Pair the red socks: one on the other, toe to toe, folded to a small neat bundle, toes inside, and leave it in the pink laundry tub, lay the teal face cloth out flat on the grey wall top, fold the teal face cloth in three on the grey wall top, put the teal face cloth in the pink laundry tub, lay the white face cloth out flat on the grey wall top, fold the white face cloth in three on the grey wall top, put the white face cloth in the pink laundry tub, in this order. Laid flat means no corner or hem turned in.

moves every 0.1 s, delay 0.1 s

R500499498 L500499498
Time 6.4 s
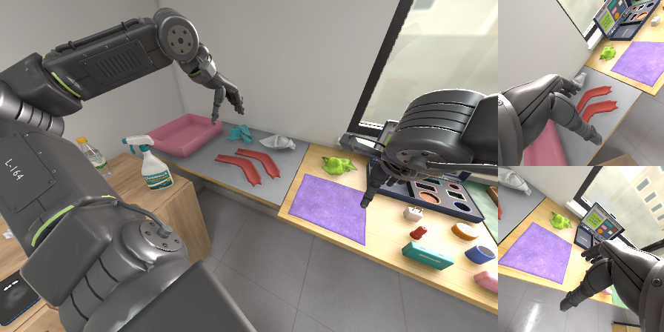C538 R568565314500600500569500573081t513490603i518589604m503590605r489590602l476588586e588501233 L487544363500600500431500427081t513510603i518411604m503410605r489410602l476412586e410524310 E544539

R500497498 L500497498
R500492498e500493501 L500491498e500493501
R500484499e500485501 L500483498e500484501
R500475499e500477501 L500475498e500476501
R500469498e499473500 L500469498e501472501
R500467498e499472499 L500467498e502471501
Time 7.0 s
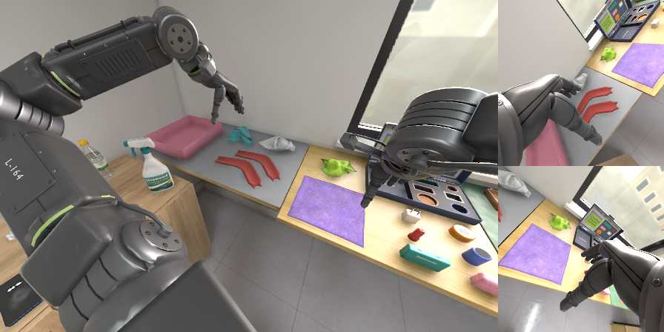C538 R568564314500600500569500573081t513490603i518589604m503590605r489590602l476588586e588501232 L487543363500600500431500427081t513510603i518411604m503410605r489410602l476412586e410524310 E544539

R500469498e499473500 L500469499e501472501
R500472499e500474501 L500472499e501473501
R500473499e500474501 L500472499e500473500
R500474498e500474501 L500473498e500474500
R500473498e500474501 L500473498e500474500
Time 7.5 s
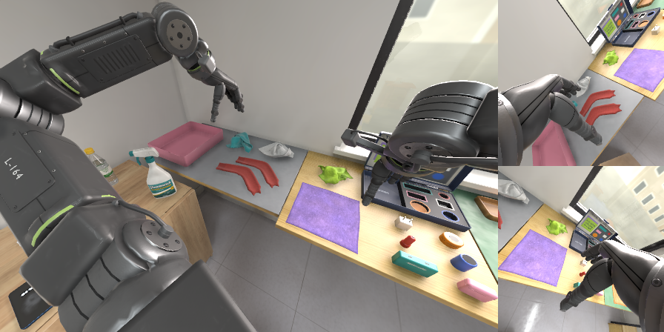C538 R568563314500600500569500573081t513490603i518589604m503590605r489590602l476588586e588500232 L487542363500600500431500427081t513510603i518411604m503410605r489410602l476412586e410523310 E544539

R500473498e500474501 L500473497e500474501
R500473498e500474501 L500473498e500474501
R500476498e500475502 L500476498e500475501
R500482498e500477503 L500481498e499478501
R500489498 L500489498
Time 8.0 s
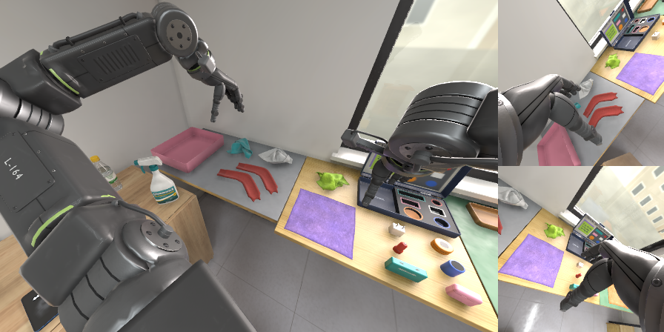C538 R568563314500600500569500573081t513490603i518589604m503590605r489590602l476588586e588500232 L487543363500600500431500427081t513510603i518411604m503410605r489410602l476412586e410523310 E544539

hold
hold
R500499499
hold
hold
hold
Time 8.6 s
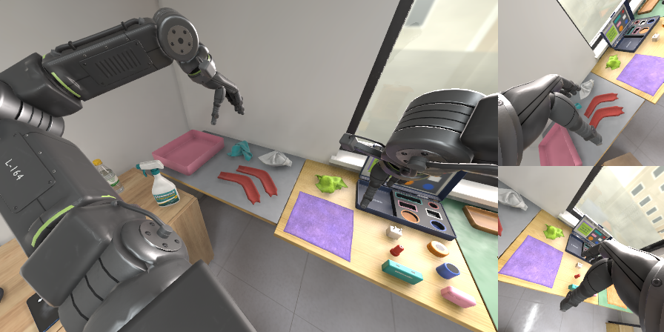C538 R568565314500600500569500573081t513490603i518589604m503590605r489590602l476588586e588501233 L487544363500600500431500427081t513510603i518411604m503410605r489410602l476412586e410524310 E544539

B502502502
B507506506
B514513513
B521521520
B528528526
B535534532
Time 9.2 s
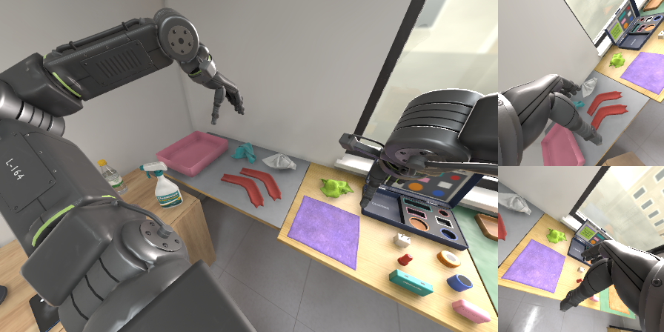C538 R568565315500600500569500573081t513490603i518589604m503590605r489590602l476588586e587501238 L487544364500600500431500427081t513510603i518411604m503410605r489410602l476412586e408524314 E544539

B540539537
B544544542
B546547545
B549549547
B550551548
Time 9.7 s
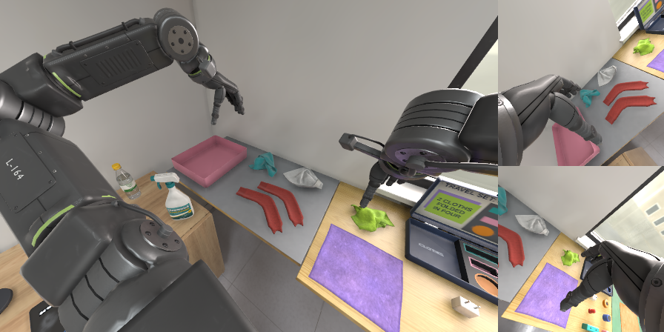C538 R568565315500600500569500573081t513490603i518589604m503590605r489590602l476588586e587501233 L487544364500600500431500427081t513510603i518411604m503410605r489410602l476412586e409524310 E544539

B550551548
B548549546
B546546544
B543543541
B539539537
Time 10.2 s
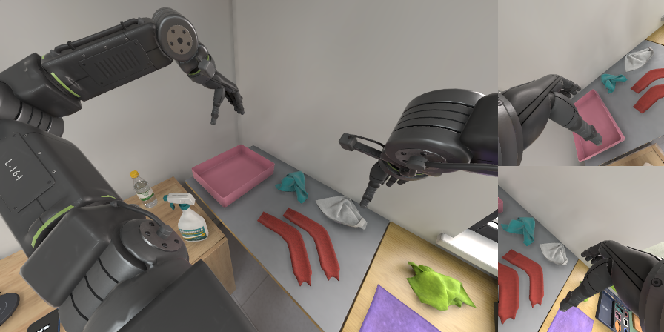C539 R568565314500600499569500573081t513490603i518589604m503590605r489590602l476588586e587501236 L487544363500600500431500427081t513510603i518411604m503410605r489410602l476412586e408524311 E544539

B533533531
B527526525
B520519519
B513513512
B506506505
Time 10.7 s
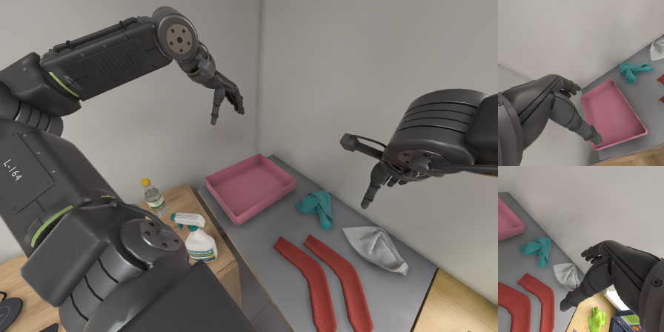C539 R568565313500600499569500573081t513490603i518589604m503590605r489590602l476588586e588500231 L487544362500600500431500427081t513510603i518411604m503410605r489410602l476412586e409524308 E544539

hold
hold
hold
hold
hold
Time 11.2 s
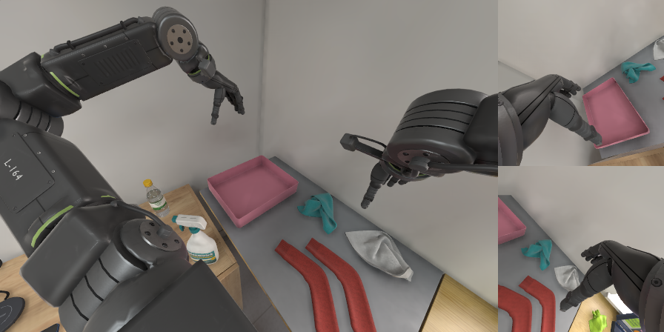C538 R568565314500600500569500573081t513490603i518589604m503590605r489590602l476588586e588501233 L487544363500600500431500427081t513510603i518411604m503410605r489410602l476412586e410524311 E544539

hold
hold
hold
E498501
E481506
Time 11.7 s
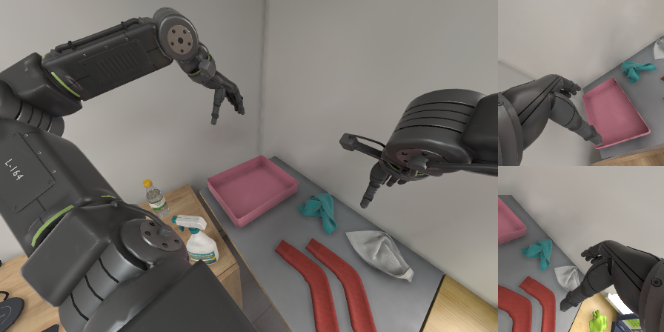C538 R568565314500600500569500573081t513490603i518589604m503590605r489590602l476588586e588501233 L487544363500600500431500427081t513510603i518411604m503410605r489410602l476412586e410524310 E544539

E453514
E424522
E411525
E421522
hold
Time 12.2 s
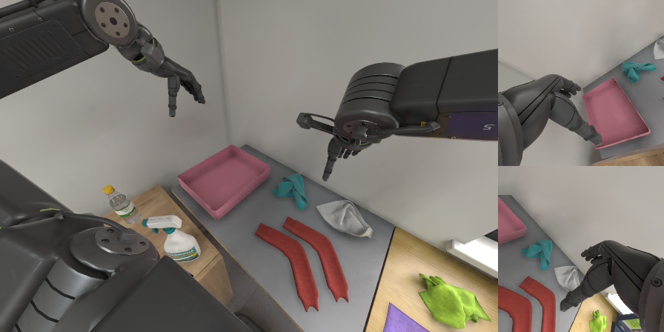C543 R541563331500600500545500589081t513490603i518589604m503590605r489590602l476588586e584499258 L449543354500600500456500410081t513510603i518411604m503410605r489410602l476412586e391523280 E527544

hold
hold
hold
hold
hold
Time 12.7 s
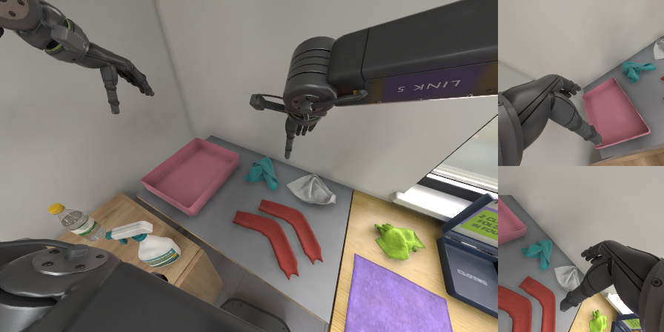C545 R528563335500600500533500594081t513490603i518589604m503590605r489590602l476588586e580499269 L434542346500600500467500406081t513510603i518411604m503410605r489410602l476412586e386522266 E520546

hold
R500500498
R498503497499502504500
R494510493496505512500e505505502
R487518488492511524500e512509503
R479524481487518537500e518514504
R472527476481527549500e525520505
R466524472474537559500e531525504
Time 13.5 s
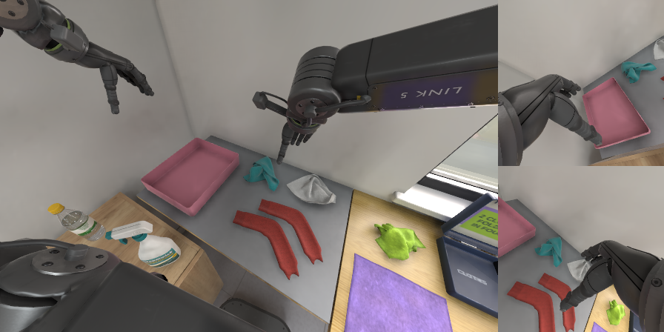C545 R522569331471595491543521588081t513490603i518589604m503590605r489590602l476588586e585503270 L434542346500600500467500406081t513510603i518411604m503410605r489410602l476412586e386522266 E520546

R463516472465549567500e536531503
R466506477456560573500e540537501
R475497487445570576500e543542498
R492493499434578578500e544547494
R512497511424583578500
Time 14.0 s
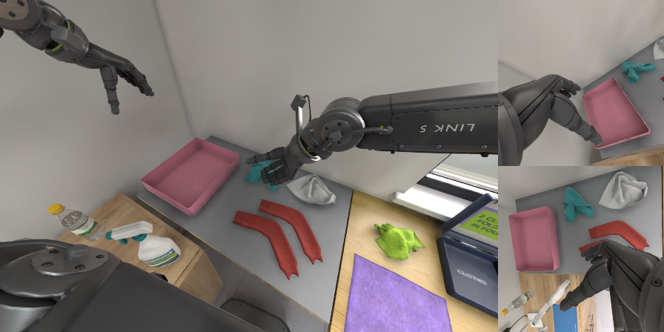C545 R505571322403523513524596515081t513490603i518589604m503590605r489590602l476588586e601517270 L434542346500600500467500406081t513510603i518411604m503410605r489410602l476412586e385522266 E520546

R534509519416585577500
R552526520412586576500
R566546513412585573500e538552475
R573563500414584569500e533548472
R574575483420582563500e528543470
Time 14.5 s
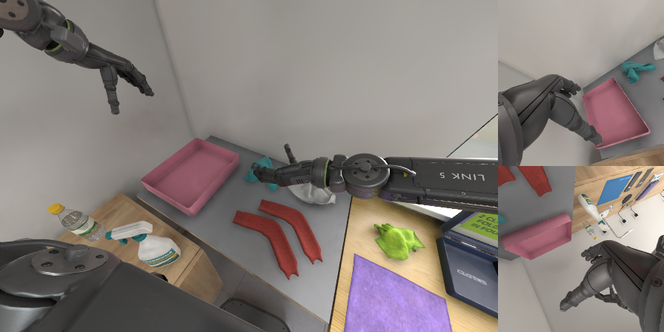C545 R524580333473523594408522468081t513490603i518589604m503590605r489590602l476588586e617538262 L434542346500600500467500406081t513510603i518411604m503410605r489410602l476412586e385522266 E520546

R569580467427579555500e523539470
R561578453435574546500e520533469
R550570445444567537500e515525473
R539558443453557527500
R529544448463546519500
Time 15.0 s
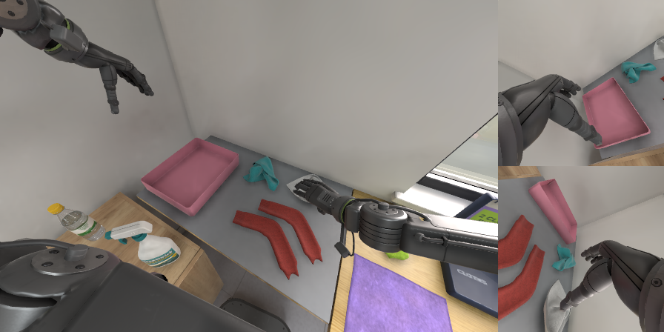C545 R551613316507594533440478577081t513490603i518589604m503590605r489590602l476588586e625551250 L434542347500600500467500406081t513510603i518411604m503410605r489410602l476412586e385522266 E520546

R520531458473534512500
R512518472483522506500 L500500499
R505509486491511503500
hold
R500500498
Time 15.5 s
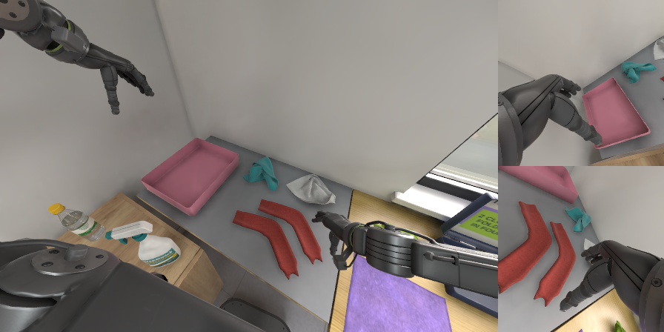C545 R558624302500600500477500597081t513490603i518589604m503590605r489590602l476588586e627555246 L434542347500600500467500406081t513510603i518411604m503410605r489410602l476412586e385522267 E520546

hold
hold
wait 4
R501499498
hold
hold
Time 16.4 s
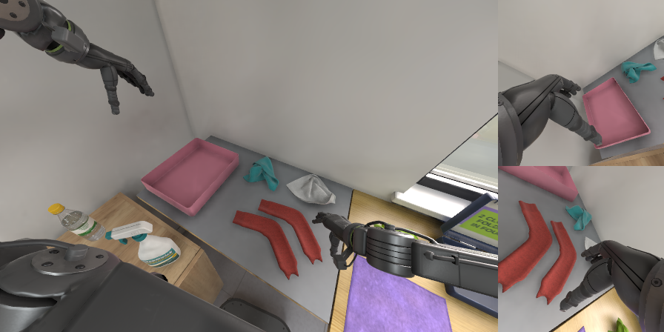C545 R558624302500600500477500597081t513490603i518589604m503590605r489590602l476588586e627555245 L434542347500600500467500406081t513510603i518411604m503410605r489410602l476412586e385522266 E520546

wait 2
L500501499
L499505501499502498500
L499515505498504496500
L500527510497508493500
L504541515496512490500
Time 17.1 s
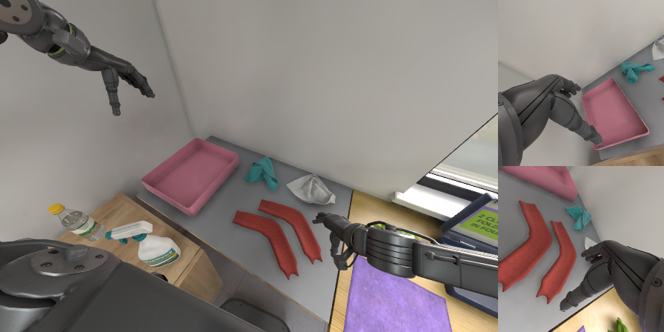C545 R558624302500600500477500597081t513490603i518589604m503590605r489590602l476588586e627555245 L434545348503600498465500406081t513510603i518411604m503410605r489410602l476412586e384526269 E520546

L512554519495517488500e494547527
L524565521495522486500e499556537
R500500499 L542574521495527486500e506560545
L562579519497531487500e515561552
L581580514499535488500e527559559
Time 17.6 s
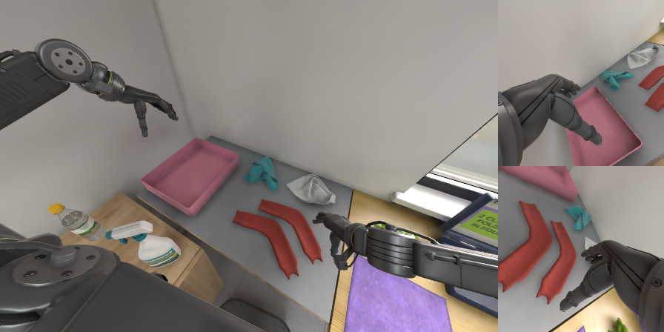C545 R558624302500600500477500597081t513490603i518589604m503590605r489590602l476588586e627554245 L443570356519597488439502421081t513510603i518411604m503410605r489410602l476412586e384548284 E520546

L597578505502539490500e539550563
L609572495505542493500e550538565
L613565485508543497500e559526564
L609558476511543500500e565514560
L598552471513541502500e567504553
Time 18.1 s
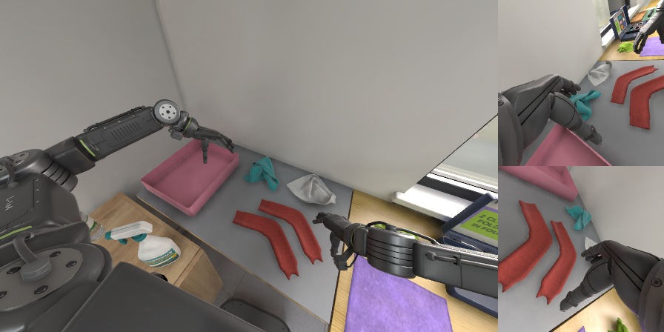C545 R558624301500600500477500597081t513490603i518589604m503590605r489590602l476588586e627554245 L484601357520596479406512468081t513510603i518411604m503410605r489410602l476412586e404564310 E520546

L583546469515539504500e565496544
L566540471516535505500e562490536
L550533475515530506500e554486527
L536526481514524506500e546487520
L523519487511518505500e534488513
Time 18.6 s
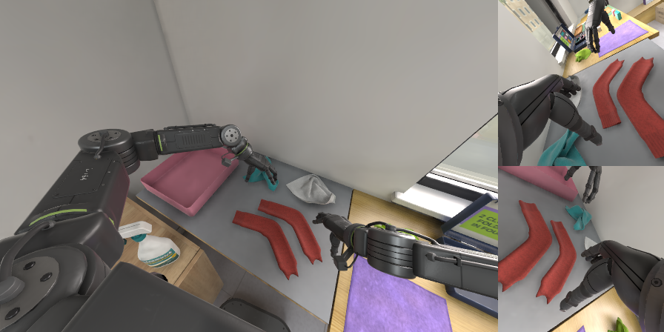C545 R558624301500600500477500597081t513490603i518589604m503590605r489590602l476588586e626555245 L515620347505600492403506521081t513510603i518411604m503410605r489410602l476412586e428561325 E520546

L513511492508512503500e522491508
L506505495
hold
hold
L499499499500500500500
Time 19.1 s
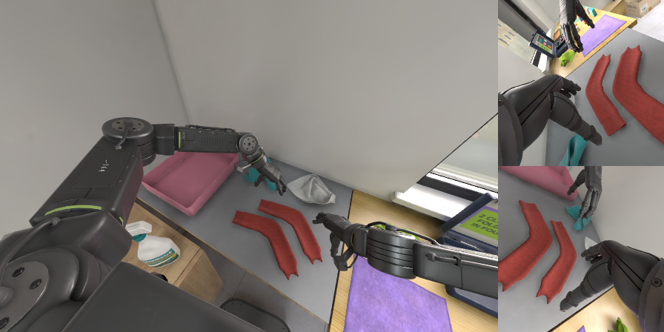C545 R558624301500600500477500597081t513490603i518589604m503590605r489590602l476588586e626554245 L520624344500600500406500535081t513510603i518411604m503410605r489410602l476412586e433558327 E520546

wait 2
R499509499t500505501i500495501m500495500r500495500l500497502 L499509499t500495501i500505501m500505500r500505500l500503502
R499520499t500510501i500490501m500489500r500489500l500492504 L499519499t500490501i500510501m500511500r500511500l500508504
R499531499500500499500t500511501i500488501m500488500r500488500l500491504 L499531499t500489501i500513501m500512500r500512500l500509504
R500537499t500513500i500488500m500488500r500488500l501491504e495521508 L499536499t500487500i500512500m500512500r500512500l501509504
R500539499t500512500i500489500m500488500r500488500l501493502e494522508 L499539499t500488500i500511500m500512500r500512500l501507502
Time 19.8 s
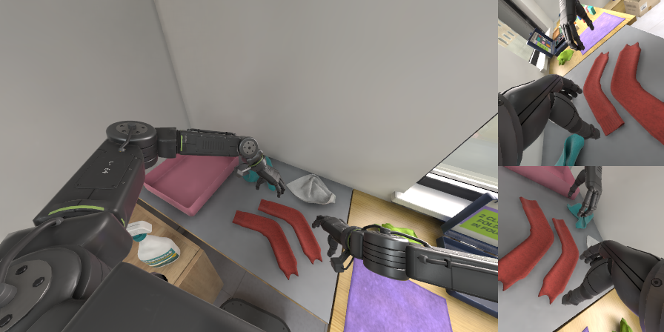C545 R557631301500600500477500597066t513500605i518578606m503579605r490579602l476580590e625560247 L519631345500600500406500535065t513500605i518423606m503422605r490421602l476420590e435563327 E520546

R499539499t500512500i500489500m500488500r500488500l500489502e494521508 L499538499t500488500i500511500m500512500r500512500l500511502
R499534499t500513500i500489500m500488500r500488500l500486501 L499534498t500487500i500511500m500512500r500512500l500514501
R499528499t500505500i500498500m500499500r500495500l500493500 L499528498t500495500i500502500m500501500r500505500l500507500
R499518499t501519496i500491498m500496499r500495500l500495500 L499517499t501481496i500509498m500504499r500505500l500505500
Rt500501500i500496500m500496500r500497500l500499500 L499508499t500499500i500504500m500504500r500503500l500501500
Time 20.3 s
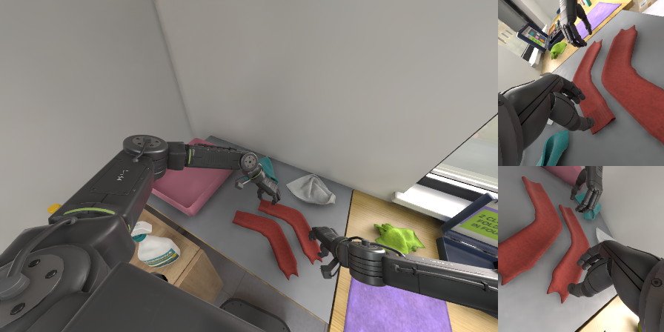C545 R557646301500600500477501597037t513516605i518564606m503565605r490563602l477565592e623568249 L519646344500600500406500535036t513484605i518436606m503435605r490436602l477435592e438571326 E520546

R500502499t500501500m500495500r500497500l500497500 Lt500499500m500505500r500503500l500503500
Rt500499500i500499500m500499500 Lt500499500i500501500m500501500
Rt502519495i500490498m500496499 Lt502480494i500510497m500504498
Rt500499500i500499500m500499500 Lt500501500i500499500m500501500
Ri500502500 Li500497501
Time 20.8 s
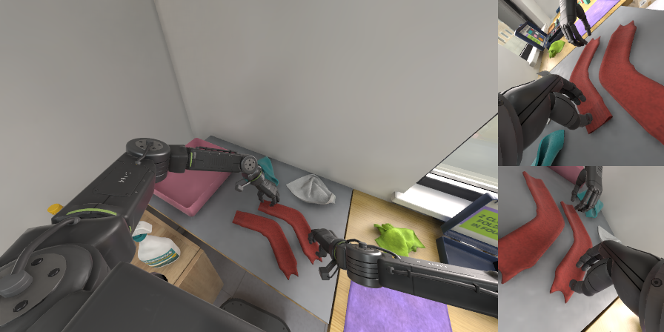C545 R557647301500600500477500597016t514529602i518555604m503560605r490560602l477562592e623568249 L519647344500600500406500535014t514470602i518446604m503441604r490440602l477438592e438572326 E520546

Ri500505501 Lt499512503
hold
L499499498
hold
hold
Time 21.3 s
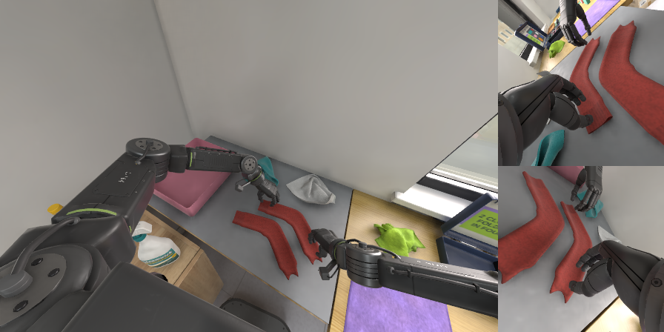C545 R557647301500600500477500597028t513519604i518559605m503560605r490560602l477562592e623568249 L519647344500600500406500535028t513481604i518440605m503440605r490440602l477438592e438572326 E520546

L500499499
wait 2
R499507499 L500506499
R499514499 L500514499
R499517499 L500518499e508509499
R499515499 L500516500
R499511499 L499511500
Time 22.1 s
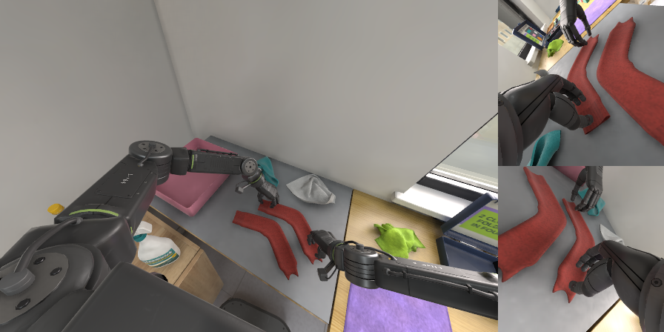C545 R557651301500600500477500597028t513519604i518559605m503560605r490560602l477562592e622571249 L519651344500600500406500535028t513481604i518440605m503440605r490440602l477438592e440574326 E520546

R500507499 L499507499
L499503499
R499501499t500502500i500497500m500498500r500497500l500498500 Lt500497500i500503500m500503500r500503500l500502500
R499501501t500504500i500495500m500495500r500495500l500496500 L501500498t500495500i500506500m500505500r500505500l500504500
R499501502r500495500l500496500 L503500498r500505500l500504500
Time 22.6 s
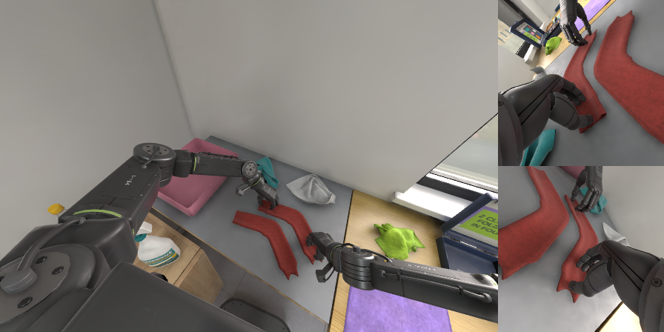C545 R557654301500600500477500597026t513520604i518558605m503559605r490559602l477561592e622573249 L519654345500600500406500535025t513480604i518442606m503442605r490441602l477439592e440575326 E520546

R499500504t500503500i500495500m500495500r500495500l500495500 L504500497t500495500i500505500m500505500r500505500l500505500
R499500504t500503500m500496500r500496500l500495500 L505500498t500500499i500501500m499500500r500505500l500506500
R499500505 L505500497t501492498i500505499m500502500r500506500l500507500
R498501504t500503500 L505500497t501484495i500509497m500504499r500506500l500506500
R499500503i500498500r500496500l500496500 Lt502479493i499512496m501506498r500504500
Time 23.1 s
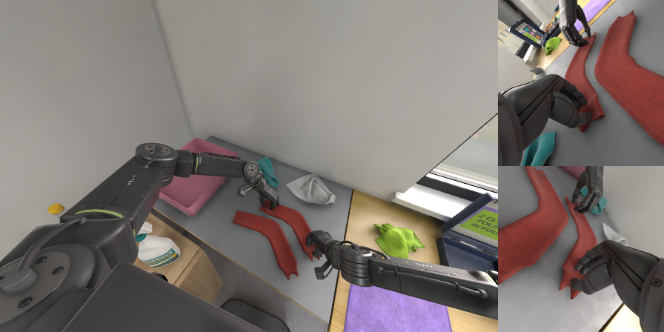C545 R557654303500600500477500597015t513524604i518551605m503552605r490552602l477554592e621573251 L521654344500600500406500535012t513473603i518449605m503447605r490449602l477448592e442575326 E520546

R499500501t501511497i500494498m500497499r500494500l500494500
Rt502518493i500490496m500495498 Lt501490496m500503499r500502500l500502500
Rt502519493i499490496m500494498r500496500l500496500 Lm500502500
Lt502489495i500509497m500503499r500502500l500502500
Lt502488495r500502500l500502500
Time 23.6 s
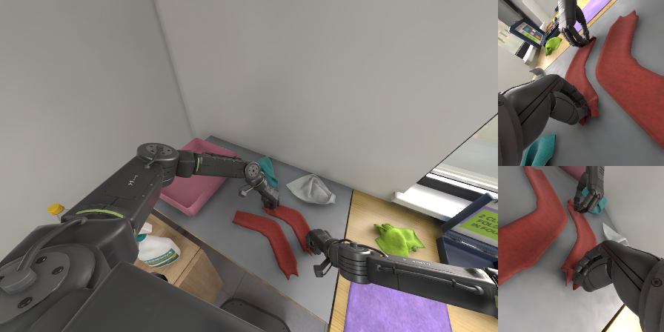C545 R557654304500600500477500597000t513535601i517546604m503547603r490546602l477548592e621573251 L522654343500600500406500535000t513463601i517452604m504452604r490453602l476452592e442575326 E520546

Rt502512495i500491497m500498500r500498500l500498500 Li500510497m500503499
Ri500490497m500497500r500498500
Rt502512495r500498500l500498500 Li500511496r500501500l501501500
Rt502513495i500489497m500496499r500498500l501498500 Lt502487494m500503499r500502500l501502500
Ri500489496r500498500
Ri499488496r500498500l500498500
Rt502512495m501495498r500498500l500498500 Li499511496
Ri499488495m501494498r500498500l500498500 Lt502487494
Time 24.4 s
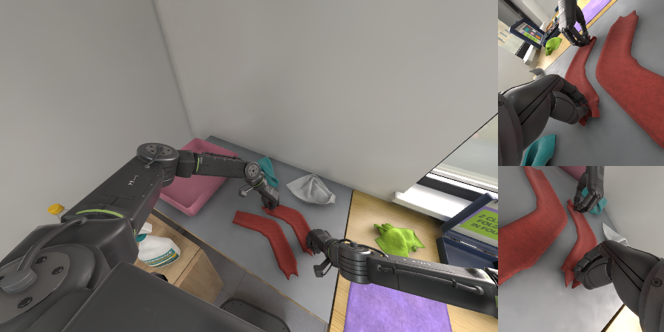C545 R557654304500600500477500597000t512539601i517545605m503545604r490542603l477543592e621573251 L522654343500600500406500535000t513463602i518453605m504454603r490457602l477455592e442575326 E520546

Lm500503499
Rt502512495r500498500l500498500 Lt502486494
hold
R498493499e500495503 L498493499i499511496m500503499r500501500l500501500
R496479498t503512494i498491496m500493497e503486503 L496479498i499512495
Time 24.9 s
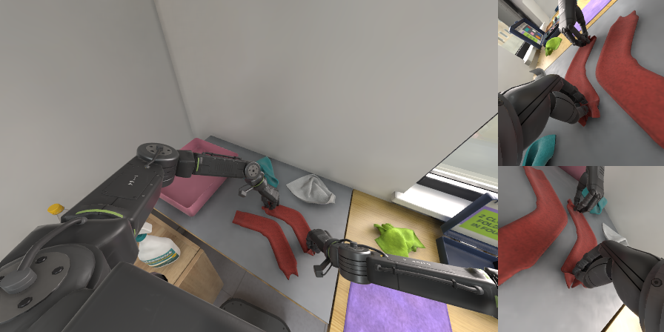C545 R557653304500600500477500597000t512540602i519542604m504546605r489539603l477541592e621572251 L522653343500600500406500535000t513463602i518453605m503454604r490457602l477455592e442575326 E520546

R493466497500499500500i498490496e503481503 L492466497m500504499
R489460496e504477504 L486460495500499500500t502485493
R482463494500498500500 L478463492500498500500r500501500
R473472492500496500500t503513494r500499499 L468471489499496500500i499513495l500501500
R467485490500495500500m501493497 L461485487499496500500
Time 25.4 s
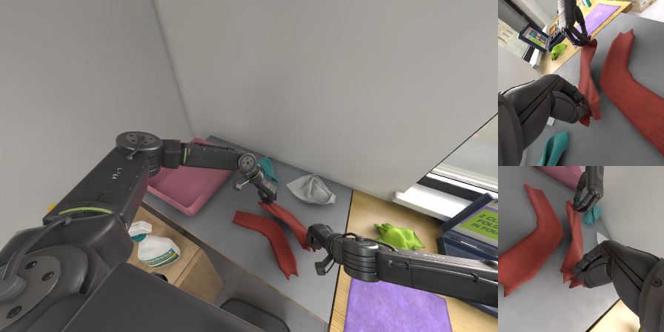C545 R551639302500600500475500597000t512540601i519542605m503545605r489539602l477541592e621565254 L515639341500600501406500533000t513463602i518453605m503455604r490458602l477456592e431566326 E520546

R465501490500495500500l500499500 L458501487499496500500
R468514488i498490496 L462515486499497501500e470501487
R473523485500498501500 L469523484m501503499e478504489
R479526483 L477525482e486506492
R483526482m500492497 L482525482500500500500
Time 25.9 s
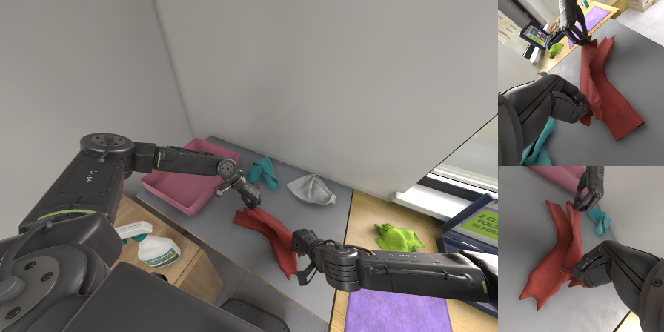C545 R539644297500600500471500596000t512540602i520541605m503545605r489538602l477540592e616573260 L501644335500600500404500529000t514463602i519454605m504455604r490459602l477457592e419565320 E520546

R485524483 L485524483
R487522486e489520503 L488522486
R490517489t503514493i497491496e491514503 L490517489
Ri497490496
R498504497
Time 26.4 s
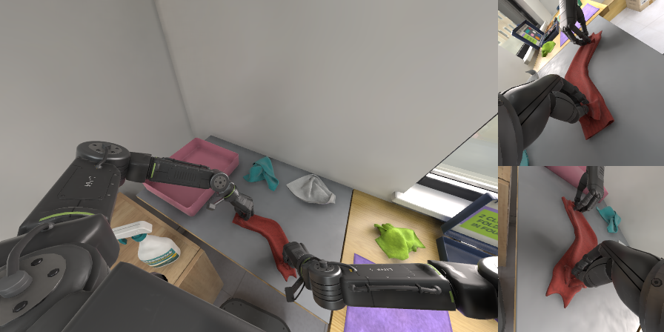C545 R534653292500600500470500596000t512542601i521539605m502544606r489538602l477540592e612581261 L496653330500600500404500529000t514463602i519454605m504455604r490459602l477457592e416569318 E520546

Rm502492497
Rt503513494m502491496
hold
hold
R498496497500501500500
R496493495500502499500i495492496
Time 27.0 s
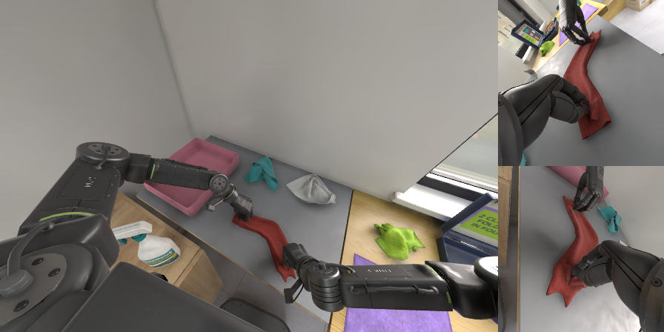C545 R534653292500600500471500596000t513542601i521538604m504544606r489538602l477540592e611581261 L496653330500600500404500529000t514463602i519454605m504455604r490459602l477457592e416569318 E520546

R494495494 L500500498500501500500
R494500495 L500500498500502500500
R494504495 L500500497500503500500
R496505496 L500500498
R497504495t501504497i497496498m500497497r499506501l499504500 L499500498t500493497i498506498m500499500r499495500l499495500
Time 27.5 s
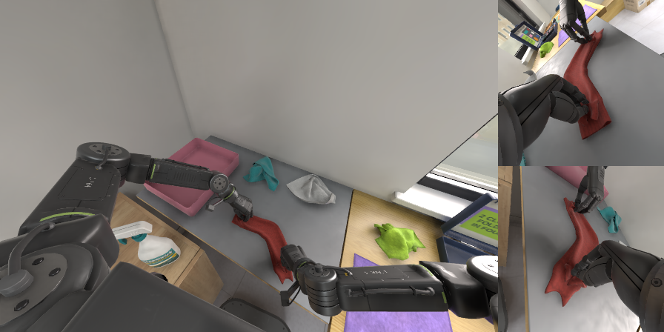C545 R532652290501600500472500596000t513542601i520539604m504544606r489538602l477540592e610584262 L496653330500600500405500531000t514463602i519454605m504455604r490459602l477457592e416569318 E520546

R499502495t500488502i499509501m499508499r499516502l498514501 L498500499t499508501i499494500m500490501r499487501l498487501
R500501494t500476503i499519501m500513499r498523502l499523500 L497500499t499519502i499486500m500485501r500484500l500482500
R501500494t501473504i500521501m500515500r500515500l501519500 L496500500t500521503i499485500m500484501r500484500l500487500
R501500495t501481503i499522500m500515500r501508499 L496500501t500515502i499486500r501491499
R502500495t500492501i498517499m500511500r502504499l502504499 L496500501i499490499m500493500r500495500l501495499
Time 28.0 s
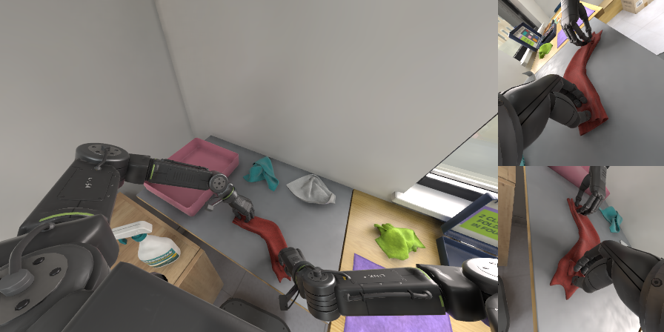C545 R531653288501600500472500596024t513521604i519555605m503558605r488559603l476561593e610585262 L495653330500600500405500532026t513479604i518441605m504441605r489441603l476440592e415569318 E520546

R502501496t500498500i497512499m500507499r501503499 L496500501t500504500i499493499
R502501496 L496500501m499498500r500499500
R502500496i499502500 L496500501i500499500
Rt500496500i500505500m500504500r500505500l500505500 Lt499506499i500498500m499495500r500495500l500496500
R501496498t500495500i500504500 L498496500t500505500i501500501m500494500l500495500
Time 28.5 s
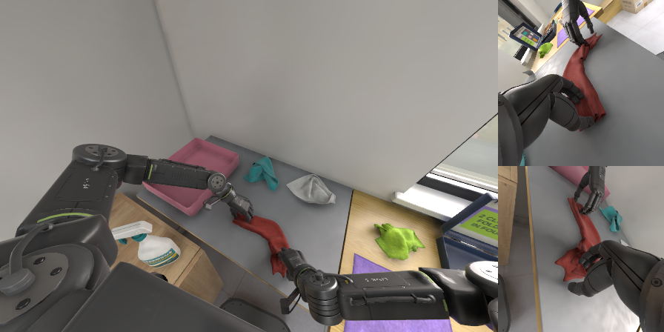C545 R532653287501600500472500596039t513517605i516569604m503567604r489562602l477563592e611585260 L493653331500600500405500532037t513484605i517433604m503436605r489438602l477436591e414569317 E520546

R501491498501500500500t500496500i500503500 L499491499t500503500
R502485499503500501500i500500501l500502500 L496484500500500497500r500498500
R503481498505500502500i501497501m500498501e507492495 L493481501499501495500m500501500
R503485498505500502500i501495501m500496501e506493496 L493484501m500503500
L496491501499500497500
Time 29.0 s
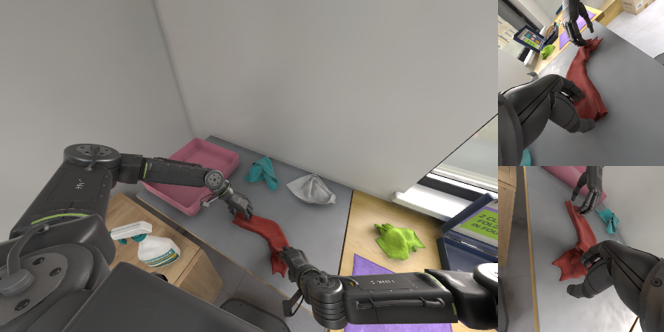C545 R533648286499600503472496596046t512512605i517571605m503570605r489567602l477569592e613582259 L491648331503600499405503532044t513488604i518433605m503431605r489433602l477431592e410568315 E520546

Ri500497500 L499497500
hold
Ri500499500
hold
hold
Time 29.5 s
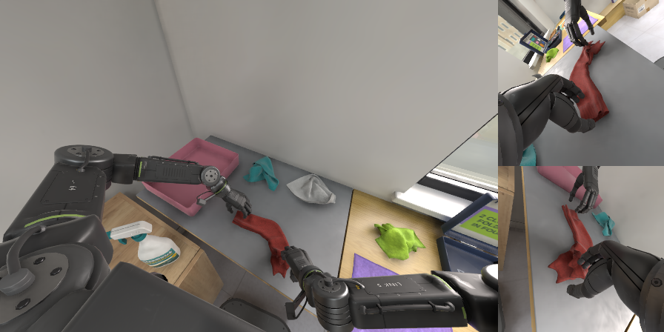C545 R533647286499600505472495596042t513512605i517567605m503567605r489567602l477569592e613582259 L491647331505600498405505532043t513488604i518433605m503433605r489433602l477431592e410567314 E520546

hold
L501500498
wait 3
R496500492
R492502486
R490505482
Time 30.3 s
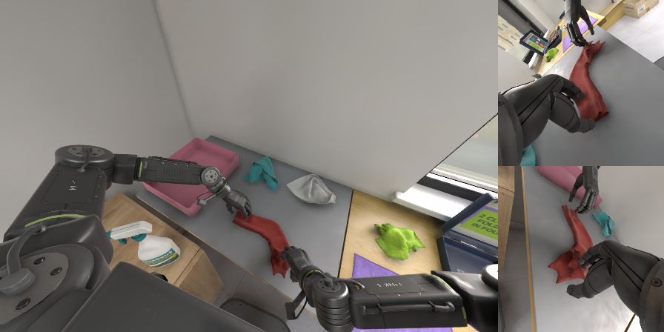C545 R532647285498600505472495596042t513512605i517567605m503567605r489567602l477569592e612583259 L491647331505600498405505532043t513488604i518433605m503433605r489433602l477431592e410568314 E520546

R491507483
R494506488
hold
hold
R500500498
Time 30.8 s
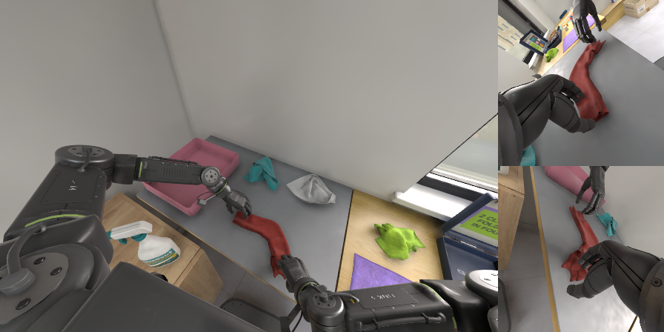C545 R530649280499600505472495596042t513512605i517567605m503567605r489567602l477569592e611588258 L491647331505600498405505532043t513488604i518433605m503433605r489433602l477431592e410568314 E520546

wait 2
Rt500499500i500501500m500499500
Rt500495501i499507501m500491496r500495499l500499500
Rt500487501i497515501m501478483r500481490l502486498
Rt500481499i496519499m502473468r502468470l505468486
Rt500483497i496515497m502480465r502475461l505466467
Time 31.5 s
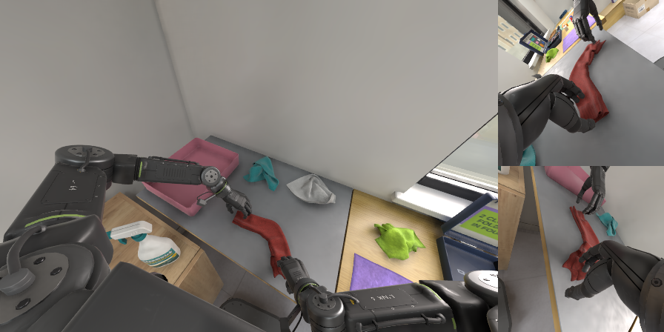C545 R530649280499600505472495596051t512500606i515582606m504545588r490546591l479553589e611588258 L491647331505600498405505532043t513488604i518433605m503433605r489433602l477431592e410568314 E520546

Rt500489498m501491475r502487465l502480464
Ri499503499m500499489l501494475
Rm500500495l500500489
hold
R500499500500502500500t500510501i500495501l501501497
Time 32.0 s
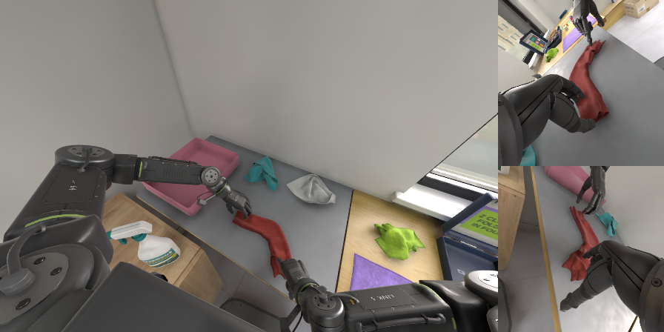C545 R530649280499600505472495596061t512490603i512589604m505537563r492533556l482532552e611588258 L491647331505600498405505532043t513488604i518433605m503433605r489433602l477431592e410568314 E520546

R499499503500506500500t500516501i500489501
R497498504500509500500t500515501i500489501e494514495
R497498505500509500500t500512500i500488500e495528476
R492496505501508501500i500488500e491548449
R494496505501507502500t500506500i500494500e480565418
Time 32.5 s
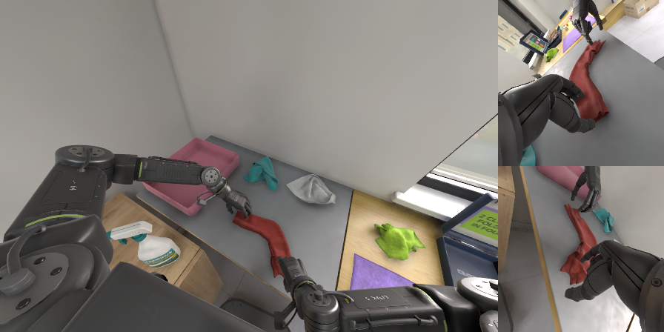C545 R528649282499600505482495598034t512508604i513572605m505537562r492533556l483533550e608596251 L491647331505600498405505532043t513488604i518433605m503433605r489433602l477431592e410568314 E520546

R499497505501509500500i500495500e461573395
R506500505501511499500t500506500i500496500r500501499e439569387
R509502505501514498500t500499500i500498500r500501500e423555399
R508502505501515498500t500503500i500495500e419539421
R505501506501516498500t500499500i500501500e422525445
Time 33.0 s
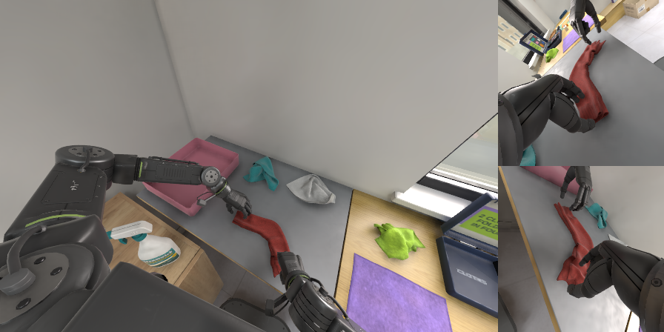C545 R528647286498600505497495600027t512512604i513566605m505537562r492534555l483533550e586622212 L491647331505600498405505532043t513488604i518433605m503433605r489433602l477431592e410568315 E520546

R502500506501515498500i500501500e432515464
R501499505501513498500i500502500e445508477
R500499503e464504487
hold
hold
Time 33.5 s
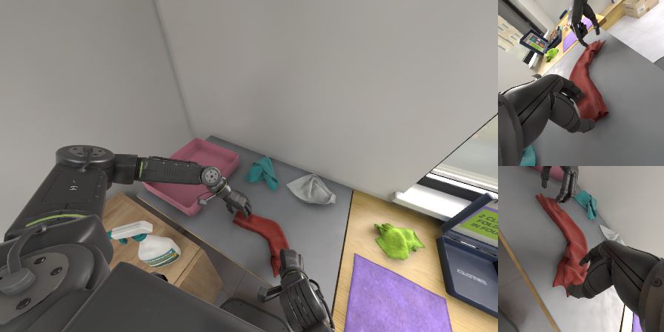C545 R528648288501600505512495599027t512512604i513567605m505537562r492534556l483533550e566626201 L491647331505600498405505532043t513488604i518433605m503433605r489433602l477431592e410568315 E520546

R501499499500501500500
hold
hold
hold
R500507499e495499494 L500507499
R500514499e489498489 L501514500
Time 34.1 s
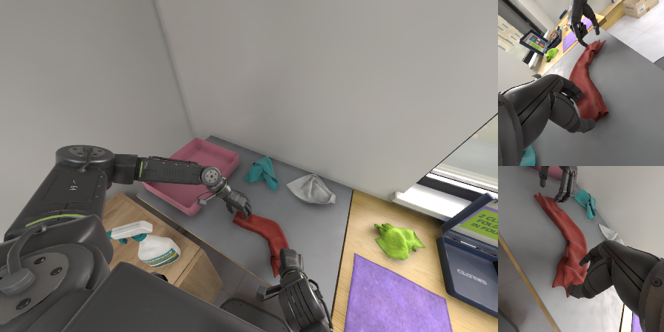C545 R528647288501600505513495599027t512512604i513567605m505537562r492534556l483533550e565626201 L491647331505600498405505532043t513488604i518433605m503433605r489433602l477431592e410568315 E520546

R501517499e487498487 L501518500
R501516499e488498488 L501515500
R501511499e489498491 L501511499
R500508499e490498493 L501507499
Re493499495
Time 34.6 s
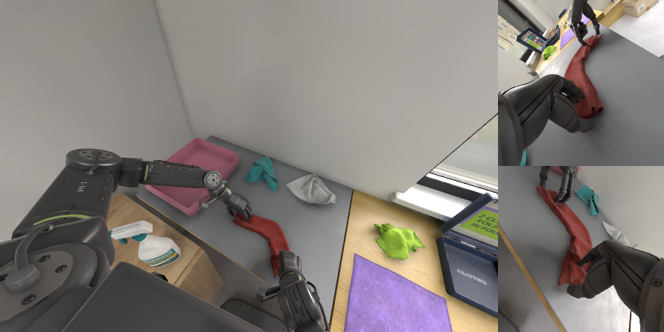C545 R528654288501600505513495599027t512512604i513567605m505537562r492534556l483533550e560625196 L492654332505600498405506532042t513488604i518433605m503433605r489433602l477431592e413571315 E520546

Rt500503500i500497500 Lt500497500i500503500m500502500r500503500l500504500
R501503500t501508500i500491500 L502502499t500492500i500508500m500508500r500509500l500509500
R501503502t501512500i500488500 L503502498t500488500i500512500m500511500r500513500l500513500
R502503504i501488500 L504502498t500488500i500512500m500511500r500511500l500511500
R502503504t500512500i500494500 L504502498t500490500i500506500m500504500l500505500
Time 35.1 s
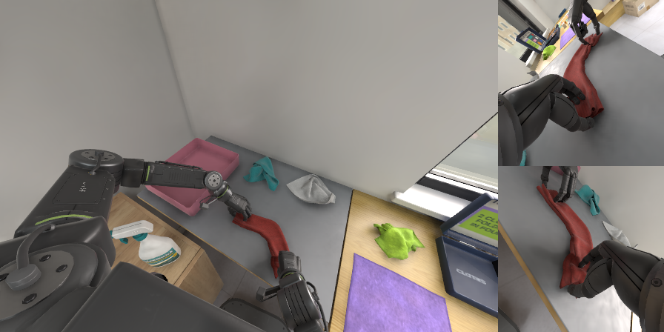C545 R528654289501600505513495599016t512520605i512559606m505537562r492534556l483533550e558626197 L492654332505600499405506532024t512479605i518442606m503443605r489445603l477444592e413572316 E520546

R502503504t500504500i500494500 L504502498t500496500i500506500m500504500l500502500
R501503503t500503500i500495500 L504502498t500497500m500504501
R501502503t501503499i501494499 L504502498t501496499i500504499m500501500r500504500l500504500
R501503503t501513496i502486496m500500498r500500498l500500498 L504502498t501486496i499508498m500503499r500505500l500506500
R501502504t502520493i504480492m500500497 L504502498t502480492i499511496m500505498r500506500
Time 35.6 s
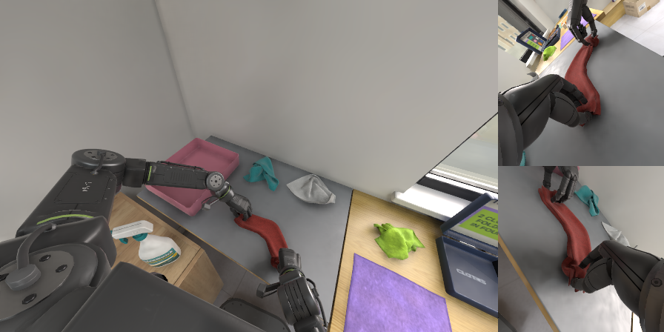C545 R529654291501600506513494599006t513526604i513552605m505537562r492534556l483533550e558626199 L494654331506600498405506532013t513473604i518448605m503448605r489449603l477447592e414572317 E520546

R501502504r500500497l500500498 L504502497t501484494m500504499
R501501503t501511496i501490496m500500497l500500498 L504501497t501491497i500507498l500502500
R501501503t499505499i497496499r500500498 L504501497t501494498i500505499m501500500
Rt499504499i497497499m500500497r500500498l501500498 Lt501497499i500504499
Rt500502500i499498500r500500498 Lt500499500i500503500m500499501r500501500l500501500
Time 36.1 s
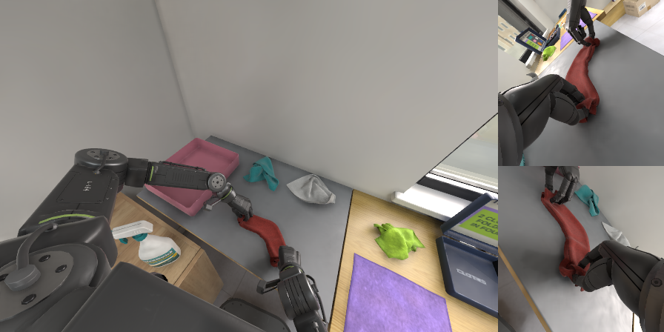C545 R529654292501600505513495599000t513531603i514546604m505537558r492534552l482533547e558627200 L496654331505600498405506532003t513467602i518452604m504451604r489454603l476452592e415572317 E520546

Rt501502500i500499500m500500497r500500498l500500498 Lt500500501i500501500
Rt501504499i500498500m500500499r500501499l500501499 Lt500498500i500502500
Rt502512496i502491497 Lt501490497i500505498m500502500r500501500l500501500
Rt502520492i503484492r499501499 Lt502482493i499510497m500504499r500502500
Ri503483491m500501499r499501498l500501499 Lt502482492i499510496m500505499l501501500
Rt503520492m500501498l500500498 Lt502482492l501501500
Rr500501498l500500498 Li500511496l500502500
Rl500500499 Lt502482492r500501500
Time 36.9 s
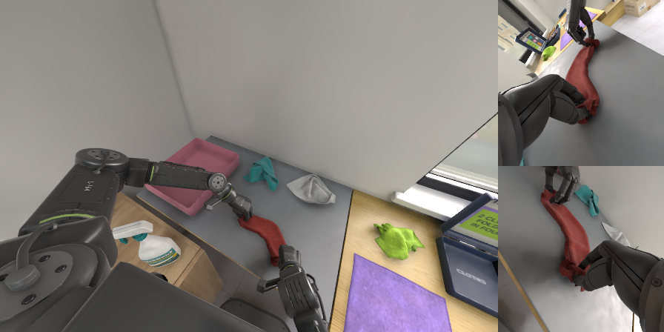C545 R529654292501600505513495599000t513531604i515545604m505538554r491536548l482534543e558627200 L496654331505600498405506532001t513467603i518453605m503453604r489456603l477455592e415572317 E520546

Rm500500499r500501499 Lt502481492m500504499
Li498512495
Lr500501499l500501500
Lm501504498
Lr500501500
Li500513495
hold
R500501500500499500500
R500497501499494500500
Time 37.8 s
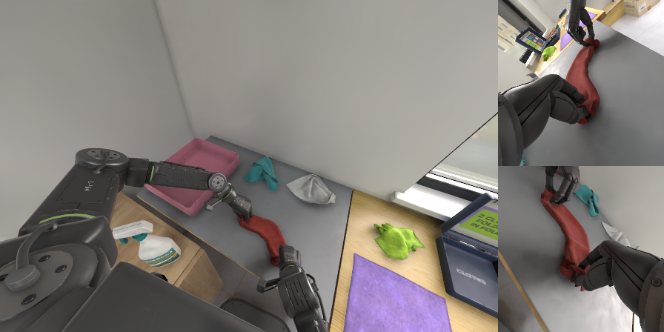C545 R529654292501600505513495599000t513531604i515545604m505538553r491536547l482535543e558627200 L496654331505600498405506532001t513467603i517453605m504454604r489458602l476457592e415572317 E520546

R500492502499487500500
R500487503498480500500
R500483503497476500500t502520491
R500481505496475500500i503482491
R497479508496476500500e546496544
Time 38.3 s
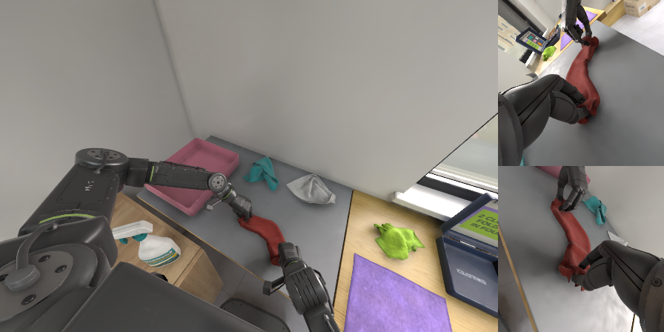C545 R529650293500600503490497600000t513532604i515545604m505538553r491536547l482535543e567627207 L496654331505600498405506532001t513467603i517453605m504454604r489458602l476457592e415572317 E520546

R491478512497478501500e581479576
R494484513495483499500e603454600
R502491512493488498500e586446592
R507495511491492497500e551455567
R503492512492492498500e522470545
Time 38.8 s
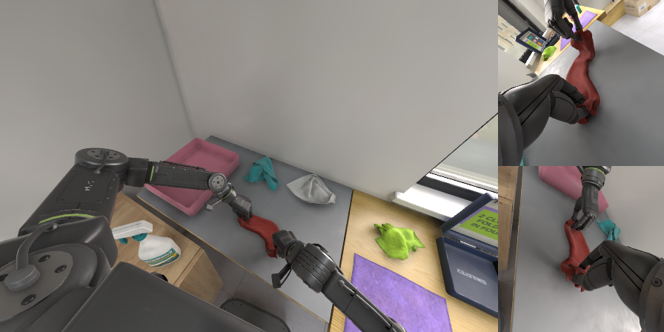C545 R527643298503600496464505593000t513532604i514545604m505538553r491536547l482535543e596613239 L495653330505600498405505532000t513467603i518453605m504454604r489458602l476457592e414572316 E520546

R499491510494493499500e508482531
Re503489518
hold
R500499500
hold
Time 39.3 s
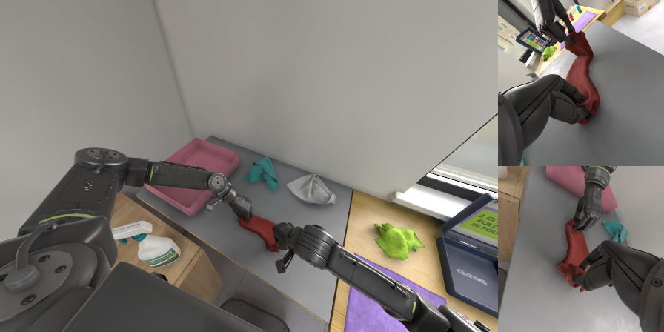C545 R527641301505599491458510590000t513532604i514545604m505538553r491536547l482535543e599608247 L496653330505600498405506532001t513467603i517453605m504454604r489458602l476457592e415572316 E520546

hold
hold
R494503512492497496500e498481536
R488507524484494493500e491465563
R486511533481494491500e483461571
R488513532483496491500e477469557
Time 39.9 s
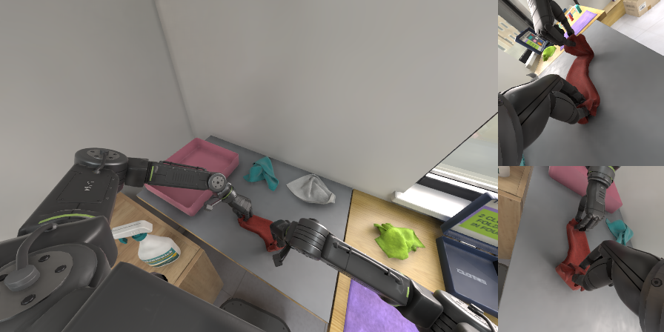C545 R524642306510598481455522587000t513532604i514545604m505538553r491536547l482535543e596601262 L496653331505600499405505532001t513467603i517453605m504454604r489458602l476457592e414572317 E520546

R491514524488498494500e479478539
R494513516493499496500i503482492e485483526
R497509509t501512495i502489495m500500502r500499501l500500501e492487516
R499505505499500499500t500499499i500503500m500498504r500498505l501498502e497489511
R500501503t499489501i498513501m500499507r500498506l501498505e500490508 L500502499
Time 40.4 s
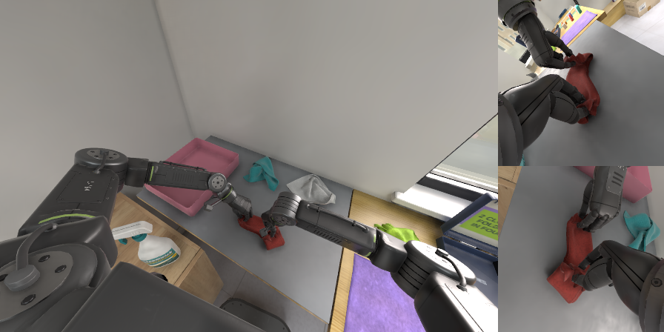C545 R521648314518593467455537581000t513531604i514545604m505538554r492536548l482535544e590593273 L496654330505600498405506532001t513466603i518453605m504454604r489458602l476457592e415572316 E520546

Rt499487501i498515501m500500504r500499504l500499505e501491506
R500499501i499513501m500500502l500500504
Rt500495500i500505500m500500502r500500502e501491505
hold
R499499501i500499500m500500503l500500501e501488507
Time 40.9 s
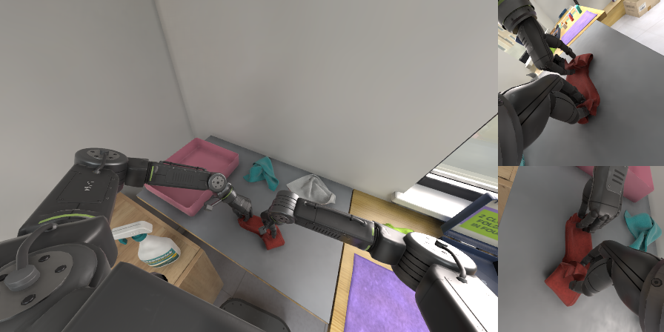C545 R521648315518593467455538581017t512519604i513561605m506536560r492534554l482533549e590590276 L496654330505600498405506532001t513466603i518453605m504454604r489458602l476457592e415572316 E520546

R498493502502500501500r500500501e503484508
R498485503504500502500e506477510
R499474504507500504500e512470509
R504467503510500506500e519471502
R518467498511499507500e532476488
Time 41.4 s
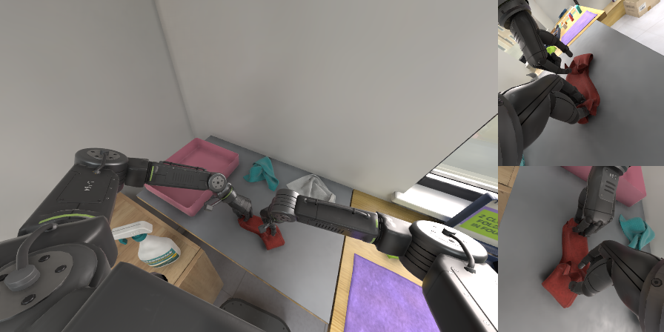C545 R520642316516595472455532583017t512519604i513560605m506536562r492534555l482533550e594580279 L496653330505600498405506532001t513466603i518453605m504454604r489458602l476457592e415572316 E520546

R534472491512498507500e544482472
R554478484511497507500e557489451
R569482478511497507500
R578484474510497506500
R579486472510497505500
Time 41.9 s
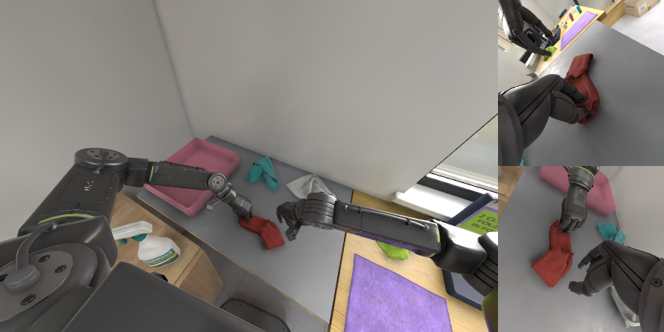C545 R538632312506599489450512585017t512519604i513560605m506536562r492534555l482533550e616574259 L496653330505600498405506532001t513466603i518453605m504454604r489458602l476457592e415571316 E520546

R571488474508497505500
R559491478507497504500
R538494486
hold
R506499498
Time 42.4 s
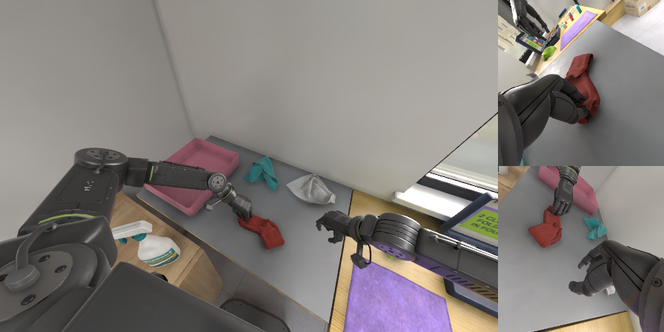C545 R563627305500600500446500584017t512519604i513560605m506536562r492534555l482533550e628567234 L495653330505600498405505532000t513466603i517453605m504454604r489458602l476457592e414572317 E520546

hold
hold
hold
L502488498502502505500e506487507
L506474496503503509500e508475511
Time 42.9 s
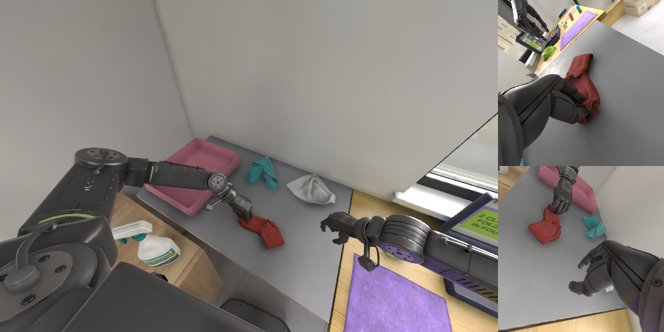C545 R564627304500600500446500584017t512519604i513560605m506536562r492534555l482533550e628567234 L496652330503600499406503533000t513466603i518453605m504454604r489458602l476457592e415571317 E520546

L510462494504505512500e513466515
R500500499 L514458491505506512500
L521459487505508511500
L528462483505510511500t502481491
L533471479505513511500
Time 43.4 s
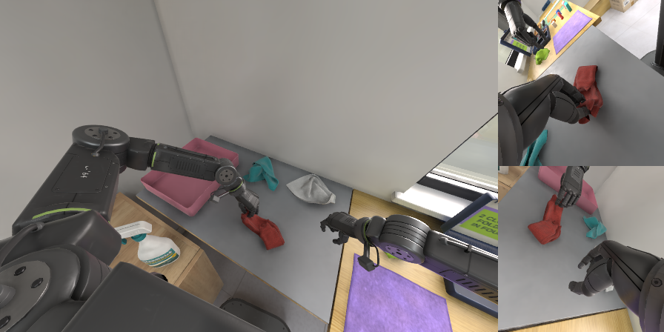C545 R564628304500600500446500584017t512519604i513560605m506536562r492534555l482533550e628567234 L502637327488599506410487541000t513466603i517453605m504454604r489458602l476457592e422558323 E520546

L536482477505514511500
L537496474507516512500e560488518
Re500497502 L537508473508517512500e568493515
L533517474509517512500t502481492
L528521476508515510500
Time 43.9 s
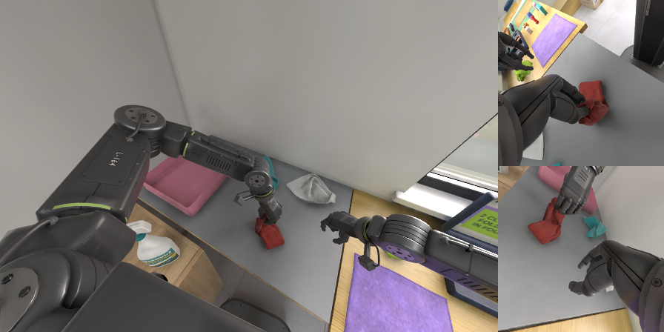C545 R564627304500600500446500584017t512519604i513560605m506536562r492534555l482533550e628566234 L517635317474594520425467558000t513466603i517453605m504454604r489458602l476457592e446553330 E520546

L520525481507512507500
L514523485505509505500t502482492
L508517490t501491496i500506498m500499500r500494501l499495501
L504508494t500508500i500492500m500488501r500484501l499486501
L502503496t499520501i500483500m500482501r500476501l500479500
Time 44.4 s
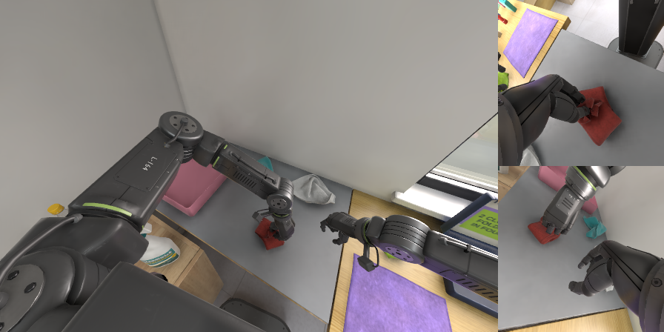C545 R564628304500600500446500584017t512519604i513560605m506536562r492534555l482533550e628566234 L523644312469591529436457564007t513468603i518449605m504448605r489448603l475448593e461558330 E520546

Lt499523501i500482499m500484500r501482499
L500499498500500499500t499516501i500488500m500490500
L500499499499500498500r500497499l501494499
Lt500501500i500499500
L499499499498500498500
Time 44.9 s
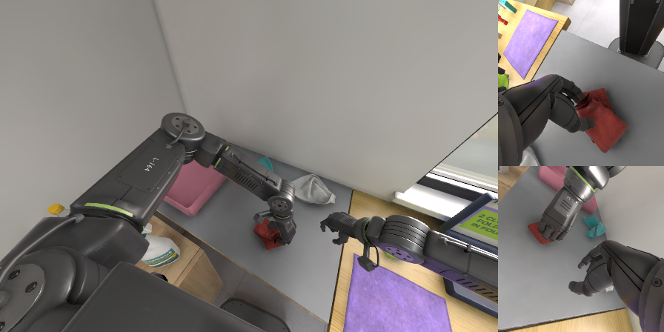C545 R564628304500600500446500584017t512519604i513560605m506536562r492534555l482533550e628566234 L524644312471591528435459564040t512487605i518434605m504434605r489434602l477432591e460558330 E520546

L499499499498500498500
L498498499497500497500
L497494501492500492500
L494490504486500486500
L491489507479500480500
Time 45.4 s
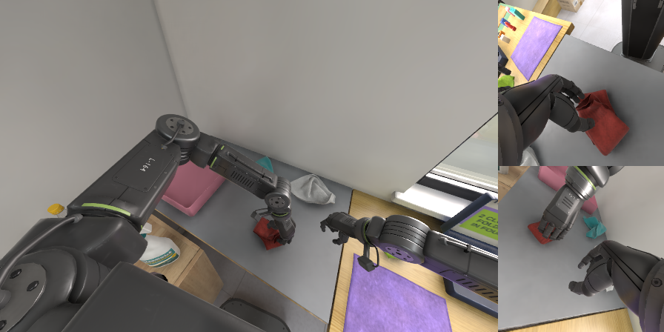C545 R563628304500600500446500584017t512519604i513560605m506536562r492534555l482533550e628566234 L524642312478595521432470567040t512487604i518434605m504434605r489434602l477432591e454560330 E520546

L489492508475500476500
L489500509473500474500
L491506508475500474500
L497508503482499481500
L504507496
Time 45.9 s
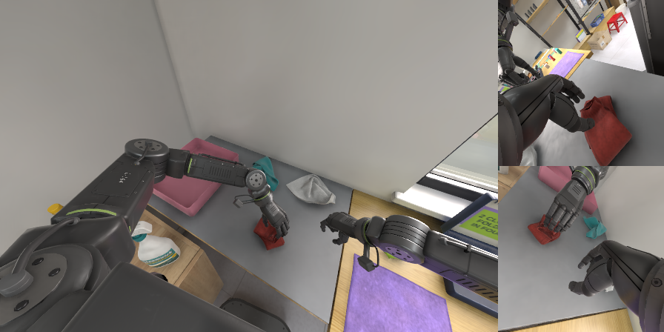C545 R564628304500600500446500584017t512519604i513560605m506536562r492534555l482533550e628566234 L522642314512598487430518570040t512487604i518434605m504434605r489434602l477432591e435575324 E520546

L511504488e507508499
L516502482e513501503
L519500479
L521501477
L524504474
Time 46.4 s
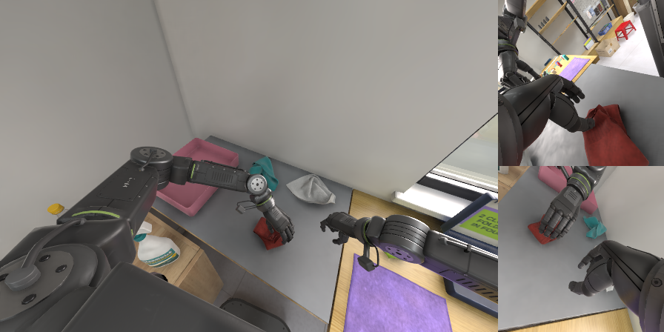C545 R564628304500600500446500584017t512519604i513560605m506536562r492534555l482533550e628566234 L528643307515598484431522569040t512487604i518434605m504434605r489434602l477432591e439577325 E520546

L524507473501500500500t500503500i500498500m500497500r500497500l500498500
L519502478504500503500t500508500i500492500m500492500r500491500l501494501
L513492485509500508500t500514500i500487500m500487500r500486500l500488498e528473511
L507477491516500515500t500517500i500483500m500484500r500485499l500486496
L504468494521500520500t500517499i500486500m500484500r500487500l500488495
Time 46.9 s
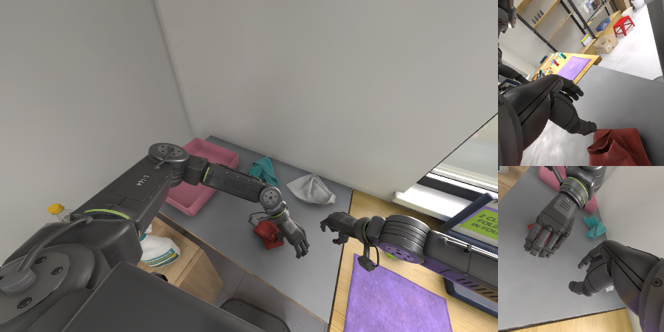C545 R564628304500600500446500584017t512519604i513560605m506536562r492534555l482533550e628566234 L536642300507599492429510570066t512500605i518421606m504422605r489421603l477422591e451571328 E520546

L501473497517500517500m500489500
L500484498510500510500i500496499r500494500l499494497
Lr500496500
hold
hold
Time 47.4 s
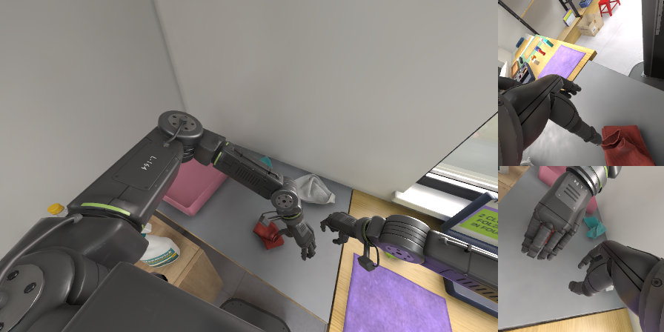C545 R564628304500600500446500584017t512519604i513560605m506536562r492534555l482533550e628566234 L536635300492599507430489570081t512511603i518411604m504411605r489410602l476412586e460557331 E520546

hold
hold
L495499505500491500500
L490499512501481500500
L485498519501472501500
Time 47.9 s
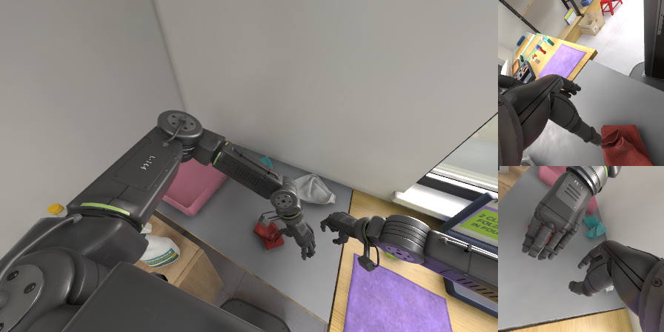C545 R564628304500600500446500584017t512519604i513560605m506536562r492534555l482533550e628566234 L535635301491599507424489564081t512511603i518411604m504411605r489410602l476412585e458556331 E520546

L482498522501467501500e479483501
L481498523501464501500
L481498522501462501500
L483498519500462501500
L486499516500462500500
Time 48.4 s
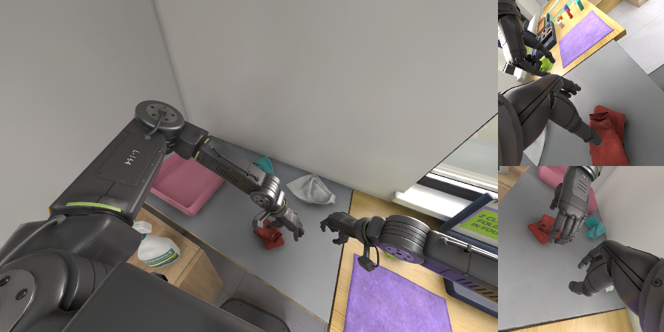C545 R564628304500600500446500584017t512519604i513560605m506536562r492534555l482533550e628566234 L527635310487599502403486518081t512511603i518411604m504411605r489410602l476412586e448552330 E520546

L489499512501463499500
L491499509501462497500
L492499507502462496500
L492499506503462494500
L493500505504464493500e489526494
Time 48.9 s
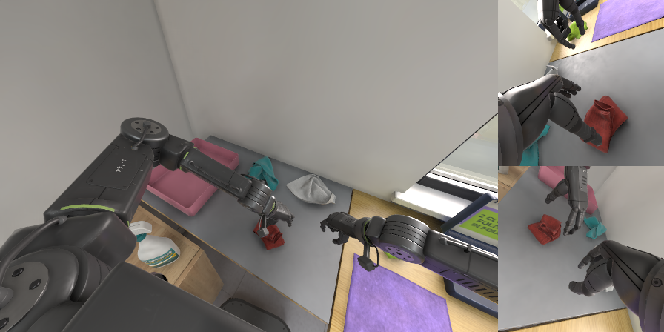C545 R564628304500600500446500584017t512519604i513560605m506536562r492534555l482533550e628566234 L524634314491600497407490464081t512511603i518411604m504411605r489410602l476412586e438562328 E520546

L494500503504466493500
L495500502503471494500
L496499501503476495500
L497500501502485496500
L498500500501492498500
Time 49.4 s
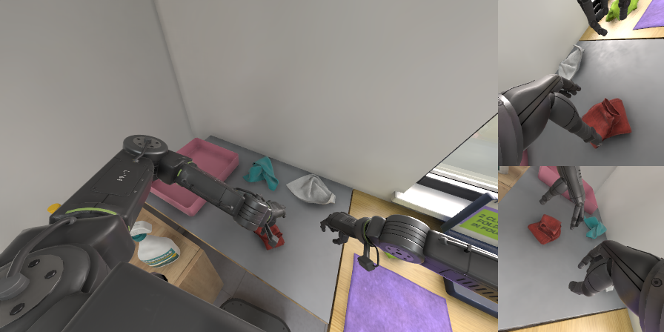C545 R564628304500600500446500584017t512519604i513560605m506536562r492534555l482533550e628566234 L522634316500600500428500430081t512511603i518411604m504411605r489410602l476412586e436571326 E520546

hold
hold
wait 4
L498500500
hold
hold
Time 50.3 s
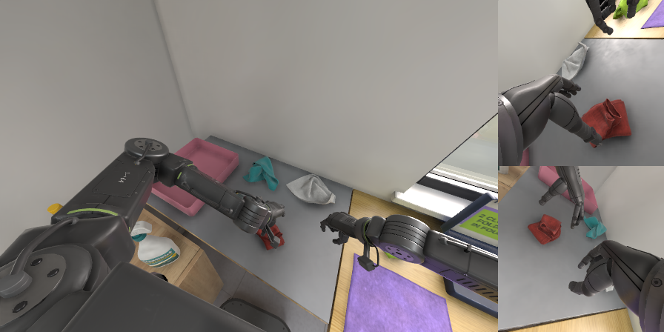C545 R564628304500600500446500584017t512519604i513560605m506536562r492534555l482533550e628566234 L522635316500600500430500429081t512511603i518411604m504411605r489410602l476412586e436572326 E520546

hold
hold
L499512495500503500500
L498524492500505500500
L497535492e502517495
L497538495500503500500
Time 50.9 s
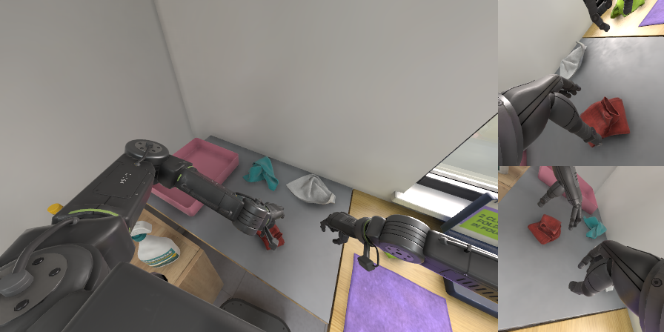C545 R564628304500600500446500584017t512519604i513560605m506536562r492534555l482533550e628566234 L522639315500600500428500431081t512511603i518411604m504411605r489410602l476412586e436575325 E520546

L498537498
L499532499
L499521499
L499510499501500500500
hold
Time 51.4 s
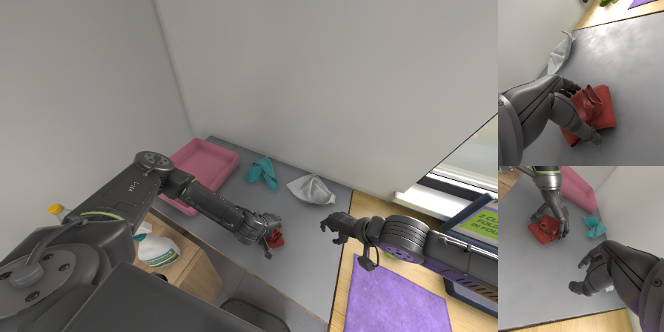C545 R564628304500600500446500584017t512519604i513560605m506536562r492534555l482533550e628566234 L521653314500600500426499432081t512511603i518411604m504411605r489410602l476412586e437581323 E520546

Lt500492502i500503501m500502500r500503500l501502501
Lt500487502i500508501m500508500r500509500l501506503
Lt500484501i500512501m500512500r500511500l501509504
Li500512500m500512500r500511499
Lt500491500i500510500m500512500r500511500l500505503
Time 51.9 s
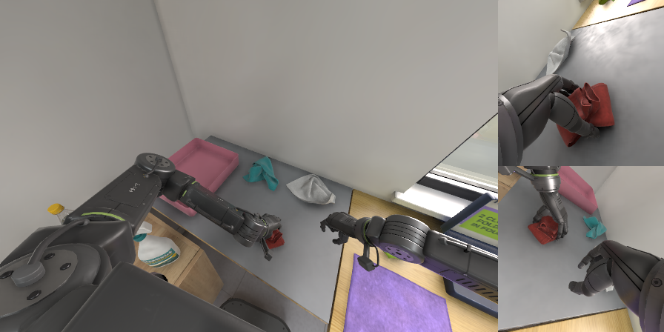C545 R564628304500600500446500584017t512519604i513560605m506536562r492534555l482533550e628566234 L521653314500600500426500432063t512497605i518422606m504420605r489419603l477419589e437582323 E520546

Lt500490500i500511500m500512500r500511500l500508502
Lt500494500i500511500m500512500r500512500l500511502
Lt500496500i500509500m500505500r500510500l500513501
Lt500497500m500505500r500505500l500506500
Lm500503500r500503500l500505500
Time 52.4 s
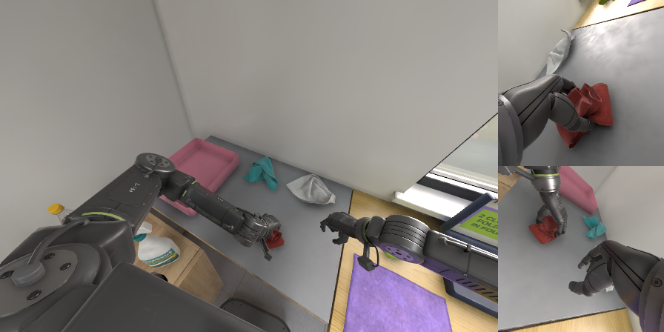C545 R564628304500600500446500584017t512519604i513560605m506536562r492534555l482533550e628566234 L521653314500600500426500432038t512487605i518437606m504435605r489437602l477434592e437582323 E520546

Lt500496500
L500500499i500504499r500505500l500506500
Lt501494499i500506499m500502499r500508500l500507500
Li500506499m500503499l500507500
Lt500496499r500505500l500505500
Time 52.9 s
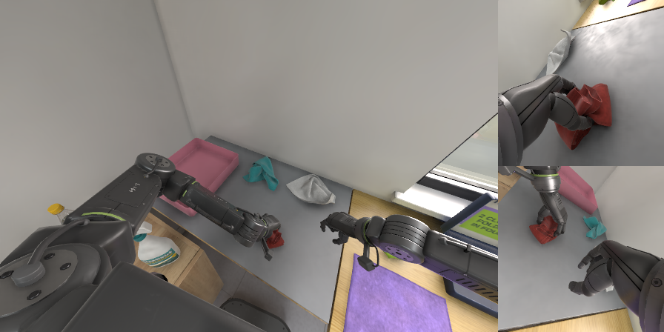C545 R564628304500600500446500584017t512519604i513560605m506536562r492534555l482533550e628566234 L521653314500600500426500432028t513481604i518443605m504439605r489444602l477442592e437582323 E520546

Lt500499500i500502500r500503500
Ll500502500
Lt500501500r500502500
Lm500501500r500502500l500502500
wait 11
L496486502500498500500
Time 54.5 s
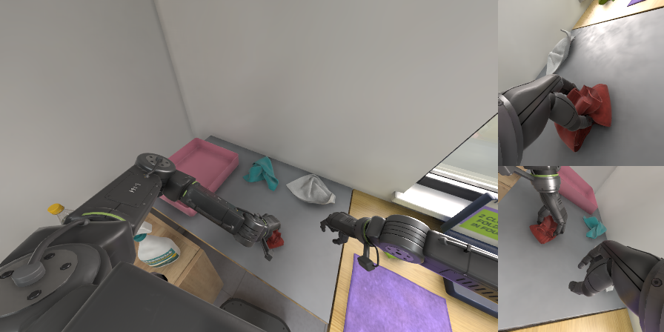C545 R564628304500600500446500584017t512519604i513560605m506536562r492534555l482533550e628566234 L521653314500600500426500432026t513482604i518445605m504441605r489448603l477447592e437582323 E520546

L493472506500496499500e491482505
L489460511500493499500
L484457515499490500500
L475458523499482500500
L467460532500474500500
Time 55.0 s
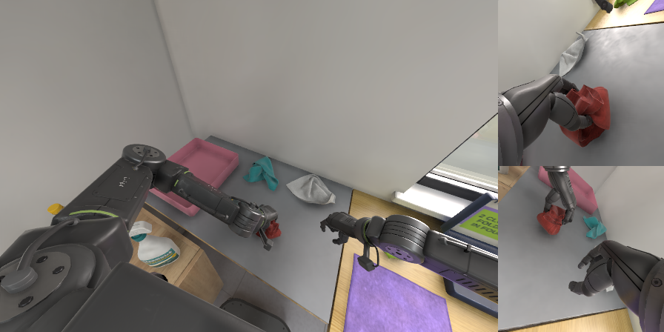C545 R564628304500600500446500584017t512519604i513560605m506536562r492534555l482533550e628566234 L515637321501600500438500422026t513482604i518445605m504441604r489448602l477447592e431573324 E520546

L464464535500470500500e474478496
L466470533500472500500e480477497
L477481522500480501500e490482500
L488490512
hold
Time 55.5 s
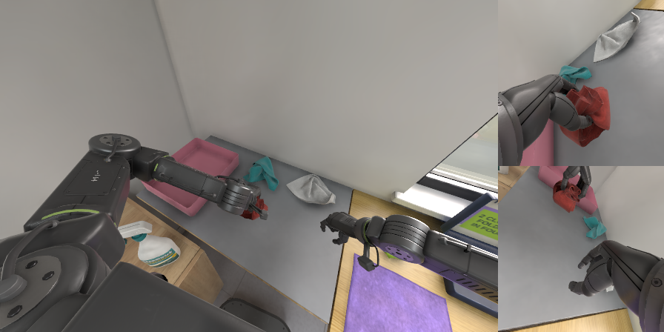C545 R564628304500600500446500584017t512519604i513560605m506536562r492534555l482533550e628566234 L505628331501600500464500407026t513482604i518445605m504441604r489448602l477447592e423565323 E520546

hold
hold
hold
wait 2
L490496509500492500500e497489501
L480492520500484500500e494478501
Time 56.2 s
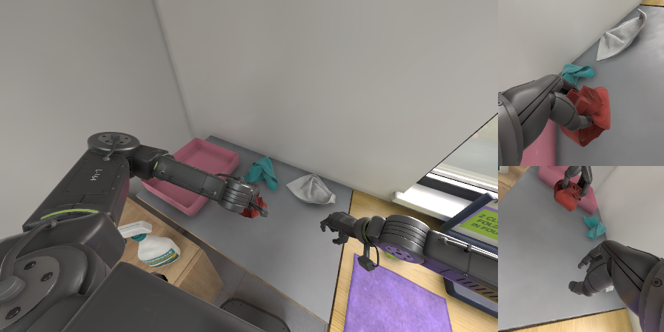C545 R564628304500600500446500584017t512519604i513560605m506536562r492534555l482533550e628566234 L504627332500600500466500406026t513482604i518445605m504441604r489448602l477447592e423564323 E520546

L469488531500475500500e491469500
L463485537500470500500e493463500
L459484541501467500500e494462498
L458485543501466500500e497462498
L457488544500465501500e498466498
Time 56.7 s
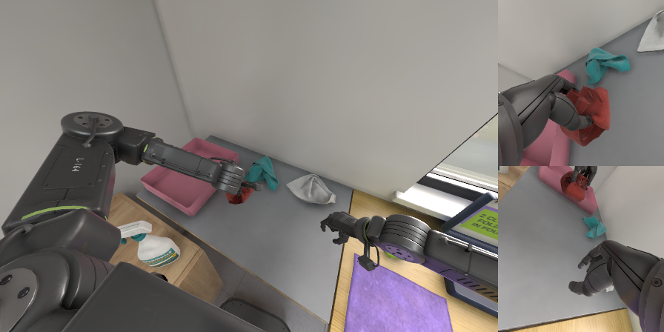C545 R564627304500600500446500584017t512519604i513560605m506536562r492534555l482533550e628566234 L489622347501600500507500400026t513482604i518445605m504441604r489448602l477447592e419550322 E520546

L457492544500465501500e502472499
L454496546500464501500e501483499
L452500548501462501500e504493501
L450504550500461501500e508494503
L450505550501461501500e513499506
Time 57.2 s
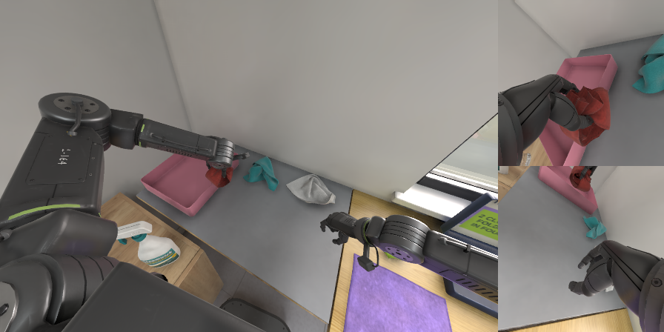C545 R564628304500600500446500584017t512519604i513560605m506536562r492534555l482533550e628566234 L468622369501600499561499421026t513482604i518445605m504441604r489448602l477447592e420543322 E520546

L454507546501464500500e514503507
L461509539501469500500
L472512527501478501500
L483516515500487501500
L492526506
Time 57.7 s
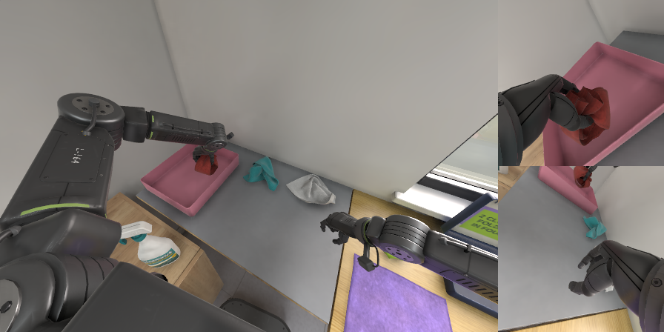C545 R564628304500600500446500584017t512519604i513560605m506536562r492534555l482533550e628566233 L455626381501600500585499447026t513482604i518445605m504441604r489448602l477447592e424545324 E520546

L498536501
L500542499
L501543499501500500500
L501540498
L501536498
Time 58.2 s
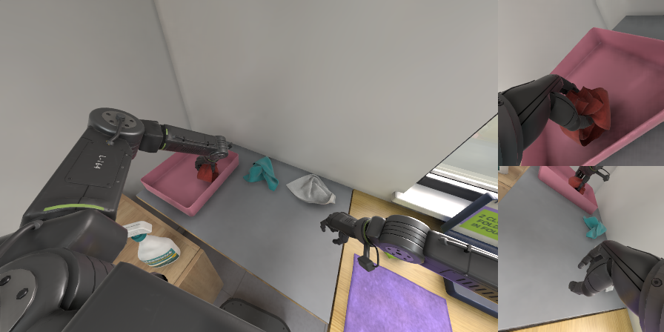C545 R564628304500600500446500584017t512519604i513560605m506536562r492534555l482533550e628566233 L454642382500600500586500448026t513482604i518445605m504441604r489448602l477447592e429555326 E520546

L502530497
L502524497
L501515498
hold
hold
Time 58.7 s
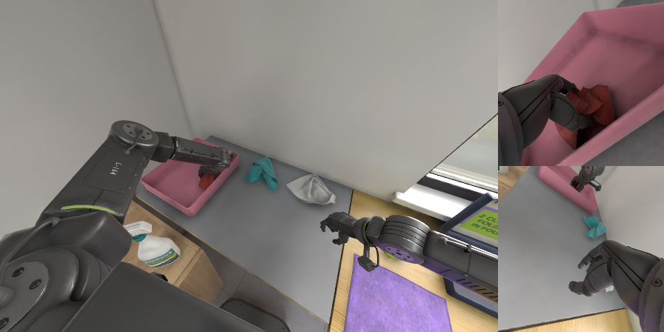C545 R564628304500600500446500584017t512519604i513560605m506536562r492534555l482533550e628566234 L455652382500600500585500448026t513482604i518445605m504441604r489448602l477447592e432561327 E520546

hold
hold
hold
L500499499
L501499499
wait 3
Lm500500501
L499499499t499507501i500492502m500493502r500491502l499492501
Lt499520501i500479502m500479502r500477502l498482500
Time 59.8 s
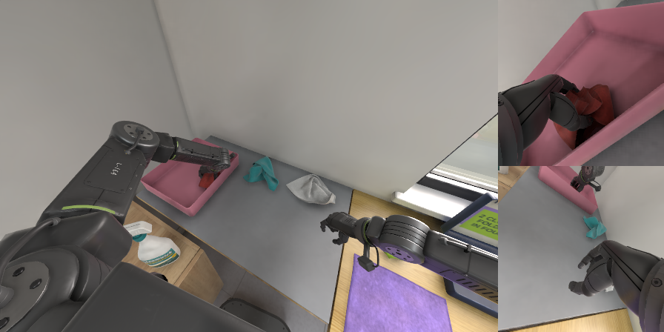C545 R564628304500600500446500584017t512519604i513560605m506536562r492534555l482533550e628566234 L455652382500600500585500448033t513485605i518440606m504438606r489443604l476442593e433561327 E520546

Lt500527499i500469499m500476501r501472501l499472497
Lt500522498i500475498m500477499r501474498l500478495
Li500486497r500482497l501486495
Ll502493496
hold
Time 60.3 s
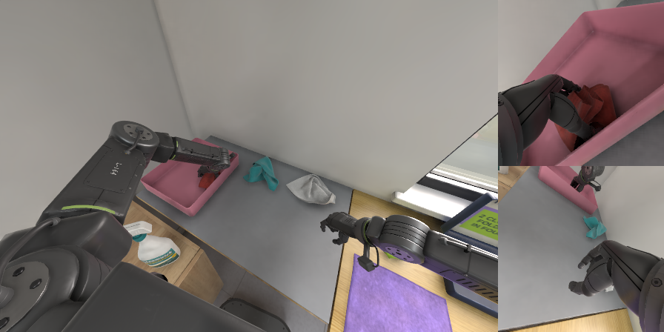C545 R564628304500600500446500584017t512519604i513560605m506536562r492534555l482533550e628566234 L455652382500600500585500448081t512510603i518414605m504411606r489411602l476418589e432561327 E520546

Li500497499l500494497
hold
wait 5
L499499499
hold
L498499500
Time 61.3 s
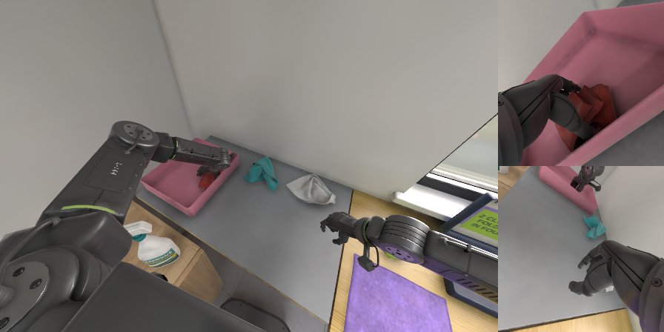C545 R564628304500600500446500584017t512519604i513560605m506536562r492534555l482533550e628566234 L455652382500600500585500448081t512511603i518412605m504411606r489410602l476412586e432561327 E520546

hold
L498500500
L498500500
L498499500
L498499500
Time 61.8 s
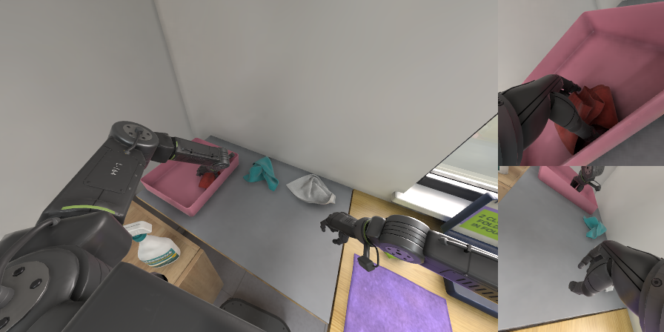C545 R564628304500600500446500584017t512519604i513560605m506536562r492534555l482533550e628566234 L454652382500600500585500448081t512511603i518412605m504411606r489410602l476412586e432561327 E520546

L498499500
L497499500
hold
L497499500
hold
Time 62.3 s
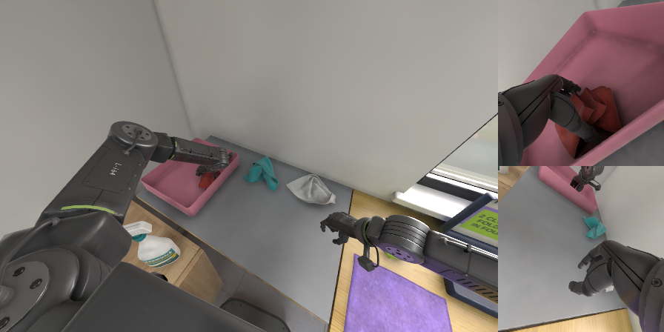C545 R564628304500600500446500584017t512519604i513560605m506536562r492534555l482533550e628566234 L453652383500600500585500448081t512511603i518412605m504411606r489410602l476412586e432561326 E520546

L498499500
hold
L498499500
hold
L498499500
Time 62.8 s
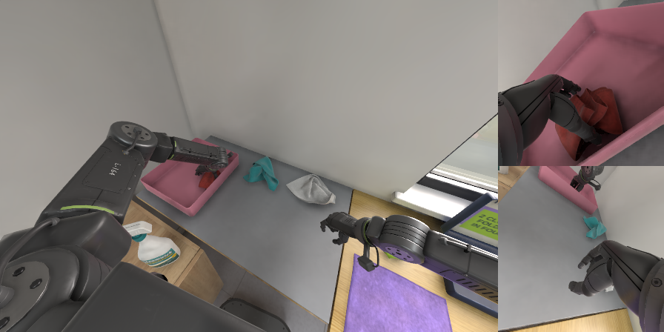C545 R564628304500600500446500584017t512519604i513560605m506536562r492534555l482533550e628566234 L453652383500600500585500448081t512511603i518412605m504411606r489410602l476412586e431561326 E520546

L498498499
L498494499
L498485499
L499475500e495484500
L500461500
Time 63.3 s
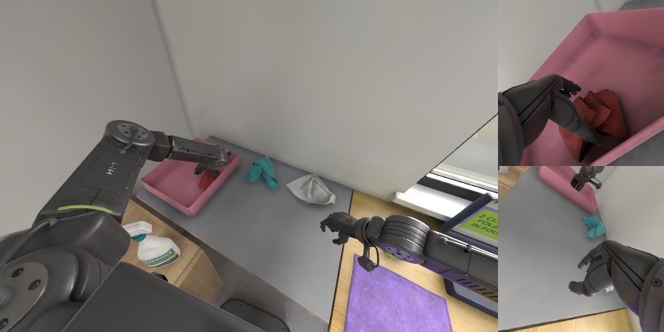C545 R564628304500600500446500584017t512519604i513560605m506536562r492534555l482533550e628566233 L452648383500600500585500448081t512511603i518412605m504411606r489410602l476412586e430559326 E520546

L499452499
L499448498
L499452498
L500467499
hold
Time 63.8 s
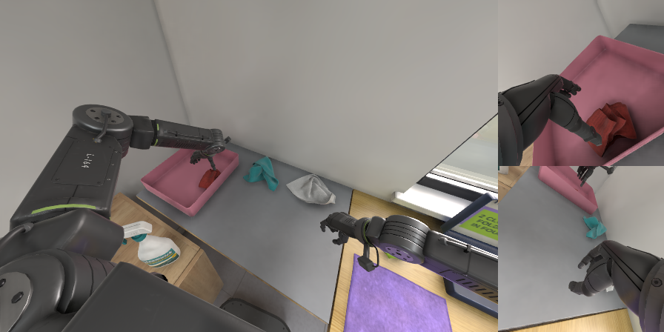C545 R564628304500600500446500584017t512519604i513560605m506536562r492534555l482533550e628566234 L452629383500600501585500448081t512511603i518412605m504411606r489410602l476412586e423549324 E520546

hold
hold
hold
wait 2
Li498499499m500515499r500507501l500502501
Li497499499m500538488r500528498l501517506
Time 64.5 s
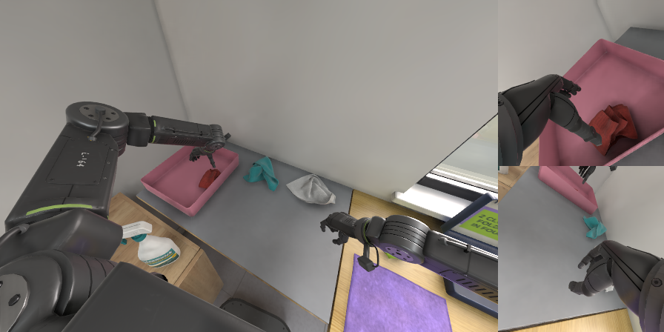C545 R564628304500600500446500584017t512519604i513560605m506536562r492534555l482533550e628566234 L452628383500600500585500448081t512511603i518412605m504411606r489410602l476412586e423549324 E520546

Li496499499m501549467r501550478l505544499
Lm502535461r502547458l506553476
Li498497499m501515469r500527460l504536461
Lm501503486r500506476l501513468
Lr501500491l500499484
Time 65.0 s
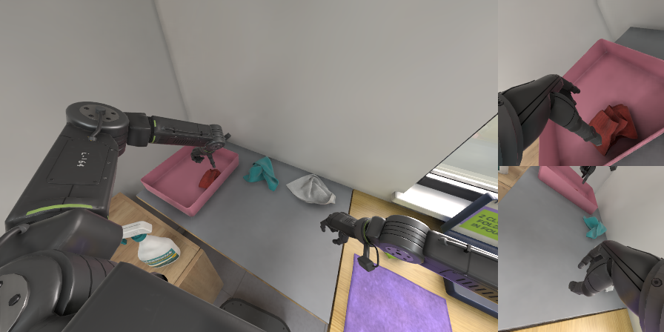C545 R564628304500600500446500584017t512519604i513560605m506536562r492534555l482533550e628566234 L452628383500600500585500448060t512511603i513413605m505463565r491466562l482468560e423549324 E520546

Lr501500496l500499495
R498499502t500499500i500501500 L501499499500503500500t500495501i499506501r501500497l501500497
R495499508500501500500 L503498499500509500500t500489501i500512501
R491499514500503500500 L506498498500516500500t500486501i500511501e496495498
R489499519500504500500 L508497498500521500500t500487500i500511500
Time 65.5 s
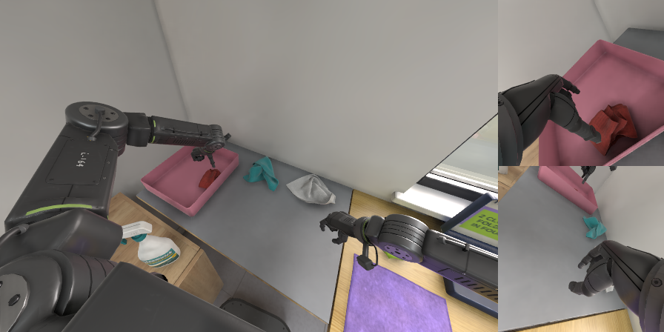C545 R563628306500600500446500584018t512518604i513561605m506536562r492534555l482533550e628567236 L453628383500600500582500443048t512503604i513421605m505463563r492466555l482468550e422548323 E520546

R487499522501504500500 L509497498500523500500t500488500i500512500
R486498524501504500500 L509497498500525500500t500487500i500512500
R485498525501505500500 L510497498500527500500t500492500
R485498526500505500500 L511497498500529499500t500495500m500500499r500500499l500500499e482507491
R484498527501505500500 L511497498500529499500t500502500i500502500r499500500l500499500e479511489
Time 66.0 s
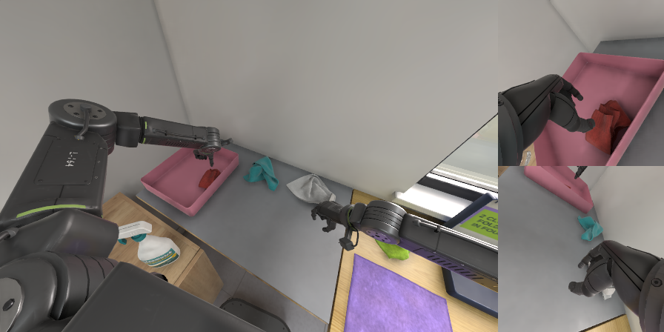C545 R557627315500600500452500588019t512518604i513561605m506536562r492534555l482533550e623570247 L457627383500600500557500418024t512486605i513436605m505463563r492466555l482468550e417547321 E520546

R484498528501505500500 L511497498500530500500t500498500i500503500e482510490
R483498529501505500500 L512496498501531500500t501500500i500502500r500500501
R483498529500505500500 L513496498501532500500t501494499i501506499m500500499r500500499l500500499
R484497529501505500500 L514496498500532499500t500498500i500501500m500500501r501500500l500501500
R484498529501505500500 L514497498500532499500t500498500i500502500m500500501
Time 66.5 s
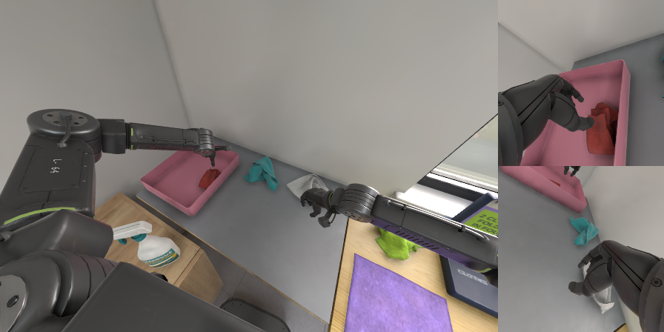C545 R550627328500600499458501591019t512518604i513561605m506537562r492534555l482533550e616572260 L462625383499600500516500401019t513483604i513440605m505463561r492466555l482467550e411549317 E520546

R484498528501505500500 L514498498500531499500t500495499i500505499m500500499r500500499l500500499
R484499528501504500500 L515498498500531499500t500499500i500499500m499500500r499500500l500499500
R485499527501504500500e479500525 L517499498500531500500e500503500
R485499527501503500500 L519499499500532500500m500500501r500500501l500500501e504503503
R485500528501503500500 L522500499500533499500e509500506
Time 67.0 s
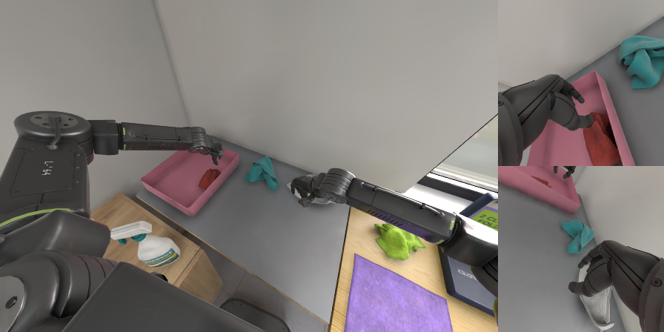C545 R544626340500600500464500593019t512518604i513561605m506537562r492534555l482533550e608573270 L468625382500600500470499404017t513481604i513440605m505464562r491466555l482467550e409549315 E520546

R484501530500503500500 L525501500500535499500e511505508
R484503531500503500500 L530502500501537499500
R483503532501503500500 L533504500501539500500
R483505532501503500500 L535505501501540500500
R483506532501503500500 L537506501500540499500
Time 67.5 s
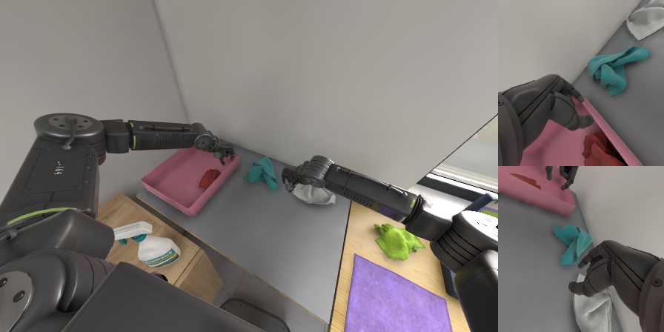C545 R536628353500600499468501595019t512518604i513561605m506537562r492534555l482533550e596574280 L480627383499600500426499432018t513482604i513439605m505464562r492466555l482467550e416553320 E520546

R485507531501503500500 L536507501500539499500
R485507529 L535509500500537499500
R487508526501502500500 L532510499501533499500
R489509522501502500500 L529511499501528499500
R491511517 L523512499501522500500
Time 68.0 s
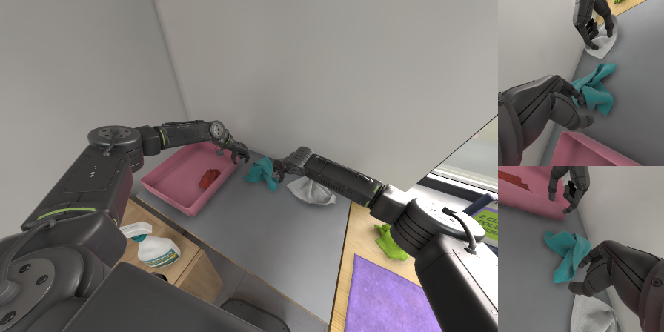C545 R530631366500600499471501596019t512518604i513561605m506537562r492534555l482533550e582575286 L494631384500600499402500479018t513482604i513439605m505464562r492466555l482467550e431565325 E520546

R494512511 L517513499500516500500
R496516506 L510517498500510500500
R499522502 L505523498
R500528499 L502529498501502500500
R500531498 L501531498
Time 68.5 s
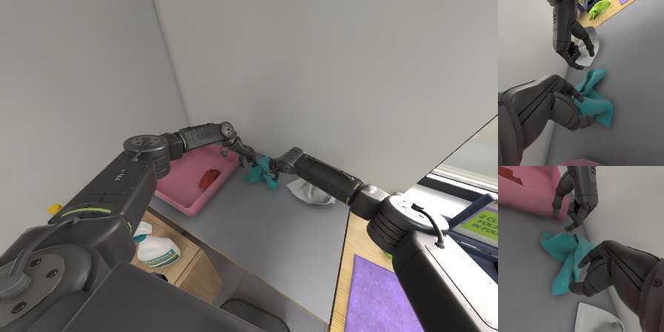C545 R527640371500600500472500596019t512518604i513561605m506537562r492534555l482533550e575579287 L500640385500600499400500498018t513482604i513439605m505464562r492466555l482467550e441572326 E520546

R500526498 L500525498
R501516498 L500515498
hold
hold
hold
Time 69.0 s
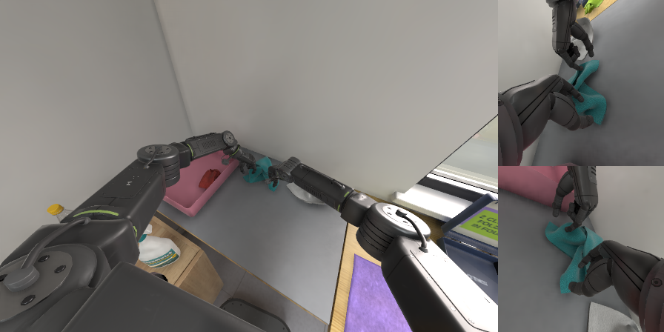C545 R527647371500600500472500596019t512518604i513561605m506537562r492534555l482533550e573583287 L500647385500600500400500499018t513482604i513439605m505464562r492466555l482467550e444576325 E520546

L500499498
hold
R501504499 L500504498
R501512499 L501512498
R502518499 L501518497
R502519499 L501519497
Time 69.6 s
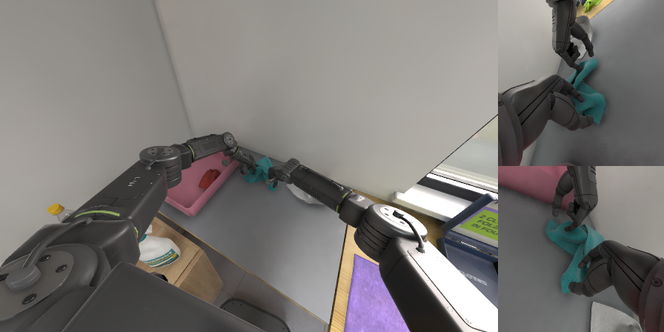C545 R527650371500600500472500596019t512518604i513561605m506537562r492534555l482533550e571584286 L500650385501600500400501498018t513482604i513439605m505464562r492466555l482467550e446578325 E520546

R502516499 L501515497
R501511499 L501510497
R501506498 L501506498
L500504498
R501505499t500505500i500496500 L501504499t500495500i499504500
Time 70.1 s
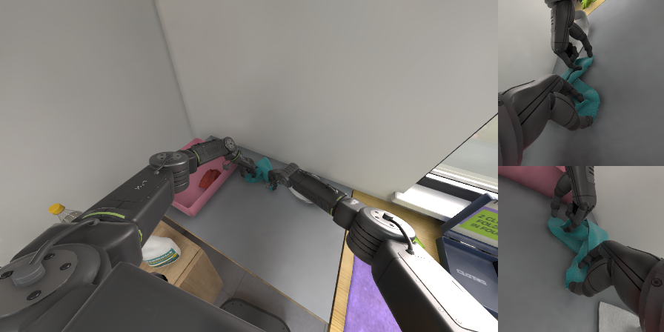C545 R528654372500600501472499596018t512518604i513561605m506537562r492534555l482533550e569586287 L500654385501600500400501498018t512482604i513439605m505464562r492466555l482467550e450581325 E520546

R501505501i500491500 L502504499i500504500
R500505502i500494500 L504504499i500504500
R500505502t500504500i500501500 L505504499t500495500i500505500
R501505502t500504500 L505504499
R501505502 L505504499t501495500i500504500
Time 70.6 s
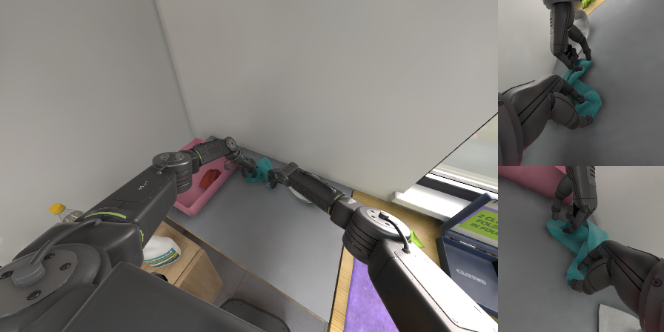C545 R527654374500600501472499596011t512523604i513556604m506537562r492534555l482533550e566586288 L501654386500600500400500498013t512480605i513444605m505464562r492466555l482467550e452581326 E520546

R500505503t500501500i500501501 L505504499t501494500i500504500
R499505503t501506498i501495500m500500499r500500499l501500499 L505504499t501495499
R500505503t501512496i501491498m500500497r500500497l501500498 Lt501489497i501507498m500500498r500500498l501500499
Rt502514496i502490498 L503504498t502483495i502512496m500500497l501500498
R500504499t501510497i501492498m500500497l501500498 Lt502484496i502512496r500500497
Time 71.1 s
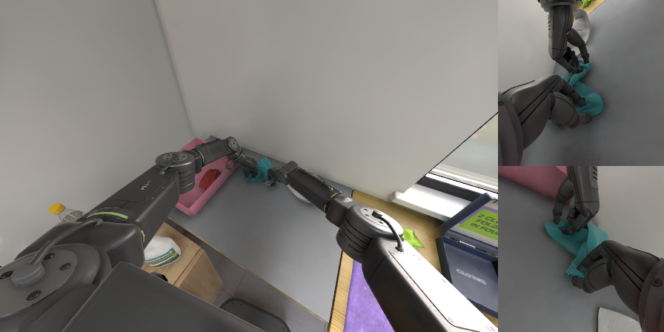C545 R527654375500600501472499596000t513532602i514549603m506537560r492534553l482533548e563586288 L503654385500600500400500498001t512472603i514453603m505464561r492466554l482467549e454581325 E520546

Rm500500497r500500498l500500498 Lm500500497l501500498
Rt501508497i501493498r500500498 Lm500500497r500500498l500500498
Rm500500497r500500498l500500498 Lt501489497i501509497r500500498l500500498
Rt501508498r500500498 Lm500500497r500500498l500500498
Rm500500497r500500498l500501498 Lt502488496i502510496r500500498l500500498
R501501497t501509498i501492498r500501498 L500500498m500500498r500500498
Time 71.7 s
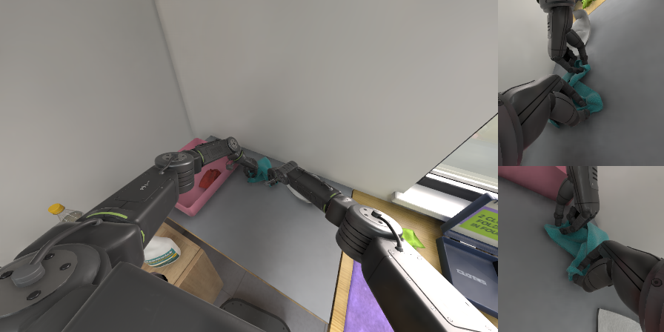C545 R527654375500600501472499596000t513533602i514548603m506537555r492534550l482533546e563586288 L503654385500600500400500498000t512470603i514454604m505463556r492466551l482467546e453581325 E520546

R501487496t501509497l500501498e512492502 L500487498500499500500m500500498r500500498l500499498e489488505
R502471495m500501499r500501499e524485503 L500470497500498500500r500499498
R503452494499499500500t501510497i501490497r500501499e532476504 L500451496500497500500t501488496m500499498
R504439491499498500500m500501499l500501499 L499439494499497500500l500499499
R505433488t501511496 L499433493500496500500i501511496r499499499
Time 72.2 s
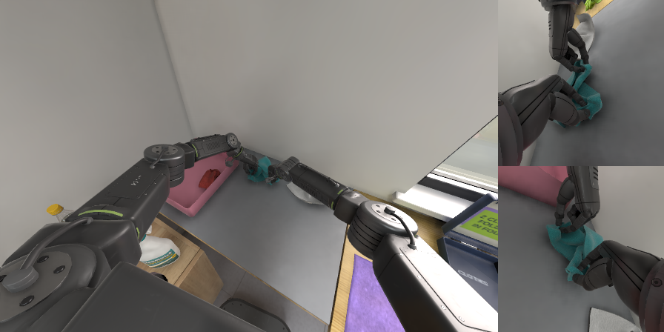C546 R527644373500600500472500596000t513533603i514548604m506537553r492535548l482534543e573579288 L503644384500600500400500496000t513470603i514454604m506463553r492466548l482466544e442571326 E520546

R507431486499498500500i502489496r499501499 L499431492499496500500
R510429482499497500500t501512496 L498429491499495500500e476458500
R514426477499497500500 L498426490499494500500t502487496r500499499
R517424471499496500500 L497424487500493500500
R519426467e537463487 L497426485500493500500i502511496
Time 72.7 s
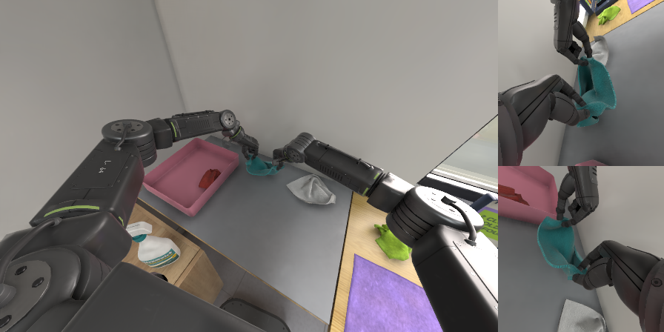C546 R531616367500600500469500595000t513533604i514548604m506538553r491536547l482535543e588566286 L502616382500600500401500489000t512469604i514454604m506462553r491464547l482465543e430554326 E520546

R517433468500497500500t501512495i502488496 L497434486500494500500i502512495e484467493
R515444473499497500500 L497446488499495500500t502487495
R510464482 L498464492
Rt501513495
R502494496
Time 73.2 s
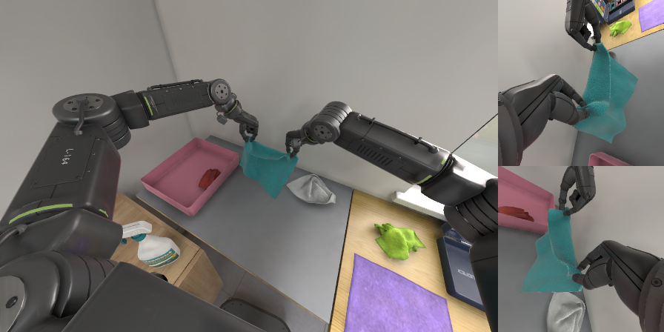C545 R537592357500600500465500594000t513533604i514547605m506538553r491536547l482535543e598555282 L501592377500600500402500481000t512469604i514454604m506462553r492464547l482465543e424543324 E520546

Ri502488495
hold
hold
hold
L501499498
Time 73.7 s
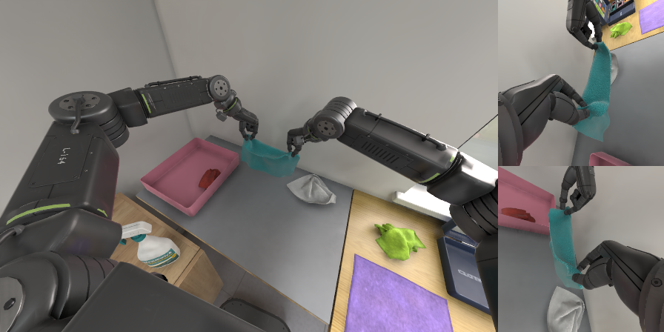C545 R537591357500600499465501594000t513533604i514547605m506538553r491536547l482535543e598555282 L501591377500600499402500481000t512469604i514454604m506462553r492464547l482465543e424543323 E520546

R501499498 L501499498
hold
L501499498
hold
hold
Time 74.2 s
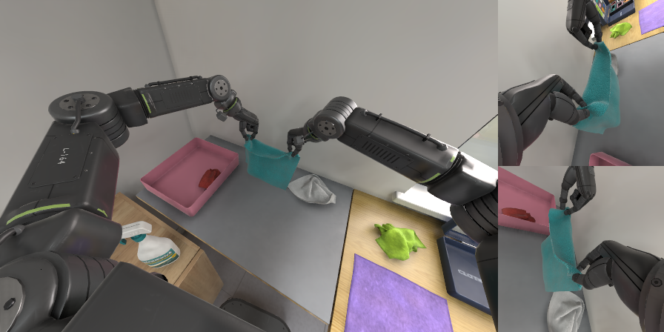C545 R537591357500600499465501594000t514533604i514547605m506538553r491536547l482535543e598555282 L501591377500600499402500481000t512469604i514454604m506462553r492464547l482465543e424543323 E520546

hold
hold
hold
hold
hold
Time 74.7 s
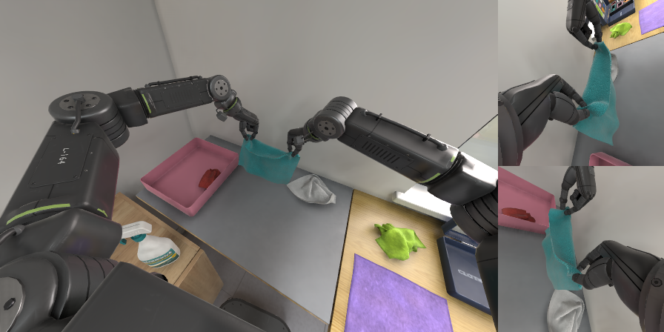C545 R537591357500600499465501594000t514533604i514547605m506538553r491536547l482535543e598555282 L501591377500600499402500481000t512469604i514454604m506462553r492464547l482465543e425543323 E520546

hold
hold
hold
hold
hold
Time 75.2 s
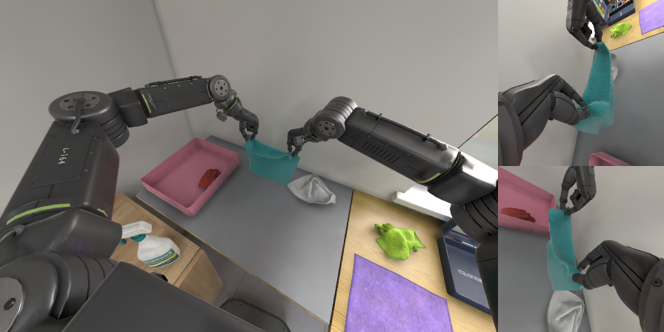C545 R537591357500600499465501594000t514533604i514547605m506538553r491536547l482535543e598555282 L501591377500600499402500481000t512469604i514454604m506462553r492464547l482465543e425543323 E520546

hold
hold
hold
hold
hold
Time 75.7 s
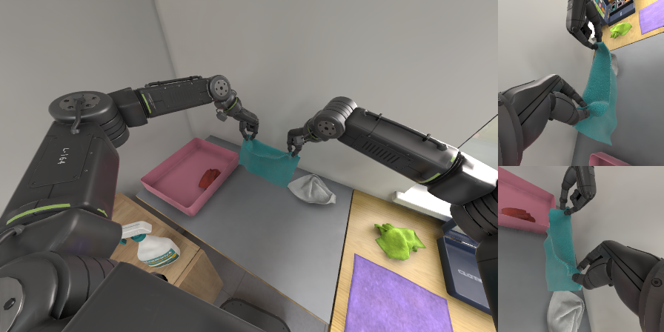C545 R537591357500600499465501594000t514533604i514547605m506538553r491536547l482535543e598555282 L501591377500600499402500481000t512469604i514454604m506462553r492464547l482465543e425543323 E520546

hold
hold
hold
hold
hold
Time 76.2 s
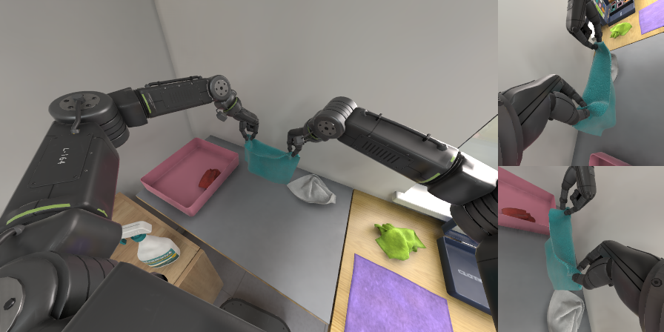C545 R537591357500600499465501594000t514533604i514547605m506538553r491536547l482535543e598555282 L501591377500600499402500481000t512469604i514454604m506462553r492464547l482465543e425543323 E520546

hold
hold
hold
hold
hold
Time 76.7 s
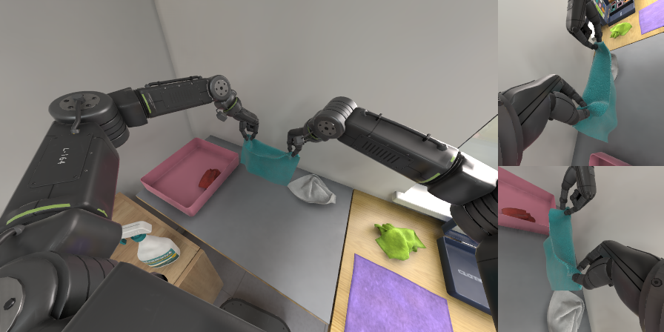C545 R537591357500600499465501594000t514533604i514547605m506538553r491536547l482535543e598555282 L501591377500600499402500481000t512469604i514454604m506462553r492464547l482465543e425543323 E520546

hold
hold
hold
hold
hold
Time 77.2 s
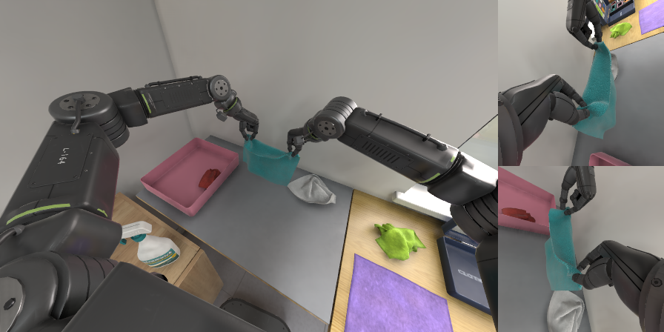C545 R537591357500600499465501594000t514533604i514547605m506538553r491536547l482535543e598555282 L501591377500600499402500481000t512469604i514454604m506462553r492464547l482465543e425543323 E520546

hold
hold
hold
hold
R516501493 L515501493
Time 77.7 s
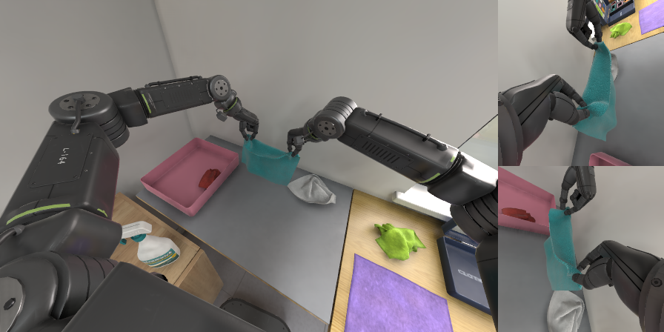C545 R537591357500600499465501594000t514533604i514547605m506538553r491536547l482535543e598555282 L501591377500600499402500481000t512469604i514454604m506462553r492464547l482465543e425543323 E520546

R532502487 L531502488
R551504481 L550504481
R562505478 L560504478e539495512
R567507476 L565506476
R566507476 L564506476
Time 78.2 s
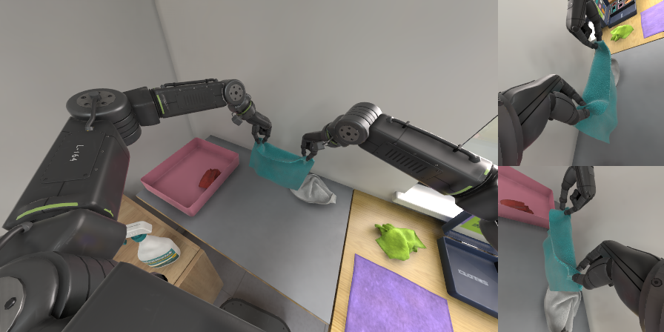C545 R554592351500600499465501594000t514533604i514547605m506538553r491536547l482535543e611557270 L517593372500600499402499481000t512469604i514454604m506462553r492464547l482465543e436542327 E520546

R559508478e528503462 L558508478
R551509481 L550509481
R536511485 L535511485
R521515488 L521514488
R505520487 L505520487e505505501
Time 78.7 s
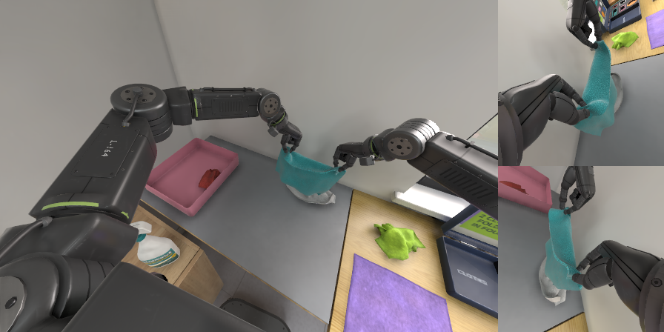C545 R576597344500600499465501594000t514533604i514547605m506538553r491536547l482535543e620559257 L538597365499600499402499482000t512469604i514454604m506462553r492464547l482465543e450543330 E520546

R494525483 L494526483e494504500
R486528476 L486527476
R482527471 L482527470
R480526466 L480526466
R479527463 L478527463
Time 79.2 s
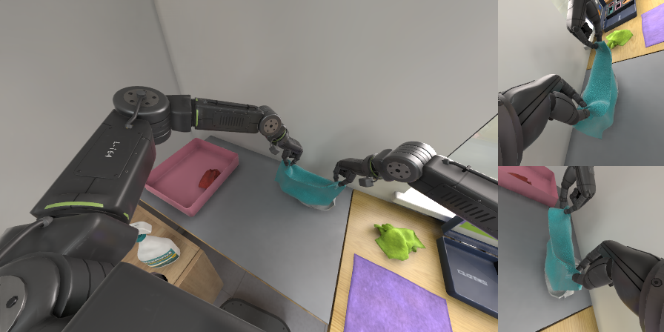C545 R573608335500600499465501594000t514533604i514547605m506538553r491536547l482535543e623564250 L536608356500600500402500481000t512469604i514454604m506462553r492464547l482465543e444543329 E520546

R477530461499499499500 L477530461501500502500
R476534461498498497500 L477533460502501504500e489498498
R476537461496497494500 L477537460503503506500
R475540461494496492500 L478539459503504509500
R475540461490495491500e492515510 L478541458502505513500
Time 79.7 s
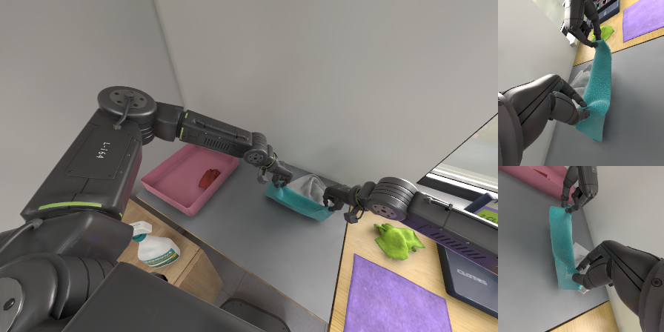C545 R563623318506600496463506593000t514533604i514547605m506538553r491536547l482535543e624570246 L526623339494600503402495483000t512469604i514454604m506462553r492464547l482465543e439544329 E520546

R474541461486495490500e489514517 L478540458501505517500
R474539461482495491500 L478539458499505520500
R474536460481495491500 L478536458498505521500
R473531459482496493500e484511524 L478531456497504519500
R472526459484497495500e485503526 L478526455497503516500e515519502
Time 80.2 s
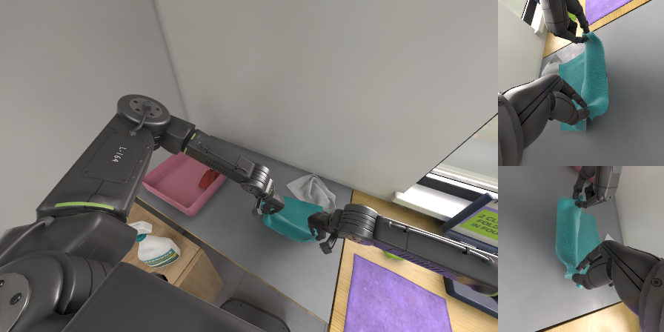C545 R554638302519595477459529586000t514533604i514547604m506538553r491536547l482535543e618577254 L518638323471596503405472490000t512469604i514454604m506462553r492464547l482465543e447549330 E520546

R475523466489498497500e487498524 L482523461497502511500e509523501
R479521476494499499500e489502517 L489521470
R484521489504501504500e495510501 L498522480498499495500
R488522497512502509500e502521481 L504522488499497485500
R495520499522503513500 L503519494500497475500
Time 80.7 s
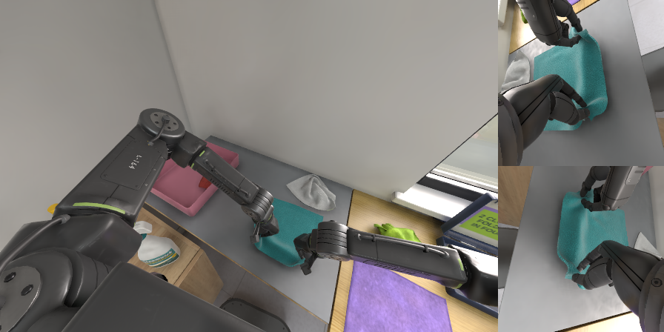C545 R545648291521593469458537583000t514533604i514547604m506538553r491536547l482535543e615579258 L513648310463593501407463493000t512469604i514454604m506462553r492464547l482465543e447559330 E520546

R501515497527502514500 L497514498501498470500
R504509494523502512500t500506498i500495498m500500502r500500501l500500501 L492509501501499474500t501494498i501505498m500500502r500500501l500500501
R506504493516501509500t500493500i499506500m500499503r500500503l501499503 L489506502501499482500t501506500i500493500m500501506r500501505l501502503
R506502494t499484501i498514501m499499508r501498507l501497505 L490503503500499490500t500515501i499485501m500500506r500503506l501502506
R507501495504500503500t500482501i499514501m500499505r500499504l501498505 L492502503t501516501i499484501m500500504r500502506
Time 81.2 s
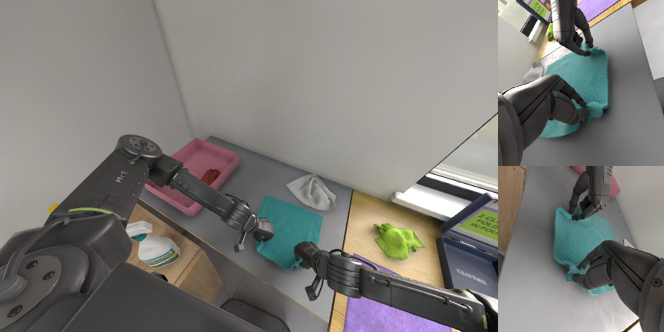C545 R546654291503600497457504590004t513528604i513552605m506537556r491535550l482534546e620585242 L512654310496600501401496490005t513473604i514449604m506463557r492466551l482467546e429571324 E520546

R506501494t500484500i499514500m500500503 L493501502t500515501i499485501m500500502
R506501494501500501500t500489499i499511500m500500502r500500502l500500502 L493501502500500499500t500510500i499488500m500500502r500499503
R506501494t499492499i499509500m500500503 L492501501500500499500t500507500i499491500m500501504r500500502l500500501
R506501494l500500501 L492501501i499493500r500500501
R506501494t500501500i500502500r500499502 L492501501499500499500t500498500i500497500
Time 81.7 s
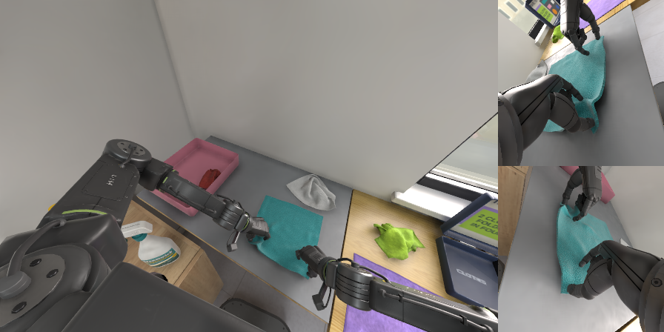C545 R547654289501600499457502590028t513511604i512566605m505536561r492534554l482533549e622584238 L510654310499600501401499489027t513488604i513434605m506464561r492466555l482467549e424571322 E520546

R505501494501500500500t501511500i501492500m500500499r500499500 L492500502t500489499i500508500m500500499r500500499
R506500494501499501500t501517499i501484499m500500497r500500498l500500498 L492499503499501499500t501483498i502516499m500500497r500500497l500500498
R506496494501497501500t501518498i502481498l501500498 L492496503500503500500t501483497i502518498l501500498
R506485495500490500500m500500497r500500498 L494485502500510500500t501487497i502514497m500500497
R505474497500482500500i501492498m500500497r500500498l501501498 L496473501500519500500t500494499i500506499m500500497r500500498l501500498
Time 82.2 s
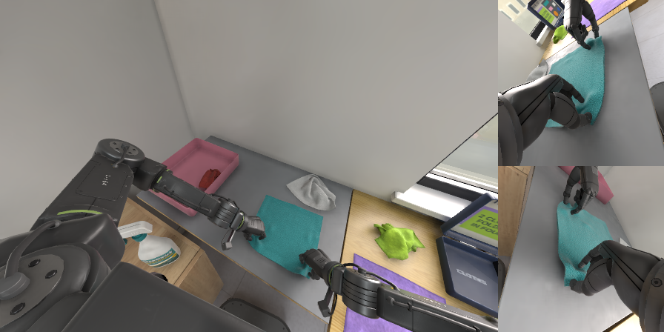C545 R550653287500600500455501589006t513527603i514554604m506536559r492534553l482533548e624582234 L506653311500600500400500491004t514472602i514447604m506464560r492466553l482467548e422567322 E520546

R503468498500475500500t500501500i500498500r500500498 L498468500500526500500t499513503i498490502m500500503r500500502l500500502
R502470499500474500500t499498501i499501501m500500497r500500498l500500498 L499469500500527500500t499516503i498487503e539431516
R501479499500480500500i499502501r500500498l500500498 L499479501500519501500t499514502r500499503e534445511
R500488499t499498501i499502501m500500499r500501499 L499488501r500500501e522468505
Rt499492502i499506501m500500506r500500504l500500504 Lr500500501e511487502
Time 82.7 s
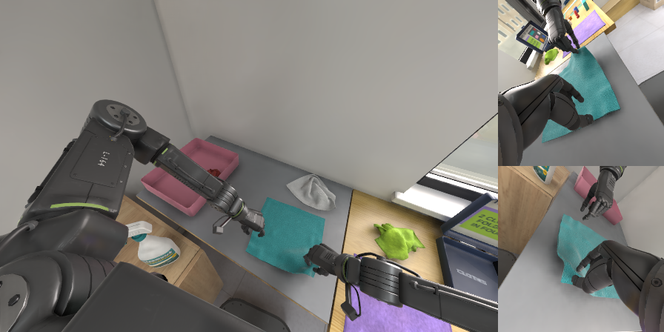C545 R551642286501600500429500570003t513529603i513552604m506537555r492534550l482534545e627570235 L505642311500600500403500523020t513483604i513438606m506464562r492466555l482467550e432545327 E520546

Rt499487501i499510501 L499499499500501500500
Rt500489501
Rr500500502
Ri500502500m500500501l500500501
hold
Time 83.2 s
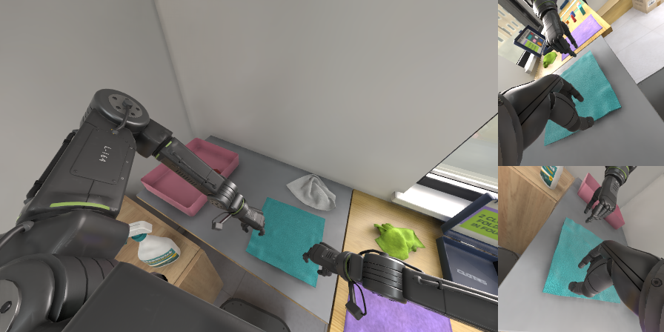C545 R551642286501600500428501570020t513516604i512562605m506537561r492534555l482533550e627570235 L505642311500600500403500524021t513484604i513437606m506464562r492466556l482467550e433544327 E520546

hold
R498501500 L499500500
hold
hold
L499500499
hold
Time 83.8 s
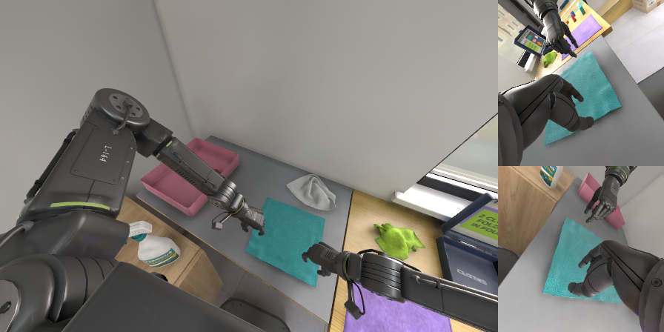C545 R550642286501600500429501570021t513516604i512562605m506536562r492534555l482533550e627570236 L505642312500600500403500524021t513484604i513437606m506464562r492466556l482467550e433544327 E520546

hold
R492492485504492498500 L498493471503502498500
R485487472507484496500e503495493 L497488451507503496500
R484493472508484496500e501499495 L497493453508502496500
R489506482 L497506473507500497500
R496524494502496499500 L500523491
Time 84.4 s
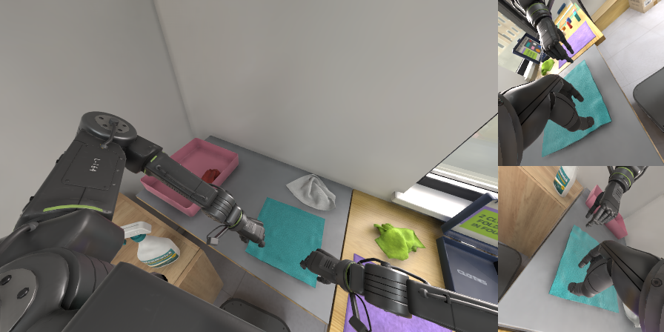C545 R547640280504600507419499559021t513516604i512562605m506536562r492534555l482533550e628570234 L505640299502600506404501527021t513484604i513437606m506464562r492466556l482467550e421559323 E520546

R501532501 L502532500
R502527502 L502526502
hold
L499504498500500499500
hold
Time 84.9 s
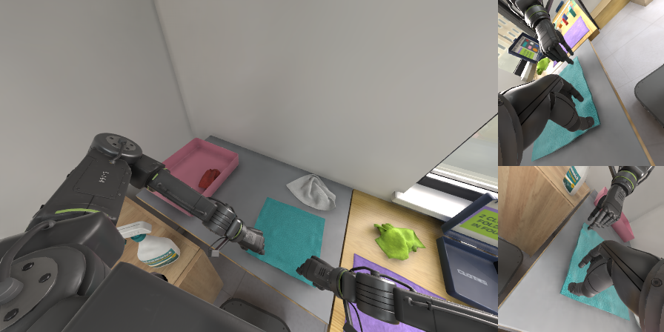C545 R547649279504600508418499557021t513516604i512562605m506536562r492534555l482533550e626575234 L505649298503600508404501526021t513484604i513437606m506464562r492466556l482467550e421567321 E520546

hold
hold
hold
hold
R499499500 L500499500
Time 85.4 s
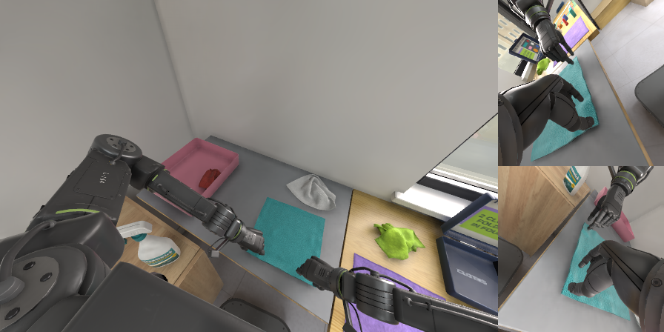C545 R547649280504600508418499557021t513516604i512562605m506536562r492534555l482533550e626575235 L505649299504600508404502526021t513484604i513437606m506464562r492466556l482467550e421567322 E520546

hold
hold
hold
R500506499 L500506499
R500511500 L500511499
R500514500 L500514499
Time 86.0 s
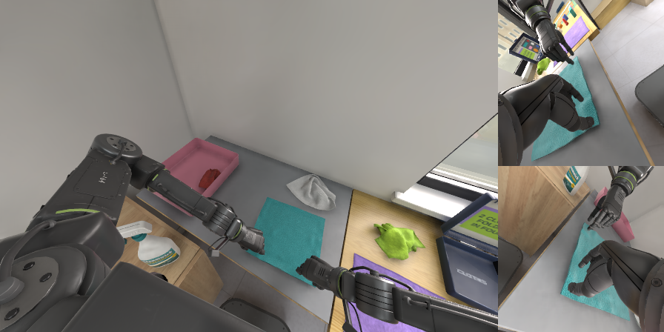C545 R547650280504600508418499557021t513516604i512562605m506536562r492534555l482533550e626575235 L506650299504600508404502526021t513484604i513437606m506464562r492466556l482467550e422568322 E520546

R500513500 L500512500
R500509499 L500509500
R500506499 L500506500
R500504499
Rt500503500i500497500 Lt500497500i500503500
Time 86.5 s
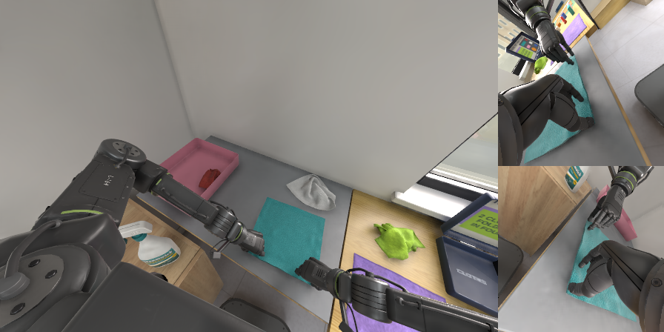C545 R547654280504600508418499557021t512516604i512562605m506536562r492534555l482533550e625577236 L506654299504600508404502526021t512485604i512438605m506464562r492466556l482467550e423570322 E520546

R499504501t501509500i501492500 L501504500t500491500i500506500
R498504501t501503500i501498500 L502504500t500488500
R498504502t502510499i502492499m500500499r500500499l500500499 L503504500i500506500
R497504502t502515497i502486497m500500497r500500497l500500498 L503504499t501500500i500507500
R497504502t502517496i502485496l501500498 L504504499t501499500i500503500
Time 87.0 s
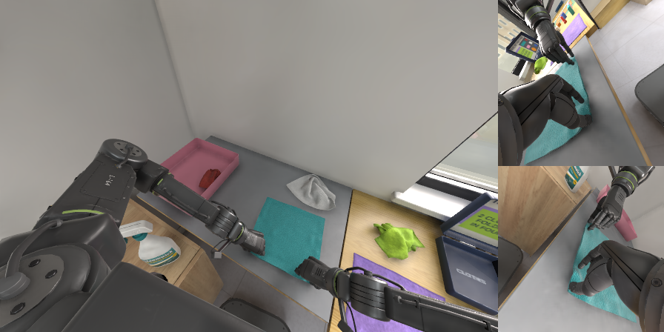C545 R546654281504600508418499557015t512520604i513558605m506536561r492534555l482533550e625578237 L507654299504600508404502526012t511477605i512442606m506464562r492466556l482467550e424570323 E520546

R497504502m500500497l501500498 L503504499t502493498i501508498m500500499r500500499
R498503502t501508498i501491497m500500497r500500498l501500498 L503504499t502485497i502512496m500500497r500500497l500500498
R498502501r500500498 L503504499t503482495i503515495
R497502501m500500497r500500498l500500498 L504504498m500500497
R497502501t502506498i501493498r500500498l500500498 L503503498m500500497r500500498l501500498
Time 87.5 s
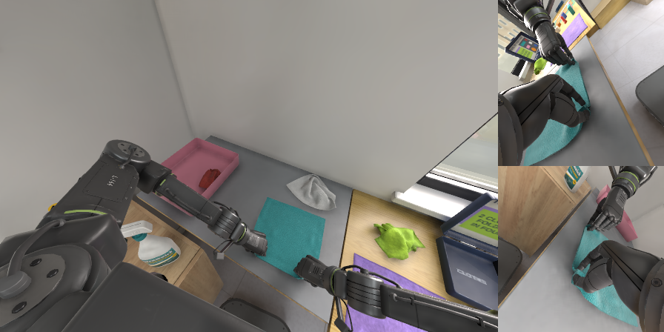C545 R545654282504600508418498557000t512532602i514549603m506536557r492534551l483533546e624579238 L509654299504600508404502526000t512467602i514451604m506464560r492466553l482467548e425571323 E520546

Rt502507498i501492498m500500497r500500498 Lr500500498
Rr500500498l500500498 Lm500500497r500500498l501500498
R499502500m500501498r499501498 Lt502493498r500500498l500500498
Rt502508498i501492498l500501499 Li501508497m500500497r500500498
Rt502509498l500501499 Lr500500498l500500498
Rr500501499 Lt502492498r500499498l500499498
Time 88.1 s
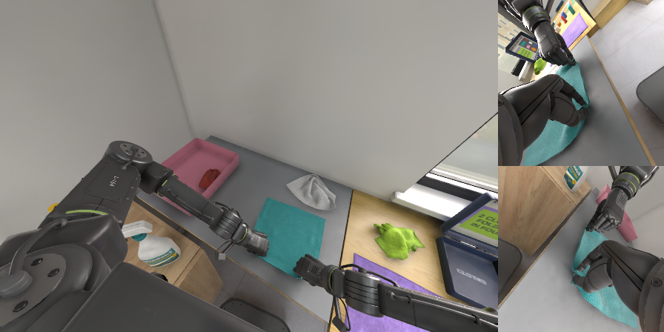C545 R544654282504600508418498557000t512531603i514547604m506537553r491535547l482534543e624579239 L509654299504600508404502526000t512467602i515454603m506464554r492466548l482467544e426572323 E520546

Rt502510497i502491497l500501499 Lm500499499
Rt502511497r500501499 Li501508497
R502495502496500502500r500501500 L500494502496500502500i501509497m500499499r499499499l500499499
R505479506488499505500 L502479507488500506500t502492497
R507471510484499508500t502511496i501490496 L504470509483501508500e541433523
R508471513484500508500i501489496e503453527 L505471513484500508500t502491497r500499499l500499500e552425520
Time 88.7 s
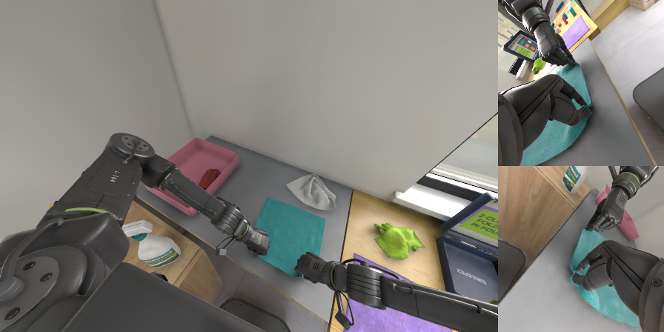C545 R545649283500600498418501557000t513532603i515547604m506537553r492536547l482535543e625572243 L510649299500600497404500527000t512468603i514454604m506463553r491465547l482465543e431561327 E520546

R507479512486500507500e500470518 L505479516488499508500i501509497e540445511
R506483511488500505500e496464524 L505484516491498507500e521470503
R505486511489500505500t501512496e495469523 L506486513490499506500t502490497i501510496r500499500e499499500
R508489517487501505500e494475522 L507489515487500506500e488521498
R512495525483501507500t502512496 L511494522482500508500
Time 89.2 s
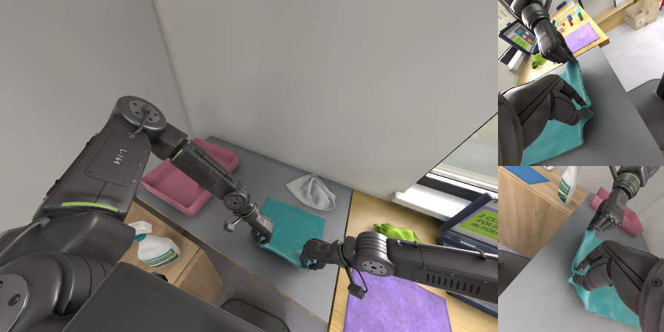C545 R548642288491598480418504557000t512532604i514547604m506537553r492536547l482535543e624558251 L512642305490598481404495526000t512467603i514454604m506463553r492464547l482465543e439550329 E520546

R514500532479501510500 L514500530478500510500t502489496i502510496
R516509535477500512500i502488496 L517510534476500510500
R514515532479500512500i501489496 L517516532478500509500t502490496
R510515523486500509500t501503498i500497498m500500503r500500501l501499502 L512515522485499506500t501498499i500502499m500500502r500501502l500500501
R506510512493500505500t500491500i498510500m499499507r500499503l501498505 L505510512492499503500t501510501i499490501m500501504r500503504l501502504
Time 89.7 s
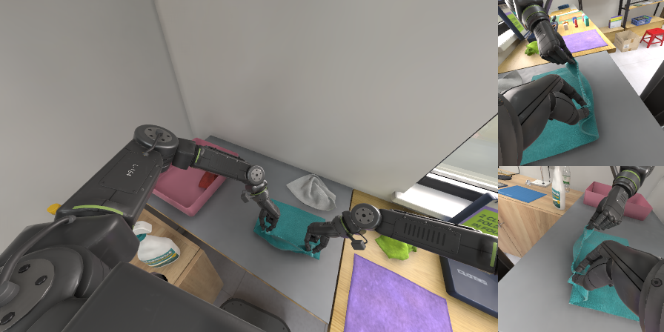C546 R553646301478585451417510555000t512531604i514547604m506537554r492536548l482534544e618568257 L518646317477584451405491529000t512468603i514453604m506463554r492464548l482465543e445567328 E520546

R504504503t501485501i499516501m499499505r500498507l500499504 L499505505t500516501i498484501m499501508r500501505
R504501498t501484501i499516501l500499505 L495502503t501517501i499484501r500501504l501502505
R505500496500501500500t500490501i499509501m500500502 L494500502t500510501i499491501
R507500496t500496500r500500502 L493500503i500497500m500500502r500500502l500500503
R507500496m500500504l500500501 L493500504m500500502r500500502
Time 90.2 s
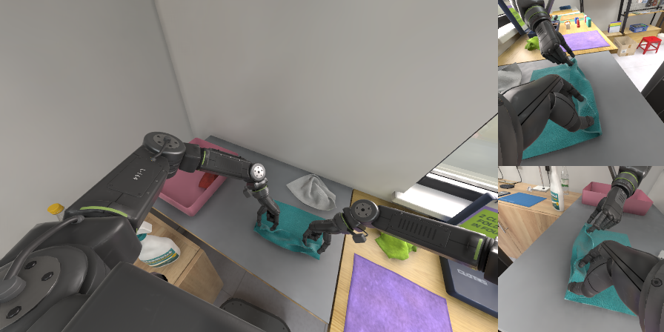C545 R556646301477584451417509555022t513515605i512563605m505536560r492534554l482533549e618570258 L517646319477584450405491528022t513485605i513437606m505464561r492466553l482467549e446569328 E520546

R508495498501500499500r500500501 L493495505502500500500l500500501e497493501
R511480501505500497500 L494480510505500498500r500500502e493482503
R514467509509500495500e509475493 L497467517510500496500
R517467522514499493500e507475496 L505467527514500493500
R519477536517499492500e500482506 L513477537517500492500
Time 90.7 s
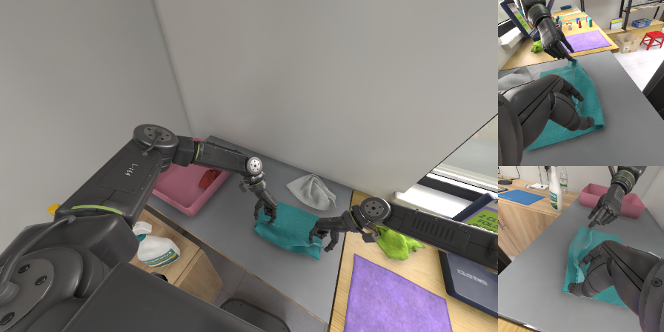C545 R561639304481589458417508556022t513515604i512563606m505536562r492534555l482533550e621563254 L515639325481589459404492527022t513485605i513437605m505464563r492466556l482467550e442562329 E520546

R520494551518499491500 L523494549518500491500
R519506561518499492500 L528506555518500492500
R517513562516499493500 L529513554516499493500
R513513552513499494500 L524513545513499494500
R508508532 L515508527
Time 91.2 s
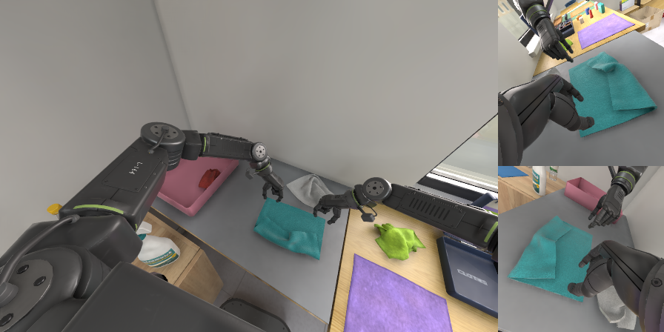C545 R569640328491598480417504556022t513515604i512563606m505536562r492534555l482533550e616565262 L525640347490598480403496525022t513485605i513437605m505464563r492466556l482467550e450565329 E520546

hold
hold
hold
R499500499
Re498498503
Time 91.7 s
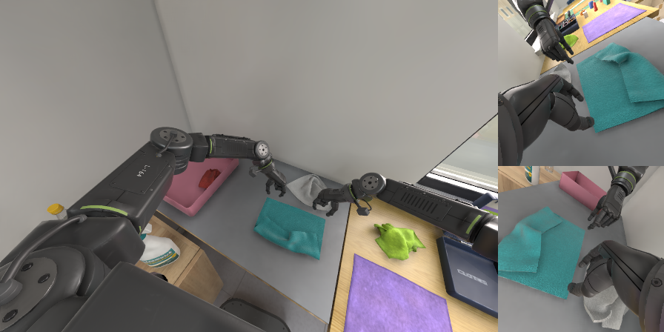C545 R570641332493598484417503556022t513515604i512563606m505536562r492534555l482533550e614566264 L527641351492598483403497525022t513485605i513437605m505464563r492466556l482467550e453566329 E520546

hold
R496500495501499499500i501499500 L498500493501502499500t500499500e499497500
R486501482505493498500t500505499i501494499m500500499 L494501476504508497500t500494499i500505499m500500499r500500499e487494500
R475502467508487497500t500503500i500497500m500501500 L489502457507515495500t500498500i500502500m500499500r500501500e477491500
R465503454511482497500t500505499i500495499 L485503440510520493500t500494499i500505500m500500499r500500499e470491499
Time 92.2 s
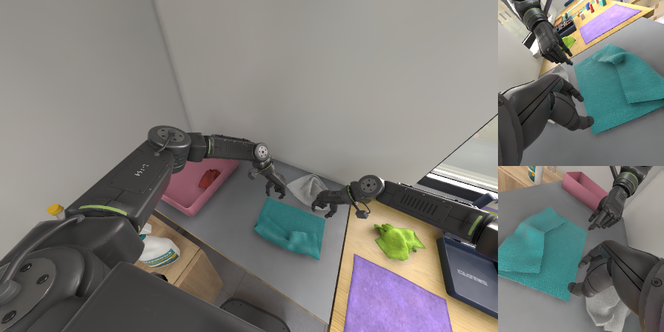C545 R566642327495599487414502550018t513518604i513560605m505536562r492534555l482533550e616564262 L526642345494599488405498532017t513481604i513440605m505464562r492466555l482467550e449565329 E520546

R462504450511481497500t500499500i500501500m500500501 L484504434510522493500t500501500i500499500m500500501r500500501e475492499
R467505457510483498500t500499500i500501500 L486506442508519494500
R476510469507488498500 L490510457505514496500i500499500
R487519483504494499500 L494519477503507498500
R495526492501499500500 L497526491501502499500r500500499
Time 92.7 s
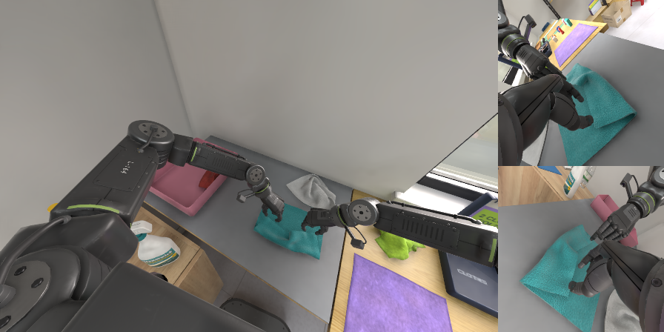C545 R555645313500600500405500532018t513518604i513561605m505536563r492534555l482533550e619563259 L522645325500600500415500553018t513482604i513439605m505464563r492466556l482467550e442563329 E520546

R500526497500502500500 L498526499500498499500
R501519499500504500500 L498520500500496500500
R502511500500505500500 L498511501500495500500
R503505500500506500500e499498502 L498505502500494500500
R505503500500508500500e500496501 L498502503500492500500i499500500
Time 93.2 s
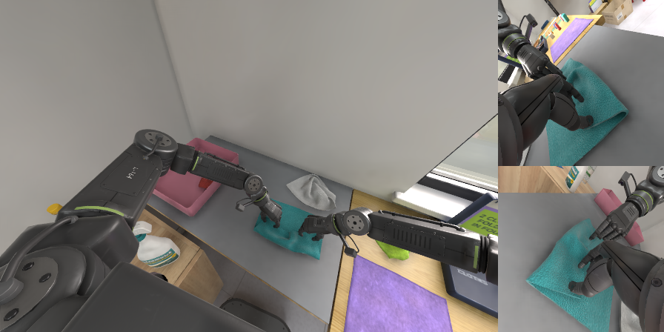C545 R555653312500600500407500536018t513519604i513561605m505536563r492534555l482533550e618567260 L521653325500600500413500549017t512481604i513439605m505464563r492466555l482467550e442568328 E520546

R508502501500511500500t500499501 L497502505500489500500t500499500i499501500m500500499
R509502501500513500500t500503500i500495499m500500499 L496502507500487500500t500494499i500507499m500500498r500500499l500500499
R511502501500515500500t501507499i501489498m500500497r500500498l500500498e504495495 L495502508500485500500t501490498i501512498m500500497r500500497l500500498e498490502
R511502501500515500500t500510498i501485497l501500498e505498493 L495502509500485500500m500500497e500487502
R511501500500515500500t500506499i501490498m500500497r500500497e505499492 L495500508500485500500t500496500i501507499m500500497l501500498e502485503
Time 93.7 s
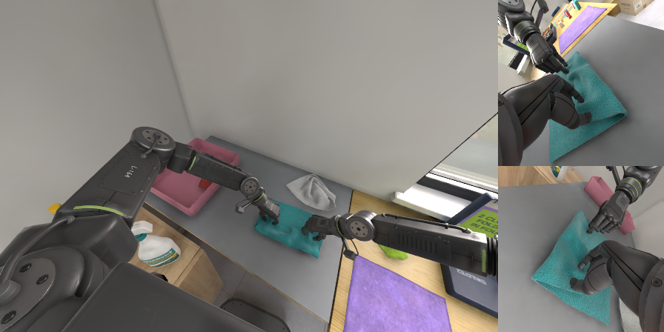C545 R559653313500600500415500552006t514527603i514555604m505536560r492534554l482533548e619565259 L520653328501600500406501533006t514473603i513444604m505464560r492466553l482467548e441564329 E520546

R510497499500513499500t499501500i500496499m500500497l501501498 L495497507500486500500t499501501i500503500m500500497r500500498l501500498e500485502
R508491500500512499500t499497501i500499500r500500498l500500498 L495491506500488500500i500501500r500500498e500483502
R507481501500509499500t498495502i499500501m500500497r500500498l500500498 L496481505500491501500t499503501m500499498e495482501
R507474506499505500500i500500501l500500499 L500475510499495501500i500502500r500499499e490490499
R511475519496500502500t499495501i499503501m500500501r500500501l500500501e499491504 L508475523496499503500t500504501i500498501m500500501r500500501l500500501
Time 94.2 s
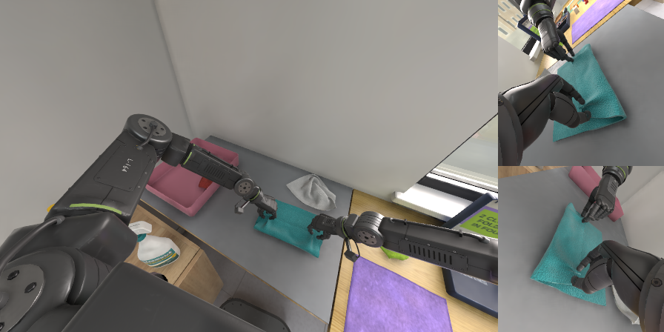C545 R562648314500600500424500565006t513526604i513553605m505536556r492534551l482533546e622562254 L519648330500600500402500517007t513474604i513446604m505463556r492466551l483467546e439557329 E520546

R514479533492496504500t500492501i500507501m500501503l500500503e493502512 L515479537493503504500t500508501i500494501m500500504r500500503l500500502
R517485544490493506500t500490501i499509501m500500504e486515521 L521485549489505505500t500510501i500492501r500500504l500500503
R517487549489491507500m500500502r500500502l500500503 L525487554488507504500m500499503
R513490538491492506500t500496500m500500502 L521490542490505503500m500500502
R507493521m500500502r500500502 L512493523494503501500m500500502r500500501l500500501
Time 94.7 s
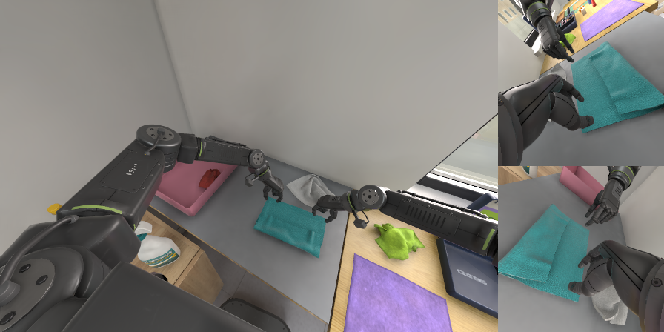C545 R569642330494599486418504558021t513516605i512562606m505537560r492534554l482533549e616566262 L526642349493599486403497524021t513484605i513438606m505463561r492466555l482467549e449566329 E520546

R501496506r500500502
Rm500500502
L499499498
hold
hold
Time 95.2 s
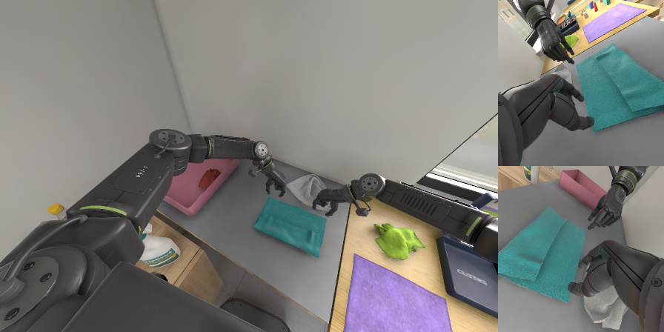C545 R570641332494599484417504556021t513516604i512562606m505537562r492534555l482533550e615567264 L528641351493599484403497525021t513484605i513437606m505463562r492466555l482467550e452567329 E520546

R505515502500500501500 L503516502
R508528502 L506528503
R507528501 L506528502
L503516501
R501505500
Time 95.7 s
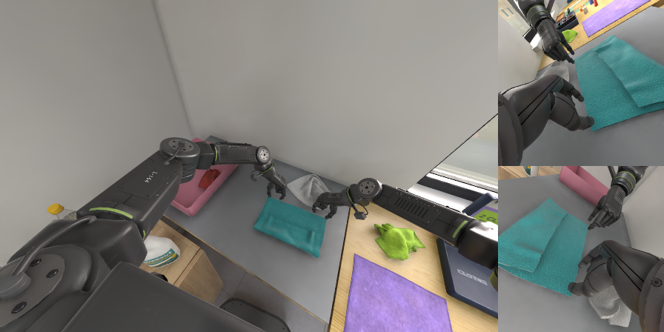C545 R571649333492598484417503556021t513516604i512562606m505537562r492534555l482533550e612572264 L529649352493598484403497525021t513484605i513437606m505463562r492466555l482467550e456573327 E520546

hold
hold
hold
hold
R499504498 L499505498
R498509497 L499510497
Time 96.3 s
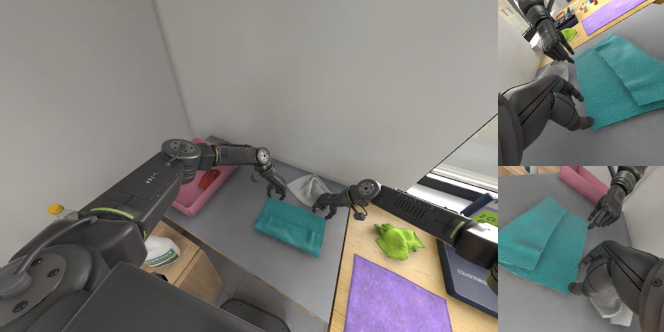C545 R572649333493598484417503556021t513516604i512562606m505537562r492534555l482533550e612573264 L529649352493599484403497525021t513484605i513437606m505463562r492466555l482467550e457574327 E520546

R498512497 L498513497
R498512497 L498511497
R498509497 L499508497
R498506498 L499506497
R499504498500500500500 Li499500500
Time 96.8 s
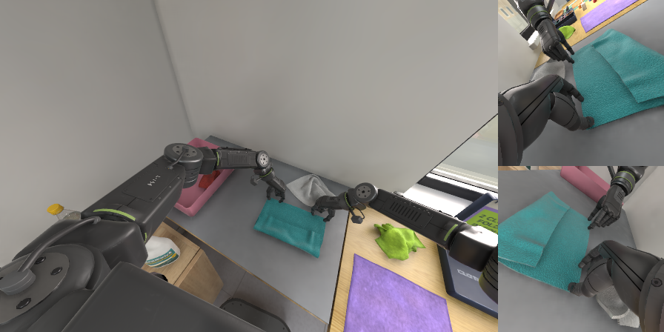C545 R571653332492599484417503556021t513516605i512562606m505537562r492534555l482533550e611575265 L529653352494599484403498525021t513484605i513438606m505463562r492466555l482467550e458577326 E520546

Rt500503500i500496500 L498504498500501501500t500496500i500504500
R498504499t500509500i500494500 L500504499t500490500i500506500
R497504500t500511500 L501504499t500492500i500506500e507499499
R497504500t500505500i501493500 L502504498i500507500
R497504500t500504500i501493500 L502505498t500495500i501507500
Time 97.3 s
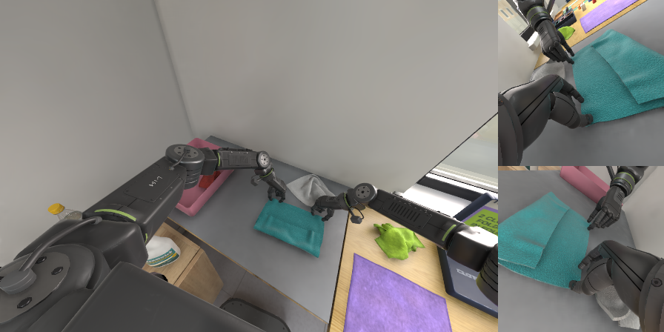C545 R571653333492599485418502556012t513523605i512559606m505537562r492534555l482533550e611576266 L530653352494599484403498525013t513477605i512441606m505463562r492466555l482467550e459576327 E520546

R496504501t500502499i501496499 L502505498t500496499i501506499
R496504501t500509498i501491498m500500499r500500499l500500499 L502505498t501489497i502512497m500500499r500500498l500500499
R496504501t501514496i502486496m500500497r500500497l500500498 L501505498t501484495i502517495m500500497l500500498
R496503500t501515496i502486496l501500498 L501504498i502515495r500500497
R497503500m500500497l501500498 L501503498m500500497l501500498
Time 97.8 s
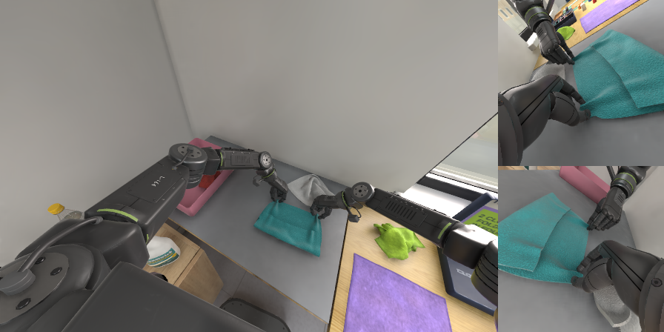C545 R569654334492599485417502556000t513532603i513550604m505537561r492534554l482533549e610576266 L532654351493599484403498526000t514467603i513451604m505463560r492466554l482467549e461577327 E520546

R497503500i502490496m500500497r500500498l501500498 L501503498m500500497r500500498l501500498
R497503500i502490497r500500498 Lt500493497i502509497r500500498
Rt501506498i501492498m500500497r500500498l500500498 Lt500494498i501507498m500500497r500500498l500500498
Rt501505498i501494498r500500498l500500498 L500503499t500495498i501506498r499500498l500500498
Rt501509497i501491497m500500497r500500498 Lt500491497i501509497m500500498r499500498
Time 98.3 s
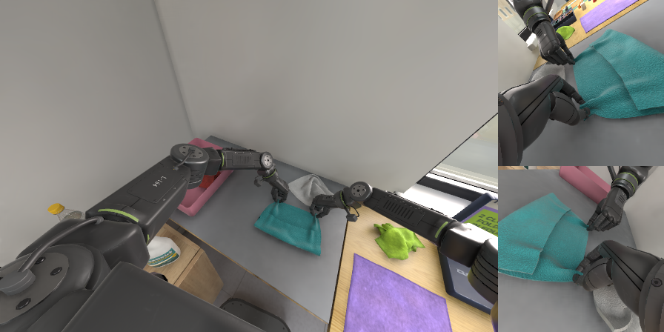C545 R569654334492598485417502556000t513532603i514547604m505537556r492533551l482533546e609576267 L532654351493599485403497526000t514468603i514452604m505463556r492466551l483467546e461577327 E520546

Rt501511496i501490496r500500498l500500498 Lt500490497i502510497m500500498r500500498l500500498
Rm500500498r500501498 Lm500500498r500499498
Ri502490496m500501498l500501499 Li502510496m500499498l500499499
Rl500501499 Lt499489496i501511496
Rr499501499 Lr500499499
Rl500501499 Ll500499499
Lr500499499
R499500498501500499500r500501499e501496501 L499501498501500500500t500488496
R498488493506500497500e512484493 L496489494507499497500
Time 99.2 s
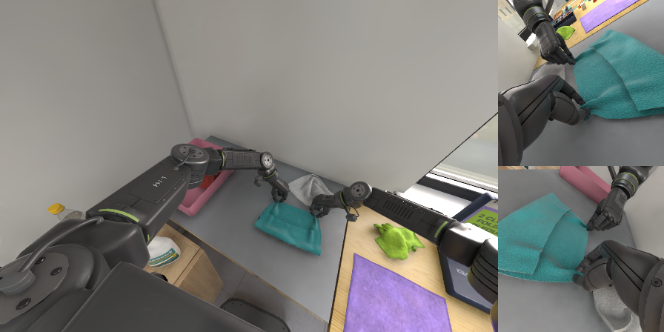C545 R569654335492599485417502556000t513532603i514547604m506538553r491535547l482535543e610576267 L533654351493599484403497526000t514468603i514453604m505462553r492464547l482465543e461576327 E520546

R496474487513500493500r500501500 L492475488514499494500
R492464478519500491500 L487464479519500492500i502512495
R487462470521500490500 L484462471521500490500t500488496e457449508
R485470468519500492500 L484470468519500491500e469450504
R484480469515499494500 L486480469515500492500e484455502
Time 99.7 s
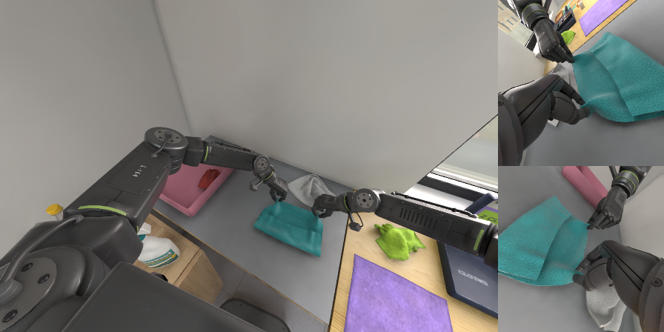C545 R566642327505599509418499557000t513533603i514547604m506538553r492536547l482535543e620559259 L528642344503599510403500524000t514467604i513452605m505462553r492464547l482465543e445559330 E520546

R485488472513499495500e512500477 L488488469511502493500e479484498
R484495470513499495500e513525467 L488495468511502493500e462520491
R483502466515499493500 L485502463514501492500e447552482
R481508463517500492500 L482507462517499492500e446563474
R481514463517500492500 L481513464518499492500
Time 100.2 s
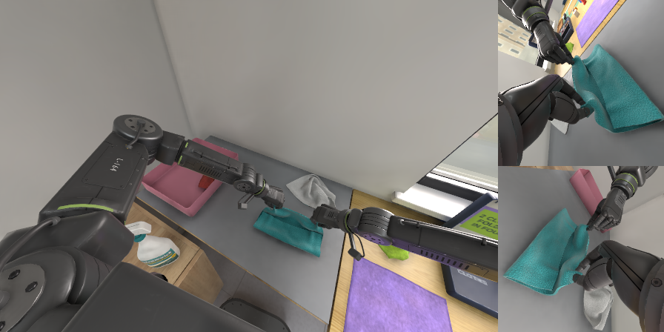C545 R560640314513595529417495555000t513533603i514547604m506538553r492536547l482535543e624567245 L523640330513595529404505527000t514467604i513452605m505462553r492464547l482465543e429566325 E520546

R485515468515501493500t501509497i501491496 L483515469515499493500t500490496i502512496
R491513477511500495500t501501499i500499499m500500503r500499502l500500502 L488514479511499495500t500499499i501503499m500502503r500500502l500500502
R497509486t500489501i499510501m500498505r500498506l501498506 L492509488t499511500i499491500m500503505r500502507l501502506
R500505492503500499500t500483501i499515501m500500506r500499505l500498504 L494505495503500498500t499516501i499486500m500501508r500501505l500501504
R503502495t500483502i499515501m500500504 L495502499t499517501i499485500
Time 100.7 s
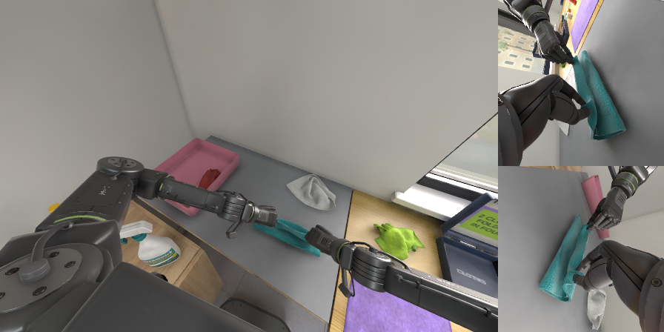C545 R556645306519589542416492554004t513528603i514552604m506537556r492534551l482534546e625578236 L519645323518589542404507526003t513472603i513448605m506464556r492466551l482467546e420580317 E520546

R504500496t500491501i499508500m500500502r500500502l500500501 L494500501t500509501i500492501m500499504r500500502l500500501
R505499496m500500504 L493499502m500500503
R505500496r500500502l500500501 L492499502l500500501
R505498495i500499500r500500502l500500501 L492498501500500501500m500500501r500500502l500500501
R505494492499500501500l500500501 L491494499499500501500l500500501
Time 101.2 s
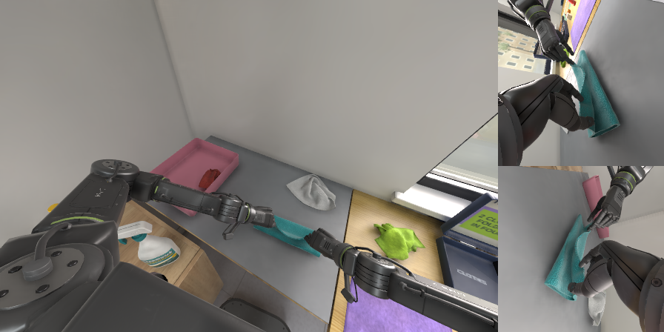C545 R558645304519588543417492554022t513516605i513563605m506537562r492534554l482533548e625578233 L516645323519588543404508527021t513484605i513437606m506464563r492466554l482467548e417579315 E520546

R505483489495500502500l501500501 L489484496495500502500
R503466484489500505500 L487468491489499505500l501500501
R505457485482501508500l500500501 L490460492482496508500t500503500i500497500
R511461495476503512500l500500501 L498467500475488509500t500509500i500491500
R518471508474505513500 L507480510472481509500t500514500i500486500
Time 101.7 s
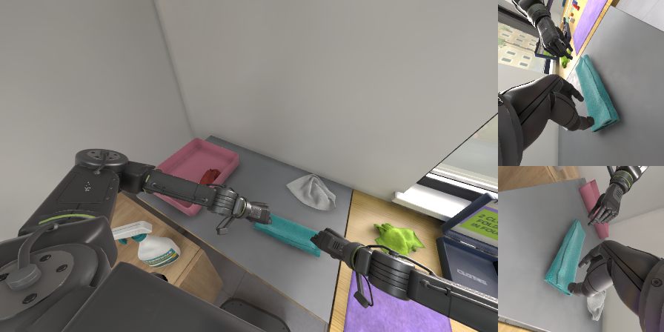C545 R561635299514594530417494556021t513516605i513562605m506537562r492534555l482533549e629565231 L512635321513594531403506523023t513485605i513436606m505464563r492466555l482467549e415567318 E520546

R522480518475507513500 L513490518473476508500t500517500i500483500e523483516
R519486520479507511500 L513494518478477506500t500518499i500483498
R511491513 L508496511486485504500t500513498i500488497
hold
R500497500 Lt500503499
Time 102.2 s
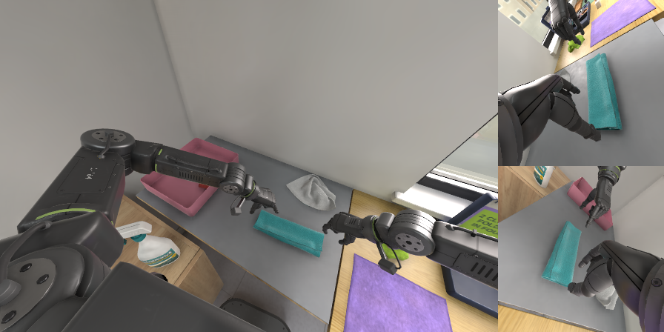C545 R567628304500600500423500563021t513516605i513562605m506537562r492534555l482533550e629556236 L515631326500600500400500494057t513509604i513415605m505464563r492466555l483467550e422562322 E520546

hold
hold
hold
hold
L499500499
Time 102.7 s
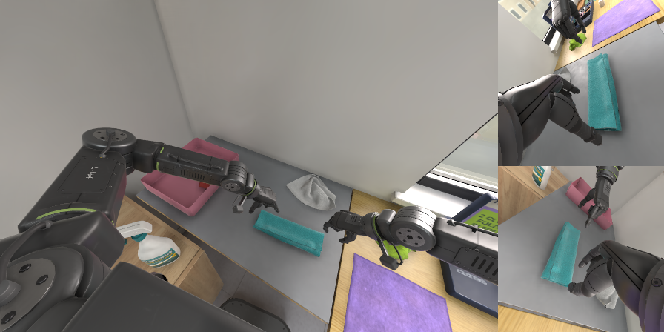C545 R567628304500600500423500563021t513516605i513562605m506537562r492534555l482533550e629556236 L515631326500600500400500494059t513511603i513415605m505464563r492466555l483467550e422562323 E520546

hold
L499500499
hold
hold
L499500499
hold
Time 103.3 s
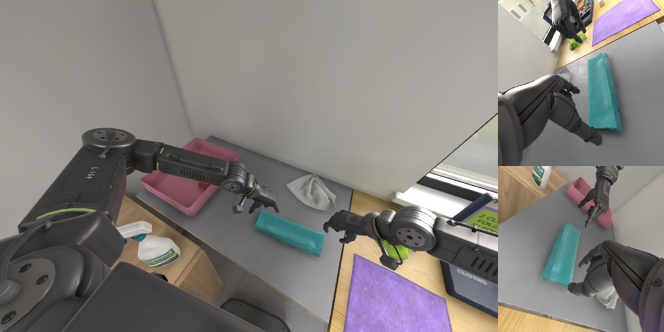C545 R567628304500600500423500563021t513516605i513562605m506537562r492534555l482533550e629556236 L515632326500600500400500494059t513511603i513415605m505464563r492466555l483467550e422562323 E520546

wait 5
R504498501500501500500 L500501500500491500500
R509497504500503500500 L500504500500483500500
R515496507500504500500 L501506499500474500500
R518496509500505500500e500495500 L501507499500470500500
R520496511500505500500 L502507500501466499500
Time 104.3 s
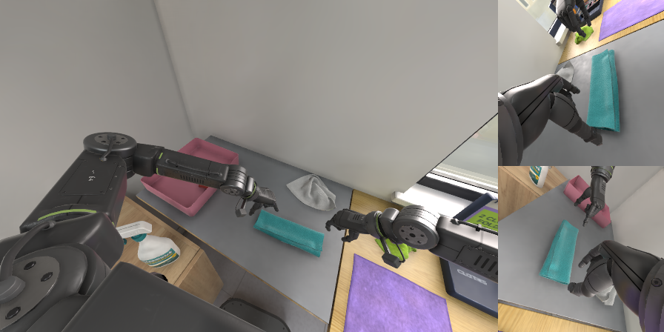C545 R571627306500600500425500566021t513516605i513562605m506537562r492534555l482533550e629556235 L515633326499600499403499474059t513511603i513415605m505464563r492466555l483467550e422568322 E520546

R521496512500506500500 L502508501501463499500
R521495512500506500500 L502508500501462499500
R521495512500506500500 L502508500501462500500e518525499
R520495511500506500500 L502508500501465500500e521522500
R518496510500505500500 L501507500501467500500
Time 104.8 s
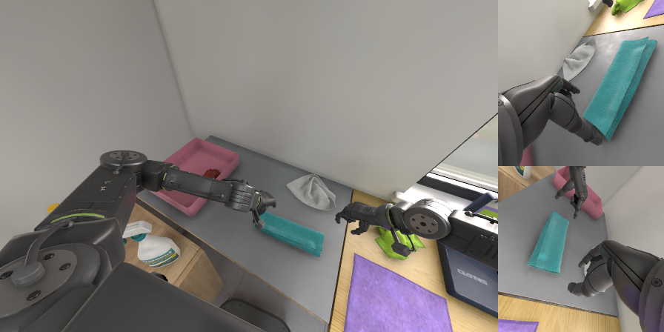C545 R579625311500600500430500572021t513516605i513562605m506537562r492534555l482533550e629554235 L516636327500600500430500429059t513511603i513415605m505464563r492466555l483467550e427579320 E520546

R516496508500505500500 L501507500501472500500
R512497507 L500505499500477500500e518512501
R507497504 L500503499500486500500e513505502
R503499502500501499500 L500501499500493500500
hold
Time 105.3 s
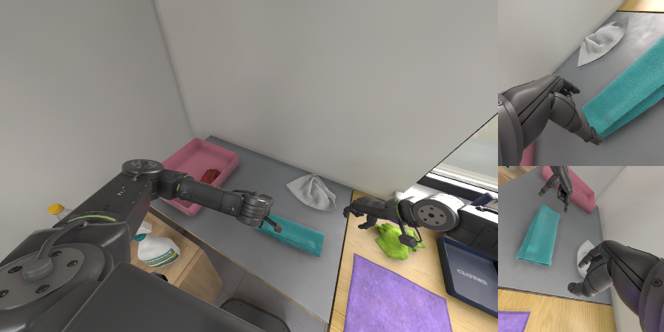C545 R585624315499600499434500575021t513516605i513562605m506537562r492534555l482533550e629554235 L517639327500600500458500409059t513511603i513415605m506464563r492466555l483467550e433584321 E520546

R499499499
hold
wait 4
R498499499
hold
hold
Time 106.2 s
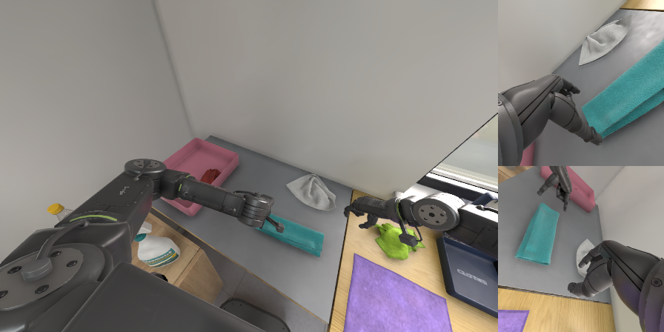C545 R585624315500600499435501576021t513516605i513562605m506537562r492534555l482533550e629554235 L517639327500600500459500409059t513511603i513415605m505464563r492466555l483467550e433584321 E520546

R499500499
hold
hold
R499499499
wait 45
Le503491505
Le508476512
Le513465517
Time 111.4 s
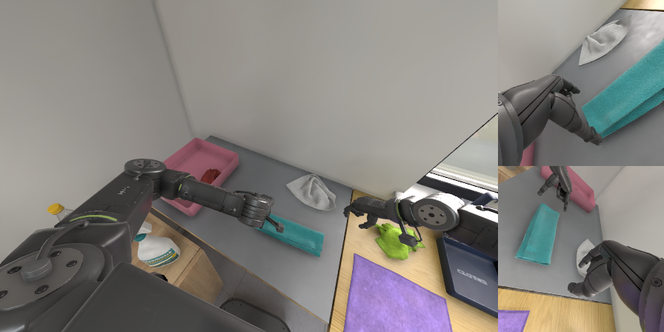C545 R585624315500600499435501576021t513516605i513562605m506537562r492534555l482533550e629554235 L517639327500600500459500409059t513511603i513415605m505464563r492466555l483467550e434581322 E520546

Le518458518
Le521456517
L499499499e524454515
Le524457512
L498499500
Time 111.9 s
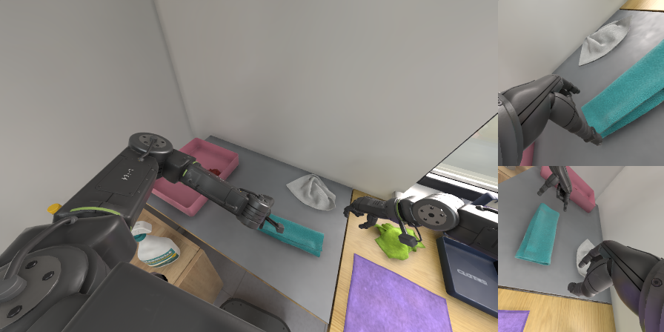C545 R585624314500600499435501576021t513516605i513562605m506537562r492534555l482533550e629554235 L517639327501600500459500409059t513511603i513415605m505464563r492466555l483467550e442563329 E520546

L498499500
hold
hold
hold
hold
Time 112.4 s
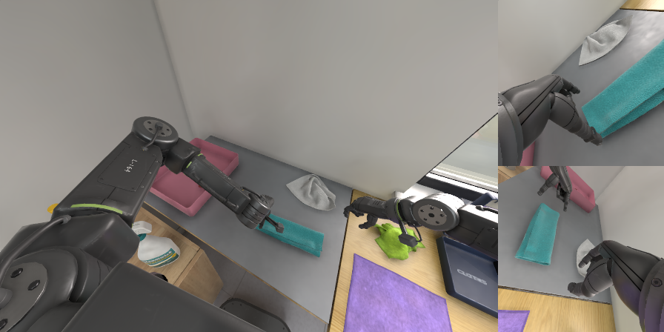C545 R585624314500600499435501576021t513516605i513562605m506537562r492534555l482533550e629554235 L517639327500600500459500409059t513511603i513415605m506464563r492466555l483467550e444560330 E520546

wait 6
L499510499
L499521499e507512499
L499529499
L500530499
L500527500
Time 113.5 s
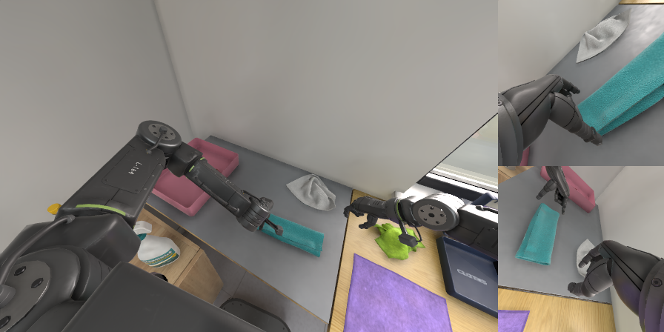C545 R585624314500600499435501576021t513516605i513562605m506537562r492534555l482533550e629554235 L517646327500600500459500409059t513511603i513415605m505464563r492466555l483467550e446565329 E520546

L499523500
L499515499
L499507499501500500500
hold
hold
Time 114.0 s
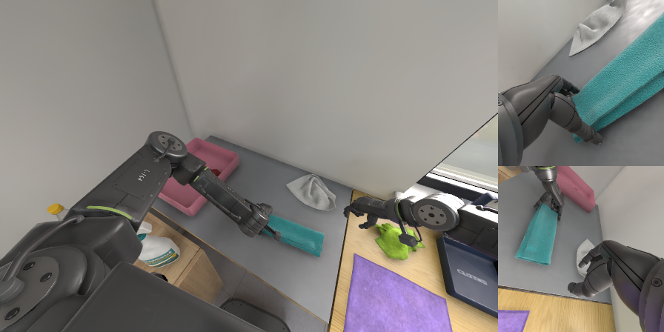C545 R585624314500600499435501576021t513516605i513562605m506537562r492534555l482533550e629554235 L517653327500600500459500409059t513511603i513414605m505464563r492466555l483467550e447570328 E520546

hold
hold
L499499499
hold
L499498499
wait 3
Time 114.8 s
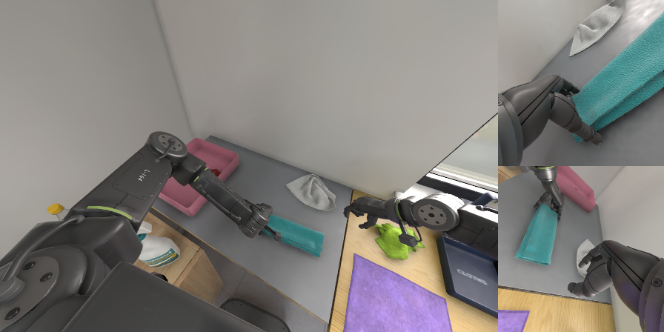C545 R585624314500600499435501576021t513516605i513562605m506537562r492534555l482533550e629554235 L517653327500600500459500409059t513511603i513415605m505464563r492466555l483467550e447569328 E520546

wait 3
Lt500498501i500501500
Lt500489501i500506500
Lt500484501i500511500
hold
Lt500489500i500510500
Lt500488500i500512500
Lt500487500i500512500
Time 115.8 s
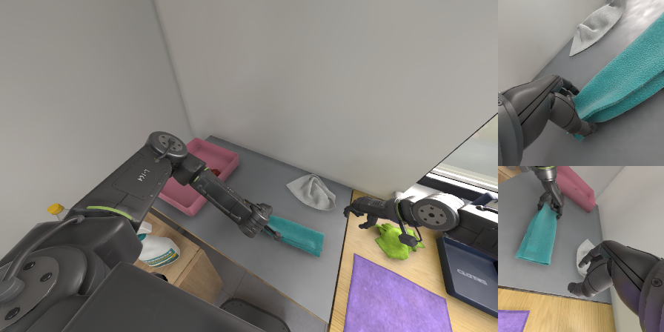C545 R585624314500600499435500576021t513516605i513562605m506537562r492534555l482533550e629554235 L517653327500600500459500409032t513491605i513431606m505464563r492466555l483467550e447569328 E520546

Lt500489500i500511500
Lt500491500i500512500
Lt499491500i500513500
Lt500490500i500507500
Lt500494500i500504499
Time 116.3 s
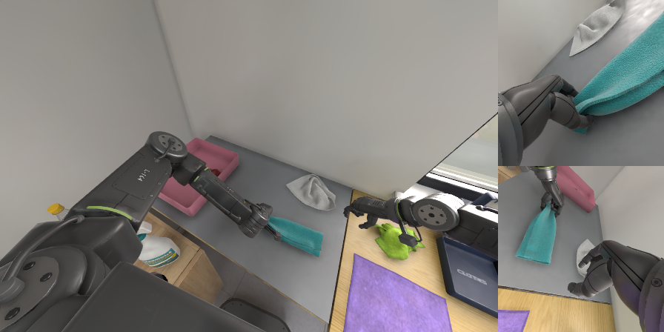C545 R585624314500600499435500576021t513516605i513562605m506537562r492534555l482533550e629554235 L517653327500600500459500409013t513480605i512445606m506464563r492466555l483467550e447569328 E520546

Lt500494498i501510497m500500499
Lt500490497i502515496m500500497r500500497l500500498
Lt501487496i503517495
Lm500500497l500500498
Lm500500497r500500498l500500498
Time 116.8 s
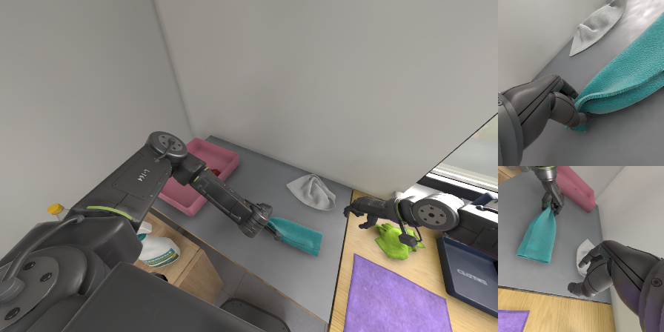C545 R585624314500600499435501576021t513516605i513562605m506537562r492534555l482533550e629554235 L517653327500600500459500409006t514476604i514451605m506463560r492466553l482467548e447569328 E520546

L499500499r500500498
Lm500500497r500500498l500500498
Lr500500498
Lm500500497r500500498l500499498
Lr500500498
Lm500500498r500499498l500499498
L500497499m500500498
L506483496500499500500l500499499e507489503
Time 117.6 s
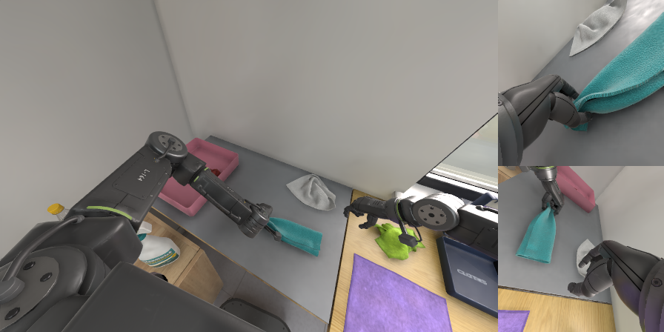C545 R585624314500600499435501576021t513516605i513562605m506537562r492534555l482533550e629554235 L517653327500600500459500409006t514476604i514452605m506463554r492465548l482465543e447569328 E520546

L513467492m500499498r499499499e512482504
L519452489500498500500e517474505
L521443488499497500500e520460506
Re500500501 L518438491499495500500r500499499e525444504
L511434497500493500500e524427500
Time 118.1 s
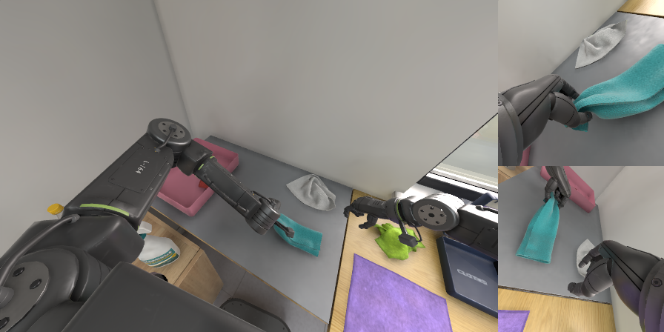C545 R585624314500600499435501576021t513516605i513562605m506537562r492534555l482533550e629554235 L524634323500600500462500407006t514476604i514452605m506462553r491464547l482465543e453557331 E520546

L500430508500489500500e515412492
L490428517500485500500e503407484
L483431523500482501500e491420480
L482440523500482501500e488435478
L487461516e491458483
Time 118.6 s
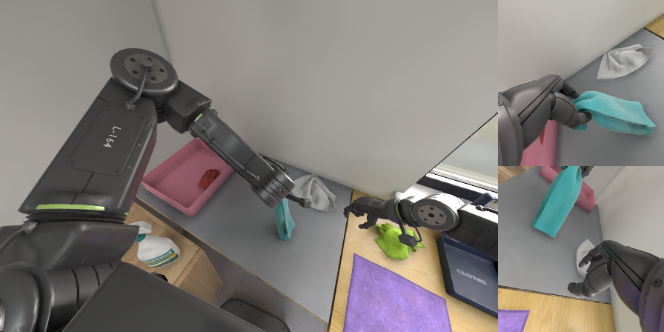C545 R585624314500600499435500576021t513516605i513562605m506537562r492534555l482533550e629554235 L521605331500600500484500401006t512475604i514452605m506462553r492464547l482465543e455523325 E520546

L493480509499493500500e498477489
Le500492496
L499498501500499500500
hold
L498499499
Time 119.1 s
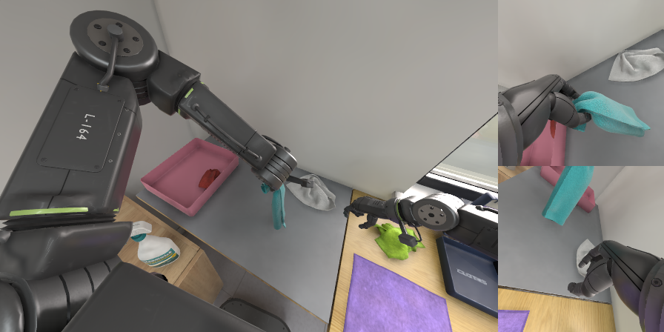C545 R585624314500600499435501576021t513516605i513562605m506537562r492534555l482533550e629554234 L520602332500600500487500401006t511475604i514452605m506462553r492464547l482465543e454517322 E520546

hold
hold
hold
hold
hold
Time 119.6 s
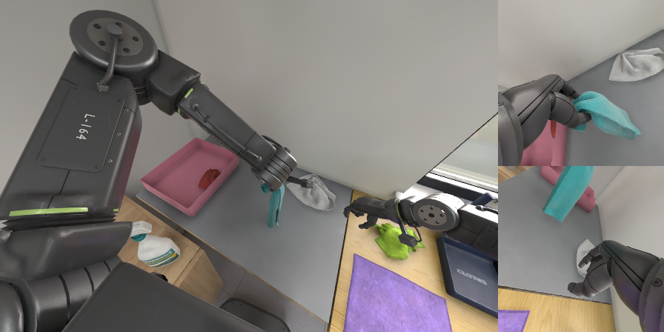C545 R585624314500600499435500576021t513516605i513562605m506537562r492534555l482533550e629554235 L520602332500600500487500401006t511475604i514452605m506462553r492464547l482465543e454517322 E520546

hold
hold
hold
hold
hold
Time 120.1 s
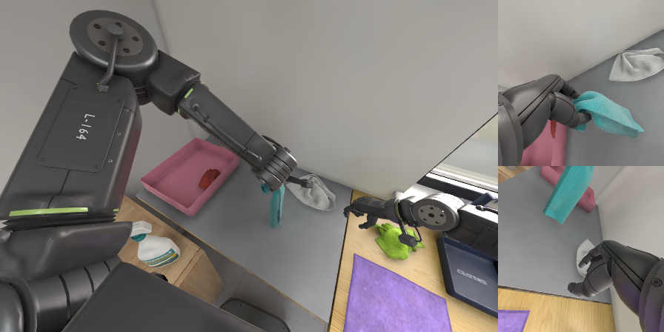C545 R585624314500600499435500576021t513516605i513562605m506537562r492534555l482533550e629554235 L520602332500600500487500401006t511475604i514452605m506462553r492464547l482465543e454517322 E520546

L486493513500493500500
L472485527500485500500
L458477542500477500500
L450472549500473500500e461492491
L446470554501470500500t503488497e465488488
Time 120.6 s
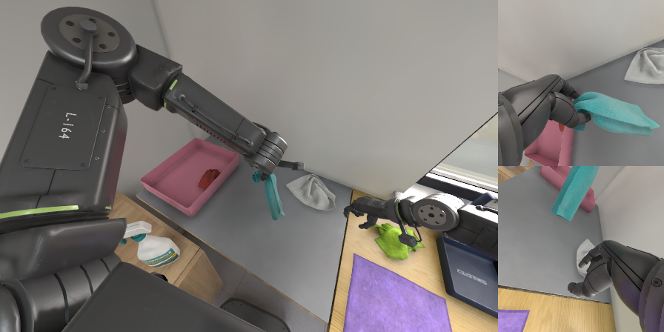C545 R585624314500600499435500576021t513516605i513562605m506537562r492534555l482533550e629554235 L509595343500600500509500400006t510475604i514452605m506462553r492464547l482465543e443516321 E520546

L443470557501469500500e473484485
L442472558501468500500e478489488
L442476559501469500500i501511496e482496492
L444483558501471501500
L444490558500474501500
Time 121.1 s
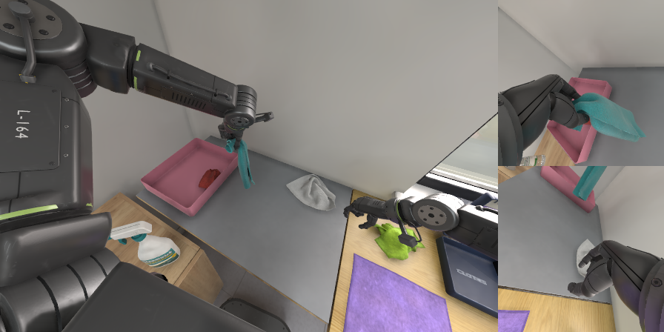C545 R585624315500600499435500576021t513516605i513562605m506537562r492534555l482533550e629554235 L485585368501600500550500414005t507475604i514453605m506462553r492464547l482465543e432512316 E520546

L444496560500475501500
L442501562501476501500e502518511
L441504564501476501500t507487497e508524515
L442506563502477501500
L447508558502479500500
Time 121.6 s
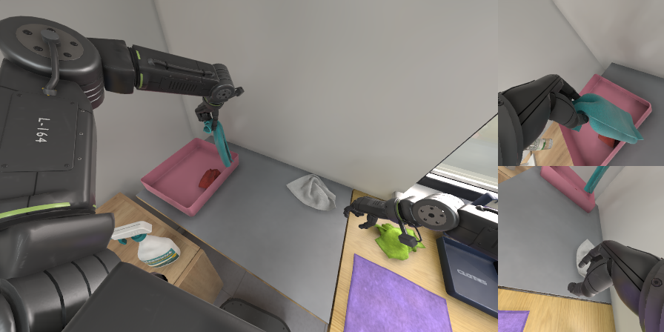C545 R585624314500600499435501576021t513516605i513562605m506537562r492534555l482533550e629554234 L461585393500600499577499436005t506475604i514454604m506462553r492464547l482465543e433521321 E520546

L453510551502482500500
L463512538502487501500
L474515525502492501500
L483523511
L489531500
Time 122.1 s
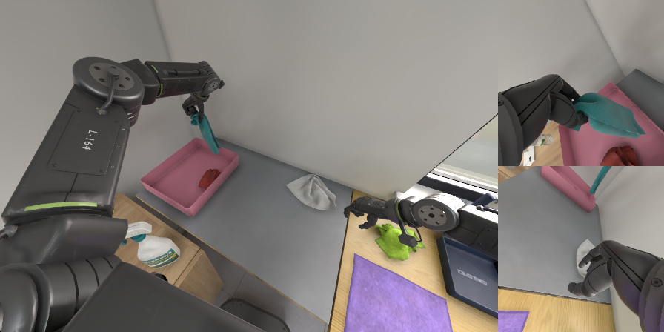C545 R585624314500600499435501576021t513516605i513562605m506537562r492534555l482533550e629554234 L446592409500600500587500451005t506475604i514454604m506462553r492464547l482465543e439533326 E520546

L490536491
L490537485
L486536478500499500500e477511496
L484535472e472510494
L481534467e467510491
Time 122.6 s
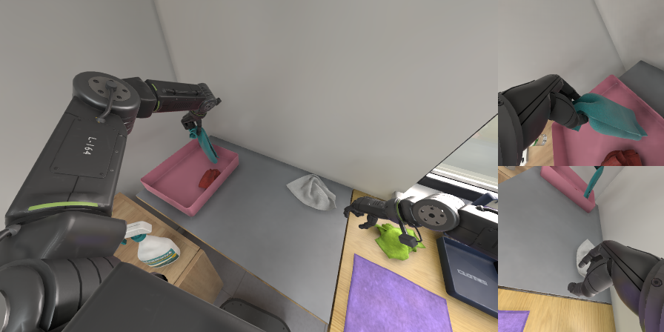C545 R585624314500600499435501576021t513516605i513562605m506537562r492534555l482533550e629554234 L441606403500600501587500451005t506475604i514454604m506462553r492464547l482465543e431537325 E520546

L479534464
L479534463e466514488
L480535463
L482537463
L482539463e473521487
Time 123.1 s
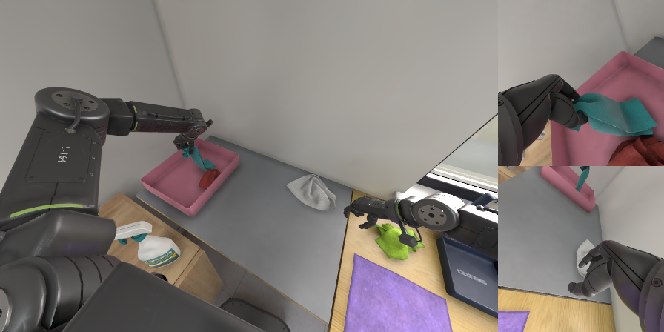C545 R585624314500600499435501576021t513516605i513562605m506537562r492534555l482533550e630554234 L433623387500600501587501452005t506475604i514454604m506462553r492464547l482465543e417542320 E520546

L483539464e475523487
L482540464e476524486
L481539465e479523487
Re499501502 L481539467e481523486
L484536472e486522489
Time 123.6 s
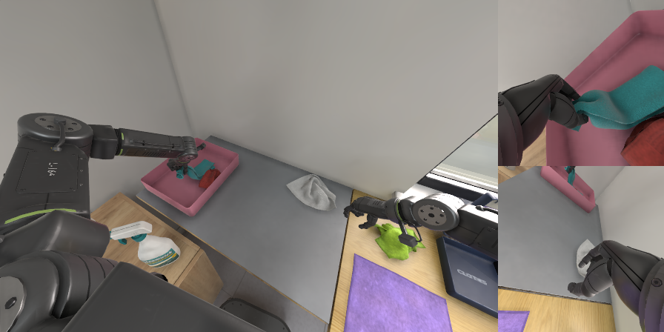C545 R585624314500600499435501576021t513516605i513562605m506537562r492534555l482533550e630554234 L426639373500600500587500452005t506475604i514454604m506462553r492464547l482465543e406552313 E520546

L488534479
L493531486
L496526491
L498517495
hold
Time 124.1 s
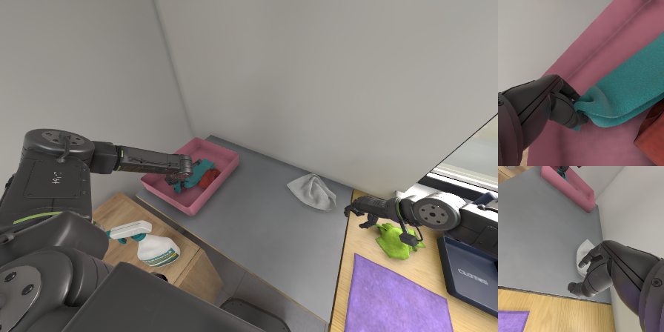C545 R585623314500600499435501576021t513516605i513562605m506537562r492534555l482533550e629554234 L423651368500600500588500452005t506475604i514454604m506462553r492464547l482465543e405557312 E520546

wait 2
Lt507488497
Lt507497501i500499501m500500502r500501501l500500501
Lt506516502i498477503m500501506r500501503l500501502
Lt506528501i498463501m500503507r500502507l501502506
Lt504529498i499464498m500501507r500501505l500502504
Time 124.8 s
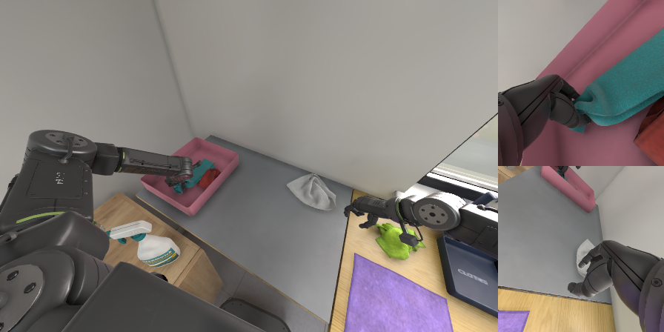C545 R585623315500600499435501576021t513516605i513562605m506537562r492534555l482533550e630554234 L423651368500600500588500452027t511489606i512434608m506463558r492465550l482466545e405558313 E520546

Lt502519498
L500498499500501500500t501507499i501494499m499499503r500500502l500500501
L500489499500502500500l501500501
L501479499500503500500r500500502
L501469500500504500500l500500501
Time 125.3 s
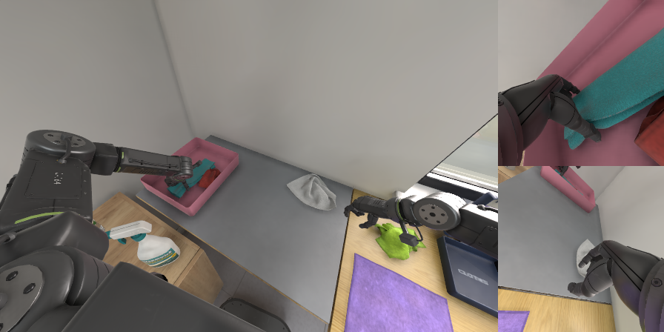C545 R585623314500600499435501576021t513516605i513562605m506537562r492534555l482533550e630554234 L423648367500600500587500450054t513506605i513415605m505463562r492466554l482467549e404556311 E520546

L502466500500505500500l500500501
L503467500500507500500l500500501
L504471501500509500500
L507475503500512500500
L510477505500515500500
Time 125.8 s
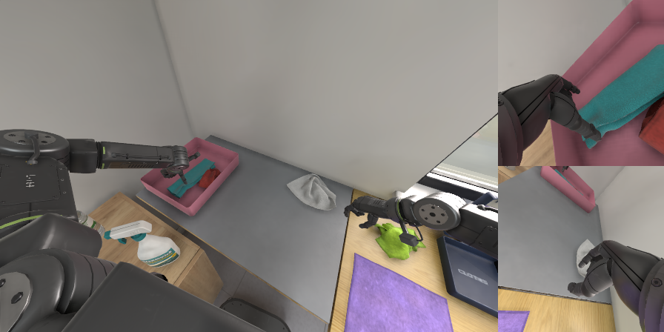C545 R585623315500600499435501576021t513516605i513562605m506537562r492534555l482533550e630554234 L425635369500600500579500439055t513506605i513415605m505463563r492466555l482467550e399553306 E520546

L515478507500519500500
L519478508500522500500
L523479508500525500500
L525480509500527500500
L527482509500529500500
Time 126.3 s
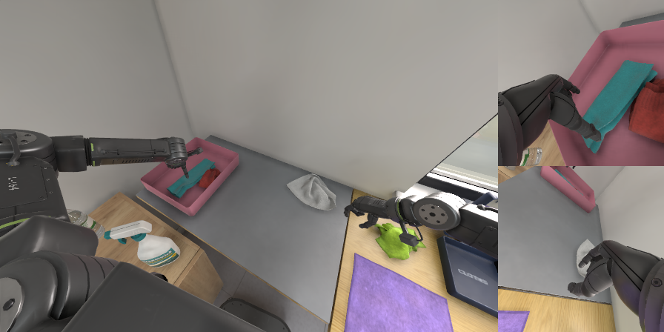C545 R585623315500600499435501576021t513516605i513562605m506537562r492534555l482533550e630554234 L432627372500600500558500418055t513506605i513415605m505463563r492466555l482467550e396551304 E520546

L528484509500530500500
L529487508500530500500
L529489507501531499500
L528492505501531499500
L528494503500531499500t500498500i500503500
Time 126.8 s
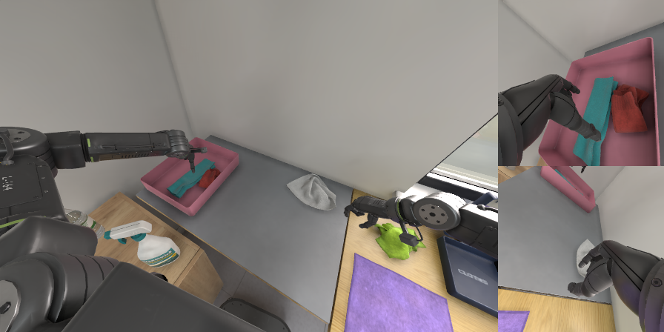C545 R585623315500600499435501576021t513516605i513562605m506537562r492534555l482533550e630554234 L444622376499600500517500401055t513506605i513415605m505463563r492466555l482467550e397550304 E520546

L529497500500530499500t500492500i500509500
L531498498500531499500t500489500i500512500
L534500495500533499500t500489500i500512500
L538501493500536500500t500490500i500512500
L541501490500538500500t500489500i500511500
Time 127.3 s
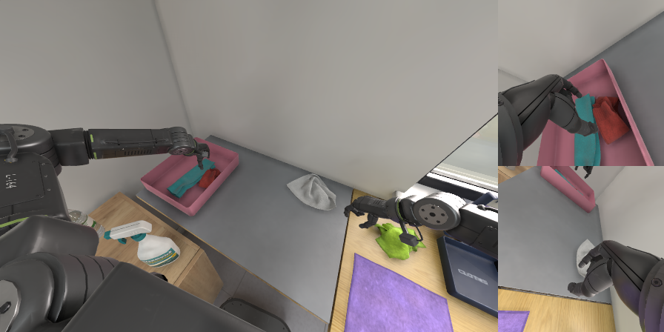C545 R585623315500600499435501576021t513516605i513562605m506537562r492534555l482533550e630554234 L458621376499600500470500404034t513493605i513431605m505463563r492466555l482467550e399549306 E520546

L544502488500539499500t500490500i500505500
L546502486500539499500t500501500i500501500
L547502486500539499500t500499499i500506499m500500499
L548502485500539499500i500502500m501500500
L547502485500538499500
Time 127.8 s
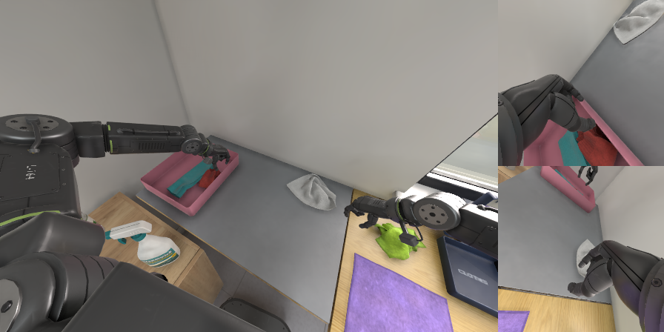C545 R585623314500600499435501576021t513516605i513562605m506537562r492534555l482533550e630554234 L477622371499600500424500436023t513486604i513439605m505463562r492466555l482467550e406548313 E520546

L546502484500537499500t500494499i500505499m500500499r500500499
L543502485500535499500t499500500i499500500m499500500r500501500
L540502485499532499500t500496500i500504499
L536501487499529499500t500500501i500497501m500500501r500500501
L531501488500525500500
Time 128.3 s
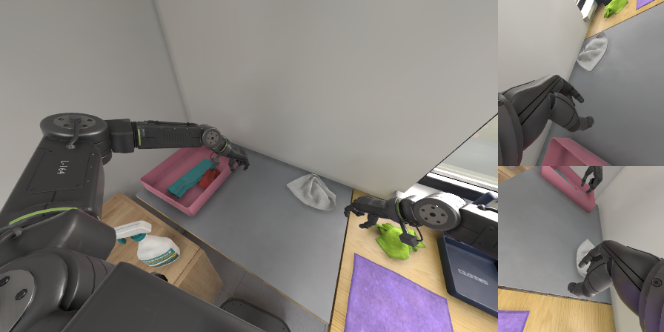C545 R585623314500600499435501576021t513516605i513562605m506537562r492534555l482533550e629554234 L495623366500600500402500480018t513483604i513441605m505463562r492466555l482467550e417553321 E520546

L525501491500521500500
L516500494500514499500
L508500496500507499500
hold
hold
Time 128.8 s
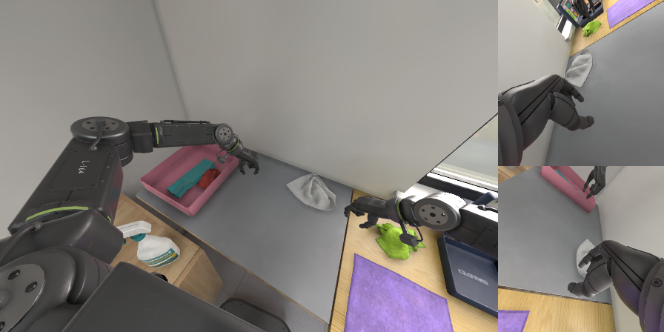C545 R585623314500600499435501576021t513516605i513562605m506537562r492534555l482533550e629554234 L502624364500600500400500499020t513483605i513438606m505463562r492466556l482467550e422556323 E520546

L499499499
hold
B504500497
B513499487
B523499477
B526499474
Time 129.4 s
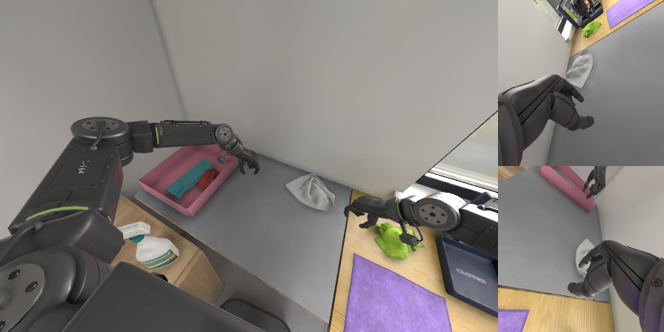C545 R586623315500600500435500576021t513516605i513562605m506537562r492534555l482533550e631554236 L502623365501600500400501499020t513483605i513438606m505463562r492466556l482467550e425556327 E520546

B520499480
hold
hold
hold
hold
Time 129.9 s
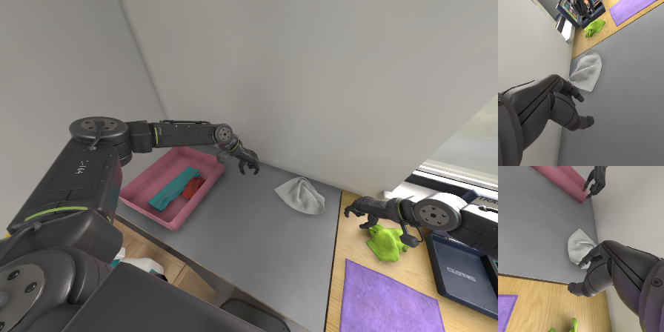C546 R585623313500600499435500576021t513516605i513562605m506537562r492534555l482533550e629554233 L501623363500600500400500499020t513483605i513438606m505463562r492466556l482467550e421556322 E520546

hold
hold
hold
hold
hold
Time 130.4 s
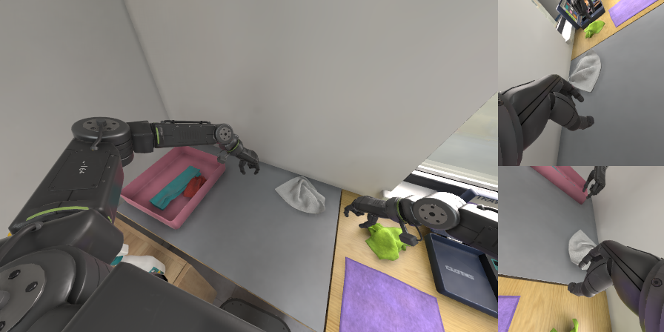C546 R585624314500600499435501576021t513516605i513562605m506537562r492534555l482533550e629554233 L501624364500600500400500499020t513483605i513438606m505463562r492466556l482467550e422556323 E520546

hold
hold
hold
R492504513500495500500t500501500 L520504500500503500500t500499500i500501500
R484507527500490500500t500506499i500496500m500500499 L541507499500507500500
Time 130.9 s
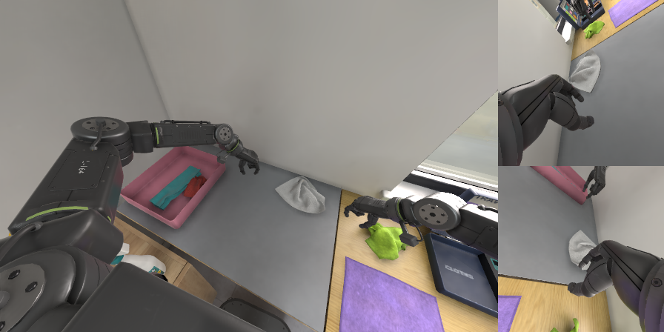C545 R585623315500600499435501576021t513516605i513562605m506537562r492534555l482533550e629554235 L502624364500600500400500499020t513483605i513438606m505463562r492466556l482467550e423556324 E520546

R476511542501485500500t500502500i500499500m500499500 L563511499500510500500
R473515551501482500500t500504500i500497500 L573514500500512500500e573516516
R473517551501482500500t500499500i500500501 L574516499501512500500
R474518545501484500500t500499500 L567518498501511500500
R480520531501488500500i500501500 L548520497
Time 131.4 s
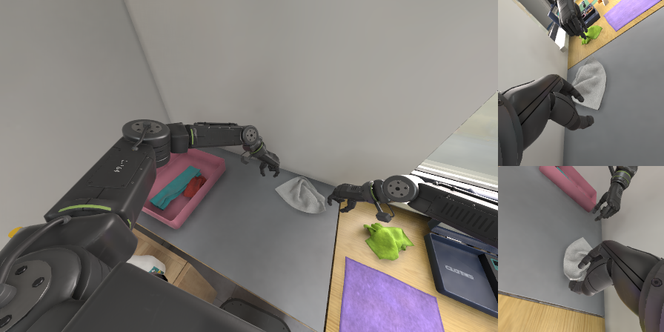C545 R575629332500600499419501559016t513519604i513560606m506536562r492534555l482533550e619561257 L528629364500600499401500514019t513482605i513439606m505463562r492466556l482467550e450563329 E520546

R487523517 L528523497501504499500
R494528507 L512528497
R497529502501499500500e490517508 L504529498
R498522500 L500522499501500500500
R499512499
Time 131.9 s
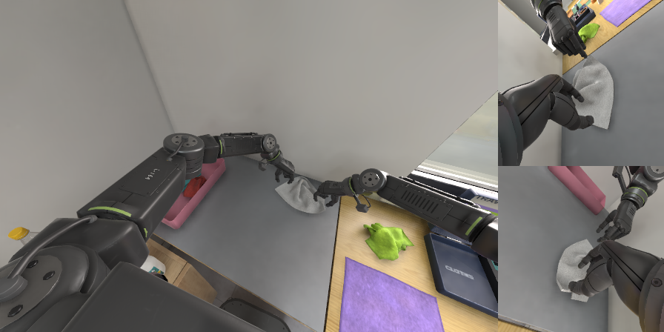C545 R571640339500600499415500552018t513518604i513561605m506536562r492534555l482533550e614569264 L538640364500600499402500520019t513482605i513439606m505463562r492466556l482467550e461572328 E520546

hold
L499500498
L499499498
hold
R500504499 L499504499
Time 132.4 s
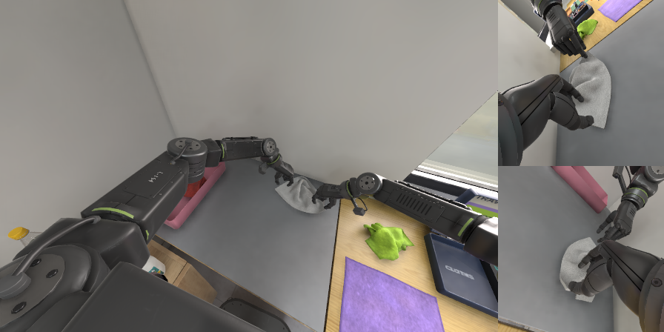C545 R571642339500600500414500552018t513518604i513561605m506536562r492534555l482533550e614569264 L538642364500600500402500520019t513482605i513439606m505463562r492466556l482467550e462572327 E520546

R500512499 L499512499
R499520499 L499520498
R499523499 L499523498
R499522499 L499522498
R499519499 L499519498
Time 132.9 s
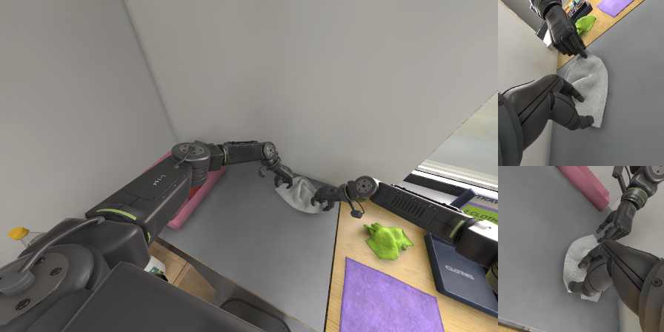C545 R571648339500600500414500552018t513518604i513561605m506536562r492534555l482533550e611574265 L538648364500600500402500520019t513482605i513439606m505463562r492466556l482467550e464577325 E520546

R499515498 L499514498
R499510499 L498510498
R499506498 L499506499
hold
R499504499t501504500i500496500 L500505499t500495500i500506500
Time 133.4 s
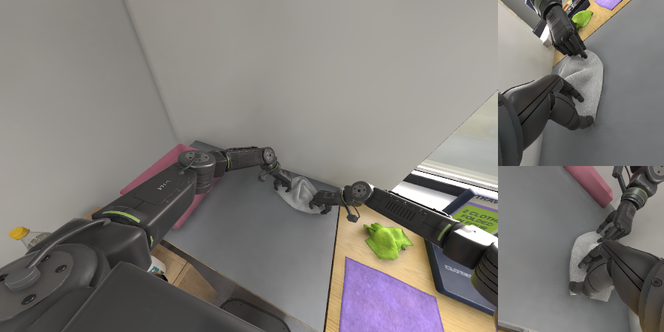C545 R571653340500600500415500552018t512518604i512561605m506536562r492534555l482533550e610577266 L538653365500600500402500519019t513482605i513439606m505463562r492466556l482467550e467580325 E520546

R498504501 L501504499
R497504501 L502504498i500506500
R497504502t501505500i500495500 L503505498t500494500i500508500
R496504502i500495500 L503505498t500495500
R496504502 L503505499t501495500e508500498
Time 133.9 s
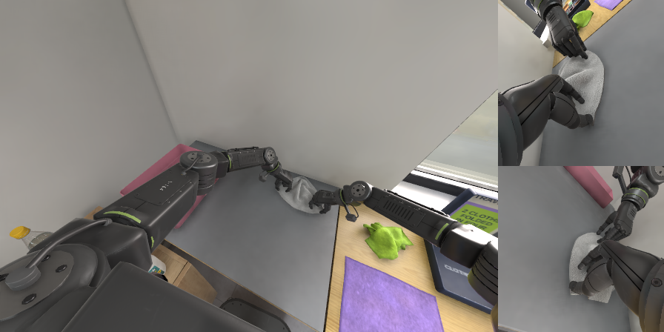C545 R571653341500600500415500552014t512520604i512557605m506536562r492534555l482533550e610577267 L540653365500600500402500520012t512478605i512444606m505463562r492466556l482467550e468580325 E520546

R496504502t501505500i501496500 L503505499t501495499i501507498
R496504502 L503505498t501489497i502513496m500500498r500500498l500500499
R496504501t501506500i501496500 Lt502484495i503517494m500500497l500500498
Rt500501500i500496501 L501504499r500500497l501500498
Ri500496500 L500503499m500500497l501500498
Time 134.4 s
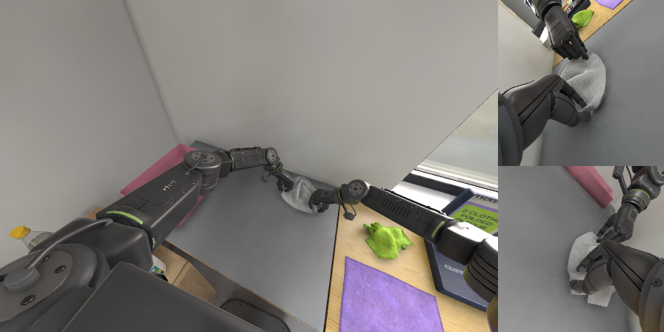C545 R569653342500600500415500552010t512522605i513551605m506536562r492534555l482533550e609577268 L541653364500600500402500519000t513471603i514456603m505463560r492466554l482467548e470580325 E520546

Ri500495500 Lr500500498l501499498
R499505499i501494500 Lm500500497r500500498l500500498
Lt501488496r500500498l500500498
Ri501493499 Li501509496m500500497r500500498l500500498
Ri501493498 Lr500500498
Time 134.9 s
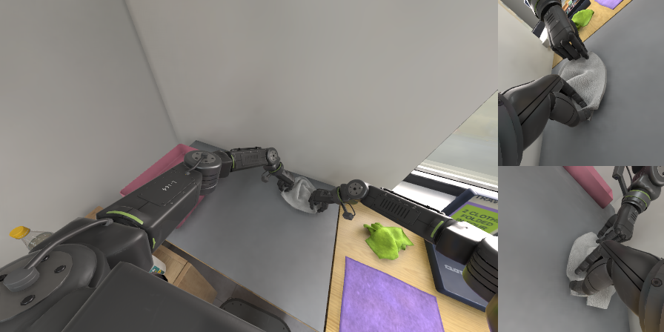C545 R569653342500600500415500552008t512520605i514545606m506536562r492534555l482533550e609577268 L541653364500600500402500519000t513471603i514456603m505463557r492466551l482467546e470580325 E520546

Rt501509499i501493498 Lm500500498r500500498l500499498
Rt502515497i502490496m500500498r500500498l500500498 Lm500500498r500499498
Rt503521494i503486493m500500497
Rr500500498l501500498 Lm500499498l500499499
Rt502519495m500500497r500500498l501501498 Lr499499499
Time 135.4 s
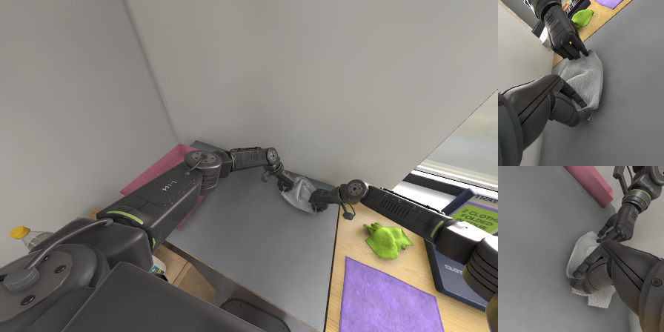C545 R569653342500600500415500552000t512524604i515538604m506536560r492534554l482533548e609577268 L541653364500600500402500519000t513471603i514456603m505463554r492465548l482466543e470580325 E520546

Rm500500497r500500498
Rr500500498l500500498
Rm500500497r500500498l500500498 Lr500499499
Ri503486493r500500498
Rm500500497r500500498l500500498
Rr500500498
Rm500501498r500501498l500501498
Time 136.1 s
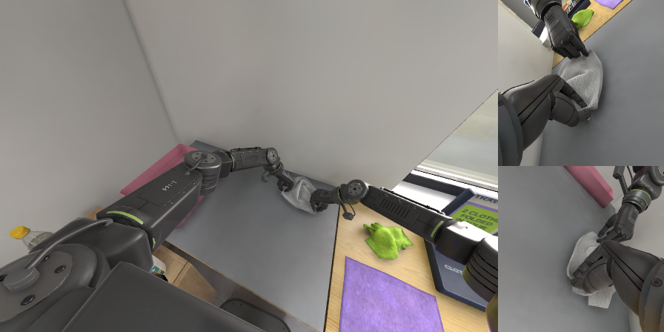C545 R569653342500600500415500552000t512525605i515539604m506536554r492534549l482534544e609577268 L541653364500600500402500519000t513471603i514456603m505462553r491464547l482465543e470580325 E520546

hold
Rm500501499
Rr500501499
R499494500500502500500e503492499 L499493499500499500500
R499478500500505500500e509481498 L498477499500496500500
R498459500500508501500e515468494 L496458499500494499500
R498442499501510501500 L494442497500492499500
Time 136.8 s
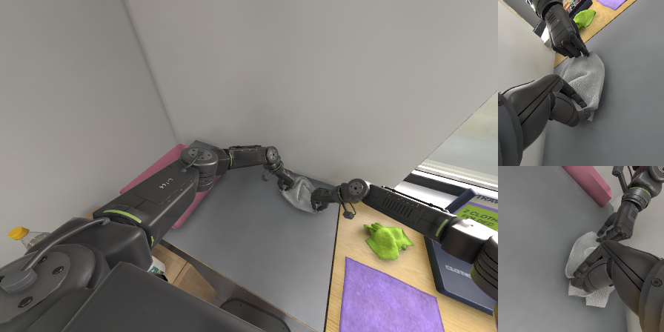C546 R568647341500600500417500556000t511526605i515539604m506537553r492536547l482535543e611571266 L540647363499600500401499516000t513471603i514456603m505462553r491464547l482465543e465575326 E520546

R497435498501512501500 L492434496499491499500
R497432498500514500500 L491431496499489500500e473452510
R497429500499517500500 L488429497499487500500e473447507
R496425502499520500500e504467497 L484425497499485500500e470442503
R495423503500522500500e502446494 L479422496499483500500e468441498
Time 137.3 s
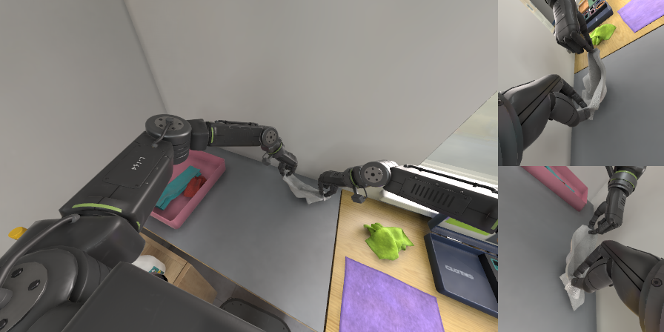C545 R567616342500600500433500575000t511526605i515539604m506537553r492536547l482535543e617552262 L536616363500600500400500497000t512471603i514456603m505462553r491464547l482465543e451553330 E520546

R493422503500523500500e498444495 L476421495499482500500e468443493
R494426503500522500500e494444496 L476426495499483500500e470449490
R494437502500520501500e493459497 L478436495500485500500
R496455502500514501500 L484454496500489500500
R498475501500508500500 L492475498
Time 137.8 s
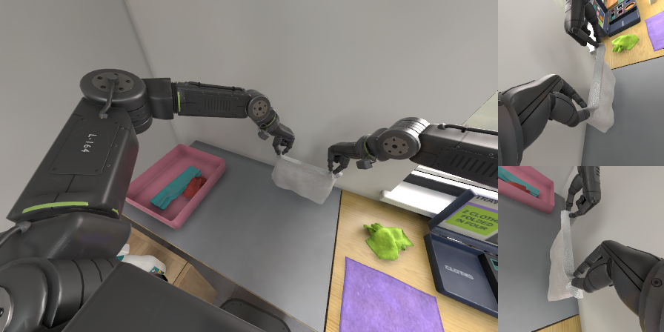C545 R566590343500600501456499590000t510526605i515539604m506537553r492536547l482535543e616533260 L528591362501600500403501477000t512471603i514456603m505462553r491464547l482465543e439533327 E520546

L497490499
hold
hold
hold
hold
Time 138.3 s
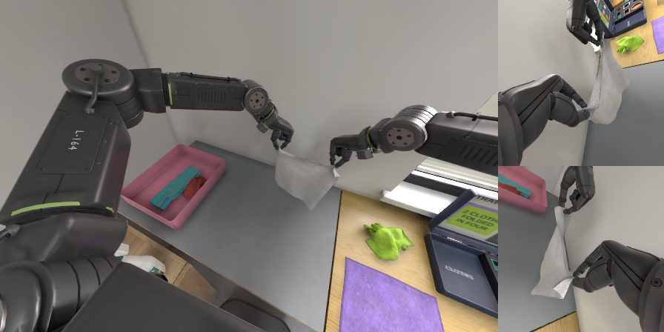C545 R566588343500600500458500591000t509530604i515535603m506537553r492536547l482535543e616531260 L527588361500600500403500475000t511471603i514456603m505462553r491464547l482465543e438531326 E520546

Rt504514495i502489494
hold
R500500498 L500499498
Ri501493496
hold
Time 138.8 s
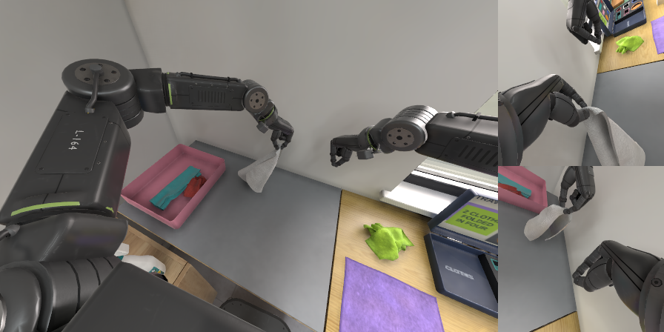C545 R566588343500600500458500591000t509531603i516534602m506537553r492536547l482535543e616531260 L527588361500600500403500475000t511470603i514456603m505462553r491464547l482465543e438531325 E520546

hold
Rt505505499i500499500m500501499r499501498l500501499
Rt504501500i500502501m500500501r499500500l500501500
Rm500500502r500500502l500499502
Rm500499503r500499503
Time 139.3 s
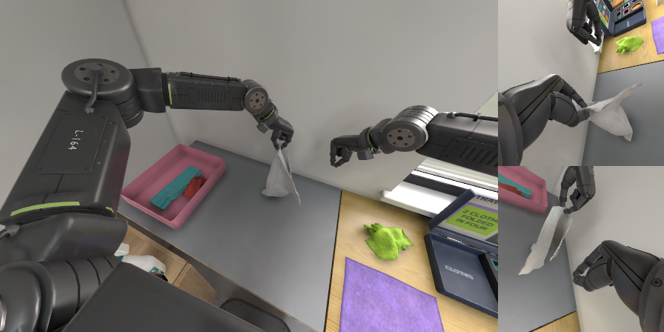C545 R566588343500600500458500591000t510530604i516538604m506538553r491536547l482535543e616531260 L527588361500600500403500475000t511470603i514456603m505462553r491464547l482465543e438531326 E520546

Rm500499503r500499503l501499502
Rt502502499i500501500l501499502
Rm500500502
Rl500500501
hold
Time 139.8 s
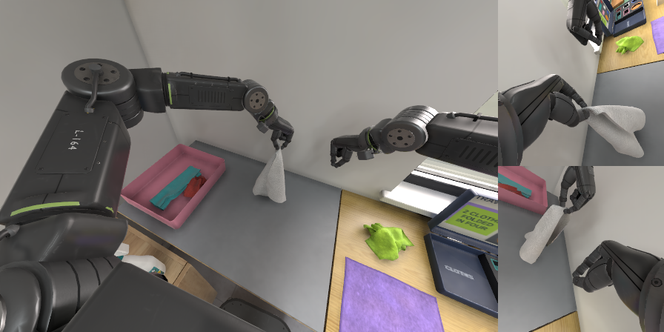C545 R566588343500600500458500591000t510529604i516536603m506537557r491535550l482534546e616531260 L527588361500600500403500475000t511470603i514456603m505462553r491464547l482465543e438531326 E520546

hold
hold
hold
hold
hold
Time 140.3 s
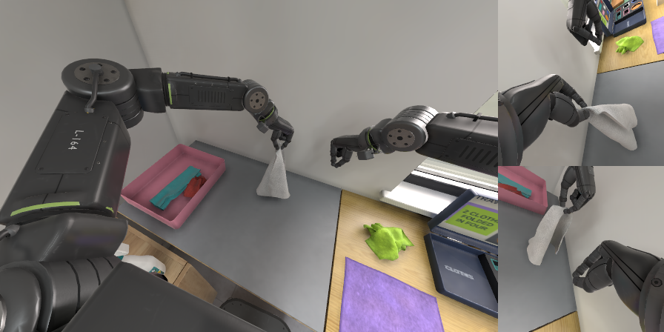C545 R566588343500600500458500591000t510529604i516536603m506537557r491535550l482534546e616531260 L527588361500600500403500475000t511470603i514456603m505462553r491464547l482465543e438531326 E520546

hold
hold
hold
hold
hold
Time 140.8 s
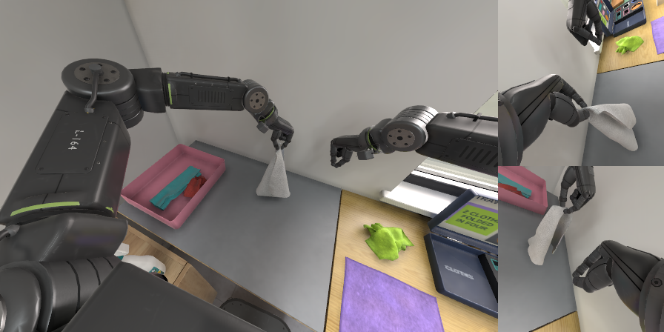C545 R566588343500600500458500591000t510529604i516536603m506537557r491535550l482534546e616531260 L527588361500600500403500475000t511470603i514456603m505462553r491464547l482465543e438531326 E520546

hold
hold
hold
Rt502502499
hold
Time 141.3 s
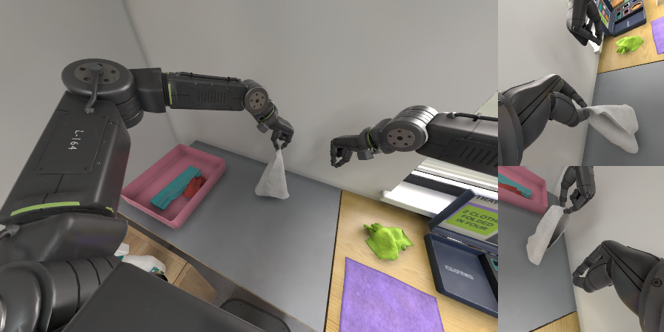C545 R566588343500600500458500591000t510529603i516536603m506537557r491535550l482534546e616531260 L527588361500600500403500475000t511470603i514456603m505462553r491464547l482465543e438531326 E520546

Ri500503501
hold
hold
hold
hold
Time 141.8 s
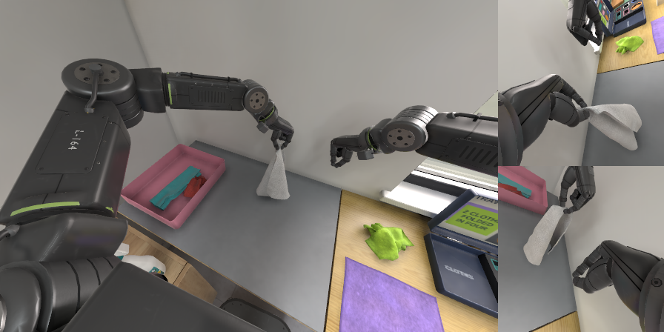C545 R566588343500600500458500591000t510529603i516537603m506537557r491535550l482534546e616531260 L527588361500600500403500475000t511470603i514456603m505462553r491464547l482465543e438531326 E520546

hold
Rt502503500
hold
hold
Ri500502500
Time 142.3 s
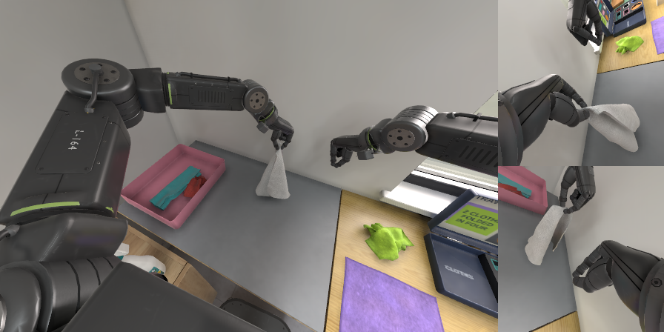C545 R566588343500600500458500591000t510529604i516537604m506537557r491535550l482534546e616531260 L527588361500600500403500475000t511470603i514456603m505462553r491464547l482465543e438531326 E520546

hold
hold
hold
hold
hold
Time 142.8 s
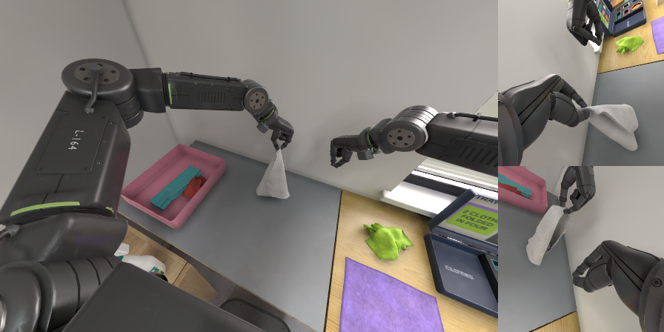C545 R566588343500600500458500591000t510529604i516537603m506537557r491535550l482534546e616531260 L527588361500600500403500475000t511470603i514456603m505462553r491464547l482465543e438531326 E520546

hold
hold
hold
hold
hold
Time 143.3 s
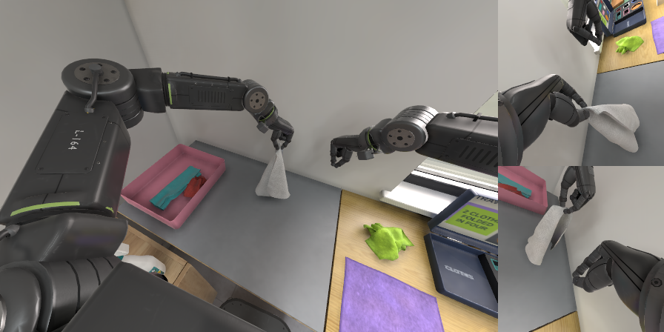C545 R566588343500600500458500591000t510529604i516537603m506537557r491535550l482534546e616531260 L527588361500600500403500475000t511470603i514456603m505462553r491464547l482465543e438531326 E520546

hold
hold
hold
hold
Rt502502499
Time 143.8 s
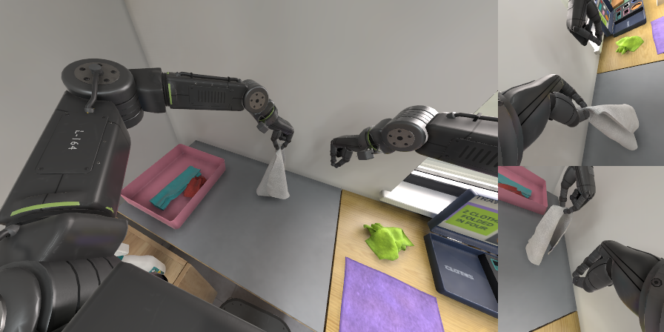C545 R566588343500600500458500591000t510529604i516537603m506537557r491535550l482534546e616531260 L527588361500600500403500475000t511470603i514456603m505462553r491464547l482465543e438531326 E520546

hold
hold
hold
hold
hold
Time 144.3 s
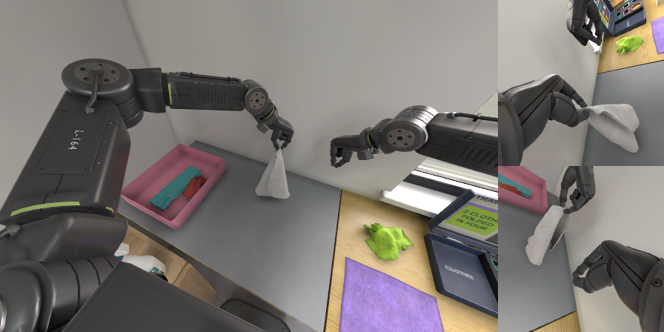C545 R566588343500600500458500591000t510529603i516537603m506537557r491535550l482534546e616531260 L527588361500600500403500475000t511470603i514456603m505462553r491464547l482465543e438531326 E520546

hold
hold
hold
hold
hold
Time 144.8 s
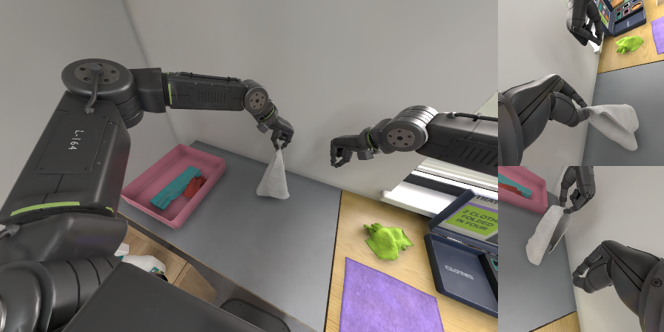C545 R566588343500600500458500591000t510529603i516537603m506537557r491535550l482534546e616531260 L527588361500600500403500475000t511470603i514456603m505462553r491464547l482465543e438531326 E520546

hold
hold
hold
hold
hold
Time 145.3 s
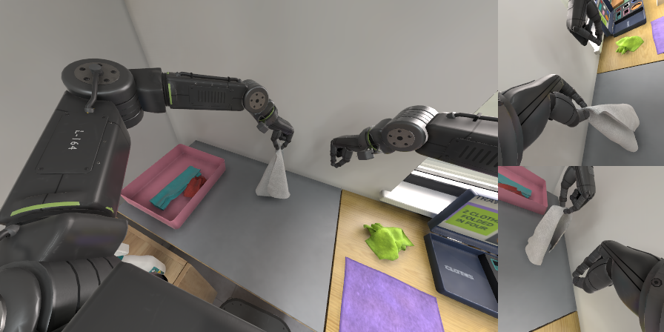C545 R566588343500600500458500591000t510529603i516537603m506537557r491535550l482534546e616531260 L527588361500600500403500475000t511470603i514456603m505462553r491464547l482465543e438531326 E520546

Rt502503500
hold
hold
hold
hold
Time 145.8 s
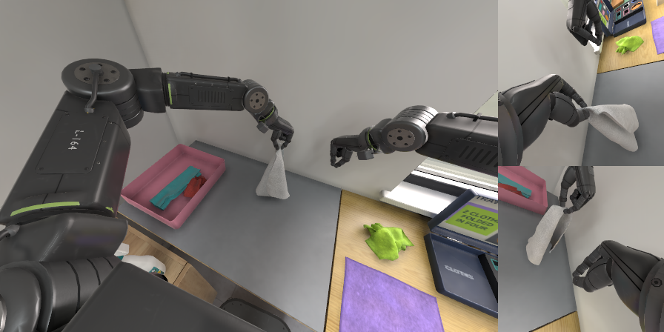C545 R566588343500600500458500591000t510530604i516537604m506537557r491535550l482534546e616531260 L527588361500600500403500475000t511470603i514456603m505462553r491464547l482465543e438531326 E520546

hold
hold
Ri500501500
hold
hold
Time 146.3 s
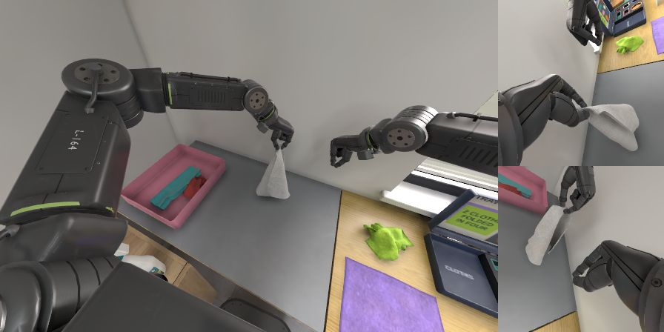C545 R566588343500600500458500591000t510530604i516537603m506537557r491535550l482534546e616531260 L527588361500600500403500475000t511470603i514456603m505462553r491464547l482465543e438531326 E520546

hold
hold
hold
hold
hold
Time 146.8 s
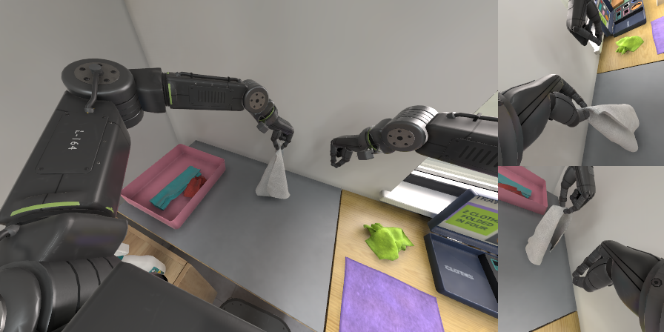C545 R566588343500600500458500591000t510529604i516537603m506537557r491535550l482534546e616531260 L527588361500600500403500475000t511470603i514456603m505462553r491464547l482465543e438531326 E520546

hold
hold
Ri500502500
Ri500502500
Rt502502499i500502500
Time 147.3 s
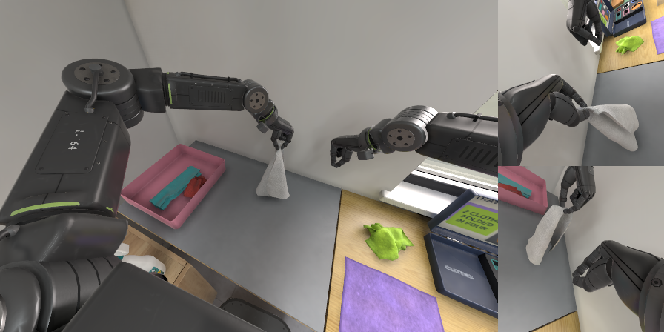C545 R566588343500600500458500591000t510529604i516537603m506537557r491535550l482534546e616531260 L527588361500600500403500475000t511470603i514456603m505462553r491464547l482465543e438531326 E520546

Ri500502500
Ri500503500
hold
hold
hold
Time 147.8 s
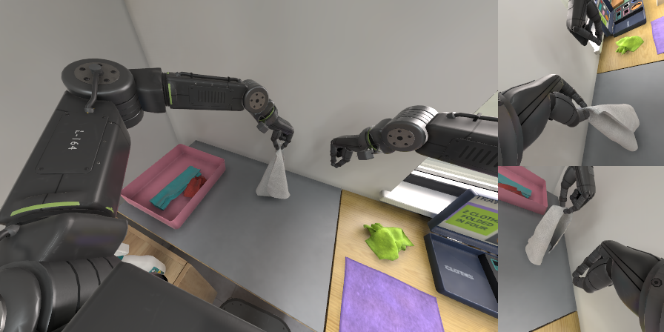C545 R566588343500600500458500591000t510529603i516537603m506537557r491535550l482534546e616531260 L527588361500600500403500475000t511470603i514456603m505462553r491464547l482465543e438531326 E520546

hold
hold
hold
hold
hold
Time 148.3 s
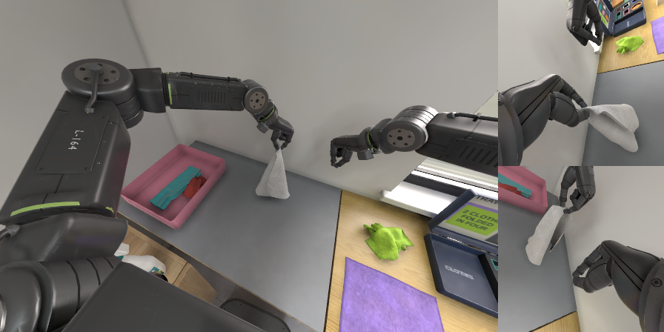C545 R566588343500600500458500591000t510529603i516537603m506537557r491535550l482534546e616531260 L527588361500600500403500475000t511470603i514456603m505462553r491464547l482465543e438531326 E520546

hold
hold
hold
hold
hold
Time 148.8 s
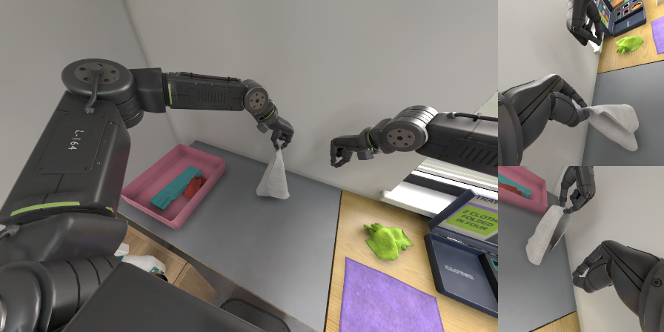C545 R566588343500600500458500591000t510529603i516537603m506537557r491535550l482534546e616531260 L527588361500600500403500475000t511470603i514456603m505462553r491464547l482465543e438531326 E520546

hold
hold
hold
Ri500502500
hold
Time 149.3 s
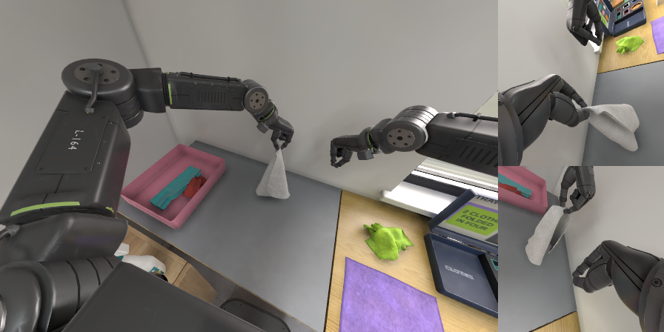C545 R566588343500600500458500591000t510529603i516537603m506537557r491535550l482534546e616531260 L527588361500600500403500475000t511470603i514456603m505462553r491464547l482465543e438531326 E520546

hold
hold
hold
hold
hold
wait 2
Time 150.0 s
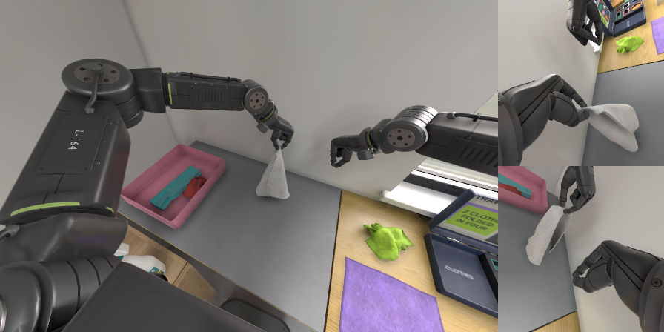C545 R566588343500600500458500591000t510529603i516537603m506537557r491535550l482534546e616531260 L527588361500600500403500475000t511470603i514456603m505462553r491464547l482465543e438531326 E520546

hold
hold
hold
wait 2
R503505489500498500500i500503501 L500501493
R506511479500496500500t502498500i500508502m500500502r500500502l500500501 L501503486
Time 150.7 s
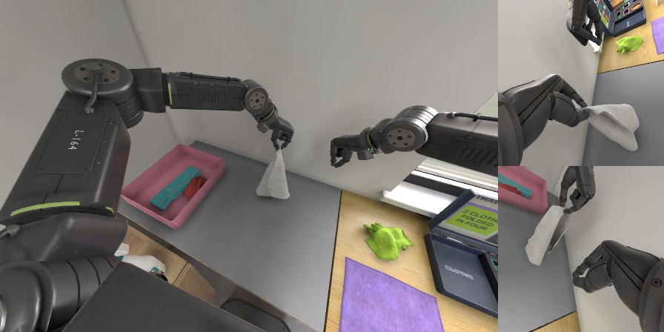C545 R566588343500600500458500591000t510529603i516537603m506537557r491535550l482534546e616532259 L527588361500600500403500475000t511470603i514456603m505462553r491464547l482465543e438531326 E520546

R511518469500494500500t502492501i499518503m500500504r500499503 L502505479
R513521463500493500500t501488501i498525503m500500505r500498503l500500501 L503506475
R514524460500492500500i498519500r500499503l500500501 L503506473
R513525459500492500500t500494500i498511499l500500501 L503507472
R511525460499493500500l500500501e514514470 L503508471e503491498
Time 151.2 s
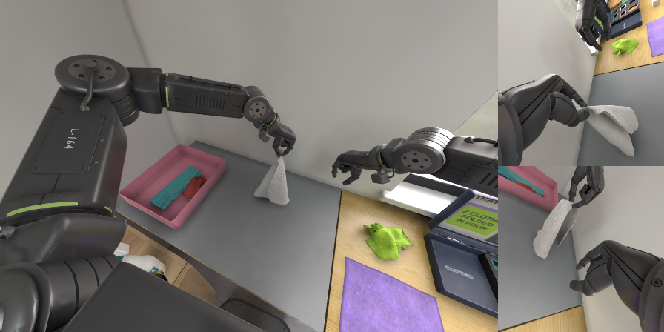C545 R571597328500600501449499586019t511518604i514561606m506537562r492533555l482534547e624538247 L529591352500600500403501475000t511470603i514456603m505462553r491464547l482465543e437529325 E520546

R509525461499493500500i499501500l500500501e512513471 L503509469e505490498
R507526461499493500500l500500501e510513471 L504510467e508489498
R506527460500493500500t501501501i499499500 L504511464e508490498
R505527460500494500500t501501500 L504511464e510491498
R505525462500494500500 L504511464e511492499
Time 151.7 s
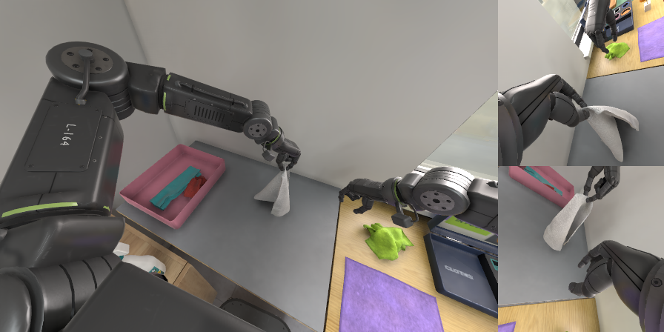C545 R575608314500600501441499581020t512517605i513561606m506537562r491533555l481534549e629544234 L531595340500600500403500475000t511470603i514456603m505462553r491464547l482465543e439524324 E520546

R503522467499495500500 L504510468e511495500
R502518473499495500500 L503509473e508498501
R501512483 L502506483e506500501
L500503491e504499500
L499500497e502500500
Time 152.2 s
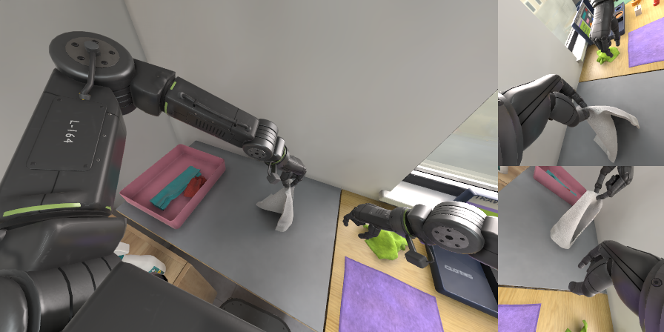C545 R577616302500600500436499577019t513518604i512561606m506537562r491533555l481534549e630548226 L533599329500600500403500475000t511470603i514456603m505462553r491464547l482465543e442522324 E520546

hold
hold
hold
hold
hold
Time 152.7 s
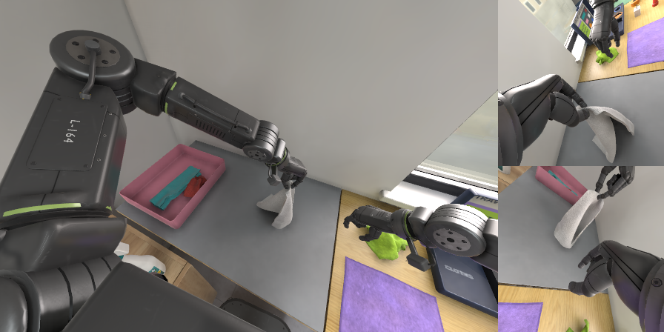C545 R577616302500600500436500577019t513518604i512561606m506537562r491533555l481534549e630548226 L533599329500600500403500475000t511470603i514456603m505462553r491464547l482465543e442522324 E520546

R499499500 L498500500
hold
hold
hold
hold
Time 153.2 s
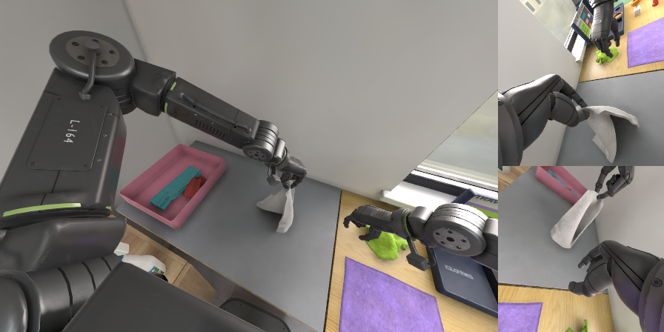C545 R577616302500600500436500577019t513518604i512561606m506537562r491533555l481534549e630548226 L532599329500600500403500475000t511470603i514456603m505462553r491464547l482465543e442522324 E520546

hold
hold
hold
hold
hold
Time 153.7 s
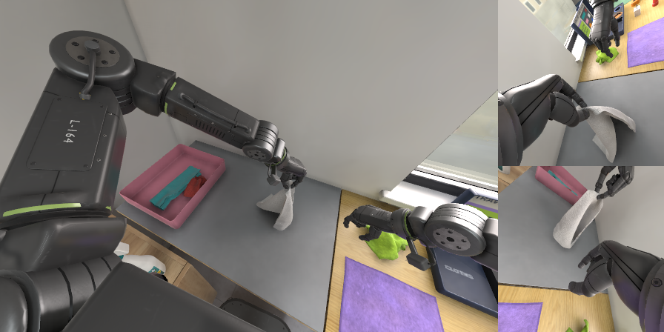C545 R577616302500600500436500577019t513518604i512561606m506537562r491533555l481534549e630548226 L532599329500600500403500475000t511470603i514456603m505462553r491464547l482465543e442522324 E520546

hold
hold
hold
hold
hold
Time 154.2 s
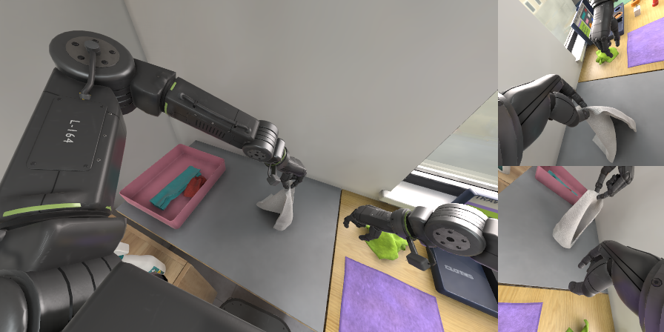C545 R577616302500600500436500577019t513518604i512561606m506537562r491533555l481534549e630548226 L532599329500600500403500475000t511470603i514456603m505462553r491464547l482465543e442522324 E520546

hold
hold
hold
hold
hold
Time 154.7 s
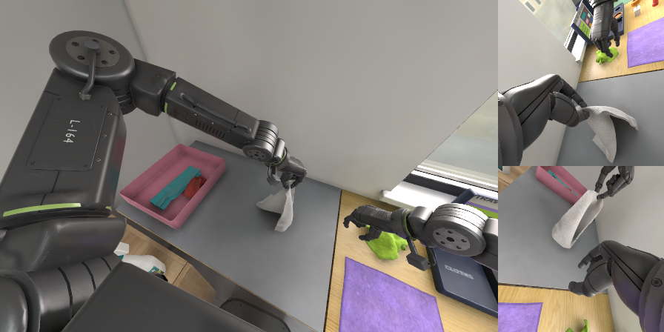C545 R577616302500600500436500577019t513518604i512561606m506537562r491533555l481534549e630548226 L532599329500600500403500475000t511470603i514456603m505462553r491464547l482465543e442522324 E520546

hold
hold
hold
hold
hold
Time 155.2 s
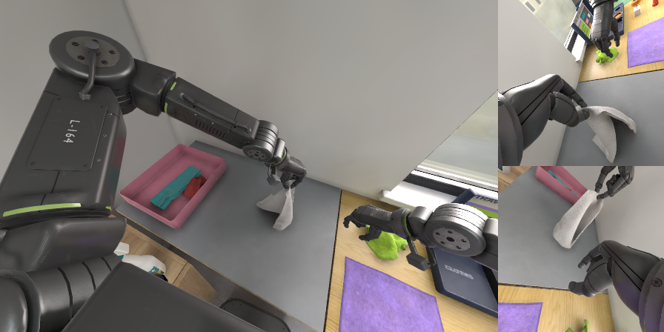C545 R577616302500600500436500577019t513518604i512561606m506537562r491533555l481534549e630548226 L532599329500600500403500475000t511470603i514456603m505462553r491464547l482465543e442522324 E520546

hold
hold
hold
hold
hold
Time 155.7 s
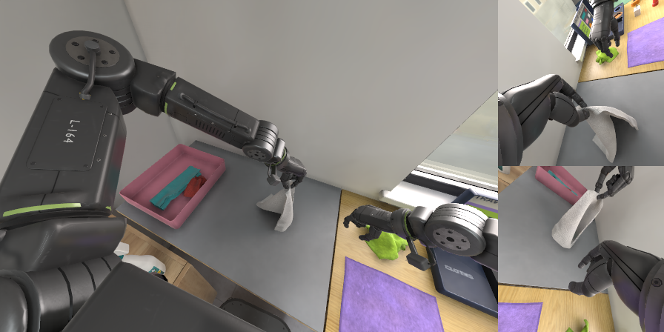C545 R577616302500600500436500577019t513518604i512561606m506537562r491533555l481534549e630548226 L532599329500600500403500475000t511470603i514456603m505462553r491464547l482465543e442522324 E520546

hold
hold
hold
hold
hold
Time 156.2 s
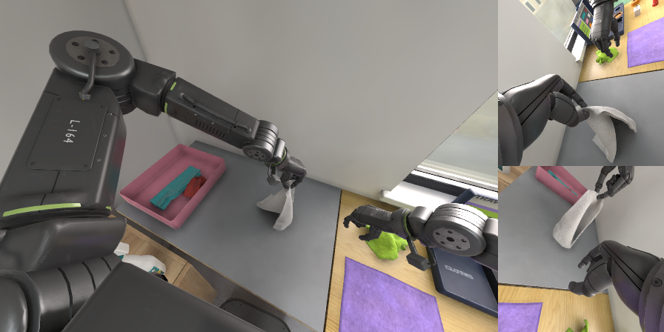C545 R577616302500600500436500577019t513518604i512561606m506537562r491533555l481534549e630548226 L532599329500600500403500475000t511470603i514456603m505462553r491464547l482465543e442522324 E520546

L491506502
L483513505e485515503
L475519508e475524504
L471520510e472525502
L468519512e468527500
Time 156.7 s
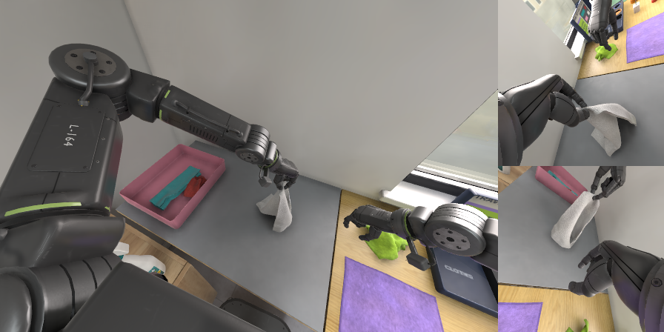C545 R577616302500600500436500577019t513518604i512561606m506537562r491533555l481534549e630548226 L526604331500600500403500475000t511470603i514456603m505462553r491464547l482465543e435528324 E520546

L467518513e467526497
L466519514e465530495
L465521514e467527493
L465524514
L465526514e474523491
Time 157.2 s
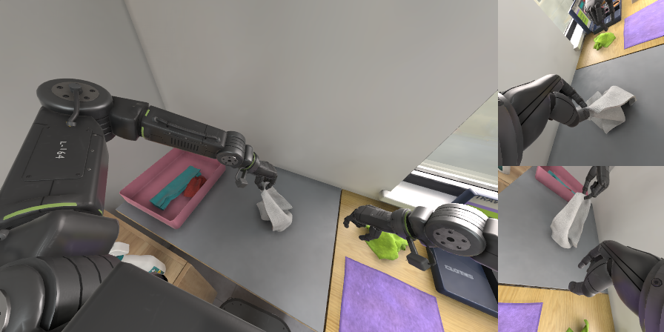C545 R577616302500600500436500577019t513518604i512561606m506537562r491533555l481534549e630548226 L512613337501600500403501475000t511471603i514456603m505462553r491464547l482465543e421540322 E520546

L465528514e475524490
R498500499 L466529513e478523490
R496501500 L467529513e480521490
R491503501 L468530512e482522490
R482508503 L469531512e484521491
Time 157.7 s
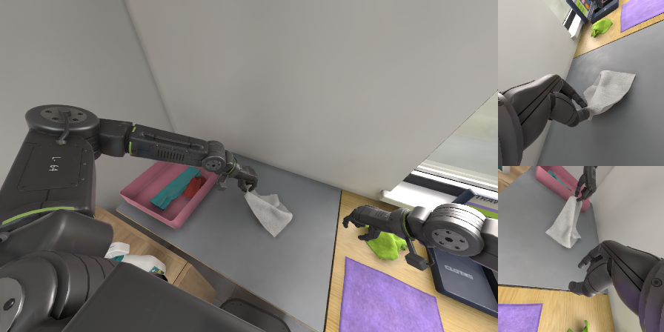C545 R575617303500600500436500577019t513518604i512561606m506537562r491533555l481534549e630548227 L497627343501600500403500475000t511471603i514456603m505462553r491464547l482465543e411549317 E520546

R471514505 L469533512
R462518507 L470532512
R458519508 L472531512
R461518507 L476527510
R467515505 L480522508
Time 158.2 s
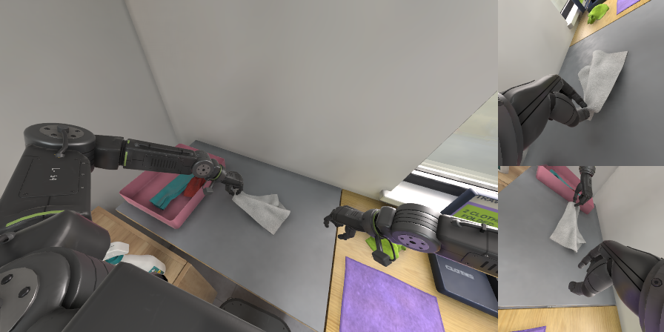C545 R560624306500600500436500577019t513518604i512561606m506537562r491533555l481534549e628550241 L485639348501600500403501475000t511471603i514456603m505462553r491464547l482465543e407556314 E520546

R479510502 L487514504
R489504500
hold
hold
hold
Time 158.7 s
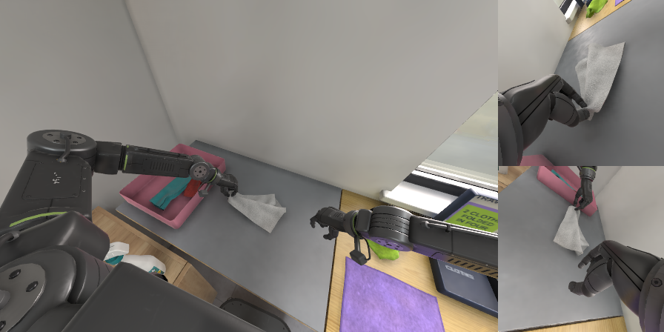C545 R556625306500600500436500577019t513518604i512561606m506537562r491533555l481534549e626553246 L483642349500600500403500475000t511471603i514456603m505462553r491464547l482465543e406557313 E520546

hold
R500500499
R501500499 L501499499
R502500499 L502499499
hold
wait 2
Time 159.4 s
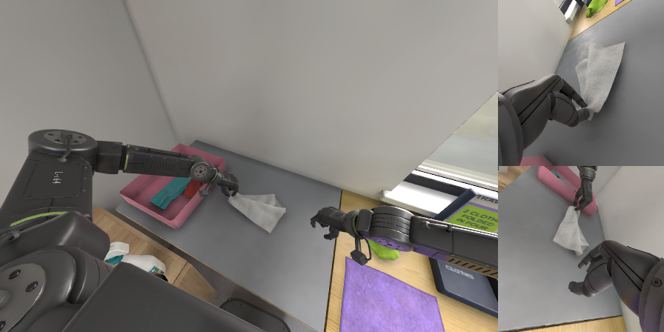C545 R557625306500600500436500577019t513518604i512561606m506537562r491533555l481534549e626553246 L483642349500600500403500475000t511471603i514456603m505462553r491464547l482465543e407557314 E520546

hold
R483503506500505499500
R466507514500510499500e483517537
R447511522500515500500e471528554
R437513528501518500500e461534561
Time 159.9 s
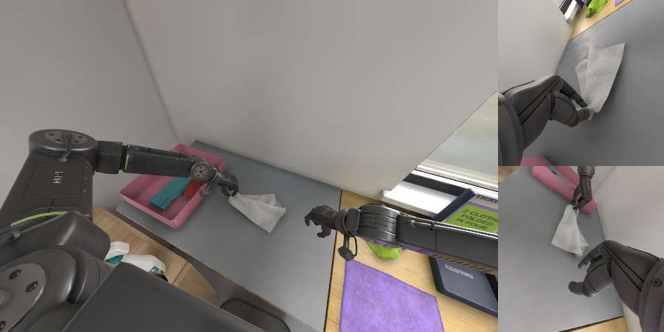C545 R548628310501600499443501582019t513518604i512561606m506537562r491533555l481534549e622558255 L483642349500600500403500475000t511471603i514456603m505462553r491464547l482465543e407558314 E520546

R432515529501519500500e451538562
R433516528501519500500e445538557
R443516523501516501500e447533545
R455518517502513501500e456529531
R473523510e471524516
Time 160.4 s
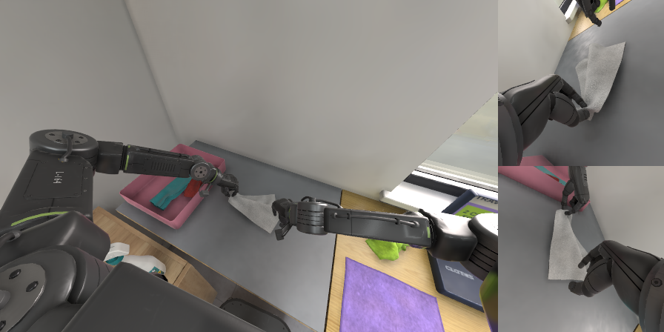C545 R522636321501600499466501594019t513518604i512561606m506537562r491533555l481534549e602572276 L483642349500600500403500475000t511471603i514456603m505462553r491464547l482465543e407558313 E520546

R487527504502504500500
R497530501
R500529499
R500521498
R500511498
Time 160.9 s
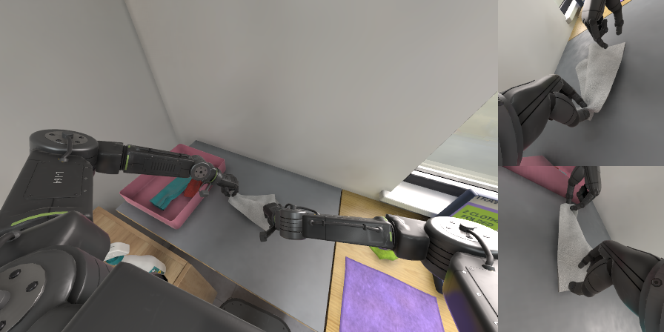C545 R520647322501600500468500595019t513518604i512561606m506537562r491533555l481534549e596580277 L483642349500600500403500475000t511471603i514456603m505462553r491464547l482465543e407558313 E520546

hold
hold
hold
R501506499
R501513499
R501517499
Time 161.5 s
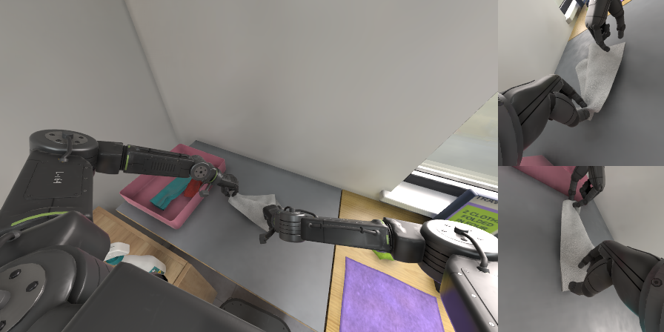C545 R520648322501600500468500595019t513518604i512561606m506537562r491533555l481534549e596582277 L483642349500600500403500475000t511471603i514456603m505462553r491464547l482465543e407558313 E520546

R501515499
R501510499
R501507498
hold
R501504499t500502501i500496500l501499501
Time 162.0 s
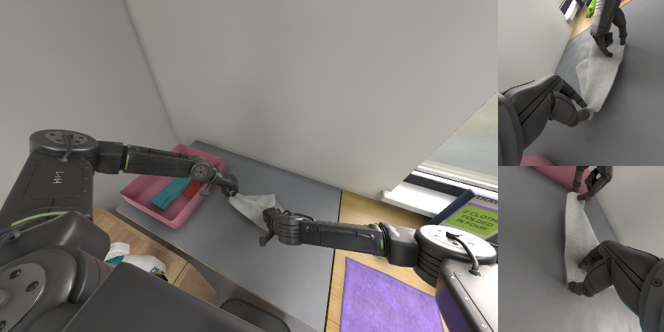C545 R520653323501600501468499595019t512518604i512561606m506537562r491533555l481534549e595584276 L483642349500600500403500475000t511471603i514456603m505462553r491464547l482465543e407558314 E520546

R501504500t500504501i500494500
R500504502499500500500
R500504503t501506500i501493500e496498504
R500504503t501504499i501496499
R500505503t501511498i501491498m500500499
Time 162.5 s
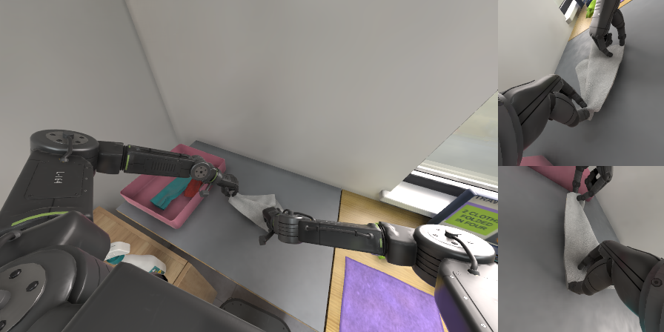C545 R520653324501600500468500595015t512519605i512556606m506537562r492533555l482533550e594583277 L483642350500600500403500475000t511471603i514456603m505462553r491464547l482465543e407558314 E520546

R499504503t501516496i502486496m500500497r500500498l500500498
R499504503t502518495i503485495
R500503503i502490496m500500497r500500497l501500498
R500502502i501494498m500500497l501501498
Rr500500498
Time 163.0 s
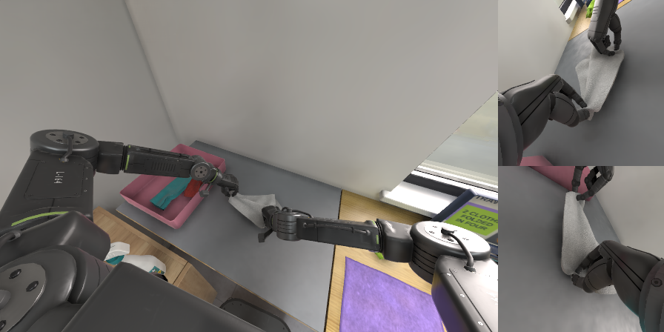C545 R519653325501600500468500595000t513531602i515545603m506537558r492533552l482533547e593583278 L483642349500600500403500475000t511471603i514456603m505462553r491464547l482465543e407558314 E520546

Rm500500497r500500498l500500498
Rt501509498i501493498r500500498l500500498
Rm500500498r500500498
Ri501492497m500500498r500500498l500500498
Rt501510497i501491497m500500498r500501498l500501498
Rt501511497
R503495500m500501498 L502495499
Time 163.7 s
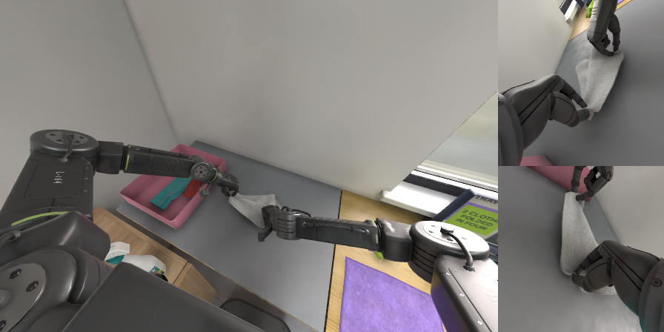C545 R519653326501600500468500595000t513531603i514544604m506537554r492534548l482535543e593583278 L483642349500600500403500475000t511471603i514456603m505462553r491464547l482465543e407558314 E520546

R506481501t501512496i502491496r500501499 L505488500
R510465502500499500500t501512496i502490496 L508480502
R512450503i502489496r500501499e518466502 L511474502
R514444504500498501500r500501499e519459502 L514470502
R516442505500498500500 L516467502
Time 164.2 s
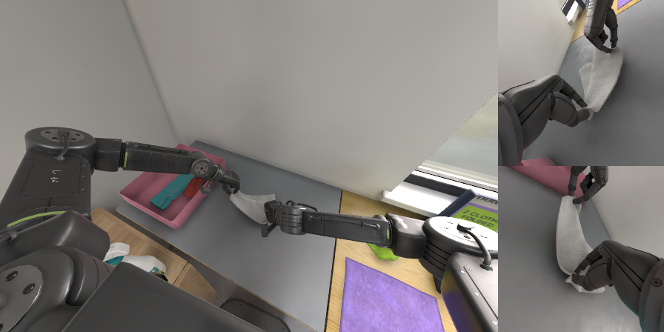C545 R522642326500600500467500594000t513531604i515544604m506538552r492535547l482535543e598574278 L486636350501600500403501475000t511471603i514456603m505462553r491464547l482465543e407555314 E520546

R521443507500497500500t501513495i502489495r499501500 L520465504
R527444510500497500500 L525461507
R535445513500497500500i501489495 L533455509e520480513
R543445517500497500500 L540450511e528477517
R549445519 L546446513e533476518
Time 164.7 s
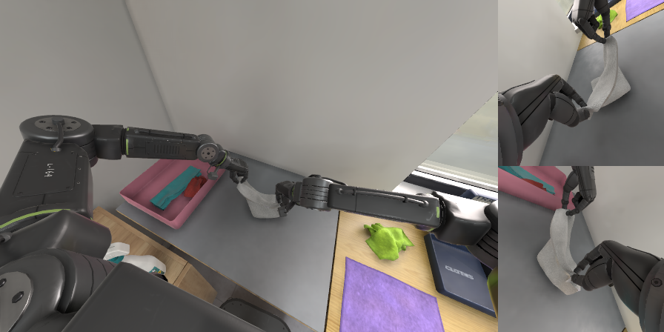C545 R532618331500600500463500593000t513531604i515544604m506538552r491536547l482535543e608557274 L496620353501600500403500475000t511471603i514456603m505462553r491464547l482465543e413548318 E520546

R553445521500497500500 L549444514e540476519
R553448521 L550446514
R552451521500497500500 L549447513500500500500
R547457518 L544453512
R540463515500498500500 L537460510
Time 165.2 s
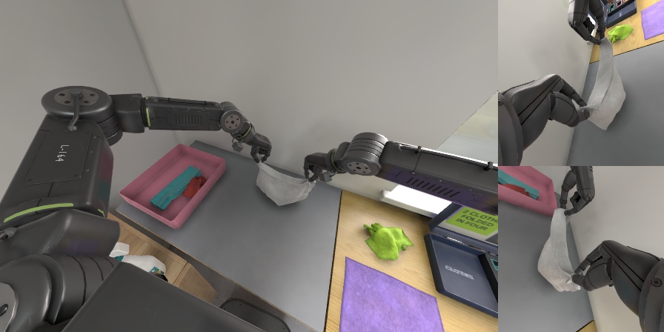C545 R553597340500600500460500592000t513531604i514544604m506538552r491536547l482535543e616545264 L515598360500600499403500475000t511471603i514456603m505462553r491464547l482465543e428538325 E520546

R528473511 L526471507
R515484506500499500500 L514483503
hold
L500498500
hold
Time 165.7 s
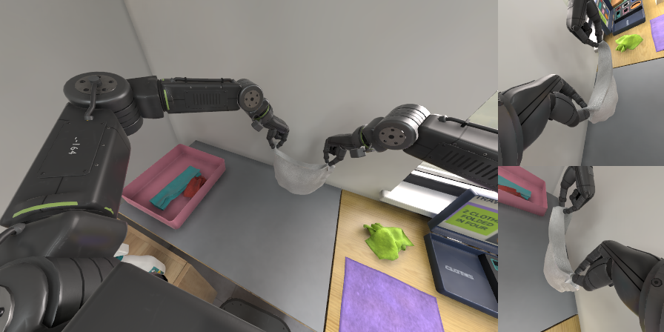C545 R563588344500600500458500591000t513531604i514544604m506538552r491536547l482535543e617543262 L524588363500600499403500475000t511471603i514456603m505462553r491464547l482465543e434536326 E520546

hold
hold
R500500498
L499500498
hold
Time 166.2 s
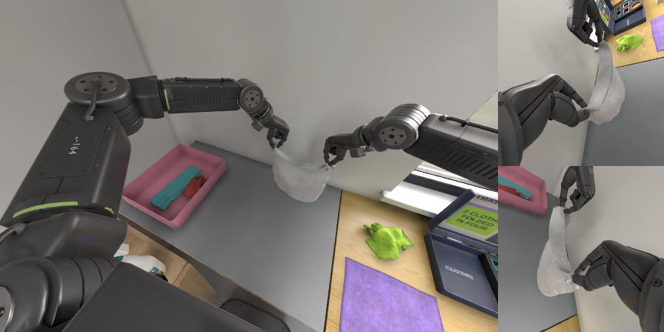C545 R563588344500600500458500591000t513531604i514544604m506538552r491536547l482535543e617543262 L524588363500600500403500475000t511471603i514456603m505462553r491464547l482465543e435536326 E520546

hold
hold
hold
hold
hold
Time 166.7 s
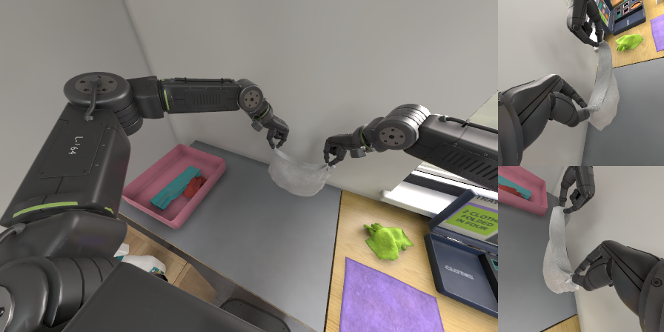C545 R563588344500600500458500591000t513531604i514544604m506538552r491536547l482535543e617543262 L524589363500600500403500475000t511471603i514456603m505462553r491464547l482465543e435536326 E520546

hold
hold
hold
hold
hold
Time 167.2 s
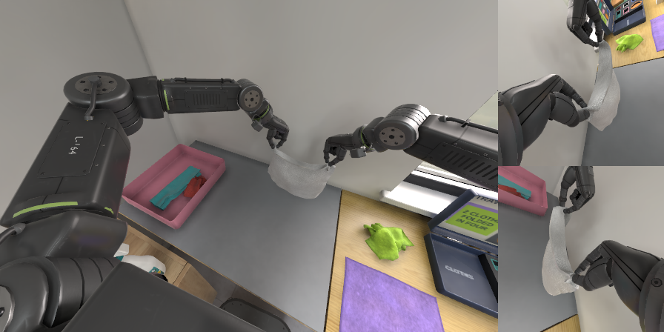C545 R563588344500600500458500591000t513531604i514544604m506538552r491536547l482535543e617543262 L524589363500600500403500475000t511471603i514456603m505462553r491464547l482465543e435536326 E520546

hold
hold
hold
hold
hold
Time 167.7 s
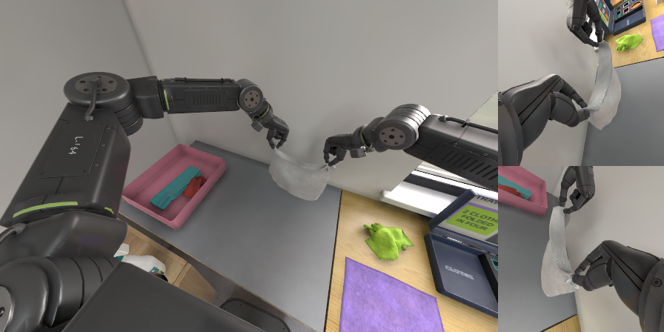C545 R563588344500600500458500591000t513531604i514544604m506538552r491536547l482535543e617543262 L524589363500600500403500475000t511471603i514456603m505462553r491464547l482465543e435536326 E520546

hold
hold
hold
hold
hold
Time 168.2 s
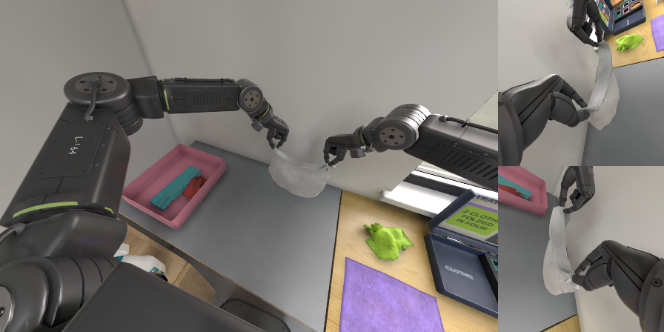C545 R563588344500600500458500591000t513531604i514544604m506538552r491536547l482535543e617543262 L524589363500600500403500475000t511471603i514456603m505462553r491464547l482465543e435536326 E520546

hold
hold
hold
hold
hold
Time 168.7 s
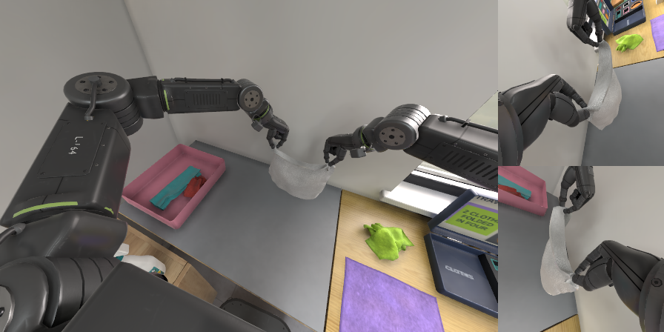C545 R563588344500600500458500591000t513531604i514544604m506538552r491536547l482535543e617543262 L524589363500600500403500475000t511471603i514456603m505462553r491464547l482465543e435536326 E520546

hold
hold
hold
R509508514e495504508 L508507513
R516516526e491509514 L516515525500499500500
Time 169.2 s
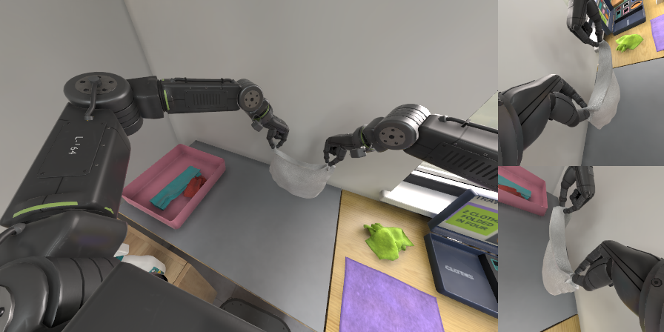C545 R563588344500600500458500591000t513531604i514544604m506538552r491536547l482535543e617544263 L524589363500600500403500475000t511471603i514456603m505462553r491464547l482465543e435536326 E520546

R517524527e490513516 L516524525
R511528516e494513510 L511527515
R502528498 L501528498
R493527483 L493526484
R487525473 L486525473e486502498
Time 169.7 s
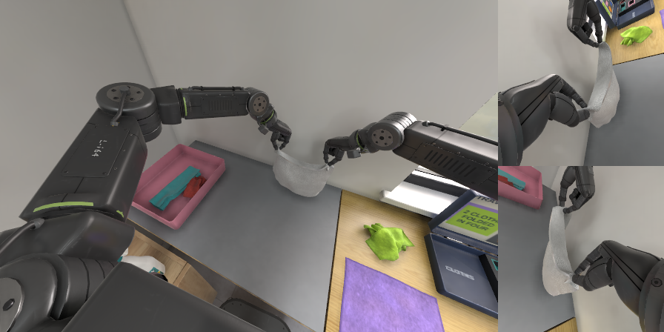C546 R567599351500600500458500591000t513531604i514544604m506538552r491536547l482535543e615548264 L528599369500600499403500474000t511471603i514456603m505462553r491464547l482465543e440542328 E520546

R484524468 L484524468
R483525465500499500500 L483524465
R482527463 L482527463
R481529462499499499500 L482529462500501501500
R480533462498499498500 L481533461501502503500
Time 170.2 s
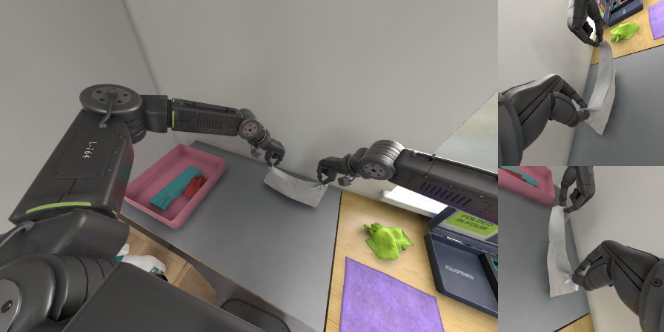C545 R561610338500600500458500591000t513531604i514544604m506538552r491536547l482535543e619553260 L522610356500600500404500474000t511471603i514456603m505462553r491464547l482465543e432542326 E520546

R480536461497498495500 L481536460502502505500
R480538461496497493500e498515502 L482539459503503507500e498505500
R479539460494496492500e494513508 L482539458502504510500
R479539460491495491500 L482539458501505513500
R479538460486495490500 L482538458499505517500e511515505
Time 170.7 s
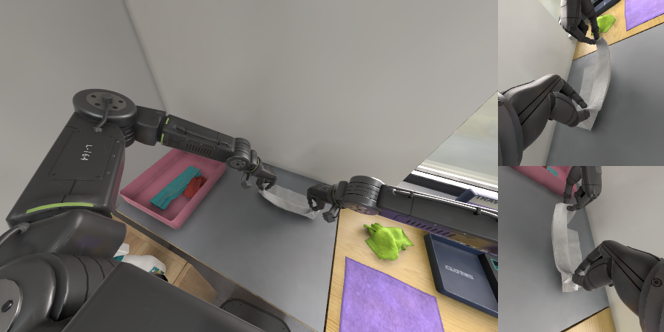C545 R553625322509600495455508589000t513531604i514544604m506538552r491536547l482535543e618559261 L514625340491600503403492478000t512471603i514456603m505462553r491464547l482465543e431545326 E520546

R478537460483495490500 L483537458498505520500e516521506
R478533460482495491500 L483533458497504520500e519519507
R477529460483496493500 L482529458496503518500e519516506
R477524460486497495500 L483523457496503514500e518510504
R477522463489498496500 L485522458496502511500e515513503
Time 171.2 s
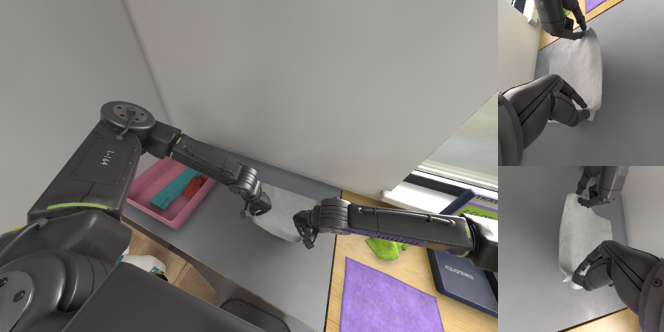C545 R545640304522594474452534581000t513532604i514544604m506538552r491536547l482535543e611565269 L506640323466594501407466484000t512471603i514457603m505462553r491464547l482465543e437552328 E520546

R480521475496500500500 L493521468497501504500
R484521489503501504500 L501521480499499495500
R490521498512502509500 L505521490500498485500
R495519500518502513500 L504519496501497478500
R500514497523502515500 L498514498502498473500
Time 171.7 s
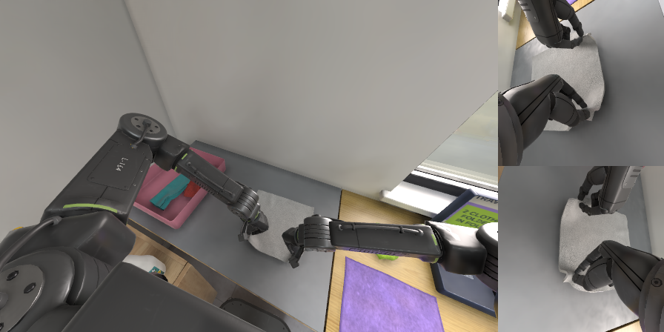C545 R538649297519595475451531581000t513532603i514544604m506538552r491536547l482535543e609574268 L505649312469595498406469485000t512471603i514457603m505462553r491464547l482465543e434561327 E520546

R504510494523502514500 L493510500503498473500
R507505493518502510500t501506498i501496498m500499502r500500501l500500501 L490505501502499480500t502494498i501502499m500500502r500500501l500500501
R507503493510501506500t500493501i499509501m500499503r501498503l500499502 L491503501501499488500t501505501i499490502m500501505r500502505l501501503
R507501495504500504500t500485501i499517501m500498507r500498507l501498506 L492501502t501512501i499482502m500503507l501502506
R506501495t500483501i499518501m499499508l500499504 L493501502t501514501i498482501m500501507r500502507l500501503
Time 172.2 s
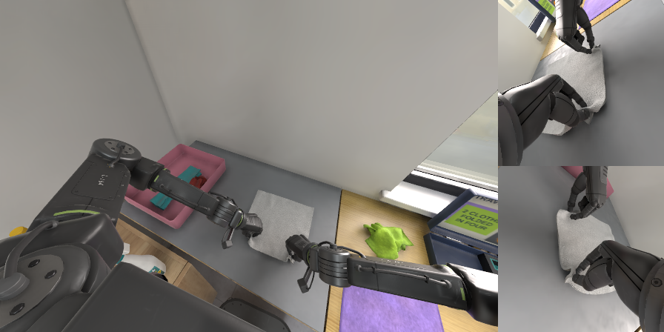C545 R539653297503600499450502587004t513527604i514550605m506537556r492534550l482534545e617581254 L504653313498600500402498482005t512474604i514449604m505463557r492466551l482466546e419569320 E520546

R505500495501500501500t500484500i499516500r500500504 L493501501500500499500t500511501i498484501
R505501494t500489500i499512500r500500502l500500501 L492501500t500508500i499489500m500499503l500500501
R505501493501500501500t500492500i499509500l501499502 L492501499500500499500i499492500
R505501493i499506500r500500501 L492501500
R505500494t500501500i500502500 L492501501l500500501
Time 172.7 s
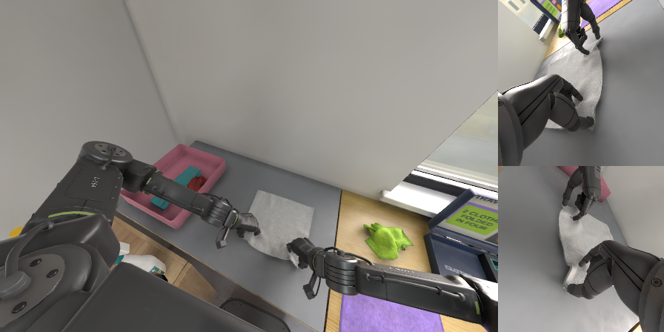C545 R541653295501600500450501587028t513511604i513567605m505536562r491534555l482533549e619581250 L501653313499600500402499482024t513485604i512433605m505463562r492467555l482466548e415569318 E520546

R505500495t501511500i501491500r500500499l500501500 L493500501t500495500i500504500l500501502
R505497495500499500500t500504500i500497500m500500501r500500501l500501500 L493498501499502499500t501487499i502512500m500500498r500499498l500501500
R505493495500496501500t500502500i500495500r500500501 L493493501499504499500t501482497i502518498m500500497r500500497l501500498
R504483496500489501500t500504500i500495500m501500500r500501500e508477501 L494483501499511500500
R503473497500481500500t500511499i501489499m500500498r500500497l500500498 L496474500500519501500m500500497r500500498e510459512
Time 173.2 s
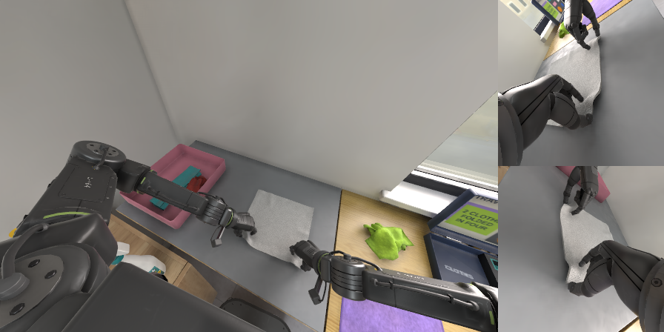C545 R543651292500600500446500584021t513517604i513563605m505536562r492534556l482533550e621578247 L498651314500600499401500487003t514471602i514447603m505463560r492466553l482467547e413565317 E520546

R503469498500476500500t501516497i502486497m500500497 L498469500500525501500t500498500i500501500m500500497r500500498l500500498e519447517
R502471499500475500500t500496500i500503500m500500501r500500501l500500501 L499471500500526500500t500502501i500498501r500500498
R501480500500481500500r500500502 L500479501500519500500t499503502i499497502m500500497r500500498l500500498e529452514
Rt499489502m500500502 Lm500500499r500499499l500499499e519472508
Lt499502501l500499500
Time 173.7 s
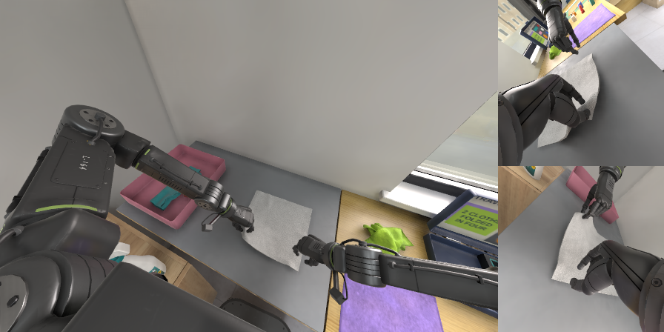C545 R544642292500600501425500566017t513519604i513561605m505536562r492534555l482533550e623563251 L497642314500600500401500516004t513471603i513445605m506463556r492466550l482467545e421546323 E520546

Lt500511501i500494500m500500504r500500503l500501503
Lt500512501i500493500l500501503
hold
Lm500500504r500500502l500500501
R499501498500499500500 L500501497l500500501
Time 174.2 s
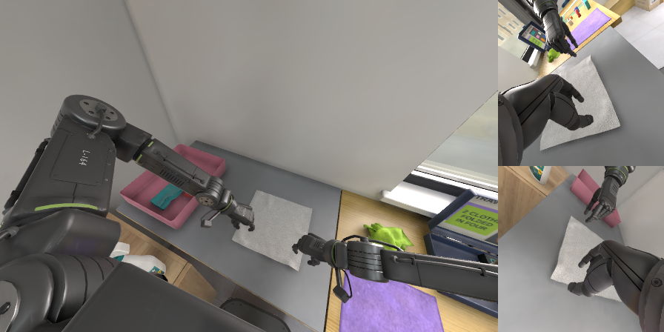C545 R544641292500600500424500564021t513516605i513562605m505536562r492534555l482533550e623562252 L497641314500600500401500517020t513483604i513438605m506463560r492466553l482467548e422545323 E520546

R491508496502496499500 L496508491502502499500i500499500r500500502l500500501
R482515493504493498500 L492515485505504497500l501500501
R476520492506491497500 L489520481507505496500l501500501e470543483
R475519492506491497500 L489519481507504497500e470541481
R482513494505494498500 L491514487505503498500l500500501e480529485
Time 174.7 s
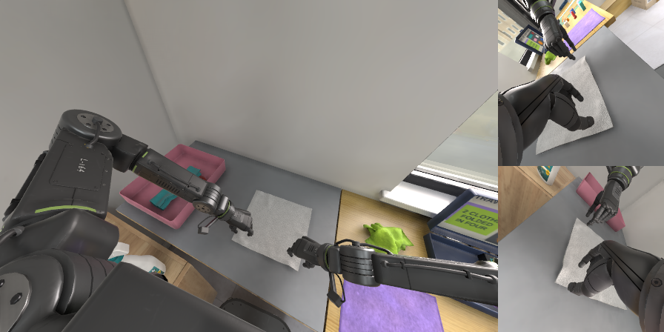C545 R539646291502600505419499558021t513516605i513562605m505536562r492534555l482533550e620569255 L495646310502600505402501521021t513484605i513437605m506463563r492466555l482467549e413557318 E520546

Le490514492
R498502498
hold
hold
hold
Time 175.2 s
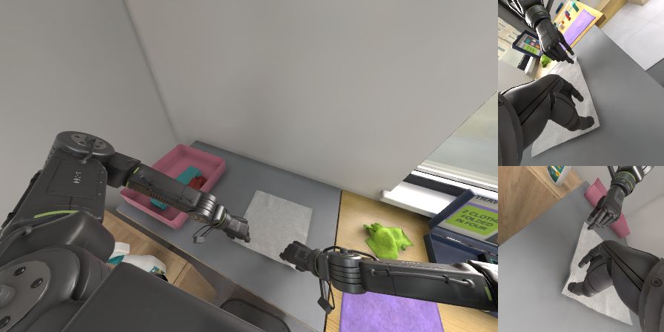C545 R536649290503600508417498555021t513516605i513562605m505536562r492534555l482533550e619572256 L493649308503600508403502523021t513484605i513437605m506463563r492466555l482467550e410561316 E520546

R500506499 L500505499
R500512499 L501511499
R500515500 L501514499
R501513500 L501513500
R500509500 L500509500
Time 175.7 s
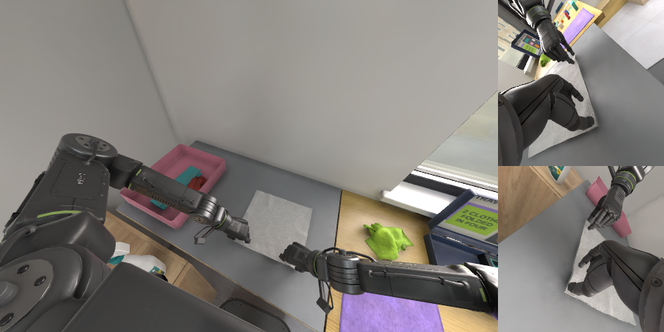C545 R536652290503600508417498555021t513516605i513562605m505536562r492534555l482533550e618575256 L494652308504600508403502523021t513484605i513437605m506463563r492466555l482467550e412564317 E520546

R500505500 L500506499
R500505500
Rt500504500i499498501 Lt500497500i500502500
R500505501t501506500i500493501 L501504500t501491500i500507500
R499504502i500490500 L502504500t501495500i500505500
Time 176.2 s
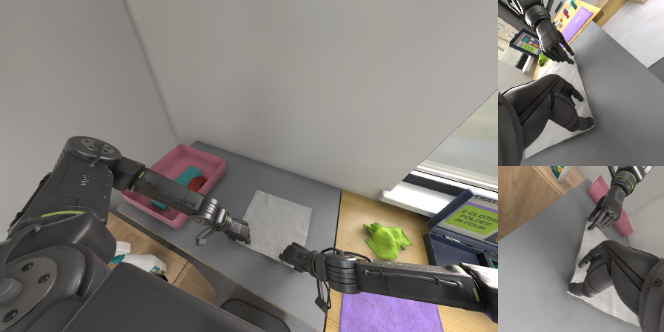C545 R536653291504600508417499555021t512516605i512562605m505536562r492534555l482533550e618575257 L494653309504600508403502523021t512484604i513438605m506463563r492466555l482467550e412565318 E520546

R498505503t501502500i500493500 L504504500t502492499i501506499m500500499r500500499l500500499
R497505503500500500500t501502499 L504504500t502486497i502512497m500500497r500500497l500500498
Rt501509499i501492498m500501499r500500499l500500499 L504504499t502483496i502514496l501500498
R498505502t502516497i502488496m500500498r500500497l500500498 L504503499t502487497m500500497l501500498
R498504502t502519496i502486495m500500497l501500498 L503503499t501492498i501510498m500500497r500500498l501499498
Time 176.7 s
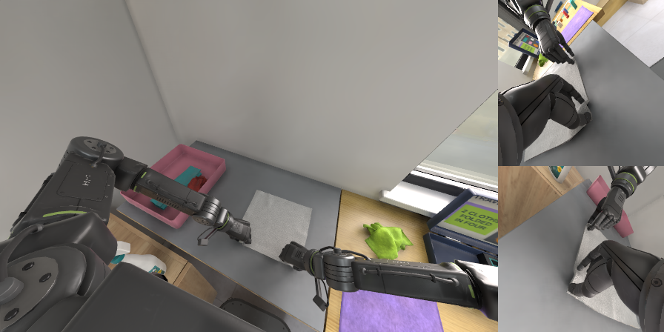C545 R534653291503600508416498555012t511521604i513553605m505537561r492534554l482533549e617576258 L496654308504600508403502523000t513468602i514448603m506463559r492466553l483467548e413566318 E520546

R497504502i502487496m500500497l501500498 L502502499t501496499r500500498
R497503501m500500497r500500498l501501498 L502502498t501495499i501508498m500500497r500500498l500500498
R497503501i501491497m500500497r500500498 L502502498t501494499i501508498r500500498l500500498
Rt501505499i501491497r500500498l500500498 L502502499t501493498i501508498m500500497r500500498
Rt501506499m500500497r500500498l500500498 L501502499i501508498r500500498l500500498
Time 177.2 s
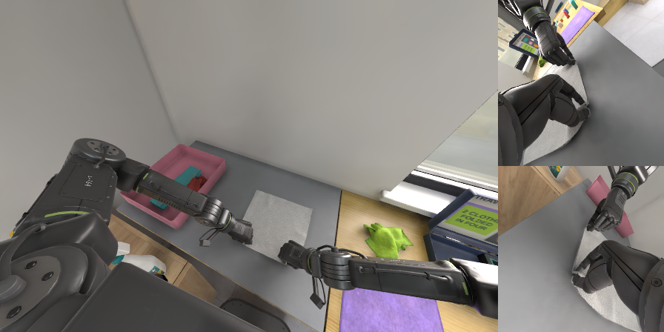C545 R533654292503600508416498555000t513531602i514546603m505536557r492534551l482534547e616576259 L497654308504600508403502523000t512468602i514452603m506463556r492466550l482467545e414567318 E520546

Rr500500498 Lt501492498m500500498r500499498l500499498
Rt501508498i501492497m500500498r500500498l500500498 Li501508498m500499499
Rm500501498r500501498 Lt502491497m500499499
Ri502491497l500501498 Lt502490497i502509497r499499499l500499499
hold
Rm500501499r500501499
Rt501509498i501491497 Lr500499500
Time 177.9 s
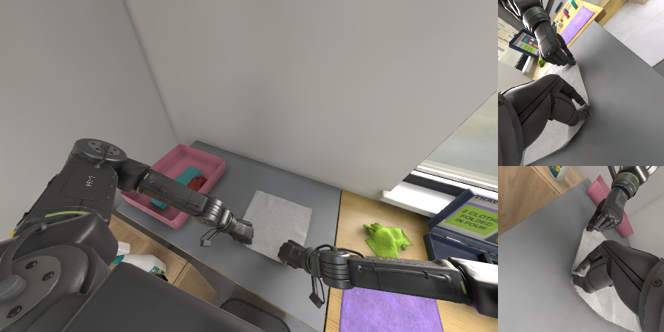C545 R533653292503600508416498555000t513531603i515545604m505538553r492535547l482535543e616576259 L498653308504600508403502523000t513468603i515453604m506462553r491465547l482465542e414567318 E520546

Rt501509497
Ri501490496r499501499
R502496501496500501500t501510497 L500496501497500502500
R505484505491500504500 L501484505491500504500e519470515
R507474508486500506500 L503473511486500507500e525453520
R507472510485500507500i502489496 L504472514486500507500t501489496i500510496
R506478510486500506500t502510497e492449524 L505477514487499506500
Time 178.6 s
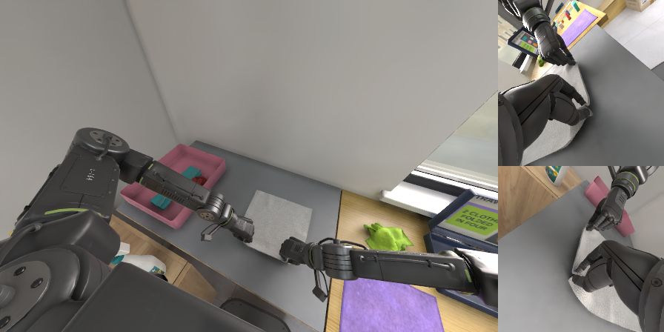C545 R534647294498600495416501555000t512531603i514545604m505538552r491536547l482535543e615564264 L498647310498600496403499523000t513468603i514453604m506462553r492464547l482465542e420555322 E520546

R506483511488500505500e487453524 L506483512489500505500i501510496
R504486508487498505500t502511496i502488495e478451528 L506486511489500505500e502503501
R503487512489499505500i502487495 L506488511489500505500e502509501
R501491519490501505500e496498505 L506491514488500505500e501507501
R509495523490503504500e516538480 L507495517488500505500e512514504
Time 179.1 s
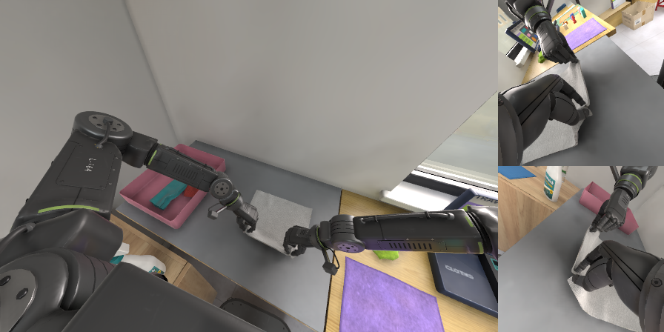C545 R535642298491597479415504553000t513531603i515545605m505538552r491536547l482535543e609548273 L500641314492598481403496523000t512468603i514453604m506462553r492464547l482465542e422555323 E520546

R514498520488502504500t501512496e522554472 L509497519487500505500
R518499517487501506500e511541482 L511499519487500506500
R515504522485500507500i501487495e497534497 L513504523486500507500
R514513529482500508500e485537508 L513513530483500508500
R512517529484500508500t501509497i501490496m500499501r500500501l500500501e480536513 L512518530484500507500t502492497i502508497m500500501l500500501
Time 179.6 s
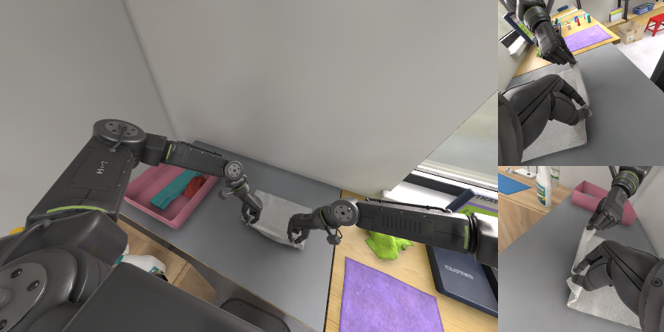C545 R540642309483590459416509553000t513531604i515544605m505538552r491536547l482535543e612566268 L504642324482590460403492525000t512468603i514453604m506462553r492464547l482465542e432562327 E520546

R509516521488500506500t500499499i499502499m500499504r501498502 L509516523488500505500t501502500i500498500m500501504r500501503l501501503
R507510510494500504500t500489500i498515500m500497507r501497505l501499504 L504510512t501513501i499488501m499501508r500502507l501502506
R505505502t500486500i497518500m500499507r500499505l501498506 L499504504498500501500t500515501i498486501l500501504
R505501498500500500500t500486501i498516500m500500505r500500504 L496500501t500514501i499487501
R506500496t500493501i499507500m500501504r500500502 L494499502t500507501i500494501m500500502r500500502l500500501
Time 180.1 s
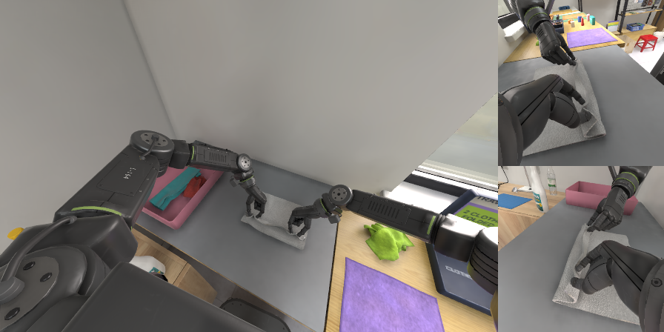C545 R543646313478584450415509552015t513520604i513559605m506536560r492534552l482533548e608573269 L506646330479584449404491526015t513480604i513441605m505464560r492466553l482466547e440568327 E520546

R507500496r500500502 L493500503i500498500m500500502r500500502l500500501
R508500496l500500501 L493500504
R509492498502500499500r500500502 L493492505502500500500l500500501
R511480501505500498500 L494480509505500498500
R514470511510500495500 L499470517510500496500
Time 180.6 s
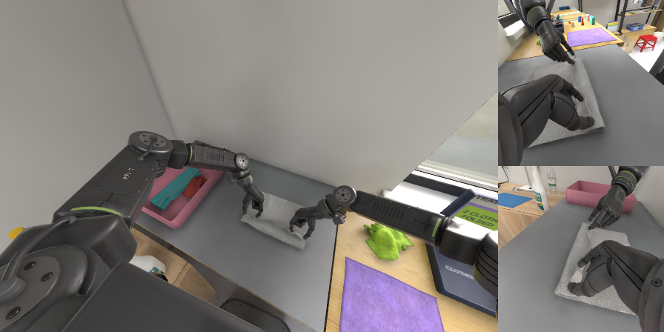C545 R547645313479584451415509553022t513516605i513563605m506536563r492534555l482533550e611571267 L503645332479584450404491526022t513484605i513437605m505464563r492466556l482466549e437566327 E520546

R517468523515500493500 L506468527515500493500
R520478538518500492500e500481506 L516478539519500492500l500500501e505485503
R523494553519499491500e489494515 L526494550520499491500e521497504
R523507559518499492500e480506522 L531507553519499492500
R521513558516499493500e476513522 L531513551516499493500l501501500
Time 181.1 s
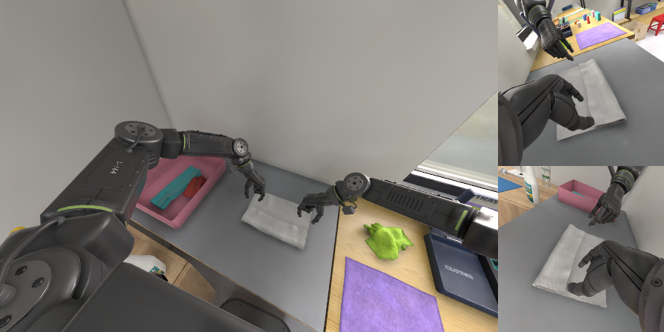C545 R555637328488595471416506554022t513516605i513563605m506536563r492534555l482533550e610566270 L508637348488595471403495523022t513484605i513437605m505464563r492466556l482466550e440562329 E520546

R515511543512499495500e479512519 L523511538512499495500l501501500
R508507523 L513506520
R502502507504500498500 L505502506504499499500
hold
hold
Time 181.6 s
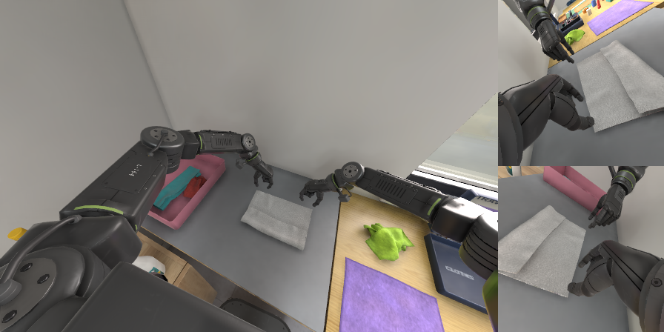C545 R560641342493598483416503554022t513516605i513563605m506536563r492534555l482533550e605568274 L516640360493598484402497522022t513484605i513437605m505464563r492466556l482467550e447566329 E520546

hold
R500516501 L502516501500501500500
R500528501501501499500 L503529502500502500500
R500528500 L503529501
L501516500501501500500
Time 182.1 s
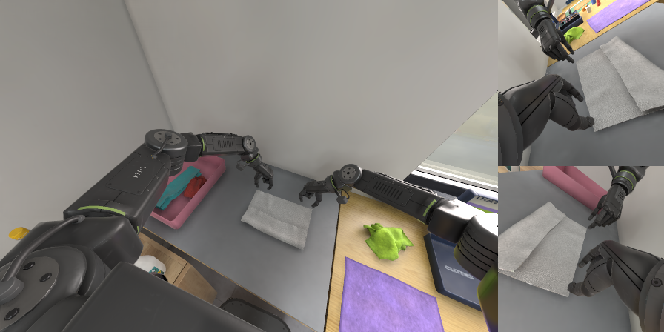C545 R560646342493598484416503554022t513516605i513563605m506536563r492534555l482533550e603573274 L516646361493598484403497523022t513484605i513437605m505464563r492466556l482467550e452571328 E520546

R500504499
hold
hold
hold
hold
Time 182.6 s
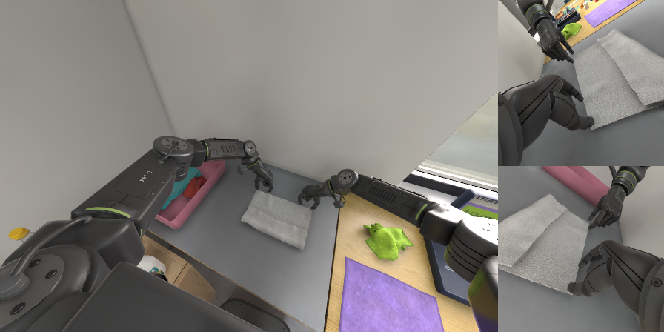C545 R560649342494599484416503554022t513516605i513563605m506536563r492534555l482533550e603574274 L517649361493599485403497523022t513484605i513437605m505464563r492466556l482467550e452572328 E520546

hold
hold
hold
R498504497 L499505497
R498510496 L499510497
R498513496 L499513496
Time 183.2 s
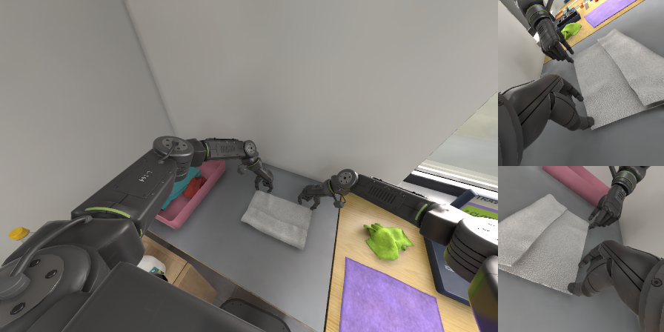C545 R559650342494599484416503554022t513516605i513563605m506536563r492534555l482533550e602574274 L516650361493599484403497524022t513484605i513437605m505464563r492466556l482467550e452573327 E520546

R499512497 L499511497
R499508497 L499508497
R499505497 L499505497
R499504497 L499504498
Rt500504500i500498501 Lt500496500i500502501
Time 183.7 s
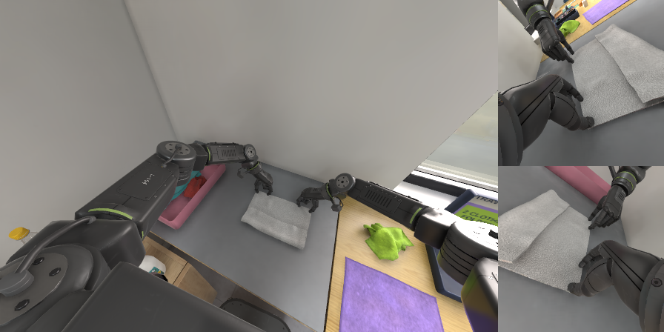C545 R559653342494599485416503555022t513516605i512563605m506536563r492534555l482533550e602577274 L517653361493599485403497523021t513485605i513437605m505464563r492466556l482467550e453575327 E520546

R499503499499500500500t500509500i500492501 L500504498t500490500i500507501
R498503500t500505499i500495500 L501504498t500495500i500505501
R497504501t500509498i501492498m500500499r500500499l500500499 L502504498t500491498i501508499m500500499r500500499
R496504501t501514496i502485496m500500497r500500497l500500498 L502504498t501486496i502515496m500500497r500500497l500500498
R496504501t501516496i502483496l501500498 L502504498t501484495i502517495
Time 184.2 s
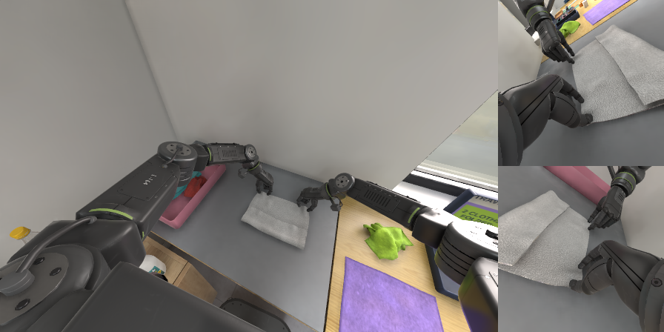C545 R558653343493599485416503555011t513524604i513558605m506537562r492534555l482533549e601577275 L518653361494599484403498523011t513476604i513442605m505464562r492466555l482467550e454575327 E520546

R497503500i502486497m500500497l501500498 L502504498i502514496m500500497l501500498
R498502500m500500497r500500498l501500498 L502503498m500500497r500500498l501500498
R497502500t501505499i502491497r500500498 L501503498r500500498
R497502500t501506498i501490497m500500497r500500498l500500498 L502502498m500500497r500500498l500500498
R496502500r500500498l500500498 L502502498t501495499i501509498r500500498l500500498
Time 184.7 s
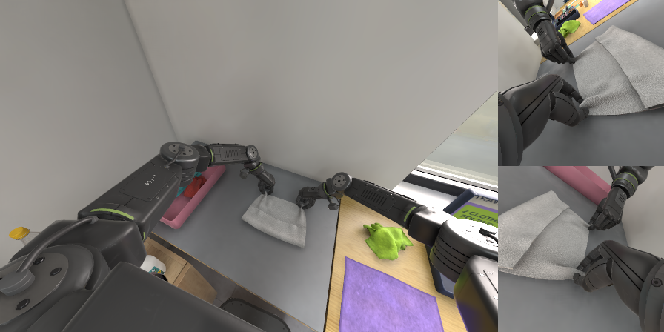C545 R557653343493599484416503555000t513534602i514549604m506537558r492534551l483533546e599577276 L519654360493599484403497523000t513467601i514450603m505464557r492466552l483467547e455576327 E520546

Rt501507498i501491497m500500497r500500498 L501502498m500500497r500500498
R498502500r500501498l500500498 L500502498t501493498i501508498r500500498l500499498
Rt502508498i502491497m500500498 Lt501491497i501508497m500499498r500499498
Rm500501498l500501499 Li501508497
Rt501509497i501491497r499501499 Ll500499499
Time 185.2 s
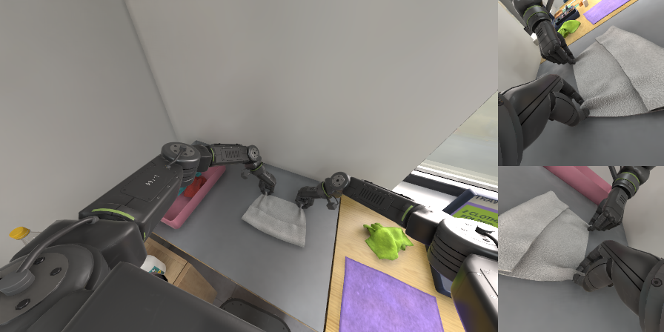C545 R556653344493599484416503555000t513533603i515548604m506537553r492534548l482534544e599577276 L520654360493599485403497523000t513468602i514452603m505463553r492466548l482466544e456576327 E520546

Rt501509497 Lm500499499r500499499
Rl500501499
Ri502490497r500501499 Ll500499499
Rt502510497 Lr499499499
hold
Ri501490496
Rt501511496i501489496
R499496495504500498500e508491497 L497495496503500499500
R498483490510500495500 L494483491510500496500e467478505
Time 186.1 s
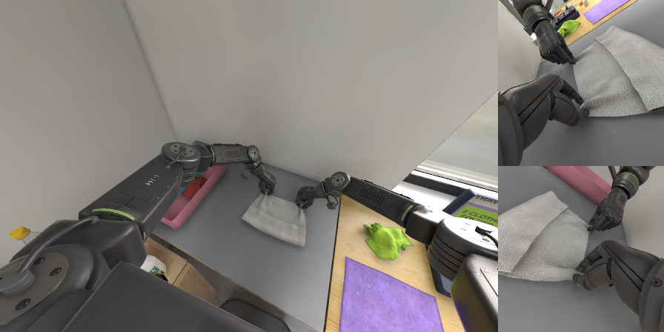C545 R556653344494599485416503555000t513533603i514547604m506538553r492536547l482535543e599577276 L520653360493599485403497524000t513468602i514452603m505462552r491464547l482465542e455575327 E520546

R495472483516500492500t501512496 L490472484516500493500e451465506
R491465476520500491500 L487465476520500491500i501509497
R488468471520500491500 L486468471519500490500t501491497
R487476469517499493500i501488495e511451496 L487475470517500491500
R486483469513499495500e511478490 L488482473514500492500t501490497
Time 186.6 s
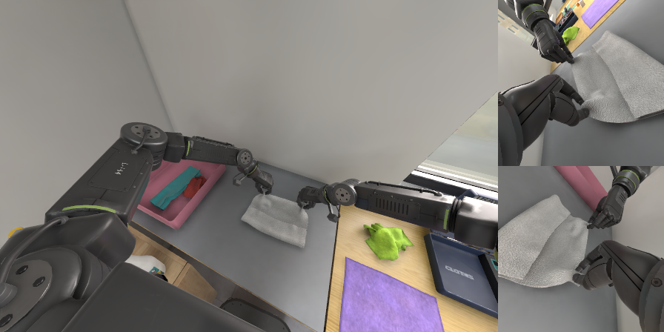C545 R554642336506599511417499555000t512533603i514547605m506538553r492536547l482535543e610556272 L516642352504599511403501523000t513468602i514452604m505462552r491464547l482465542e435560328 E520546

R486488471511499496500 L489487475513500494500e482473496
R487492474511500496500 L490491473511501494500i502510496e483479496
R489496476512500495500e511522482 L491496470510501495500e473506490
R490499476513500495500e512534474 L490499471510501494500e462529483
R487503472514500494500 L487504469512500494500e454549474
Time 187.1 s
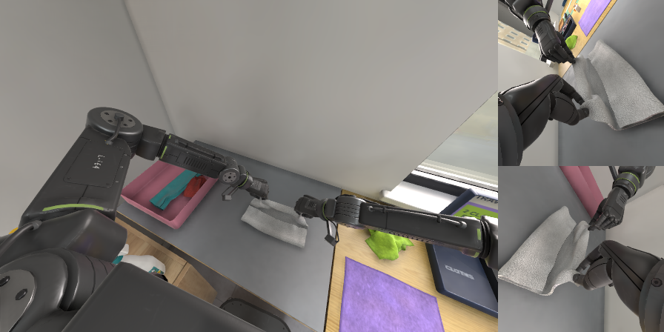C545 R548638325512595528416495554000t512533603i514547605m506538553r492536547l482535543e616562263 L511638341512595527403505524000t513467603i514452604m505462552r491464547l482465542e423556324 E520546

R485508466515500493500 L483508467515500493500
R485513464516500493500 L483513465516499493500
R485516466515500494500 L484515467515499493500
R489514473511500495500 L487513474512500495500
R493510482507500497500t502512496 L491510483508500497500
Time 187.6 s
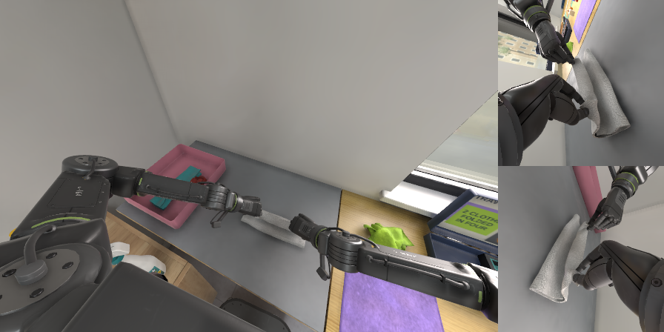C545 R543643313520586546415492553000t512533603i514547605m506538553r492536547l482535543e618581251 L506643329520587546404509525000t513467603i514452604m505462552r491464547l482465542e408576310 E520546

R498505490t502507497i502492497m500500501r500500501l500500501 L494506492t501495498i501507498m500500502r500500501l500500501
R501503495t501495500i500504500m500500503r500499503l501499504 L496503497t500506501i499496500m500501505r501502503l501502504
R504501496t500485501i499513501m499499508r500498507l500499504 L496501500t500515502i499488501m500501506r500501505l501503505
R505500496t500483501i498515500m500499505r500499504l501498505 L495500501t500516502i499486501m500501507r500501507l500501504
R505500496t500486501i499512500m500500503l500499504 L494499501t500513501i499489501l500500502
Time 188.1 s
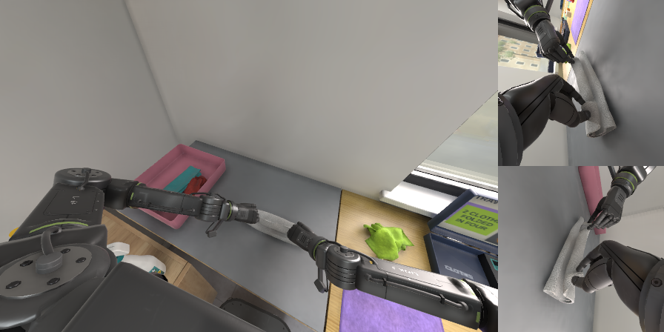C545 R544644310521585549415491552013t512522604i513558605m505536559r492534552l482533547e619583248 L504645327521585549404509525013t513478604i513442605m505463559r492466552l482467547e405578307 E520546

R505500496t500494500m500500502r500500502 L494499501t500506500i499495500m500501503l500500501
R506500496i500501500m500500503r500499502 L493499502i500499500m500500502l500500501
R506498495r500499502 L493499501r500500501l500500501
R504486489496500501500m500500502r500500502 L490485496496500502500l500500501
R502469483491500504500 L486469489491500504500t500501500i500499500l500500501
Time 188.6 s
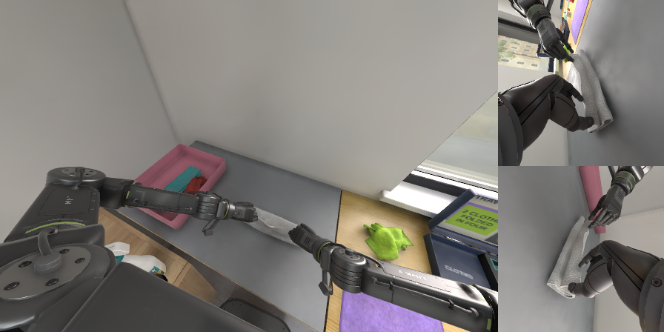C545 R546643308521585548415491552021t512516604i513563605m506536562r492533555l482533550e620582245 L501644328521585548404509525021t512484604i513437605m505464562r492466555l482467549e403575306 E520546

R503461483485501507500 L488462490485498506500t500507500i500493500
R506462490480501509500e513452506 L494467495479496508500t500512500i500488500l501500501
R514471502476503511500 L503478506474489508500t500517500i500484500
R520478515473505513500 L511486516471483509500t500518499i500483499
R523484522474507513500 L515491521472479508500t500515498i500485498
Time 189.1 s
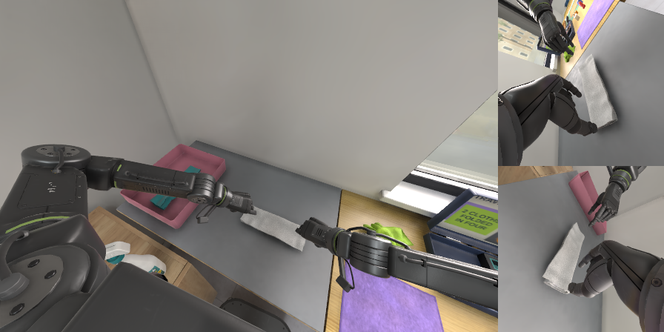C545 R550631305511597521417497556021t512516604i513562605m505536562r492534556l482533550e625564248 L499632328508597522401506513047t512501605i513420605m505463562r492466556l482467550e405562312 E520546

R521486523478507512500 L515494521476479507500
R515489517485505509500 L510496515484485505500t500505499i500496499e518495514
Le510495508
L501498501497497501500
hold
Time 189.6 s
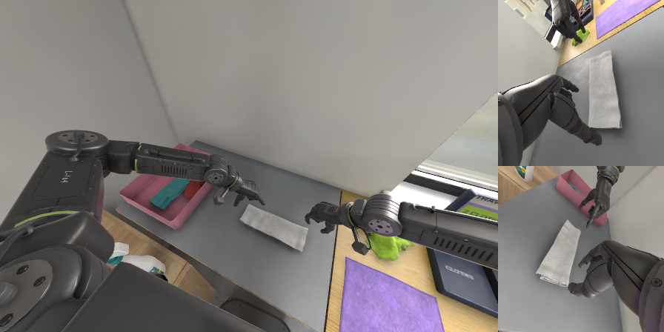C545 R555627311500600500421500562021t512516604i513562605m505536562r492534556l482533550e624554251 L502631332500600500400500492061t512511603i513411604m505463562r492466556l482467550e411560317 E520546

hold
hold
hold
hold
hold
hold
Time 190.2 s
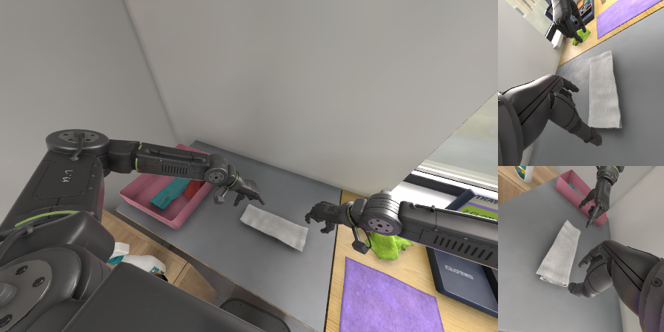C545 R555627311500600500421500562021t512516604i513562605m505536562r492534556l482533550e624554251 L502631332500600500400500492061t512511603i513411604m505463562r492466556l482467550e412559317 E520546

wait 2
R505499499500502500500 L501502499500492499500
R511498499 L501504499500483500500
R517496499500503500500e503494491 L501506499500475500500
R520496499500503500500 L502507499501470500500
R523495499500504500500 L502507500501466499500
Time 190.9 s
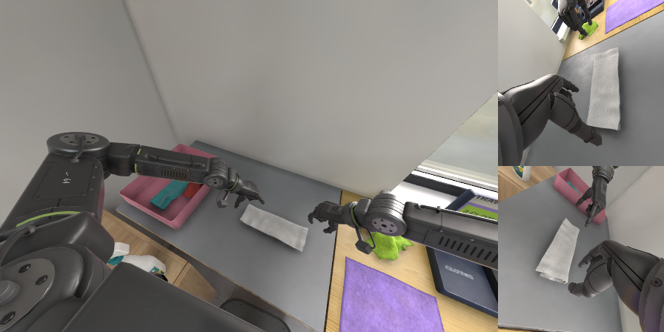C545 R559626311500600500423500564021t512516604i513562605m505536562r492534556l482533550e625553248 L502633333499600499405499469061t512511603i513411604m505463562r492466556l482467550e411563316 E520546

R524496499500505500500 L503508500501463499500
R525495499500505500500 L503508500501462499500
R524496499500504500500 L503508500501462499500
R523495499500504499500 L503507500501464499500
R521496499500504499500 L502507500501467500500e519520505
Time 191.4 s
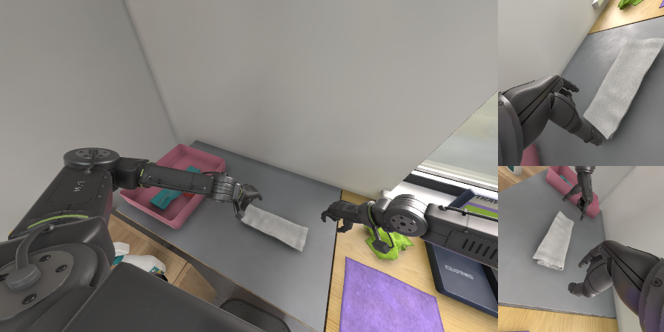C545 R569625311500600500427500568021t512516604i513562605m505536562r492534556l482533550e628552241 L503636333500600500430500428061t512511603i513411604m505463562r492466556l482467550e414573315 E520546

R518496499 L502506499501472500500e519517505
R515497499500502500500 L501505499500477500500e518513505
R509498499 L501503499500485500500
R504499499500501500500
L500500499
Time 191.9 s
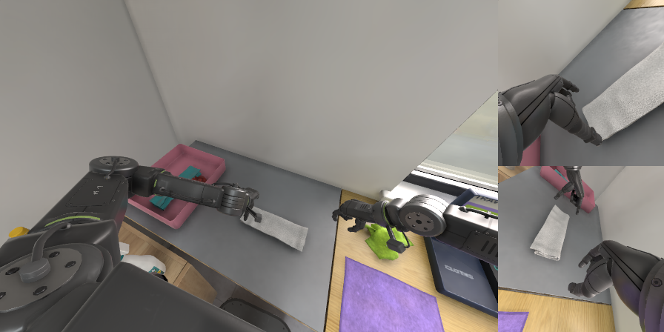C545 R575623311500600500430500571021t512516604i513562605m505536562r492534556l482533550e629552237 L504638333501600500460501408061t512511603i513411604m505463562r492466556l482467550e419578317 E520546

L499500499
hold
hold
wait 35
L498510497500501500500
L496521494
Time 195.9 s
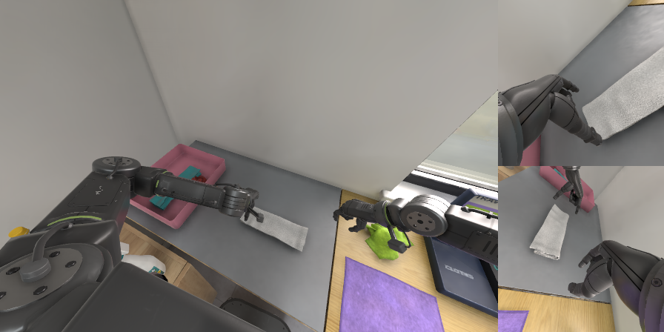C545 R576623311500600500430500571021t512516604i513562605m505536562r492534556l482533550e629552237 L504639333500600500460500408061t512511603i513411604m505463562r492466556l482467550e420579317 E520546

L496529494500502501500
L497531496
L498528498
L499524499
L499515499
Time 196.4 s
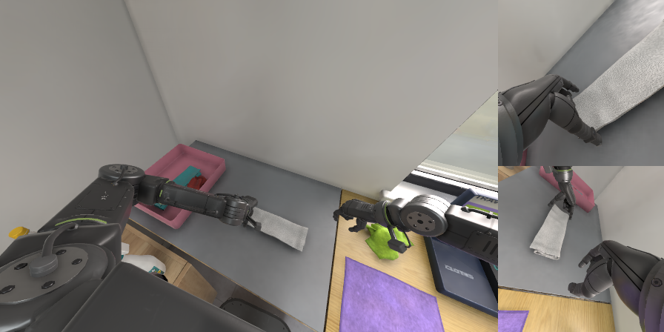C545 R576623311500600500430500571021t512516604i513562605m505536562r492534556l482533550e629552237 L503651332499600500458500409061t512511603i513411604m505463562r492466556l482467550e420584315 E520546

hold
L499502499
hold
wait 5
Lt500492502i500508502
Lt500486502i500513502
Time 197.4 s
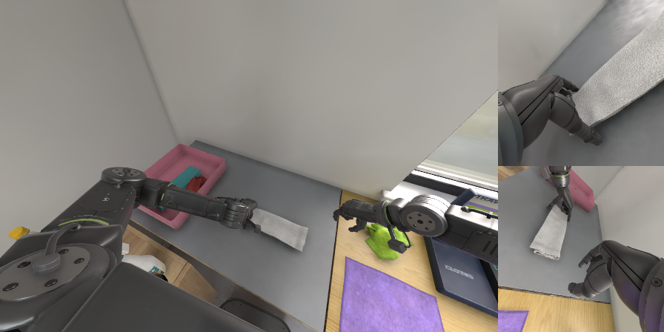C545 R576623311500600500430500571021t512516604i513562605m505536562r492534556l482533550e629552237 L503653332500600500458500409059t512510603i513412604m505463562r492466556l482467550e421585314 E520546

Lt500484501i500516501
Lt500488500i500512500
Lt500490500i500511500
Lt500489500i500512500
Lt500487500i500512500
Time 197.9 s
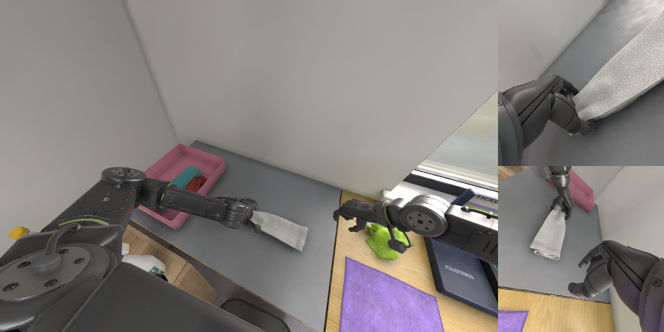C545 R576623311500600500430500571021t512516604i513562605m505536562r492534556l482533550e629552237 L503653332500600500458500409029t512490605i513433606m505463562r492466556l482467550e421585314 E520546

Li500512500
Lt500491500i500513500
Lt500490500i500507500
Lt500490500i501508500
Lt500495499i501508498
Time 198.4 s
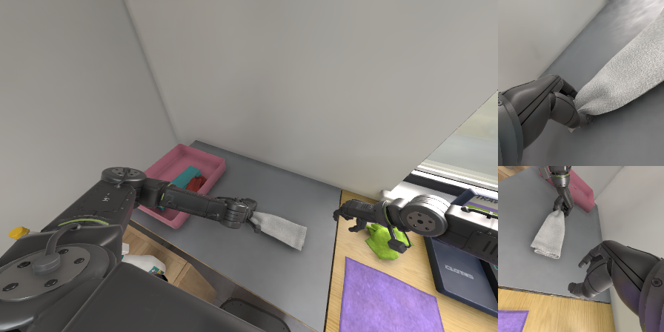C545 R576623311500600500430500571021t512516604i513562605m505536562r492534556l482533550e629552237 L503653332500600500458500409010t512477605i513445606m505464562r492466556l482467550e421585314 E520546

Lt501491497i502515496m500500498r500500498l500500499
Lt502486495i503519494m500500497l500500498
Lr500500497
Lm500500497l501500498
Lr500500498l501500498
Lm500500497r500500498
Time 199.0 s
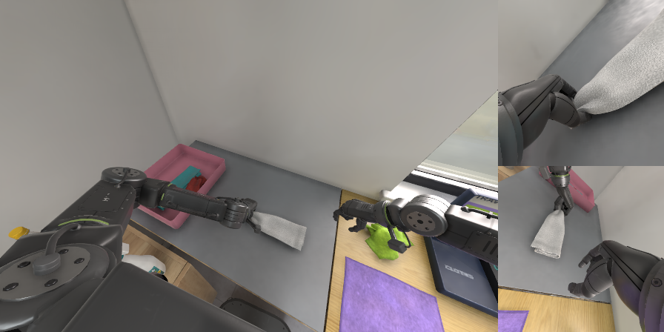C545 R576623311500600500430500571021t512516604i513562605m505536562r492534556l482533550e629552237 L503653332500600500458500409004t513475604i514452605m506464556r492466552l483467546e421585314 E520546

Lr500500498l500500498
Lm500500498r500500498l500500498
Lm500499498r500500498
Lr500500498l500500498
Lr500499498
L503491497m500499499l500499499
L510476494500499499500r500499499e507492507
L517459491500498499500r500499499e513488512
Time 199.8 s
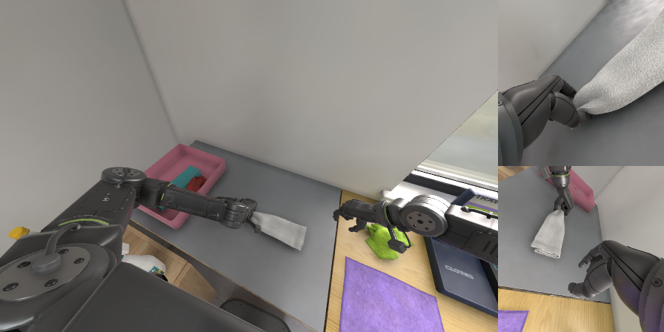C545 R576623311500600500430500571021t512516604i513562605m505536562r492534556l482533550e629552237 L504650331500600500458500409005t513475604i514452605m506462553r492465548l482466543e421585315 E520546

L521447489500497499500l500499499e519483516
L521439489499496500500e526460527
L516436492499495500500r499499499e530430534
L506432500500491501500e529409531
Re501500501 L493428511500486501500t501488497e516400518
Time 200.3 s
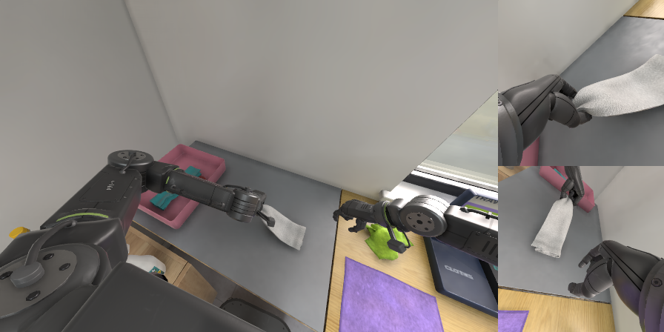C545 R576624311500600500430500571021t512516604i513562605m505536562r492534556l482533550e629552237 L512629328501600500463500407005t513475604i514452605m506462553r491464547l482465542e431565326 E520546

L483428519500482501500e503407503
L479432523499480501500e494420493
L482448520499484501500e493443490
L489468512499490501500
L495486505
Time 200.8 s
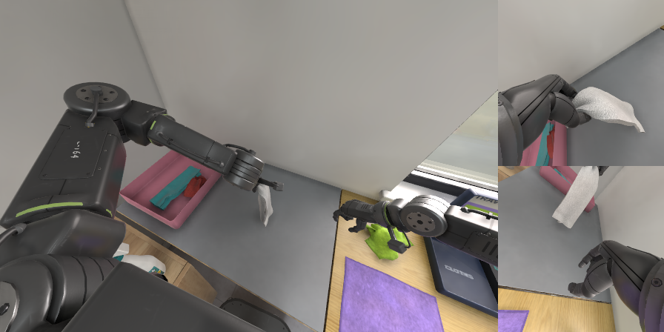C545 R576624311500600500430500571021t512516604i513562605m505536562r492534556l482533550e629552237 L506603336501600500486500401005t511475604i514453605m506462553r491464547l482465542e430535325 E520546

L498496501500498500500
hold
hold
hold
hold
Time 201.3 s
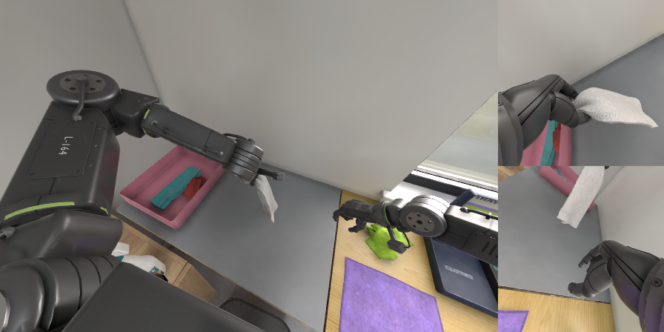C545 R576624311500600500430500571021t512516604i513562605m505536562r492534556l482533550e629552237 L505601336501600500488500401005t511475604i514453605m506462553r491464547l482465542e430535324 E520546

hold
hold
hold
hold
hold
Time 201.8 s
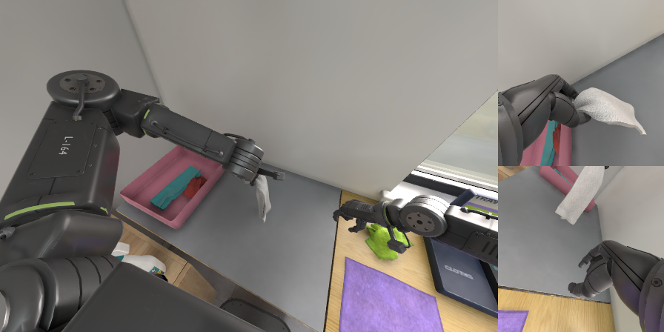C545 R576624311500600500430500571021t512516604i513562605m505536562r492534556l482533550e629552237 L505601336501600500488500401005t511475604i514453605m506462553r491464547l482465542e430535325 E520546

hold
hold
hold
hold
hold
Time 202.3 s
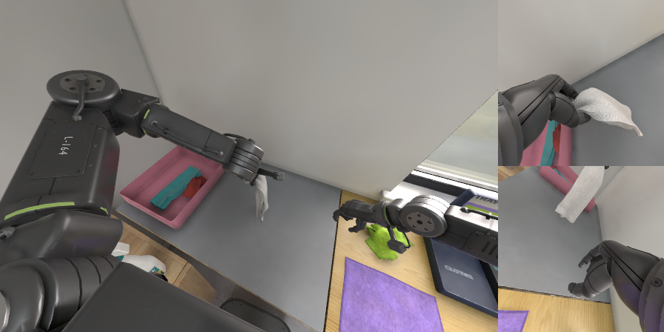C545 R576624311500600500430500571021t512516604i513562605m505536562r492534556l482533550e629552237 L505601336501600500488500401005t511475604i514453605m506462553r491464547l482465542e430535325 E520546

L484493510500493500500e492486493
L469487521500486500500e483472485
L452480533500479500500e475460476
L444475538500475500500e472463473
L438472542500472501500e468477474
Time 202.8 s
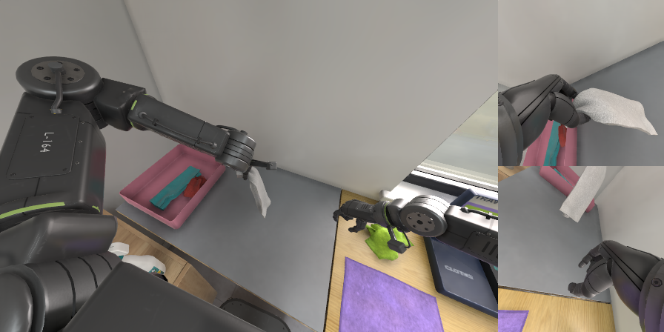C545 R575624311500600500430500571021t512516604i513562605m505536562r492534556l482533550e629552237 L495597344501600500504500400005t510475604i514453605m506462553r491464547l482465542e422524318 E520546

L434471545501470501500e467491477
L432473547500470501500e469501480
L431476548500470501500i501511496e476500483
L432481547500472501500e484499487
L434485547501473501500e491498492
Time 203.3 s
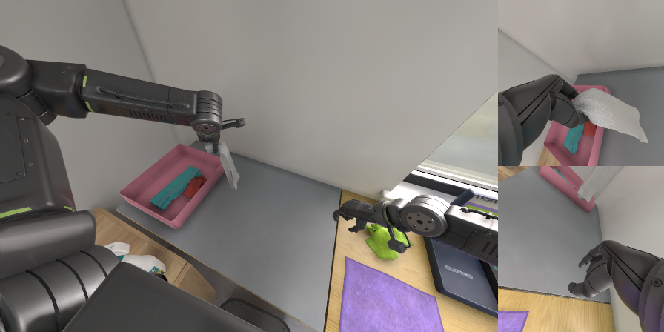C545 R576623311500600500430500571021t512516604i513562605m505536562r492534556l482533550e629552237 L467586363501600499544499410004t508475604i514454605m506462553r491464547l482465542e410522309 E520546

L435491547501475501500e495501497
L435496548501476501500t506488497i501509497e499505502
L433500550501477502500t506490498i501508498e503510508
L431503552501477502500i501507498
L431505552501477501500t507492499i501506498l500500501
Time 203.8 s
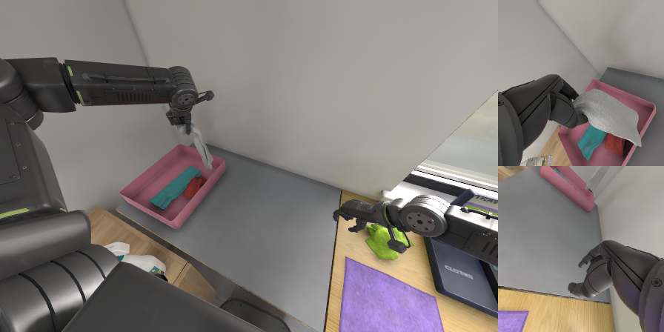C545 R576624311500600500430500571021t512516604i513562605m505536562r492534556l482533550e629552237 L440584383501600500572499431004t506475604i514455605m506462553r491464547l482465542e409525309 E520546

L433507550501479501500t507492499i501505498m500501502r500500501
L440508545501481501500t506493499i500503499m500501503r500501502l501501502
L450509538501485501500t506494499m500501504r500501503l501501503
L463512527501489501500t506495500i500502500m500501504r500501503
L475515516502493501500r500501503l500501503
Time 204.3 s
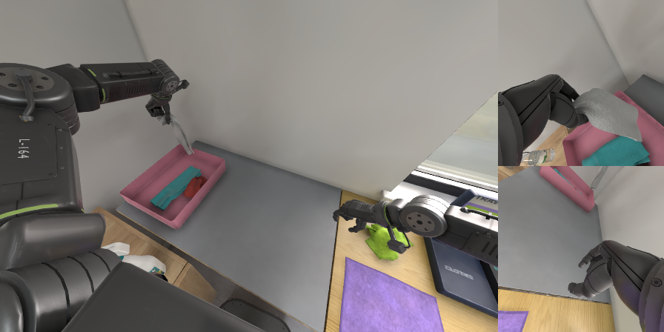C545 R576624311500600500430500571021t512516604i513562605m505536562r492534556l482533550e629552237 L414587402501600499588498453005t506476604i514454606m506463555r491465550l482466545e418533318 E520546

R500499498 L484523505t506495500m500500503
L489532497501499501500m500500503r500500502e496520502
L491537490l501500501e488521497
L490537484
L489535477m500500502r500500501l500500501
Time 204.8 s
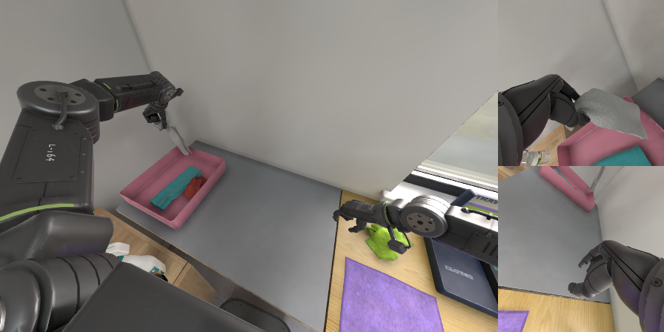C545 R576624311500600500430500571021t512516604i513562605m505536562r492534556l482533550e629552237 L407601403500600500590500457006t509476605i514452606m506464559r491465553l482467548e415540318 E520546

L486534470l500500501e471516484
L484533464
L482533462
L482534462
L483536462r500501501e474518478
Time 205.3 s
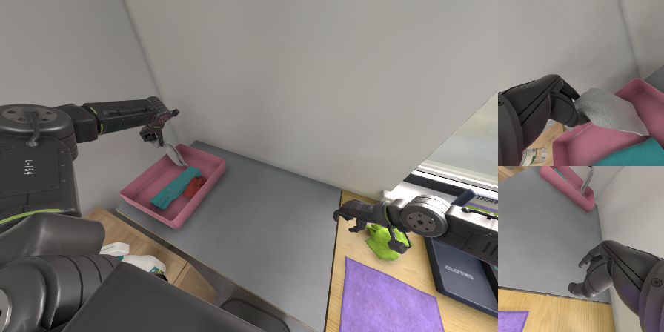C545 R576623311500600500430500571021t512516604i513562605m505536562r492534556l482533550e629552237 L401613391500600500590500457006t509477605i514452606m506464560r491465554l482467549e402546309 E520546

L485537462e476518477
L486538462e478517477
L486538463e482517478
Re499496503 L485538463m500500501
L484538464e487514482
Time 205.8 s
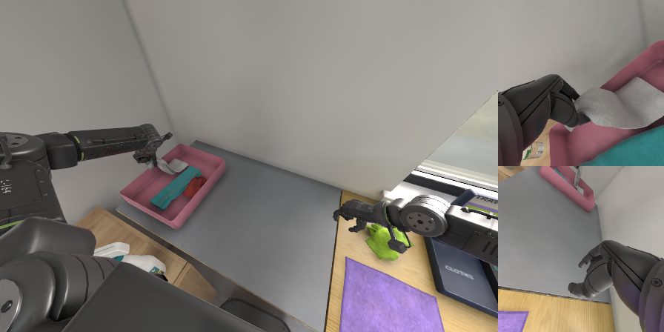C545 R576623311500600500430500571021t512516604i513562605m505536562r492534556l482533550e629552237 L395629376500600500590500457006t509477605i514452606m506463560r491466555l482467549e393553299 E520546

L484538466
L486537471
L490534478
L494530485
L497525491e505510504
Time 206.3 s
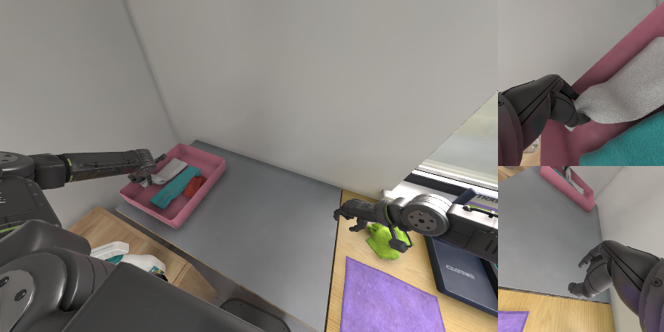C545 R576622311500600500430500571021t512516604i513562605m505536562r492534556l482533550e629551237 L390645364500600500590500457006t509477605i514452606m506463560r491466555l482467549e391556296 E520546

L499516495
L499508496
hold
hold
hold
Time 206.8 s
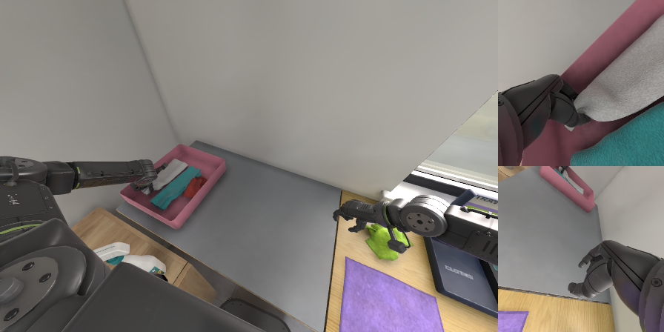C545 R576624311500600500430500571021t512516604i513562605m505536562r492534556l482533550e629551237 L389651362500600500590500457006t509477605i514452606m506463560r491466555l482467549e391559296 E520546

hold
hold
hold
L501498499
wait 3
Li500504499
Lt503502500i499496500m500500501l500500501
Lt504515501i499480501m500500502r500500501
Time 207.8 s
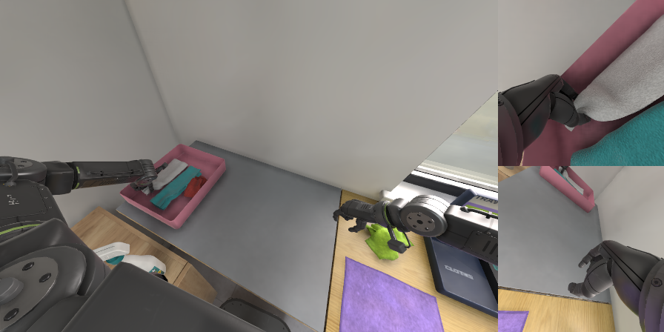C545 R576624311500600500430500571021t512516604i513562605m505536562r492534556l482533550e629551237 L389651362500600500590500457006t509477605i513452607m506463560r491466555l482467549e391559296 E520546

Lt503523499i499471499
Lt502522499i500472498
Lt500513499i500484498
L500498499t500505499i500495499
L501488500500501500500
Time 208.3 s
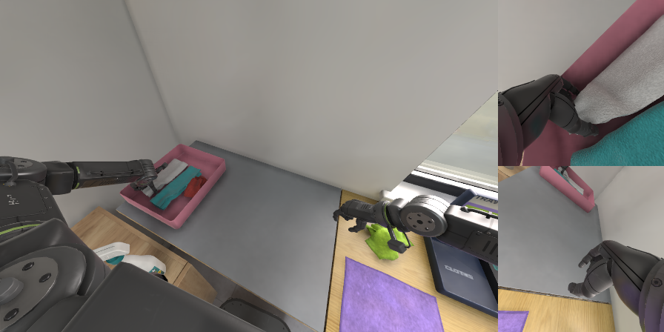C545 R576624311500600500430500571021t512516604i513562605m505536562r492534556l482533550e629551237 L389651362500600500590500457047t512501605i513420605m506463562r491466555l482467550e391559296 E520546

L502476500500503500500
L502464501501506500500
L504458501501508500500
L512455500500514500500
L524453500500521500500
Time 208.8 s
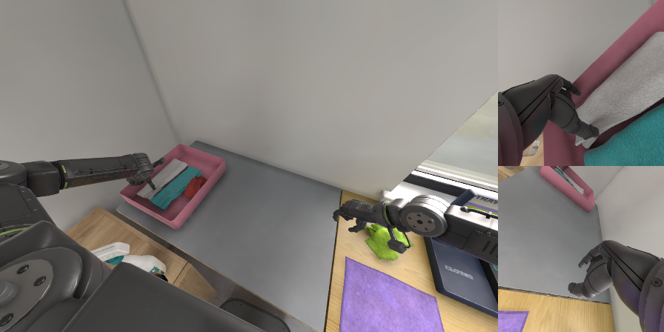C545 R576624311500600500430500571021t512516604i513562605m505536562r492534556l482533550e629551237 L390640363500600501587500451047t512501604i512420605m506463562r491466555l482467550e386556289 E520546

L538452499500529501500
L548451498500534501500
L550456496500534500500
L544462496500530500500
L530476497500520500500
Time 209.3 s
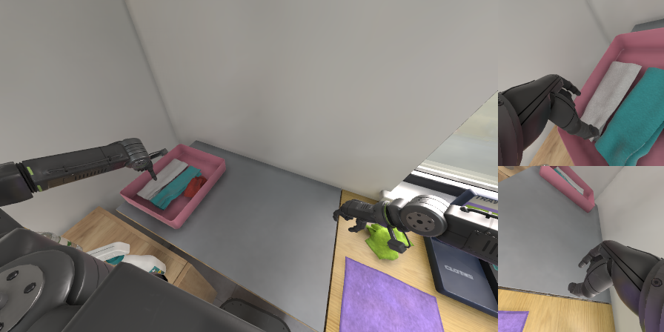C545 R576624311500600500430500571021t512516604i513562605m505536562r492534556l482533550e629551238 L406620363499600500560501420047t512501604i512420605m506463562r491466555l482467550e383554280 E520546

hold
L505496499
L501498499500501499500
hold
hold
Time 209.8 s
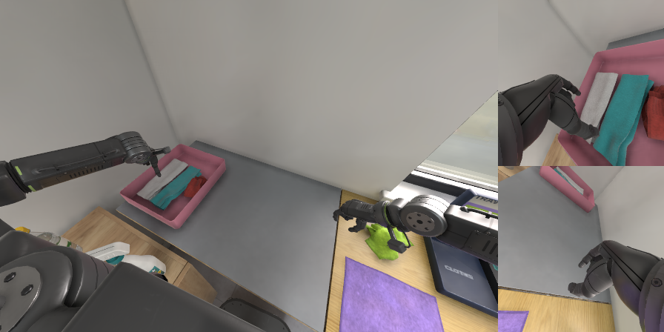C545 R576624311500600500430500571021t512516604i513562605m505536562r492534556l482533550e629551237 L412616363499600500549501413047t512501604i512420605m506463562r491466555l482467550e382554279 E520546

hold
hold
hold
hold
hold
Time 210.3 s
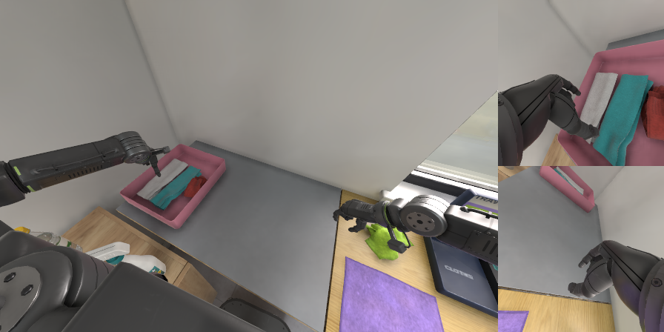C545 R576624311500600500430500571021t512516604i513562605m505536562r492534556l482533550e629551238 L412616363500600501549501413047t512501604i512420605m506463562r491466555l482467550e382554279 E520546

hold
hold
hold
hold
hold
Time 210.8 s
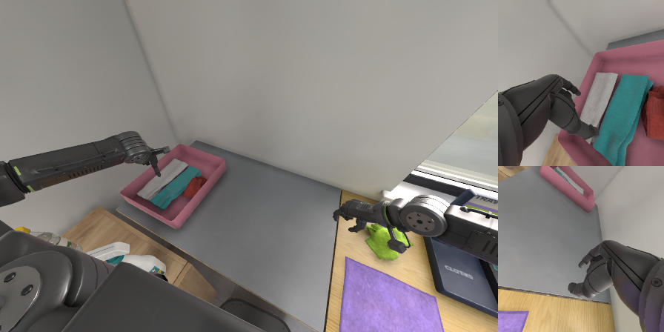C545 R576624311500600500430500571021t512516604i513562605m505536562r492534556l482533550e629551238 L412616363500600501549501413047t512501604i512420605m506463562r491466555l482467550e382554279 E520546

done
